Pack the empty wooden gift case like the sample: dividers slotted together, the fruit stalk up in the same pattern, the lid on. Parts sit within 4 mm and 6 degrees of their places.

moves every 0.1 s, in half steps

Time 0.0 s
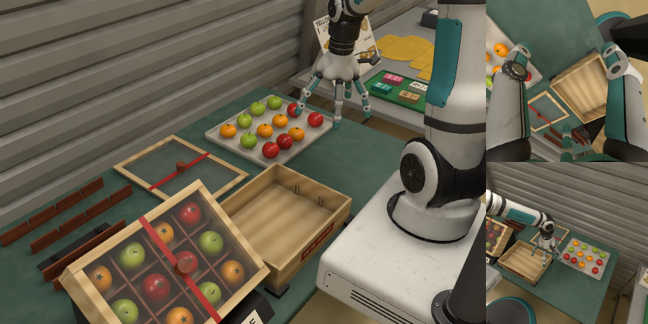C536 R564650523500600500439500420158t500410647i585472647m553573647r447573647l415472647e586535438

R502498500
R487498496500506500500t500504500i496501500m498497500r502497500l504501500
R464500493500514500500t500507500i493502500m496494500r504494500l507502500
R435500488500524500500t500510500i491503500m494492500r506492500l509503500
R413498484500532500500t500510500i491503500m494492500r506492500l509503500
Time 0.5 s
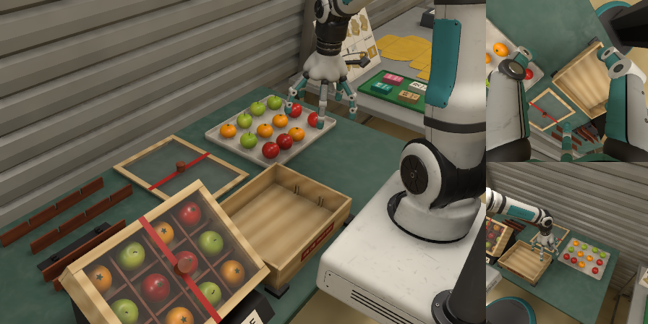C536 R553650521501600500429500429146t500419647i577475647m548565647r452565647l423475647e584535439

R399498481500536500500t500509500i490503500m494492500r506492500l510503500
R392498480500538502500t500506500i490504500m494492500r506492500l510504500
R391498482500540502500t500505500i490504500m494491500r506491500l510504500
R393500482500540502500t500505500i490504500m494491500r506491500l510504500
R390500480500540502500t500506500i490503500m493491500r506491500l510503500
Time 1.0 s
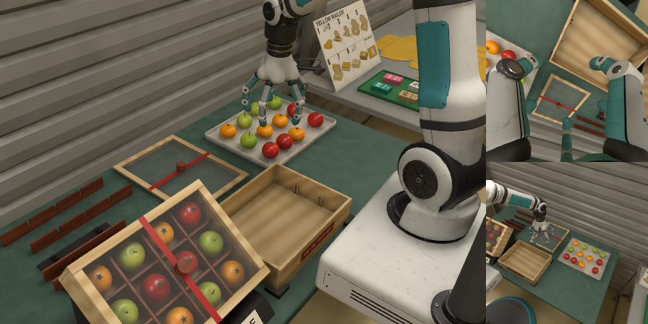C536 R524650516501600500409501459118t500430647i562480647m539553647r461553647l438480647e575537442

R390498480498540502500t500507500i489503500m493491500r507491500l511503500
R392498480498540502500t500508500i489503500m493491500r507491500l511503500
R392498480500542502500t500509500i489503500m493491500r507491500l511503500
R392498480500542502500t500509500i489504500m493491500r507491500l511504500
R393498482500540502500t500509500i489504500m493491500r507491500l511504500
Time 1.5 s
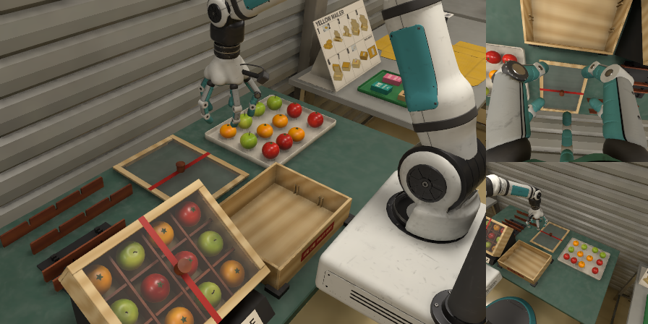C536 R494650511501600500400501496087t500443647i546485647m528539647r471539647l454485647e562543447

R393504482500540502500t500509500i489504500m493490500r507490500l511504500
R393510482500540502500t500510500i489504500m493490500r507490500l511504500
R397524481498538502500t500510500i489504500m493490500r507490500l511504500
R403540482498536502500t500511500i488504500m493490500r507490500l512504500
R411558484500534502500t500511499i494502499m496495499r504495499l506502499
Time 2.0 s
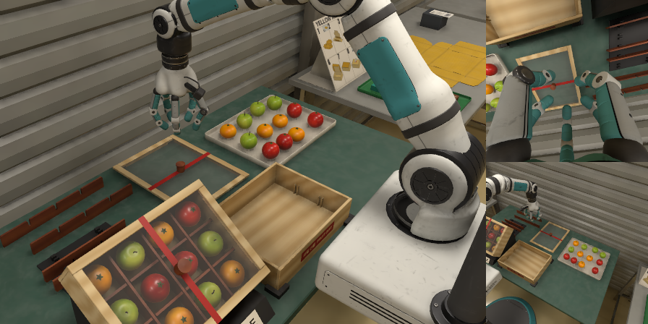C536 R466657506501600500405501531054t500458647i530491647m518525647r481525647l470491647e545554452

R422572487500530502500t500511499i495501499m497496499r503496499l505501499
R435584488500526502500t500511500
R443592491500522502500t500502499i495501498m497495498r503495498l505501498
R450596493500520502500t500510495i482506492m489485492r511485492l518506492
R450598493500518502500t500502500i500500501m500500501r500500501l500500501
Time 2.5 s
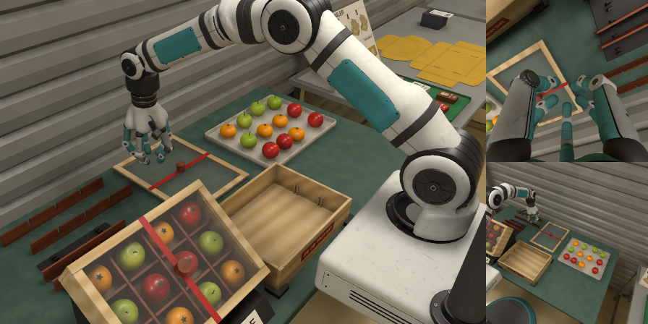C536 R448681503501600500414501552028t500472644i519494643m511515643r489515643l482494643e528572456

R452592493501518504500
R458584492500516502500t500499503i509497504m506508504l491497504
R466566494500514502500
R477548496500510502500
R487526498500506502500
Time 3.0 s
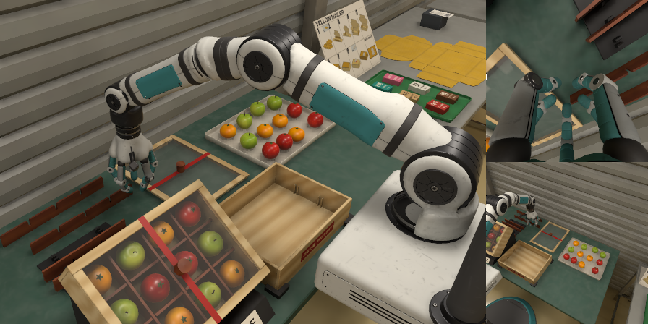C536 R438700501501600500422501562040t500472647i526491647m516523647r484522647l474491647e519590458

Rr500501500
R502500500
hold
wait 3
R504496501
hold
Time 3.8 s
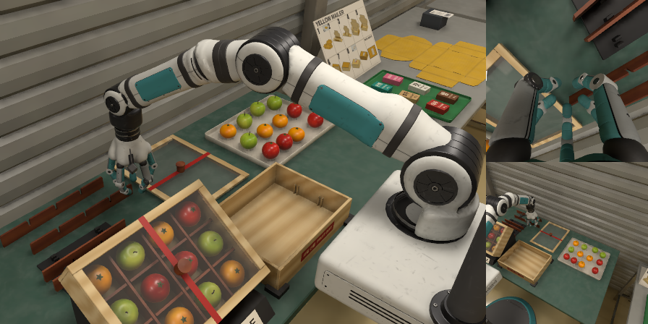C536 R438700501500600500422500563040t500472647i527491647m517523647r484523647l474491647e518592458

R504496501
hold
hold
B501501500
B504509500
B511523500
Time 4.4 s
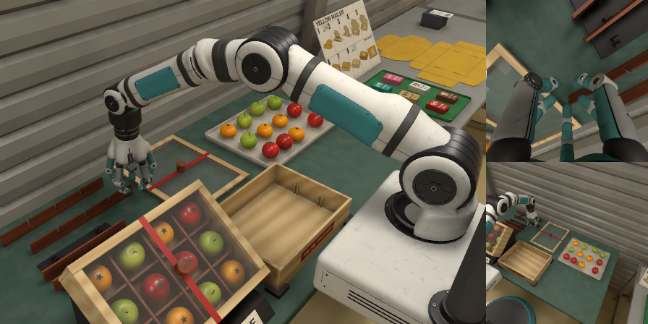C536 R436700501500600499422500563040t500472647i527491647m517523647r484523647l473491647e517592457

B517536501
B522545501
B523548501
B522545501
B517536501
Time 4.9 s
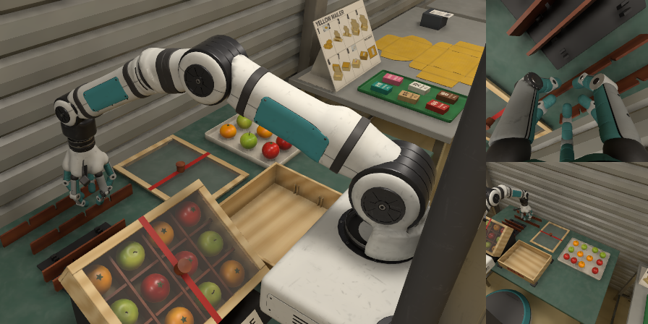C536 R411700488500600500422500562040t500472647i527491647m517523647r484523647l473491647e494592446

B511523500
hold
hold
hold
hold
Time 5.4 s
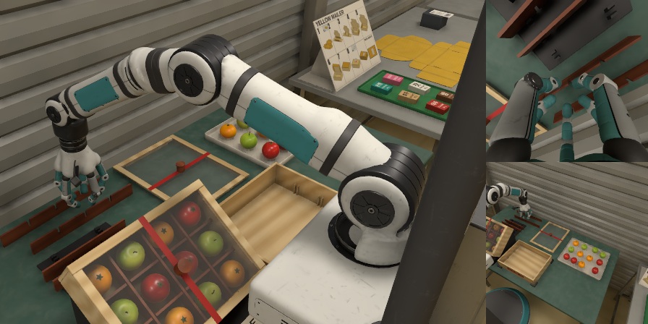C536 R409700487500600500422500562040t500472647i527491647m517523647r484523647l473491647e489591443

hold
hold
hold
hold
hold
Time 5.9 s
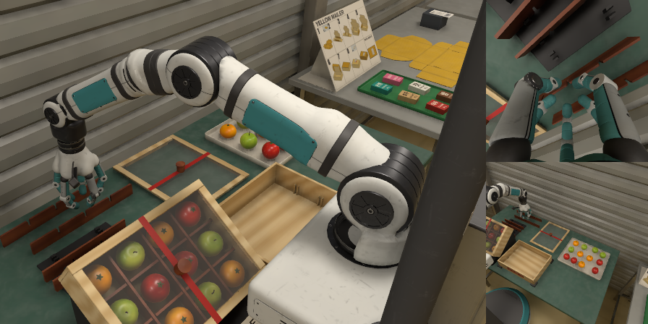C536 R408700486500600500422500562040t500472647i527491647m517523647r484523647l473491647e489592443

hold
hold
R504518499
R504538499
R504552499
R502552500
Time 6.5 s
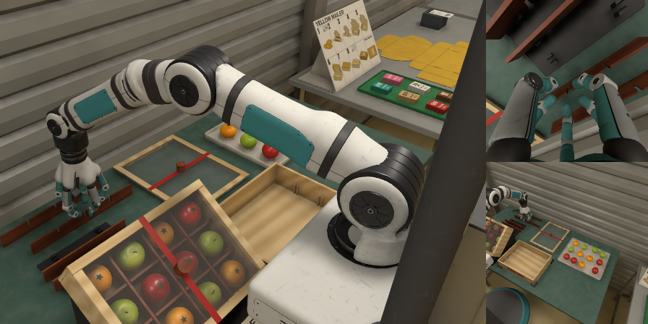C536 R408709486500600500422501562040t500472647i527491647m517523647r484523647l473491647e488596444

R502544500
R504532499
R504516499
hold
hold
Rt500502500i498501500m499498500r501498500l502501500
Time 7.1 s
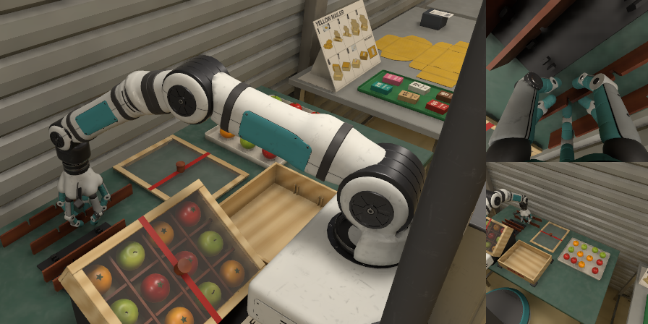C536 R408715486500600500422500562040t500472647i527491647m517523647r484523647l474491647e486601444

Rt500505500i495502500m497496500r503495500l505502500
Rt500505500m497496500
Rt500505500i495502500m497496500r503495500l505502500
Rt500505500i495501500m497496500r504495500l505502500
Rt500505500i495501500m497496500r504495500l505502500
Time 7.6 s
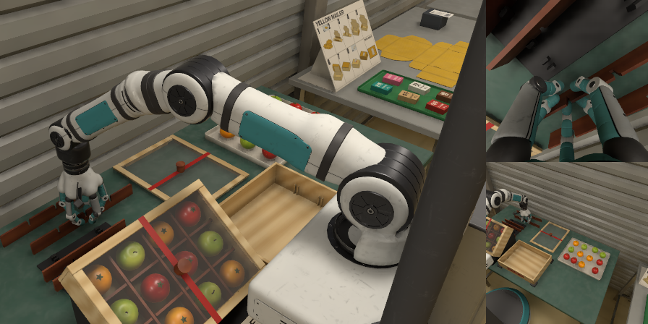C536 R408715486500600500422500562026t500479647i520494647m513517647r488516647l480494647e486601444

Rt500505500i495502500m497496500r504495500l505501500
Rt500505500i495502500m497495500r504495500l506501500
Rt500505500i494502500m497495500r502496499l506502500
Rt500505500i494502500m496495500r500499499l506502500
Rt500506500i493503499m499499499l506503499
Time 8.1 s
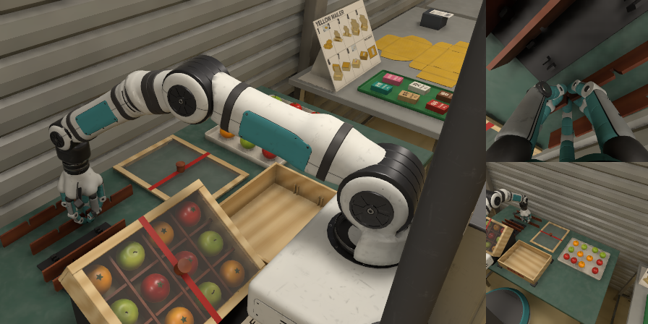C536 R408715486500600500422500562014t500487647i513495648m509513648r491513648l487495648e486601444

Rt500506500i493503499l507503499
Rt500506499i492504499l508504499
Rt500507499i491504501l509503501
Rt500505497i490503497m497493497r504494497l510503497
Rt500513491i481506484m490483489r511484489l519506484
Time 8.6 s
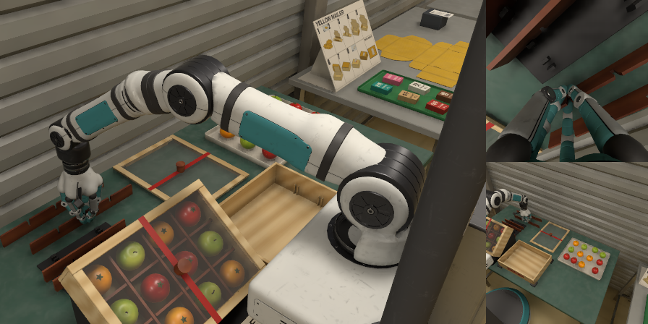C536 R408715486500600500422500562013t500490648i509497651m509514647r491514647l491497651e486601444

Rt500522483i469510470m482474478r518474478l531510470
Rt500527478i464512462m479469470r520469470l536512462
Rt500525481i465511466r518470472l535511466
Rm481470472
hold
R506482501
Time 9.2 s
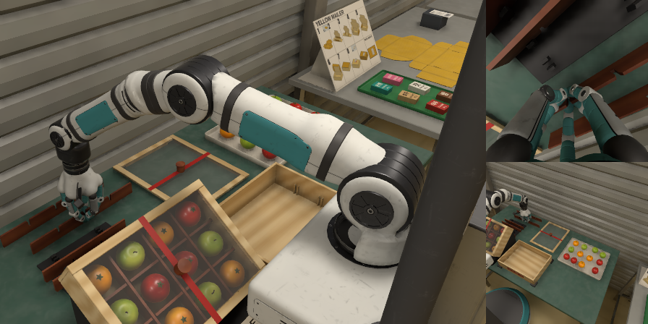C536 R408715486500600500422500562006t500494645i508498647m506512645r495512645l492498647e486601444

R510460500
R533444502
R560440503
R580440505500500498500
R591444509
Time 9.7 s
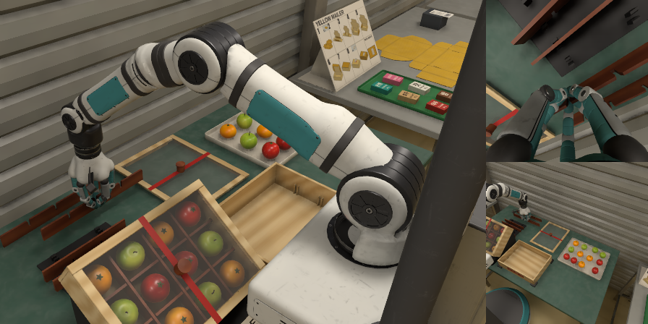C536 R419702487500600500422500562006t500494645i508498647m506512645r495512645l492498647e493583444

R596454520498500498500
R596464534
R593476547497500496500
R590484556
R585490563
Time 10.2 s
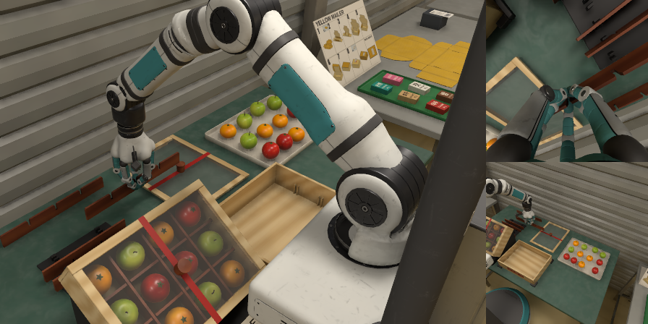C536 R444694496501600498422502562006t500494645i508498647m506512645r495512645l492498647e507568447

R584494567500500498500
R583496570
R583498570500500498500
R589500560
R595500547498502498500
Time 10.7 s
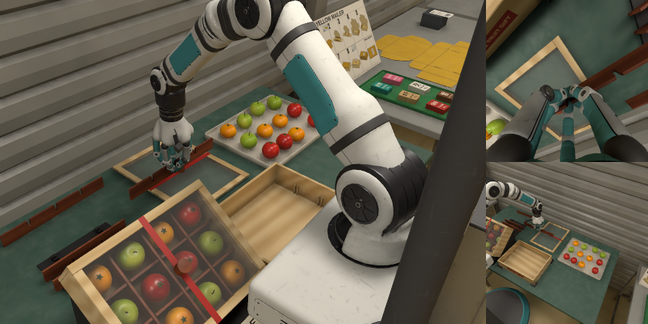C536 R466693514502600498422503562006t500494645i508498647m506512645r495512645l492498647e517566456

R601498525
R603496505500500498500
R602496478
R596498457500500498500
R591498442
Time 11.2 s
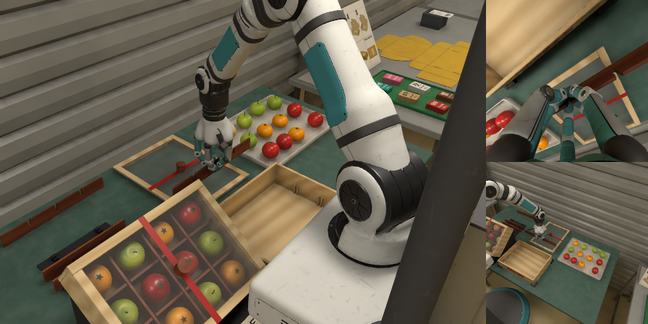C536 R493693513503600497422504563006t500494645i508498647m506512645r495512645l492498647e529557455

R586498437499500496500
R585498435
R583498433498500498500
R578498438
R569498446498500498500
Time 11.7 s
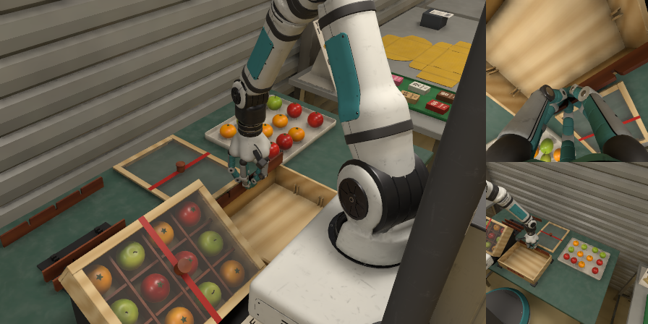C536 R515693496504600496422506563006t500494645i508498647m506512645r495512645l492498647e540547447

R553498457
R539500470
R521500484
R509498492
hold
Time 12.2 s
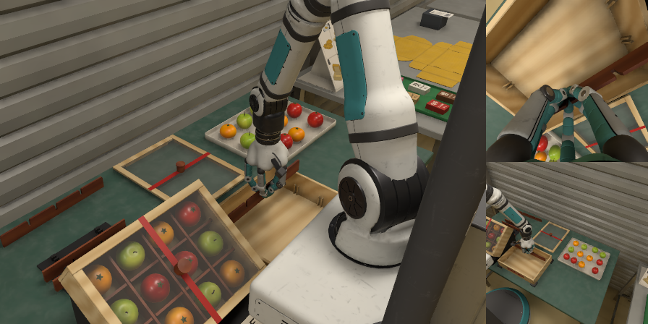C536 R524693489505600495422507563006t500494645i508498647m506512645r495512645l492498647e544544443

hold
hold
hold
hold
R502500498
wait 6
R504512497502502502500
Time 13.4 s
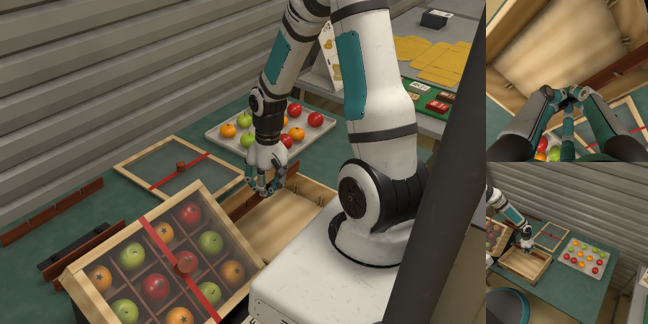C536 R524693489505600495422507563006t500494645i508498647m506512645r495512645l492498647e544544443

R506528497504504501500
R506542497502502502500
R504548499
R502544500
R502534500
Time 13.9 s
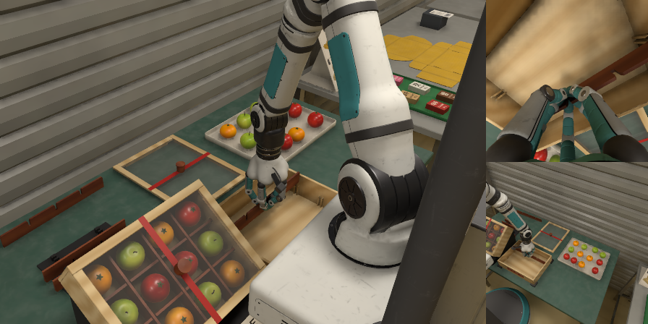C536 R524704489504600496423505564006t500494645i508498647m506512645r495512645l492498647e541550451

R502518498
hold
hold
R502498500
hold
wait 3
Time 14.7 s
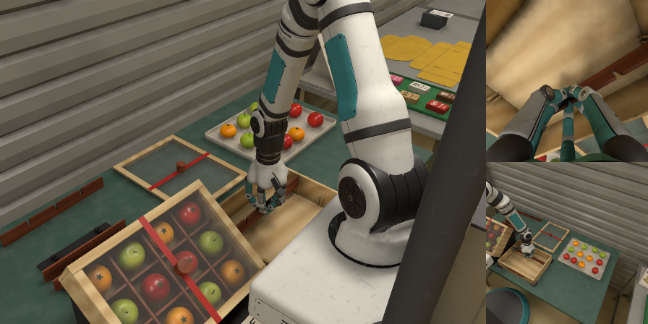C536 R524707489504600496423505564006t500494645i508498647m506512645r495512645l492498647e540551453

R502502498
R502506498
R502508498
R502510500
R502510500
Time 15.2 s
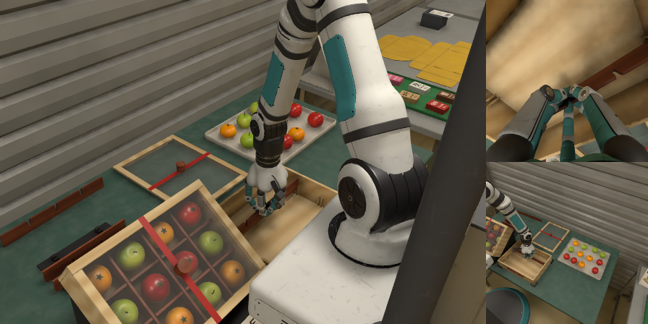C536 R524709489504600496423505564006t500494645i508498647m506512645r495512645l492498647e539552454

R502510500
R500510500
R500510500
R502510498
R502510498
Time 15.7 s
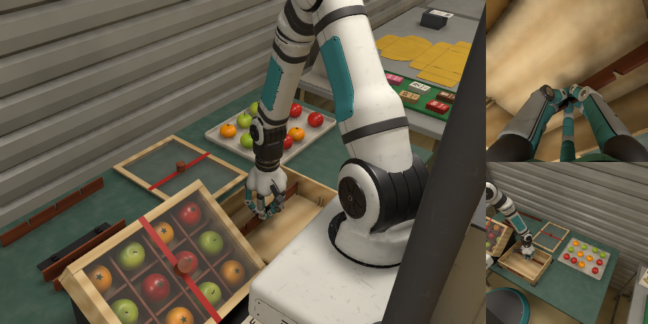C536 R524712489504600496423505564006t500494645i508498647m506512645r495512645l492498647e538555456

R502510498
R502510500
R502510500
hold
R502504498
hold
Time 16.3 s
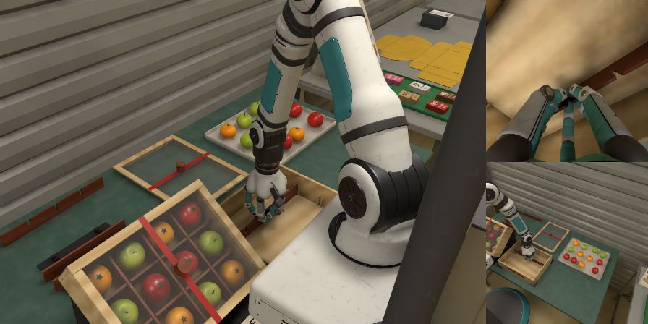C536 R524714489504600497423505564006t500494645i508498647m506512645r495512645l492498647e537556458

hold
R502502498t500521484i468510470m483472475r517472475l533510470
Rt500508492i483505484m491483486r508483487l517505484
R504500497t500488500i506498497m504501498r496501498l494497497
Rt500481502i518494500m510510502r489510502l482494500
R505498495t500483502m511512502r488512502
R504494497t500488502i515497502m510511503r488512503l486497502
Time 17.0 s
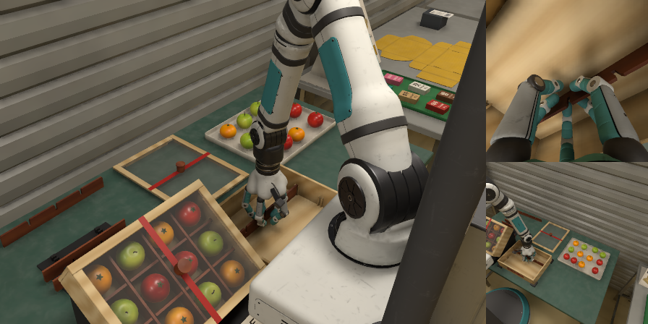C536 R525714488504600496423505564035t500475646i523492646m515521646r485521646l477492646e537556458

R504474497i506499501m504505501r496505501
R498450498m500501500r500501500l498499500
R480430500502500502500m499499500r502498500
R455426500503500504500
R424440498503498504500
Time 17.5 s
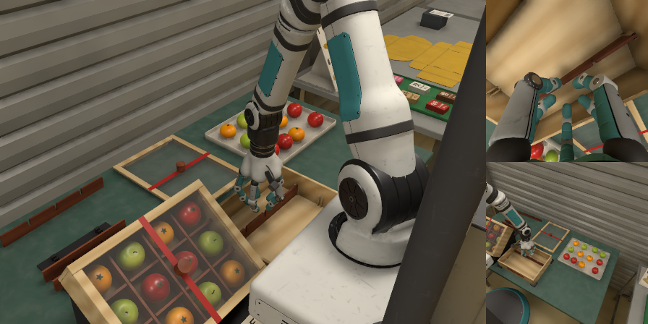C536 R518699488502600498423503564040t500472646i527492647m517523647r483523647l474491647e540548448

R402460500503498506500
R394472508503498506500
R393476515505498505500
R393482525505500507500
R394488531503500507500
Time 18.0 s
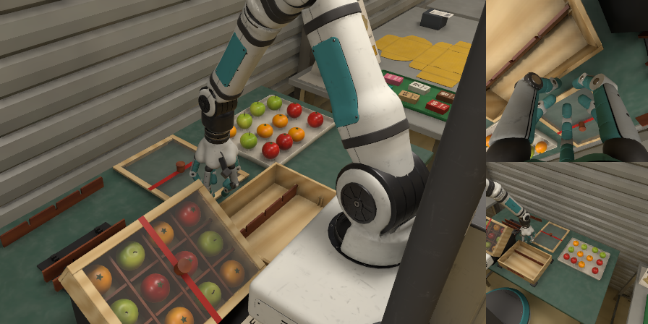C536 R489693493498600502422497563040t500472646i527492647m517523647r484522647l474491647e531548443

R397492538503498507500
R398496540503498507500
R397498536505498507500
R395498528505498507500
R392498513505498507500
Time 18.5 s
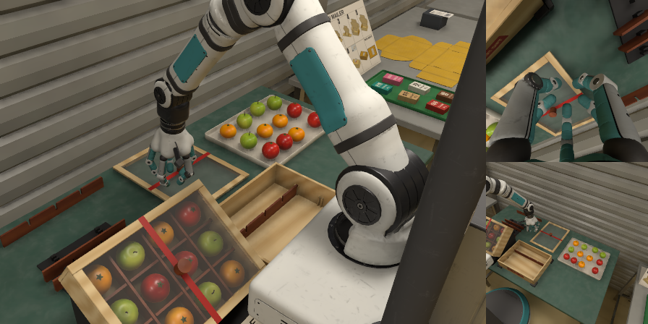C536 R460692502493600506422491561040t500472646i527492647m517523647r484522647l474491647e518558447

R391498496506500509500
R392498480506498509500
R396498469505498507500
R397502463503498507500
R397506461503500507500
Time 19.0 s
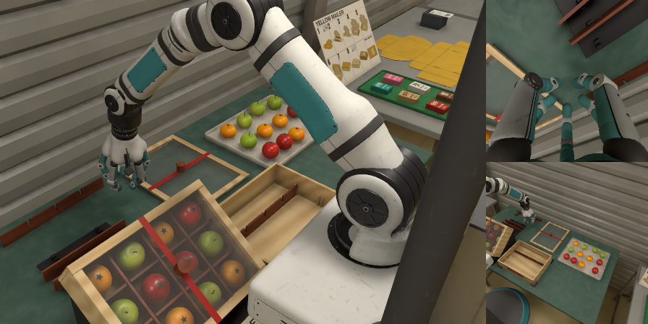C536 R430693495487599510421484560040t500472646i527492647m517523647r484522647l474491647e506566444

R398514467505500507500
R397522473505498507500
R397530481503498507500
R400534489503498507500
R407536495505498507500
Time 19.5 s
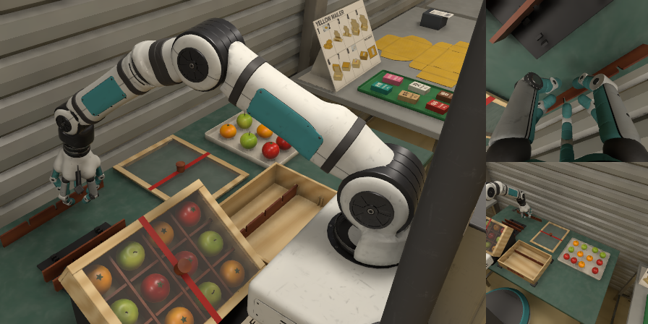C536 R402700490482597514422477558040t500472646i527492647m517523647r484522647l474491647e492583441

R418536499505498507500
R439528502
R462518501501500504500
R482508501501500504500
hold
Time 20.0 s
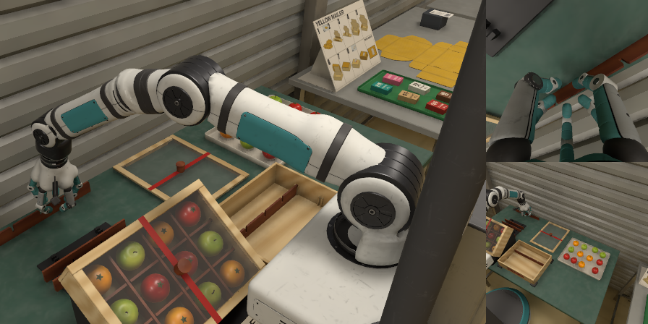C536 R389706489479597516422474557040t500472646i527492647m517523647r484522647l474491647e485599440

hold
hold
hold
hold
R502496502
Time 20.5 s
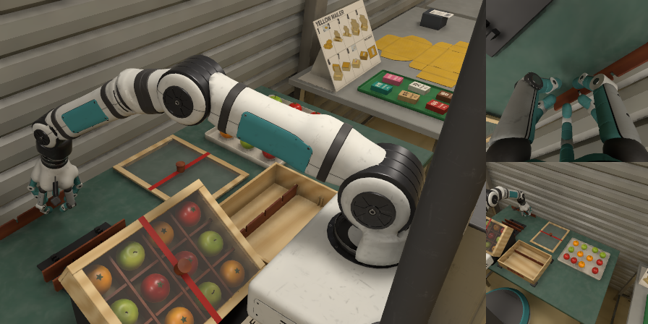C536 R389707490479596516422474557040t500472646i527492647m517523647r484522647l474491647e485599440

R503496504
hold
hold
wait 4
R489498488503500506500
R475498474506500509500
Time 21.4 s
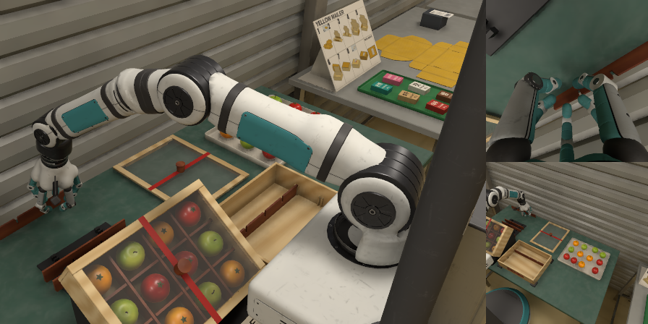C536 R388706489477596516423472557040t500472646i527492647m517523647r484522647l474491647e485599440

R460498461511500512500
R451498455513500516500
R450500453512500518500
R455502458511500516500
R465504468509500513500
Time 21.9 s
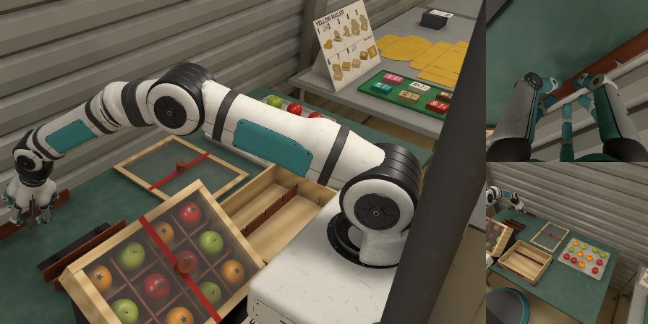C536 R375707478465590526427457553040t500472646i527492647m517523647r484522647l474491647e481600432

R477504478506500509500
R490500490503500506500
hold
hold
hold
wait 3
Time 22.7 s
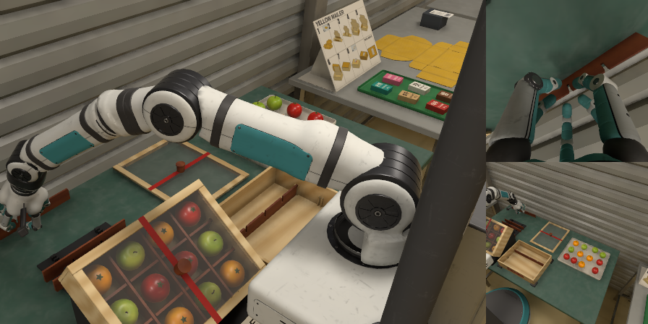C536 R372708475462588528429452552040t500472646i527492647m517523647r484522647l474491647e480601430

R495516505
R488534511
R486540513
R488528511
R495516507
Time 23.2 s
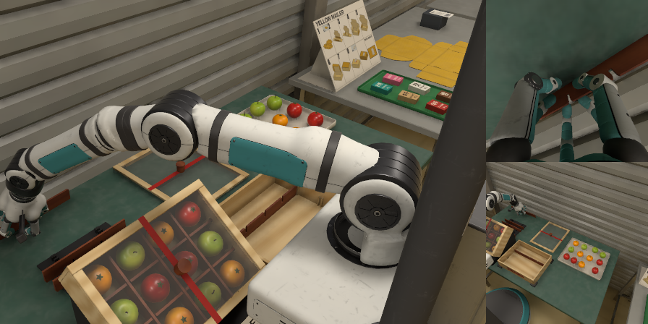C536 R368715477462588528429453552039t500473646i527492647m517523647r484522647l474491647e479612431

hold
Rt500497501
hold
Rt500497502i498500500m499499500r501499500l501501500
Rt500502502i495501500m497496500r503496500l504502500
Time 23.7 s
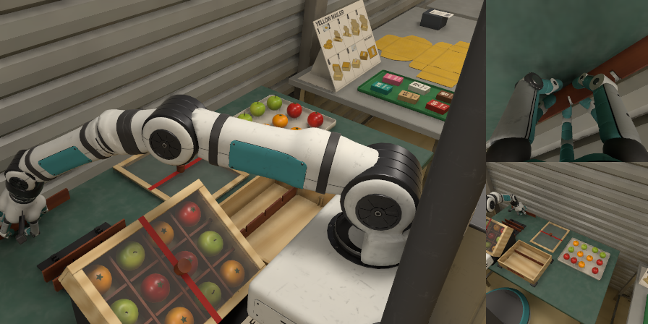C536 R368716478462588528429452552038t500475645i526492647m516523647r484522647l474491647e478614431

Rt500502501i495502500l505502500
Rt500503501i494502500m497496500r503496500l505502500
Rt500504501i494502500m497496500r503496500l505502500
Rt500503501i494502500m497496500r503496500l505502500
Rt500504501i494502500m497495500r503496500l505502500
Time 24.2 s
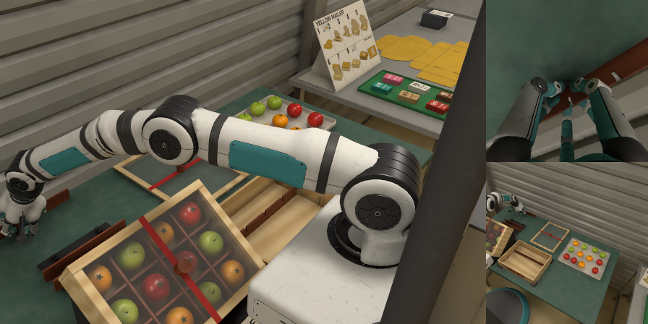C536 R368716478462588528429452552024t500481646i518494647m512517647r488517647l480494647e478614431

Rt500505501i494502500m497495500r503495500l505502500
Rt500505500i494502499m496495500r503495500l506502500
Rt500506499i493502499m498497499r504495499l506502499
Rt500506499i493503499m500499499r500499499l506502499
Rt500505500i494503499m500500499r500500499l506503499
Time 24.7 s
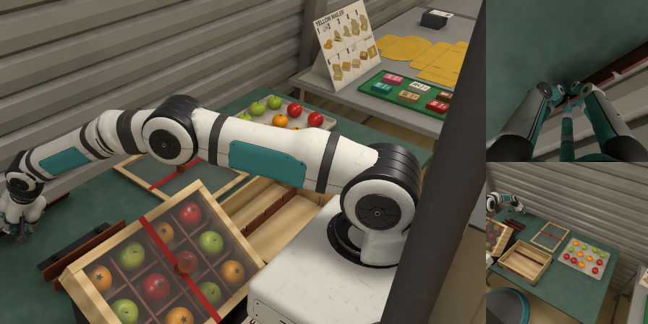C536 R368716478462588528429452552014t500488647i512495648m510514647r491513648l487495647e478614431

Rt500505500i492504501l506503499
Rt500506499i492503500l507503499
Rt500506499l509503501
Rt500507496i487503493m495492496r505492496l512504496
Rt500516489i475507482m488481487r512481487l522507483
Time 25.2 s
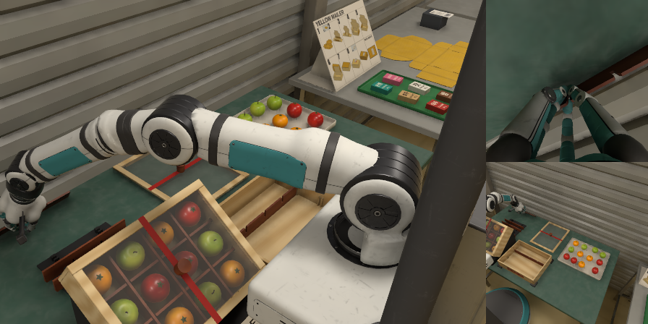C536 R368716478462588528429452552014t500491649i509498651m509515648r490515648l490497651e478614431

Rt500524481i463511469m482472476r519472476l533510468
Rt500527478i460512462m480469470r520469470l536511462
Rt500526480m482470472l535510466
Ri461511464r519470472
R504496499t500524481
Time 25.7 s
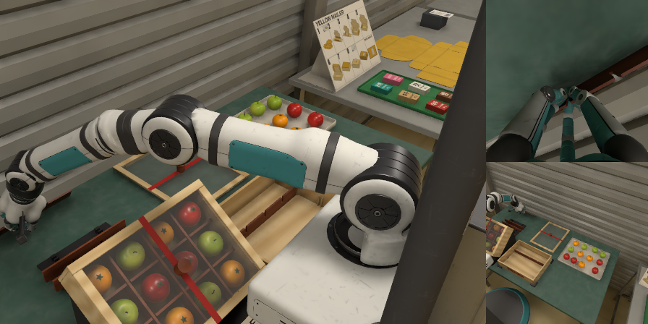C536 R368716478462588528429452552007t500494645i507499649m505514645r494513646l492498647e478614431

R506480499500502500500
R512458500500504500500
R537446501498518498500
R565446502495534495500
R586450500493546493500
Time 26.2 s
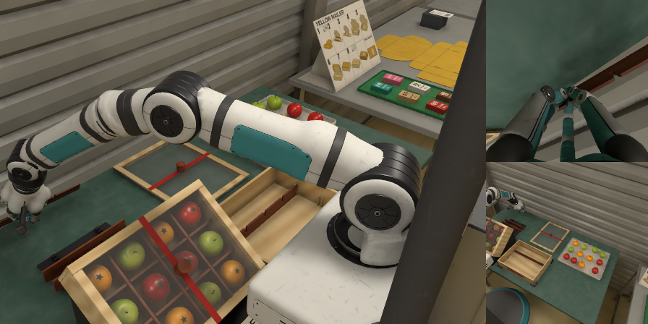C536 R375707478467589531436454562007t500494645i507499649m505513645r494513646l492498647e481600430

R596454500493552493500
R602458501493554493500
R605460504491556496500
R606468510489556496500
R607474516489556496500
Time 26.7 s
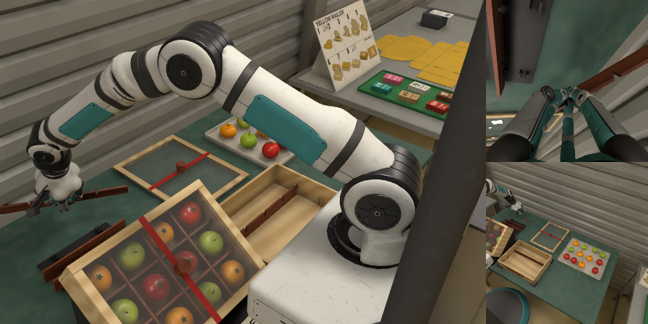C536 R402696479487593535472462588007t500494645i507499649m505513645r494513646l492498647e489579429

R605480518489558496500
R606484522489558498500
R607492524488558500500
R607496528488558500500
R608498530488556502500
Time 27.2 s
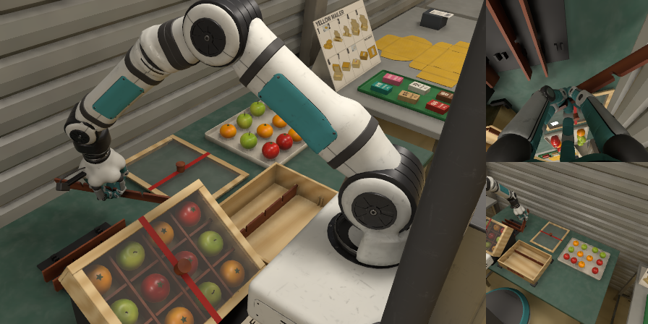C536 R430693485504596528522472594007t500494645i507499649m505513645r494513646l492498647e499567434

R606498531491556504500
R605496529491556504500
R607496526491556504500
R608498522491556506500
R609498518493556507500
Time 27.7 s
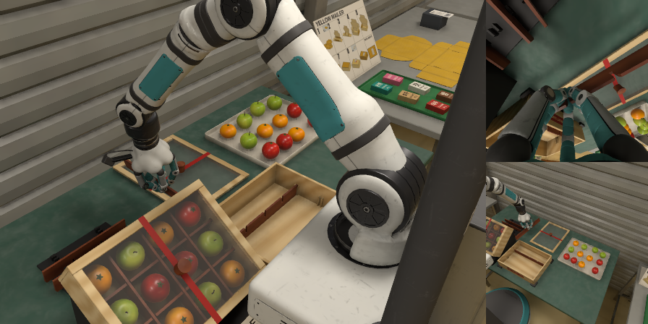C536 R459693491510598515567482572007t500494645i507499649m505513645r494513646l492498647e511559440

R610498509493558507500
R610498501494558509500
R609498493496556509500
R610498487498556509500
R608498481498556509500
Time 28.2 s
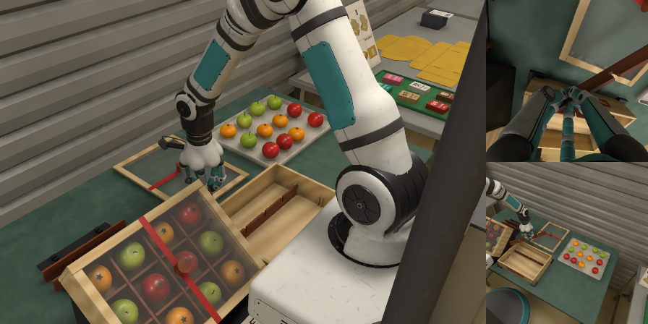C536 R488693491507600505596492528007t500494645i507499649m505513645r494513646l492498647e526550442

R607498475498556511500
R607500473500556510500
R607500473502556510500
R607498473502554510500
R606498471503554507500
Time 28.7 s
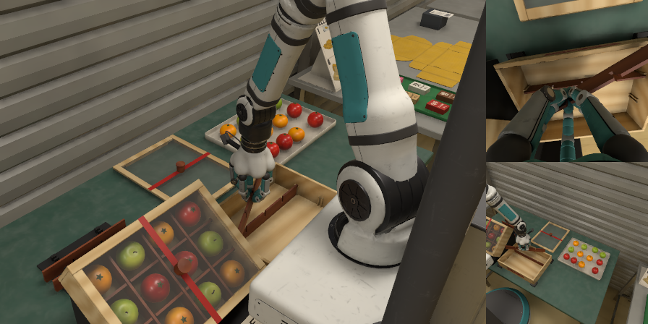C536 R516693484498600504597503476007t500494645i507499649m505514645r494513646l492498647e542542438

R599498473503552507500i461511464
R587498475503546507500
R568498483503536504500
R549500489502524502500
R527500495502512500500
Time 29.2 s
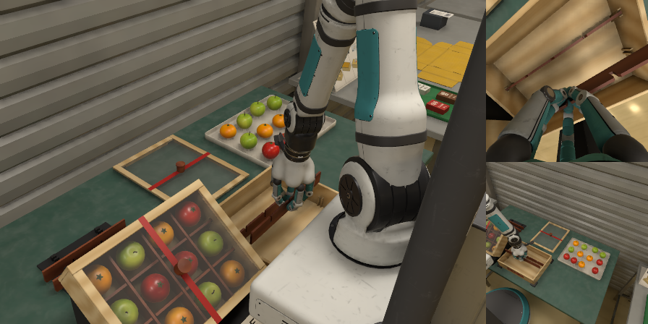C536 R537693479495600508581509442007t500494645i507499649m505514645r494513646l492498647e553538433

hold
hold
R500500500500500500500
hold
hold
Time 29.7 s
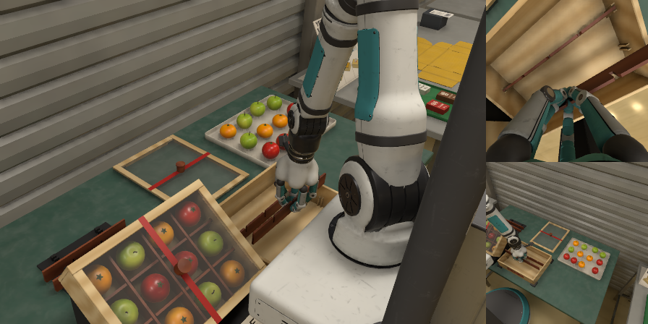C536 R538693479495600509580509440007t500494645i507499649m505514645r494513646l492498647e553538433

hold
hold
hold
R500500498
hold
hold
R500498500
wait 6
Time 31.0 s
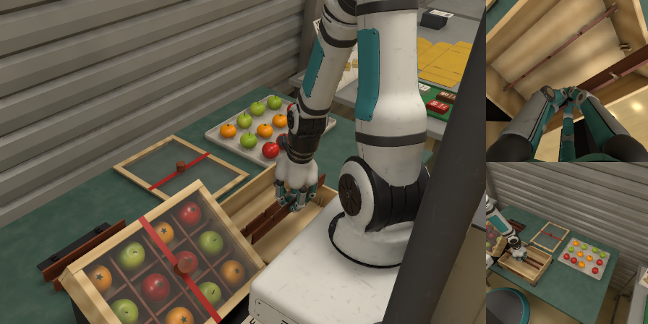C536 R537693478495600509580509440007t500494645i507499649m505514645r494513646l492498647e553538433

R503512495500500498500
R503528493499500496500
R501540496499500496500
R502546500
R502544500
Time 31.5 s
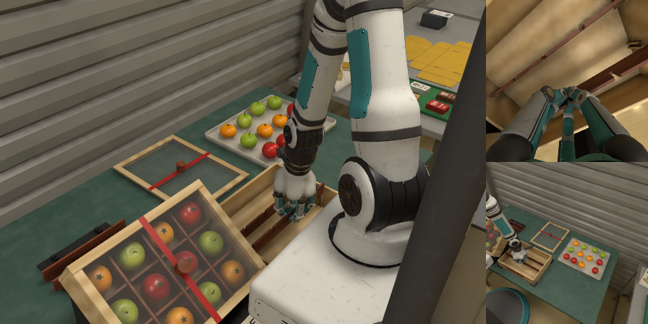C536 R538703478497600508580507440007t500494645i507499649m505514645r494513646l492498647e550542442

R502534500
R502518498
R502504498
hold
hold
hold
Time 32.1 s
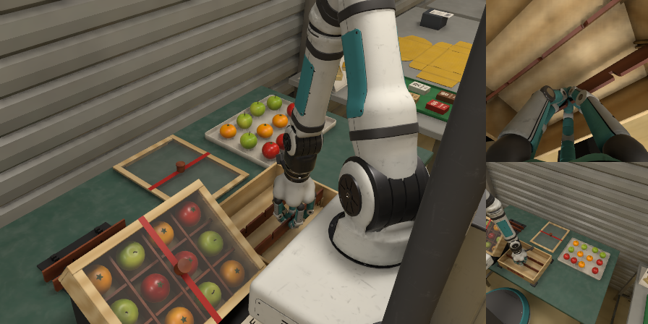C536 R538706478497600508580507440007t500494645i507499649m505513645r494513646l492498647e548546447

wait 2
R500502500
R500506500
R498508500500502498500
R498510500
R500510500
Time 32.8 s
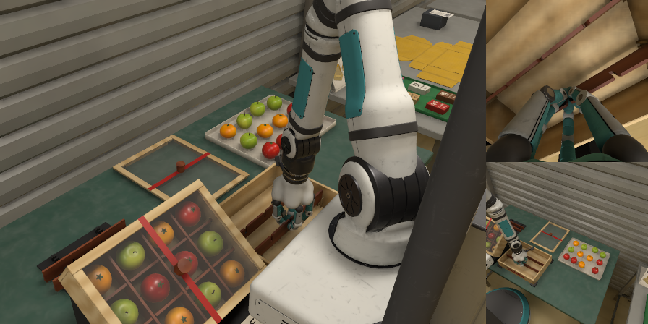C536 R537708478498600508580506440007t500494645i507499649m505514645r494513646l492499647e547547449

R502510500
R502510500
R502512500
R500510500
R500510500
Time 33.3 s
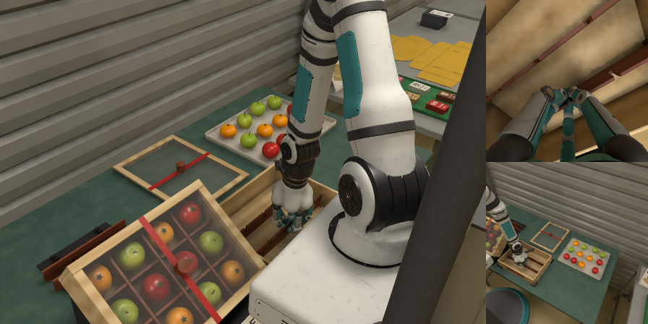C536 R537711478498600508580506440007t500494645i507499649m505514645r494513646l492499647e546549452

R502510502
R502510502
R500508500
R500504500500500500500
hold
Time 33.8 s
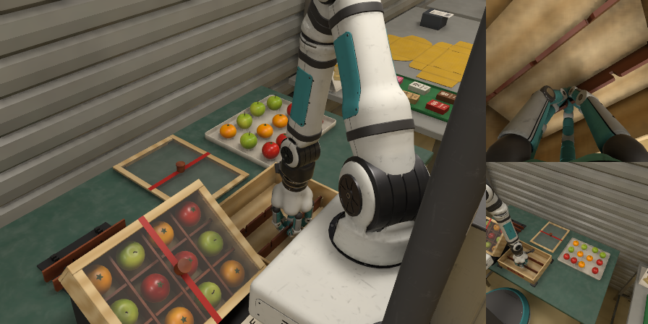C536 R538713478498600508580506440007t500494645i507499649m505514645r494513646l492499647e545551455

hold
R500500500t500523482i462511465m483471473r518471473l533509469
Rt500512489i475507478m489480483r511479483l521505481
Rt500491499i503497496m502497496r499497496l498498495
R500498500t500477503i519493500m510508501r490509501l483494500
R498496500t500482502i521493500m512510502r489511502l482494501
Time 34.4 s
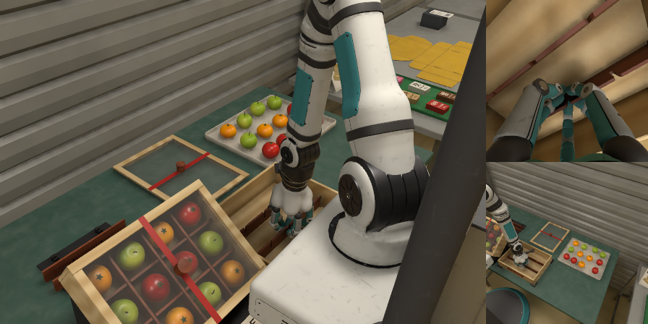C536 R537713478498600508580506440023t500480646i515495647m510517645r489516645l484495645e545551455

R498494500t500487502i516495500m512511503r489511503l484496502
R500486498t500496500m505505501r495505501l492498501
R502474498m501501500r499501500l498499500
R502468498m499499500r501499500
R502468500500500500500
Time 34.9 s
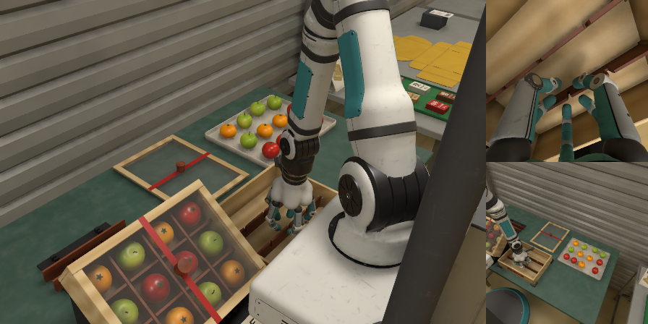C536 R537708478498600508580506440041t500472647i527491647m517523646r483523647l473491646e546548450

R500468498500498500500
R495468497500496500500
R489470496500490500500
R481474496500484500500
R466478490500472500500
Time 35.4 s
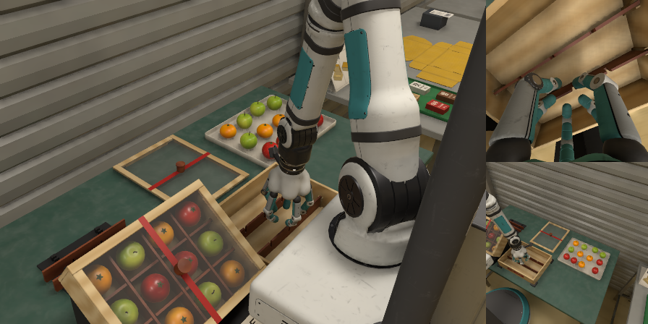C536 R534700477498600508585506448041t500472647i527491647m517523646r483523647l473491646e548542441

R451482487498460500500
R436486486498448498500
R424488486498440498500
R417490494498438500500
R415492504498436500500
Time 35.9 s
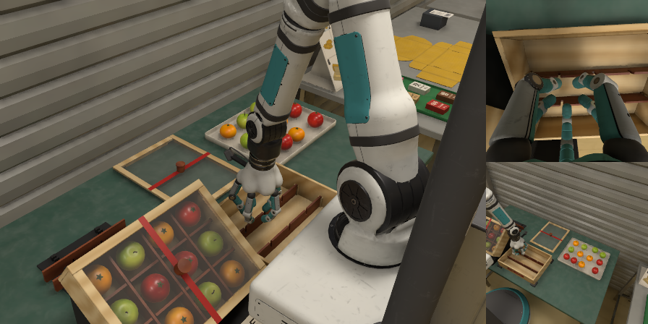C536 R514697475496600505600504497041t500472647i527491647m517523646r483523647l473491646e541542436

R413494515498436500500
R411496523498436500500
R409496534498436500500
R406496541498436500500
R404498543500436500500
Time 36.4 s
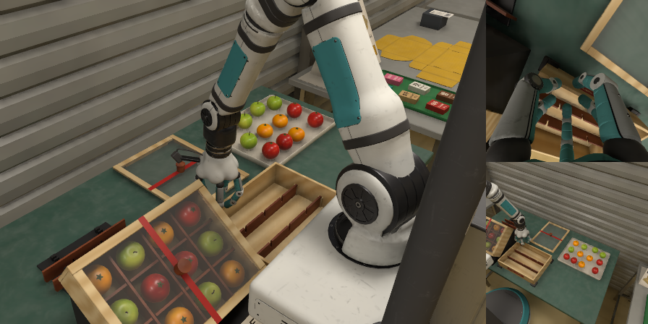C536 R489696483496600501584503554041t500472647i527491647m517523646r483523647l473491646e530547440

R406498542500436500500
R408498538500436500500
R410498530500438500500
R413498513500438500500
R418498496500436500500
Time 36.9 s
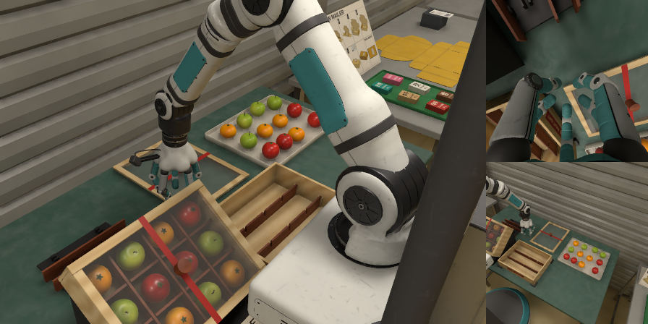C536 R464696490498600498539503592041t500472647i527491647m517523646r483523647l473491646e518557445

R422498478502436500500
R428498463502436502500
R433498446502436502500
R436500431500436500500
R438498420500436500500
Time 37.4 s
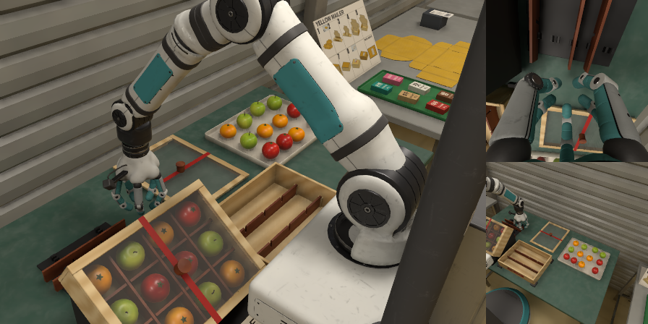C536 R445697476500600498480502598041t500472647i527491647m517523646r483523647l473491646e507562440

R441498416502438500500
R441500414502438500500
R443504413500438500500
R446510421500442502500
R455514433500450502500
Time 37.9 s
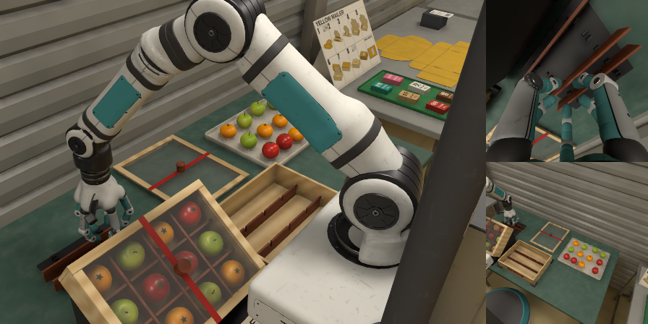C536 R429698454500600500431500572041t500472647i527491647m517523646r483523647l473491646e499565429

R471522455500466500500
R485524474500482500500
R494516489498492502500
hold
R504498501
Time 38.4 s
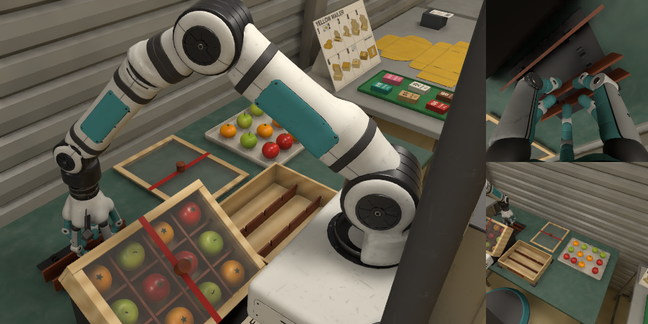C536 R425703449500600500422500562041t500472647i527491647m517523646r483523647l473491646e495568426

hold
hold
hold
R502496502
R503496504
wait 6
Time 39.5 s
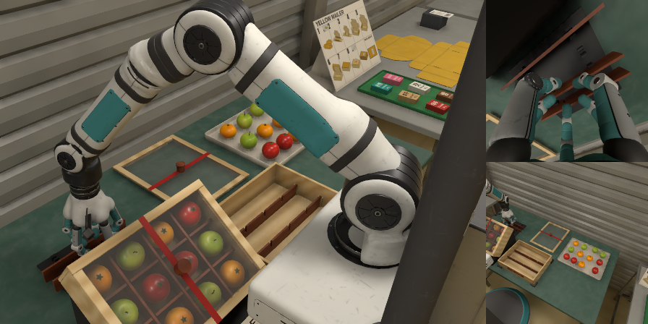C536 R425702449500600500422500563041t500472647i527491647m517523646r483523647l473491646e495568426

R502518502502500500500
R502540502
R502546502
R502536502
R502520502
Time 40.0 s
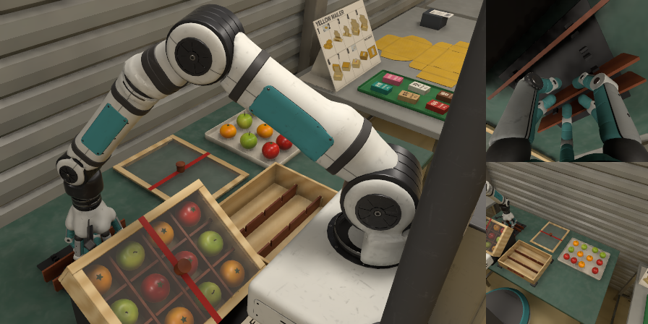C536 R425711450500600500422500563041t500472647i527491647m517523646r483523647l473491646e491574427

hold
hold
hold
Rt500503500i497501500m498498500r502498500l502501500
Rt500505500i495502500m497496500r503496500l504502500
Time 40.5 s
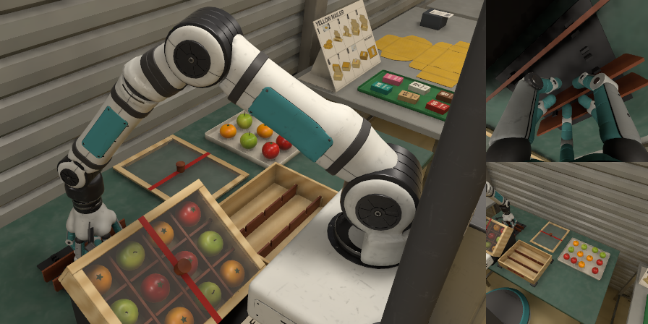C536 R425712450500600500422500563040t500473647i527491647m517523646r484523647l474491646e491574427

Rt500505500r503496500
Rt500505500i495502500m497496500r503496500l504502500
Rt500505500i495502500m497496500r503496500l504501500
Rt500505500i495502500m497496500r503495500l505501500
Rt500505500i495502500m497496500r503495500l505501500
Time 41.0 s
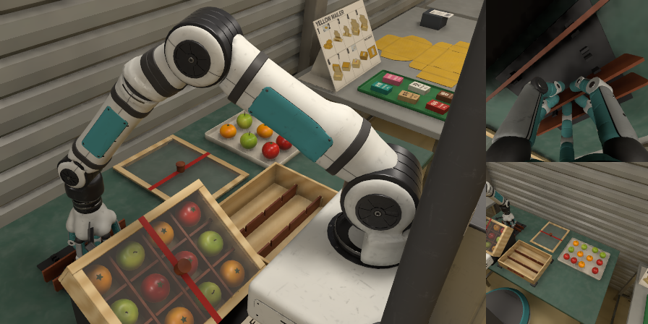C536 R425712450500600500422500563024t500481647i520494647m512517647r488517647l480493647e491574427

Rt500505500i495502500m497496500r503495500l505501500
Rt500505500i495501500m497496500r504495500l505502500
Rt500505500i494502500m497496500r501499500l505502500
Rt500505500i494502500m499499500r500500499l505502500
Rt500506499i494503499m500500499l506502499
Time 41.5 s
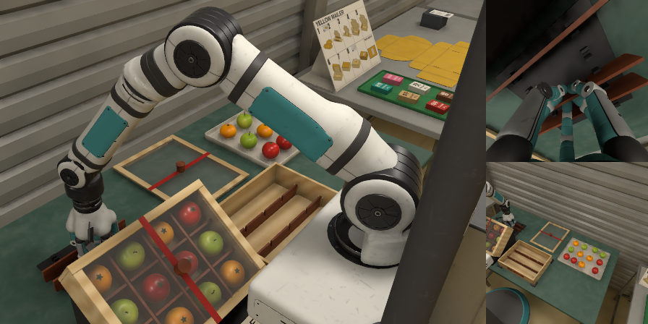C536 R425712450500600500422500563014t500488647i513495648m509514648r490514648l486495647e491574427

Rt500506500i493503499r500499499l506503499
Rt500506499i491503500l506503499
Ri491503500l507502499
Rl509503501
Rt500505497i490503495m498495498r503495497l509503498
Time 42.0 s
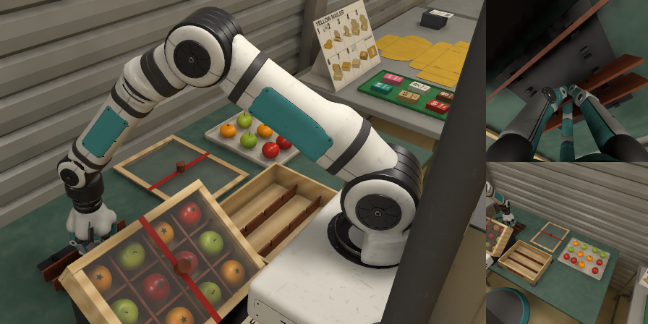C536 R425712450500600500422500563014t500491648i510497651m510515647r490515647l489497650e491574427

Rt500514492i479506486m491486491r509486491l517505487
Rt500522485i467510474m484476482r516476481l529509473
Rt500529478i459513461m479470471r521469471l537511462
Rt500527479l536511465
Rm482472473r518471473
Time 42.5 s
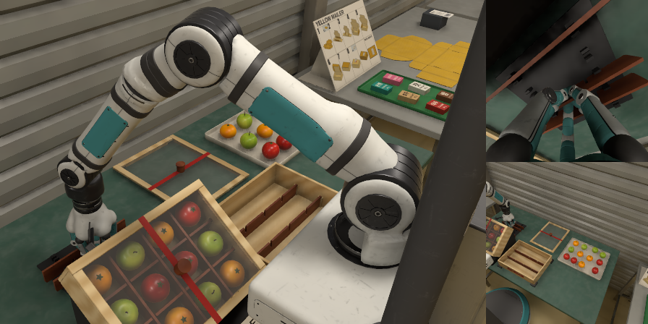C536 R425712450500600500422500562005t500496645i508498649m506512645r494512645l491498648e491574427

R502492502i460512463
R500474502
R495452507
R479432518m483472474
R472426532500498500500
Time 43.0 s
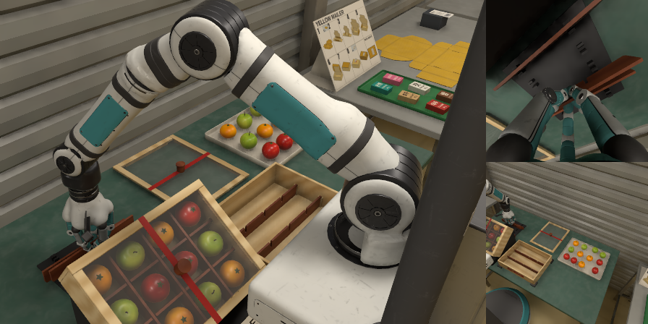C536 R423703451500600501422500563005t500496645i508498649m506513645r494513645l491498647e494570427

R488432553500488500500
R514446573500480500500
R544468581500472500500
R564488579500466500500
R574496577500464500500
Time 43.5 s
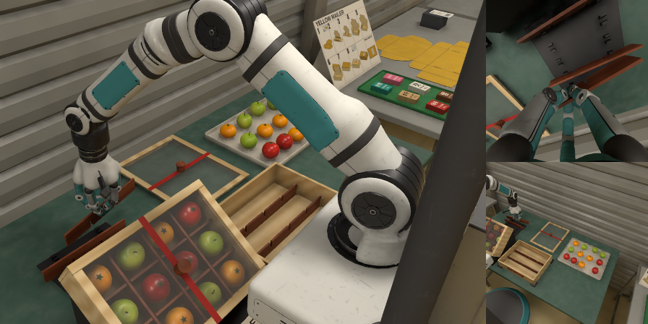C536 R428692470500600500411500545005t500496645i508498649m506513645r494513645l491498647e500566434

R574498577500464500500
R574498577500464500500
R576498577500464498500
R578498577502464498500
R581498572502464500500m484471474
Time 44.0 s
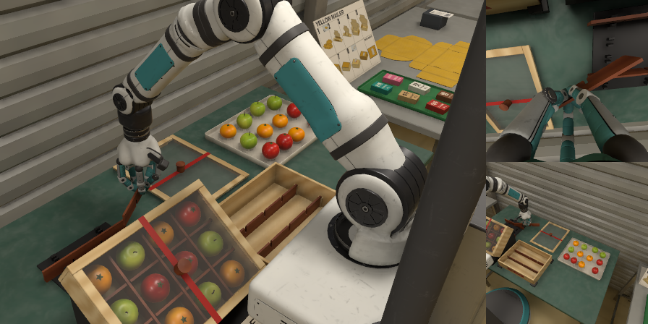C536 R448692490500600500401500513005t500496645i508498649m506513645r494513645l491498647e510562444

R589498560500462500500
R595498547500460500500
R601498527500460500500
R606498510502462500500
R607498494502462498500
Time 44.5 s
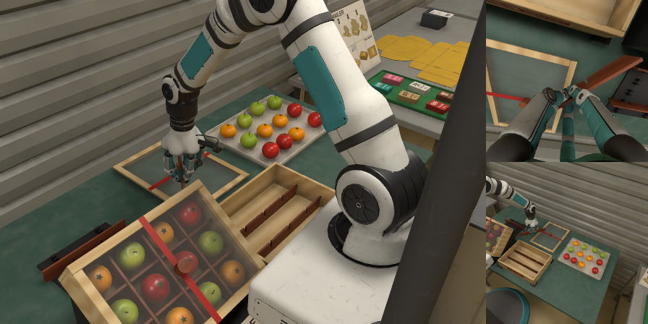C536 R474692501500600500403500477005t500496645i508498649m506513645r494513645l491498647e522556448

R606498480500464498500
R605498472500466498500
R602498468500466500500r517470473
R602500468500468500500
R604500468500468498500
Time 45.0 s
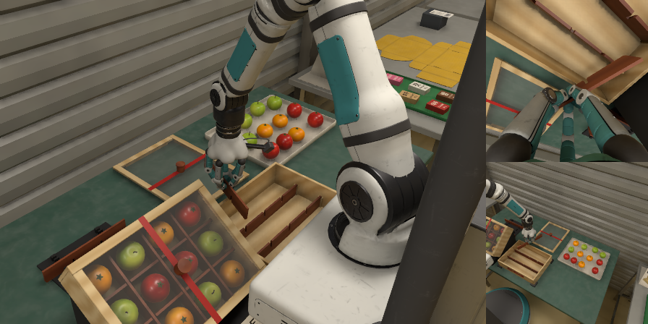C536 R501692494500600500415500447005t500496645i508498649m506513645r494512645l491498648e535547444

R604498468500466498500
R600498469500468498500
R592498470500470498500
R579498475500474498500
R559498480502480500500
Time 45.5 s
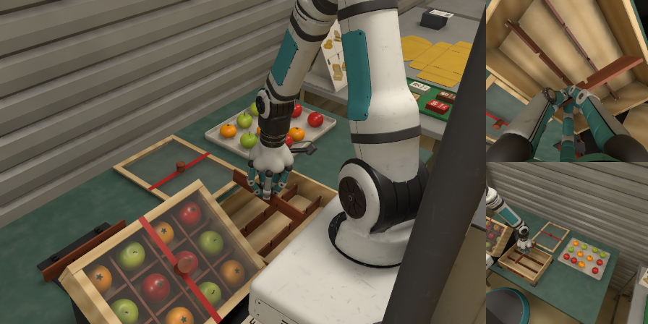C536 R526692486500600500433500426005t500496645i508498649m506513645r494512645l491498648e547542439

R540500486502488500500
R521500494500494498500
hold
hold
hold
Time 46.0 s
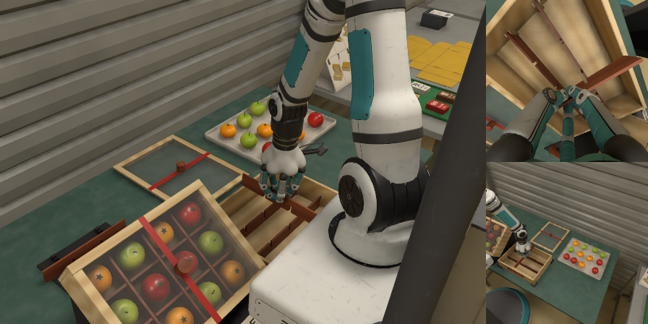C536 R532692485501600500438501422005t500496645i508498649m506513645r494512645l491498648e549541438

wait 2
R502498498
hold
R500500498
hold
Rm485471474
R502498500
hold
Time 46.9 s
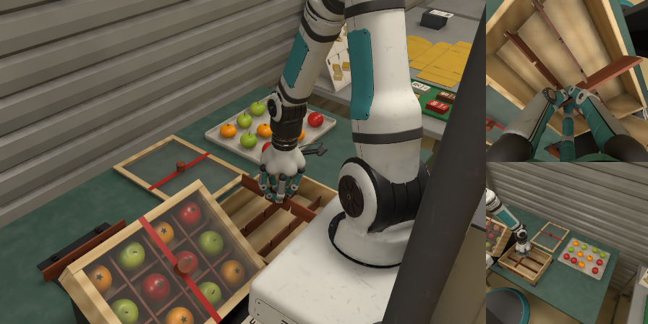C536 R532692484501600500438501422005t500496645i508498649m506513645r494512645l491498648e549541438

hold
Rr516470473
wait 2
R502502498505500493500
R501510496508500488500
R499526496
R502540498
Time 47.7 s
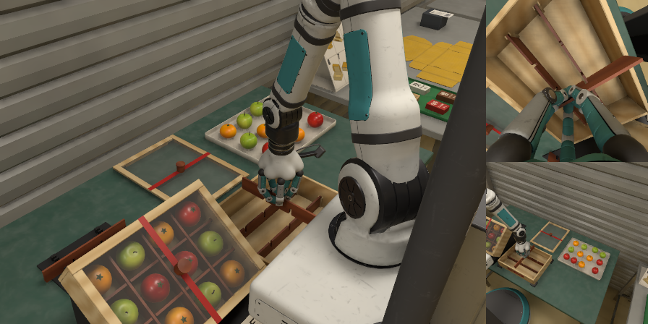C536 R532695484506600503438507422005t500496645i508498649m506512645r494512645l491498648e546542439

R502542500502500500500
R500536500m485470474
R500520500
R502506498
hold
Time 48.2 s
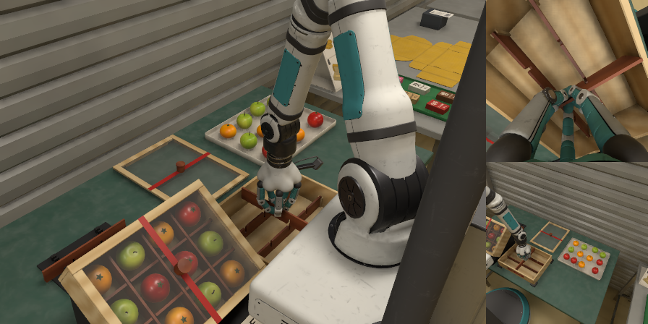C536 R532703484507600504438507422005t500496645i508498649m506512645r494512645l491498648e543546446

hold
hold
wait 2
R502502500
R502506500
R502508500
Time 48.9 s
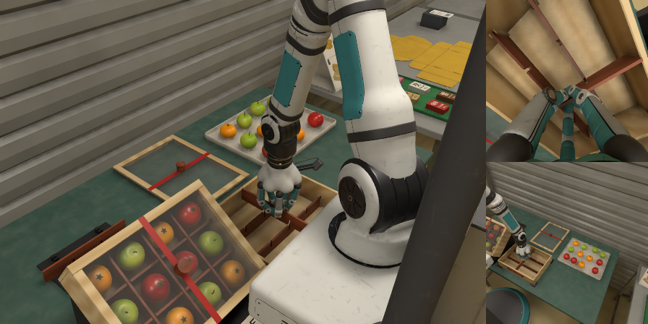C536 R532703484507600504438507422005t500496645i508498649m506512645r494512645l491498648e543546447

R502510500500498500500
R502510500
R500510500
R500510498
R502510498
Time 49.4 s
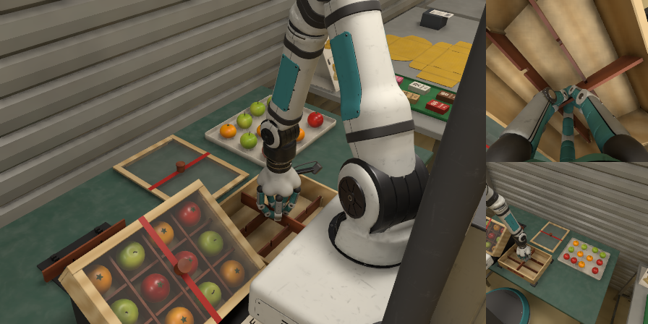C536 R532707484507600504439507421005t500496645i508498649m506512645r494512645l491498648e542548449

R502508500
R502506500
R502504500
R502504500
R502506500m486470474
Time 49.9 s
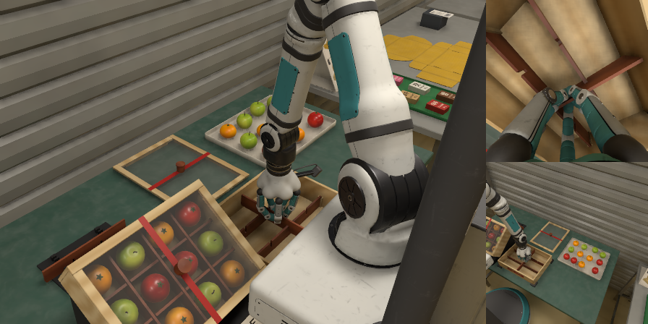C536 R532709484507600504439507421005t500496645i508498649m506512645r494512645l491498648e541550451

R500506498
R500508500
R502510500
R502510500
R502510498
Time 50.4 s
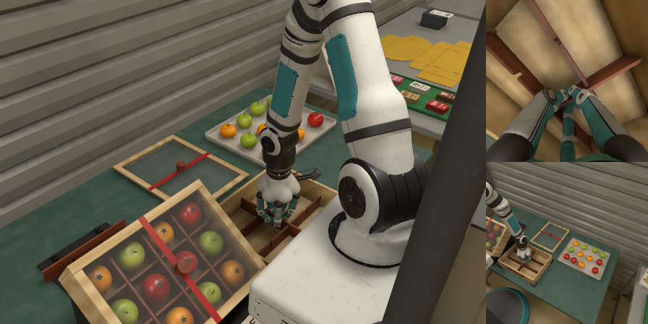C536 R532711484507600504439507421005t500496645i508498649m506512645r494512645l491498648e540552453

R502510498
R502506498
R502498500
hold
hold
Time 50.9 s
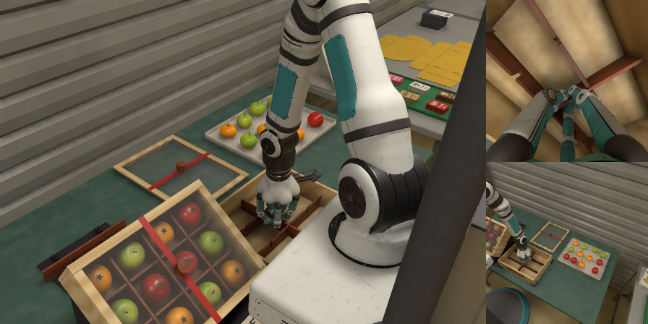C536 R532712484507600504439507421005t500496645i508498649m506512645r494512645l491498647e540552454

hold
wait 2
Rt500519486i468510474m487477482r513476481l529509476
R502496500t500507496i488504493m496491495r505491495l511503494
Rt500499500i500500499m501500500r500500501l499500500
R502496500i501500499r500501500
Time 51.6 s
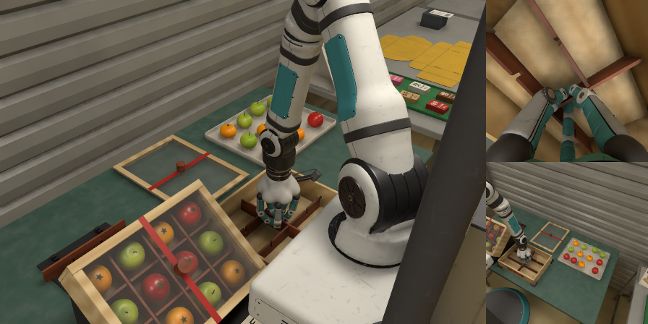C536 R532712484507600504439507421009t500493647i511497650m507514646r494514646l488497649e540552454

R502498502t500500499i500500498m500500499r499500499l500500499
R502494502i499500498m500500499r499500499l501500499
R502474500t500499499i501500498m501501499r498501499l499500499
R502450500t500492500i505498498m505504500r495504500l495498499
R498428498500502500500t500488500i508497498m509508500r491508500l493497498
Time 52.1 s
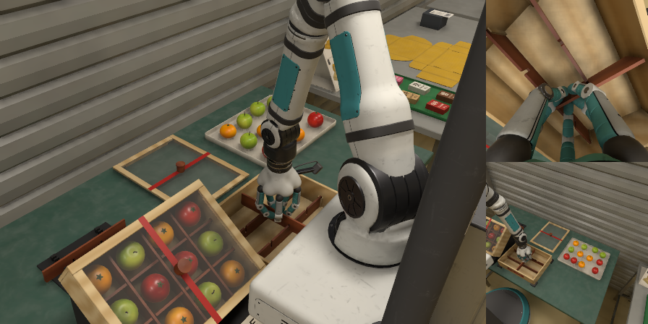C536 R532704485507600504439508421018t500489646i514496648m510517645r490517645l485496648e542548449

R485420499498506500500t500488501i508497499m510509501r490509501l493497499
R450442504498518502500t500492501m506505501r494505501
R412474509498530502500i503499500m502501501r498501501l497499500
R392494511498536500500m499498501r501498501
R390500511498538502500m498498500
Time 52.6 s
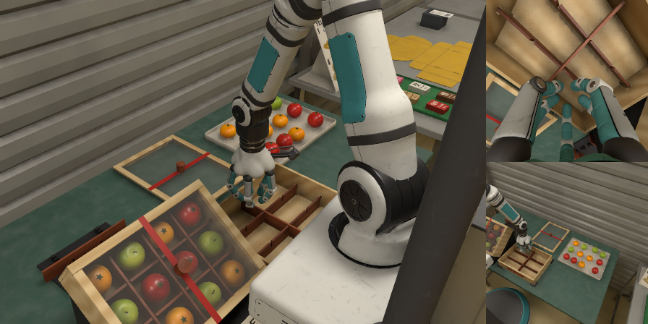C536 R512694486507600502422507438036t500478647i521494647m517523647r484523647l479493647e539544440

R392500511499538504500m498498500r502497500
R394500508500538502500m498498500
R394500508500538502500m498497500r502497500
R391498507499538504500m498497500r502497500
R393498502499538504500
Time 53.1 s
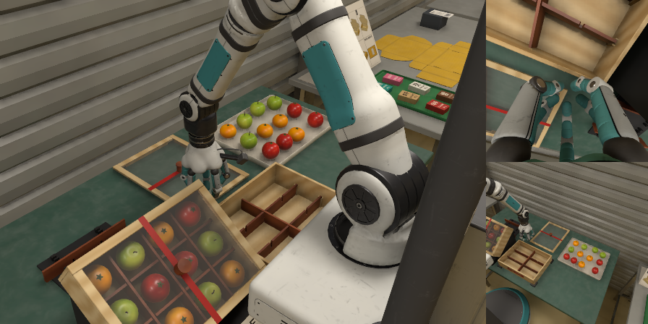C536 R483695488505600500405505469030t500478647i521494647m514519647r486519647l479493647e525551443

R394498498501538504500
R394498490501540504500
R395498482501540504500
R397498473501540504500
R399498464501538504500
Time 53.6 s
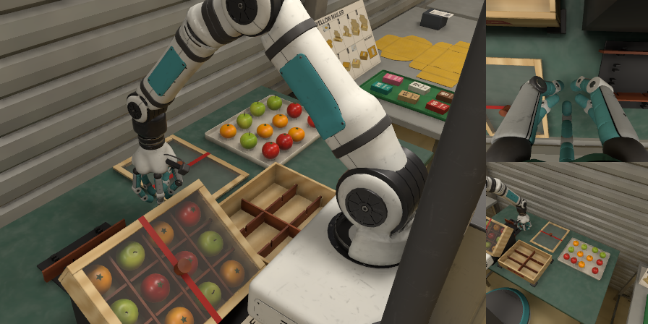C536 R454695484503600499400503506028t500478647i521494647m513518647r487518647l479493647e512559442

R402498458501538504500
R403500453500540502500
R405498453500540502500
R405498451501538504500
R409502448501540504500
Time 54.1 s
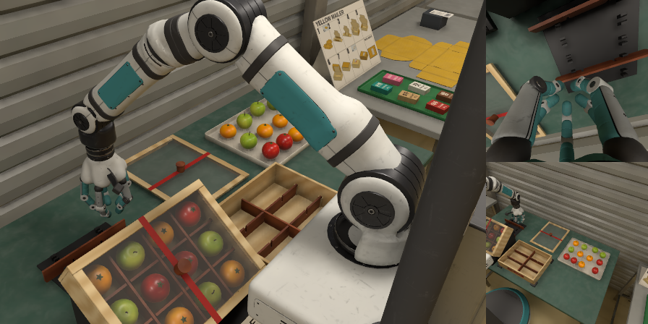C536 R427695471501600499409502541028t500478647i521494647m513518647r487518647l479493647e499568436

R416508443501540504500
R441520438500534502500
R469530437500528502500
R497530452500516502500
R515522471500506502500
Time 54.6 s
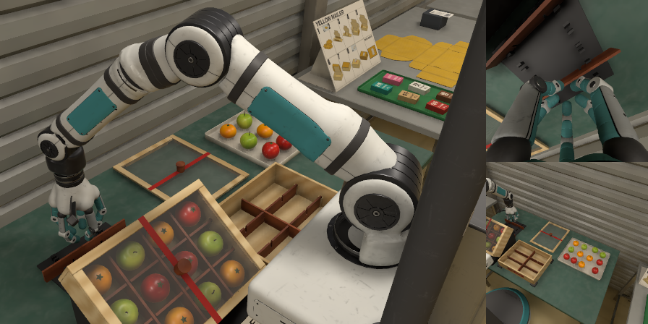C536 R416701456501600500422500562028t500478647i521494647m513518647r487518647l479493647e491575429

R516512487
hold
hold
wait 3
R504496501
hold
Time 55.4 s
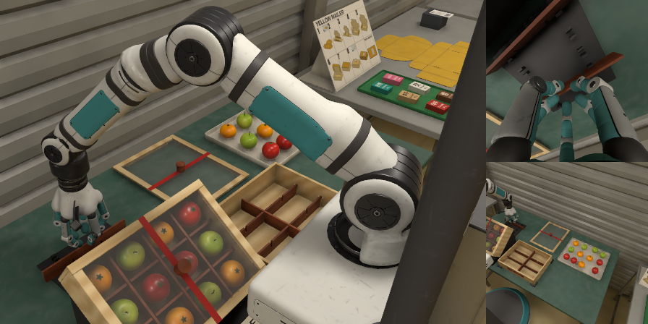C536 R417702455500600500422500562028t500478647i521494647m513518647r487518647l479493647e491574429

hold
hold
Rt500497500i502499500m501502500r498502500l497499500
Rt500494500i505498500m503504500r497505500l494498500
Rm503504500
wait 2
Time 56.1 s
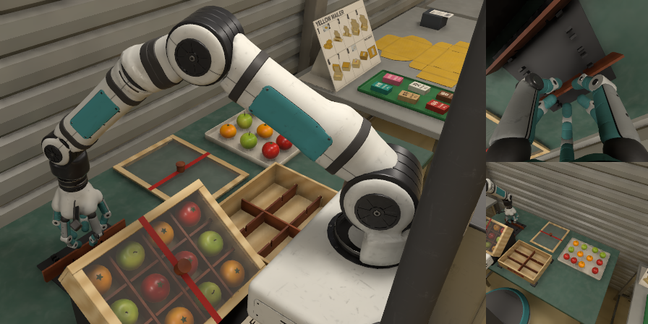C536 R418702455500600500422500562039t500472647i526492647m516522647r484522647l473491647e491574429

hold
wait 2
R503518504
R503538504500502502500
R503544504
R502536502
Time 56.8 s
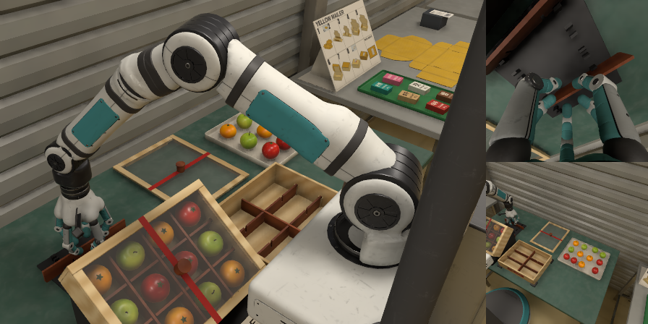C536 R417709456500600500422500563039t500472647i526492647m516523647r484523647l473491647e489578430

R502520502
hold
hold
hold
R502498500t500503500i497501500m499498500r501498500l502501500
Rt500506500i494502500m497496500r503495500l505502500
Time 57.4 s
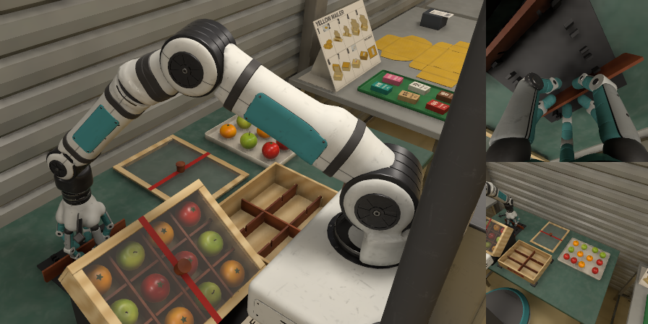C536 R417712456499600500422499563039t500473647i526492647m516522647r484522647l473491647e489580430

Rm497496500
Rt500506500i494502500m497496500r503495500l505502500
Rt500506500i494502500m497496500r504495500l505502500
Rt500506500i494502500m497496500r504495500l505501500
Rt500506500i494502500m497495500r504495500l506501500
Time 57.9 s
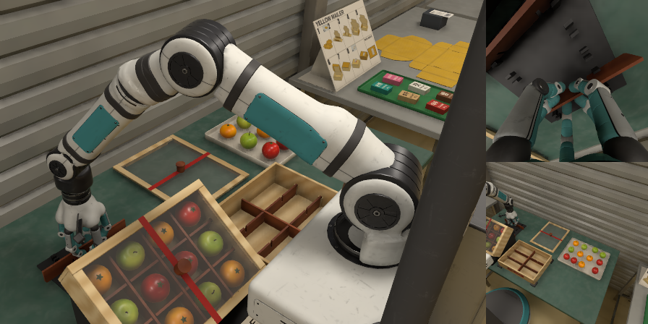C536 R417712456499600500422499563022t500483647i517495647m512516647r489515647l481494647e489580430

Rt500506499i493502499m497495499r504495499l506502499
Rt500506500i493502499m497495500r501498499l506502500
Rt500505500i493503499m499499500r500499499l506502500
Rt500505500i493503499l506502500
Rt500506499i491504501l507503499
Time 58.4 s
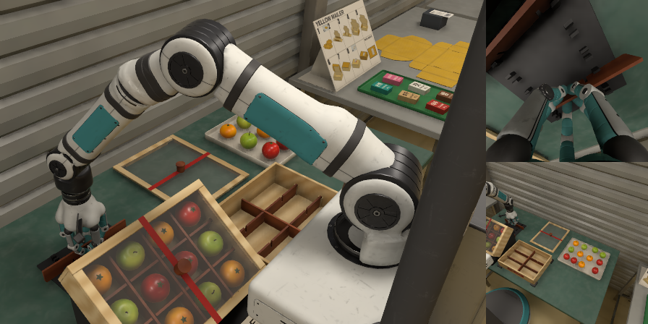C536 R417712456499600500422499563014t500490648i511496649m509514648r490514647l487495648e489580430

Rt500506499l508503499
Rl509503501
Rt500509495i484505490m494490494r506490494l513504493
Rt500518488i471509479m486479485r514480485l525508480
Rt500526479i461512464m480470473r520471473l535511464
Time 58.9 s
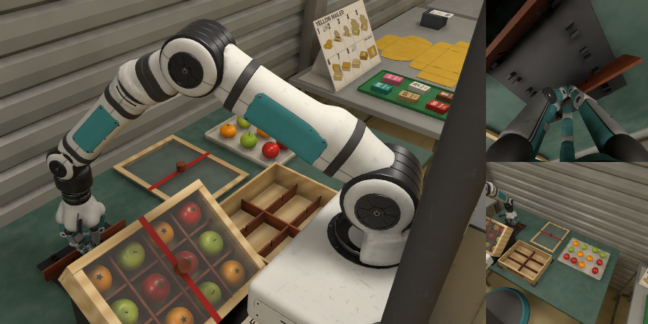C536 R417712456500600500422500563009t500493647i509498651m507513646r493513646l491498650e489580430

R502496502500500500500t500527478i459513461m480469471r520470471l537511463
Rt500525480l536511465
R502494502i460513463r518471473
R504478501
R513458504500504500500
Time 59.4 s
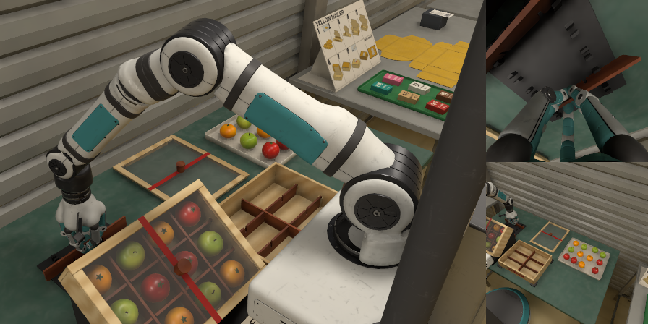C536 R418710456500600500422500563005t500496645i508498650m506512645r494512645l491498648e489579430

R539446513500514500500
R567448522500524500500m482470472
R583450529500528500500
R590456534500532500500
R593462539498534498500
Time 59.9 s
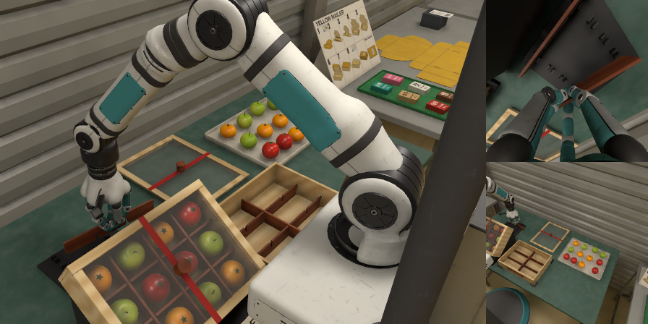C536 R434697462499600500437499578005t500496645i508498650m506512645r494512645l491498648e501563431

R594470545498534498500
R591478552500534498500
R590484556500534498500
R589490558500534500500
R589494560500536500500
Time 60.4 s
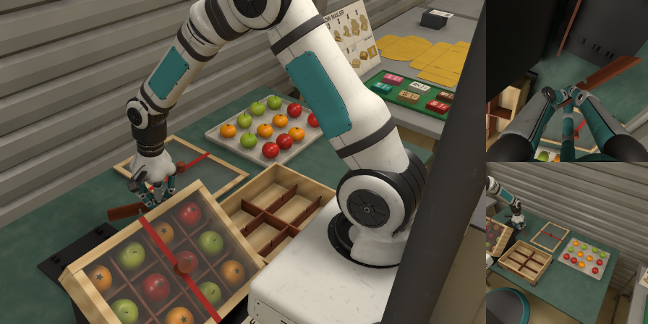C536 R458692476499600499465501594005t500496645i508498650m506512645r494512645l491498648e515554437

R587496563500536498500
R587496563500534498500
R591498558500534500500i460512463
R594500553500536500500
R596498545500536500500
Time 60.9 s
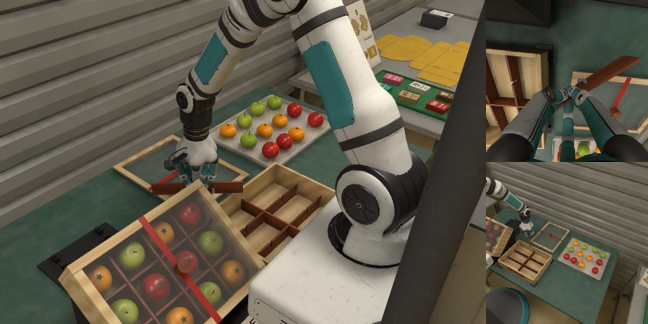C536 R482692492499600499498501600005t500496645i508498650m506512645r494512645l491498648e526551444

R601498536500536498500
R605498525500536498500
R605498516502536500500
R605498508502534500500
R606498502500534498500
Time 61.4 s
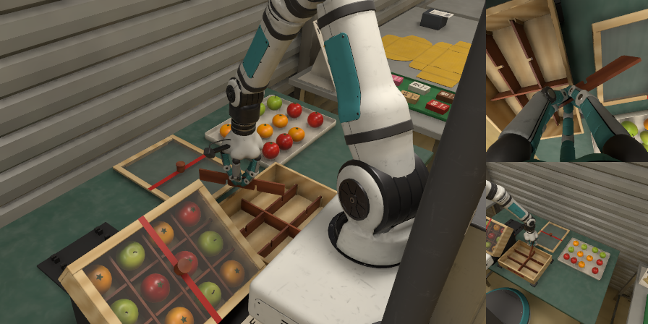C536 R510692498498600499531502595005t500496645i508498650m506512645r494512645l491498648e539547446

R608500500500534498500
R606500500500534500500
R596498500500530500500
R585498498500526498500
R565498498500520498500
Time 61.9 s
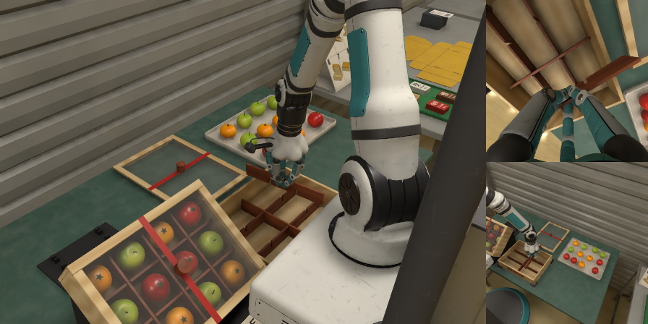C536 R536692498498600499557502582005t500496645i508498650m506512645r494512645l491498648e551544445

R543498500500514500500
R522500498500508500500
Rr517470473
hold
Rm483470472
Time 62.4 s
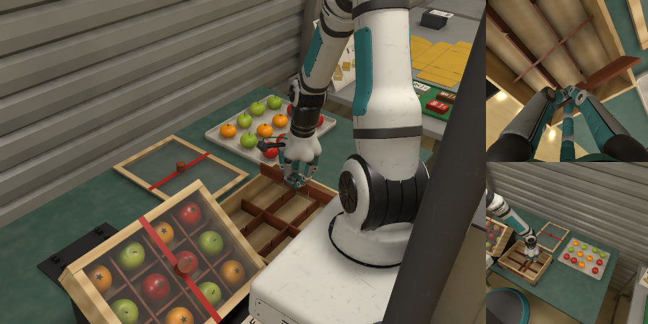C536 R542692498498600499563503578005t500496645i508498650m506512645r494512645l491498648e554543445

hold
hold
hold
R500498498
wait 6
R504506499497500505500
R506512501496500509500
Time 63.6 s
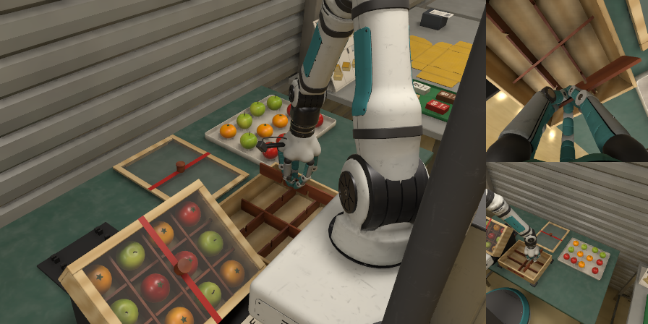C536 R542692498496600498562504578005t500496645i508498650m506512645r494512645l491498648e554544446

R504528501498498509500
R502540500
R502542498500500500500
R502534500
R500520498
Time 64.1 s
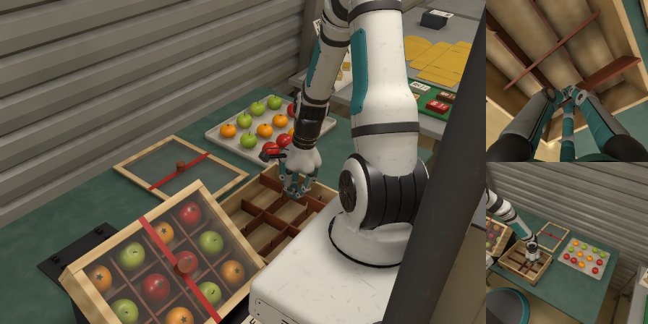C536 R542702498493600496562507578005t500496645i508498650m506512645r494512645l491498648e554549454

hold
Rm483469472
hold
hold
R502498500
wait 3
R500500498
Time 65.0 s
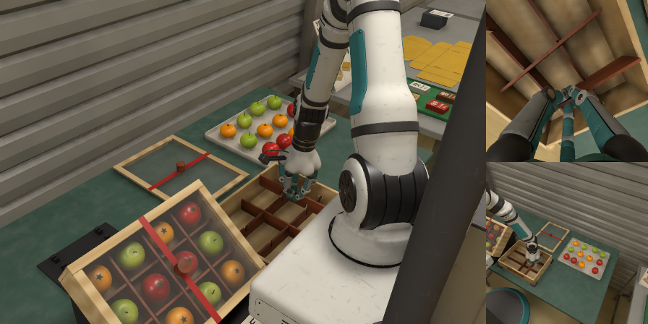C536 R542703498493600497562507578005t500496645i508498650m506512645r494512645l491498648e554549455

R502506498
R502510500
R502510500498500502500i460513463
R502510500
R502510498
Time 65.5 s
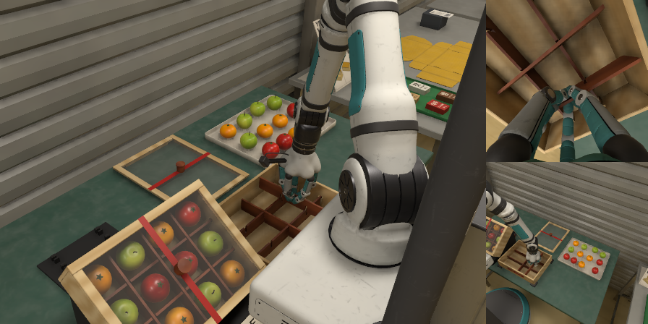C536 R542705498492600496562508578005t500496645i508498650m506512645r494512645l491498648e554551457

R500510498
R500510500
R502508500
R502506498
R502504498
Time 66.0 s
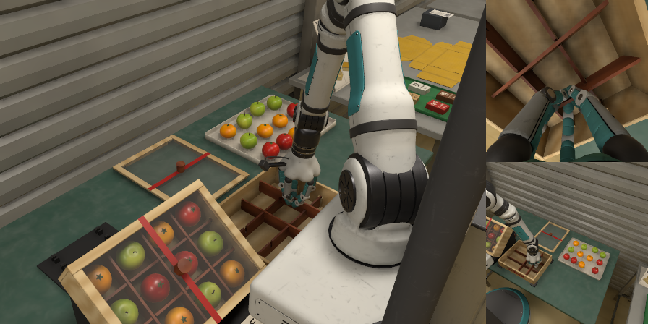C536 R542708498492600496562508578005t500496645i508498650m506512645r494512645l491498648e554553459

R500504498
R500504500
R502506500
R502508500
R500510498
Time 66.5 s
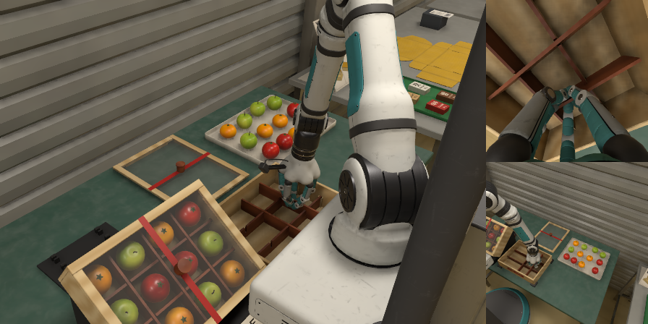C536 R542710498492600496562508578005t500496645i508498650m506512645r494512645l491498648e554554461

R500510498
R502510498m484469472
R502510498
R502506498
R500498498
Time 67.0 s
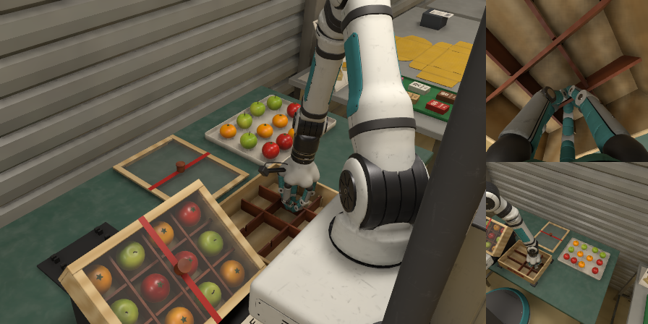C536 R542712498492600496562508578005t500496645i508498650m506512645r494512645l491497648e553556462

hold
hold
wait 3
R502498500t500516488i471509478m488478483r511479484l526508480
R502496500t500504498i492502496m497494497r503495497l507502496
R502496498t500499500i501500499m500501500r500501500l499500500
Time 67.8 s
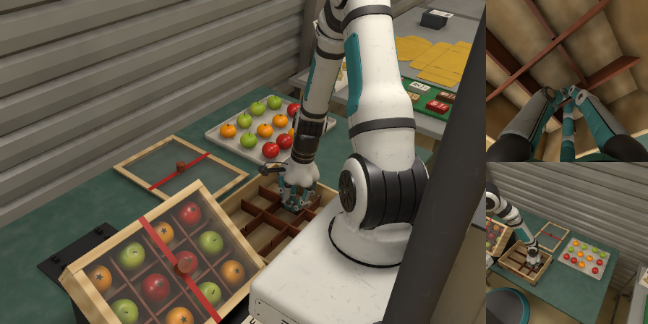C536 R542712498492600496562508578006t500494646i509497650m506512646r494512645l490497648e553556462

R499496496i501500498
Rt500501499i500500498m500500499r500500499l500500499
R499494496t500500499i500500498m500499499r500499499
R499474496t500498499i501499498m502501499r498501499l499499499
R497452496500498500500t500492500i506498498m506505500r494505500l494498499
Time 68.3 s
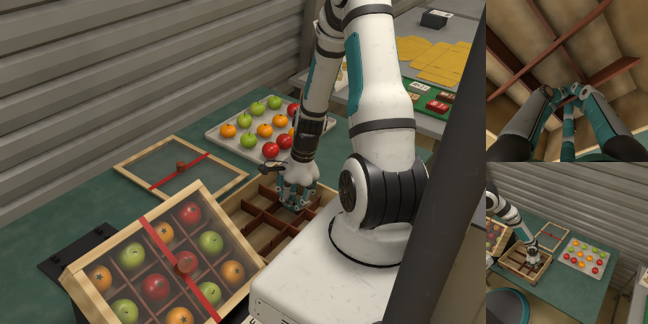C536 R542710498492600496562508578012t500492646i513497649m507515646r493515645l487496648e553554460

R488438492502484498500t500488500i509497498m510508500r490509500l492497498
R477436484504468497500t500489501i508497499m509508501r491508501
R463454479506452497500t500493501m504504501r495504501
R452478475506442497500i502499500m500500501r499500501
R448490471506436497500m499498500r501498500
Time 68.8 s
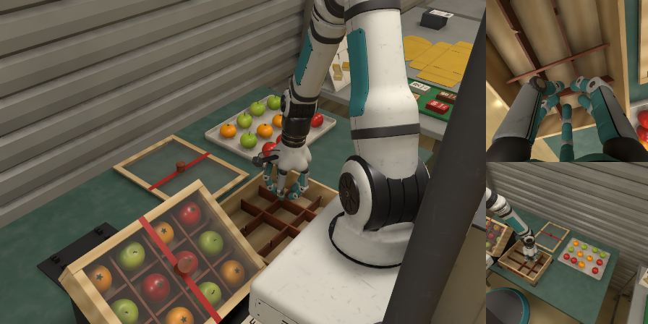C536 R534697494496600498533504594036t500479647i521493647m516523647r483523646l480494646e550545448

R448492473508436498500t500499500m498497500r502497500
R449492477508436500500m498497500r502497500
R447492480508436500500m498497500
R444492484508436500500m498497500r502498500
R441494489507436503500m499498500r502498500
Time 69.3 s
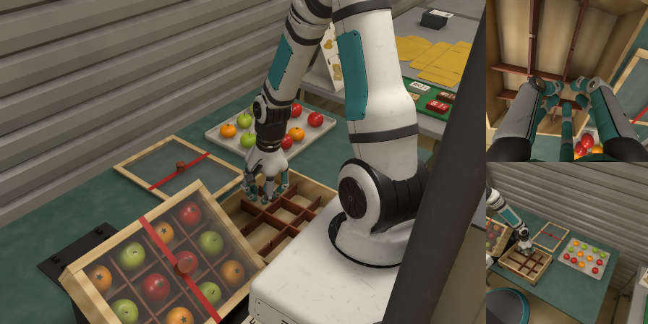C536 R519695488497600503473496596030t500478647i521493647m514519647r486520646l479493646e543544442

R440496495507436505500
R439496500507436505500
R436496504507436505500
R432498509505436505500
R433498511503436507500
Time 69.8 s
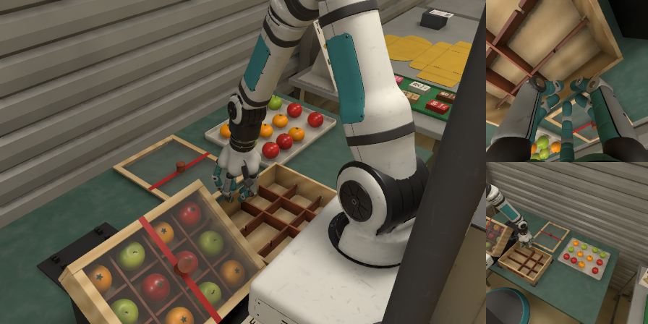C536 R502695489491599506424489564028t500478647i521493647m513518647r487518646l479493646e537545441

R431498511503436507500
R431498513504436509500
R431500513504436509500
R431498513502436510500
R431498513502434508500
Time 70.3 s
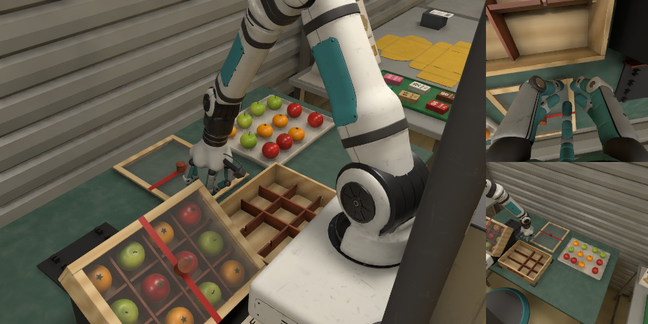C536 R482695492482598500402482510028t500478647i521493647m513518647r487518646l479493646e530550445

R433498511500434508500
R436498504500436508500
R440498497498436511500
R445498490498436509500
R448498482496436509500
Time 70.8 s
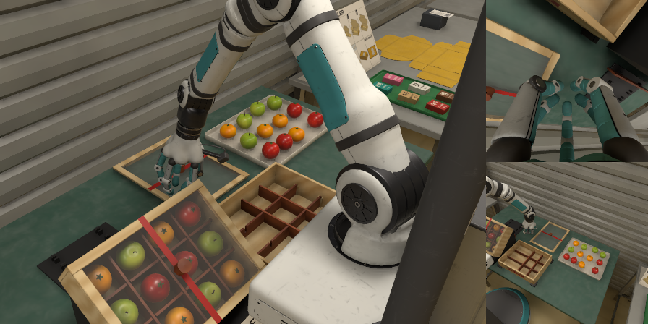C536 R465695492479597486415475453028t500478647i521493647m513518647r487518646l479493646e522557450

R450498473495436507500
R456498464495436507500
R459498457493436507500
R463500448493436505500
R468500441493436503500
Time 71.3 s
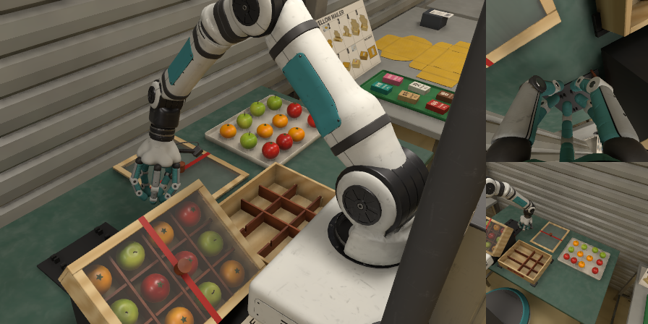C536 R453695482487595470458468415028t500478647i521493647m513518647r487518646l479493646e514564450

R469498437493436503500
R471498434493436503500
R471498434492436502500
R471498434492436500500
R469500433492436500500
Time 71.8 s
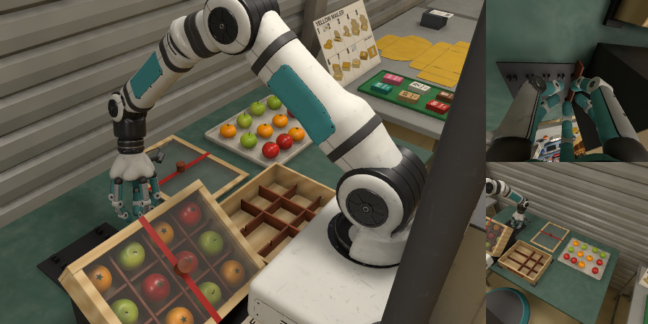C536 R445695464507592462513461409028t500478647i521493647m513518647r487518646l479493646e503569444

R471502432491436498500
R471504432491436498500
R471510434491438498500
R474524438493442497500
R478532447495450497500
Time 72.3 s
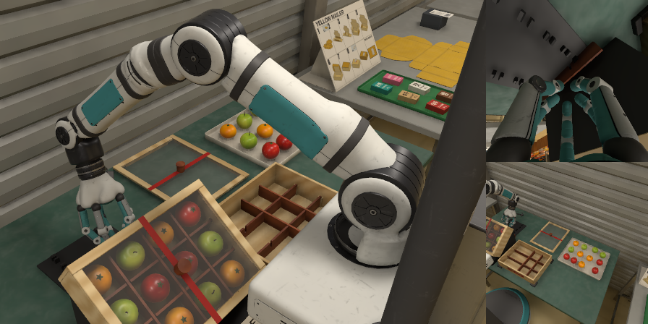C536 R437698446531589466560454434028t500478647i521493647m513518647r487518646l479493646e491579435

R488522470497472496500
R498506490
R504498499498500502500
hold
R502498502500500500500
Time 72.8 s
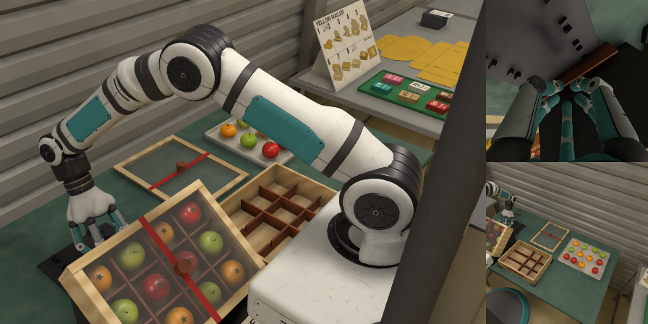C536 R435701442536588469567452443028t500478647i521493647m513518647r487518646l479493646e488583432

hold
R502498500
hold
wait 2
R504496501
hold
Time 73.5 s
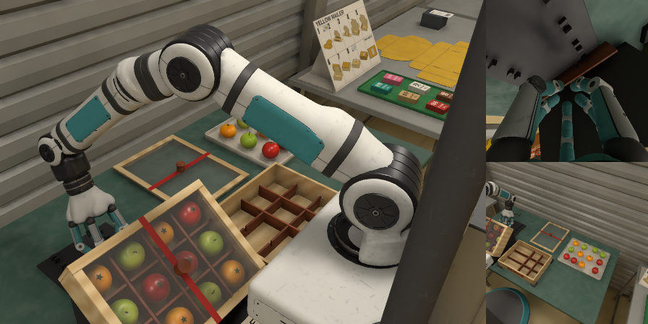C536 R435700442537588469567452443028t500478647i521493647m513518647r487518646l479493646e488583432

hold
hold
R500514498500496500500
R499528494500494500500
R501522494
R502506498500498500500
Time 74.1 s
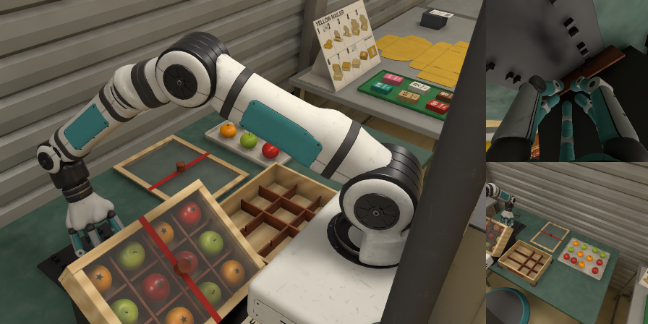C536 R435705442538588470568452445028t500478647i521493647m513518647r487518646l479493646e486586432

hold
hold
Rt500498500i502499500m501502500r499501500l498499500
Rt500495500i505498500m503504500r497504500l495498500
Rt500494500i505498500m503505500l494498500
Rt500496500
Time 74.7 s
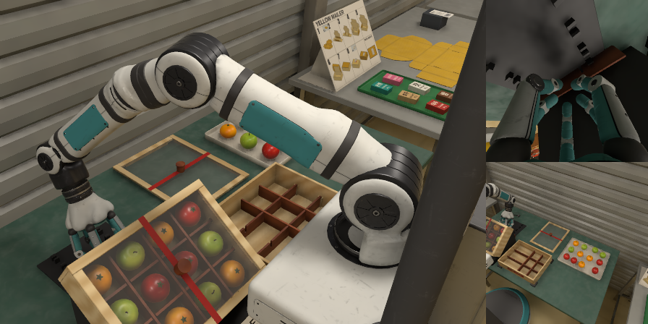C536 R435705442538588470569452445036t500474647i524492647m515521647r485521646l476492646e486586432

Rr498502500
hold
Ri501500500
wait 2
R509516496
R517534493498502502500
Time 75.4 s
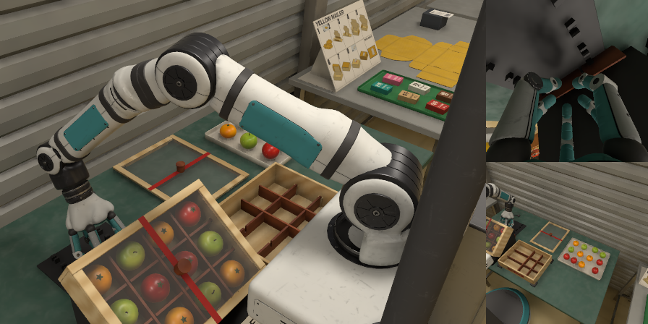C536 R435706441538588470569452445040t500472647i527491647m516523647r483523646l473491646e486586432

R519538490
R515530491
R509516494
hold
hold
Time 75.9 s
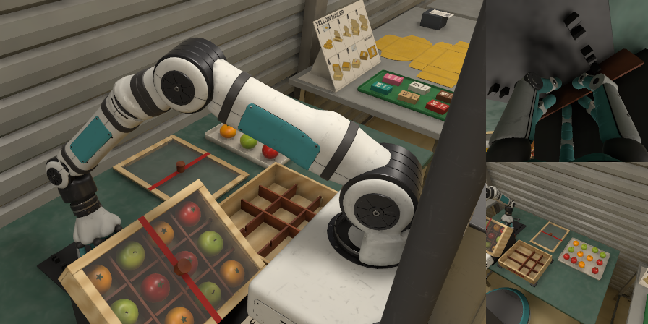C536 R438713440537588470568452445040t500472647i527491647m516523647r483523646l473491646e485588432

Rt500502500i498501500m499498500r501499500l501500500
Rt500505500i495502500m497496500r503497500l504501500
Rm497496500
Rt500505500i494501500m497495500r502497500l504502500
Rt500505500i494501500m497495500r502496500l505502500
Rt500505500i494502500m497495500r502496500
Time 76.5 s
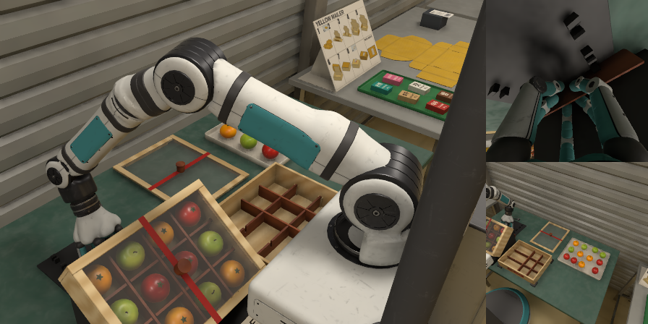C536 R438713440537588470568452445027t500480647i519493647m512517647r486518646l479493647e485588432

Rt500505500i494502499m496495499r503496500l505501500
Rt500505500i494502499m496495499r503496500l505501500
R504498499t500505500i494502499m500499499r503496500l505502500
Rt500505500i495503500r503496500l505502500
Rt500505500i495503500r501500500l505502500
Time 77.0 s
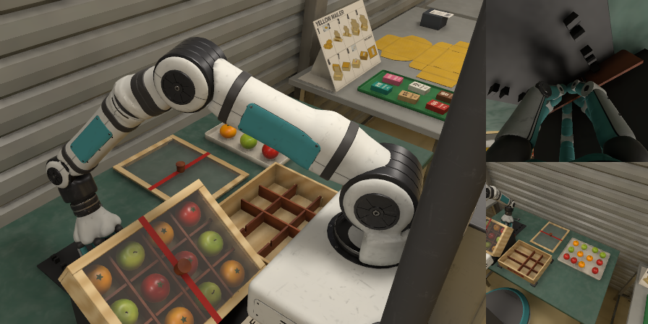C536 R438713440537588470569452445017t500487647i513494648m511515647r490515647l484494647e485588432

Rt500505500i494504499r500500499l506503499
Rt500506500i493504499m500499500l506503499
Rt500506499i492505501m500499500l507503499
Rt500507499i491505501l507503499
Rl509504500
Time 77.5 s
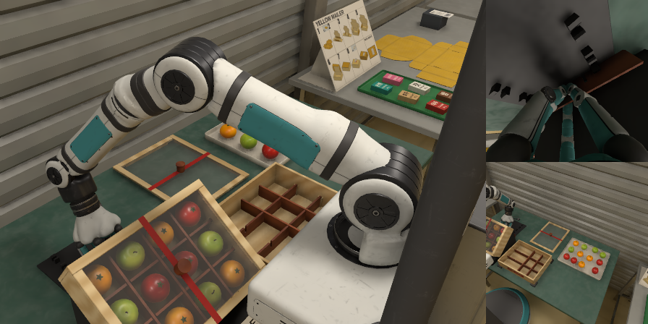C536 R438713440537588470569453445017t500490649i510495652m511517648r489517647l489495649e485588432

Rt500507496i490505494m497495497r502495498l511504498
Rt500515490i477509485m490485490r509485491l518507486
Rt500524483i464513472m483474480r517475481l530511473
Rt500530477i457515461m479469472r521469472l537514462
R506498497t500528478
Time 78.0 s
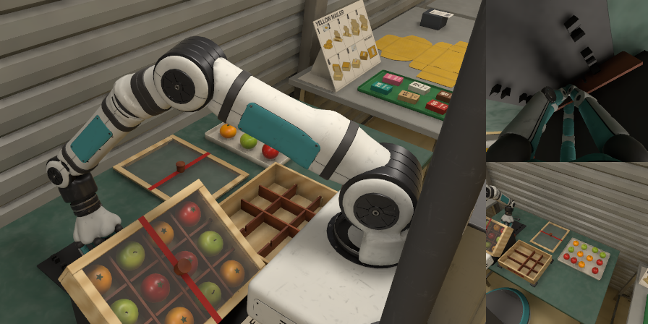C536 R438713440536589470569453445009t500494646i508496651m507515646r494515646l491496648e485588432

R506494497i458515461r517471473l536513466
R506480497t500526480
R506462497497500496500
R504438497
R507430497m485472474
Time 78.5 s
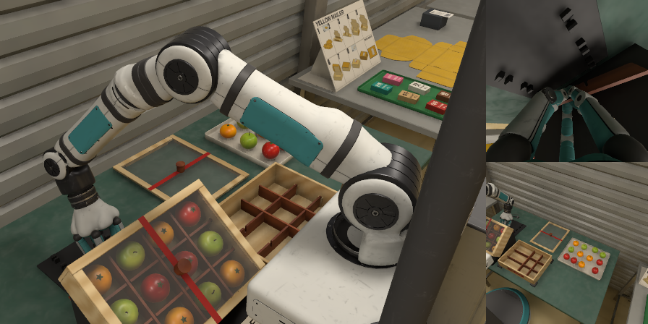C536 R438705439536589471569454445004t500496645i508498650m503512644r493511644l491496648e487583431

R506430501m486473476r518475476
R502440502
R500454502
R502466500
R502480500
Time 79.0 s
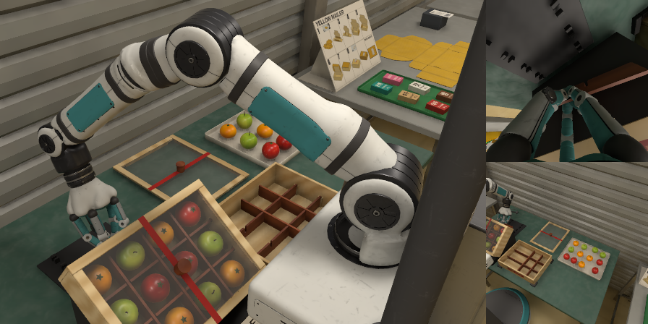C536 R438692439537588470569452445004t500496645i508498650m503512644r493511644l491496648e491575430

hold
hold
hold
B500498500
B500492500
B499482500
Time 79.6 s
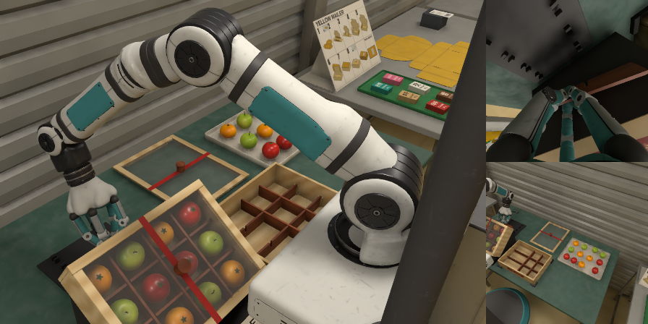C536 R438692440537588470568452445004t500496645i508498650m503512644r493511644l491496648e492575431

B499472500
B499463500
B499455500
B499448499
B498442499
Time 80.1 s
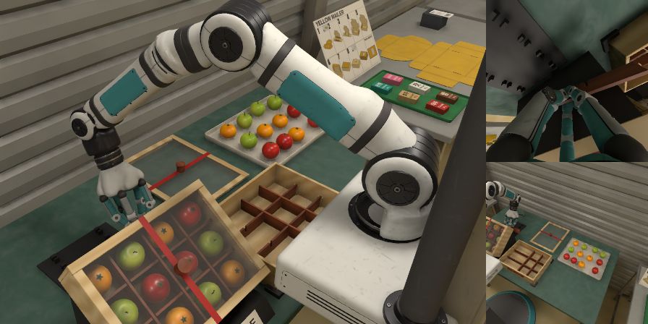C536 R452692457537588470568452445004t500496645i508498650m503512644r493511644l491496648e505575447

B498437500
B498434500
B498431500
B498430499
Rr518476476 B498430499
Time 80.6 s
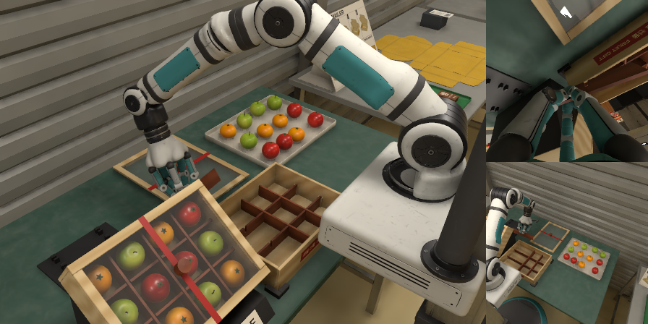C536 R475692485537588470568452445004t500496645i508498650m503512644r493511644l491496648e528575475

B498432500
B498435500
B498440499
B498445499
B499452500
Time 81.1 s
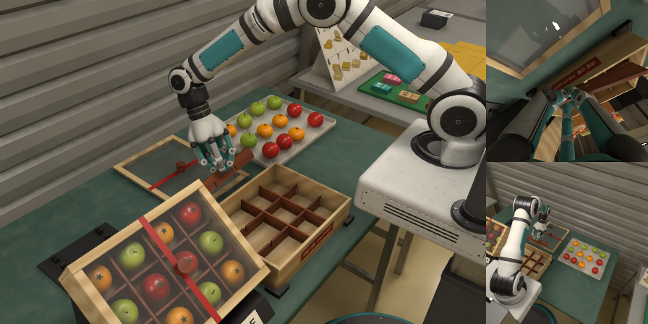C536 R496692511537588470568452445004t500496645i508498650m503512644r493511644l491496648e549575501

B499459500
B499468500
B499477500
R502498498r519476476 B500486500
hold
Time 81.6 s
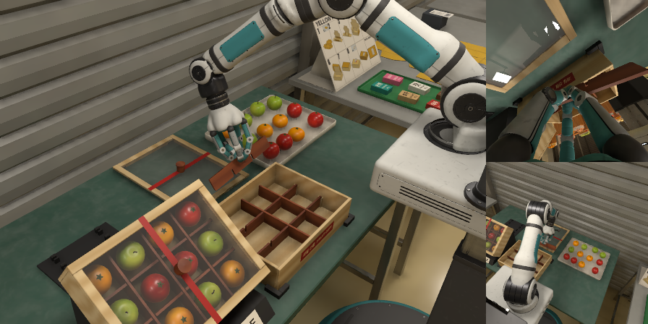C536 R506692524537588469568452445004t500496645i508498650m503512644r493511644l491496648e559575514

hold
Ri459513462
hold
hold
R510498486503514504500
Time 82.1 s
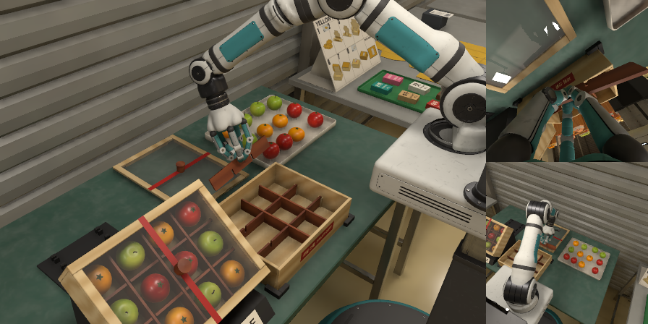C536 R506692523537588470568452445004t500496645i508498650m503512644r493511644l491497648e559575514

R512498467505528505500m486473475
R516496448510540508500
R520496435512552510500
R522496426514558508500
R524496426516560507500
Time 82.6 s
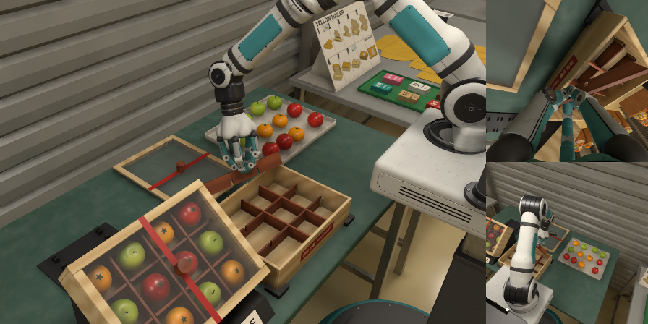C536 R509692509518593467543462418005t500496645i508498650m503512644r493511644l491497648e567562507

R524496424517562505500
R524496422517562503500
R524498422516562501500
R522498424518562499500
R521498427518560497500
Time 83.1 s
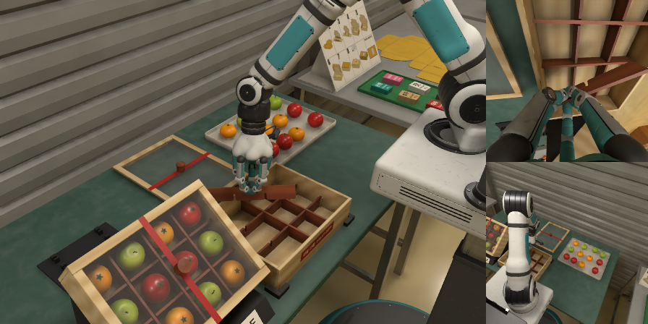C536 R514692489500598479491479403005t500496645i508498650m503512644r493511644l491497648e577551494

R519496429514556497500
R520498433511552496500
R518498437511550494500
R516498448509542492500
R511498463507532493500
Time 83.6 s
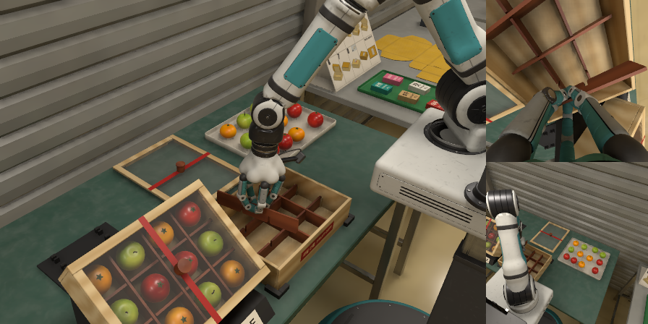C536 R519692472497600491447491416005t500496645i508498650m503512644r493512644l491497647e581547482

R506500480503518495500
R505500493
hold
hold
R502498502500502500500
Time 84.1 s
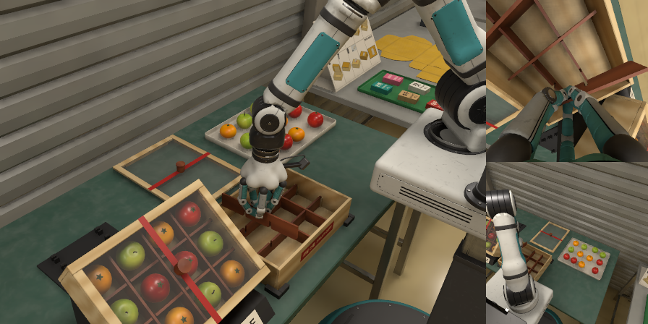C536 R519692469499600493440494420005t500496645i508498650m503512644r493512644l491497647e581548481

hold
hold
R504498497506498501500
R505498495515496501500
R505500495517496503500t500524481r518476477
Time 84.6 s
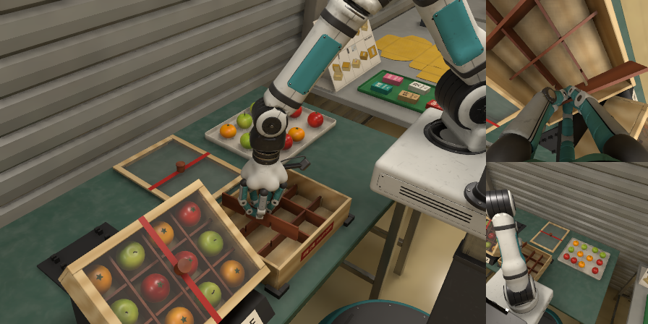C536 R519692469498600498441498420005t500496645i508498650m503512644r493512644l491497647e581548479

R506500497517496503500
R506504497515496501500
R503508495515496501500
R504524497
R502538500
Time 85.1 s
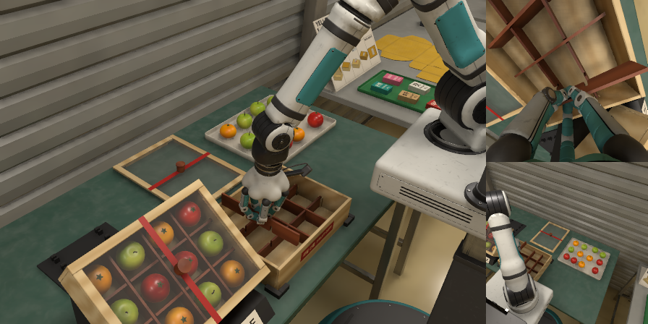C536 R520695468497599511443507418005t500496645i508498650m503512644r493512644l491497647e579549475

R502540502
R502532502
R502518502
hold
hold
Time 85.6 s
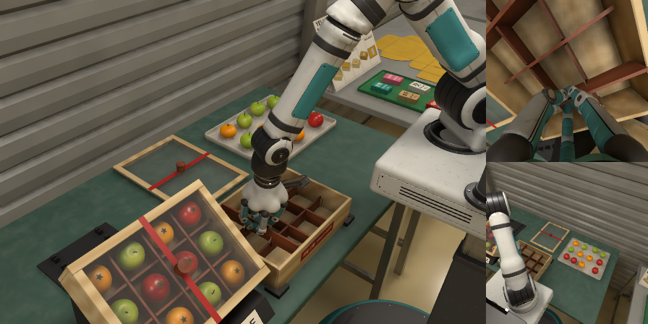C536 R520703468497599511443507418005t500496645i508498650m503512644r493512644l491497647e574553474

hold
hold
R502498500
Rm486472475
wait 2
R502500500
R502504500
R502508500
R502510502
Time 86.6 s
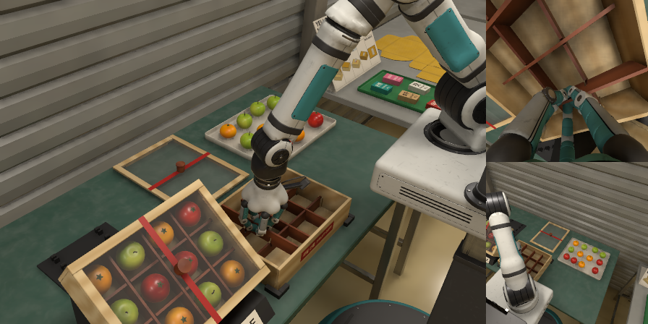C536 R520704468497599511443507418005t500496645i508498650m504512644r493512644l491497647e574554473

R502510502
R502510500
R502510500
R502510502
R502508502
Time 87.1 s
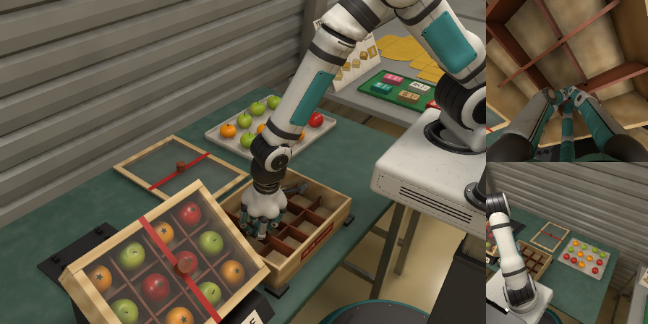C536 R520707468497599511443507418005t500496645i508498650m504512644r493512644l491497647e571556473

hold
R502502500
R502504500
R502506500
R502508502
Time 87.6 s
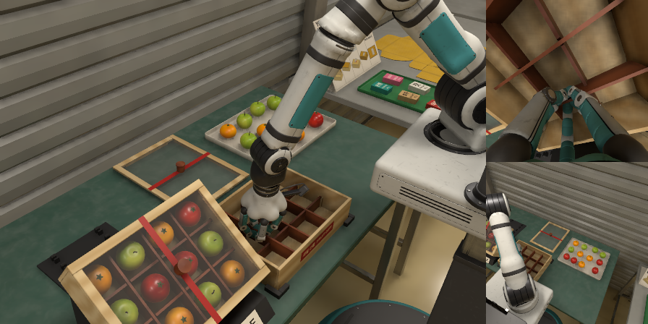C536 R520709468497599511443507418005t500496645i508498650m504512644r493512644l491497647e570557473

R502508502
R502508502
R502510500
R502510500
R502510502
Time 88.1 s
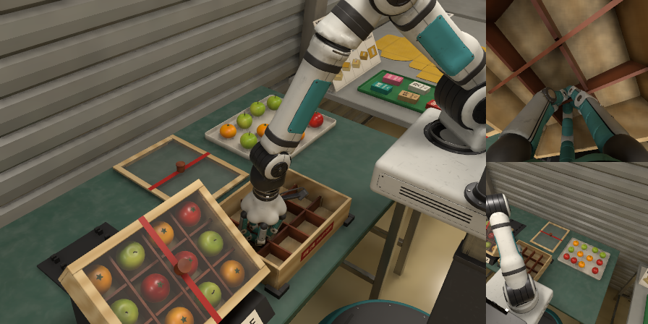C536 R520712468497599511443507418004t500496645i508498650m504512644r493512644l491497647e568559472

hold
R502498500
hold
hold
R502498502
hold
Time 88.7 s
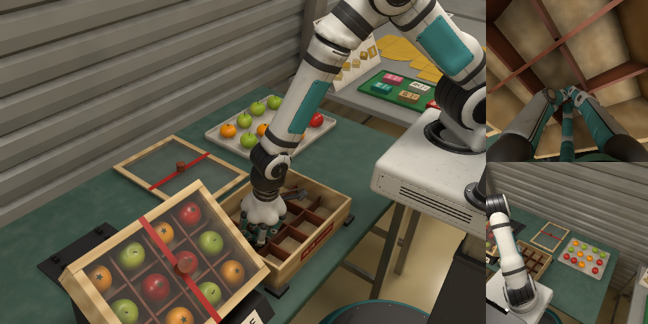C536 R520712468497599511443507418004t500496645i508498650m504512644r493512644l491497647e568559472

hold
Rt500522483i462512467m486475478r516478480l533511471
R502496502t500511493i481506488m494487491r508489492l517506489
Rt500499500i500500499m500499500r500499500l501500500
R505496503i501500498m501500500r500501500l499500500
Ri500500498m500500499
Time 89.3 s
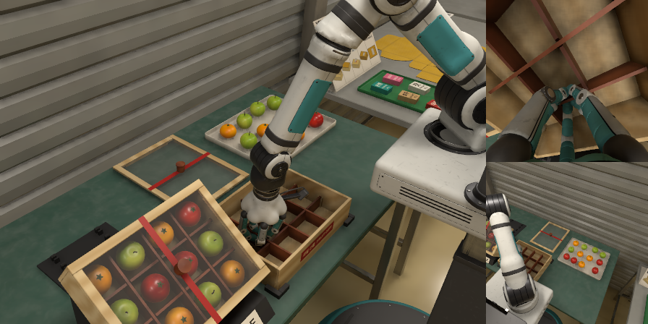C536 R520711468497599511443507418009t500493646i511497651m505514645r492513645l488496649e569559472

R505494503t500501499i499500497m500500499r500500499l501500498
R502474502t500499499i500500498m500500499r500500499l500500499
R503450504t500494500i503498498m504503500r497503500l496499499
R498434523t500489501i508497498m509507501r493507501l493498499
R493432548498502500500t500487500i509496498m512510501r492509501l492498498
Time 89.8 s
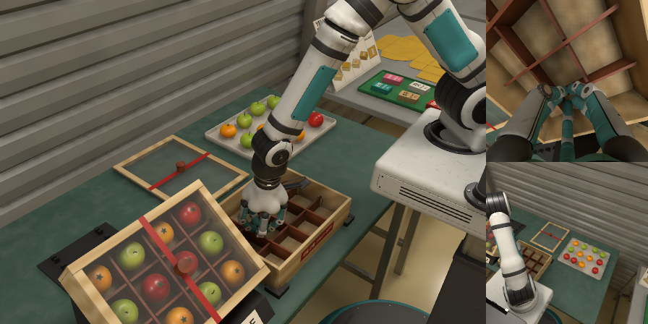C536 R520702470497599511443507418019t500488646i515496648m509517645r489517645l485495648e574553475

R488450578t500491500i507497499m508506502r494507501l494498499
R485474601498504498500t500495500m503502501r497503501
R482486609498506498500m500499501r500500501
R481490612498506498500m499497500
R483492611m499497500r501498500
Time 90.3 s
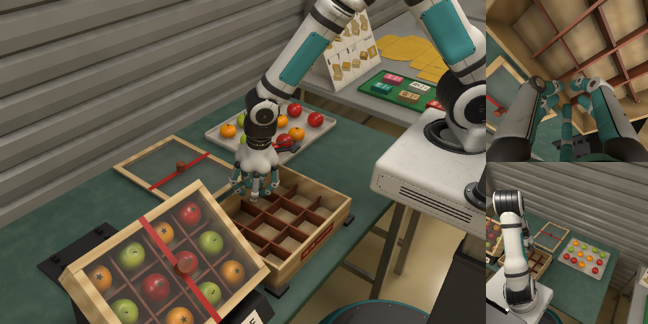C536 R515695496498600508440505420036t500478646i521493647m516522646r484523647l479493647e577550489

R482494609500504500500m498497500r502498500
R482494609498506500500r502497500
R483496611498506500500i499500500m498498500r502497500
R483498611498504500500m498498500r502497500
R484498609500504500500m499498500
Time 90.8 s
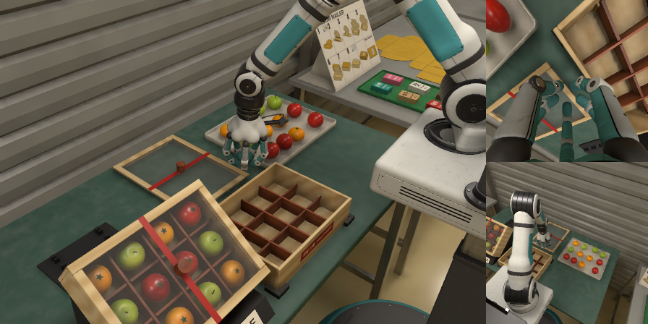C536 R510694525499600505437503423030t500478646i521493647m514519646r486519647l479493647e575554503

R482498609500504500500
R482498609498506500500
R483500611498506500500
R483500611498504500500
R482504609498504500500
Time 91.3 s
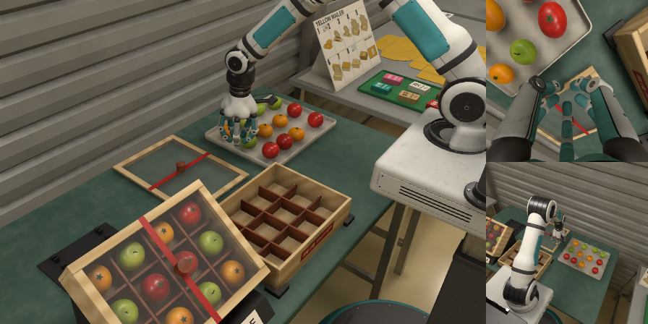C536 R505694555499600503433502425028t500478646i521493647m513518646r487518647l479493647e572563518

R482508609500506500500
R484512609500506500500
R484514607498504500500
R485516601498504500500
R486516588500504500500
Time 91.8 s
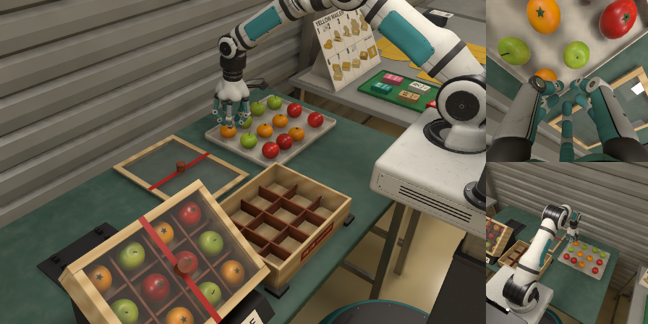C536 R499698584500600500430500428028t500478646i521493647m513518646r487518647l479493647e568579533

R491512567500504500500
R494508544
R498504523
hold
hold
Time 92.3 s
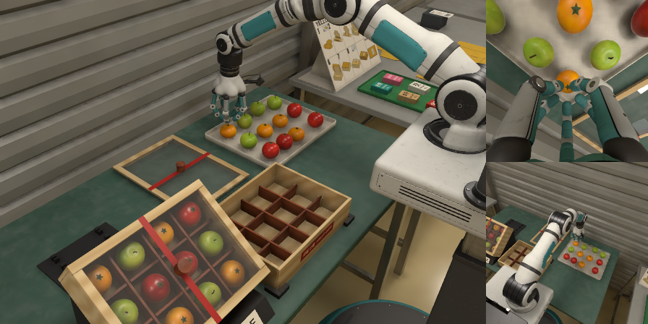C536 R498701595500600500429500430028t500478646i521493647m513518646r487518647l479493647e567588539

hold
hold
Rt500498500i502500500m501502500r499501500l498499500
Rt500494500i506498500m503505500r497504500l495498500
Rt500491500i509497500m505507500r495507500l492497500
Rt500490500i511497500m506509500r494509500l490497500
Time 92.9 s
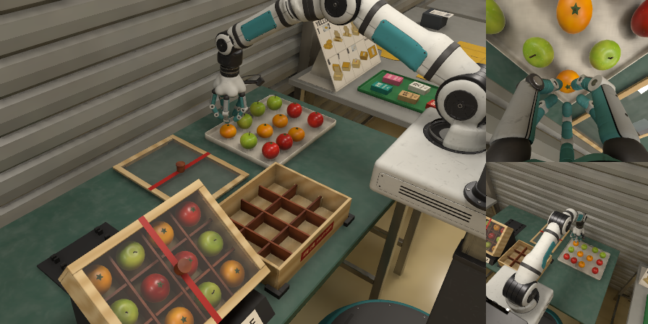C536 R498701595500600500429500430037t500473646i525492647m515521646r485521647l475492647e567587538

Rt500489500i511497500m507509500r493510500l489497500
Rt500491500i510497500m506508500r494508500l490497500
Rt500494500
hold
hold
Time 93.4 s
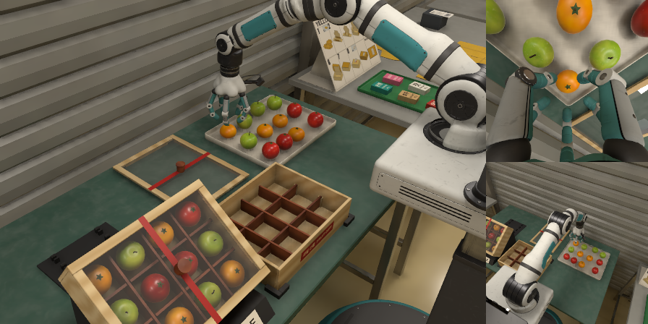C536 R498701595500600500429500430063t500460646i538488647m523532646r477532647l462488647e567587538

Rr499501500
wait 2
R502514500
R500530498498500502500
R500542498
R502542500
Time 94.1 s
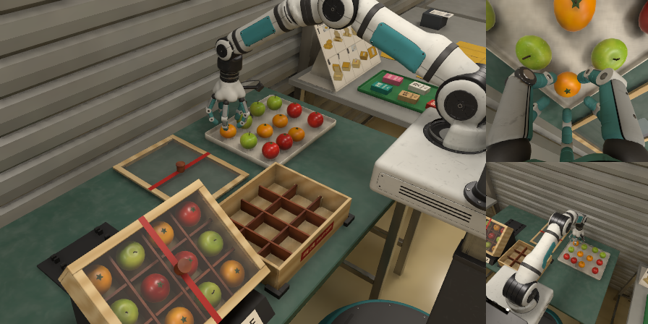C536 R497706594500600500429499430064t500460646i538488647m523532646r476532647l462488647e566591539

R502536500
R502526500
R502514500
hold
hold
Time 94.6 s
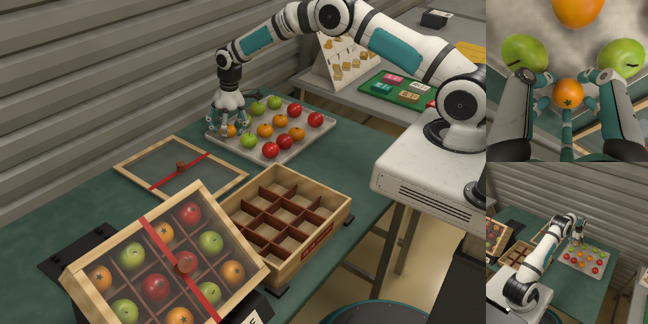C536 R497713594499600500429499430064t500460646i538488647m523532646r476532647l462488647e565595540

hold
Rt500503500i497501500m498498500r502497500l503501500
Rt500507500i493502500m496495500r504494500l507502500
Rt500510500i490503500m494492500r506492500l510503500
Rt500501499i497501499m499498499r502498499l502501499
Rt500504499i493502498m496495498r504494498l506502498
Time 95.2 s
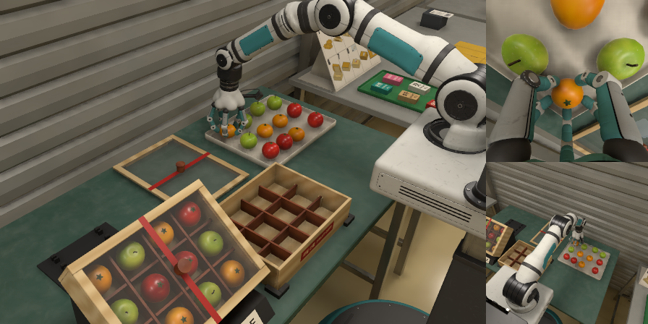C536 R497713594499600500429499430051t500467646i533489647m520527646r480528647l468489647e565595540

Rt500506497i489503495m494491496r507491495l510503495
Rt500508497i488504495m493490496r507490495l512504495
Rr507491496l511504496
Rt500506498m494492497
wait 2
R504476497
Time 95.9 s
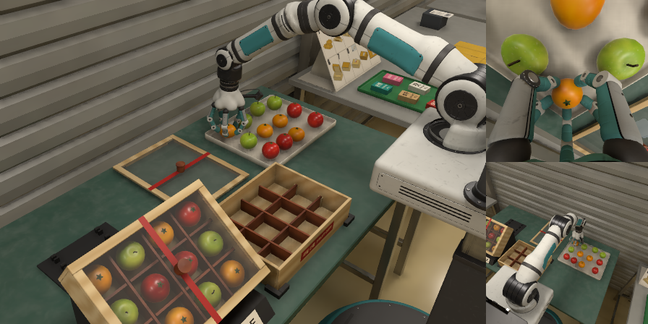C536 R497713594499600500429499430047t500469645i531490646m518525646r481526646l470490646e565595540

R503452493
R503434473
R504432446
R504436426500502502500
R505444411499502504500
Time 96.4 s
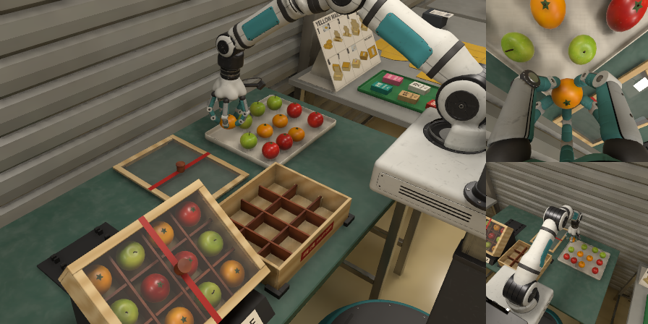C536 R497697582498600500428499430047t500469645i531490646m518525646r481526646l470490646e567579533

R506452405
R505460401498500502500
R507472397498500502500
R506480395499502504500
R506486395499502504500
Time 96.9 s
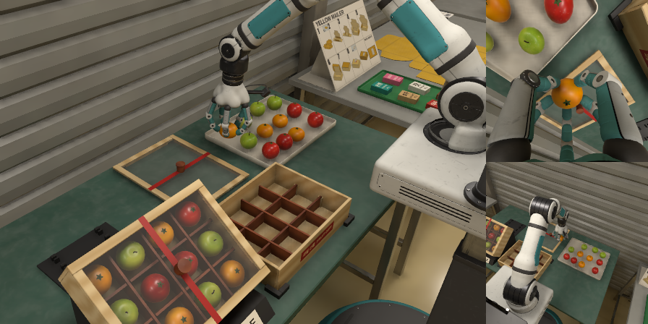C536 R498689554494600500428496431047t500469645i531490646m518525646r481526646l470490646e572563519

R506492395499500504500
R506496395499500504500
R506496395
R508498395496502503500
R508498395497502505500
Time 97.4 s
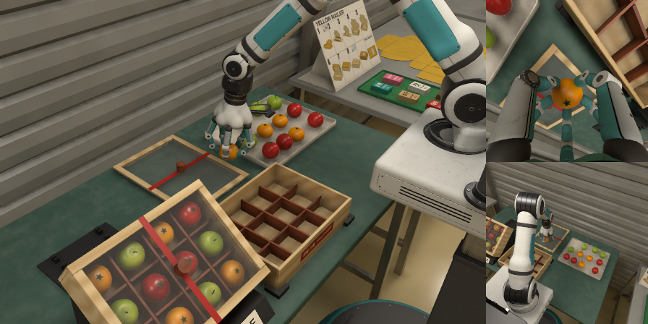C536 R499688525491600499427493432047t500469645i531490646m518525646r481526646l470490646e574555505

R506498395
R506500393499500504500
R506502393499500504500
R506504395499500504500
R506504395499502504500
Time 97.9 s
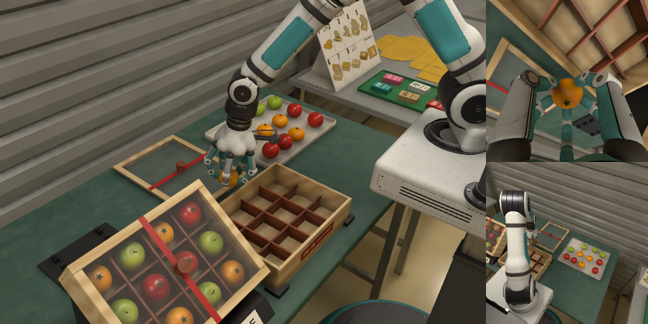C536 R500689497487599499427490432047t500469645i531490646m518525646r481526646l470490646e576551493

R507506397
R508508405498500502500
R506508417497500505500
R504506438
R504504458
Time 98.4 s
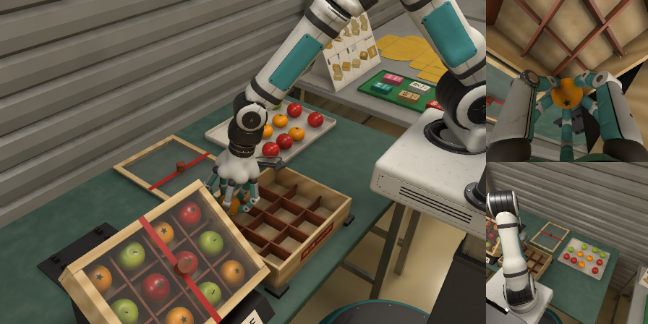C536 R501692475485599499427488433047t500469645i531490646m518525646r481526646l470490646e576551482

R504500479
R503498493
hold
Rm494492496l509504497
hold
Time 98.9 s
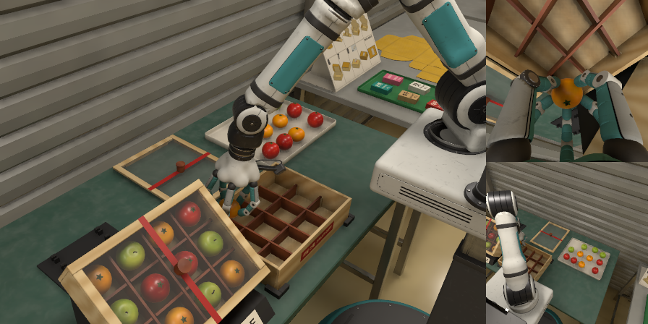C536 R501692473485599498427488433047t500469645i531490646m518525646r481526646l470490646e575552481

hold
hold
hold
R502512500500500502500
R500526500
R498534500
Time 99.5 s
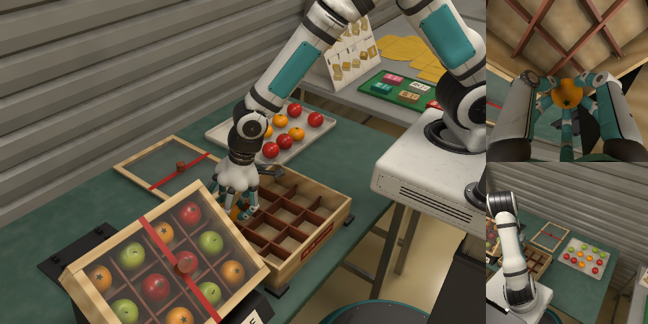C536 R500696473484599498427487433047t500469646i531490646m518525646r481526646l470490646e574553481

R496534501
R498530500
R498522500
R500510500
hold
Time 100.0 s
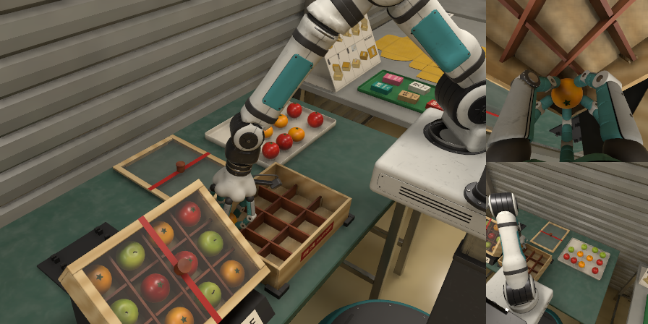C536 R499702473484599498427487433047t500469646i531490646m518525646r481526646l470490646e569558480

Ri490504497
hold
Rt500504498i493503497m495494497r505494497l507503497
Rt500501499i497501499m498498499r502498499l502501499
R504496501t500499500i500500499m500501500r500501500l499500500
R504494501i501500500
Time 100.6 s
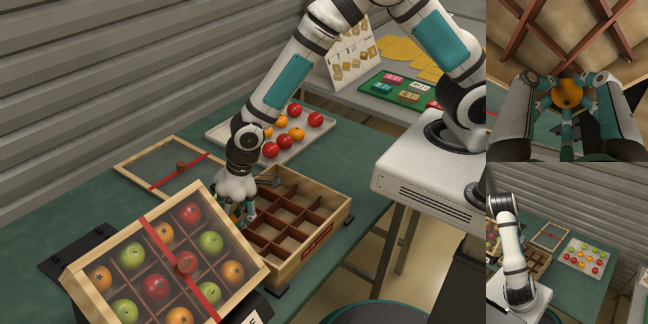C536 R499702473484599498427487433049t500467646i532489646m519526646r480527646l468489646e569557480

R504490499t500499500m500501500r499501500l499500500
R504486499t500499500i501500500m501500500
R506482501t500495500i505499500m504504500r497504500l495498500
R506476501t500494500i505498500m504505500r497505500l494498500
R506470501t500495501
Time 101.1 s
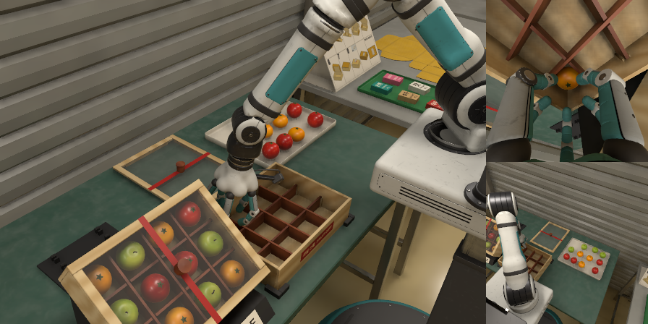C536 R500698473484599498427487433059t500462646i536488646m522530646r478531646l464488646e571555481

R506466501t500497501m502503501r498502501
R508470500i501500501
R506480501
hold
hold
hold
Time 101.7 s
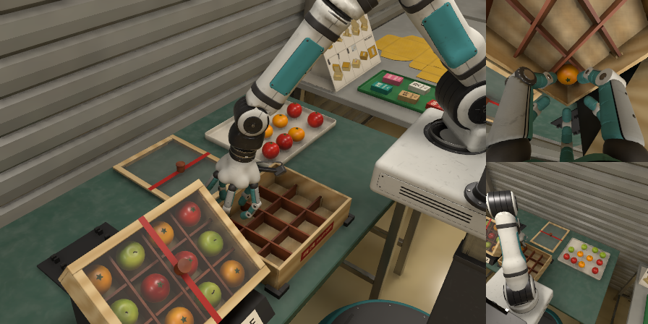C536 R501693473484599498427487433063t500460647i538488647m523532647r476532647l462488646e575552481

hold
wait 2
R510498522502500500500
R520498549502498500500
R529498574504498499500
R535498589504498499500
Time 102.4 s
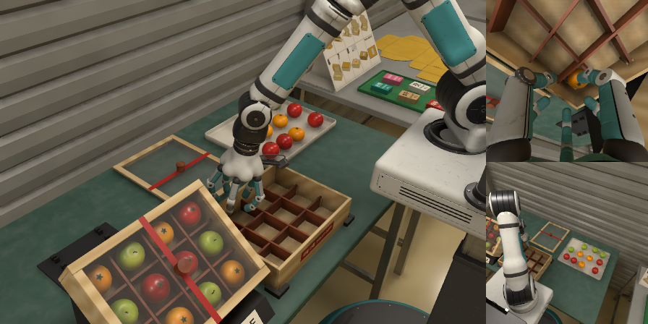C536 R504693482485599500428489432063t500460647i538488647m523532647r476532647l462488646e577550485

R539498598506498499500
R542498604506498501500
R542498604506498501500
R542498604506498499500
R541498606508498498500
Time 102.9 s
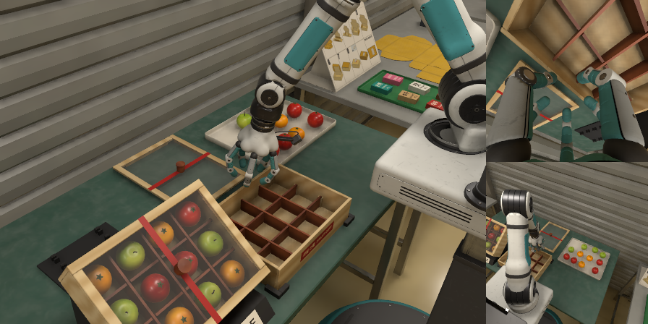C536 R514693510485599504429492430063t500460647i538488647m523532647r476532647l462488646e582547496

R543498606508496498500
R540498604506496499500
R540498604506498499500
R543498606508498498500
R543498606508498500500
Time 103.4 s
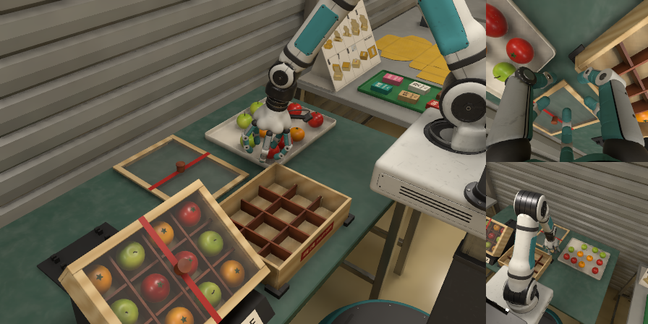C536 R525693538486599508431496428063t500460647i538488647m523532647r476532647l462488646e586547508

R540498604506498501500
R540498604506498499500
R541498606508498498500
R543498606508498498500
R541498606506498501500
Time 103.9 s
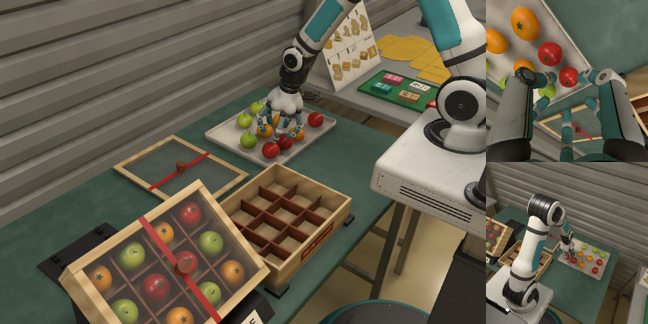C536 R536693567486598513433500426063t500460647i538488647m523532647r476532647l462488646e591549520

R542500604506498501500
R542502604506498499500
R540502604508498498500
R540506604508498498500
R540510604506498501500
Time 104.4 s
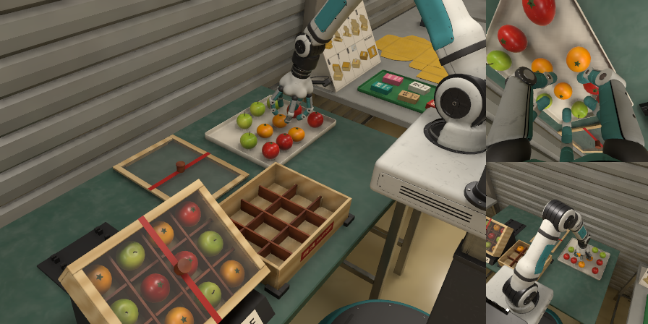C536 R546694595486597518435504425063t500460647i538488647m523532647r476532647l462488646e595554533

R540512602506498501500
R540514600506498499500
R539514594506498499500
R534514583506498501500
R526510562
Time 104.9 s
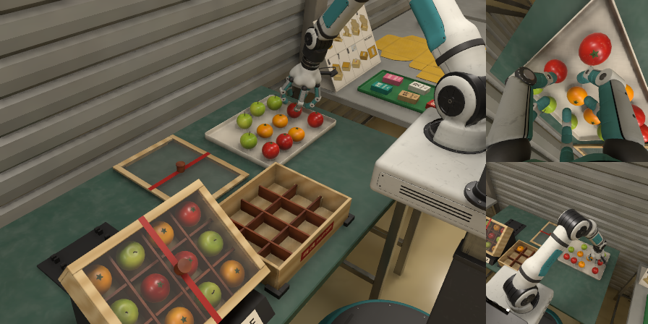C536 R556698621485596521436507423063t500460647i538488647m523532647r476532647l462488646e599563546

R518506541504500499500
R508502521504500499500
hold
R502498498
hold
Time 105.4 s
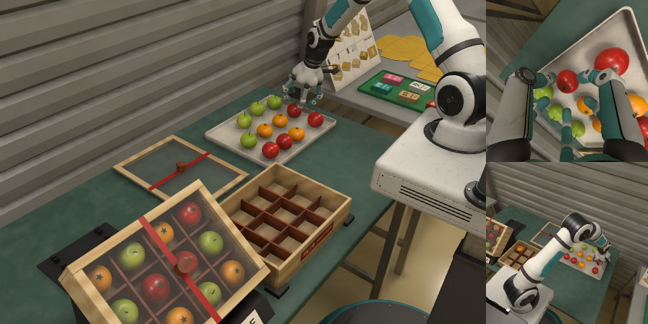C536 R558699627485596523436509423063t500460647i538488647m523532647r476532647l462488646e600566549

hold
hold
R500498498
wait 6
R496514501
R493530505
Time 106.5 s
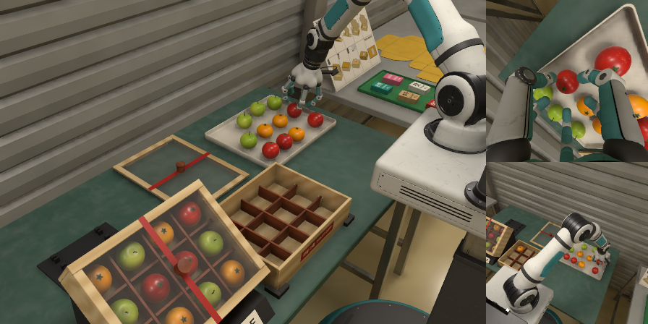C536 R558702628485596523436509423063t500460647i538488647m523532647r476532647l462488646e599567549

R491540508
R492540510
R495536507
R497526505
R500512502
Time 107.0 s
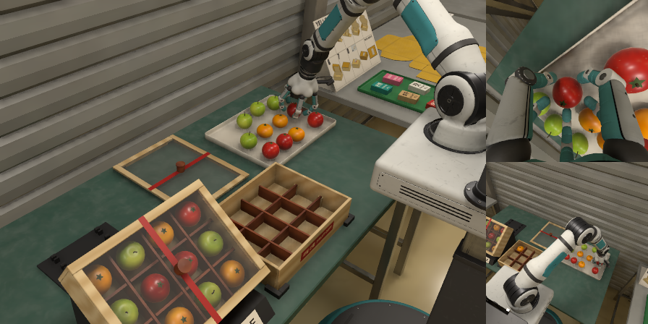C536 R556711630485596523436509423063t500460647i538488647m523532647r476532647l462488646e596575554

R500502500
hold
hold
Rt500503500i496501500m498497500r503497500l502501501
Rt500507500i492502500m495494500r505494500l506502501
Rt500510500m494492500r506492500l509503500
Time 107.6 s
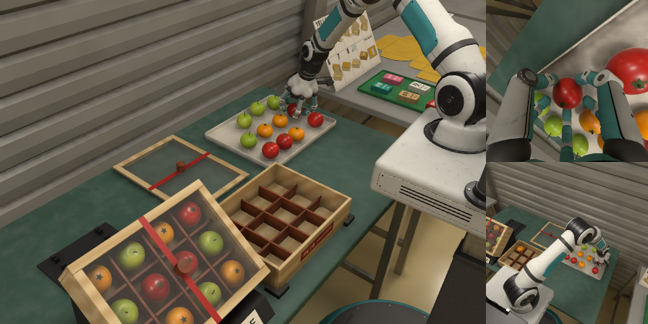C536 R556711630485596523436509423054t500465647i533489647m521529647r479528647l465489647e596575554

Rt500505500i494502500m497495500r504495500l506502500
Rt500499500i499501500m499499500r501499500l506502500
Rt500503499i496502498m497496498r503496498l503501499
Rt500508497i491503496m494492496r506492496l507502497
Rt500511496i487504495m492489495r508489495l510503495
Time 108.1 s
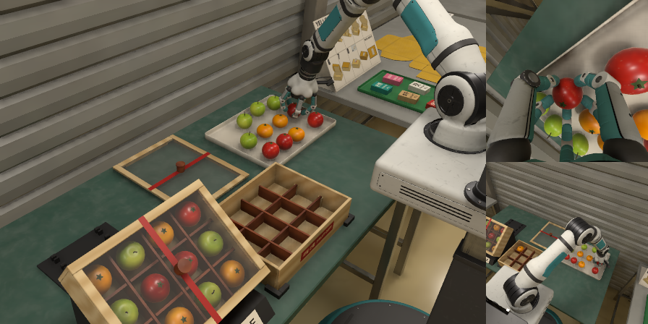C536 R556711630485596523436509423049t500467647i531490647m519526647r481526647l471490647e596575554

hold
Rt500509497
Ri490503496
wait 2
R501474496
R500448490
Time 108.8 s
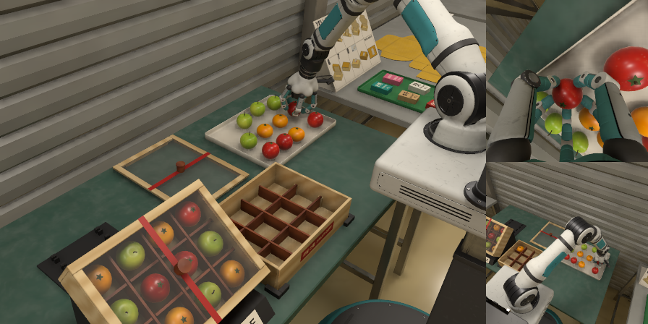C536 R556708630485596524436509423048t500468647i529490646m519526647r481525647l471491646e596574554

R495434464500504500500
R489436433498508500500
R483442412500510500500
R483452399500510500500
R482464394498512500500
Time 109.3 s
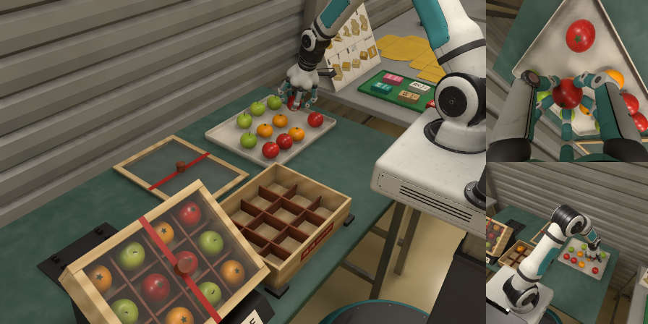C536 R552693609486596525431509429048t500468647i529490646m519526647r481525647l471491646e597558539

R483472391498512500500
R483480389500512500500
R480488388500512500500
R480494388498514500500
R481498390498514500500
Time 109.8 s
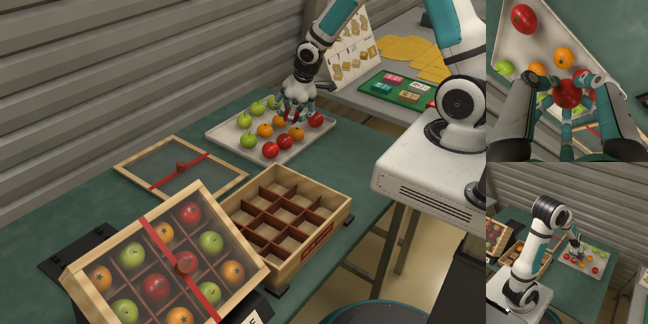C536 R546690580489596526423509437048t500468647i529490646m519526647r481525647l471491646e596548522

R481498390498514500500
R480498388498514500500
R482498387498512500500
R482500387500512500500
R483500389500514500500
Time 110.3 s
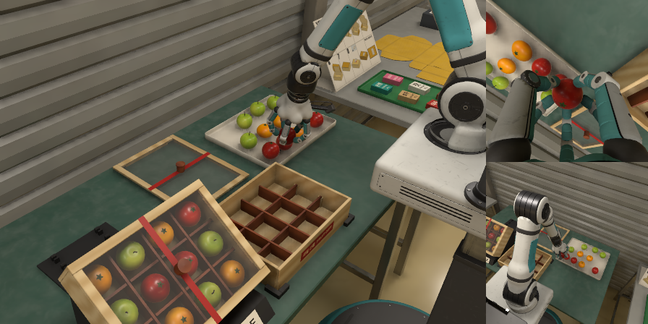C536 R541690549493596528416509447048t500468647i529490646m519526647r481525647l471491646e593543508

R481500390498514500500
R483500389498514500500
R483502389498512500500
R484504397498512500500
R487508411498510500500
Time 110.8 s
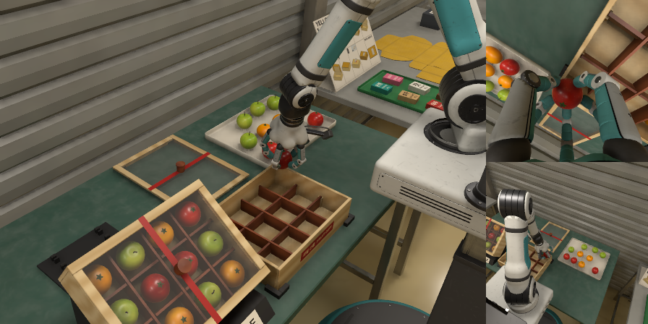C536 R536691521496596529410509457048t500468647i529490646m519526647r481525647l471491646e590543495

R489514435498508500500
R494518460498506500500
R499512482
hold
R502498500
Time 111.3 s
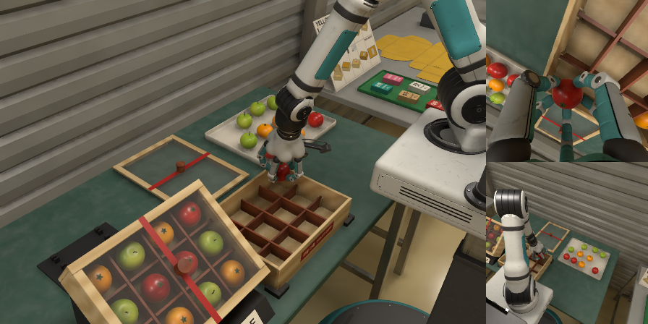C536 R534694513497596528409509460048t500468647i529490646m519526647r481525647l471491646e586544491

R502498500498500500500
hold
hold
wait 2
R505498503m493489495r508492496l508502497
hold
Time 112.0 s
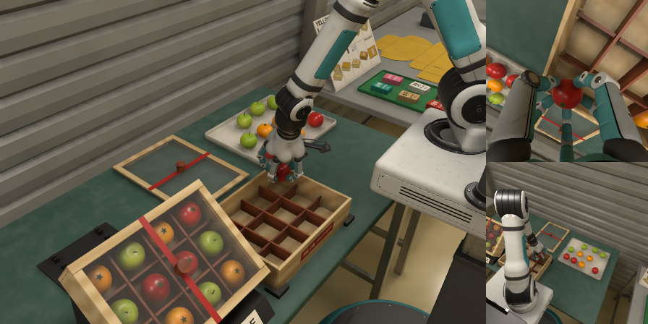C536 R534694513497596527409509460048t500468647i529490646m519526647r482525647l471491646e586544491

hold
hold
hold
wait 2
R503510504
R502524508
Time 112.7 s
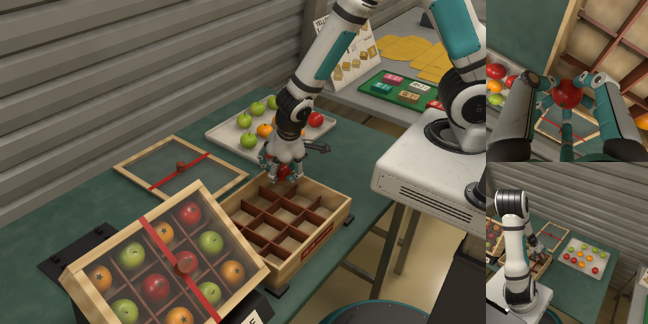C536 R534695514497596527409509460048t500468647i529490646m519526647r482525647l471491646e585545491

R502534510
R502534510
R504530509
R503522506
R503510504
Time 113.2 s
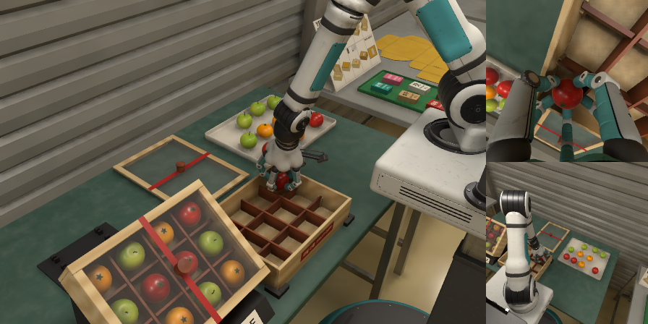C536 R534704516497596527409509460048t500468647i529490646m519526647r482525647l471491646e578550493

Ri491504497m492491496r506491496l508501498
hold
hold
Rt500493500i507497500m506506500r496508500l494498499
Rt500489500i506497499m505505499r497507499l493499499
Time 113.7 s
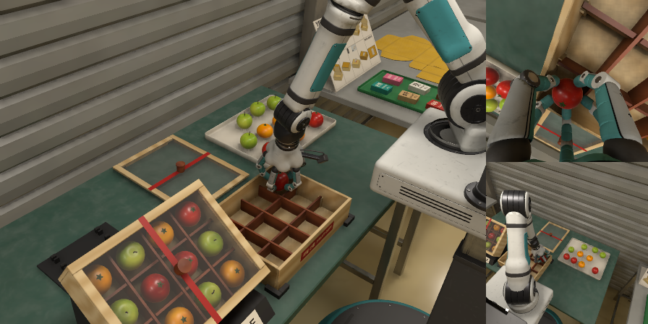C536 R534704516497596527409509460052t500465647i531490647m520528646r481527646l470490646e577550494

R502498500t500487499i506497498m505504498r498507498l493499498
Rt500496500i508497500m506507500r496508500l491498500
Rt500502501i506498501m503505501r494509502
Rt500508501i503499501m501503501r493508503
Rt500511501r493505503
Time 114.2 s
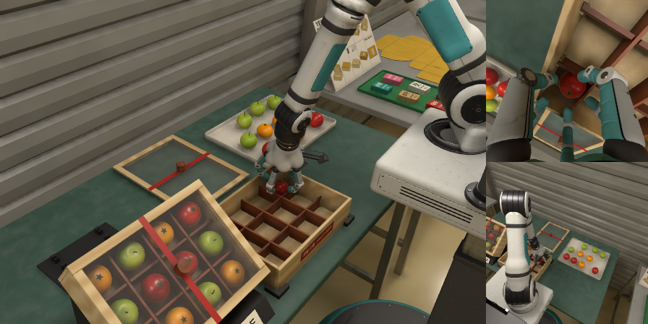C536 R535703516497596527409509460062t500464647i539486646m525534646r479531645l460487646e578550493

Rt500505500r493501502
Rt500499500r494498502
Rt500495499r494496502
Rt500496500r494495502
Rr494498502
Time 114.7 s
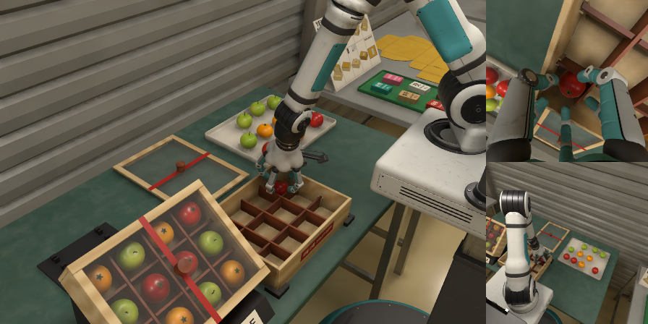C536 R534703516497596527409508459059t500464646i539486646m525534646r477526647l459487646e578550493

Rr495502501
Rr497507501
Rr498511500
R500500502r501512500
Rr502513499
Rr500513500
Rr497510501
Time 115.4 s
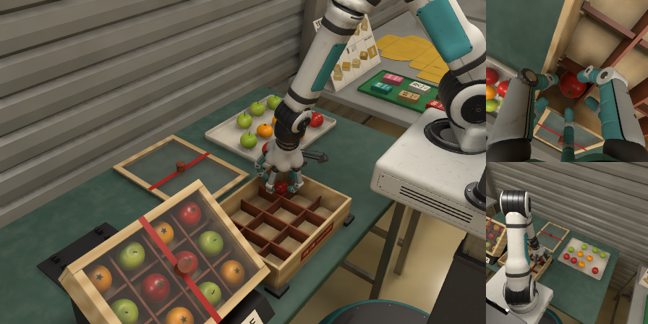C536 R534703516497596527409508460062t500464647i539486646m525534646r482534645l459487646e578550493

R500496500t500496500i499501500m499498500r496500501l502500501
R501480496r495499502
R506462497t500497500
R519456523496498501500r496498501
R529462556490498502500r499498500
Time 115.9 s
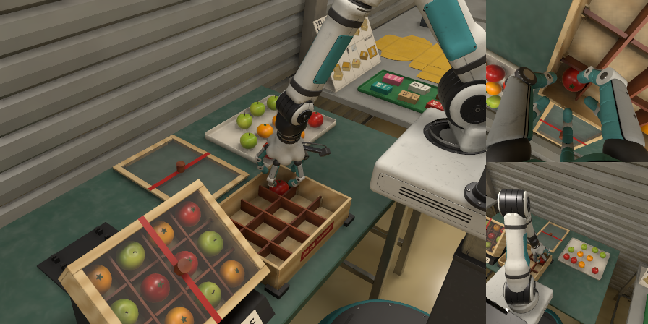C536 R536697517496596527409508459065t500460647i538487646m524532646r477534647l461487647e584546494

R534478583486498503500l501500500
R539492596486498503500
R537498599486496503500
R537498597488496502500
R539498596488496502500
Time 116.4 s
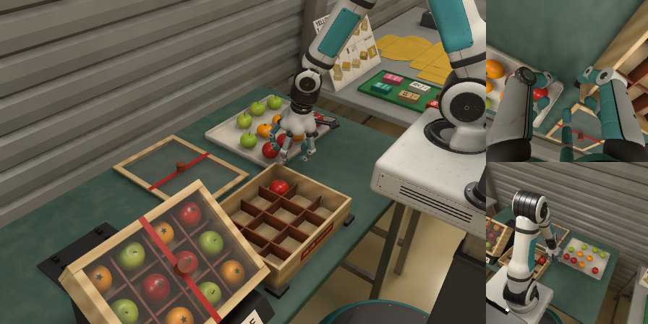C536 R545695541493599514410500457064t500460647i538487646m524532646r476532647l462487647e592544508

R541498598488496502500
R540496600486496503500
R540498600486496501500
R540498600486496501500
R540498600488496502500
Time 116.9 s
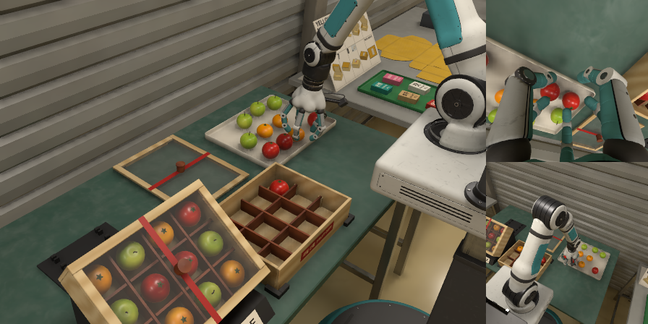C536 R555694567491600500411492455064t500460647i538487646m524532646r476532647l462487647e598548524

R540500600488496502500
R539502598488496502500
R539504598486496503500
R539506598486496501500
R539510598488496500500
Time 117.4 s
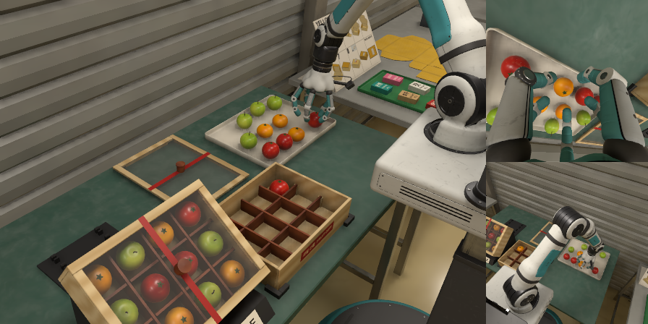C536 R565695594489599486413484453064t500460647i538487646m524532646r476532647l462487647e602558542

R537512597488498502500
R535512589488498502500
R531512577490498500500
R524510559494498499500
R516506540496498501500
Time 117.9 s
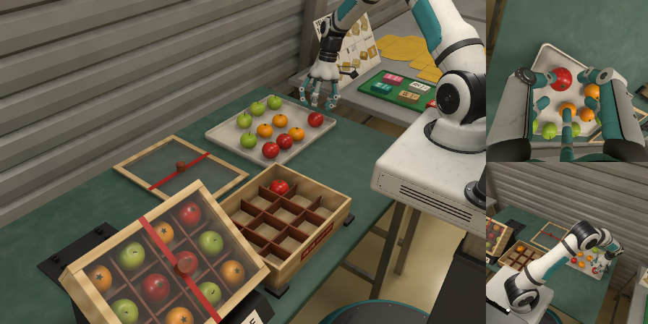C536 R573699616489596476415479453064t500460647i538487646m524532646r476532647l462487647e606573557

R508502521
hold
R500498498500500500500
hold
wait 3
R499498496
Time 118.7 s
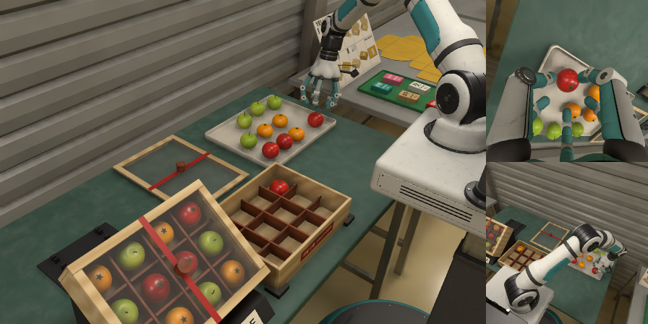C536 R574699619489596475415478453064t500460647i538487646m524532646r476532647l462487647e607576559

R499498494
hold
hold
hold
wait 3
R499514496
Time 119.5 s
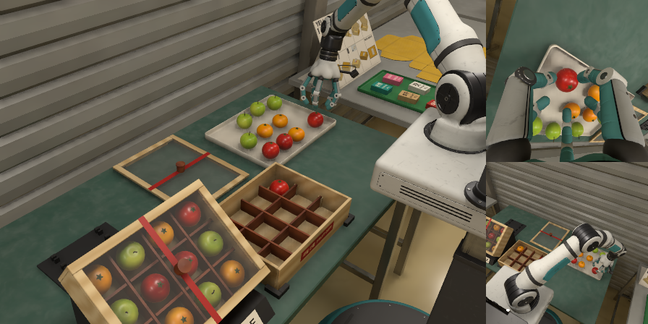C536 R574700619489596475415478453064t500460647i538487646m524532646r476532647l462487647e606575559

R498530492
R498540488
R498540488
R498536488
R498526490
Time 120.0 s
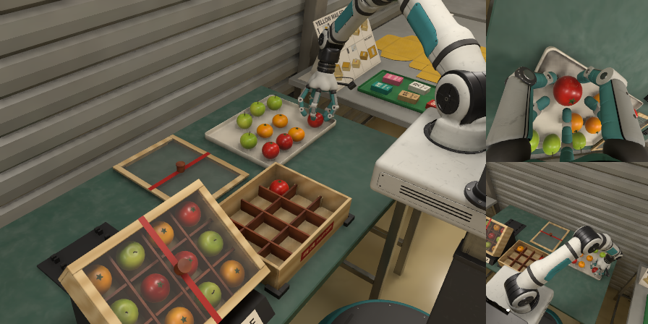C536 R573710616489596474415478453064t500460647i538487646m524532646r476532647l462487647e605580561

R499512494
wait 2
Rt500502500i499501500m499499500r502498500l501501500
Rt500506500i496502500m497497500r504495500l505502500
Rt500509500i492503500m495494500r505493500l508503500
Rt500505500i490503500m494492500r503495500l510503500
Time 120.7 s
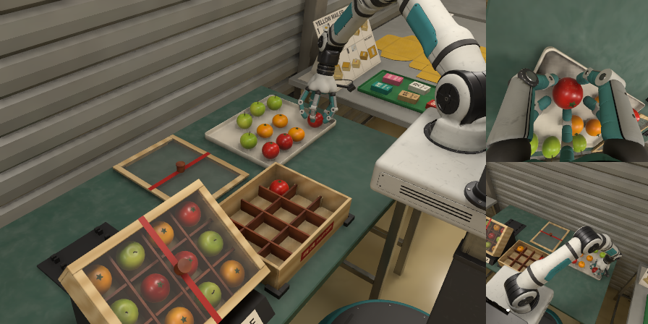C536 R573711616489596475415478453055t500465647i535489646m522530646r479528647l466489647e605581561

Rt500506500i496501500m498497500r503495500l505502500
Rt500505500i501500500m497496500r501499499l505501500
Rt500503499i495502498m498497499r504496498l504501498
Rt500505497i489503496m495493497r506491496l509503496
Rt500507496i486504495m493490495r508489495l511504495
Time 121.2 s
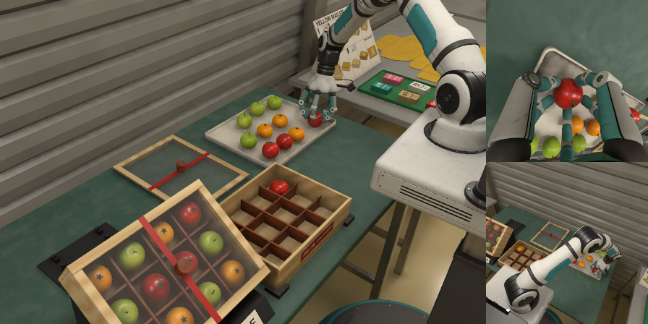C536 R573711616489596475415478453048t500469646i532490647m519526646r481526647l471491646e605581561

hold
Ri488504496m494492496
Rr506491496
hold
R500494498r506491496
R499474496
R498452490
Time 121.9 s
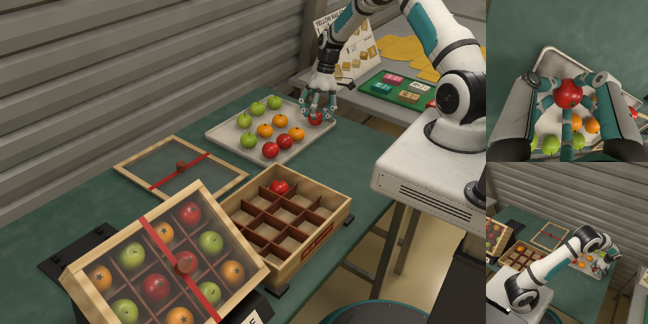C536 R573708616489596475415478453046t500470646i531490647m518525646r482526647l471491646e605580561

R491440463500498500500
R483442432500494500500
R474448409500492500500
R472458399500490500500
R471466394500490500500
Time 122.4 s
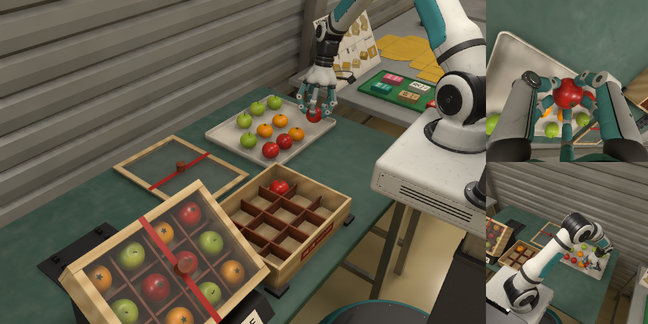C536 R567695595490596475418478447046t500470646i531490647m518525646r482525646l471491646e603563548

R471470394498490500500i489505496
R469474392498490500500
R469480392498490500500
R471486392498490500500
R471490392500490500500
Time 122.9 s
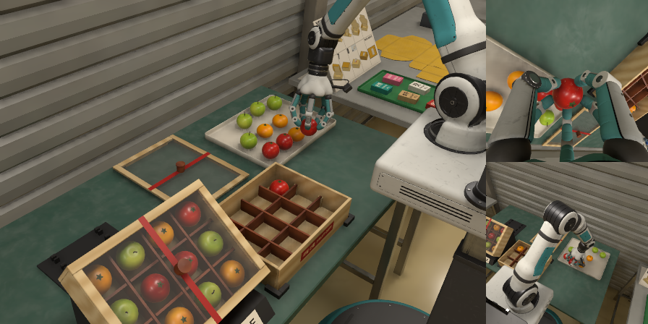C536 R559690566493596474423478440046t500470646i531490647m518525646r482525647l471491646e600551532

R471494392500490500500
R471496392498490500500
R471496392498490500500
R471498392498488500500
R471498392498490502500
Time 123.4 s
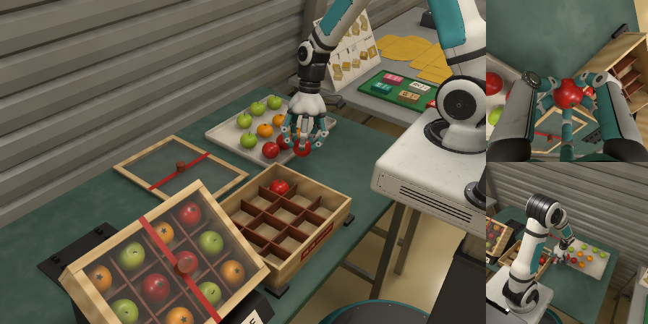C536 R550690537496596473430478432046t500470646i531490647m518525646r482525647l471491646e596545518

R471498392498490502500
R471498392498490500500
R471498392498490500500
R471498394498490500500
R471498394498490502500
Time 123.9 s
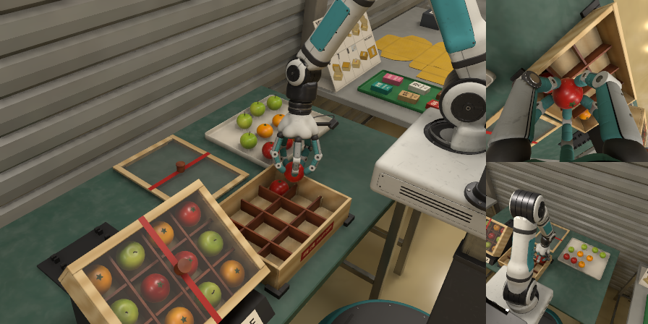C536 R542690507499596473436478426046t500470646i531490647m518525646r482525647l471491646e593543504

R471500392498490502500
R471500392498490500500
R469502394498490500500
R469504394498490502500
R469506392498490502500
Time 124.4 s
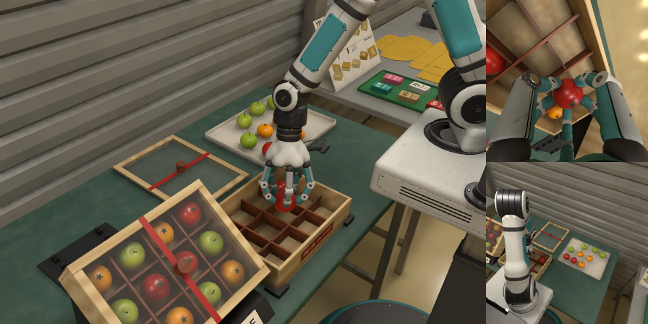C536 R534691478501596473444478420046t500470646i531490647m518525646r482525647l471491646e587544492

R469506394498490500500
R471506402498492500500
R475506413498492500500
R481504432498494500500
R487502454498496500500
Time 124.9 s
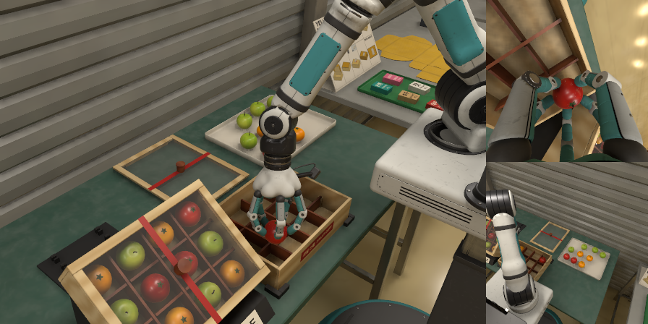C536 R527693455503596473449478417046t500470646i531490647m518525646r482525647l471491646e581547480

R493500477
hold
hold
Rt500505499i488505495m494491496r505490496
hold
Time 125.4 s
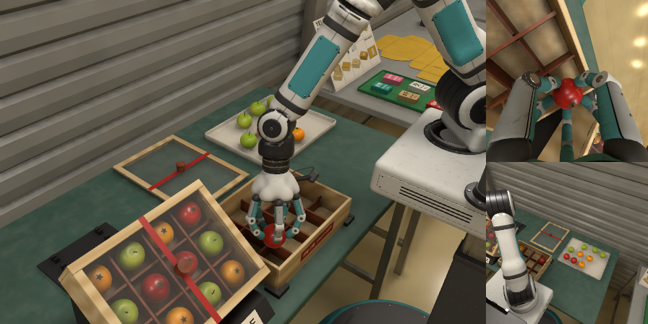C536 R527694453503596473450478416045t500470646i531490646m518525646r481525647l471490646e580548479

hold
R502498502
R503498504
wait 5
Rm495492496r507491496
hold
hold
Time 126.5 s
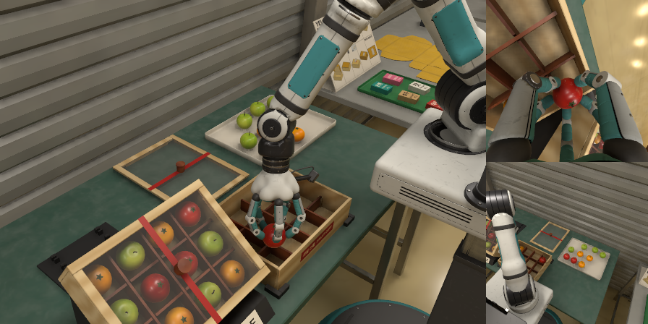C536 R527694454503596472450478416045t500470646i531490646m518525646r481525647l471490646e580548479

R504512499500498502500
R505526495i489505495r506491496l510505495
R505534493
R504534491
R504528491
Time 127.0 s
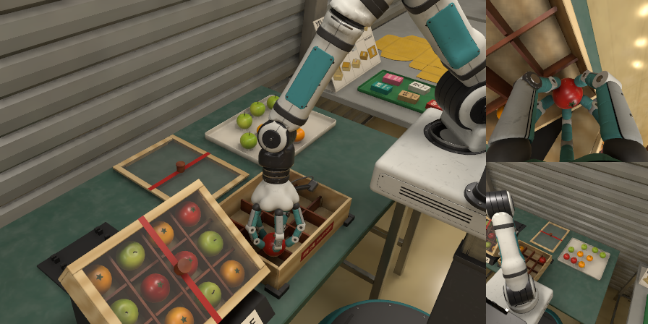C536 R527701452503596473451478416045t500470646i531490646m518525646r481525646l471490646e576552478

R505522493t500506498i488505496r507491496l511505496
Rt500506497i487505495l511505495
Rm495491495r507490495
Rm495491496
R502498502t500506497i486505494m494490495r507489495l512505495
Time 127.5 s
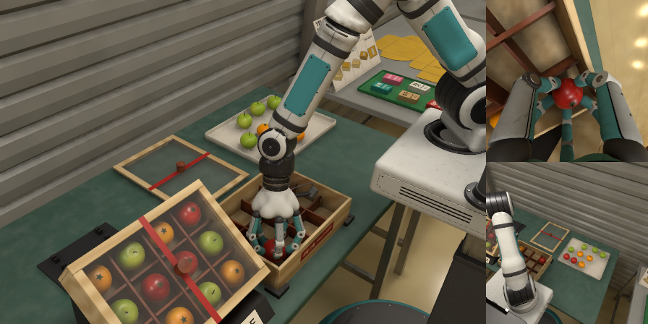C536 R527704451503596473451478416045t500470646i531490646m518525646r482525646l471491646e574554477

Rt500491500i505498500m504506500r496506500l495498500
Rt500487499i508498500m504505499r495507500l494498499
Rt500488498i509498500m504506498r496506499l494498498
Rt500489500i506499500m505508500r496505500l492498499
Rt500497501i503499501l492498501
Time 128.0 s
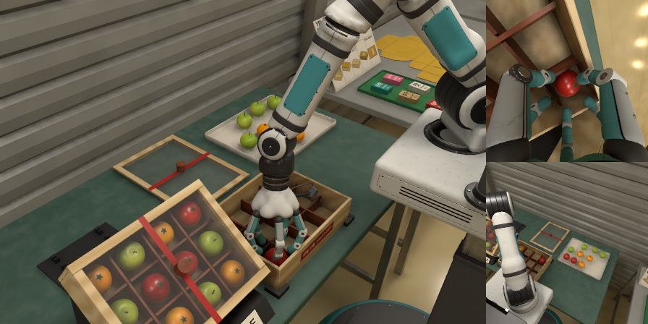C536 R527704451503596473451477416065t500456645i537488646m523532645r478531645l463488644e574554477

Rt500500502i501500502m503504502r497504502
Rt500503501i500500502l497499501
Ri499500502r499502502
Rr500501502
Ri499500500r501500502
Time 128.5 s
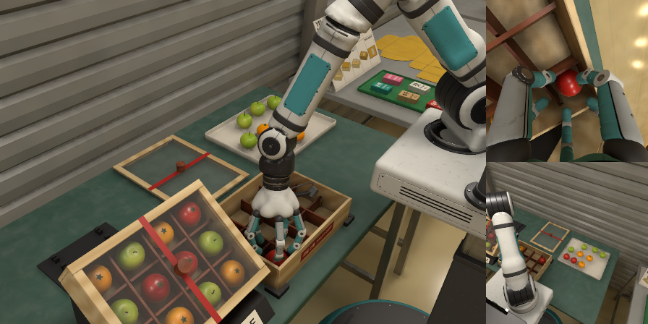C536 R527703451503596473451477416066t500458646i536488648m525535646r477531647l459487646e574553477

Ri499500499
Ri500500498r502501500
Rr501502499
R502500500r500503498
Ri501500500r498505498
Rr497505498
Ri502500501r495506499
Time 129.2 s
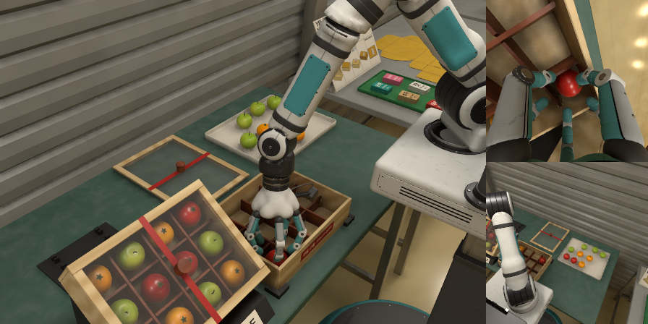C536 R527704451503596473451477416066t500458646i535488646m525535646r479531644l459487646e573554477

Rr495505502
Ri503500502r496503503
Rr498498503
R502496500t500501501i502499500r498502502l500500501
R501480506t500499500r499501501
R501460518t500504499i496501497m497496499r503497498l505501499
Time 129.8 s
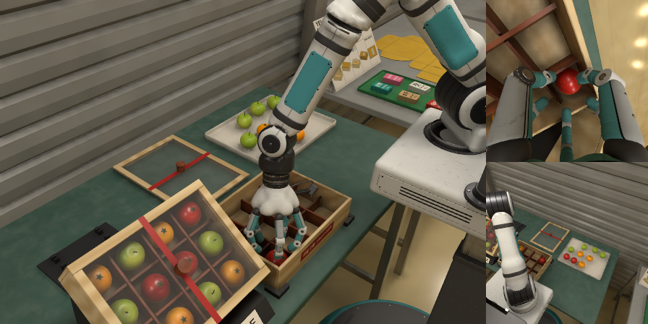C536 R527701452503596473451477416067t500458647i537488647m525535646r476532647l459487646e575553477

R505454546502500500500t500508498i490503497m493491498r507492497l511503498
R508462574504500499500t500511497i486505495m491487496r509488495l514504496
R510478594504500501500t500499501i505499501m501501501r497504501l499500501
R511492602506498501500t500495502l494498502
R512500606506498501500
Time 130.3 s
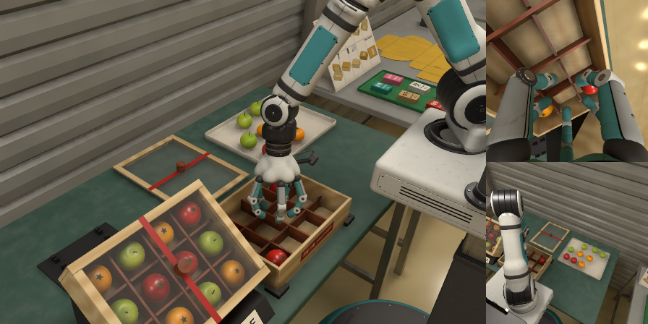C536 R529694474502597476451480415060t500462646i535489646m522531646r478530646l464488646e581547487

R513500608506498501500m502503501
R513498608506498501500
R511498608508498500500
R511500608
R512500606506498501500
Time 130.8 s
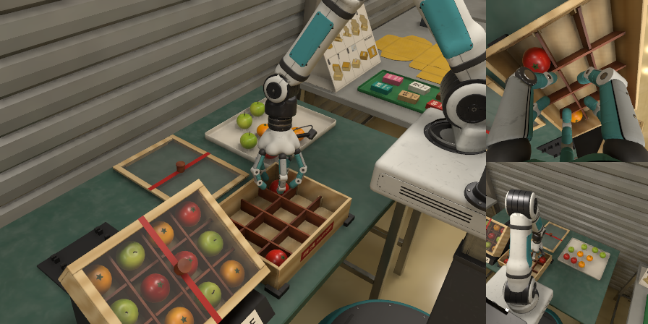C536 R531695503502598480453483414063t500460647i538488646m523532646r476532646l462488646e583547499

R513498608508498500500
R513498608508498500500
R512500606506498501500
R510500606506500501500
R511498608508500500500
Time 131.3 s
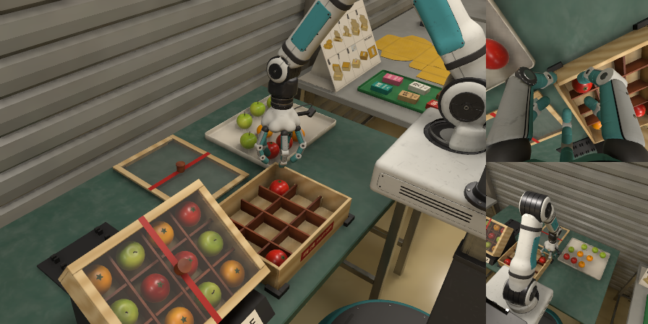C536 R534694532501599485454488412063t500460647i538488646m523532647r476532646l462488646e585549511

R513498608508498500500
R512498606506498501500
R510498606506498501500
R513500608506498501500
R513502608508498500500
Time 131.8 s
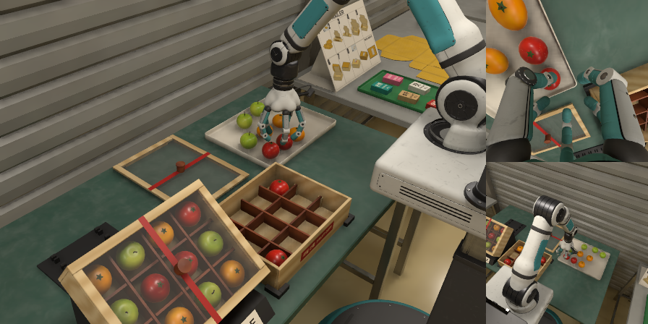C536 R537695561501600490455492411063t500460647i538488646m523532647r476532646l462488646e586554523

R512502606
R512504606506500501500
R512506606506500501500
R512510606508498500500
R510512604508498500500
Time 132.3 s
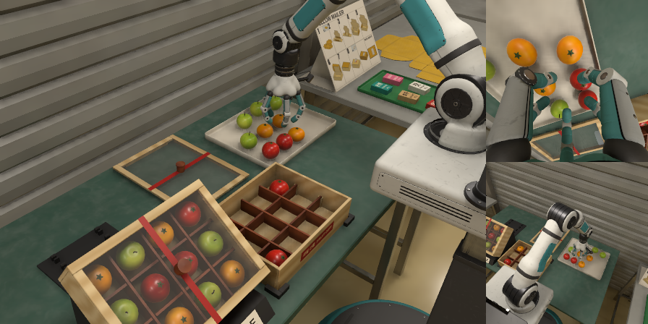C536 R540697590501600496456496410063t500460647i538488646m523532647r476532646l462488646e587562536

R511514602506498501500
R510514594507500503500
R510512584507500503500
R508508562
R506506542
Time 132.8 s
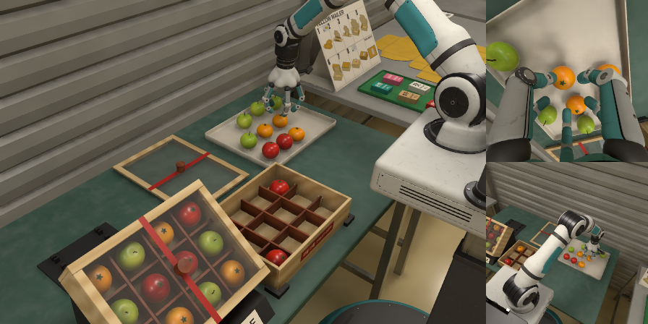C536 R542700612500600499457499410063t500460647i538488646m523532647r476532646l462488646e587572547

R504502522
R501500506502500500500
hold
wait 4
R502498498
hold
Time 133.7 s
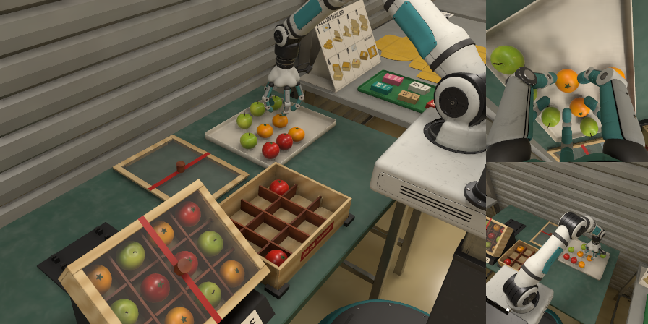C536 R542701613500600500457500410063t500460647i538488646m523532647r476532646l462488646e587574548

hold
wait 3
R502512500
R502530500502498500500
R502542500
R502542500
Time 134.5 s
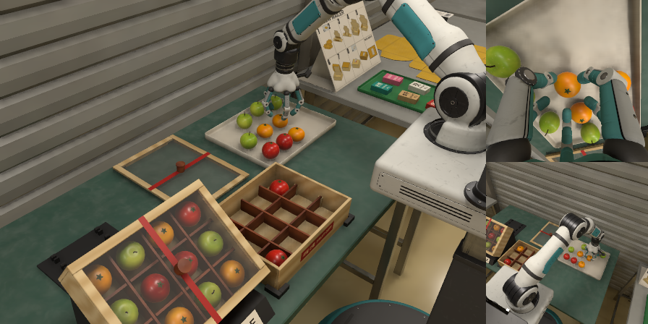C536 R542707613500600500458501409063t500460647i538488646m523532647r476532646l462488646e586577550

R502536500500500502500
R504526497
R502512498
hold
hold
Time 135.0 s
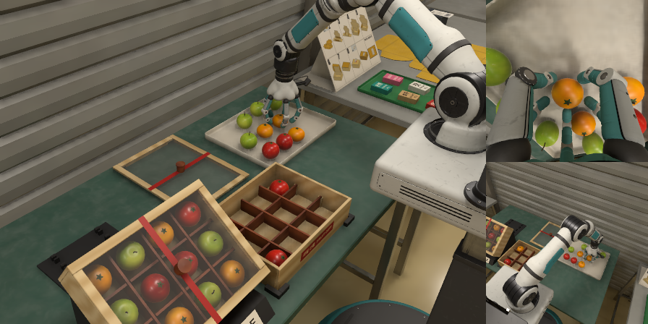C536 R542713613500600500458500409063t500460647i538488646m523532647r476532646l462488646e585581551

hold
Rt500504500i498500501m498497500r501498501l503501500
Rt500507500i494501501m496495500r504496501l506502500
Rt500510500i491503500m494492500r506493500l509503500
Rt500505500i495502500m497496500r503496500l506502500
Rt500500499i494502500m501500500r503495500l505502500
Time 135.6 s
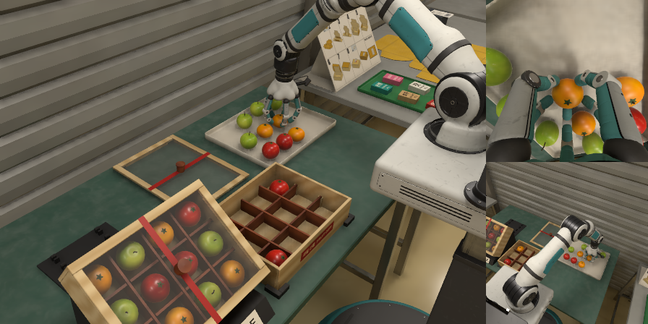C536 R542712614500600501458500409053t500466647i532490648m521529647r480528647l469490647e585581551

R502500500t500504499i497501499m498496499r502497499l502501500
Rt500508498i492503497m494492497r505493497l506502498
Rt500511497i488504495m491488495r507490495l511503496
Rt500511495i487504494m491488494r508489494l512504494
Rt500510496
Ri488504495m492488495r508490495
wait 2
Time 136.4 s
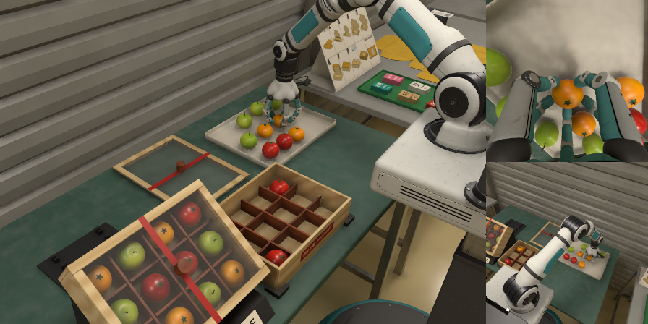C536 R542713614500600500458500409049t500468647i530490646m520528647r481526646l470491646e585581552

R502476498
R502452491
R505436471500498500500
R510432447500496498500
R512436426499496496500
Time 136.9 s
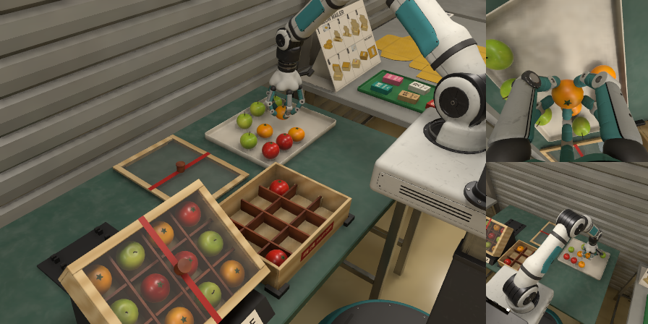C536 R543699606500600501459501409049t500468647i530490646m520528647r481526646l470491646e588570546

R514444414499496496500
R514454406499494496500
R516460401499494496500
R517470397497494494500r508491496l511502496
R518480395497494494500
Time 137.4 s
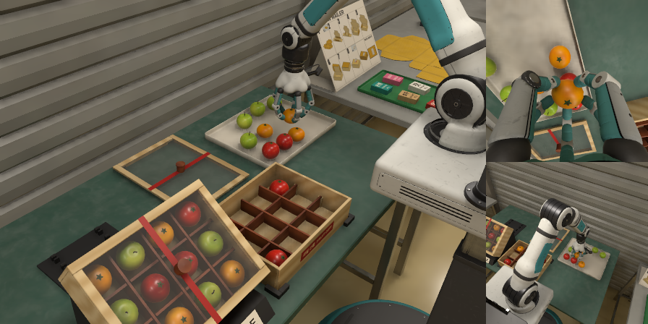C536 R547689580504600500464502407049t500468647i530490646m520528647r481526646l470490646e592554529

R518488395499494496500
R518492395499494496500
R518496395497494496500
R517498397497494496500
R517498397499494496500
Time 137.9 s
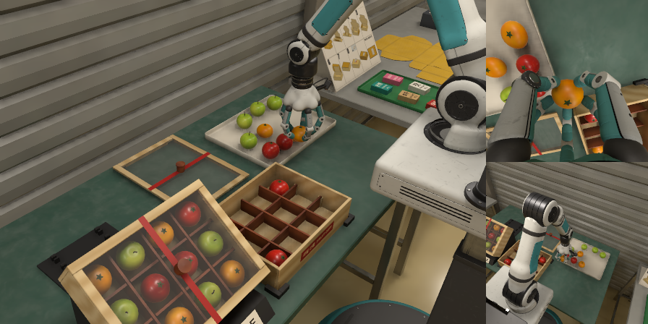C536 R551688551508600501469503405049t500468647i530490646m520528647r481526646l470490646e595545515

R518498395499494494500
R518500395499494496500
R518502395499494496500
R518502395497496496500
R519504397497496496500
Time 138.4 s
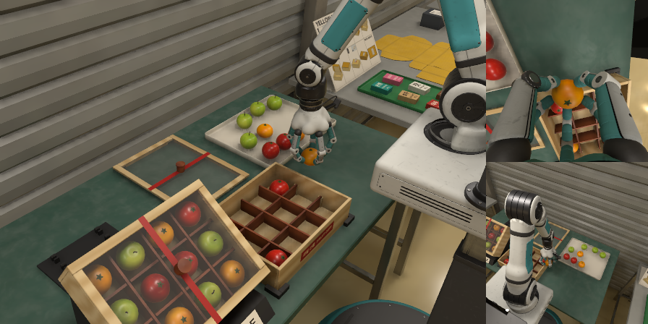C536 R556689523512599501474504403049t500468647i530490646m520528647r481526646l470490646e597540502

R519506397499494496500
R519508397499494496500
R516508405497494496500
R513508420497496496500
R511508439498498498500
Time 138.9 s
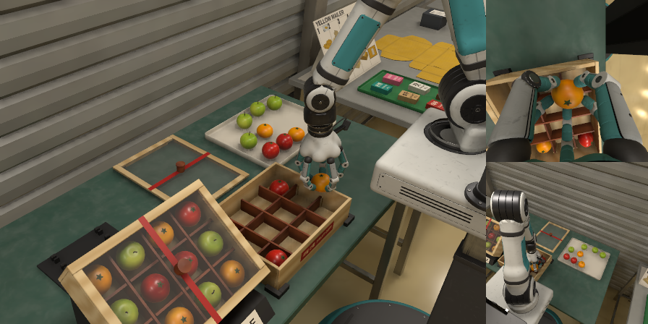C536 R560691498515599503479506402049t500468647i530490646m520528647r481526646l470490646e597539491

R508506458498498498500
R506502478
hold
hold
hold
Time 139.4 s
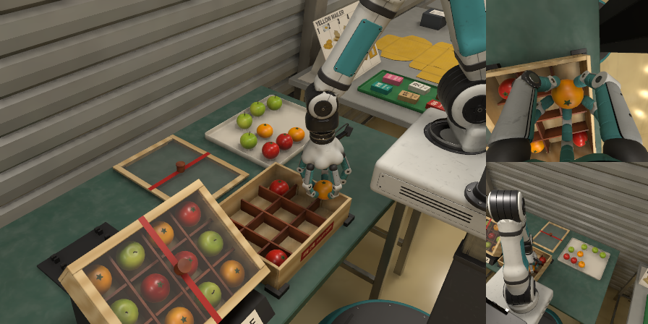C536 R560692494516599502480505402049t500468647i530490646m520528647r481526646l470490646e596539489

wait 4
R502498502
hold
hold
R504512501
R507528503
R507536503500500502500
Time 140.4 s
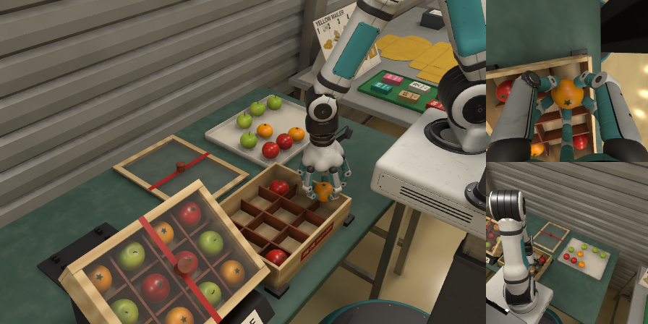C536 R561695494516599502480505402049t500468647i530490646m520528647r481526646l470490646e593541490

R506536501
R508530500i489505496m492487495
R506522501
R504512501
hold
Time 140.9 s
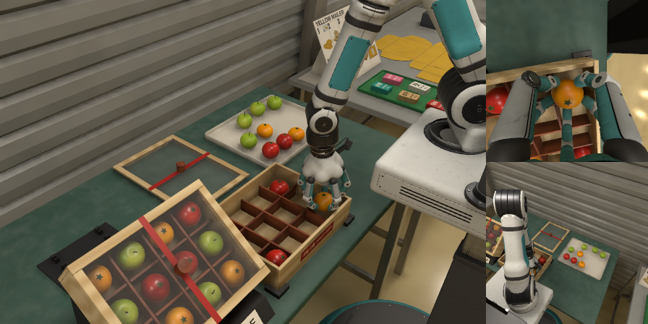C536 R562703494515599502480505402049t500468647i530490647m520528647r481526646l470490646e586544490

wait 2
Rt500505498i494502498m496493497r504496498l506501498
R502496500t500501500i499500500m500499500r500499500l501500500
R502494500t500499500i501500500m500501500r500501500l499500500
R502492502m500501500
R500488502t500499500i501500500m500501500r500500499l499500500
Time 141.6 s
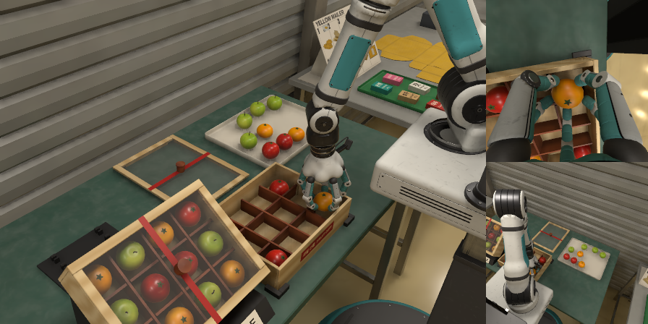C536 R562702494515599502480505402053t500467647i532490647m521529647r480528647l468490646e587544490

R500482500m501501500r500500499l499499500
R498474500t500495499i505499499m503503499r497503499l496498499
R498470500t500494499i506498499m503504499r496505500l494498500
R498468500t500495500m502502500
R498472498
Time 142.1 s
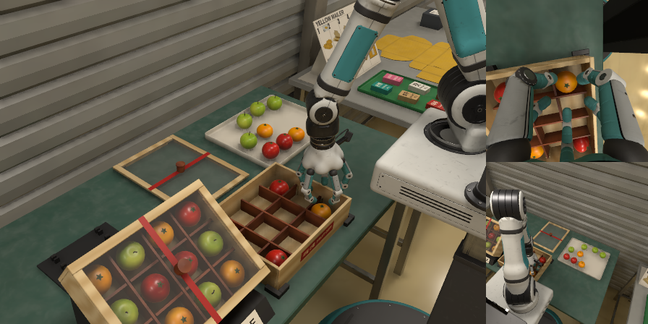C536 R561695494515599502480505402063t500461646i537488646m524533646r477532646l464488646e593540490

R500482500
hold
hold
hold
hold
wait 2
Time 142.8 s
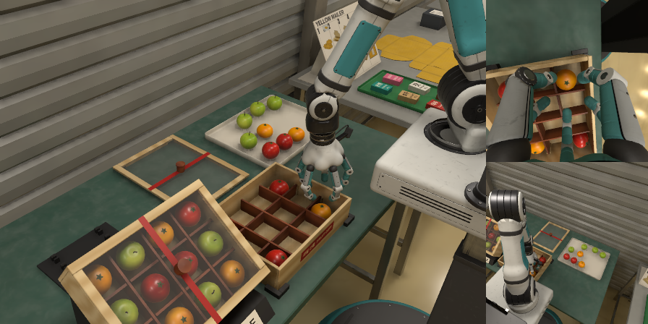C536 R560693494515599502480505402064t500460647i538488646m524532647r476533646l462488646e595540489

R498498523
R495498550500498502500
R492498577503498504500
R490498594503498504500
R487500602503498504500
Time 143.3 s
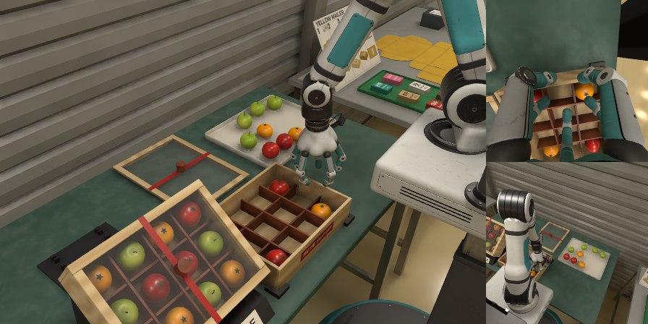C536 R558693512513599503481505402064t500460647i538488646m524532647r476533646l462488646e595540496

R486500609503498506500
R487498611505498505500
R487498611505498505500
R487498611505496505500
R487498611505496505500
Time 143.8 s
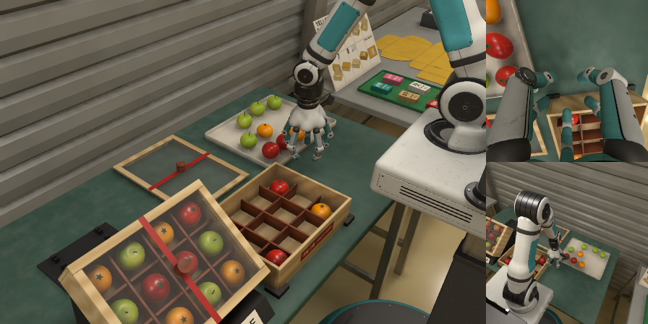C536 R554693541508600505483507402064t500460647i538488646m524532647r476533646l462488646e594543508

R487498611505498505500
R487498611505498505500
R487498611505498505500
R487498611503498506500
R487496611503496506500
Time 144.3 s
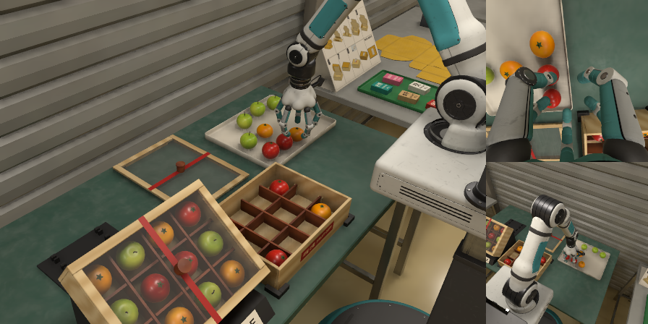C536 R550693571504600507485508401064t500460647i538488646m524532647r476533646l462488646e592549522

R488498608505496505500
R488498608505498505500
R486498609503498506500
R486500609503498506500
R486504609505498505500
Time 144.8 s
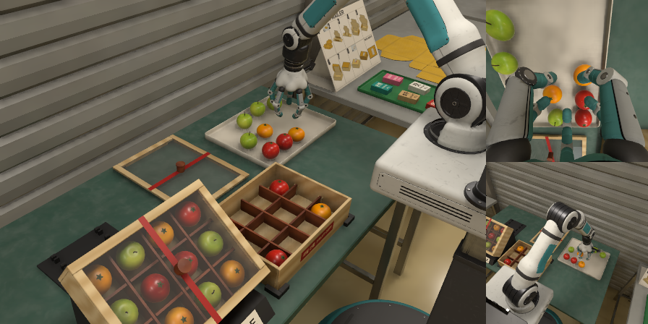C536 R545694600499600510487510401064t500460647i538488646m524532647r476533646l462488646e591558536

R486506609505498505500
R488510608503498506500
R488512608503498506500
R488514604503498506500
R488516596505498505500
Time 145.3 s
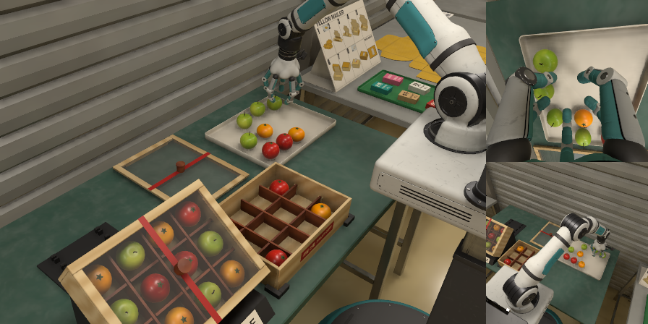C536 R541697629495599512488511401064t500460647i538488646m524532647r476533646l462488646e590574550

R490516585505498505500
R492510565
R494506544503498504500
R498502521
hold
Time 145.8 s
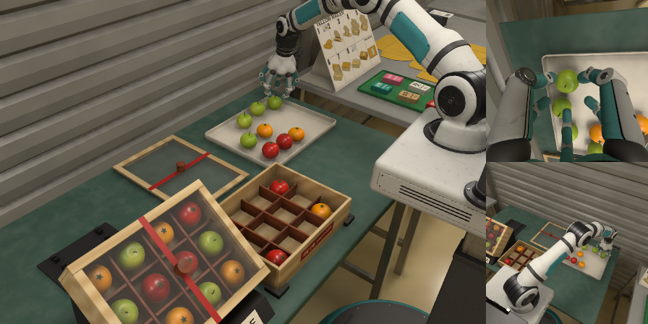C536 R540700643492599513490512401064t500460647i538488646m524532647r476533646l462488646e589587558

hold
hold
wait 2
R500496498
R499496496
hold
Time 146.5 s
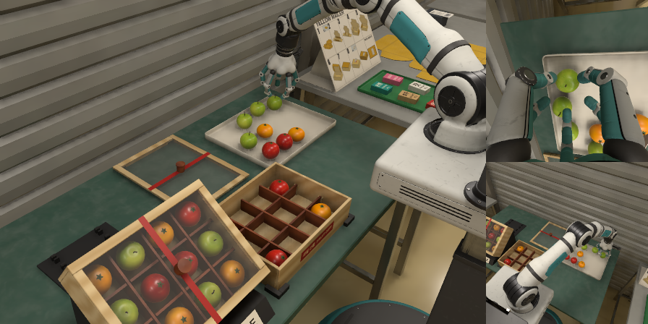C536 R539700642492599514490513401064t500460647i538488646m524532647r476533646l462488646e589587557

hold
hold
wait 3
R500514502500502500500
R499530504
R499540506
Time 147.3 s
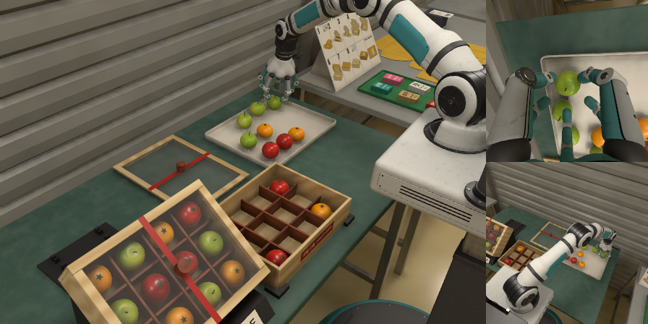C536 R539704643492599513489512401064t500460647i538488646m524532647r476533646l462488646e589590558

R499542506
R499536504
R498526500
R500512498
hold
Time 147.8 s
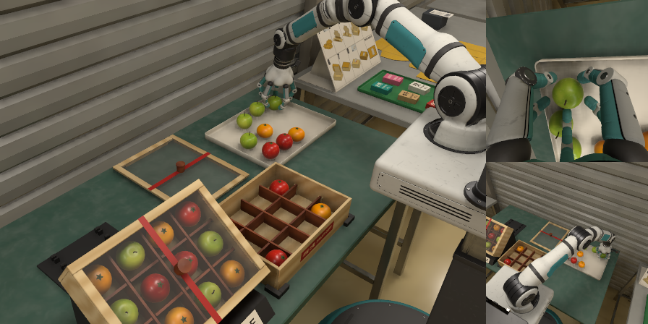C536 R539711644492599513489513401064t500460647i538488646m524532647r477532646l462488646e588596560

hold
Rt500502500i499500501m498498500r500499501l501500501
Rt500506500i496501501m496495500r502497501l504501501
Rt500509499i492502500m494493499r504494500l508502500
Rt500506500i490503500m496495500r506492500l506502500
R502498500t500505500i494502500m497495500r503495500l506502500
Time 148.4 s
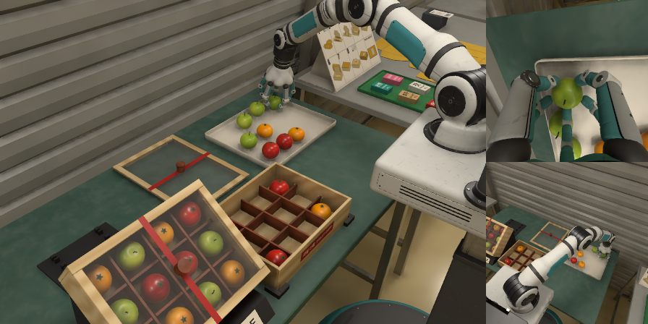C536 R539711644492599514489513401051t500467647i532489647m519528647r480527647l468489647e588596560

Rt500499500i499500500m500499500r501498500l501500500
Rt500503499i495502498m497495498r503496498l506502498
Rt500507497i490503495m494491495r506492496l510503495
Rt500510496i486505494m492488494r508490495l514505494
hold
Rl513504495
Rt500508497
hold
R502494498
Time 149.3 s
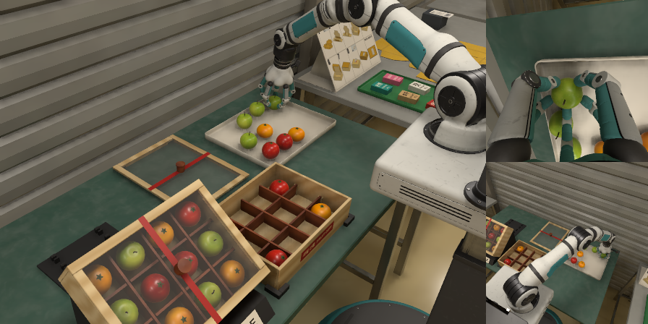C536 R539712644492599514489513401048t500469646i531490647m519526646r481526646l469490647e588596560

R501474496
R498452490
R496438466500498500500
R492436438500496500500
R486440415500494500500
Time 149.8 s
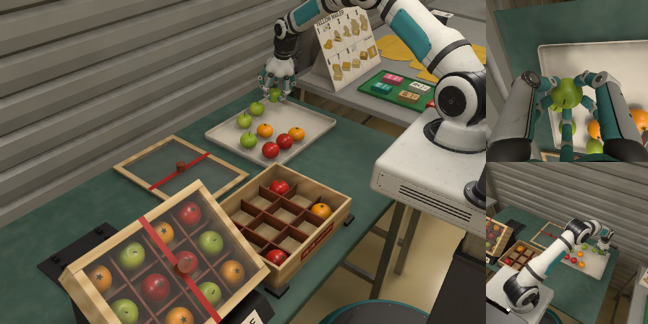C536 R537699635492599514491513401048t500469646i531490647m519526646r481526646l469490647e588584555

R483448403500494500500
R485456399498492500500
R486460397498492498500
R486468395498492498500
R485474393500492500500
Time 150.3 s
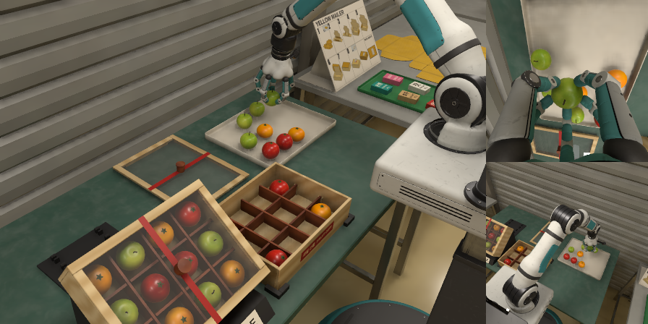C536 R533689608491599513498513401048t500469646i531490647m519526646r481526646l469490647e588564540

R487482390500492500500
R487486390498492500500
R487492390498492500500
R489496390498492500500
R489498390498492500500
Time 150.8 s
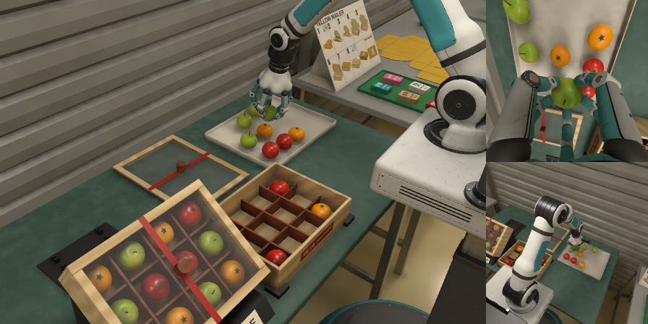C536 R529686578490599512505513401048t500469646i531490647m519526646r481526646l469490647e589552524

R489498392500492500500
R489498392500492500500
R489498390498492500500
R489498390498492500500
R489498390498492500500
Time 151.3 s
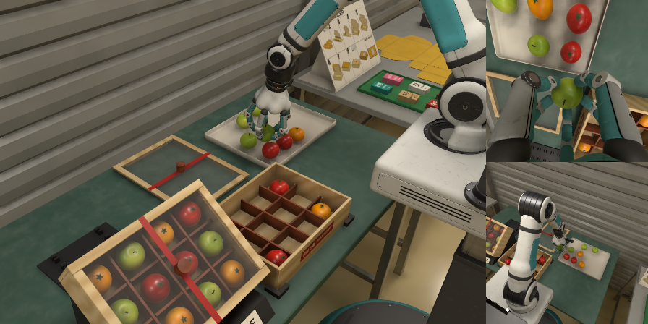C536 R525686548489599512512513402047t500469646i531490647m519526646r481526646l469490647e589546511

R489498392498492500500
R491498392498492500500
R489498392500492500500
R489498392500492500500
R487500390498492500500
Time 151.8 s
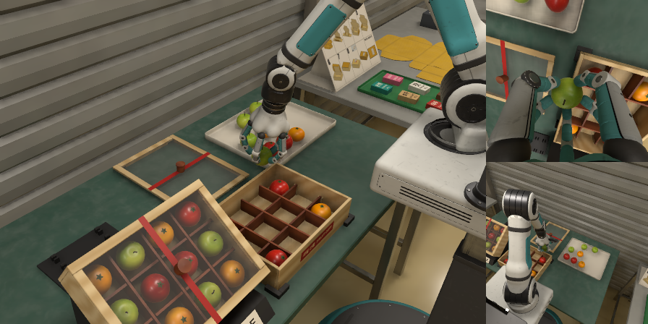C536 R522686519488599512519514403047t500469646i531490647m519526646r481526646l469490647e589543498

R487502392498492500500
R483508393498492500500
R478516396498494500500
R472524410498496500500i488505495m494489495r506490495l513503495
R471528424498496500500
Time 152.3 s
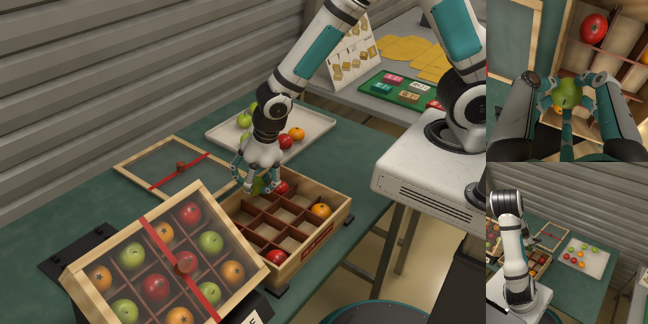C536 R515691492488599511525513404047t500469646i531490647m518526646r481526646l469490647e584546487

R476528448
R481522467
R491510485
hold
hold
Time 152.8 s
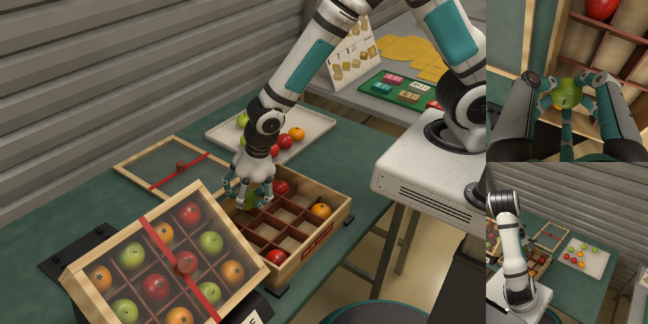C536 R511695486488599510525513404047t500469646i531490647m518526646r481525646l469489647e578550483

R504498499
hold
hold
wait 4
R505498503m495489496r507491496l512505495
hold
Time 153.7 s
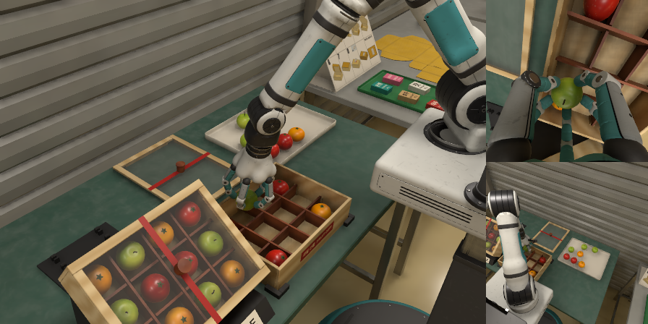C536 R512695486488599510525513404047t500469646i531490647m519526646r481526646l469490647e578550483

hold
hold
R503510504
R501524506t500507497i489504496m495490496r506492496l511503496
R499534506
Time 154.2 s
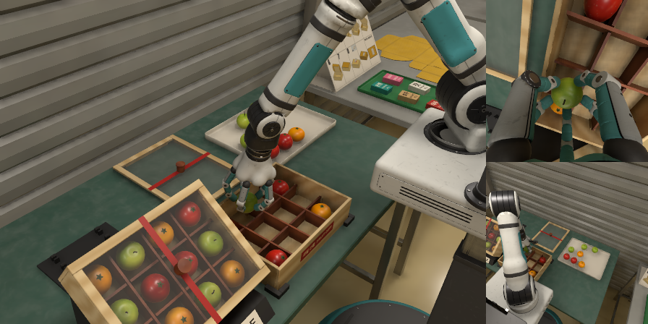C536 R512699487488599510526513404048t500469646i531489647m519526646r481526646l469490646e576551484

R497536505
R499530504
R501522504
R502510502
hold
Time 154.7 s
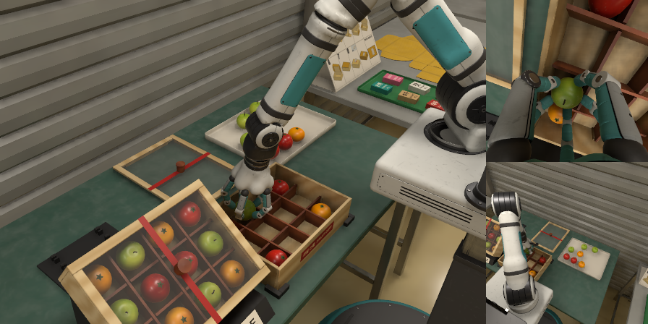C536 R511705487487599510526513404048t500469646i531489647m519526646r482526646l469490646e571555484

Rt500508497i488505495m494490496
hold
Rt500495500i508497500m505507500r495507500l493498500
Rt500491500m504506499r496506499l492497499
Rt500488500i508497499m504505498r496505498l493498499
Rt500496500i507498500m505507499r495507500l491497500
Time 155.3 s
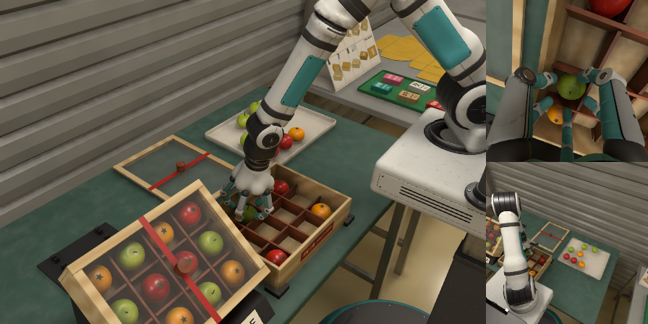C536 R511705487487599510526513404063t500459646i538487646m523531645r478531645l467490644e571555484

Rt500503500i502499500m503504501r497504501l488495502
Ri500500501l486493503
R498500502t500504500m500500501r500500501l488493503
Rl491493502
Rl494492502
Rl496492502
Rl498492502
Rl499493502
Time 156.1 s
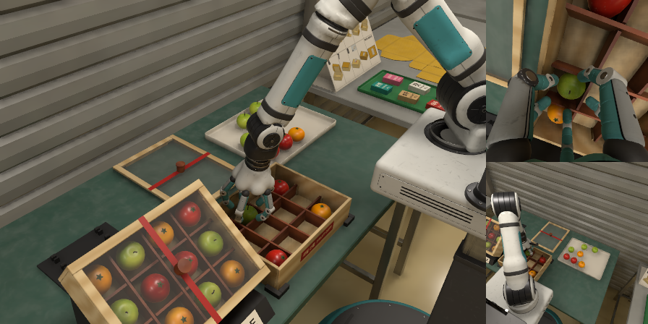C536 R511705487487599510526513404064t500465646i539486647m525534646r476534646l465488646e571555484

Rl499493502
Rl498493502
Rl496493502
Rl494492502
Rl492492501
Rl491492501
Rl491492500
Rl491493500
R498498502t500495500i499501499m498498500r501498500l498499500
R500480502
R503458506l497499501
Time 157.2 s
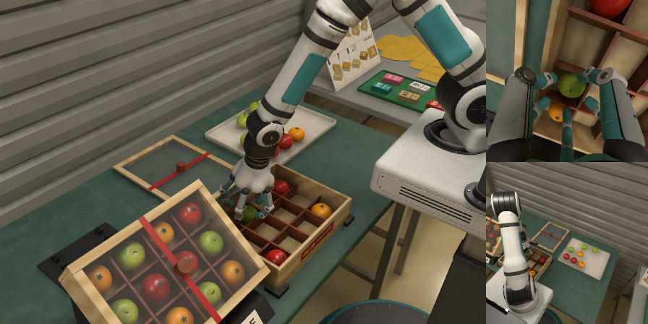C536 R511703487487599510526513404065t500460646i538487646m524533646r476533646l463488646e572554484

R512448530500502498500
R518450560497502496500l499500500
R518464584
R517478599497500496500l501500500
R518488602497502496500
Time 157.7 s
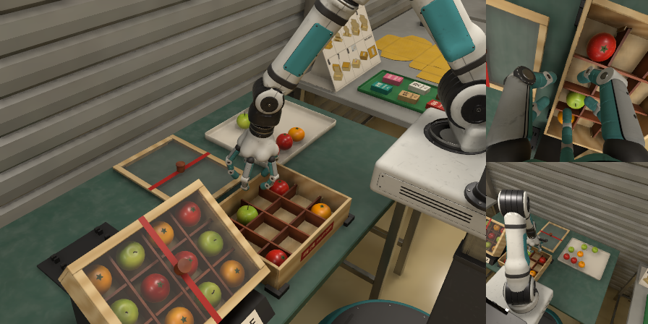C536 R515693507490599508525510404064t500460646i538487646m523532646r477533646l462487646e580548492

R516490605497502496500
R516494605
R518496604499500496500
R518496604499502496500
R518496604499502496500
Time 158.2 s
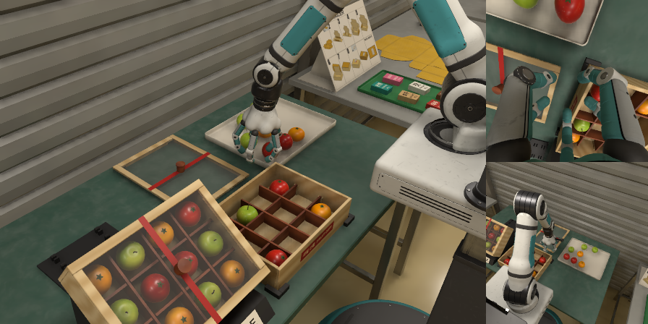C536 R519692535493600505524507403064t500460646i538487646m523532646r477533646l462487646e582549506

R518498604499502496500
R518500604497502496500
R518502604
R518502604500500498500
R518506604499502496500
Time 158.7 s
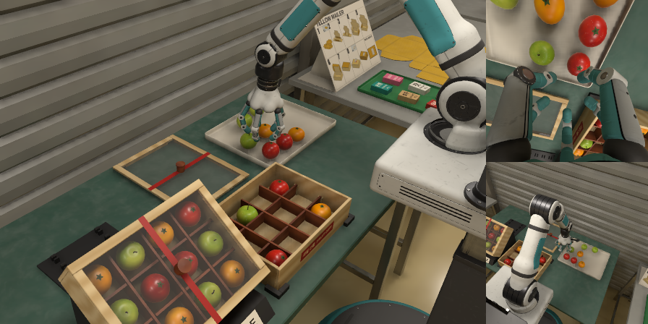C536 R523693563496600503524504403064t500460646i538487646m523532646r477533646l462487646e582554520

R516510605497502496500
R516516603
R517520601500500498500
R517522590499502496500
R515520579
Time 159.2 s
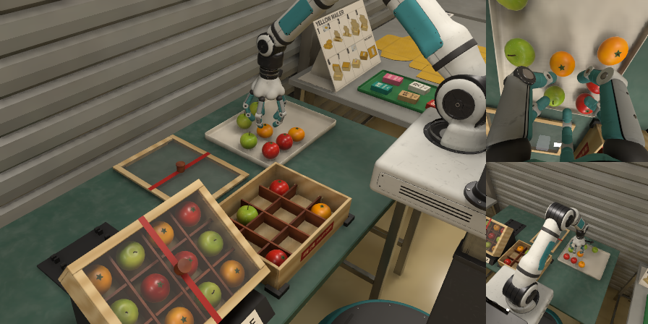C536 R527698589499600500522500402064t500460646i538487646m523532646r477533646l462487646e581565535

R509516559500500498500
R508512539
R506506519
R503500506
hold
hold
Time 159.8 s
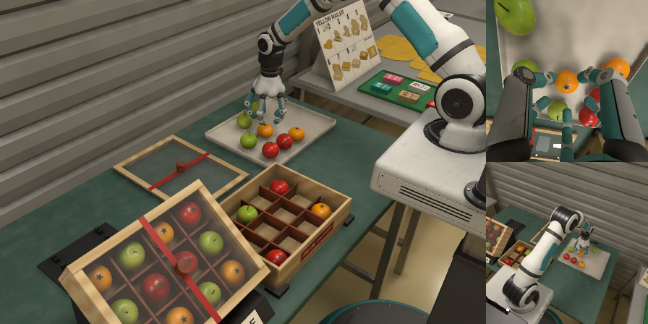C536 R528701597500600500522500403064t500460646i538487646m523532646r477533646l462487646e581571540

hold
hold
R500498498
hold
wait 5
R502514500500502500500
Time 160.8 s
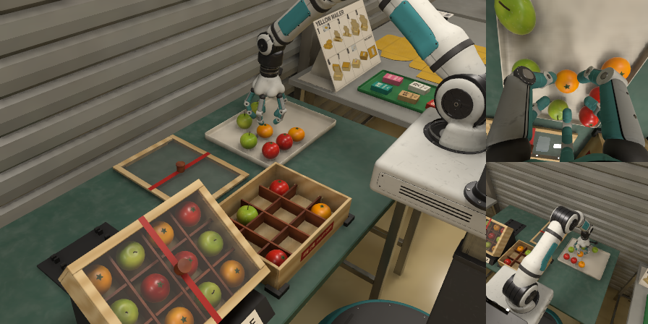C536 R528701597500600500522500402064t500460646i538487646m523532646r477533646l462487646e581571540

R500530500
R500542500
R502542500
R504536497
R502526500
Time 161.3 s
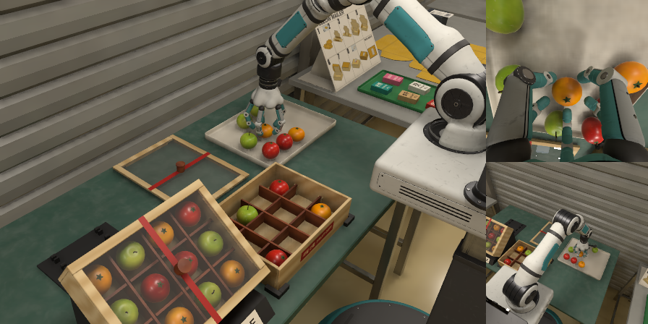C536 R528712596500600500521500402064t500460646i538487646m523532646r477533646l462487646e578577543

R502512500
R502502500
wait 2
Rt500502500i498501500m498498500r501498500l503501500
Rt500506500i494502500m496495500r504495500l506502500
Rt500509500i491503500m495492500r505492500l509503500
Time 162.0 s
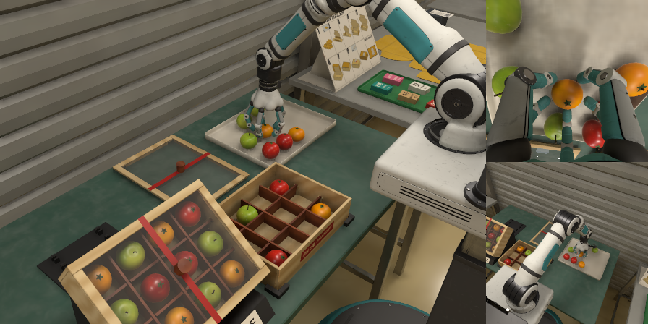C536 R528713596500600500521500402060t500462646i536488646m522531646r478531646l465488646e578578543

Rt500510500i490503500m495492500r506492500l504502500
Rt500504500i496501500m498496500r503496500l504502500
Rt500499500i501500500m499499500r501499500l501501500
Rt500503499i496502498m496495498r503495498l506502498
Rt500507497i491503496m493491496r506491496l510503496
Rt500509496i488504495m491489494r508489494l513504494
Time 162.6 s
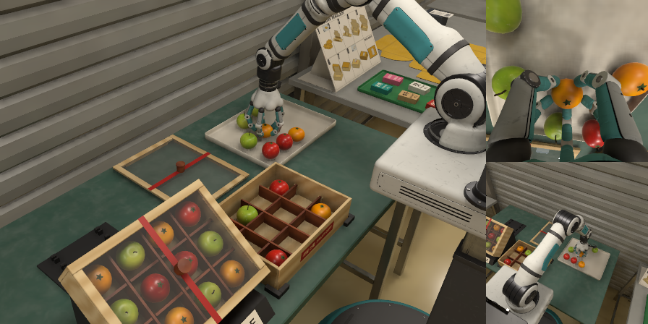C536 R528713596500600500522500402049t500468646i530490646m519526647r481526647l469490647e578578543

Rl512504495
Rt500508497
Rm493491495
hold
Rm493491496l510505496
hold
R502486500
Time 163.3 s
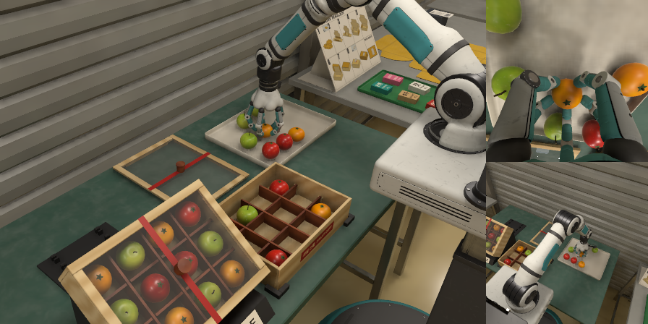C536 R528713596500600500521500402047t500468646i529490646m519525646r481525646l470490646e578578543

R502466498
R501444485500500502500
R499428465
R499424443500498502500
R500428425502498502500
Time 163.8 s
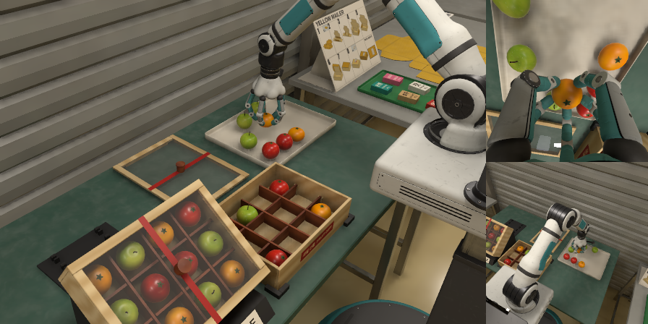C536 R528697588499600501522501403047t500468646i529490646m519525646r481525646l470490646e581566536

R499440413503500504500
R498454405503500504500
R499466398502498502500
R498476396501498504500
R500486396501498504500
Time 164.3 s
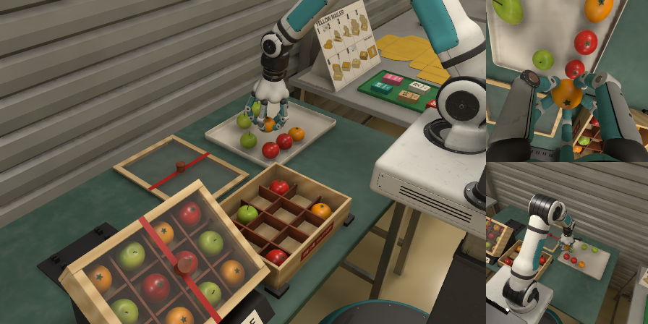C536 R527687561495600504523505403047t500468646i529490646m519525646r481525646l470490646e586551519

R500492394503498504500
R500496394503498504500
R500500394501498504500
R500504394501498504500
R498508394503498504500
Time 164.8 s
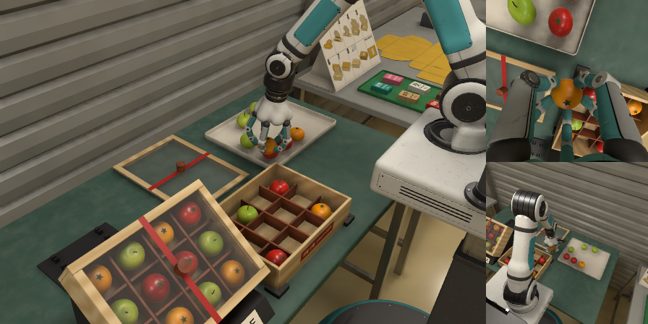C536 R526687532492599507524509403047t500468646i529490646m519525646r481525646l471490646e589545505

R498512396503498504500
R500518396501498504500i490502496l510504496
R500520402501500504500
R499522413501500504500
R501522431501498504500
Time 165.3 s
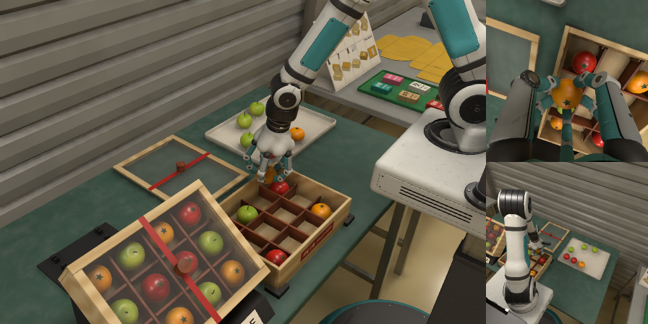C536 R525693507489599510525512404047t500468646i529490646m519525646r481525646l471490646e586544494

R503518451
R503510471
R502502487
hold
hold
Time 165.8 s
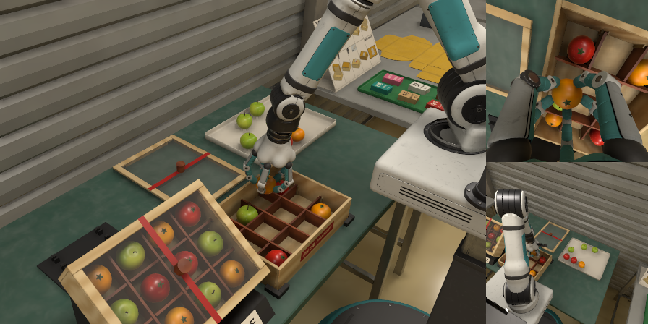C536 R525695501488599509525512404047t500468646i529490646m519525646r481525646l471490646e584546491

hold
hold
R504498501
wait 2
R502496502
hold
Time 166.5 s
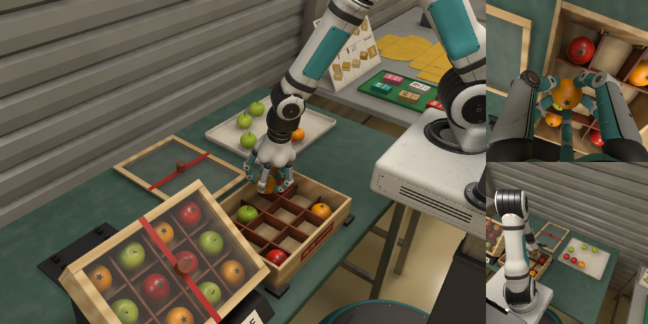C536 R525695501488599509525512404047t500468646i529490646m519525646r481525646l471490646e584545491

hold
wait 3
R500512500502500502500
R496528503
R494536503
R495536505
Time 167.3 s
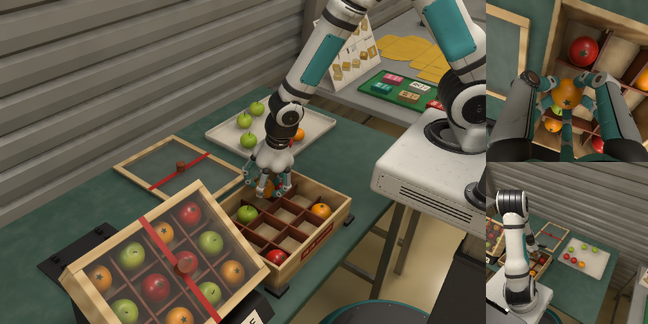C536 R523700502488599510525513404047t500468646i529490646m519525646r481525646l471490646e579548491

R499530504
R500522502
R502510502
R502502502t500509497i490503497l509503497
hold
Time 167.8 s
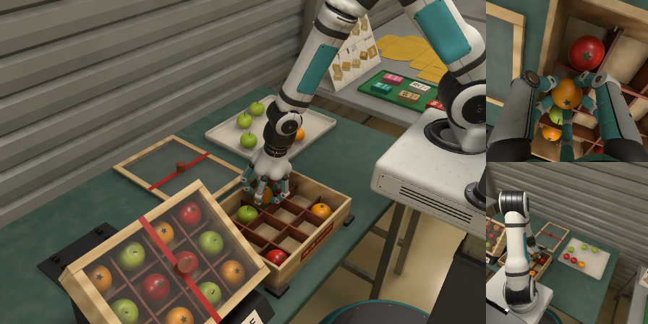C536 R523705502487599510526513404047t500469646i529490646m519525646r482526646l471491646e575552492

hold
Rt500504498i495502498m496495498r504495498l505501498
R500498502t500500499i500500499m500499500r500499500l500500499
R502496500t500499500m500501500r499500500l499500500
R502492500t500499500i500499500r499500500
R502488500t500499500i500499500m500500499r499500499l499499500
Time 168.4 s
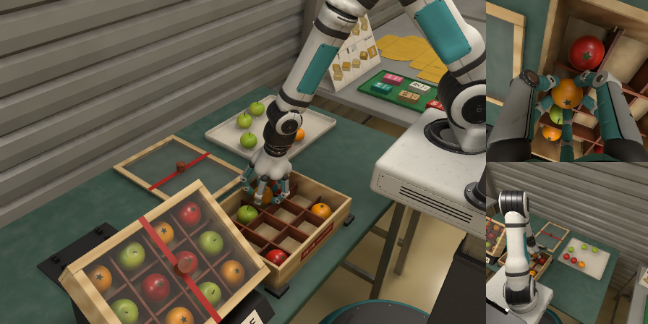C536 R523705502487599510526513404051t500467646i531490646m520527647r481527647l469490646e576551492

R504482499t500499500i501499500m500500499r500501500l499499500
R506474499t500495500i505499500m503504500r497504500l495498500
R507468497t500494500i506499500m503506500r496505500l494498500
R507468497i506499500l494498500
R506470497
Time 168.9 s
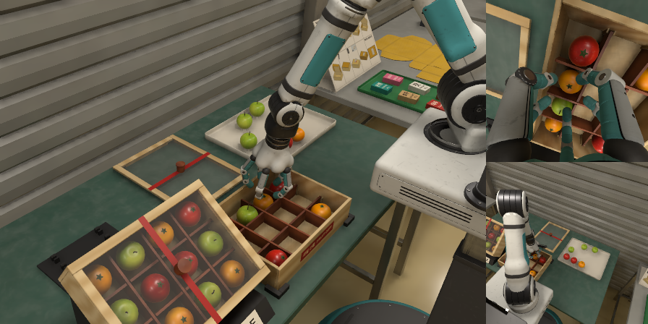C536 R524698502487599510525513404061t500461646i536488646m523531646r477531646l464488646e581547491

R504482499
Rt500499501i501500501
hold
hold
hold
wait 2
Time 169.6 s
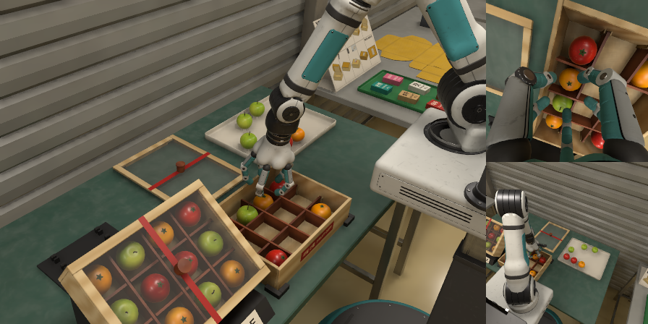C536 R524696501488599510525513404064t500460647i538488647m523532646r477532646l462488646e583546491

R504494522
R503490546498502500500
R502488573496502501500
R503488589496502501500
R503488599496504501500
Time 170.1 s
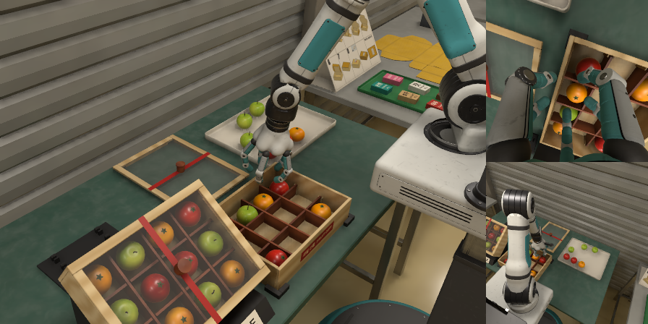C536 R524695515487599508524511404064t500460647i538488647m523532646r477532646l462488646e584546498

R504490605496504501500
R502490607498504500500
R504492607498504500500
R502494606496502501500
R504496607496502501500
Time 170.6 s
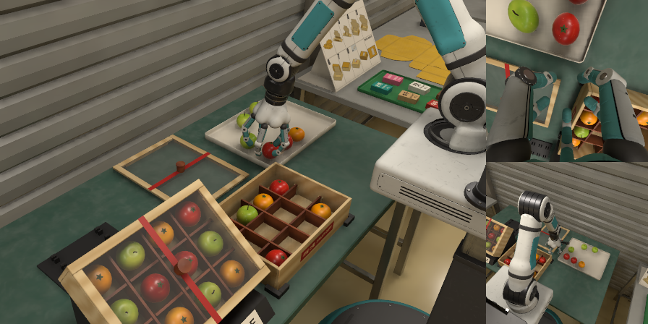C536 R524693544487599504521507402064t500460647i538488647m523532646r477532646l462488646e585549512

R504496607496504501500
R504498607498504500500
R502498607498504500500
R502498606496504501500
R502498606496504501500
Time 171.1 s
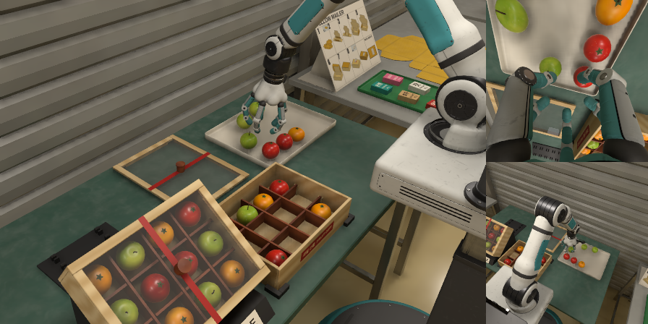C536 R524693573487599501518503402064t500460647i538488647m523532646r477532646l462488646e585556526

R502498607
R504500607498502500500
R504504605496504501500
R502508606496504501500
R502510606496504503500
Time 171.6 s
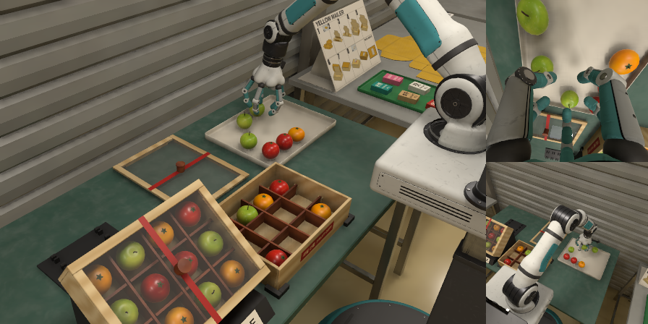C536 R525694601487599497515499401064t500460647i538488647m523532646r477532646l462488646e585569542

R504512605496504503500
R504514603498504500500
R502516593498504500500
R501518581
R502514561498502502500
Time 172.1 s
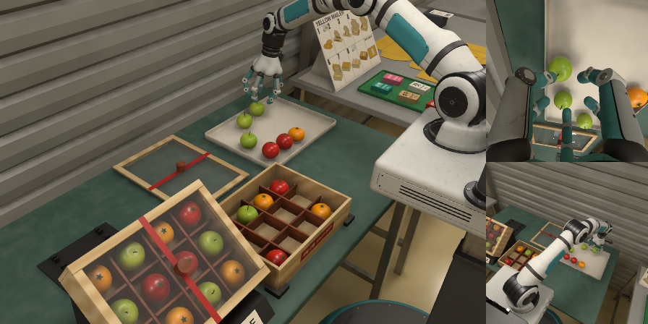C536 R525698628486599494512496401064t500460647i538488647m523532646r477532646l462488646e584590556

R502508540
R502502520
hold
hold
hold
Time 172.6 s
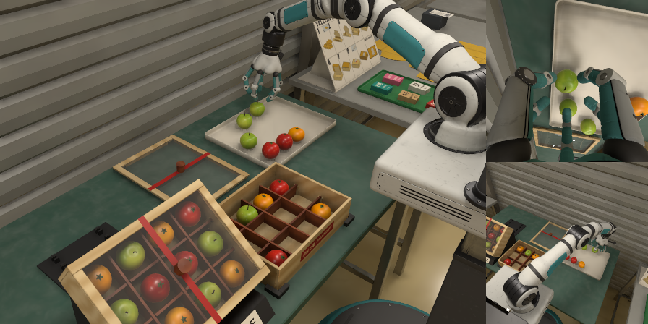C536 R525700633485599493511495401064t500460647i538488647m523532646r477532646l462488646e585597558

hold
hold
hold
R500498498
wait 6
R497512496
R495528495
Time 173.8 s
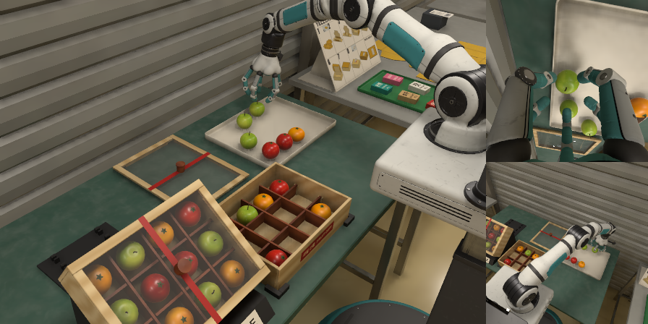C536 R524702633485599494511495401064t500460647i538488647m523532646r477532646l462488646e584597559

R493540495
R495542495
R497536496
R497526496
R500512498
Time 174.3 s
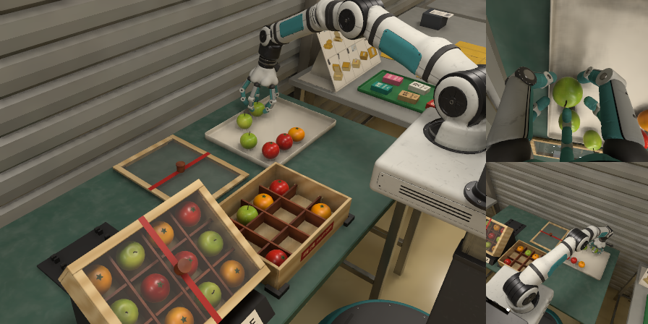C536 R522711632486599493511495401064t500460647i538488647m523532646r477532646l462488646e583605559

hold
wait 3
Rt500503500i498501500m500499501r501500501l501500501
Rt500506500i494502500m498496501r503497501l504501501
Rt500509499i491503499m496494500r505494500l507503500
Rt500506500i495502500m494491500r506491500l510504500
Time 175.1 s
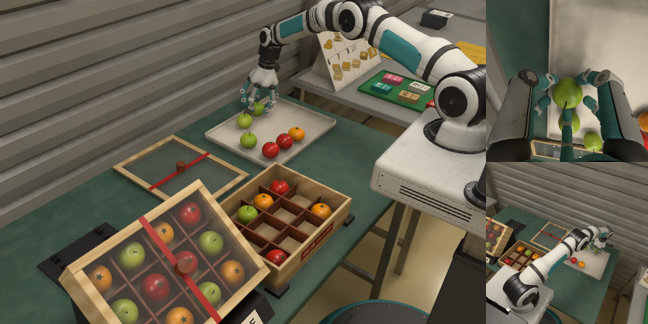C536 R523711632485599494511495401056t500465647i533489647m522529647r479530647l465488647e583605559

Rt500505500i495501500m496495500r503495500l506502500
Rt500504500i500499500m498498500r500500499l502501500
Rt500503499i495502498m497496498r503496498l505502498
Rt500506497i490504496m494492496r506491496l510503496
Rt500508496i487505495m492489494r509488495l513504494
Ri488504495r508489495
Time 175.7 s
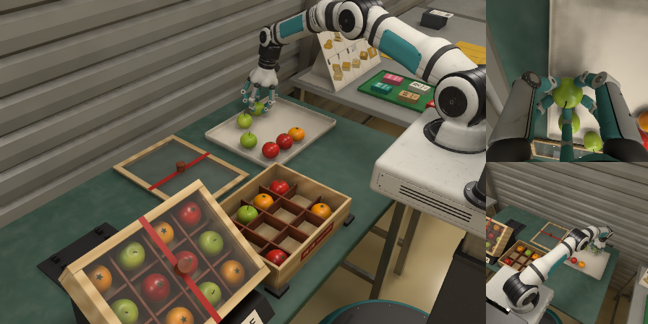C536 R523711632485599494511495401047t500470646i530490646m519525647r481526646l470490647e583605559

hold
Rl511504495
hold
R502494498
R502476498
R500454492
R500440467500498500500
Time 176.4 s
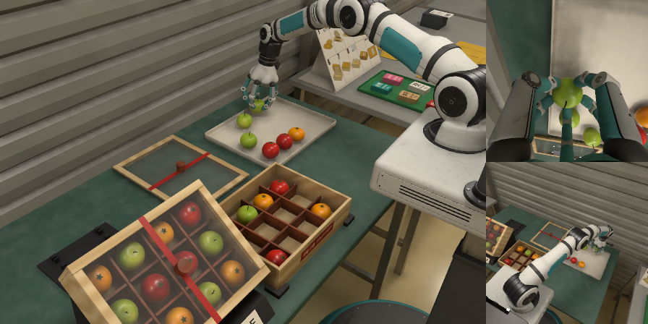C536 R523707632485599494511495401047t500469646i530490646m519525647r481526646l470490646e583601559

R498436439500494498500
R496442415500492498500
R496452403500492500500
R497458399500492500500
R497460399500492500500
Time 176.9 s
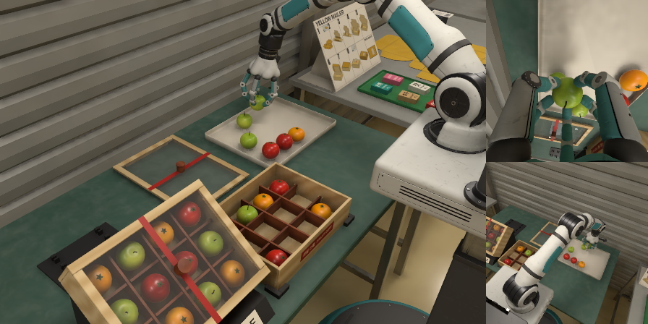C536 R521693610486599493518496402047t500469646i530490646m519525647r481526646l470490646e583576547

R496466397498492500500
R496472397498492498500
R496480395498492498500
R496484393498492500500
R498490393500490500500
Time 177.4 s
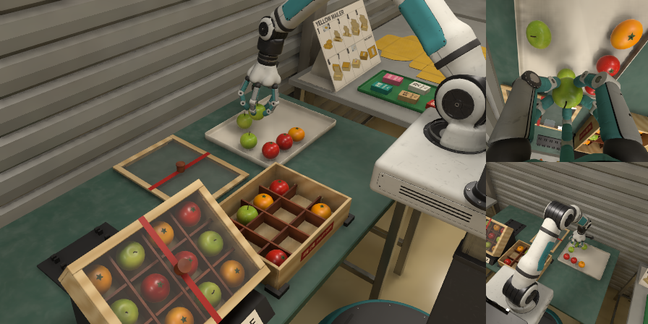C536 R520687582487599492525495403047t500469646i530490646m519525647r481526646l470490646e585560532

R498494393500490500500i489505496m492491495r507491496
R498496393498492500500
R496496393498492500500
R496498393498490500500
R498498393500492500500
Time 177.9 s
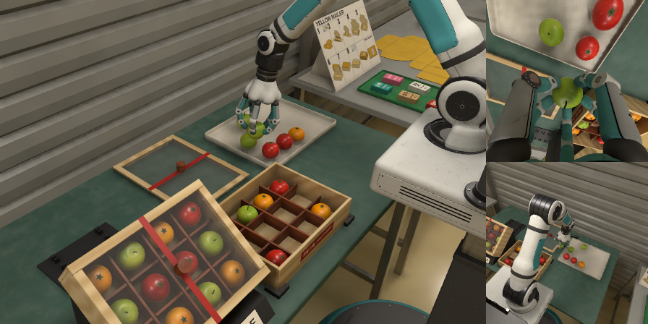C536 R518686553487599491533496406047t500470646i530490646m519526647r481526646l470490646e585551518

R498498394500492500500
R498498393498492500500
R498498393498490500500
R498498394498490500500
R498498394498492500500
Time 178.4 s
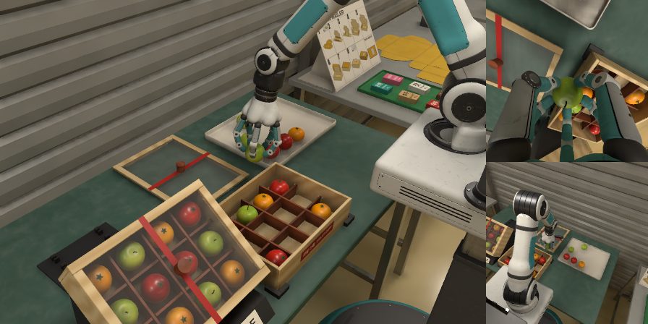C536 R517687524488599490540496409047t500470646i530490646m519526647r481526646l470490646e586547505

R496500395498492500500
R498504394500492500500
R498508394500492500500
R498510394498490500500
R498512394498490500500
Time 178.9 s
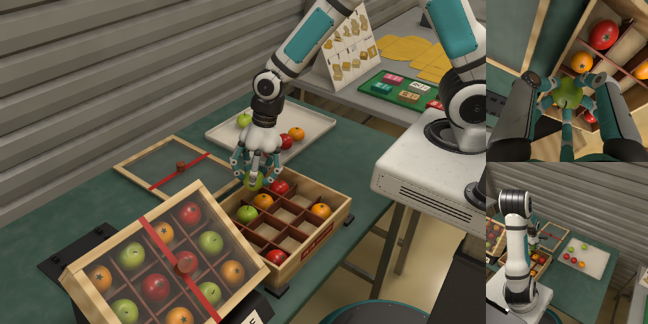C536 R516689495489599490547496412047t500470646i530490646m519526647r481526646l470490646e584546493

R498516394498492500500
R498520396498492500500
R498520407498492500500
R499516419498494500500
R498512439498496500500i489506495m492490495r508491496
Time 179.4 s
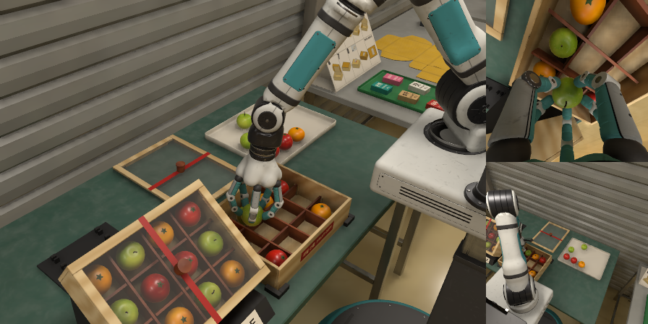C536 R515694469491599489553495416047t500470646i530490646m519526647r481526646l470490646e579549482

R498506458498496502500
R502502479
hold
hold
hold
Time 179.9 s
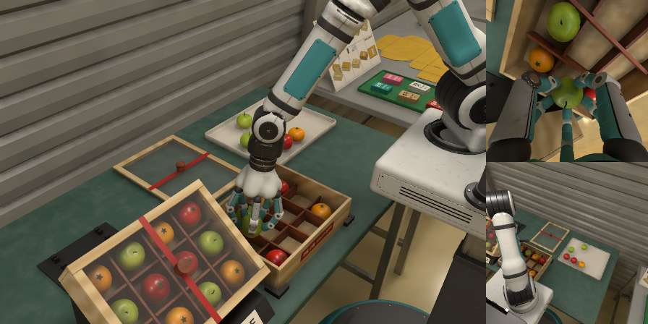C536 R514695463490599488555495417047t500470646i530491646m519526647r482526647l470490646e578549479

R502498500
hold
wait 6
R505496503
hold
hold
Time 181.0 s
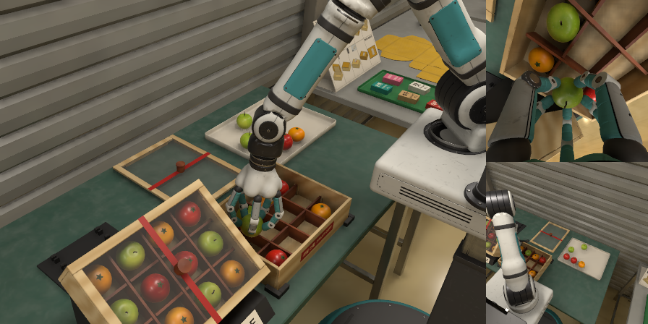C536 R514695463490599488555495417047t500470646i530491646m519526647r482526647l470490646e579549479

Ri488505495l510505496
hold
R502500500
R500512498t500506497i489505495r507491496l510504496
R500526498i490505495m493491495r507492496l509503496
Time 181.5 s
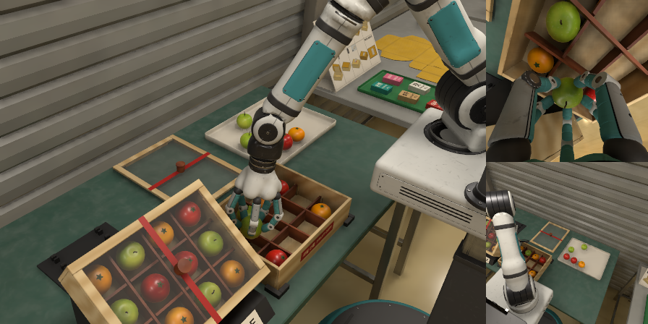C536 R514697463490599488555495417047t500470646i530491646m519526647r482526647l470491646e578550479

R497534496t500506498
R497536496500500500500t500507498i489505495m492490495r508491496l510504496
R499530496t500509497i487506494m490488493r509489494l513505495
R502522498i486506494m490487493r509488494
R502510500t500508497i487506495m491488494r509489495l512505495
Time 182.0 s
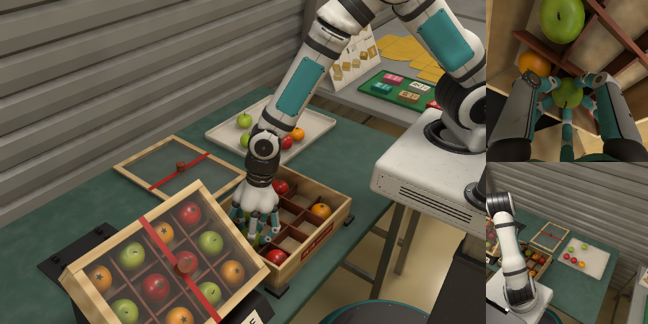C536 R513706462490599488555495417046t500470646i530491646m519526646r482526646l470491646e571556478

R502502500i488505495m492489494r508490495l511504495
Rt500507497m492490495l511504496
Ri489505495r507491496l510504496
Rt500490500i508497500m505507500r495506500l493498500
Rt500484500i507498499m504506499l492498499
Rt500484500r496506499l493498499
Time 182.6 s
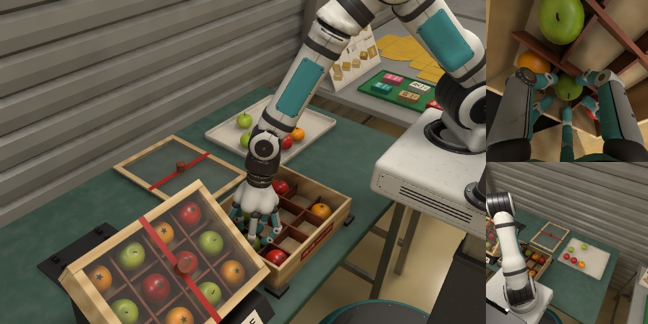C536 R513706462490599488555495417060t500459646i535489645m522530646r480529646l467489645e571556478

Rt500494501i509497500m505507500r495507500l492498500
Rt500504500i505498501m503504501r494508500l489498501
Ri503499501r493508502l488498503
Rt500505500i500500501r493506503l490499503
hold
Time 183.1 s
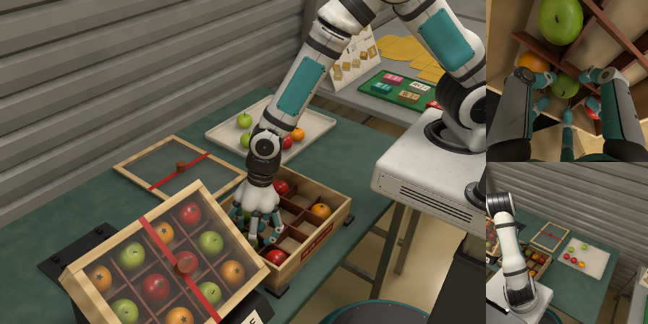C536 R514705462490599487555495417067t500460646i540487646m525535646r476535647l461487647e571556478

hold
Rt500501500i499500500m500499500r502496500l504502500
Rr504492499l507503499
Rr506489498l510505498
Rr504489497l509506498
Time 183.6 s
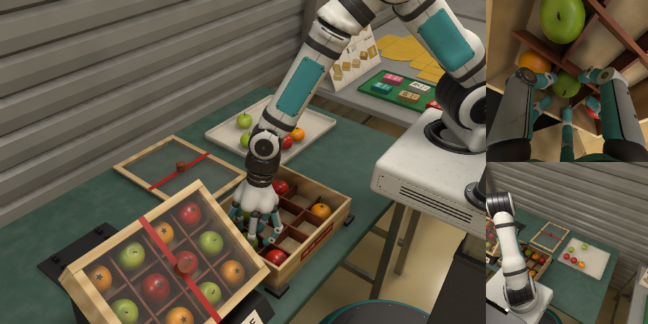C536 R513705462490599487555495417060t500462646i540487646m525534646r481527646l469490646e571556478

Rr501492498l505505498
Rr498501500l498502500
Rt500499500r497507502l494498501
Rt500498500r497508502l492495502
Rr496510502l489492502
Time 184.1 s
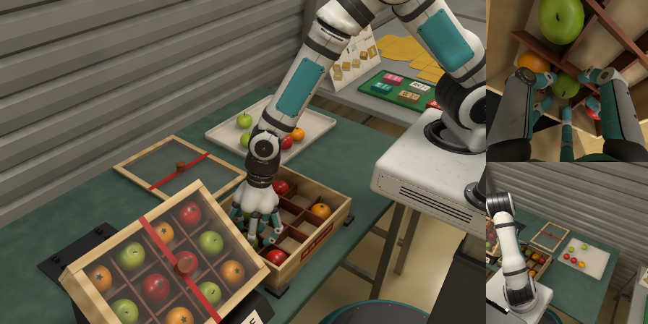C536 R513706462490599488555495417062t500460646i540487646m525534646r480528646l468490646e571556478

Rr494511502l488491503
R502498500r493511501l487492502
Rr492510501l487496502
Rr492506501l490501501
Rr494500500l496508500
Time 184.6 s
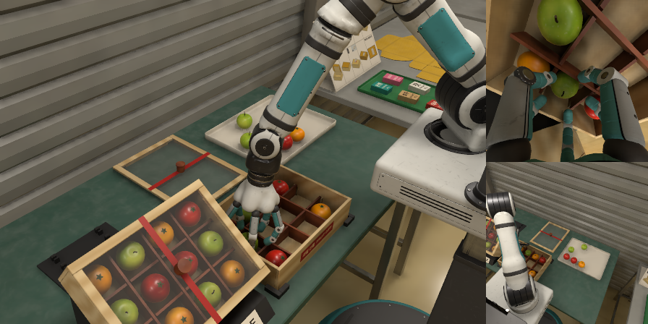C536 R514705462490599487555495417068t500460646i540487646m525534646r476536647l458483648e571556478

hold
R500494498i498501500m498499500r500496500l503505499
R500472502t500502499i496501499m497497499r501495499l504503498
R501454516502500500500t500506499i491503498m494493498r505492498l509503497
R504452552504504497500t500510497i487504496m492489496r508489496l514504496
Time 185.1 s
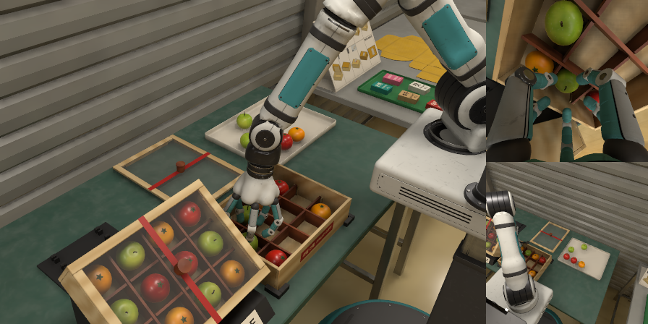C536 R513699465490599488555496416057t500463646i534489645m521530645r478530645l465489645e574552479

R502460583506510497500t500498501i502499501m501501501r499501501l499499501
R499472602506512497500r497504502
R498482608507512497500
R497488611507512497500m502503501
R497490613507512497500
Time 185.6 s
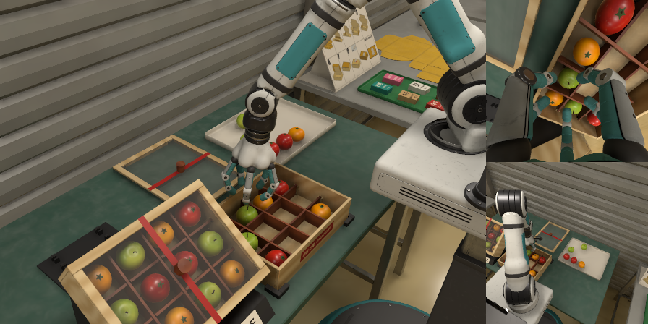C536 R512693493492600494545498411063t500460647i537488647m523532647r477532647l463487646e578549490

R499494612507512497500l499500500
R499496612507512497500
R499496612507512497500
R497496613508512498500
R497498613507514497500
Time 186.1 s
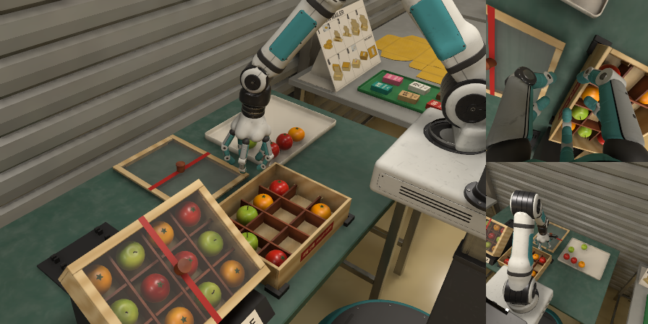C536 R512693523495600501535502406063t500460647i537488647m523532647r477532647l462487646e578551502

R499498612507514497500
R499498612506512497500
R499498612506512497500
R497498613507512497500
R497498613507512497500
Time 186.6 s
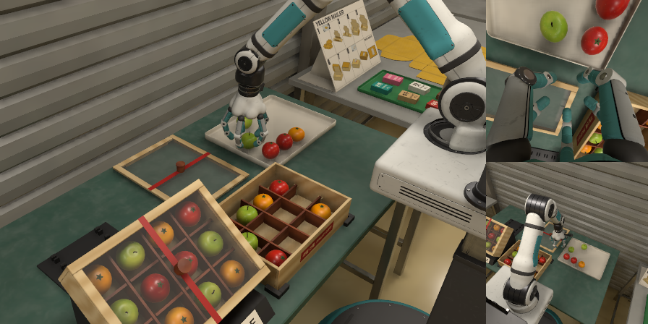C536 R511693554499600506524506403063t500460647i537488647m523532647r477532647l462487646e576557515

R499500610507512497500
R499504610505512495500
R497508611505512495500
R497510613507512497500
R499512610507512497500
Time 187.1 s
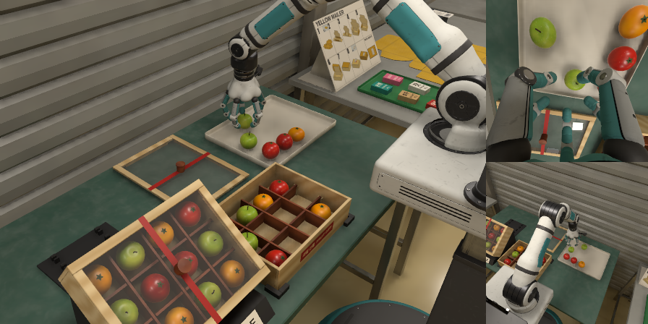C536 R510695584504599510513510401063t500460647i537488647m523532647r477532647l462487646e572568528

R500514608505512495500
R499518600505512495500
R498518586506510497500
R500512563504506499500
R502506540502504500500
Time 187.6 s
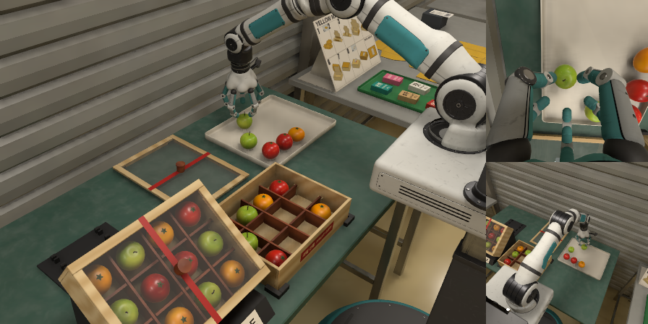C536 R509699607509599512504512401063t500460647i537488647m523532647r477532647l462487646e570584540

R501502518502502500500
hold
R502498500
hold
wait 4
R504512501
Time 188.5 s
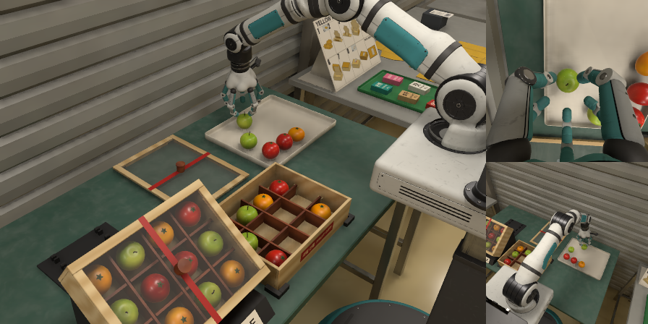C536 R509700608509599513504513401063t500460647i537488647m523532647r477532647l462487646e570586541

R505528505
R507542507
R507544507500500502500
R507536505
R504526501
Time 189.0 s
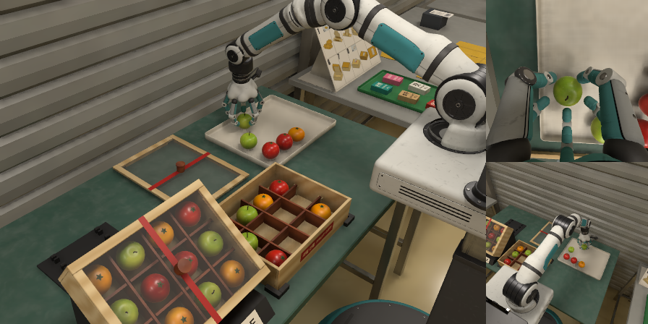C536 R510710610509599513504513401063t500460647i537488647m523532647r477532647l462487646e569593543

R502512502
hold
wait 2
Rt500504500i497501500m498497500r502497500l503501500
Rt500507500i493502500m496494500r504494500l506502500
Rt500510500i490503500m494492500r506492500l509503500
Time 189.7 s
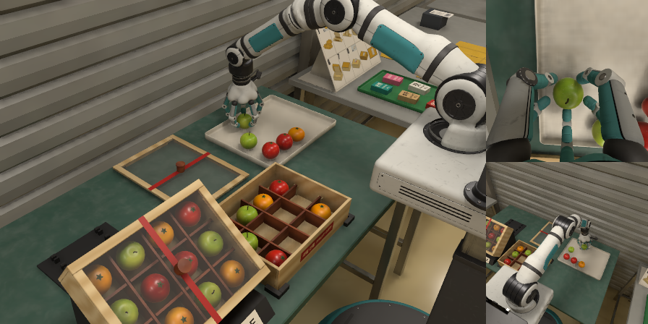C536 R510711610508599513504513401058t500463647i535488647m522530647r478530647l464488647e568594544

Rt500505500i495502500m497496500r503496500l509503500
Rt500501500i500501500m499500500r501499500l505502500
Rt500502499i497501499m498497499r502497499l501500500
Rt500506498i492503497m495493497r505493497l505502498
Rt500510497i487504495m492489495r508489495l510503496
Rt500511496i486505494m491488494r510488494l512504494
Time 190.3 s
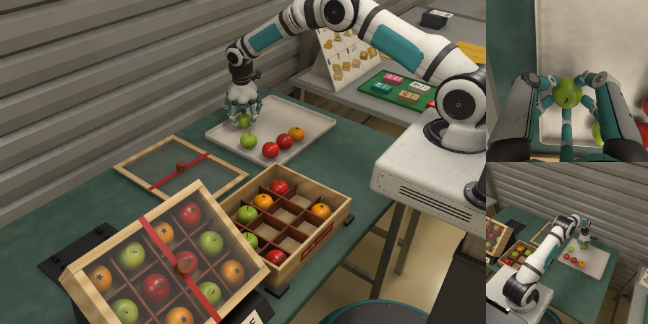C536 R510711610508599513504513401049t500468647i531490647m519526647r480526647l470490647e568594544

Ri487504495l512504495
hold
hold
R504476497
R504452491
R511432471500502500500
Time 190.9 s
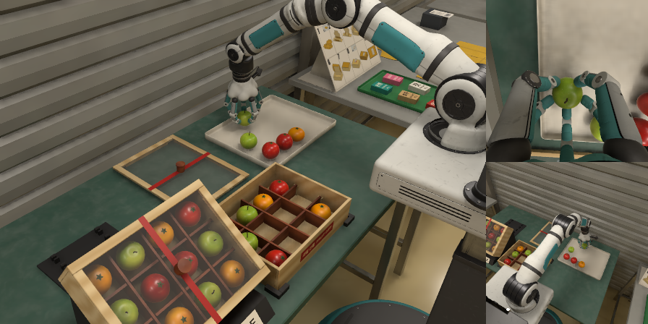C536 R510707609508599513504513401048t500468647i530490646m519526647r481526647l470490646e569590543

R518428448
R527430428
R532438414500502500500
R535450408
R536462403498502498500
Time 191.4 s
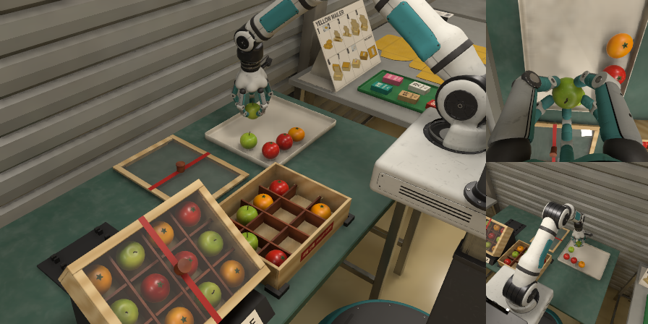C536 R517690590508599514502514401048t500468647i530490646m519526647r481526647l470490646e576567530

R536474399498502498500
R537482397
R539490397500504498500
R539494397
R537496397498502500500
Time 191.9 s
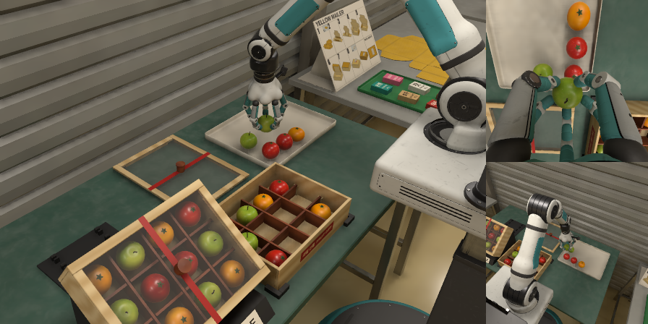C536 R527686563509599514500514401048t500468647i530490646m519526647r481526647l470490646e583552516

R537498397498502500500
R539500397
R539502397498502500500
R539506397
R537512397498502498500
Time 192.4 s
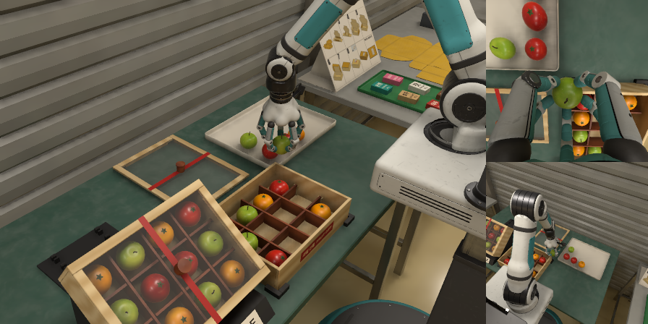C536 R536687534509599513498513401048t500468647i530490646m519526647r481526647l470490646e589544503

R538518399498504498500
R536520401r511490494
R536522410
R532524421500502500500
R523520441
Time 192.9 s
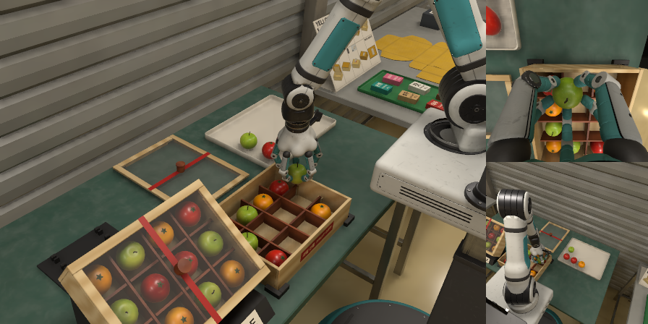C536 R545693509510599513496514401048t500468647i530490646m520526647r481526647l470491646e589543493

R517514460
R508506480
hold
R502498500498500500500
hold
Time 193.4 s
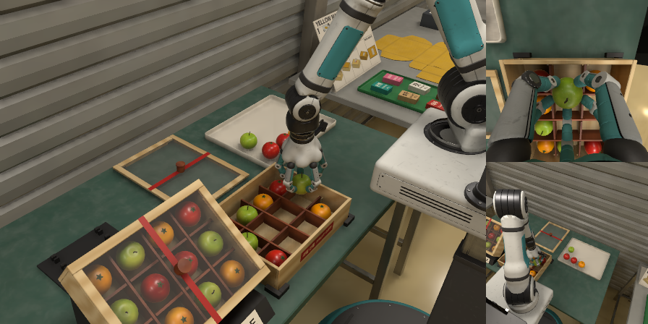C536 R547695504510599513496513401048t500468647i530490646m520526647r481526647l470491646e588543491

hold
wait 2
Rr509489495l511502495
hold
hold
R505512503t500509496i488504496m491490495r509490495l511502496
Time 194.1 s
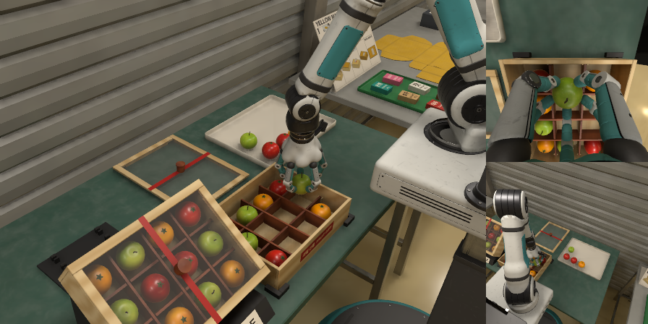C536 R547695504510599512496513401048t500468647i530490646m519526647r481526647l471490646e588543491

R505526505
R505534507t500509497i489503496m492491496r509491495l510502496
R505534507m491490495
R505530505i488503495r509490495
R505522503
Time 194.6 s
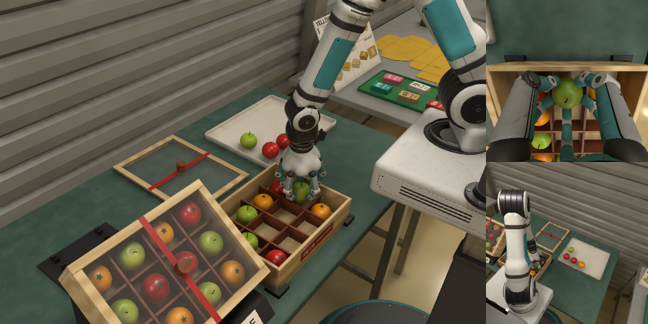C536 R548704505510599512496513401048t500468647i530490647m519526647r481526647l470490646e581548493

R504512501i489503496m492491496r509491496
hold
Rt500508497i491502497r509492496l509502497
Rt500507497m493492496l508502497
Rt500490500i507498500m506508500r494508500l491497500
Rt500486499m505507500r495507500l493498499
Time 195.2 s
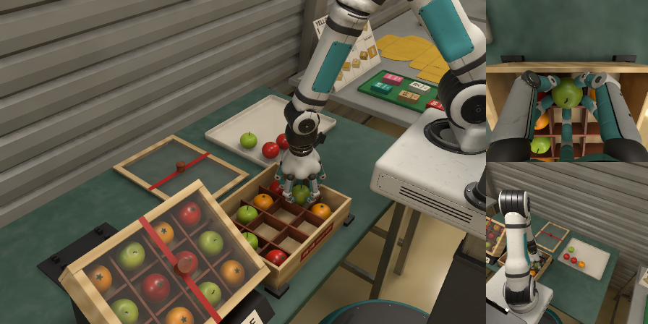C536 R548705505510599513496513401051t500467647i530490647m519527647r480527647l469490646e579549493

Rt500487498i507498498m505507499r495507499l494498498
Rt500495500i508496500m504505500r494508500l492497500
Rt500502501i510495501m501501500l496498501
Rt500507503i512493503r499501501
Ri510492503r502498501l500500501
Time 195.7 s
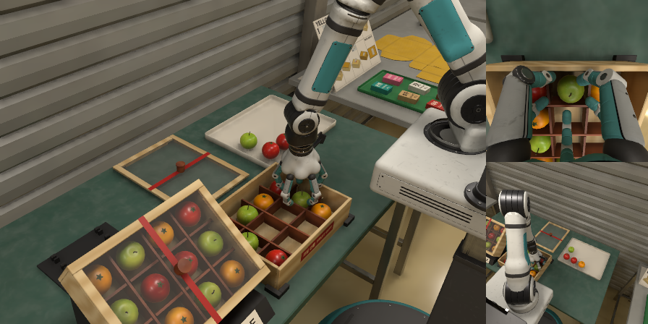C536 R548705505510599513496513401070t500459647i537489645m525534646r473537647l460486646e579549493

Rt500502500i506493502r503496500
Rt500499499i503494502r502497500
Rt500498499i500495502
Ri497496502
Ri496497502
Ri495498500
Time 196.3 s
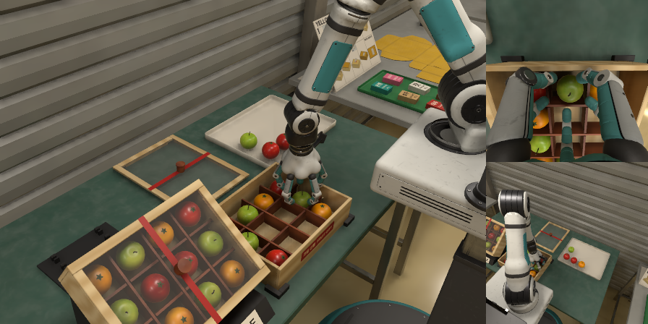C536 R548705505511599513495513401065t500461647i536488649m524534646r476533647l460487646e579549493

Ri495498498
Ri497499497
Ri502499498
Ri506499498
Ri509499500
Ri512499502
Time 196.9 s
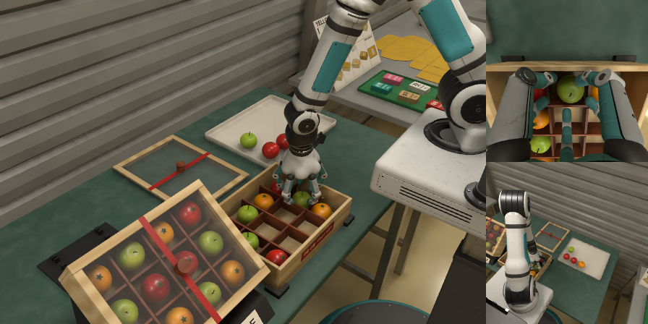C536 R548705505510599513496513401065t500461647i533489644m524534646r476533647l460487646e579549493

Ri512498503
R504496501i503498502m499499500r501500500l502501500
R504478499
R500458502498502502500i499497501
R501448528498506502500m500499500
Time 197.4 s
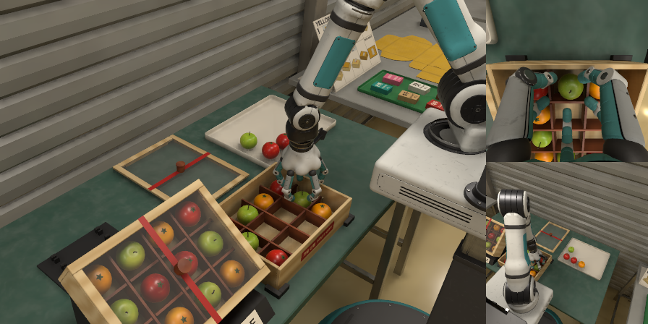C536 R548701505510599512495513401064t500461647i539488647m523533646r476533647l462487646e583546493

R503450558496512503500i499500500
R506464584496516503500
R509478600496520503500
R510488606496520503500
R510492606497520505500
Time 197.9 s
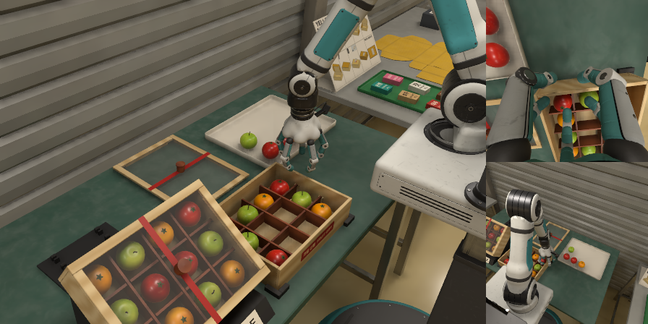C536 R549693527509599507480509402064t500461647i538487647m524532646r477533647l462488646e592543503

R510496606499520504500
R510496606499520504500
R510498606499520504500
R512500606499520504500
R512506606499520504500
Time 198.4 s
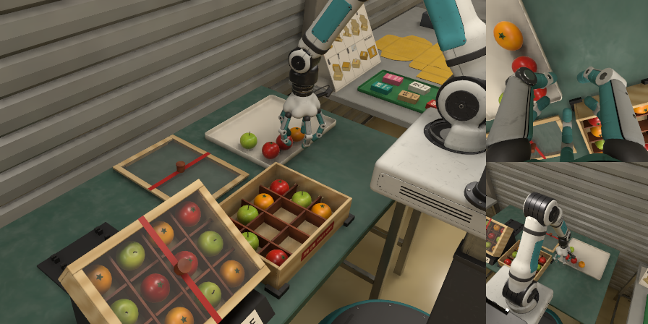C536 R551693556505600503462505408064t500461647i538487647m524532646r477533647l462488646e593546517

R512510606499520504500
R510516604499520504500
R509520600499520504500
R510522592501518504500
R509522578501514504500
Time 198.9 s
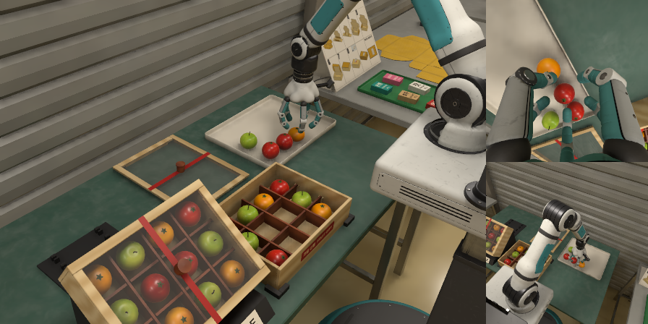C536 R553697583502600500446501416064t500461647i538487647m524532646r477533647l462488646e593555533

R507518558501510504500
R506514540500508502500
R504508520
hold
hold
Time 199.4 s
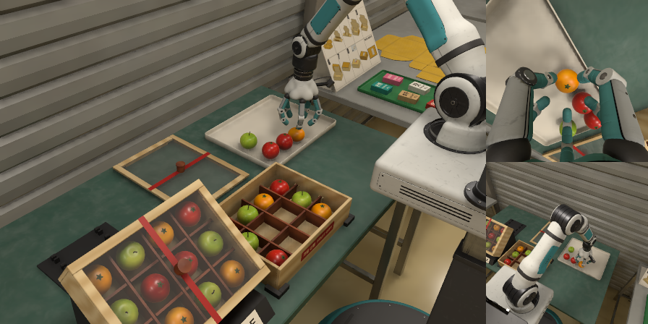C536 R554701592500600499441500420064t500461647i538487647m524532646r477533647l462488646e593560539

hold
hold
R502498500
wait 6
R500498498
hold
hold
hold
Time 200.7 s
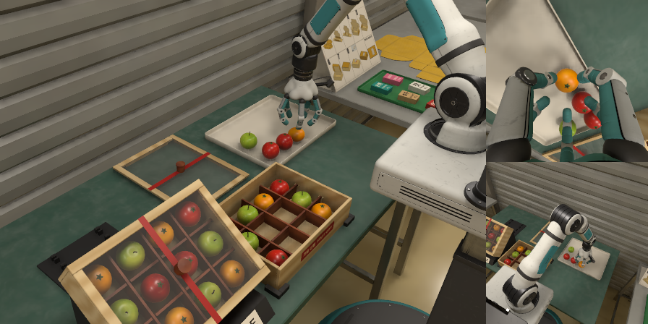C536 R554701592500600500441500419064t500461647i538487647m524532646r477533647l462488646e593560539

R502514500
R500530500502502502500
R500542500
R502544500
R502538500
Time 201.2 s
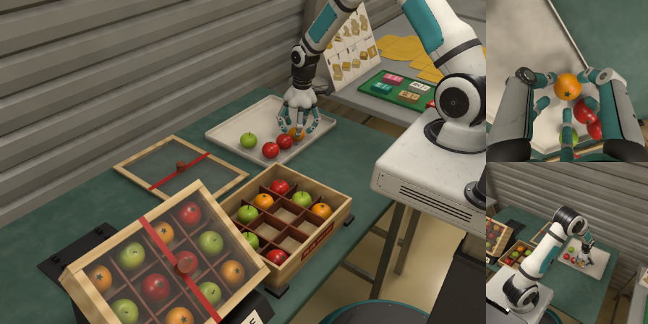C536 R554709592500600500440500420064t500461647i538487647m524532646r477533647l462488646e590565542

R502526500
R502512498
R502502498
hold
hold
Rt500502500i498501500m499499500r501497499l501501500
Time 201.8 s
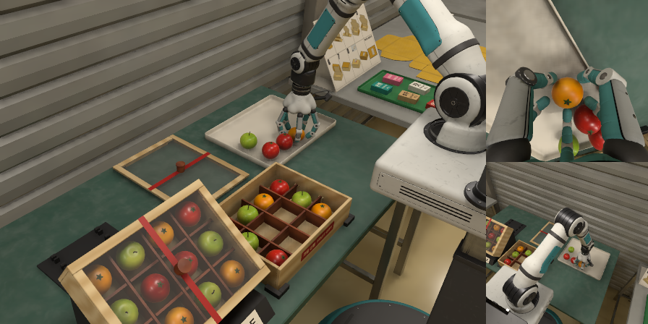C536 R554713592500600501440500420064t500461647i538487647m524532646r477533647l462488646e589567544

Rt500506500i495502500m497496500r504495499l505502500
Rt500509500i492503500m495494500r505492500l508503500
Rt500505500m494492500r506492500l510503500
Rt500506500i495502500m497496500r501499500l505501500
Rt500503499i497501499m500499500r502498499l501500500
Rt500506498i492502497m497496498r504494497l505502498
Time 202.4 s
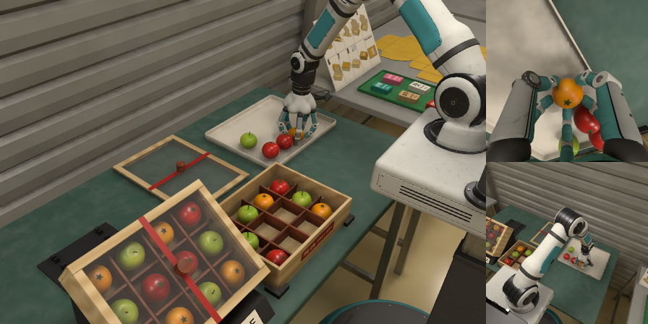C536 R554713592500600501440500420051t500468647i533490647m520527647r480528647l469490647e589567544

Rt500509496i488504495m494491495r508489495l510503495
Rt500510495i486504494m492489494r509487494l512504494
Rt500509496m493490495l512503495
Rr508489495
Rl511503496
hold
R502494500
R502474498
R500452492
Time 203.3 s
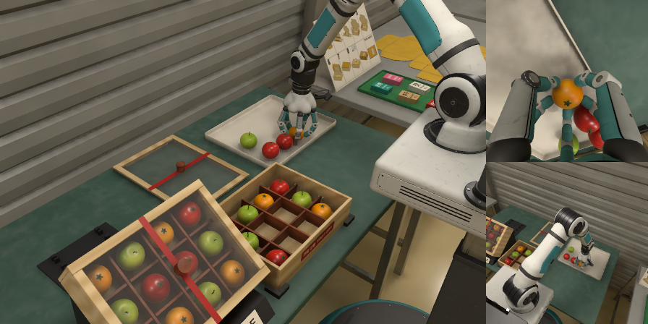C536 R554711592500600501440500420048t500469646i531490646m519526646r481526646l470491646e590566543

R498436468498498500500
R495430440498496498500
R491432420498494498500
R488438409498494498500
R489450400495494497500i488505496r507489496
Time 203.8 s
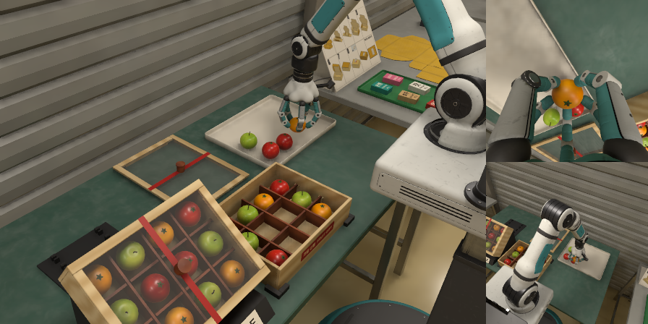C536 R551694576500600500443500418048t500469646i531490646m519526646r481526646l470491646e594552528

R488460394495492497500
R487470392495492497500
R487478390495494497500
R487486390495494497500
R487492389496492499500
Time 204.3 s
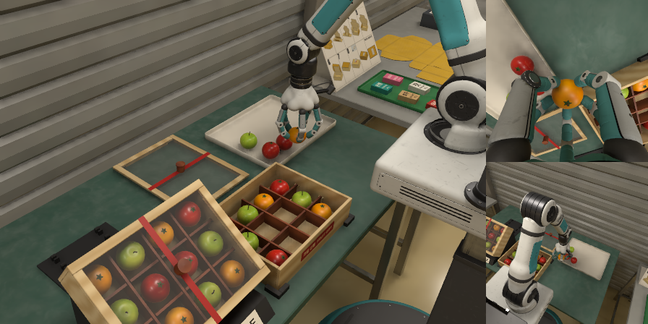C536 R548687547504600497448499414048t500469646i531490647m519526646r481526647l470491646e596543512

R489496388496492499500
R489500388495494497500
R489500388493494497500
R487500390493492497500
R487500390495492497500
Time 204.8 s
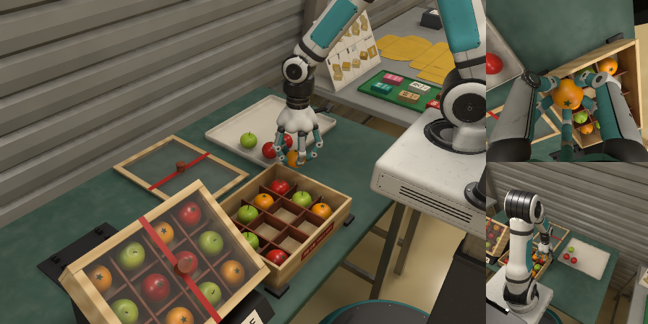C536 R544687517507600494454498411048t500469646i531490647m519526646r481526647l470491646e595541500

R487504389495492497500
R489508388496494499500
R489512390496494499500
R487518390495494497500
R487522392495492497500
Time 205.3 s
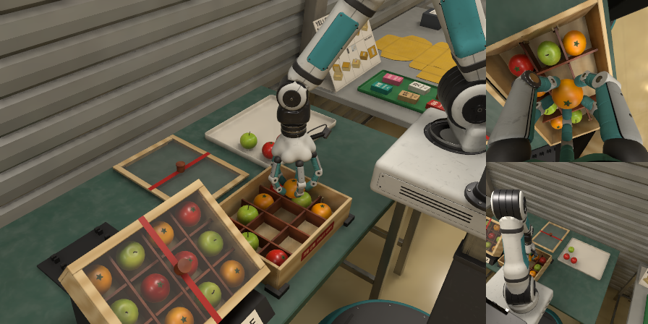C536 R540689487510599493460497408048t500469646i531490647m519526646r481526647l470491646e590542489

R489524400495494497500
R489522412496494499500
R491518432496496499500
R495512454
R498506478
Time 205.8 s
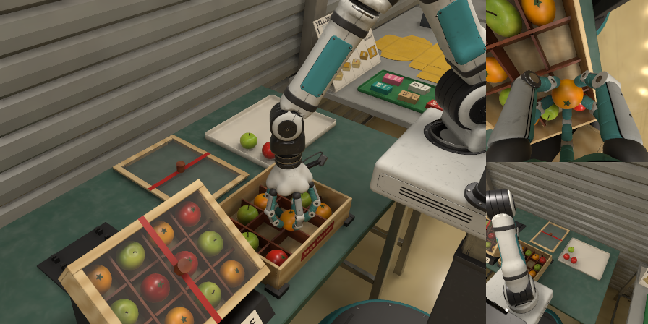C536 R538695466513599491464496407048t500469646i531490647m519526646r481526647l470491646e583546480

R501502494
R500500500498498500500
hold
hold
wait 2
R502496502
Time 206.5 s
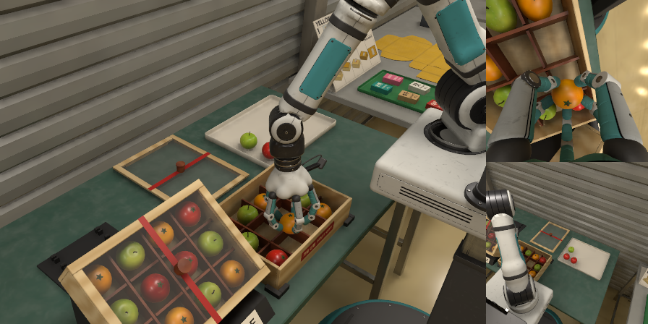C536 R537695465513599490465495407048t500469646i531490647m519526646r481526647l470491646e582547479

R503496504
hold
hold
hold
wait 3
R504512499
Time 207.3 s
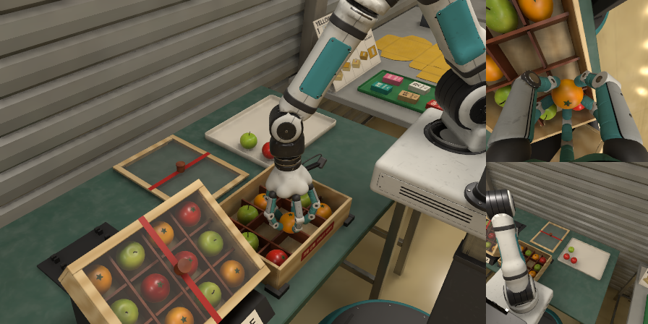C536 R537695465512599490465495407048t500469646i531490647m519526646r481526647l470491646e583547480

R506526499500502502500
R507536497t500508497r508489494l512502495
R507536497
R506530497
R506522499
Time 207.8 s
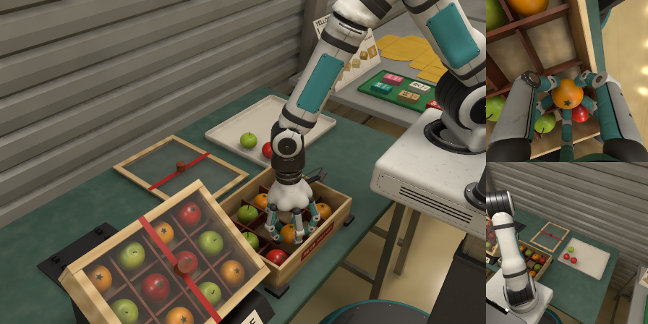C536 R538705465512599490464495407048t500469646i531490647m519526646r481526646l470490646e576551478

hold
R504502499
R502498500
hold
Rt500506498i491504496m495493497r505492497l508502497
Rt500502499i497501499m498497499r502497499l503501499
R502496502t500499500i501500500m500501500r500501500l499500500
R502494502
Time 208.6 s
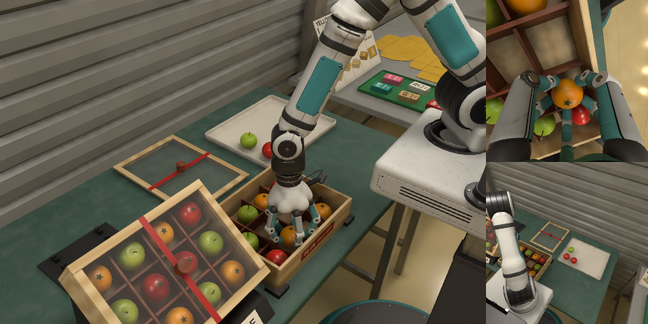C536 R538705465512599490464495407051t500467647i532489647m520527646r480527647l469490646e575552478

R502492502i501500500m501501500r500501500
R500488502t500499500l500499500
R500482502t500497500i502499500m502502500r499502500l498499500
R500474502t500493500i506498500m503505500r496505500l493497500
R498468502i505498499l494498500
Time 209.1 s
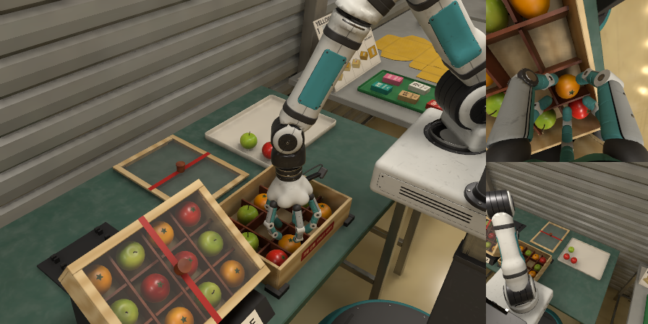C536 R538701465512599490464495407060t500462647i536488647m522531646r478531647l465488646e578550479

R499468504m502503500r498503500
R499472504t500499500i501500500
R500482502
hold
hold
R502498502
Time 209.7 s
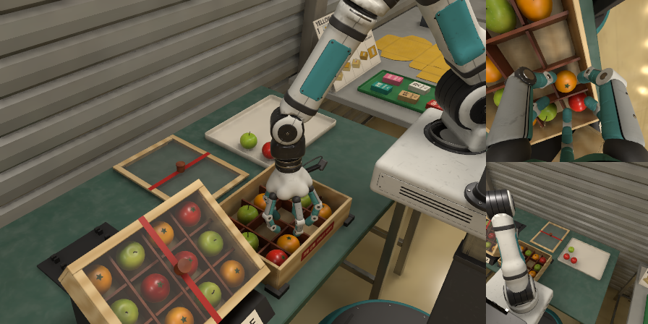C536 R537696466512599490464495407064t500460647i538488647m523533646r477533647l462487646e582547479

hold
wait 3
R498496521
R492492544
R487488570
R484488585
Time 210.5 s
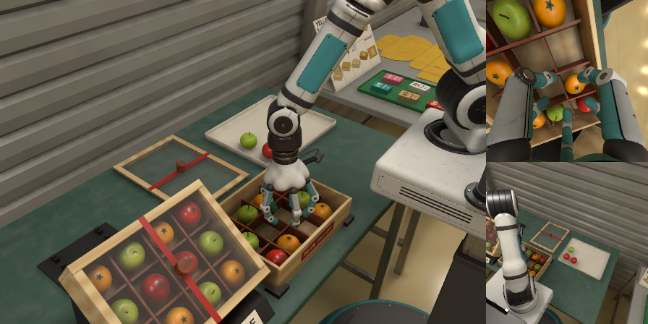C536 R536695474512599490464495407064t500460647i538488647m523533646r477533647l462487646e582547484

R482488595
R480490599
R479490604
R479492604
R479494602
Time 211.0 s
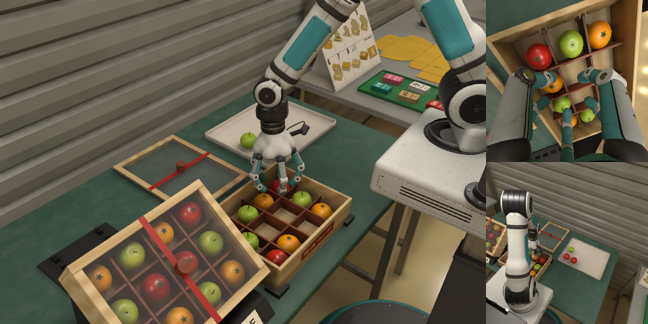C536 R530693501512599490464495407064t500460647i538488647m523533646r477533647l462487646e581548496

R481498601
R481498601
R481498603
R481498601
R481498601
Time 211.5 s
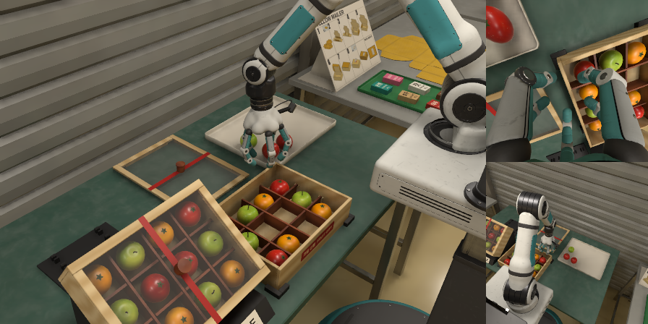C536 R524692528512599490464495407064t500460647i538488647m523533646r477533647l462487646e578553509

R479500602
R479504604
R481508603
R481510601
R480512599
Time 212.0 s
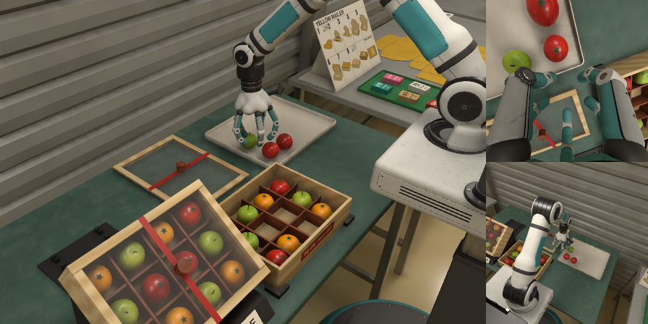C536 R518694556512599490464495407064t500460647i538488647m523533646r477533647l462487646e574563523

R480516598
R483518591
R487516578
R491512559
R493510540
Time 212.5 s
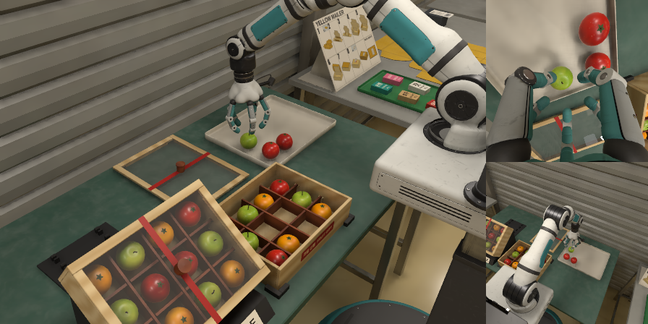C536 R513699578512599490464495407064t500460647i538488647m523533646r477533647l462487646e570576534

R498504521
hold
R502498500500500500500
hold
hold
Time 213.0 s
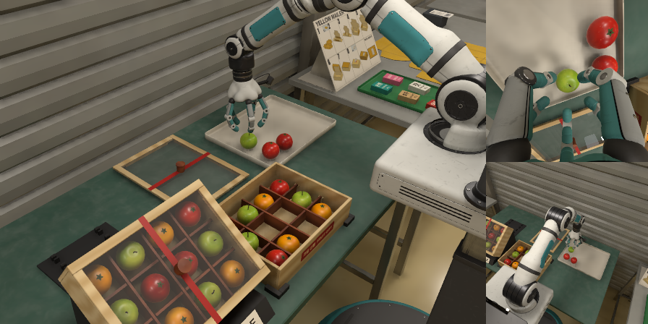C536 R512700581512599490464495407064t500460647i538488647m523533646r477533647l462487646e570578535

hold
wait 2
R506514499
R507530497
R507540497
R507540497
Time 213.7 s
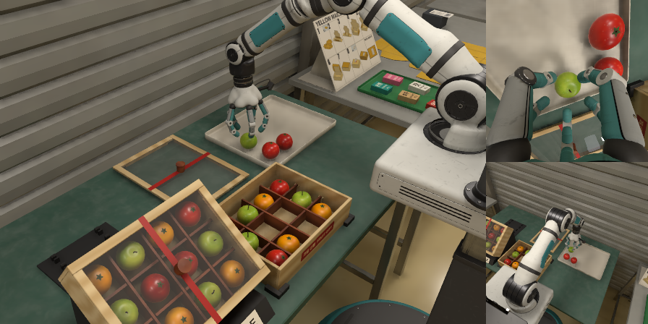C536 R513705581512599490464495407064t500460647i538488647m523533646r477533647l462487646e569581536

R507536495
R507526497
R504512499
hold
R502498500
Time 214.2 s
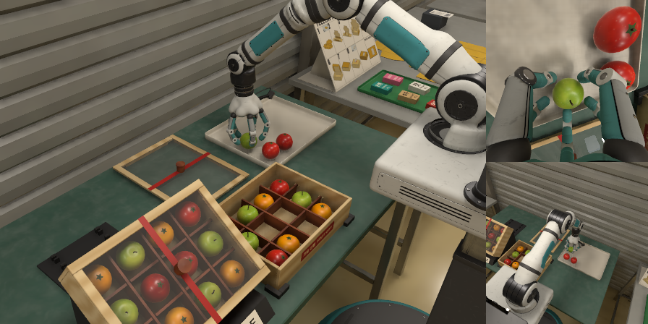C536 R514711580512599490464495407064t500460647i538488647m523533646r477533647l462487646e568584537

hold
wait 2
Rt500504500i496501500m498497500r502497500l503501500
Rt500507500i493502500m496495500r504494500l506502500
Rt500510500i490503500m495492500r506491500l509503500
Rt500505500i494502500m496495500r503495500l509503500
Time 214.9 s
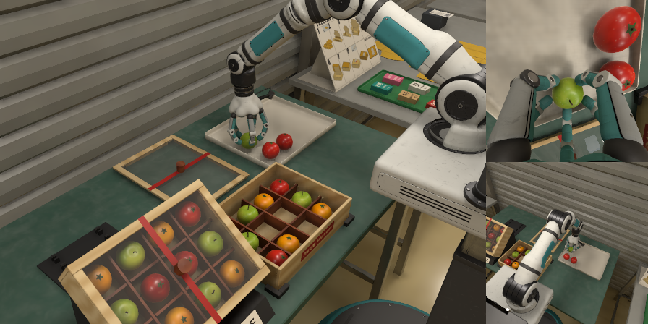C536 R514711580512599490464495407051t500467647i532489647m520528647r480527647l468489646e568584537

Rt500505500i494502500m497496500r501498500l504502500
Rt500503499i496502498m498497499r503496498l502501499
Rt500506497i491503496m495493497r506492496l506502497
Rt500509496i487504494m493489495r509488494l511504495
Rt500509496i486504494m492489494l512504495
hold
Rm493490495
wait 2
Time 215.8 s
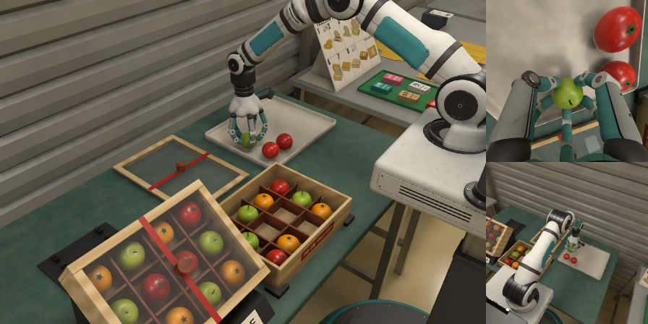C536 R514712580512599490464495407048t500469646i530490647m519526646r481526647l469490646e568584537

R502476500
R503454495
R510436476
R518430456
R526430436
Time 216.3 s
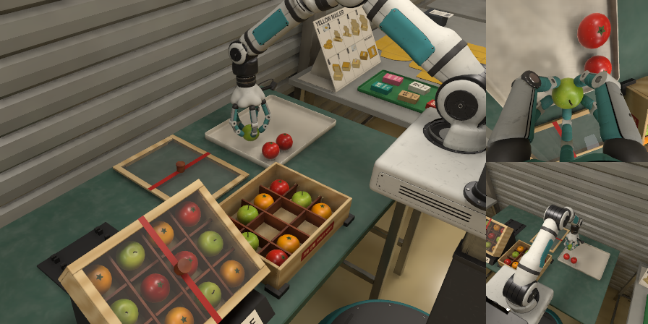C536 R515700575512599490464495407048t500469646i530490647m519526646r481526647l469490646e571574533

R530438423
R534450414
R536460410
R537472405
R536480403
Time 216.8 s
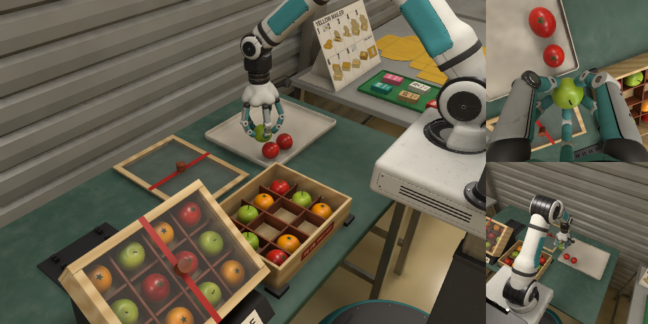C536 R524688552512599491464495407048t500469646i530490647m519526646r481526647l469490646e580556518

R538488403
R538494403
R538496403
R538498403
R538500403
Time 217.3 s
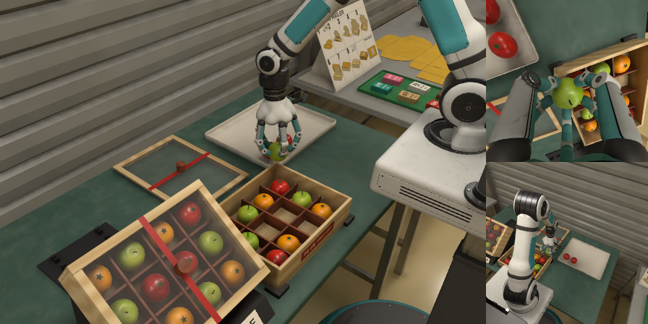C536 R534686525512599491464496407048t500469646i530490647m519526646r481526647l469490646e586546505

R538502403
R538506403
R539512405
R539516405
R535520408
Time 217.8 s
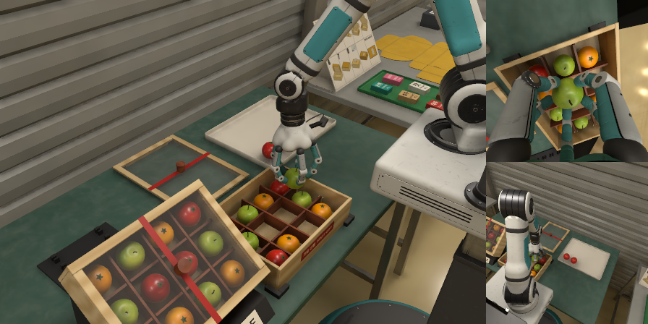C536 R543689499512599491464496407048t500469646i530490647m519526646r481526647l469490646e591542494

R533522416
R529522427
R522518447
R518512464
R509506482
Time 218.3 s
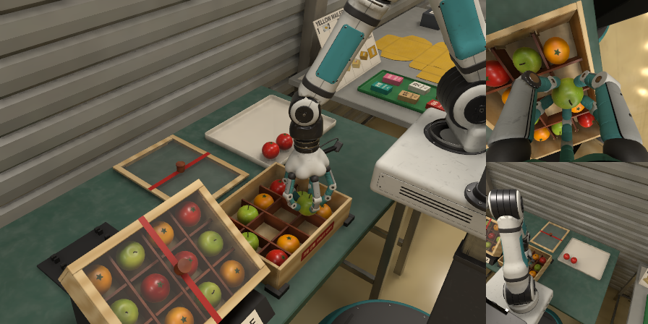C536 R550695482512599491464496407048t500469646i530490647m519526646r481526647l469490646e589542487

R503500495500500500500
R502498502
hold
hold
hold
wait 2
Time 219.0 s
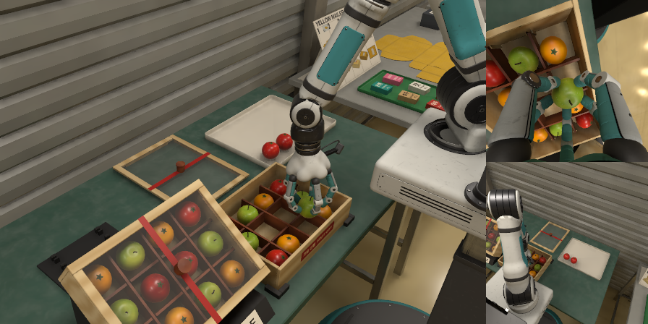C536 R550695481512599491464496407048t500469646i530490647m519526646r481526647l469490646e589543487

R504512497498498500500t500508497i488505495m494490496r509490495l511505495
R506526497
R507534497t500507497i489504495m494491496l510505496
R506534497t500507498i489504496r508491496
R507530497m494491496r507491496l509504497
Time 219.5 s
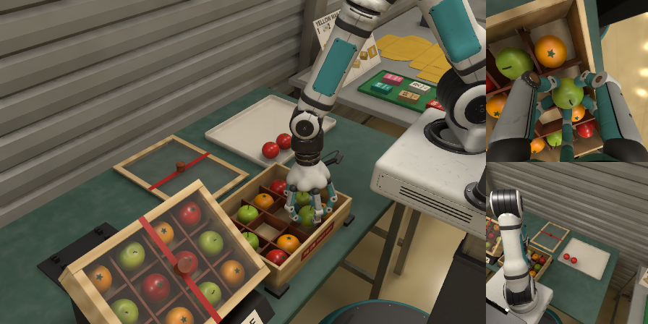C536 R551703480513599490465495407048t500469646i531490647m519526646r481527647l470490646e582546487

R506522497r507490496
R504510499
Rt500506498i490504497m495492497r506492497l508503497
Rt500505498i492503497m496493497r506493497l507503497
Rt500504498m496494497r505493497l506503497
Rt500488500i505498500m503504500r494508500l491497500
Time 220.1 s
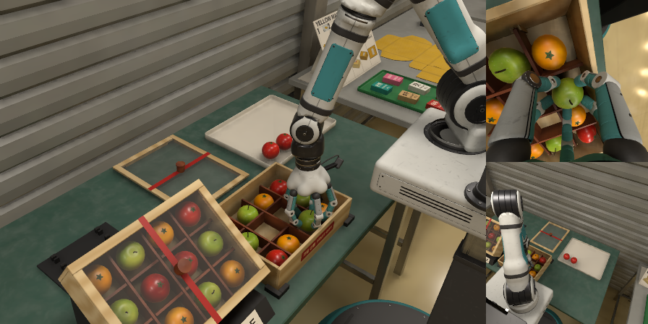C536 R551705480512599490465495407049t500469647i531490647m519527646r481527647l469490646e580548487

Rt500487499i508497500m505507500r495507500l492498499
Rt500488498i509498500m506508500r495507499l493498499
Rt500492499i509498500m507509500r497505500l492497500
Rt500498501i507499501m506507501r499502500l496498501
Rt500501502i504500502m504503502r500500501l498499501
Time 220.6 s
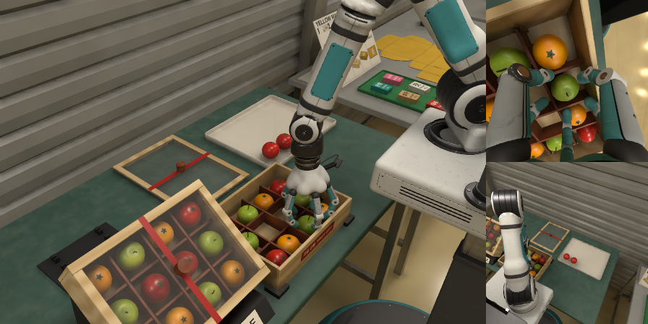C536 R551705480512599490465495407070t500454646i538487647m524533646r475535646l459487646e580548487

Ri500502502m501499502
Rt500502500i495504502m498494502l501501500
R506502499i493504501m498493502
Ri496501499m498497499
Ri499499498m498498497
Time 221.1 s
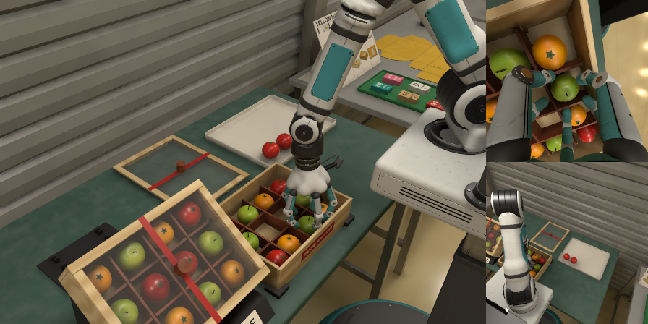C536 R551705480513599490465495407065t500457646i534490649m522529648r476534647l459487646e580548487

Rm501503498
Ri501499499m502504498
Ri503499499m503505499
Ri504499499m504505500
Ri504499500m504504503
Ri504500502m502500503
Rm500495502
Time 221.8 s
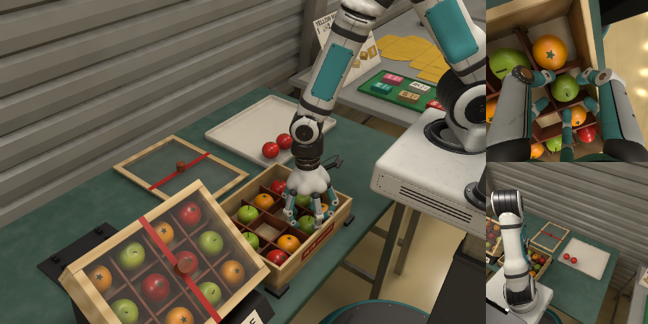C536 R551705480512599490465495407067t500457646i536488646m523532646r476534647l459487646e580548487

Ri500502502m499493502
Ri498503502m498492501
R502498500t500501500i501500499m501503499r501498499
R500480502i500500498m501504498r502497499l501500500
R498460511t500503501i503499498m502506499r501499500l503500501
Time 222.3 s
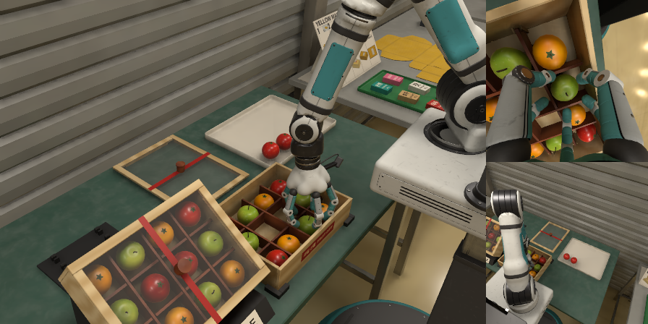C536 R551704480513599490465495406064t500457646i536488647m522529647r476533647l459487646e581547487

R495450536500504502500t500503500
R494452562502504502500
R494464585503506504500
R494478597503508504500
R493488603505508503500
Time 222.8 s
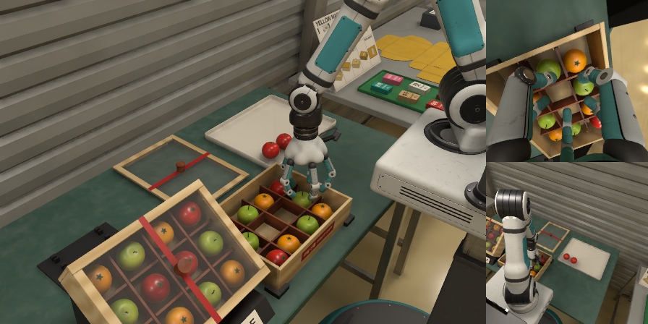C536 R549693497510599490461495408064t500460646i538488646m523532647r477533647l462487647e591542494

R494492605505508503500
R496494605505506503500
R496496605505506503500
R494498605507508503500
R494500605507508503500
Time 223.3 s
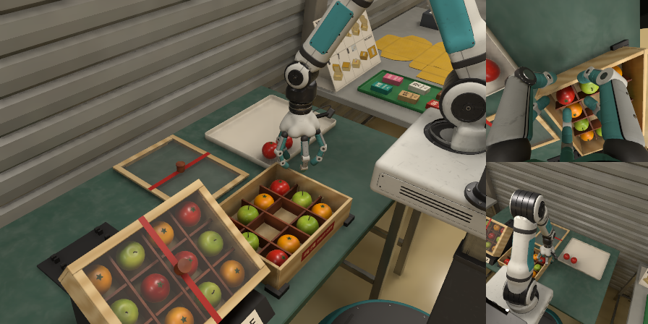C536 R547692525506600493455497411064t500460646i538488646m523532647r477533647l462487647e592543506

R494502605505508503500
R494502605505508505500
R496504605505508503500
R496508605507508503500
R495514603507508503500
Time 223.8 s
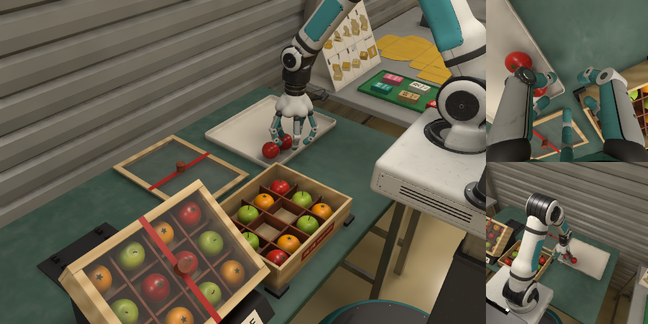C536 R545693554503600496448498415064t500460646i538488646m523532647r477533647l462487647e590549518

R495516599505506503500
R495518591505506503500
R497518580505506503500
R499514559505504503500
R499508539
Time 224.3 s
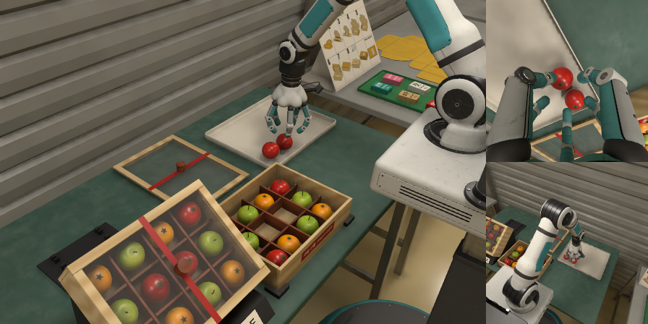C536 R543698576500600499444499417064t500460646i538488646m523532647r477533647l462487647e588557530

R499504518502502502500
R501500506
hold
hold
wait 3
R502498498
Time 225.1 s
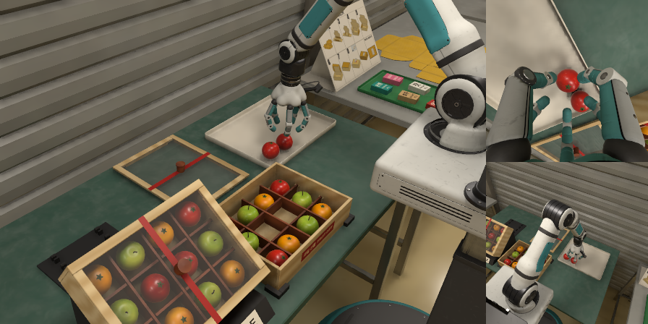C536 R543699579500600500443500418064t500460646i538488646m523532647r477533647l462487647e588558532

hold
hold
hold
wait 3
R502514498
R504532497
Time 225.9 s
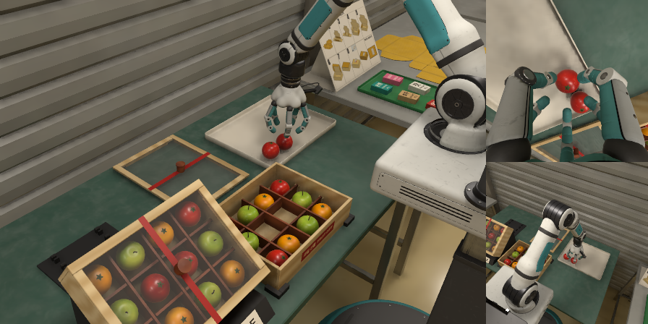C536 R543701578500600500443500418064t500460646i538488646m523532647r477533647l462487647e587558532

R504542499500500498500
R502542500
R502538498
R502528500
R502512500
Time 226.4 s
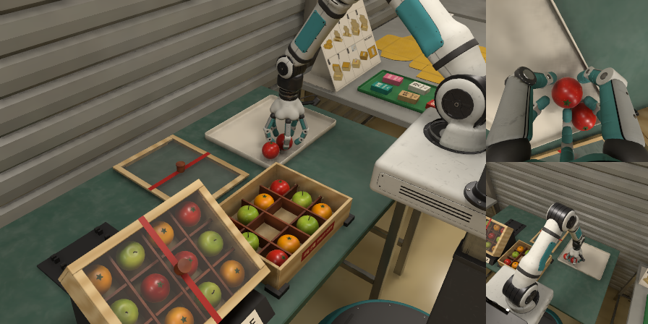C536 R543711578501600500443500418064t500460646i538488646m523532647r477533647l462487647e583564536

R502502500
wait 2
Rt500503500i497501500m498497500r502496500l504502500
Rt500507500i494502500m496494500r504493500l508503500
Rt500510500i491503500m494492500r506491500l510504500
Rt500505500i491503500m497496500r504495500l506502500
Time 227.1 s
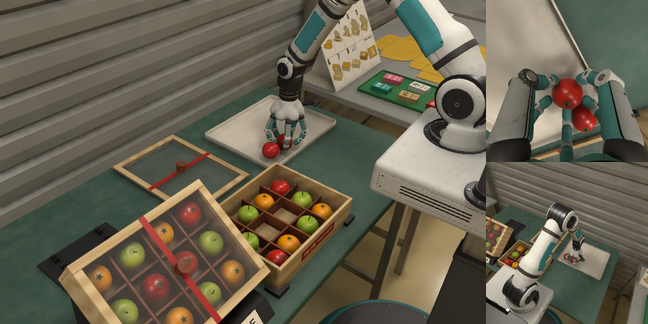C536 R543711578501600500443500418052t500466647i533489647m520528647r480527647l468490647e583565536

Rt500499500i495501500m499500499r504496499l501500499
Rt500502499i498500499m497496498l505501498
Rt500507498i494502497m494492497r505493497l510503496
Rt500510497i489504495m492489495r508490495l514505495
hold
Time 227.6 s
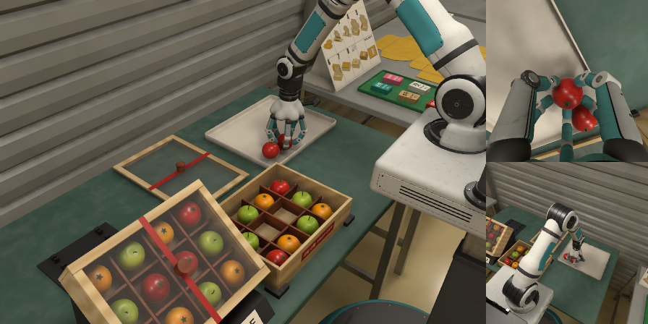C536 R543711578501600500443500418047t500468647i531490646m519526647r482525647l470490647e583565536

Rr507490495
hold
hold
R502474498
R500448492
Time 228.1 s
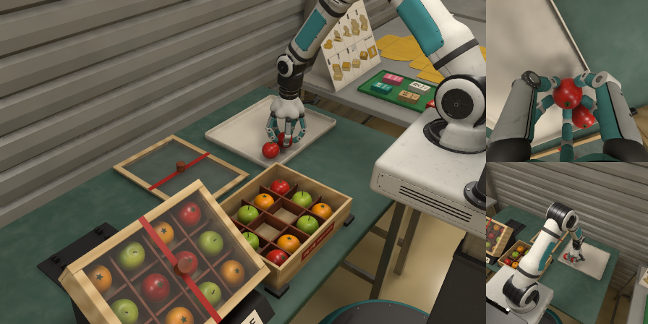C536 R543708578501600500443500418046t500469646i531490646m519525646r483524646l471491647e584564535

R498430470
R493426444
R487428423500502500500
R485438409
R483452399498502500500
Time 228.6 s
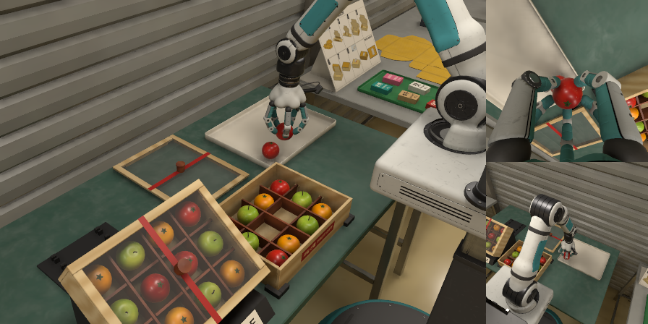C536 R540690560500600501442501419046t500469646i531490646m519525646r483524646l471491647e590550521

R484464395498502500500
R483474391498502500500
R483484389498502500500
R483492389498502500500
R483498389498502500500i489504496m492492496l511503495
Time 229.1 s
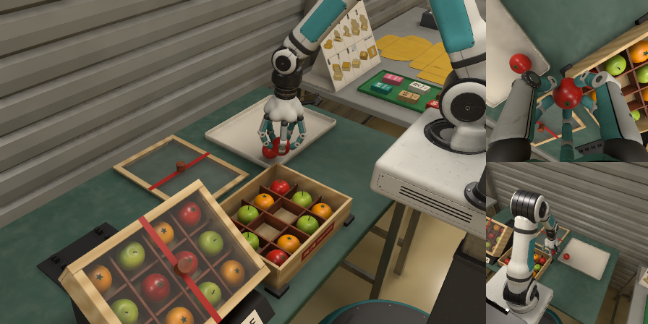C536 R534686530500600500440501420046t500469646i531490646m519525646r483524646l471491647e592543505

R483500389498502500500
R483500389498502500500
R483504389498502500500
R483510389498502500500
R483516389498502500500
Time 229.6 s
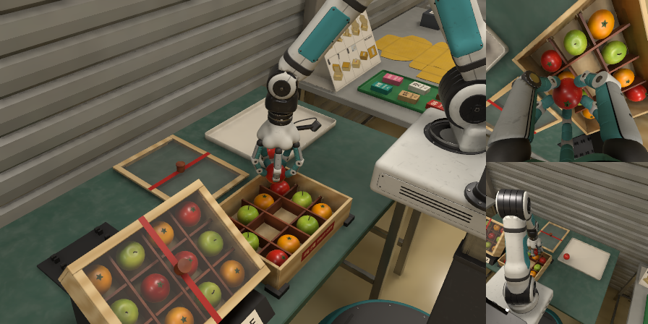C536 R529687500501600500439501421046t500469646i531490646m519525646r482524646l471490646e590542493

R481522392498502502500
R483524399498502502500
R485524413498502500500
R489520435498502500500
R493516454
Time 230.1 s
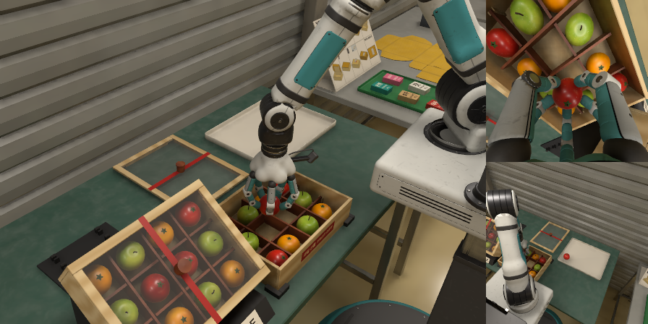C536 R525694477500600501437501422046t500469646i531490646m519525646r482524646l471490646e583546483

R497508476
hold
hold
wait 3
R502498502
hold
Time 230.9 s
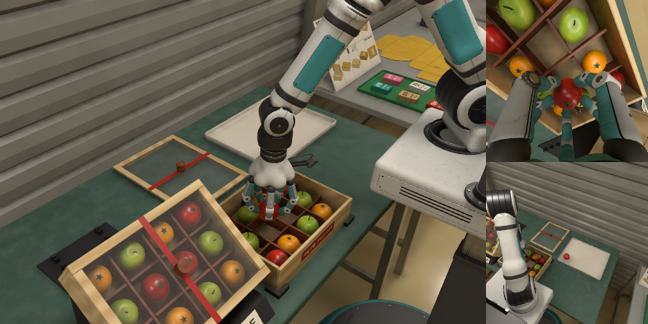C536 R525694476500600500437500422046t500469646i531490646m519525646r482524646l471490646e581547482

hold
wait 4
R502514502i491504497r507492496l511504496
R504532501
R502544502
R502542502
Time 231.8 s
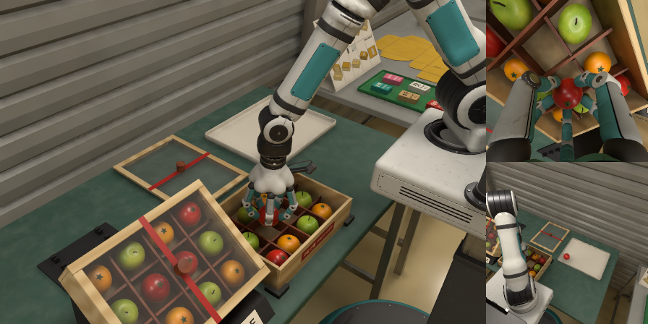C536 R525701476500600500437500422046t500469646i531490646m519525646r483524646l471491647e577550481

R502536502
R502528502m493492497r506492496l510504496
R504514501
Ri491503497
Rt501506497i492503497m494493496l510503496
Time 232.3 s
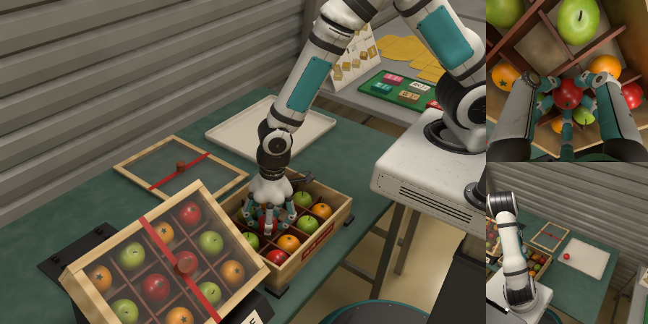C536 R525707476500600500437500422046t500469646i531490646m519526647r483525647l471491647e572554481

R502498500i493503498m494493497r505493497l509503497
Rt500490500i509497500m505507500r495507500l491497500
Rt500483500i507498499m505507499r496505498l493498499
Rt500483500i506498498r496505498l494498498
Rt500487501i508497500m505507500r494508500l491497500
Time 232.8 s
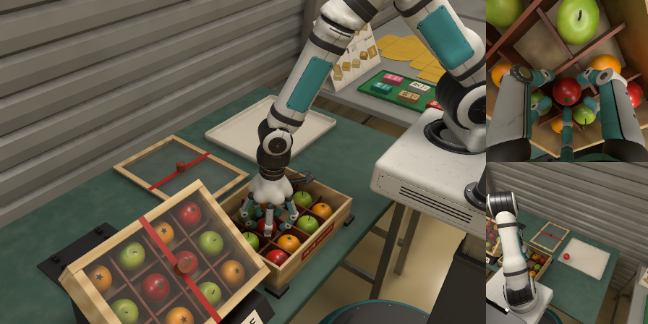C536 R525707476500600500437500422066t500453646i537488645m523532646r479530645l464489645e572554481

Rt500501501i505498501m503504501l493498501
Rt500505501i503499502m501502501r497504502l496499502
Rt500506500i500500501r499501501l499499501
Rt500503500
Rt500502500l499499501
hold
Rl498499501
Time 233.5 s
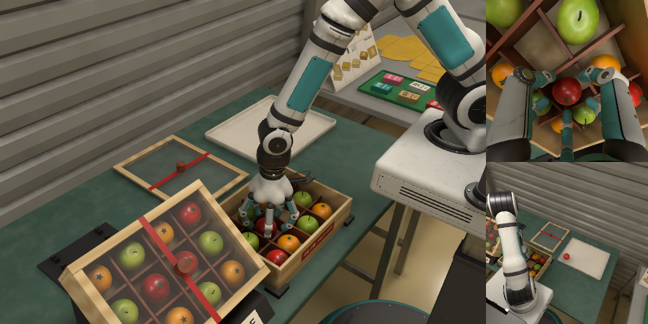C536 R525707476500600500438500422069t500458647i541487647m525535647r475535647l460487647e572554481

Ri499500500
hold
Ri499501500l497498501
Rl497498500
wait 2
Ri501500500l498499500
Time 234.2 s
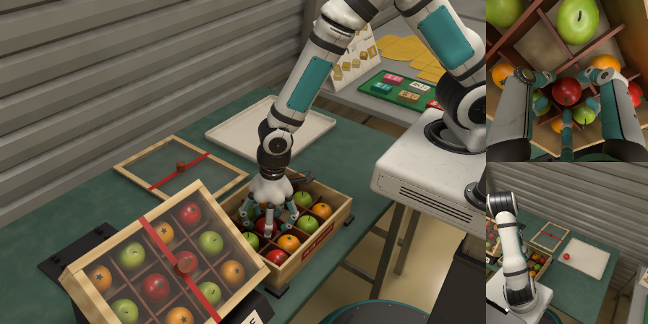C536 R525707476500600500438500422069t500458647i540487647m525535647r475535647l459486647e572554481

Rt500501500i499500500l500501500
R502486502t500502500i498500500m499498500r501497500l503502500
R502464502t500504499i494502499m497495499r503495499l505502499
R502448522t500509498i488504497m493490497r507490497l511504497
R506446552t500499500i500500501m500499500r501500500l501500500
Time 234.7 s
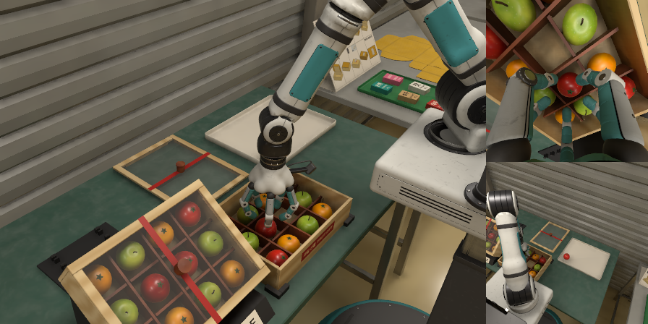C536 R525699479500600500438500422055t500465646i532490645m521528645r479528645l465489645e577550482

R509458578t500497501i503499501
R510474596
R510486604502500500500i503499500
R508490606m500501500
R508494606
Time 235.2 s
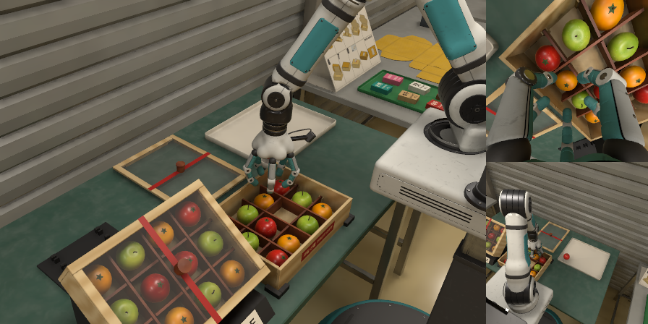C536 R527694505500600500438500422063t500460647i538488647m523532646r477532646l462488646e583546494

R510496606
R510498606
R510498606
R509500608
R510504606
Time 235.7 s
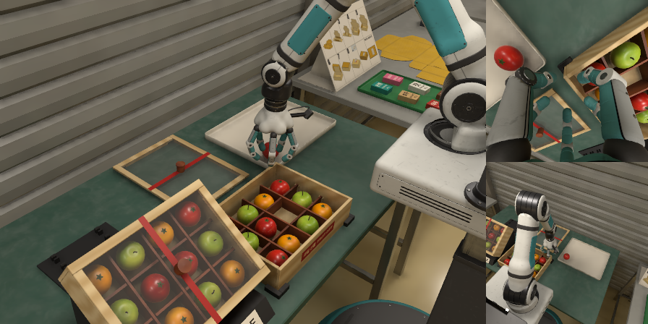C536 R529694534500600500438500422064t500460647i538488647m523532646r477532646l462488646e584549507

R510508606
R510510606
R509512598
R509514588
R507512570
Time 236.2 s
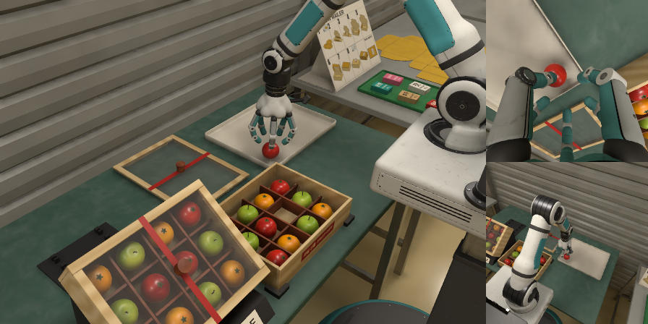C536 R531698560500600500438500422064t500460647i538488647m523532646r477532646l462488646e583555521

R506510552
R506504529
hold
R502498502
hold
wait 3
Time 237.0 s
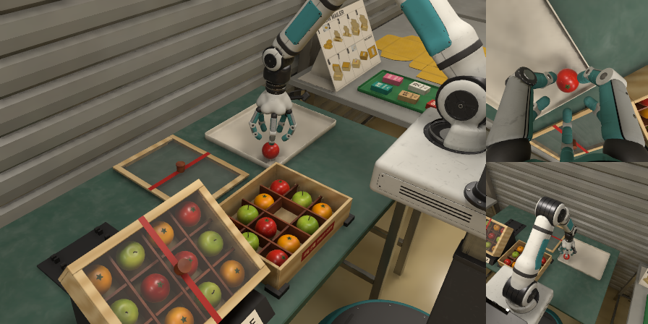C536 R531699566500600500438500422064t500460647i538488647m523532646r477532646l462488646e582557525

hold
R502514500
R502530500498502500500
R502542500
R502544500
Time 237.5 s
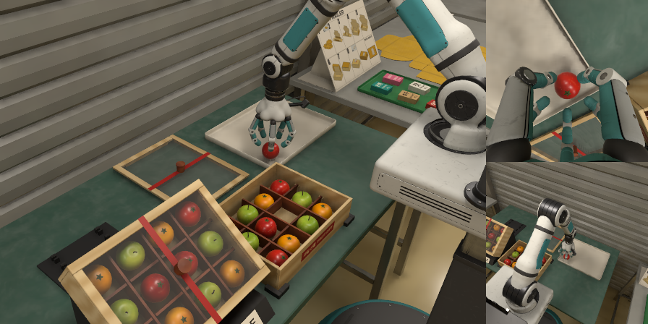C536 R531706565500600499437500423064t500460647i538488647m523532646r477532646l462488646e580561527

R502538500
R502526500
R504512499
hold
hold
hold
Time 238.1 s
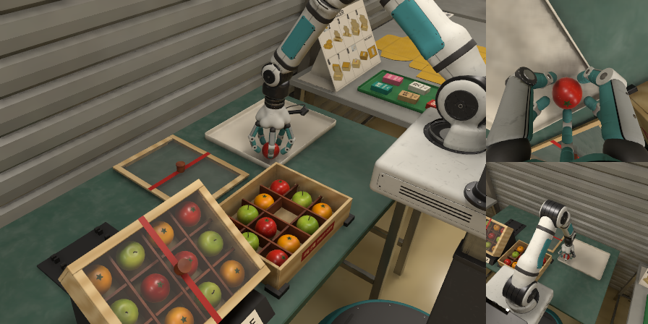C536 R531711565500600500437500422064t500460647i538488647m523532646r477532646l462488646e577564529

Rt500503500i498500500m499499500r500499500l501500500
Rt500506500i495502500m497496500r502496500l504502500
Rt500509500i492503500m495493500r504493500l508503500
Rt500506500i490503500m494492500r506491500l510503500
Rt500506500i495501500m497496500r503496500l504501500
Rt500501499i500500499m501500500r500501500l505501500
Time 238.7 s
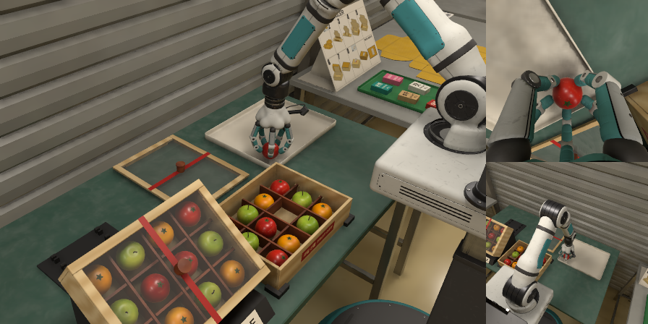C536 R531711565500600500437500422050t500467648i531490647m519527647r480527647l469490647e577564529

Rt500505498i495502498m497496498r503496498l503501499
Rt500507497i490503496m494492496r507492496l508503497
Rt500509496i487504495m492489495r508489495l510503495
Rt500509497
Ri489504496
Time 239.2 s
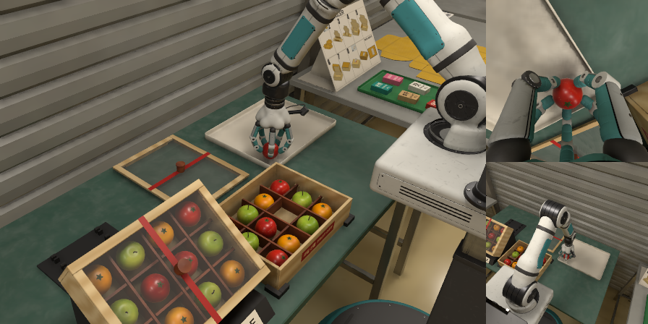C536 R531711565500600500437500422048t500469646i530490646m519526646r481526646l471491646e577564529

Ri490504496
Rr507491496
R502494500
R502476500
R503452495
R504432477
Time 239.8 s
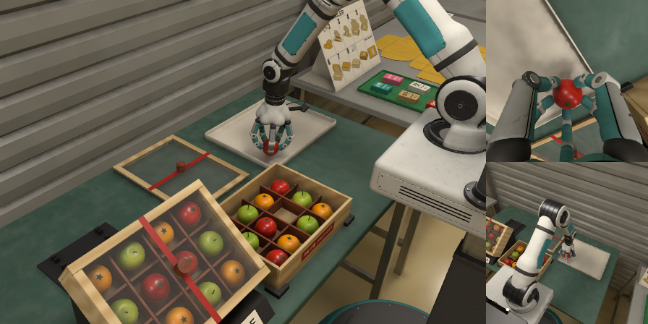C536 R531706565500600500437500422047t500469647i529491646m519526646r481526646l471491646e579561527

R506422456
R508422433
R508432417
R510450404
R511466398
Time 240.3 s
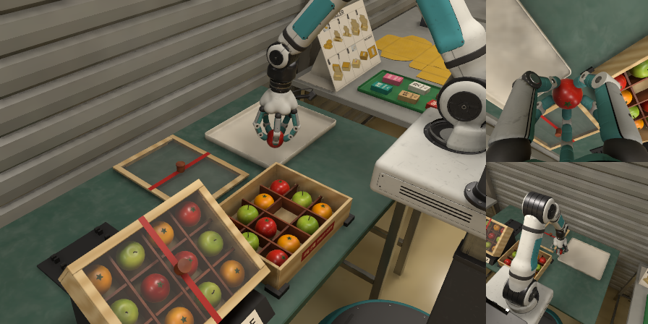C536 R533688546500600500437500422047t500469647i529491646m519526646r481526646l471491646e589547512

R510480394
R510490392
R512500392
R512506392
R512514394500498500500
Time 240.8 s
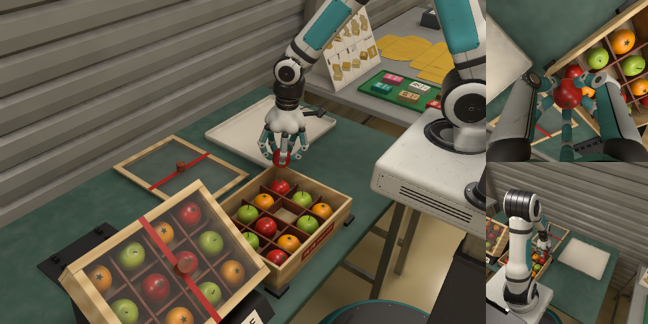C536 R535687517500600500437500422047t500469647i529491646m519526646r481526646l471491646e593542499

R512520396
R510524404498500500500
R509526419
R507524440
R507518460
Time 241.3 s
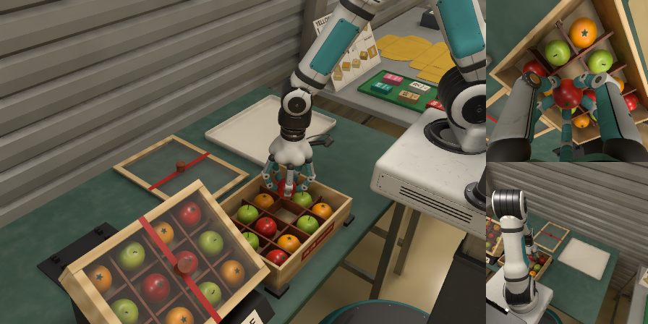C536 R537693494500600501437501422047t500469647i529491646m519526646r481526646l471491646e589543490

R504510481
R503502493i491504497m492490495r507492496l509504497
hold
hold
hold
hold
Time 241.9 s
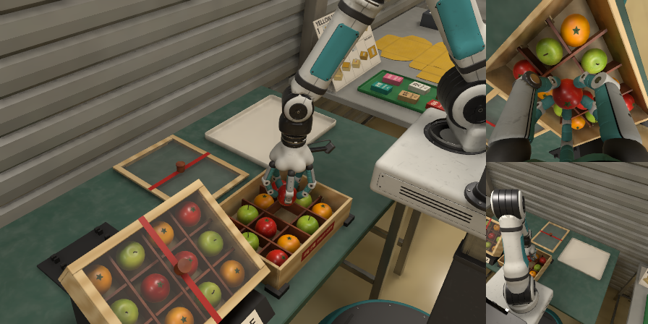C536 R537695491500600500437500422047t500469647i529491646m518526646r481526646l471491646e588543489

hold
R502516500i492504497m493491496
R504532499
R504542499
R502542500
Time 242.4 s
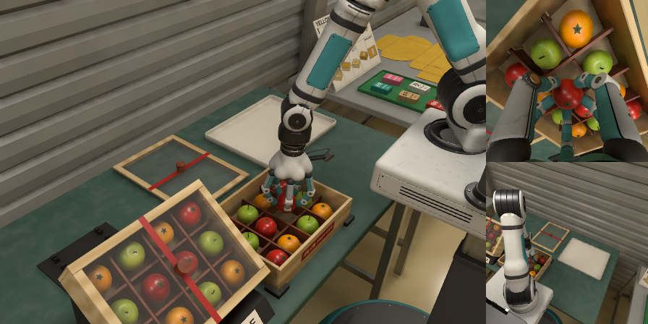C536 R537702491500600500437500422047t500469647i529491646m519526646r481526646l471491646e582546489

R502536502t500507497i493503497r506493497l508503497
R502526502
R502514502
hold
Ri492504496m492490495r507492496
hold
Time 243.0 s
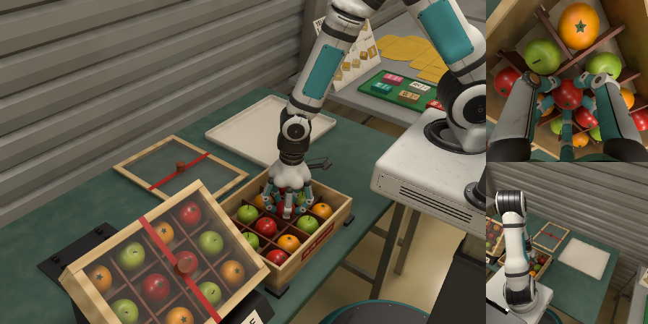C536 R537707491500600500437500422047t500469646i529491646m518526646r481526646l471491646e577550489

Rt500491500i508497500m505507500r495507500l492497500
Rt500487499i507498499m505506499r496506499l494498499
Rt500488497i506498498m504505498r496505498l494498498
Rt500485499i509497500m506507500r495507500l492497500
Rt500496501i507497501m503504501r497504501l493497501
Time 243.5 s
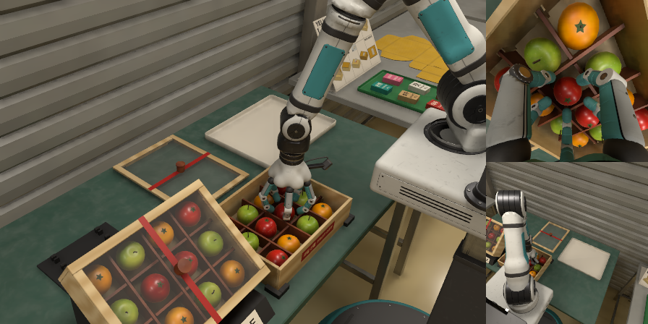C536 R537707491500600500437500422067t500455644i536489645m523532645r476532645l464489645e577550489

Rt500501502i505498502
Rt500507503i501499501l498499501
Rt500506502
Rt500502501r501500501
Rt500499499
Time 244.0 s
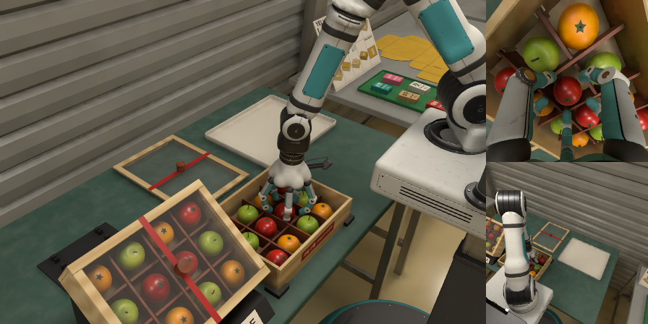C536 R537707491500600500437500422069t500458647i541487646m525535646r475535647l459487646e577550489

R502500500i499500501
hold
Rt500499500i500501500
Rr500500499
Ri501501499
Ri502500500
hold
Ri501500501m500499501l501501501
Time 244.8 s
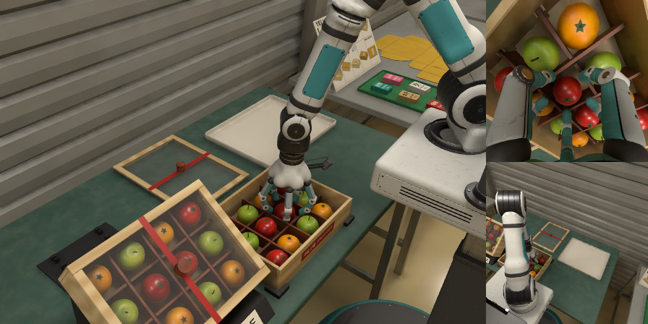C536 R537707491500600500437500422070t500457647i541487646m525535646r475534646l459487646e577550489

Ri500499501m499499501r500500501
hold
R502496500
R502478502l500502500
R502460502l500501500
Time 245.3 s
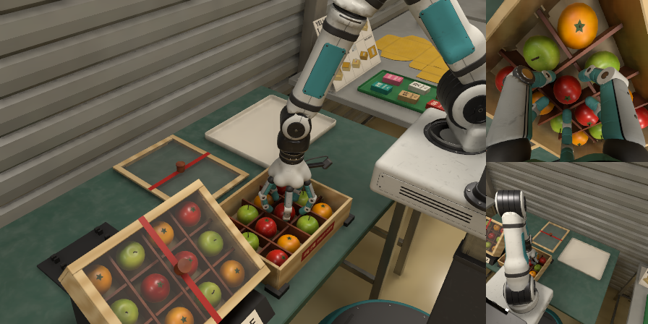C536 R537705491500600500437500422069t500457647i541486647m525534647r475535647l460488647e578549489

R504454501l500500499
R504460499m501501500
R502476500l500499500
R502490500l499499500
hold
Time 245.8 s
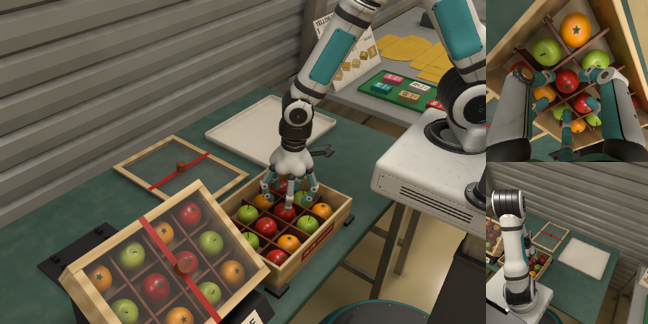C536 R537697491500600500437500422070t500457647i541486647m525535647r475534647l459487647e585545489

hold
hold
Rt500510502i497502502m498498502r502498502l503502502
Rt500531501i493505505m495493505r504497506l506505506
Rt500550494i490507508m493491508r507494508l509508508
Rt500556482i488508506m491489506r512487505l512509506
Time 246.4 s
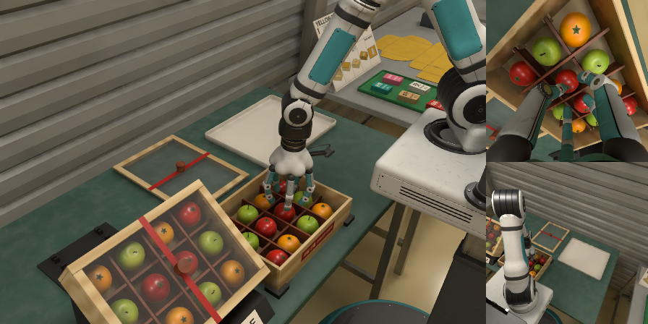C536 R537697491500600500437500422038t500495647i536491654m522530654r478532654l463492654e585545489

Ri488506503m492490503r509491503l511507503
Ri491504500
Rt500504497i497501500m498497500r503496500l503502500
Rt500496503i495501496m497496496r503495496l505501496
Rt500490507i494500486m497495486r503493485l509500485
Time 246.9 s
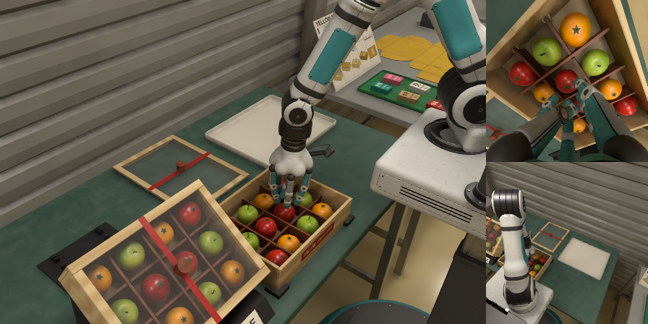C536 R537697491500600500437500422029t500521634i524496654m513519654r488520654l475498654e585545489

Rt500488508i495498467m498496467r500496467l506496467
Rt500486509i504495459m504504459r495503460l497493460
Ri508495468m504507467r496506467l491494469
Rr498506482
Rt500492504
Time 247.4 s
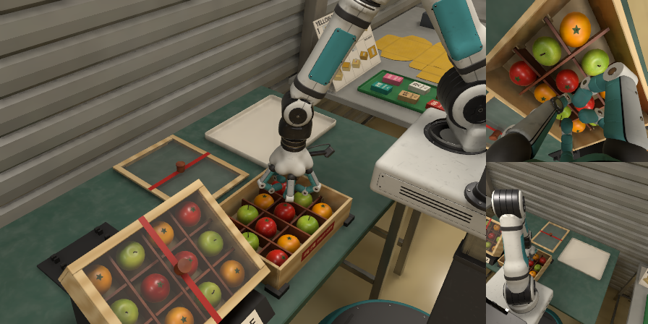C536 R537697491500600500437500422022t500505644i524492609m515521610r485521610l476492610e585545489

Ri502499498m501502498r499502498l498499498
R500500498
R486500489m500500499
R469502475
R450504463500498500500
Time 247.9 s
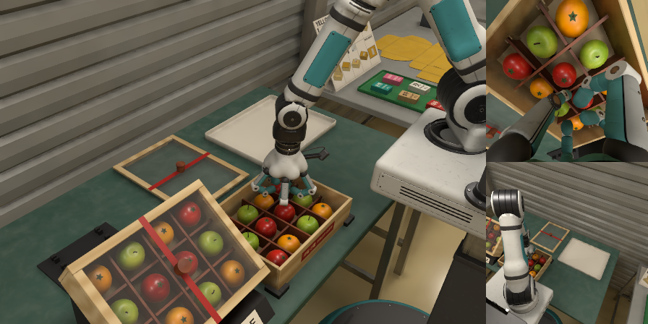C536 R532698487500600500437500422020t500500646i526491608m516522608r484522608l474492608e583546488

R438506453
R436506451
R441510456
R460518471
R479526486
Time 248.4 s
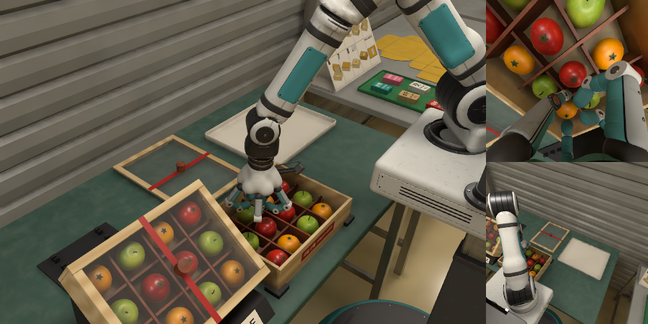C536 R518702477501600500438501422020t500500646i526491608m516522608r484522608l474492608e574553482

R493524497
R500518500
R506510501
R510502500
R510498500
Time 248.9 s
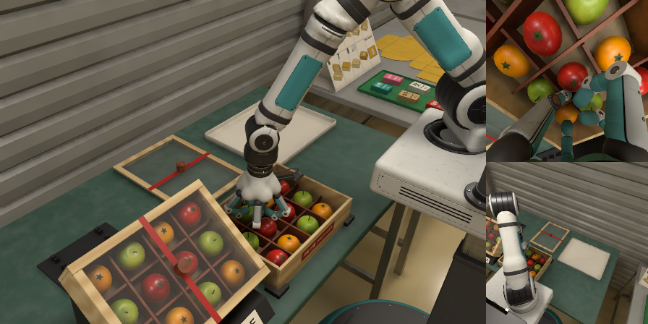C536 R518706477500600500438500422020t500500646i526491608m516522608r484522608l474492608e570556481

R510496500
hold
hold
R502490500
R502480500
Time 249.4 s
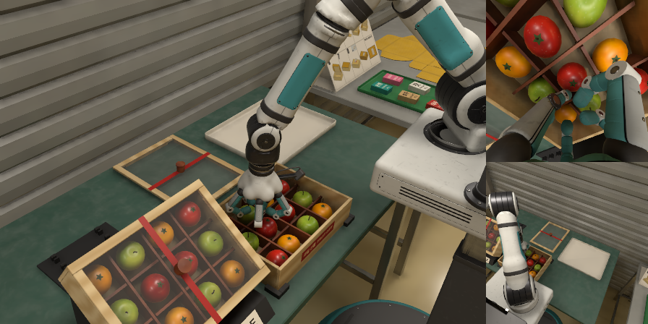C536 R518704477500600500438500422020t500500646i526491608m516522608r484522608l474492608e571555481

R498470502
R494466503
R493468503
R493476503
R496484503
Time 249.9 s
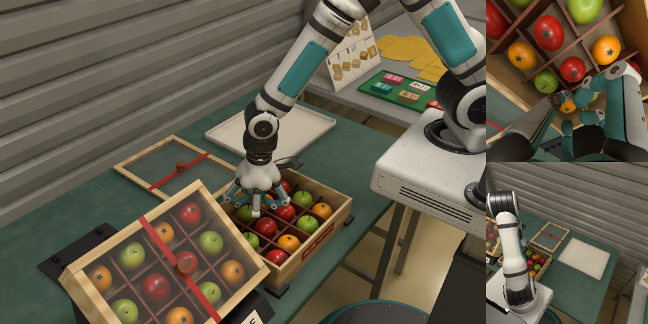C536 R516697477500600500438500422020t500500646i526491608m516522608r484522608l474492608e575551482

hold
hold
hold
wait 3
R516502489
R532506474
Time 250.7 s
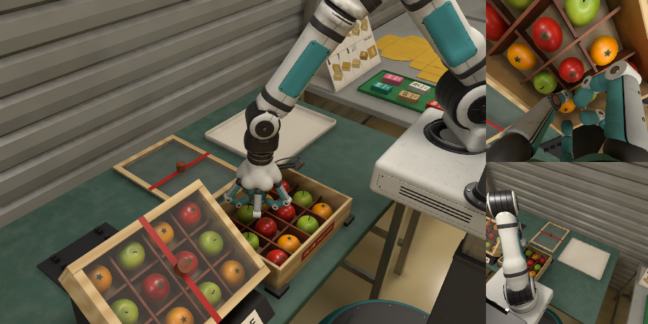C536 R518698476500600500438500422020t500500646i526491608m516522608r484522608l474492608e576551482

R545510459
R553512449
R553518449
R547522456
R528528476
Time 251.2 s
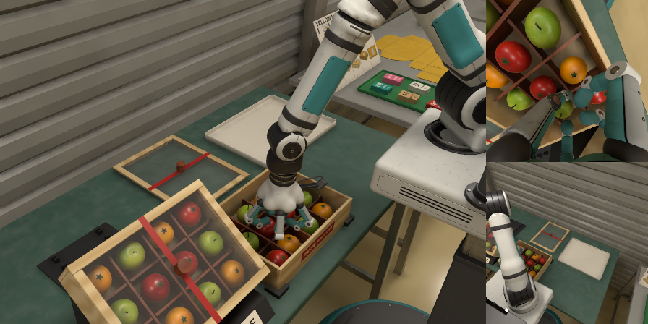C536 R530703463500600500438500422020t500500646i526491608m516522608r484522608l474492608e578550475

R507528493
R500526500
R500518500
R506510501
R509502502
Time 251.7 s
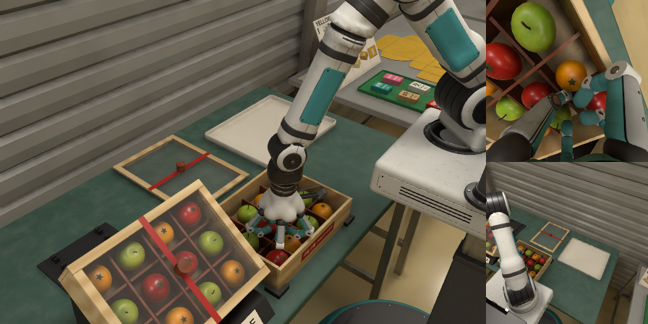C536 R531708463500600500438500422020t500500646i526491608m516522608r484522608l474492608e574554473

R511498502
R510496500
R512498500
R511498502
R511498502
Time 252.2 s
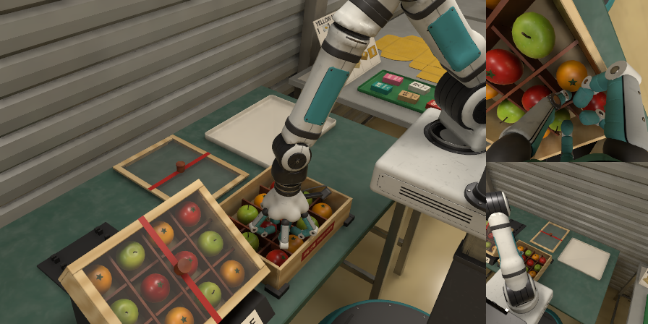C536 R533708463500600500438500422020t500500646i526491608m516522608r484522608l474492608e575553474

R511498502
hold
hold
R502488500
R502476498
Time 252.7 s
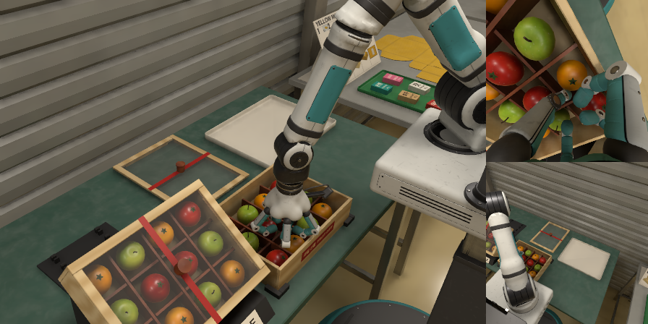C536 R534706463500600500438500422020t500500646i526491608m516522608r484522608l474492608e576552474

R499466486
R495462473
R490464457
R489472451
R490480457
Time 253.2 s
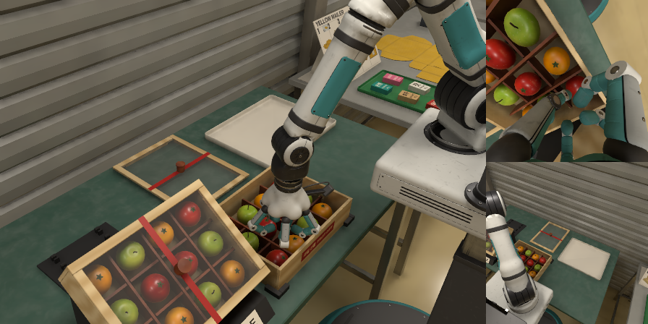C536 R531698454500600500438500422020t500500646i526491608m516522608r484522608l474492608e582548471

R492486471
R497490486
R502496498
hold
hold
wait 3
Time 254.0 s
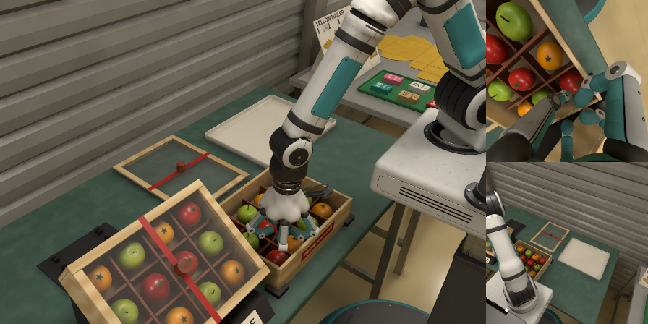C536 R530697451500600500438500422020t500500646i526491608m516522608r484522608l474492608e582548470

R500498492
R497498482
R497498486
hold
hold
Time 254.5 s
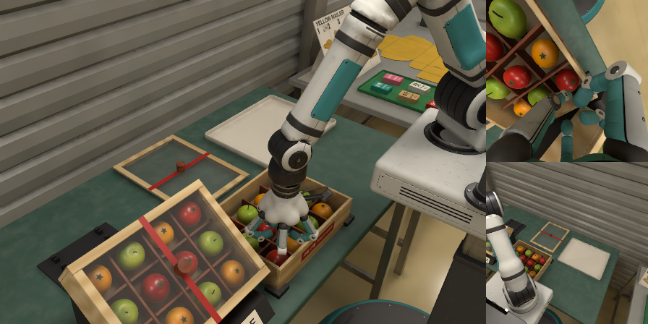C536 R530697448500600500438500422020t500500646i526491608m516522608r484522608l474492608e582549468

R502498502
hold
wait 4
R504514499
R506530497
R504532497
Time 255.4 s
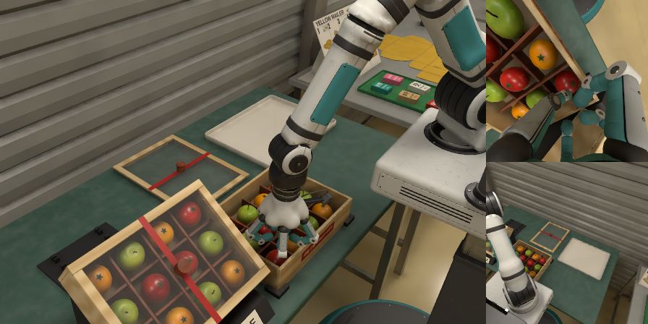C536 R530700448500600500438500422020t500500646i526491608m516522608r484522608l474492608e580551467

R502522500
R501510504
R497504507
R493502507
R494502509t500497502
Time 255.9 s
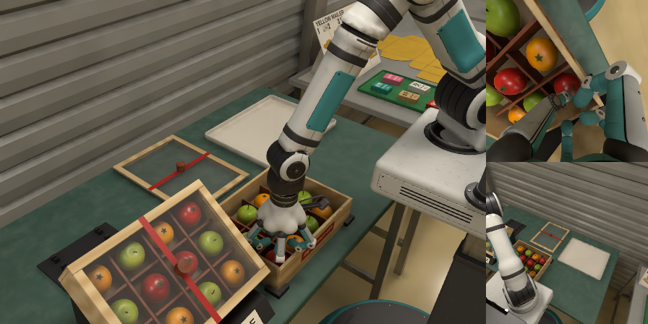C536 R529703449500600500438500422022t500503645i526491608m516522608r484522608l474492608e577552467

R496502509
R496502509t500496503
R495502507t500495503
R495502507t500494504
R496502509t500494503
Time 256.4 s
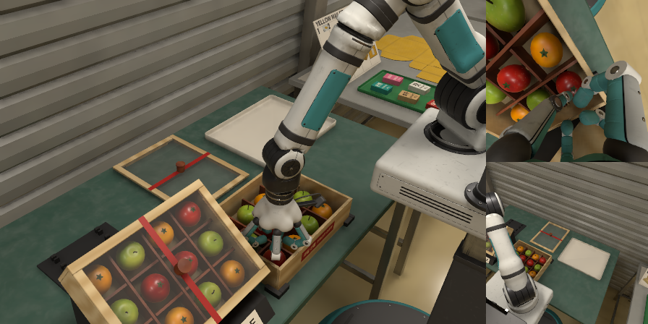C536 R527703450500600500438500422022t500502646i526491608m516522608r484522608l474492608e576553468

R496502509t500494503
R496504509
R497502507t500495503
R499502504
R502500502t500495502
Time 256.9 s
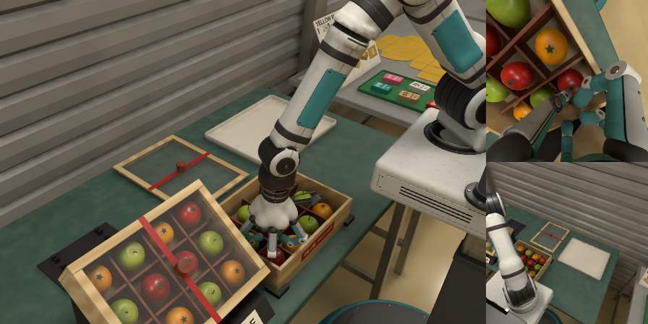C536 R525703452500600500438500422020t500500647i526491608m516522608r484522608l474492608e575554469

R502488502t500497501
R501476504t500497501
R497466505t500500499
R495466507t500502499
R497478505t500503499
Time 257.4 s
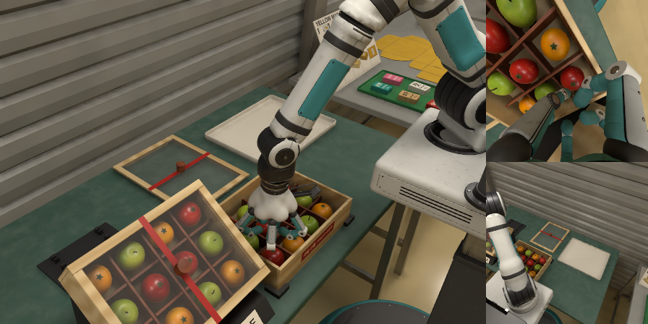C536 R524698453500600500438500422022t500498647i526491608m516522608r484522608l474492608e579550470

hold
hold
hold
hold
hold
R500512512
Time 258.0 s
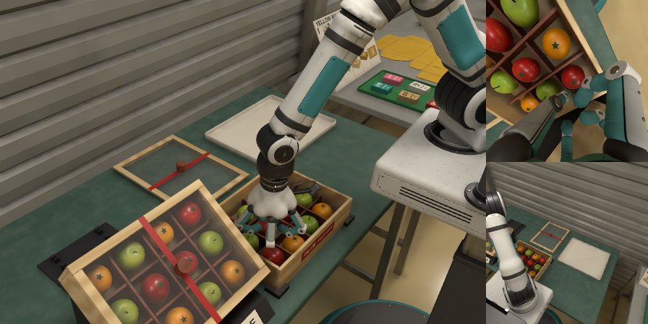C536 R524697453500600500438500422020t500500647i526491608m516522608r484522608l474492608e579550471

R498524521
R498530519
R498528511
R501522504
R502516502
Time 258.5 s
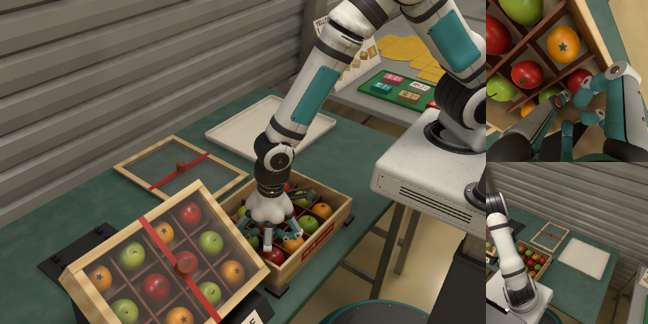C536 R523704456500600500438500422020t500500647i526491608m516522608r484522608l474492608e574554471

R504508497
R505502495
R507498493
R507498493
R507498493t500499500
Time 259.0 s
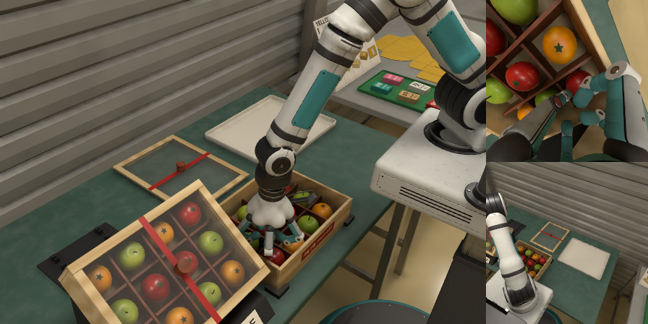C536 R524705455500600500438500422020t500500647i526491608m516522608r484522608l474492608e574555470

R507498495
R507498495
R507498495
Rt500501499
hold
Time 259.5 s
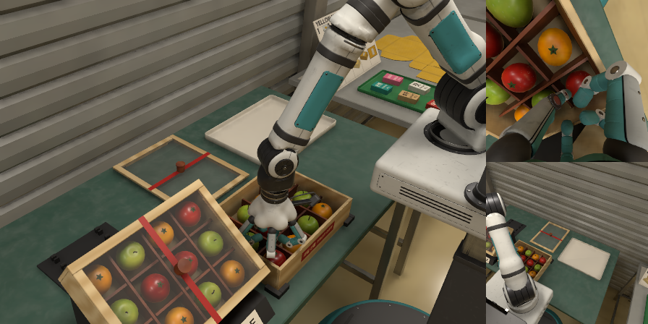C536 R525705453500600500438500422021t500499647i526491608m516522608r484522608l474492608e574555469

R500490500
R497478505
R487472517
R475472529
R466476535
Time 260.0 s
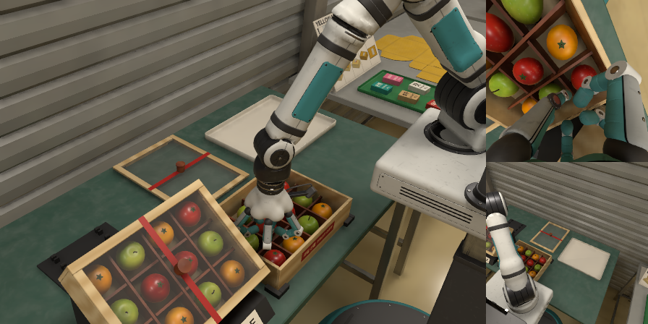C536 R522700457500600500438500422020t500500646i526491608m516522608r484522608l474492608e576552472

R464478537
R471484530
R480488522500500502500
R490492512
hold
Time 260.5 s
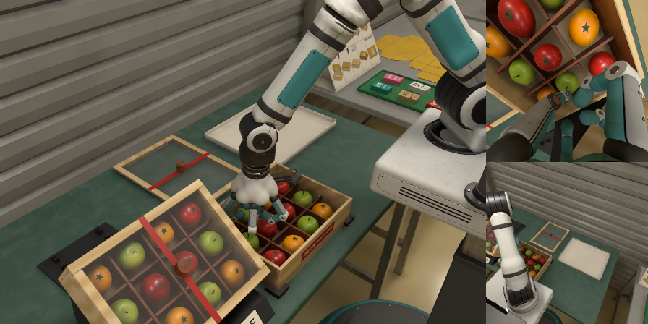C536 R514697464500600500438500422020t500500646i526491608m516522608r484522608l474492608e575552476

hold
hold
hold
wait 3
R496510519
R486524535
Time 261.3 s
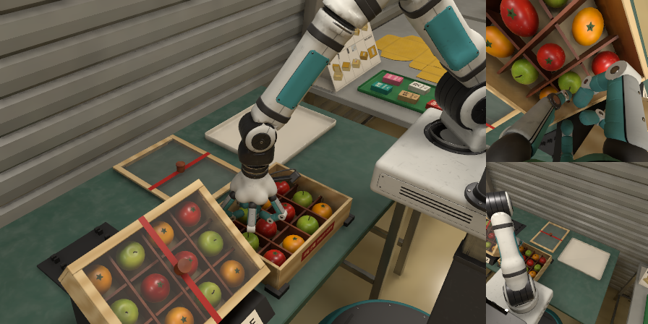C536 R513699466499600500438500422020t500500646i526491608m516522608r484522608l474492608e574553476

R486534535500500498500
R493536526
R499532515
R501522504
R504510497
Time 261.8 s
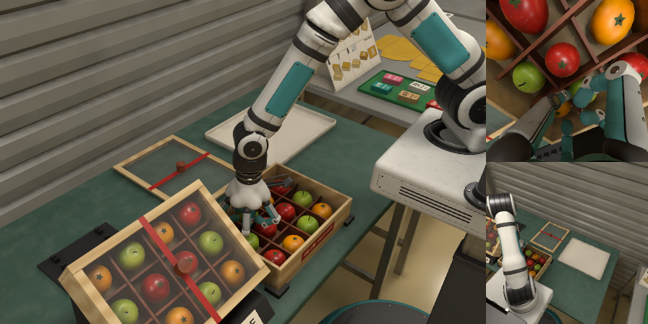C536 R511707470501600500438500422020t500500646i526491608m516522608r484522608l474492608e568559478

R503502493
R503498493
R503498493
R503498493
R502498491
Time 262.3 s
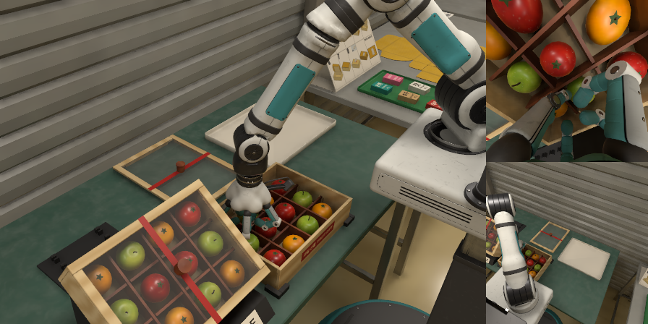C536 R512707469500600500438500422020t500500646i526491608m516522608r484522608l474492608e567559477

R504498491t500500501
R505498493
hold
R502496498
R502488500t500499500
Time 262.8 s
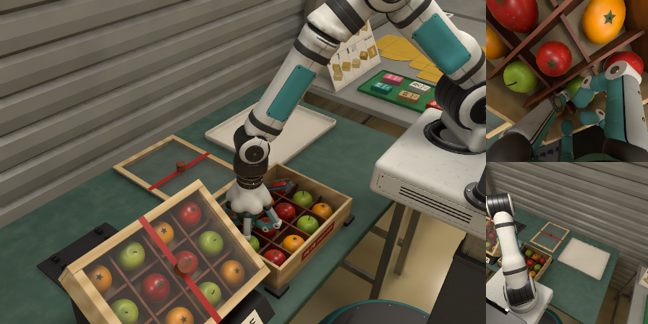C536 R512707467500600500438500422020t500500647i526491608m516522608r484522608l474492608e568559477

R500476500t500500499
R496464503
R491458506
R489462506
R489472506
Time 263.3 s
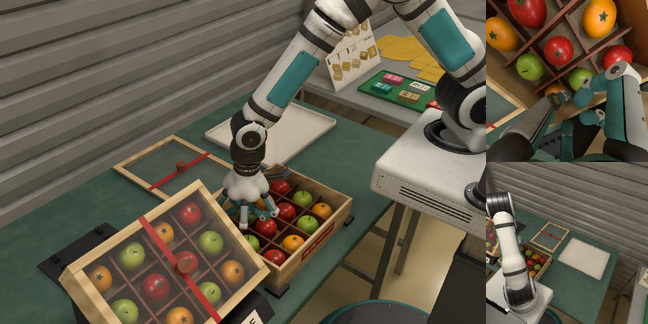C536 R509698468500600500438500422020t500500646i526491608m516522608r484522608l474492608e572555478

R494484503
hold
hold
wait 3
R489514508498500513500
R480528514496500523500
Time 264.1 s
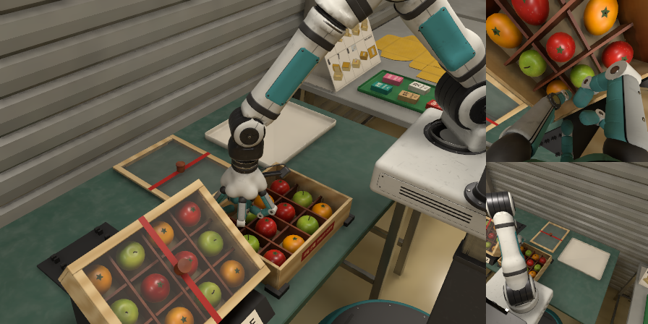C536 R507698469497600499438498422020t500500646i526491608m516522608r484522608l474492608e572555478

R486536513498500521500
R495536505500500512500
R502532500
R504522499
R500510502
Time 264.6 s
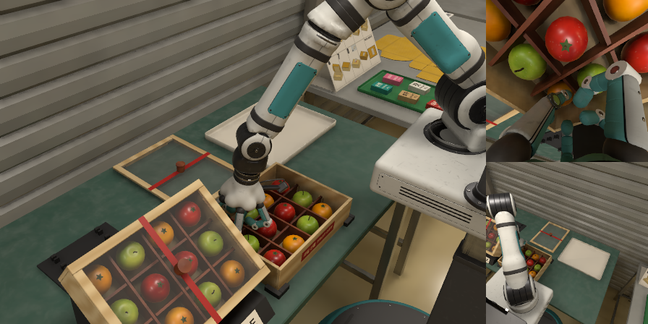C536 R505707470487599499438491422020t500500646i526491608m516522608r484522608l474492608e568559478

R498502502
R496498503
R496498503
R496498503t500500501
R496498503
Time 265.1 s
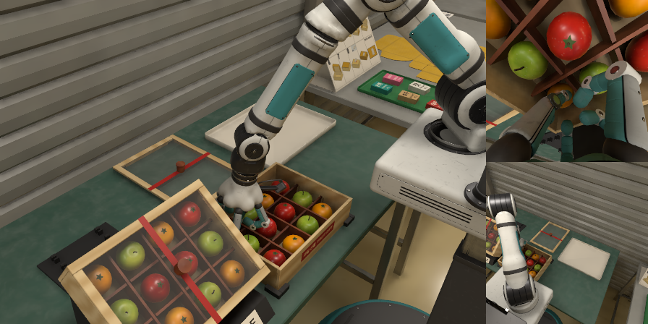C536 R504708471487599499438491422021t500501646i526491608m516522608r484522608l474492608e567560479

Rt500499501
hold
R502488500
R500476500
R496462499500500498500
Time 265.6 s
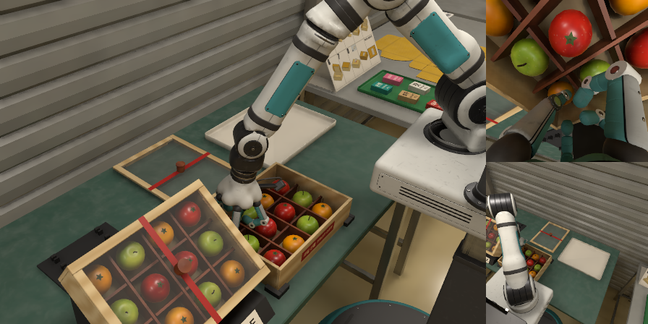C536 R503705471487599499438491422020t500500647i526491608m516522608r484522608l474492608e568558479

R492456500501500494500
R487458498500500492500
R489470498500500492500
R496484499
R500494500
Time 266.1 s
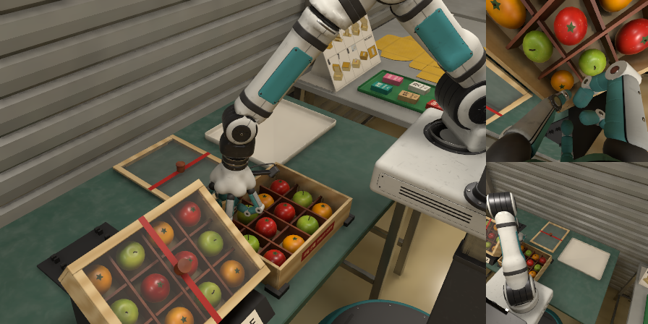C536 R500697471493600499438495422020t500500647i526491608m516522608r484522608l474492608e570556479

hold
hold
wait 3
R505498505500514498500
R508498511500530498500
R509498515502544498500
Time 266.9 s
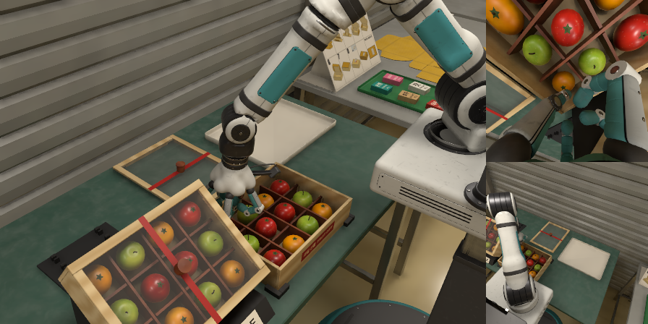C536 R501697472494600500430496429020t500500647i526491608m516522608r484522608l474492608e570556480

R512498518502556498500
R512498522502564498500
R512496522499566496500
R512496522499566496500
R510498522499566496500
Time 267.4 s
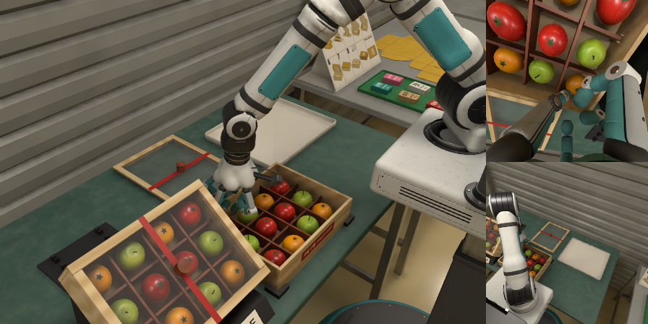C536 R503697477498600503402499478020t500500647i526491608m516522608r484522608l474492608e570556481

R512498522499566496500
R512498522499566496500
R512498522498566498500
R512498522498566498500
R512498522498568498500
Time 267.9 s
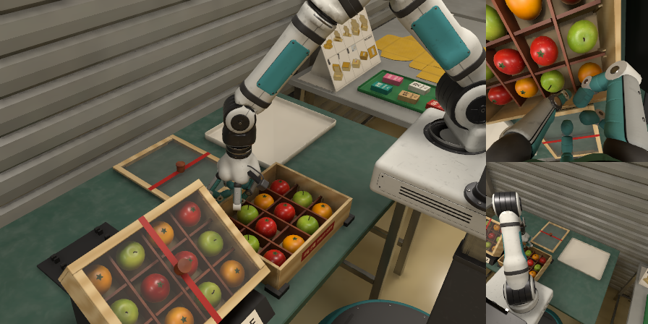C536 R506697483502600501408502539020t500500647i526491608m516522608r484522608l474492608e570556485

R510498519498566498500
R505498513498566498500
R502498508496566499500
R498498500496566499500
R493500493496566501500
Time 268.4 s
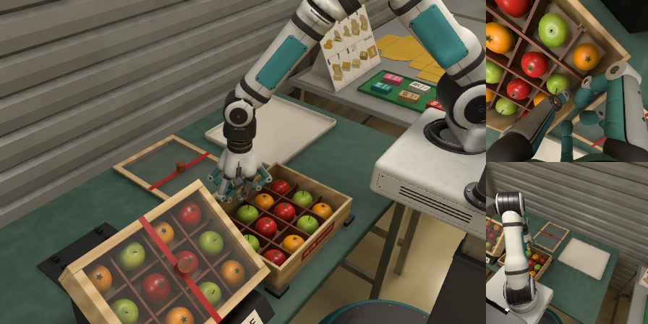C536 R507697486503600496448505586020t500500647i526491608m516522608r484522608l474492608e570556487

R488500488496566501500
R485500485498566500500
R484500481498566502500
R484500481496566503500
R484500481496568503500
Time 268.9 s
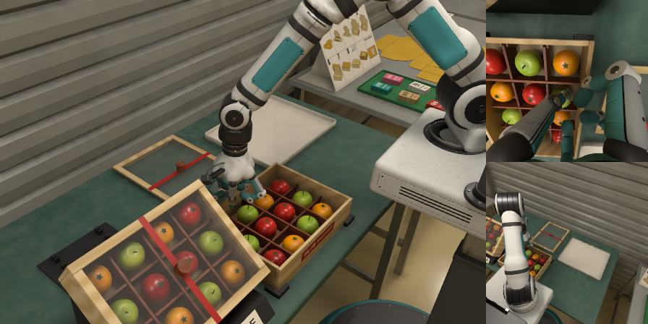C536 R502698481498600493508507599020t500500647i526491608m516522608r484522608l474492608e569557486

R484500481496568503500
R484498481499566504500
R484498481499566504500
R484500479499566504500
R484500481499566504500
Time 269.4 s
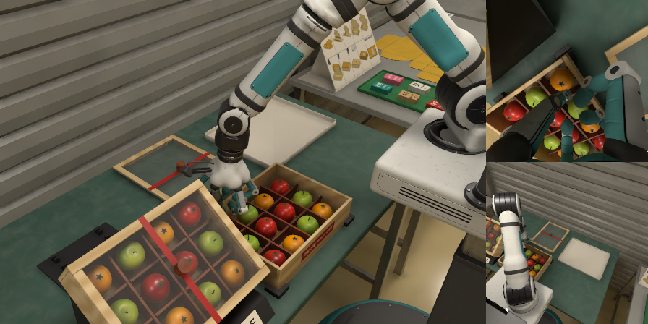C536 R497698476491599495564510576020t500500647i526491608m516522608r484522608l474492608e568558483

R484502483499562504500
R486506482499556504500
R489522488500538502500
R493536495500518502500
R498536498
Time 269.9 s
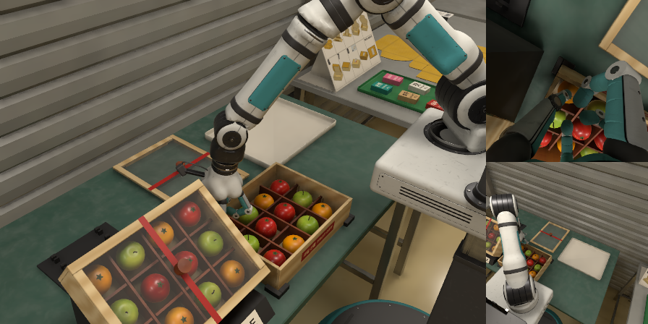C536 R492703472488599499589512544020t500500647i526491608m516522608r484522608l474492608e565562480

R502524500
R506510501
hold
R508498500
R508498500
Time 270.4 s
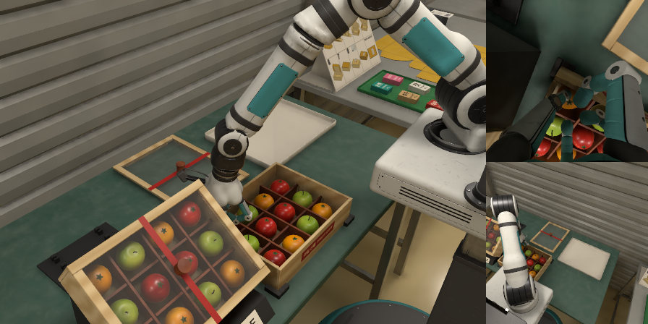C536 R493707472487599499589512543021t500499647i526491608m516522608r484522608l474492608e563563480

hold
R504496501t500501499
R505484503
R509472506500500498500
R528468517499500496500
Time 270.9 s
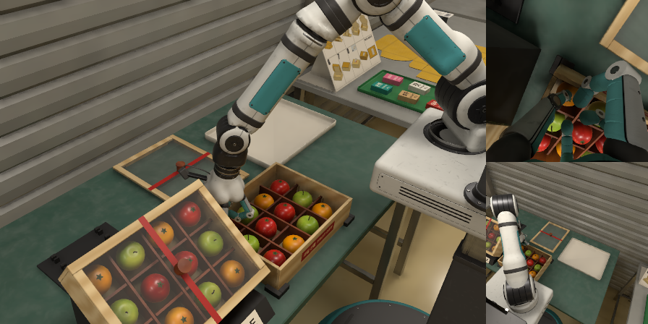C536 R494704473488599499589512544020t500500646i526491608m516522608r484522608l474492608e565561480

R548470529501500496500
R562472539501500494500
R564476538501500494500
R551482533501500494500
R537488523
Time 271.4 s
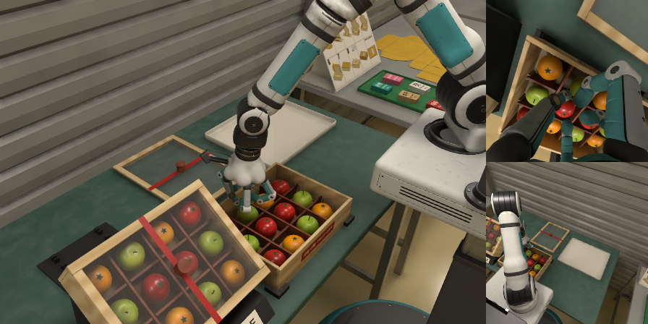C536 R508697482492600499590507543020t500500646i526491608m516522608r484522608l474492608e574553485

R520492510
R509496502500500498500
hold
hold
hold
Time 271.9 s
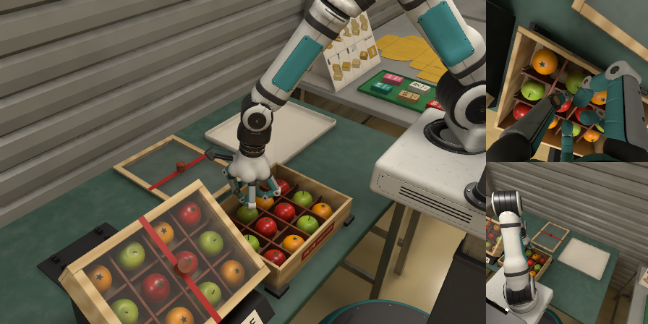C536 R510697483494600499590506543020t500500646i526491608m516522608r484522608l474492608e575552485

hold
hold
R516504511502500498500
R530512521503500493500
R540520529503500493500
R542524529501500494500
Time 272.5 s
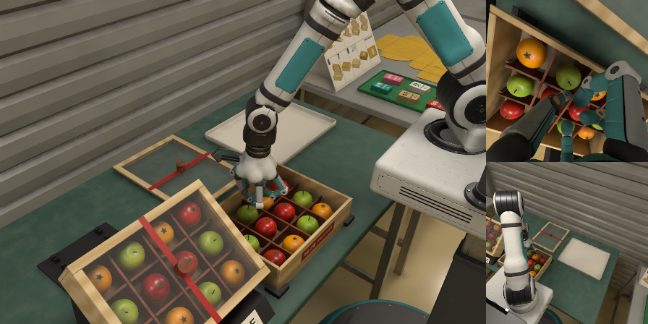C536 R517700488498600500590502544020t500500646i526491608m516522608r484522608l474492608e574552487

R532528520
R518528509500500498500
R508524500
R502516500
R500508500
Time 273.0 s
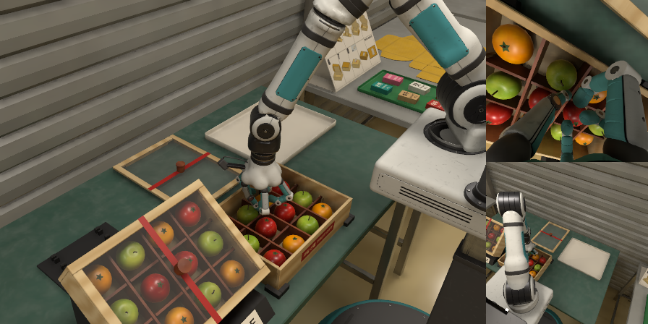C536 R520707489500600500590500544020t500500646i526491608m516522608r484522608l474492608e571555488

R496502501
R494498499
R494498499
R494498499t500499501
R494498499
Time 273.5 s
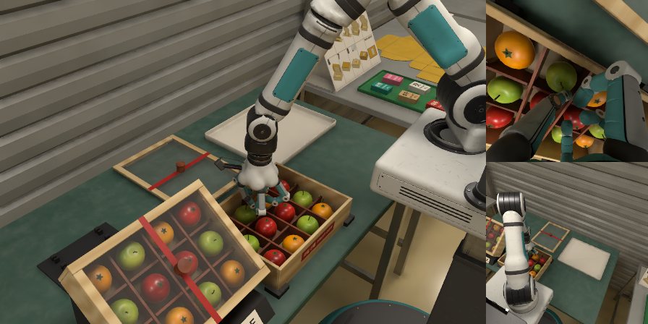C536 R518707489500600500590500543020t500501646i526491608m516522608r484522608l474492608e570556488

R494498499
R496498499
hold
R502496502
R502488502t500499500
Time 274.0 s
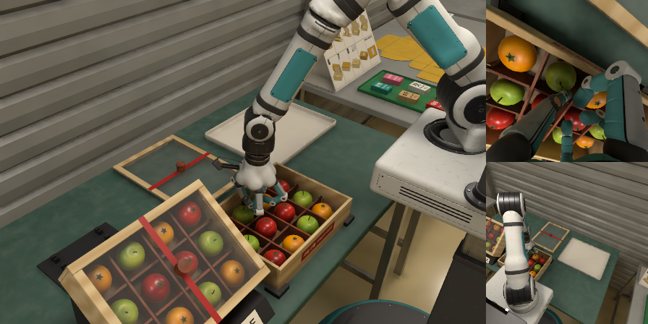C536 R516706489500600500590500544020t500500647i526491608m516522608r484522608l474492608e569557488

R504480497
R510470486
R517466474
R524468465
R525474461t500501500
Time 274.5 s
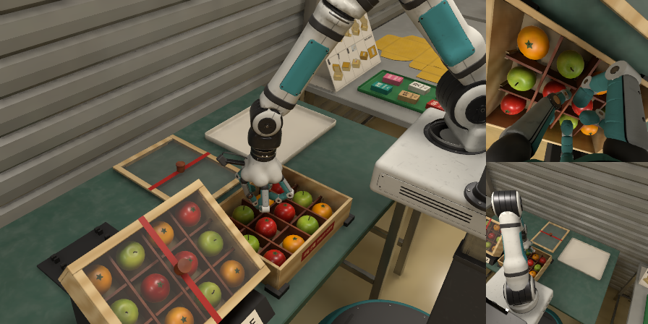C536 R520699483499600500590501544021t500499647i526491608m516522608r484522608l474492608e575551485

R520480466
R516486477
R510490488
hold
hold
hold
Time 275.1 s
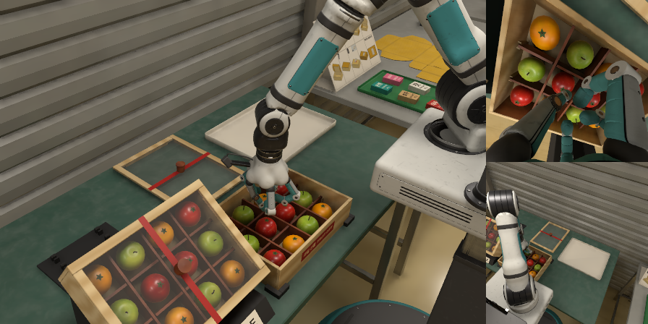C536 R522697478500600500590500543020t500500647i526491608m516522608r484522608l474492608e579549483

hold
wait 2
R487510496
R474522493502500498500
R475530495
R485530499
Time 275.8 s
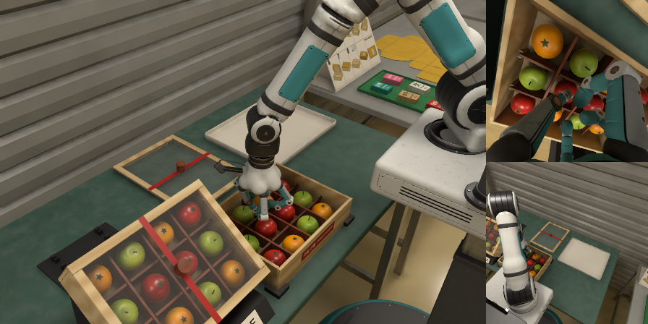C536 R518701477501600501590499544020t500500647i526491608m516522608r484522608l474492608e573553482

R496526501
R502518500
R506508499
R508502500
R510498500
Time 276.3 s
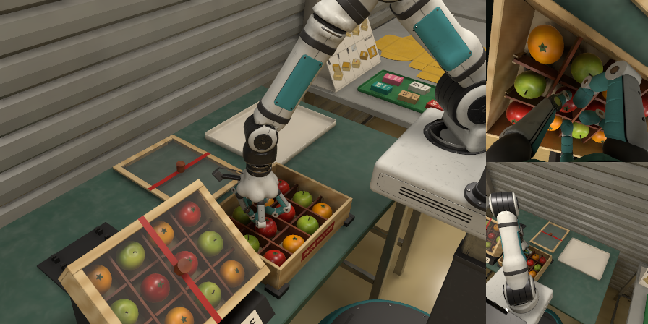C536 R518706477501600501590499543020t500500647i526491608m516522608r484522608l474492608e570556482

R510498500
R510498498
R510498498
hold
R504496501t500499500
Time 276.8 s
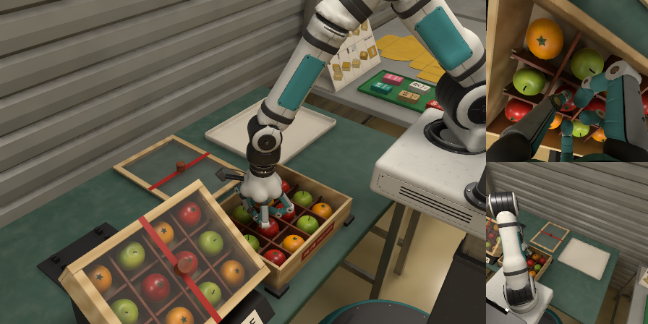C536 R519706477501600501590499543020t500500647i526491608m516522608r484522608l474492608e571555481

R505486503
R511476506
R530472519
R547472532
R559476542t500501500
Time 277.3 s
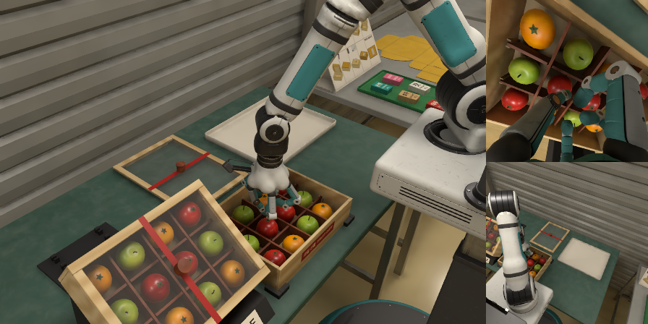C536 R525700481501600501590499543021t500499647i526491608m516522608r484522608l474492608e577550484

R559478542
R549484533
R535488522
R518494511500500500500
hold
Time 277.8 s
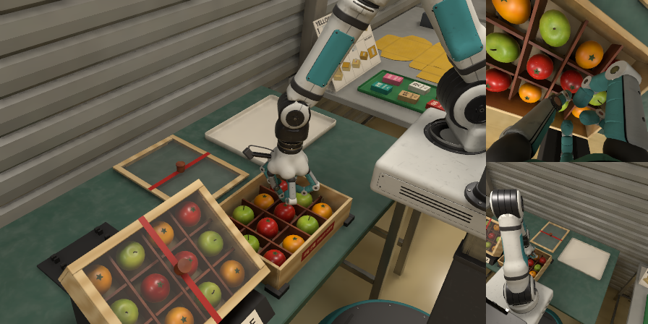C536 R535697488500600500590500543020t500500647i526491608m516522608r484522608l474492608e585545487

hold
hold
hold
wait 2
R486508503
R473520505498502500500
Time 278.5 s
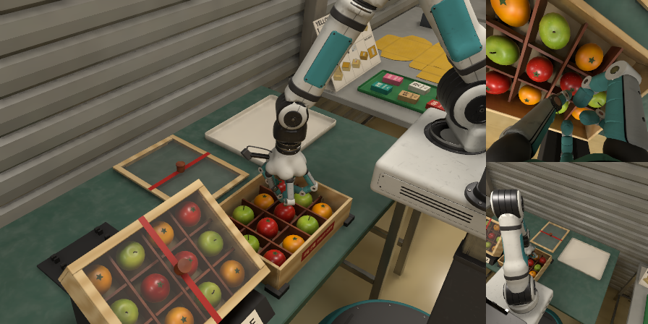C536 R533698489500600500590499543020t500500647i526491608m516522608r484522608l474492608e583546487

R474530503
R486532501
R496526499
R502518500
R506508501
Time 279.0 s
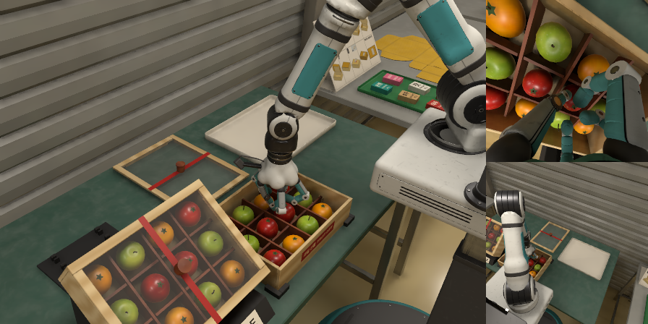C536 R530705489501600500590500543020t500500647i526491608m516522608r484522608l474492608e576551488

R509502502
R509498504
R511498504
hold
R504496501
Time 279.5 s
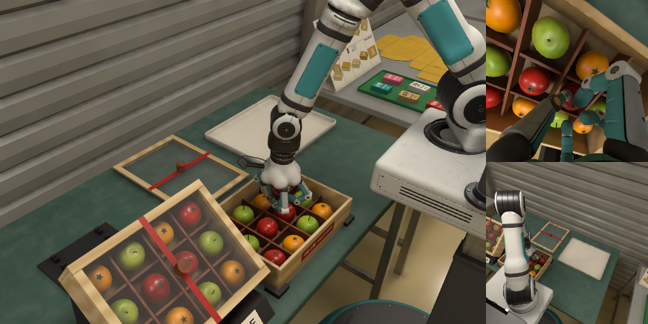C536 R532705489500600500590500543020t500500647i526491608m516522608r484522608l474492608e576551488

R504488501
R508478500
R517468505
R528464509
R531468510
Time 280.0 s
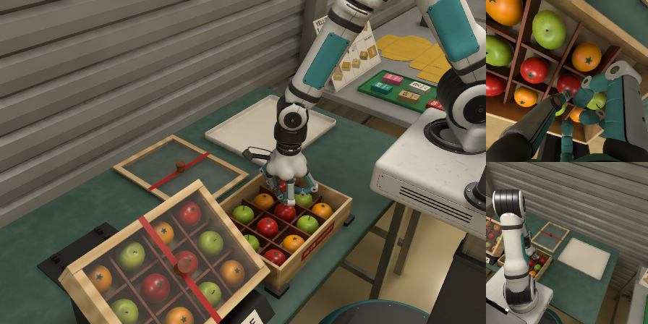C536 R536699490500600500590500543020t500500647i526491608m516522608r484522608l474492608e582547489

R524478510
R515488505
hold
R502498500
hold
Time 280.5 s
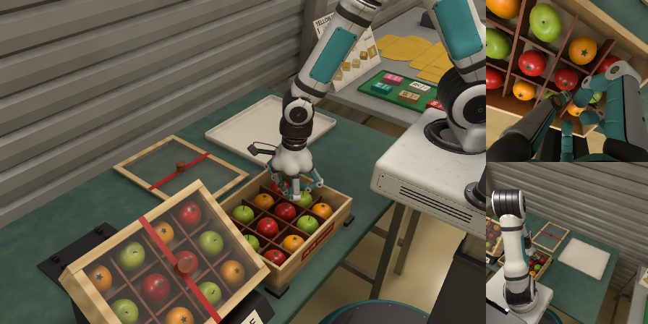C536 R538697491500600500590500543020t500500647i526491608m516522608r484522608l474492608e586544489

hold
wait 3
R514504487
R526512475
R532520465
R534526463500500502500
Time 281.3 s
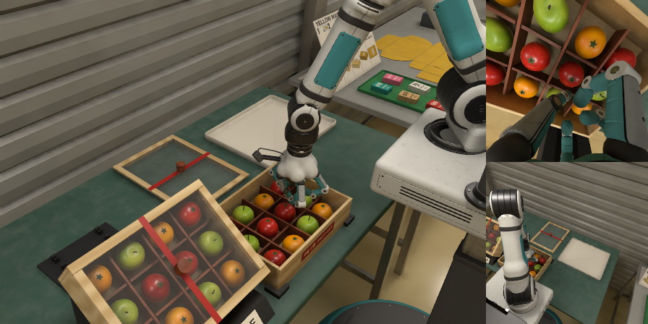C536 R542699487500600500590500543020t500500647i526491608m516522608r484522608l474492608e585545487

R522530477
R509528492
R500524500
R500518502
R506510499
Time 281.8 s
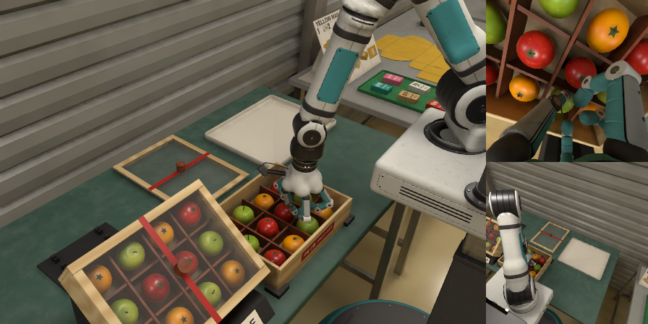C536 R544707484500600500590500543020t500500647i526491608m516522608r484522608l474492608e580548485

R509502496
R511498496t500499500
R511500496
R511500496
R509498496t500499501
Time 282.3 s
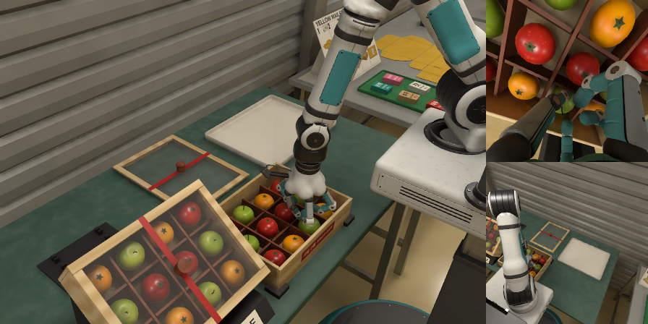C536 R546707482500600500590500543020t500500646i526491608m516522608r484522608l474492608e580548484

R506498499
R504496501
R504486501
R507472505
R521462514
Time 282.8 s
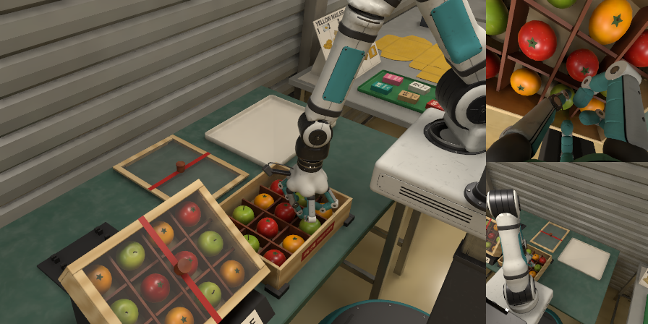C536 R547704482499600500590501543021t500499647i526491608m516522608r484522608l474492608e583546484

R537458523
R539466525
R530476521
R516488511
hold
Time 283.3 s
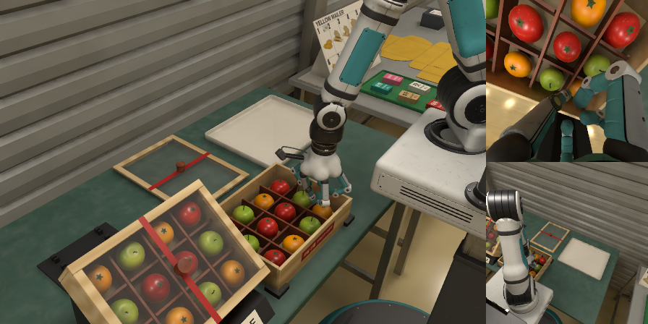C536 R555697487499600500590501543020t500500647i526491608m516522608r484522608l474492608e594540487

hold
hold
hold
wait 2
R504512520502500487500
R503528536504500477500
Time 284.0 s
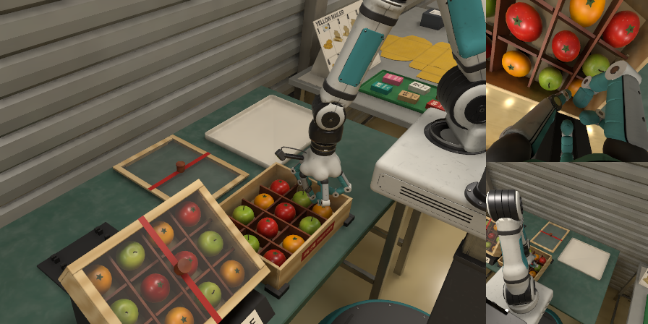C536 R555698489503600500590497543020t500500647i526491608m516522608r484522608l474492608e592541488

R500540531502500479500
R497542517502500489500
R499534506
R502522502
R506510501
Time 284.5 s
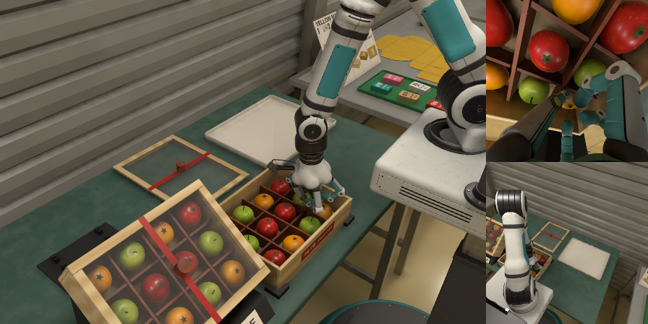C536 R555707493513599502590487543020t500500647i526491608m516522608r484522608l474492608e579549490

R508502500
R513500502
R513498502
R513498502
R512498500t500500499
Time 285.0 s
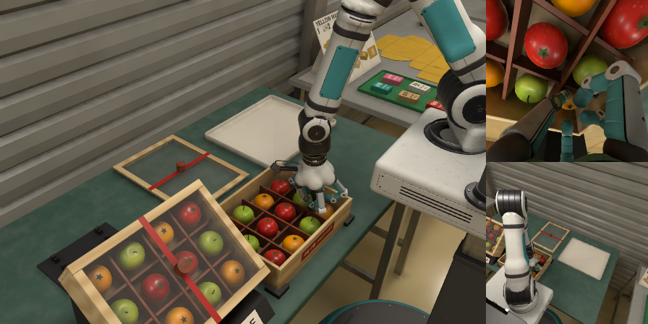C536 R557708494513599502590488543020t500500647i526491608m516522608r484522608l474492608e579548490

R512498500
R511498502
hold
R504498501
R502490500
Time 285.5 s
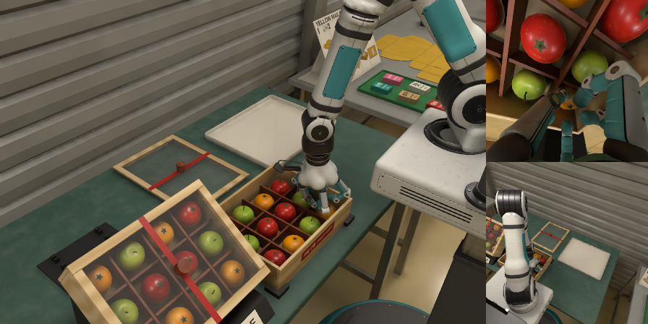C536 R558708494513599502590488543020t500500646i526491608m516522608r484522608l474492608e580548490

R504478499
R504464499498500502500
R506454501499500506500
R506458501500500508500
R508468498500500508500
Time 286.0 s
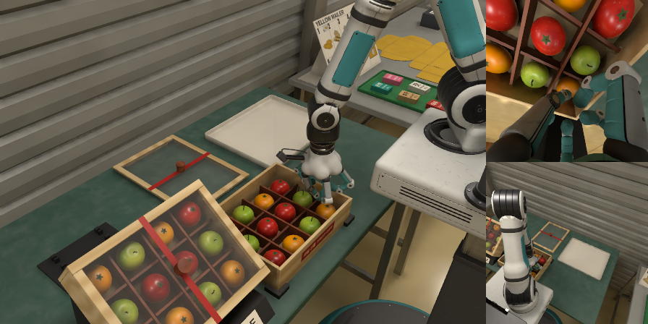C536 R559699494509600502590491543020t500500646i526491608m516522608r484522608l474492608e591542490

R504482499
hold
hold
hold
hold
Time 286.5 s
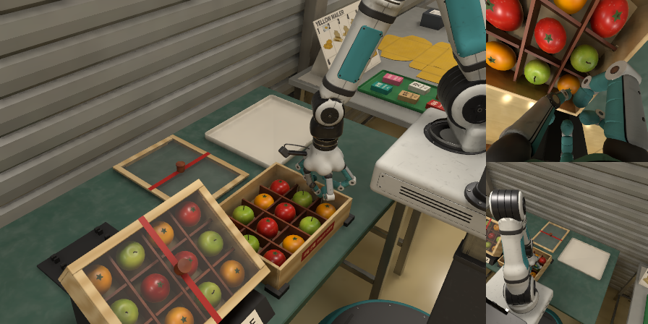C536 R559697493507600501590493543020t500500646i526491608m516522608r484522608l474492608e594540490

hold
hold
R493496516498500502500
R484494532499500504500
R474494546499500506500
R467494553499500506500
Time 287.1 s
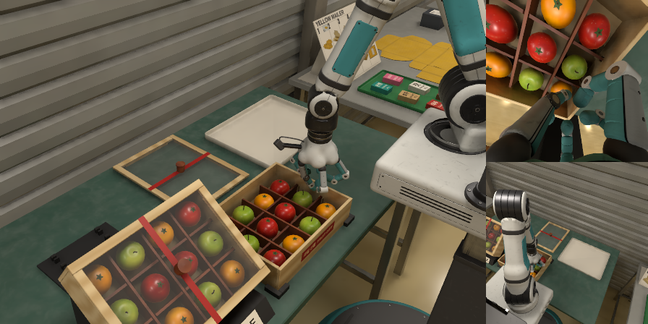C536 R555696501504600500590496543020t500500646i526491608m516522608r484522608l474492608e594540492

R466496553499500506500
R471498550
R477500539501498504500
R485498527
R494498513500500502500
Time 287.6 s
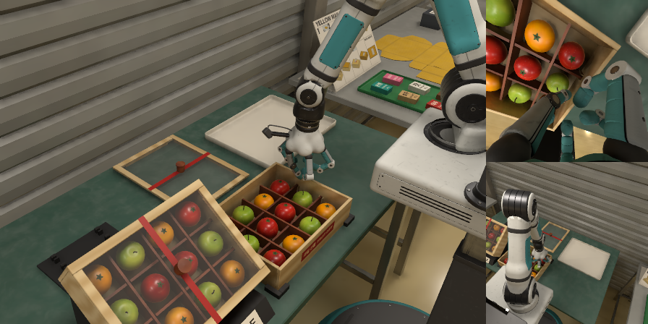C536 R548696511501600500590499543020t500500646i526491608m516522608r484522608l474492608e591542498

hold
hold
hold
B496501500
B484502500
B468504500
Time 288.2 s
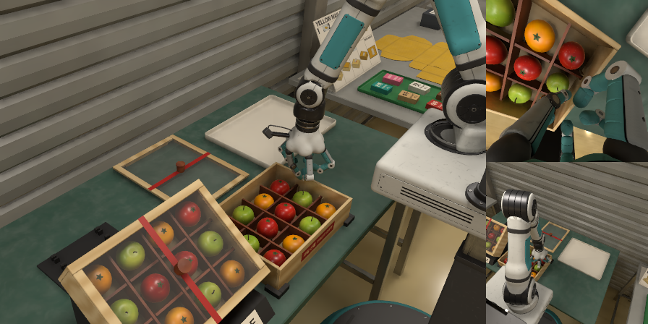C536 R549696510501600500590499543020t500500646i526491608m516522608r484522608l474492608e593542496

B456505501
R507496497 B452506501
B458505501
B471504500
hold
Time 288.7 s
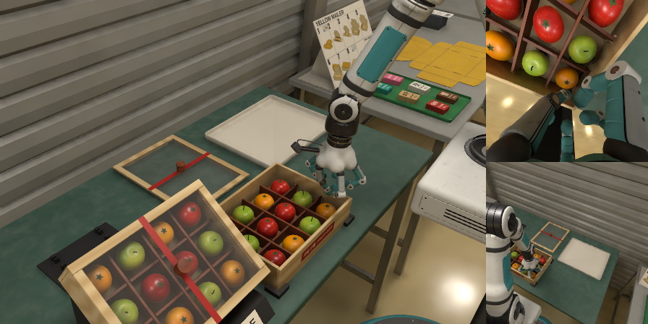C536 R566695493500600500590500543020t500500646i526491608m516522608r484522608l474492608e609542481

hold
B500500500
hold
hold
hold
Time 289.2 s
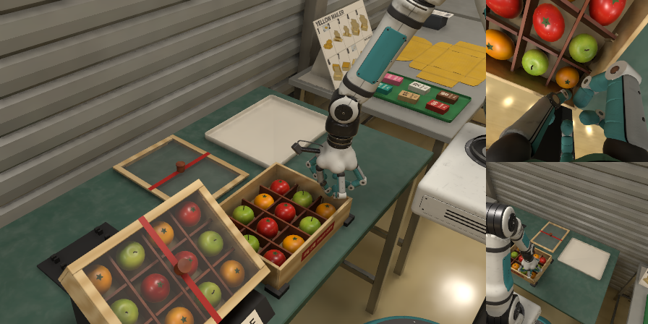C536 R565696493500600500590500543020t500500646i526491608m516522608r484522608l474492608e609542480

hold
hold
R483506505
R461512511
R442520515
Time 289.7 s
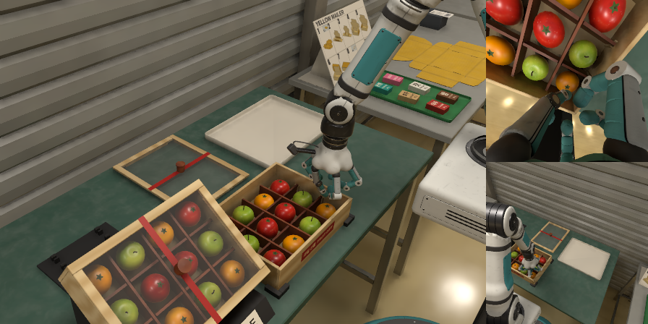C536 R561697494500600500590500543020t500500646i526491608m516522608r484522608l474492608e606544481

R434524519500500502500
R451530511
R476532503
R496528499
R500520500
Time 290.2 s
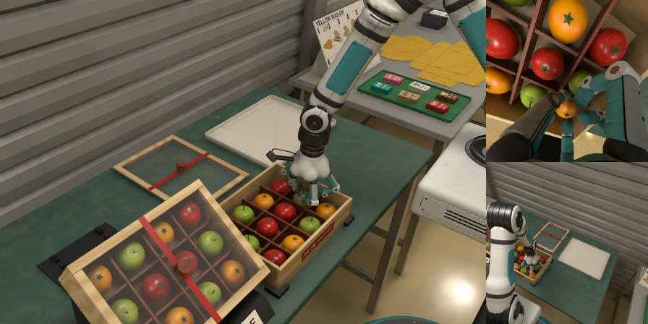C536 R550705497500600500590500543020t500500646i526491608m516522608r484522608l474492608e595552484

R503510504
R503502506
R503498507
R503498507
R502498508
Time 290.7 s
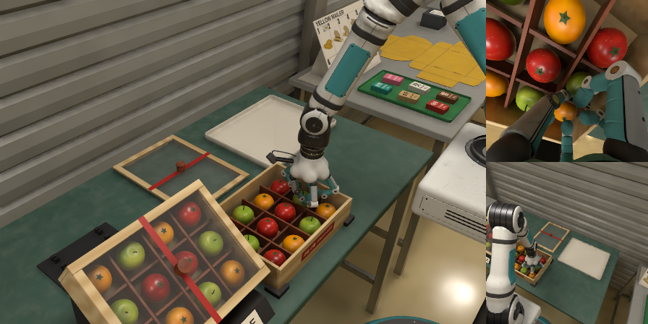C536 R550707498500600500590500543020t500500646i526491608m516522608r484522608l474492608e594553485

R502498508t500501500
hold
hold
R504488501
R505476503
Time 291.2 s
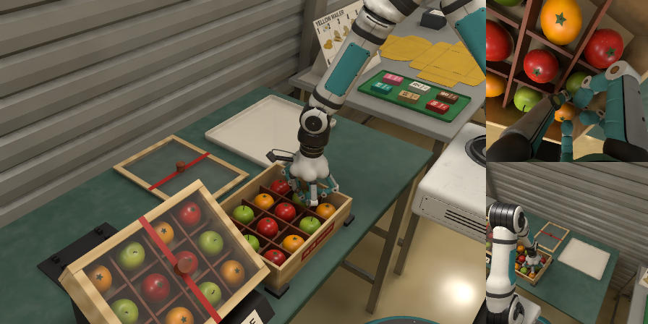C536 R550706499500600500590500543020t500500646i526491608m516522608r484522608l474492608e594552486

R510464510
R516458519
R516462521
R514474520
R508486511
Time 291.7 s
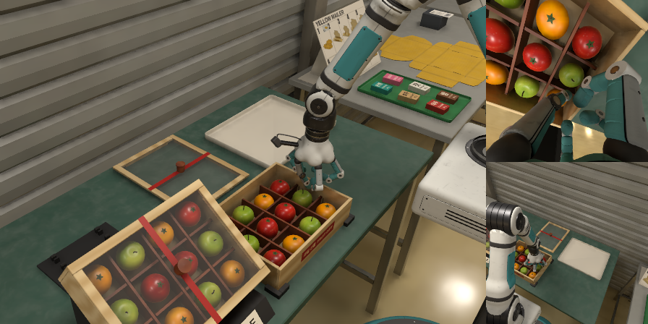C536 R553697503499600500590500543021t500501646i526491608m516522608r484522608l474492608e602547486

R505494503
hold
hold
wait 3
R481502508
R456506517
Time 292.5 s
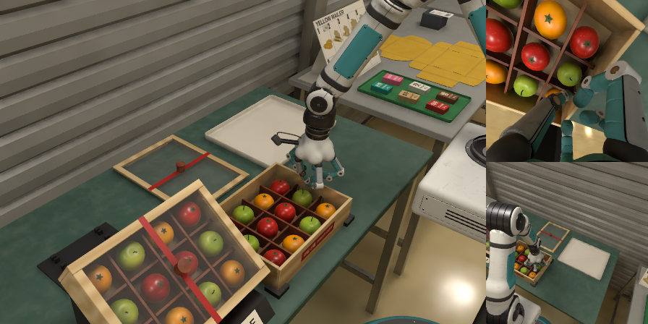C536 R552697504500600500590500543021t500501646i526491608m516522608r484522608l474492608e602547486

R435510523
R427514524
R444522517
R471530508500502500500
R490528502
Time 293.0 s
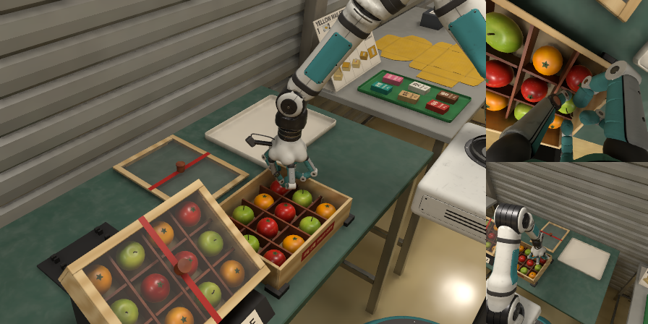C536 R537703509501600500590499543021t500501646i526491608m516522608r484522608l474492608e591556489

R498520500
R503510504
R503502507
R502500510t500499501
R500500510
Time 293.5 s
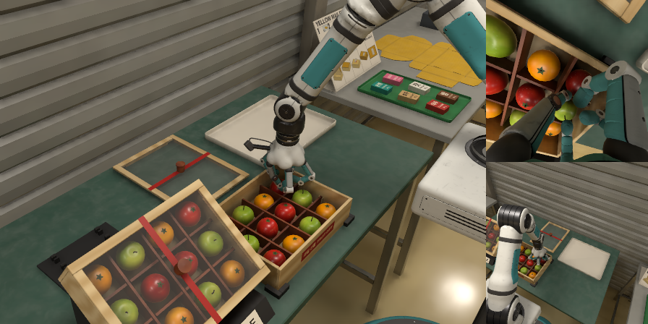C536 R536706510500600500590500543020t500500646i526491608m516522608r484522608l474492608e589558491

R500498510
R502498510
R502498510
R502498508
R501498506t500500499
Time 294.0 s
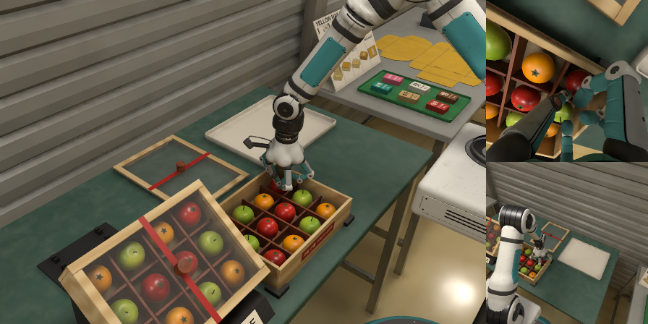C536 R536706512500600500591500542020t500500647i526491608m516522608r484522608l474492608e589559492

R502496502
R502488502
R505480503
R508470509
R511462514
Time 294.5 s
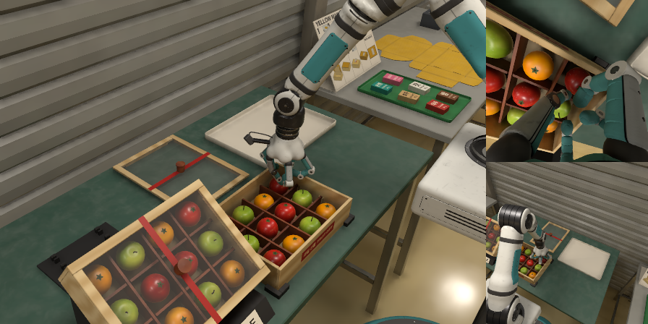C536 R536702514500600500590500543020t500500646i526491608m516522608r484522608l474492608e592557492

R511466516
R511476514
R507486507
hold
hold
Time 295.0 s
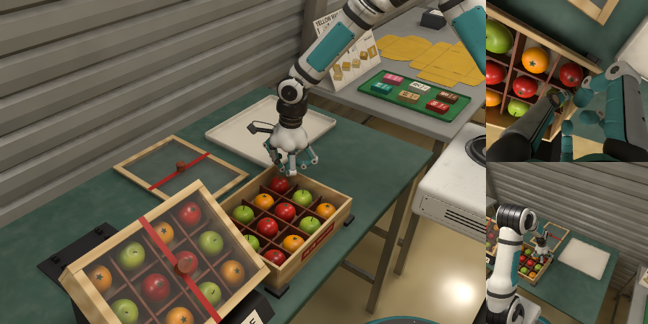C536 R538697516500600500591500542020t500500646i526491608m516522608r484522608l474492608e595553492

hold
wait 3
R493502485
R483506467
R474510448
R470512439
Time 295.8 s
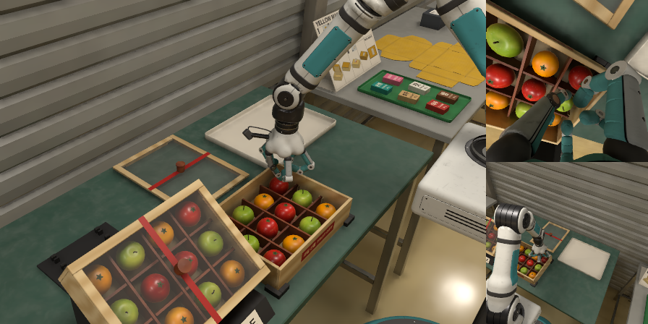C536 R534698510500600500591500543020t500500646i526491608m516522608r484522608l474492608e593555489

R470516439
R474520448
R488526468
R499528486
R503524495
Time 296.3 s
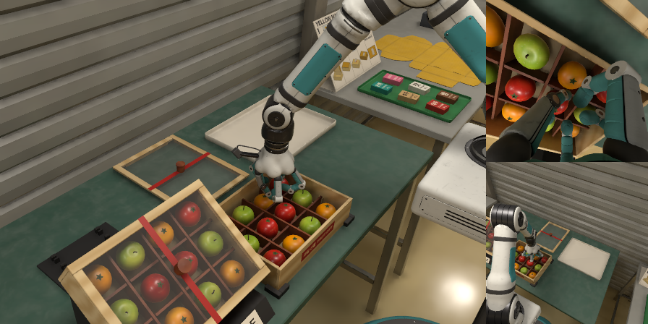C536 R528705498501600500591499543020t500500646i526491608m516522608r484522608l474492608e586559484

R504516499
R500508502
R499502504
R495500507t500501500
R495498507t500501500
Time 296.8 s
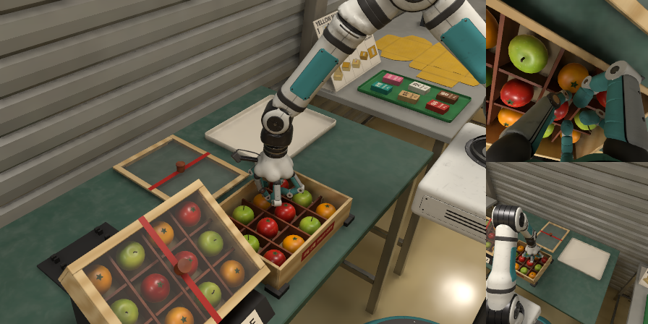C536 R528707499500600500591500542021t500501645i526491608m516522608r484522608l474492608e585561485

R495498505
R497498505t500499501
Rt500498502
R502496502
R502488500t500497502
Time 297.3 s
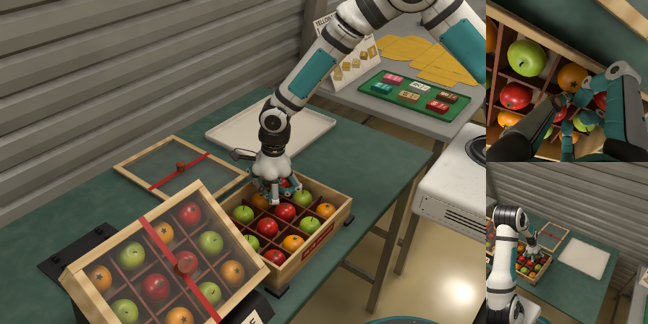C536 R527707500500600500591500543021t500501646i526491608m516522608r484522608l474492608e584562485

R502478500
R506464499t500499500
R511456496t500500499
R511458494
R511470494
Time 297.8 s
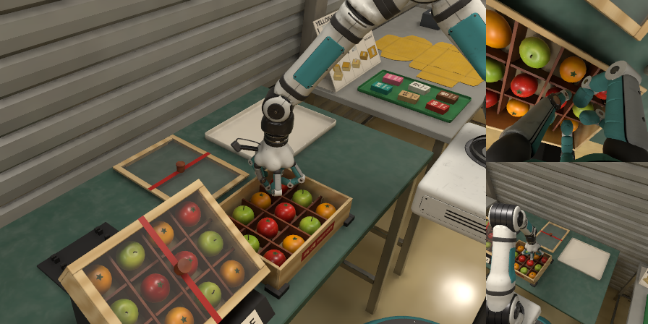C536 R528699499500600500591500543020t500500646i526491608m516522608r484522608l474492608e590556484

R507484497
hold
hold
hold
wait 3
R489498516
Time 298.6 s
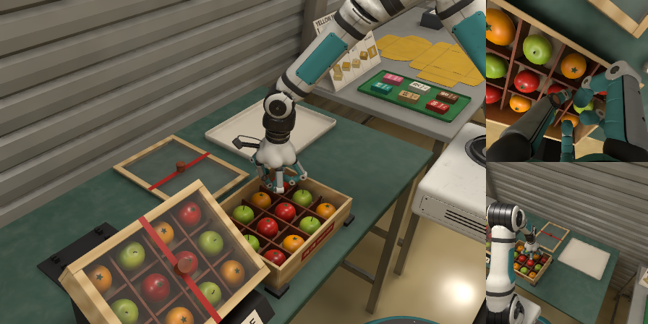C536 R529697498500600500591500543020t500500646i526491608m516522608r484522608l474492608e591555483

R472498534
R455498553
R445498566
R438498571
R435498576
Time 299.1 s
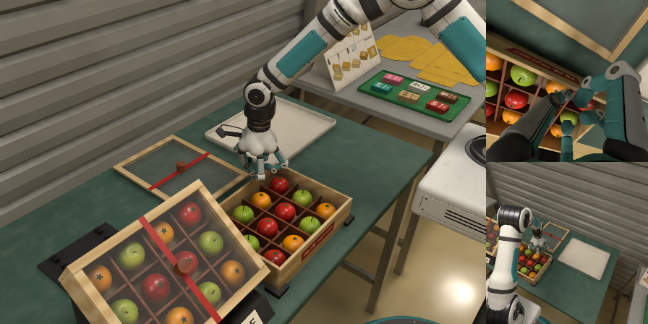C536 R516697513501600500591500543020t500500646i526491608m516522608r484522608l474492608e585563490

R431498576
R432498578500498502500
R433498576
R435498576
R440498569
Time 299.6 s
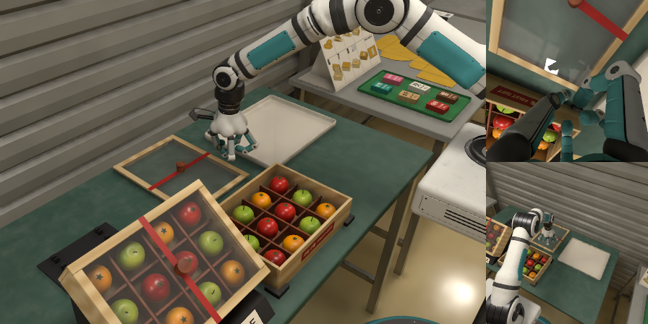C536 R497697533500600499590500543020t500500646i526491608m516522608r484522608l474492608e576579500

R449498561
R460498546
R473498532
R489498514
R499498504
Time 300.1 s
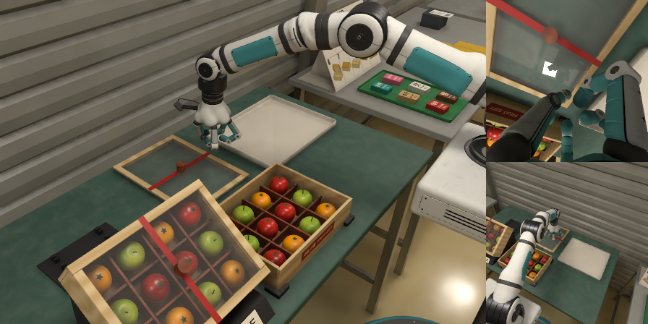C536 R487697544500600500590500543020t500500646i526491608m516522608r484522608l474492608e572593505

hold
hold
B503503500
B512512500
B522524500
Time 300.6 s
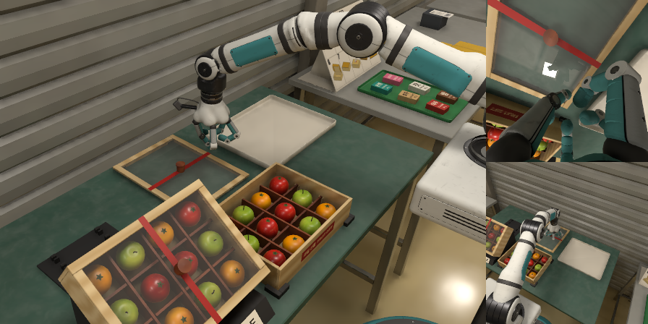C536 R485697544500600500590500543020t500500646i526491608m516522608r484522608l474492608e569593504

B530532500
B532534500
B528529501
B518518501
hold
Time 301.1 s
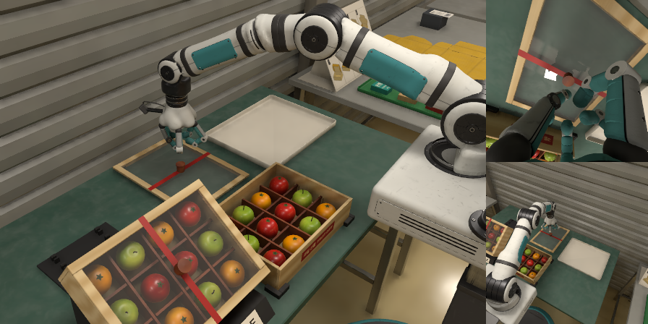C536 R462698540500600500590500544020t500500646i526491608m516522608r484522608l474492608e549593501

hold
hold
hold
hold
hold
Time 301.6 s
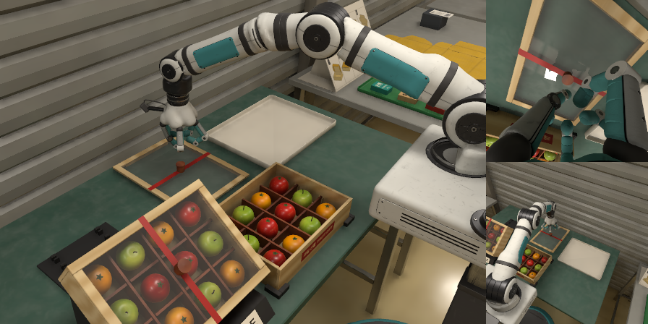C536 R464697540500600500590500543020t500500646i526491608m516522608r484522608l474492608e549593501

hold
hold
Rt500498501i501500502m500500502r500500502l499500502
Rt500480507i506498517m504505517r496505517l494498517
Rt500453510i527492535m517523535r484522535l473491535
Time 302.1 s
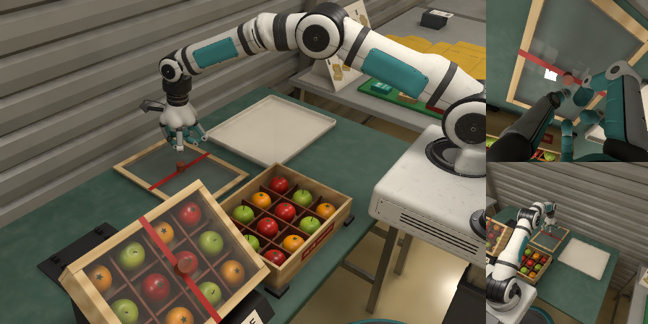C536 R464697540500600500590500543025t500495649i527491613m516523613r483523613l473491613e549593501

Rt500430503i550484535m531542535r469542535l451484535
Rt500432493i552483520m532545520r468544520l448483520
Rt500456491
Rt500479493i515495499
Ri505498499m503504499r497505499l495498499
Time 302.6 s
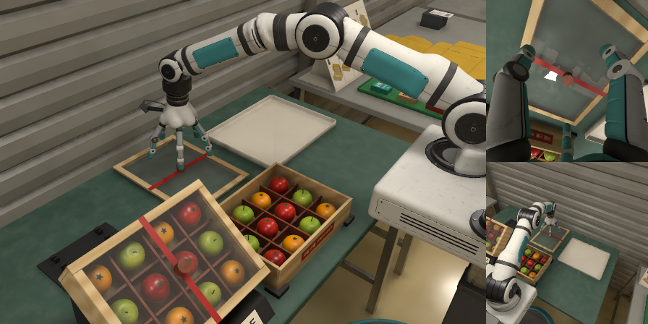C536 R464697540500600500590500543158t500412648i584473647m551571647r449571647l416473647e549593501

hold
Rt500503500i499501499m499499499r501499499l501500499
Rt500513504i488504504m493490504r507490504l511504504
Rt500526507i484505505m490486505r510486505l516505505
Rt500526506i484505504m490486504r510486504l516505504
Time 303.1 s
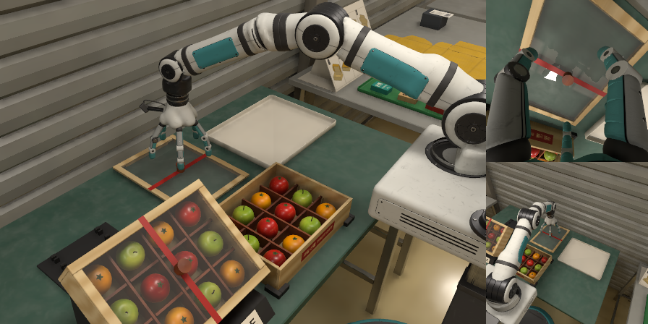C536 R464697540500600500590500543142t500423651i576475649m547565649r453565649l423475649e549593501

Rt500526503i484505503m490486503r510486503l516505503
Rt500527501i484505502m490486502r510486502l516505502
Rt500522499i484505501m490486501r510486501l516505501
Rt500516497i484505500m490486500r510486500l516505500
Rt500510497i484505499m490486499r510486499l516505499
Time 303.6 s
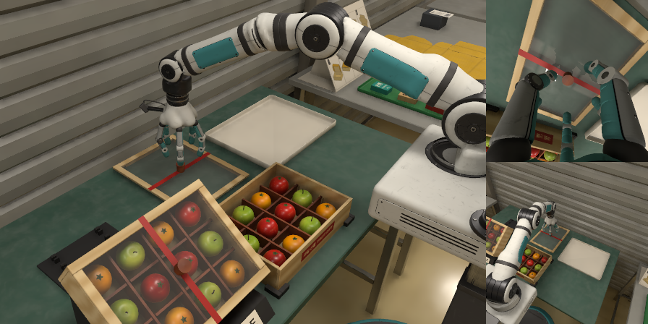C536 R464697540500600500590500543082t500462653i553483652m532544652r468544652l447483652e549593501

Rt500510495i484505498m490486498r510486498l516505498
Rt500509495i485505497m491487497r509487497l515505497
Ri485505496m491487496r509487496l515505496
Ri487505496m493490496r507490496l513505496
R502500500r505493497l509503497
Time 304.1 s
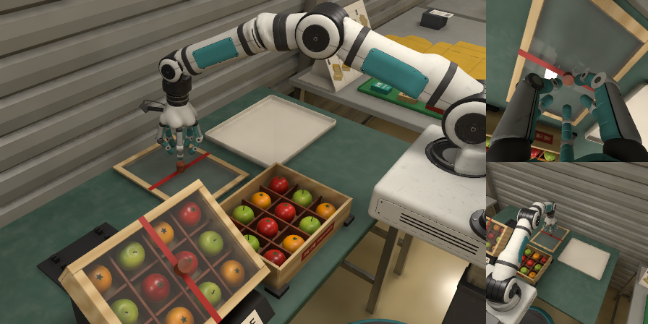C536 R464697540500600500590500543043t500473647i530490648m518525648r482525648l470490648e549593501

R502516502
R501538504
R501554504500502500500i499500500
R499556504
R500548502
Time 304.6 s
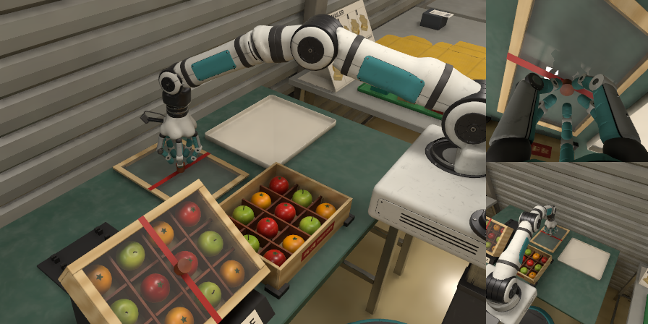C536 R463708541500600500590500543038t500473646i525492647m516522647r484522647l474492647e547601502

R502538500
R504520499
hold
hold
hold
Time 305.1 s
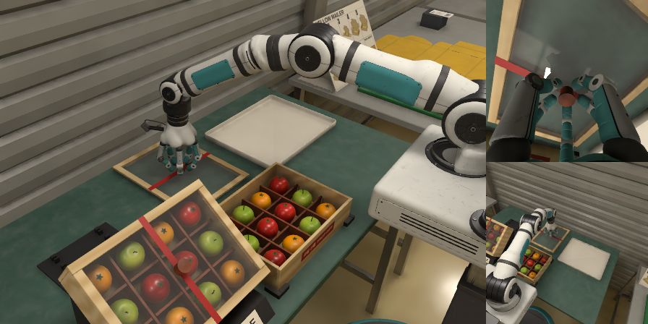C536 R463713541500600500590500543038t500473646i525492647m516522647r484522647l474492647e546605502

hold
Rt500503500i497501500m498497500r502498500l503501500
Rt500505500i495501500m497496500r503496500l505502500
Rm497496500r503496500
Rt500505500i495502500m497496500r503496500l505502500
Rt500505500i495502500m497496500r503496500l505502500
Rt500505500i495502500m497496500r503496500l505501500
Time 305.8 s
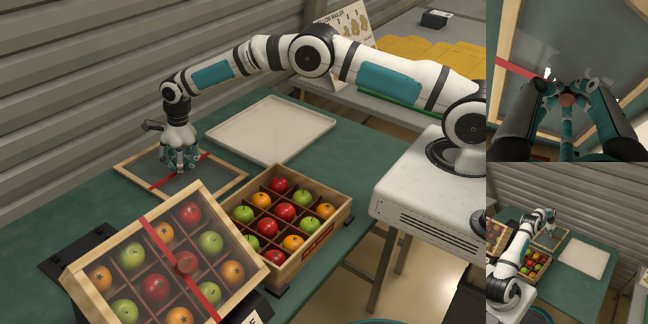C536 R463713541500600500590500543025t500480647i519494647m512517647r488517647l480494647e546605502

Rt500503500i494502500m497495500r500499500l501500500
Rt500504498i494502497m496495497r504494497l506502497
Rt500514491i481506487m488483487r513482487l520507487
Rt500520487i474508480m484477480r518476480l528509480
Ri475508482m484479483r517477482l527509482
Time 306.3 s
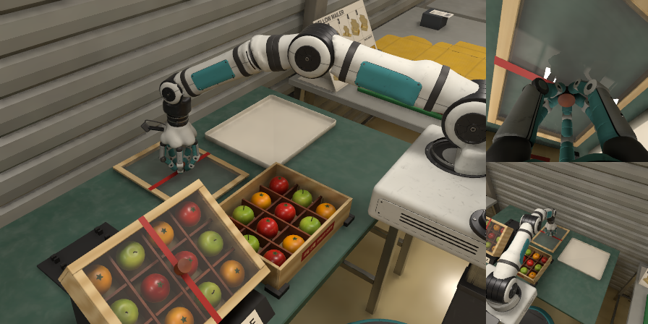C536 R463714541500600500590500543020t500483646i516495646m510514646r489516646l482494646e546605502

Rt500518489
Rr516478483
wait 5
R502494500
hold
hold
Rr515477482
R504492501
R504474501
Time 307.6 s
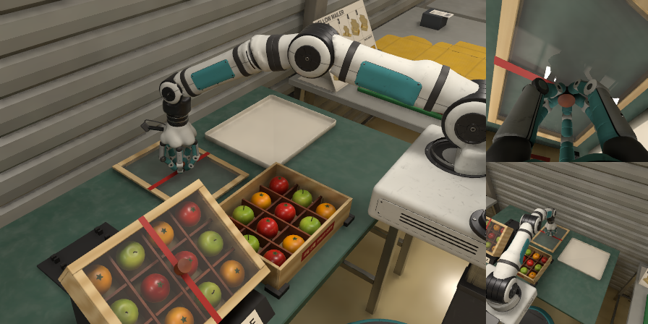C536 R463713541500600500590500543020t500483646i516495646m510514646r489515646l482494646e546604502

R504450501
R502418500
R506402499500496500500t500520487i473508480m482477480r517475479l529510479
R522408500500476500500t500523485i470509477m480475477r519472476l532511476
R543432500500456500500t500525483i467510474m479473473r521470472l535512473
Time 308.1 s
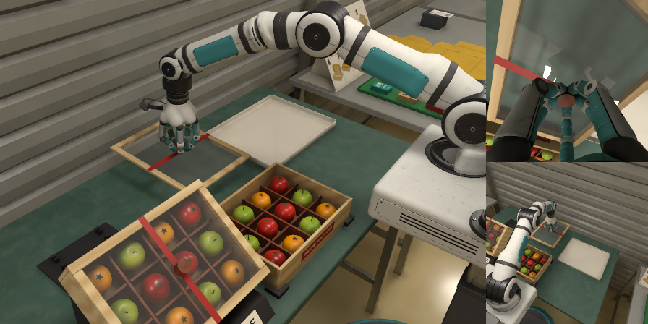C536 R465694541500600500587500549019t500483646i516495646m510514646r489515646l482494646e550590501

R555460502500442500500
R559482501500436500500
R559494501500434498500
R557496501500434498500
R559496501500434500500
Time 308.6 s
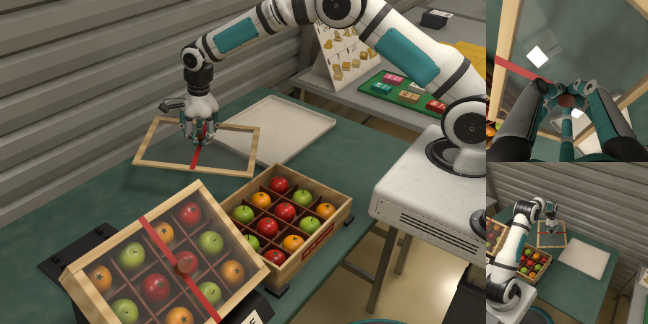C536 R479689541500600500546500589019t500483646i515495646m510514646r489515646l482494646e558575500

R559496501500434500500
R559496501500434500500
R559496501500434500500
R559496501500434498500
R559496501500434498500
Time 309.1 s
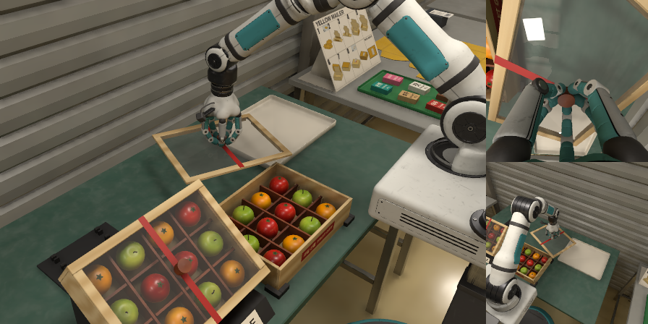C536 R495689541500600500486500599019t500483646i515495646m510514646r489515646l482494646e566565500

R559496501500432500500
R559496501500434500500
R559496499500434500500
R556496495500434500500
R551496492500434498500
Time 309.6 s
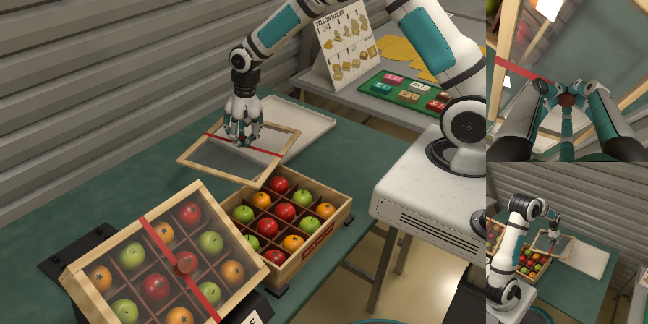C536 R510689541499600500431499572019t500483646i515495646m510514646r489515646l482494646e573558499

R549496489500434498500
R543496481500434500500
R538496476500434500500
R533496469500434500500
R528496464500434500500
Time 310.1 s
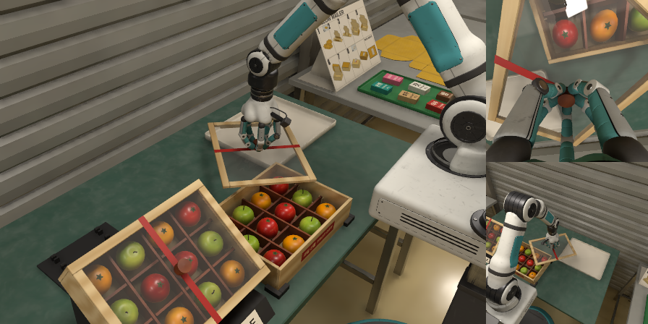C536 R520689535499600500402499519019t500483646i515495646m510514646r489515646l482494646e579552497

R525498459500434500500t499524483i468509475m479473474r521469472l535512472
R520496453500434500500
R516496448500434500500
R514496446500434500500
R514498446500434500500
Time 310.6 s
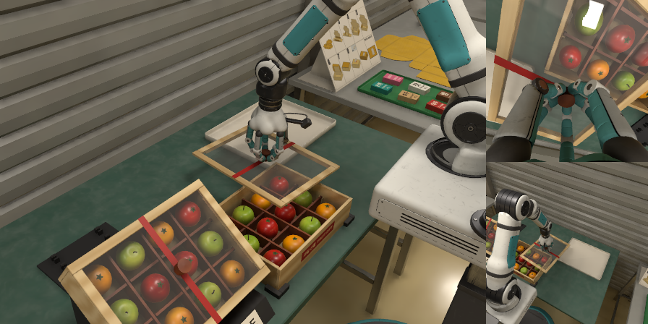C536 R525689523500600500409500458019t500483645i515495646m510514646r489515646l482494646e581548490

R512496445500434500500
R512496445500434500500
R512496445500434500500
R512498445498434500500
R512496445498434500500
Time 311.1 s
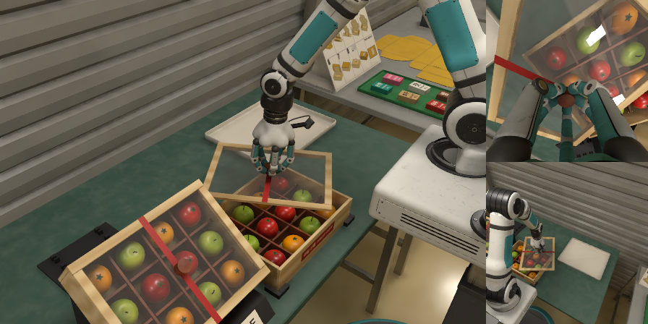C536 R527689507500600500451500413019t500483645i515495646m510514646r489515646l482494646e583545483

R514496446500434500500
R514496444500434500500t499524484l535513472
R512496445500434500500
R512496445498436500500
R513496449498440500500t499524483i468508475r521469471
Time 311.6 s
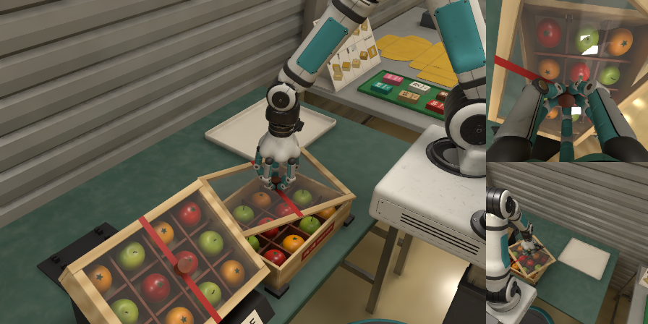C536 R530689492500600500510500401019t500483645i515495646m510514646r489515646l482494646e585542477

R512496455500446500500t499524484
R510498466500458500500t499524484m480473475
R508498476498470500500t499524484i468508476
R506496489498484500500t499524484
Rt499524484
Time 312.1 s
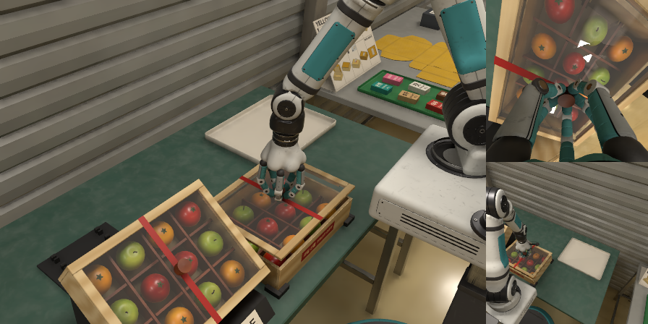C536 R532689484500600499544499410019t500483645i515495646m510514646r489515646l482495646e586541473

R502496500t499524484
Rt499524484
Rt499524484l535513471
Rt499524484
R502498502t499524484m479474475
Rt499524484i469508476
R502498502t499524484
Rt499524484
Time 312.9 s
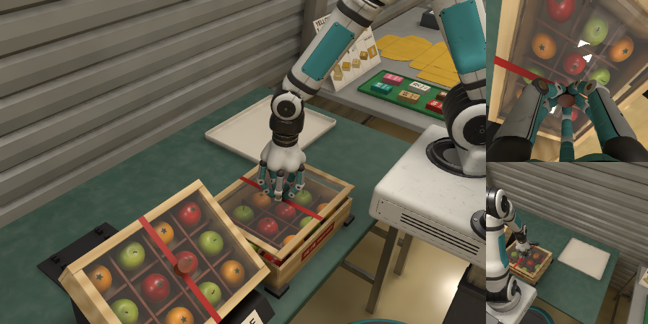C536 R531690484500600499544499410019t500483645i515495646m510514646r489515646l482495646e586542473

Rt499524484
Rt498524484r521469470
Rt498524484
Rt498524484l536512471
Rt498524483
Rt498524483
Rt498524483
Rt498524484
Rt498524484
Rt498524484
Rt498524484l536513471
Rt498524484i469508477
Rt498524484
Rt498524483l535513471
Rt498524483
Rt498524484
R504504499500498502500t498524484
R504518499499498504500t498524484
R504524499t498524484
R504522499t498524484
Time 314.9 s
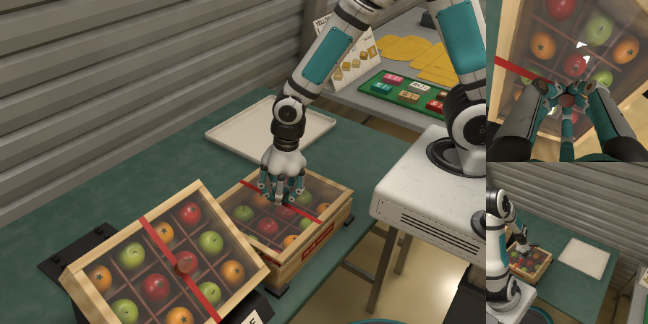C536 R532693484499600499544500410019t500483645i515495646m510514646r489515646l482494646e584543474

R502516500t498524484
R502512500t498524484
R502506500t498524484
Rt498524484r521469471
Rt498524483
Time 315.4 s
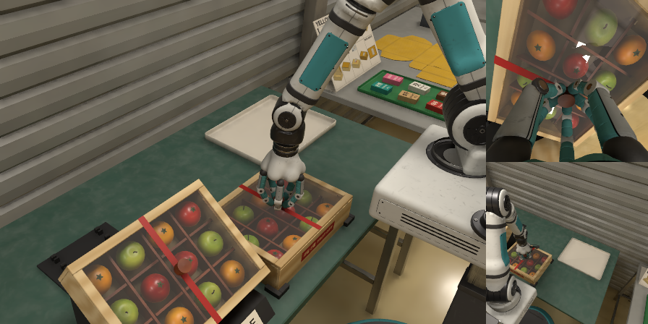C536 R531696484498600499544500410020t500483645i516495646m510514646r489516646l482494646e581545475

Rt498524483
Rt498524484m480474476
R502502502t499514492i482505489m488484488r513481486l522508486
R502500502t500501499i498501499m499498499r501498499l502501499
Rt500499500i500499500m500501500r499500500l499500500
R504498501i500499500
R504492501t500499500i500500499m500500499r500500499
R502476502i501500499m500500499r500500499l500500499
R502454500t500496499i504499499m502503499r498503499l497499499
R504432499t500491500i510497500m506507500r496506499l493497499
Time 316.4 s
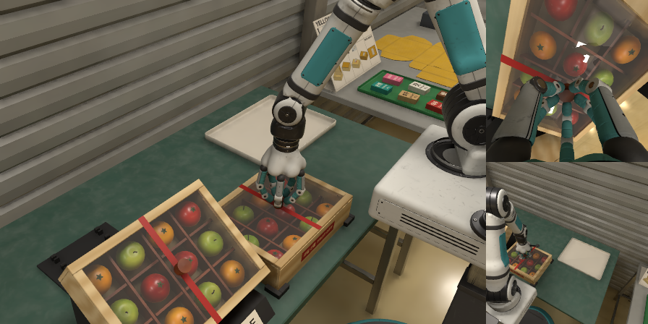C536 R531692484498600499544500410026t500480646i519494646m512517646r487518646l479494646e585542474

R504418499t500487501i513496501m508510501r494509500l489496500
R504412501t500487501i513496501m508511501r493510501l488496501
R502420502t500490501i511496501m506509501r494508501l490497501
R502440500t500494500
R502462500
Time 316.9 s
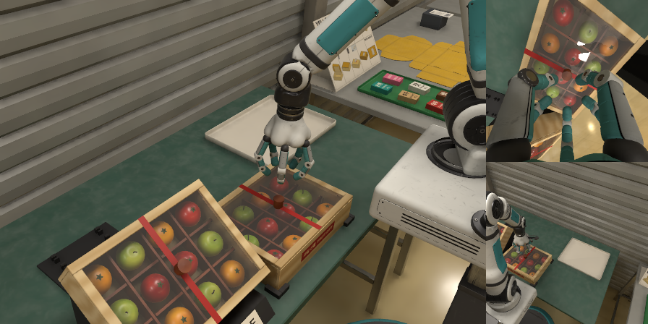C536 R532671484498600499544500410057t500463647i535489647m521530647r479530647l465489647e602535470

Rm501501500
hold
hold
hold
hold
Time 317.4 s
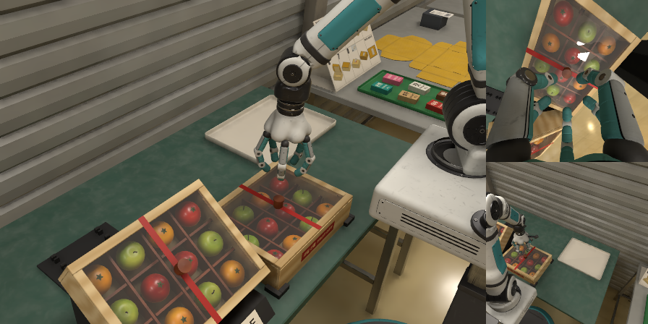C536 R532670484498600499544500410060t500462646i536488647m522531647r478530647l464488647e604535470

hold
hold
hold
hold
hold
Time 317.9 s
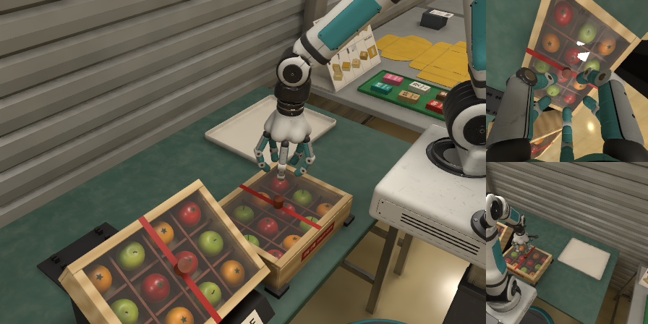C536 R532670484498600499544500410060t500462646i536488647m522531647r478530647l464488647e604535470

done
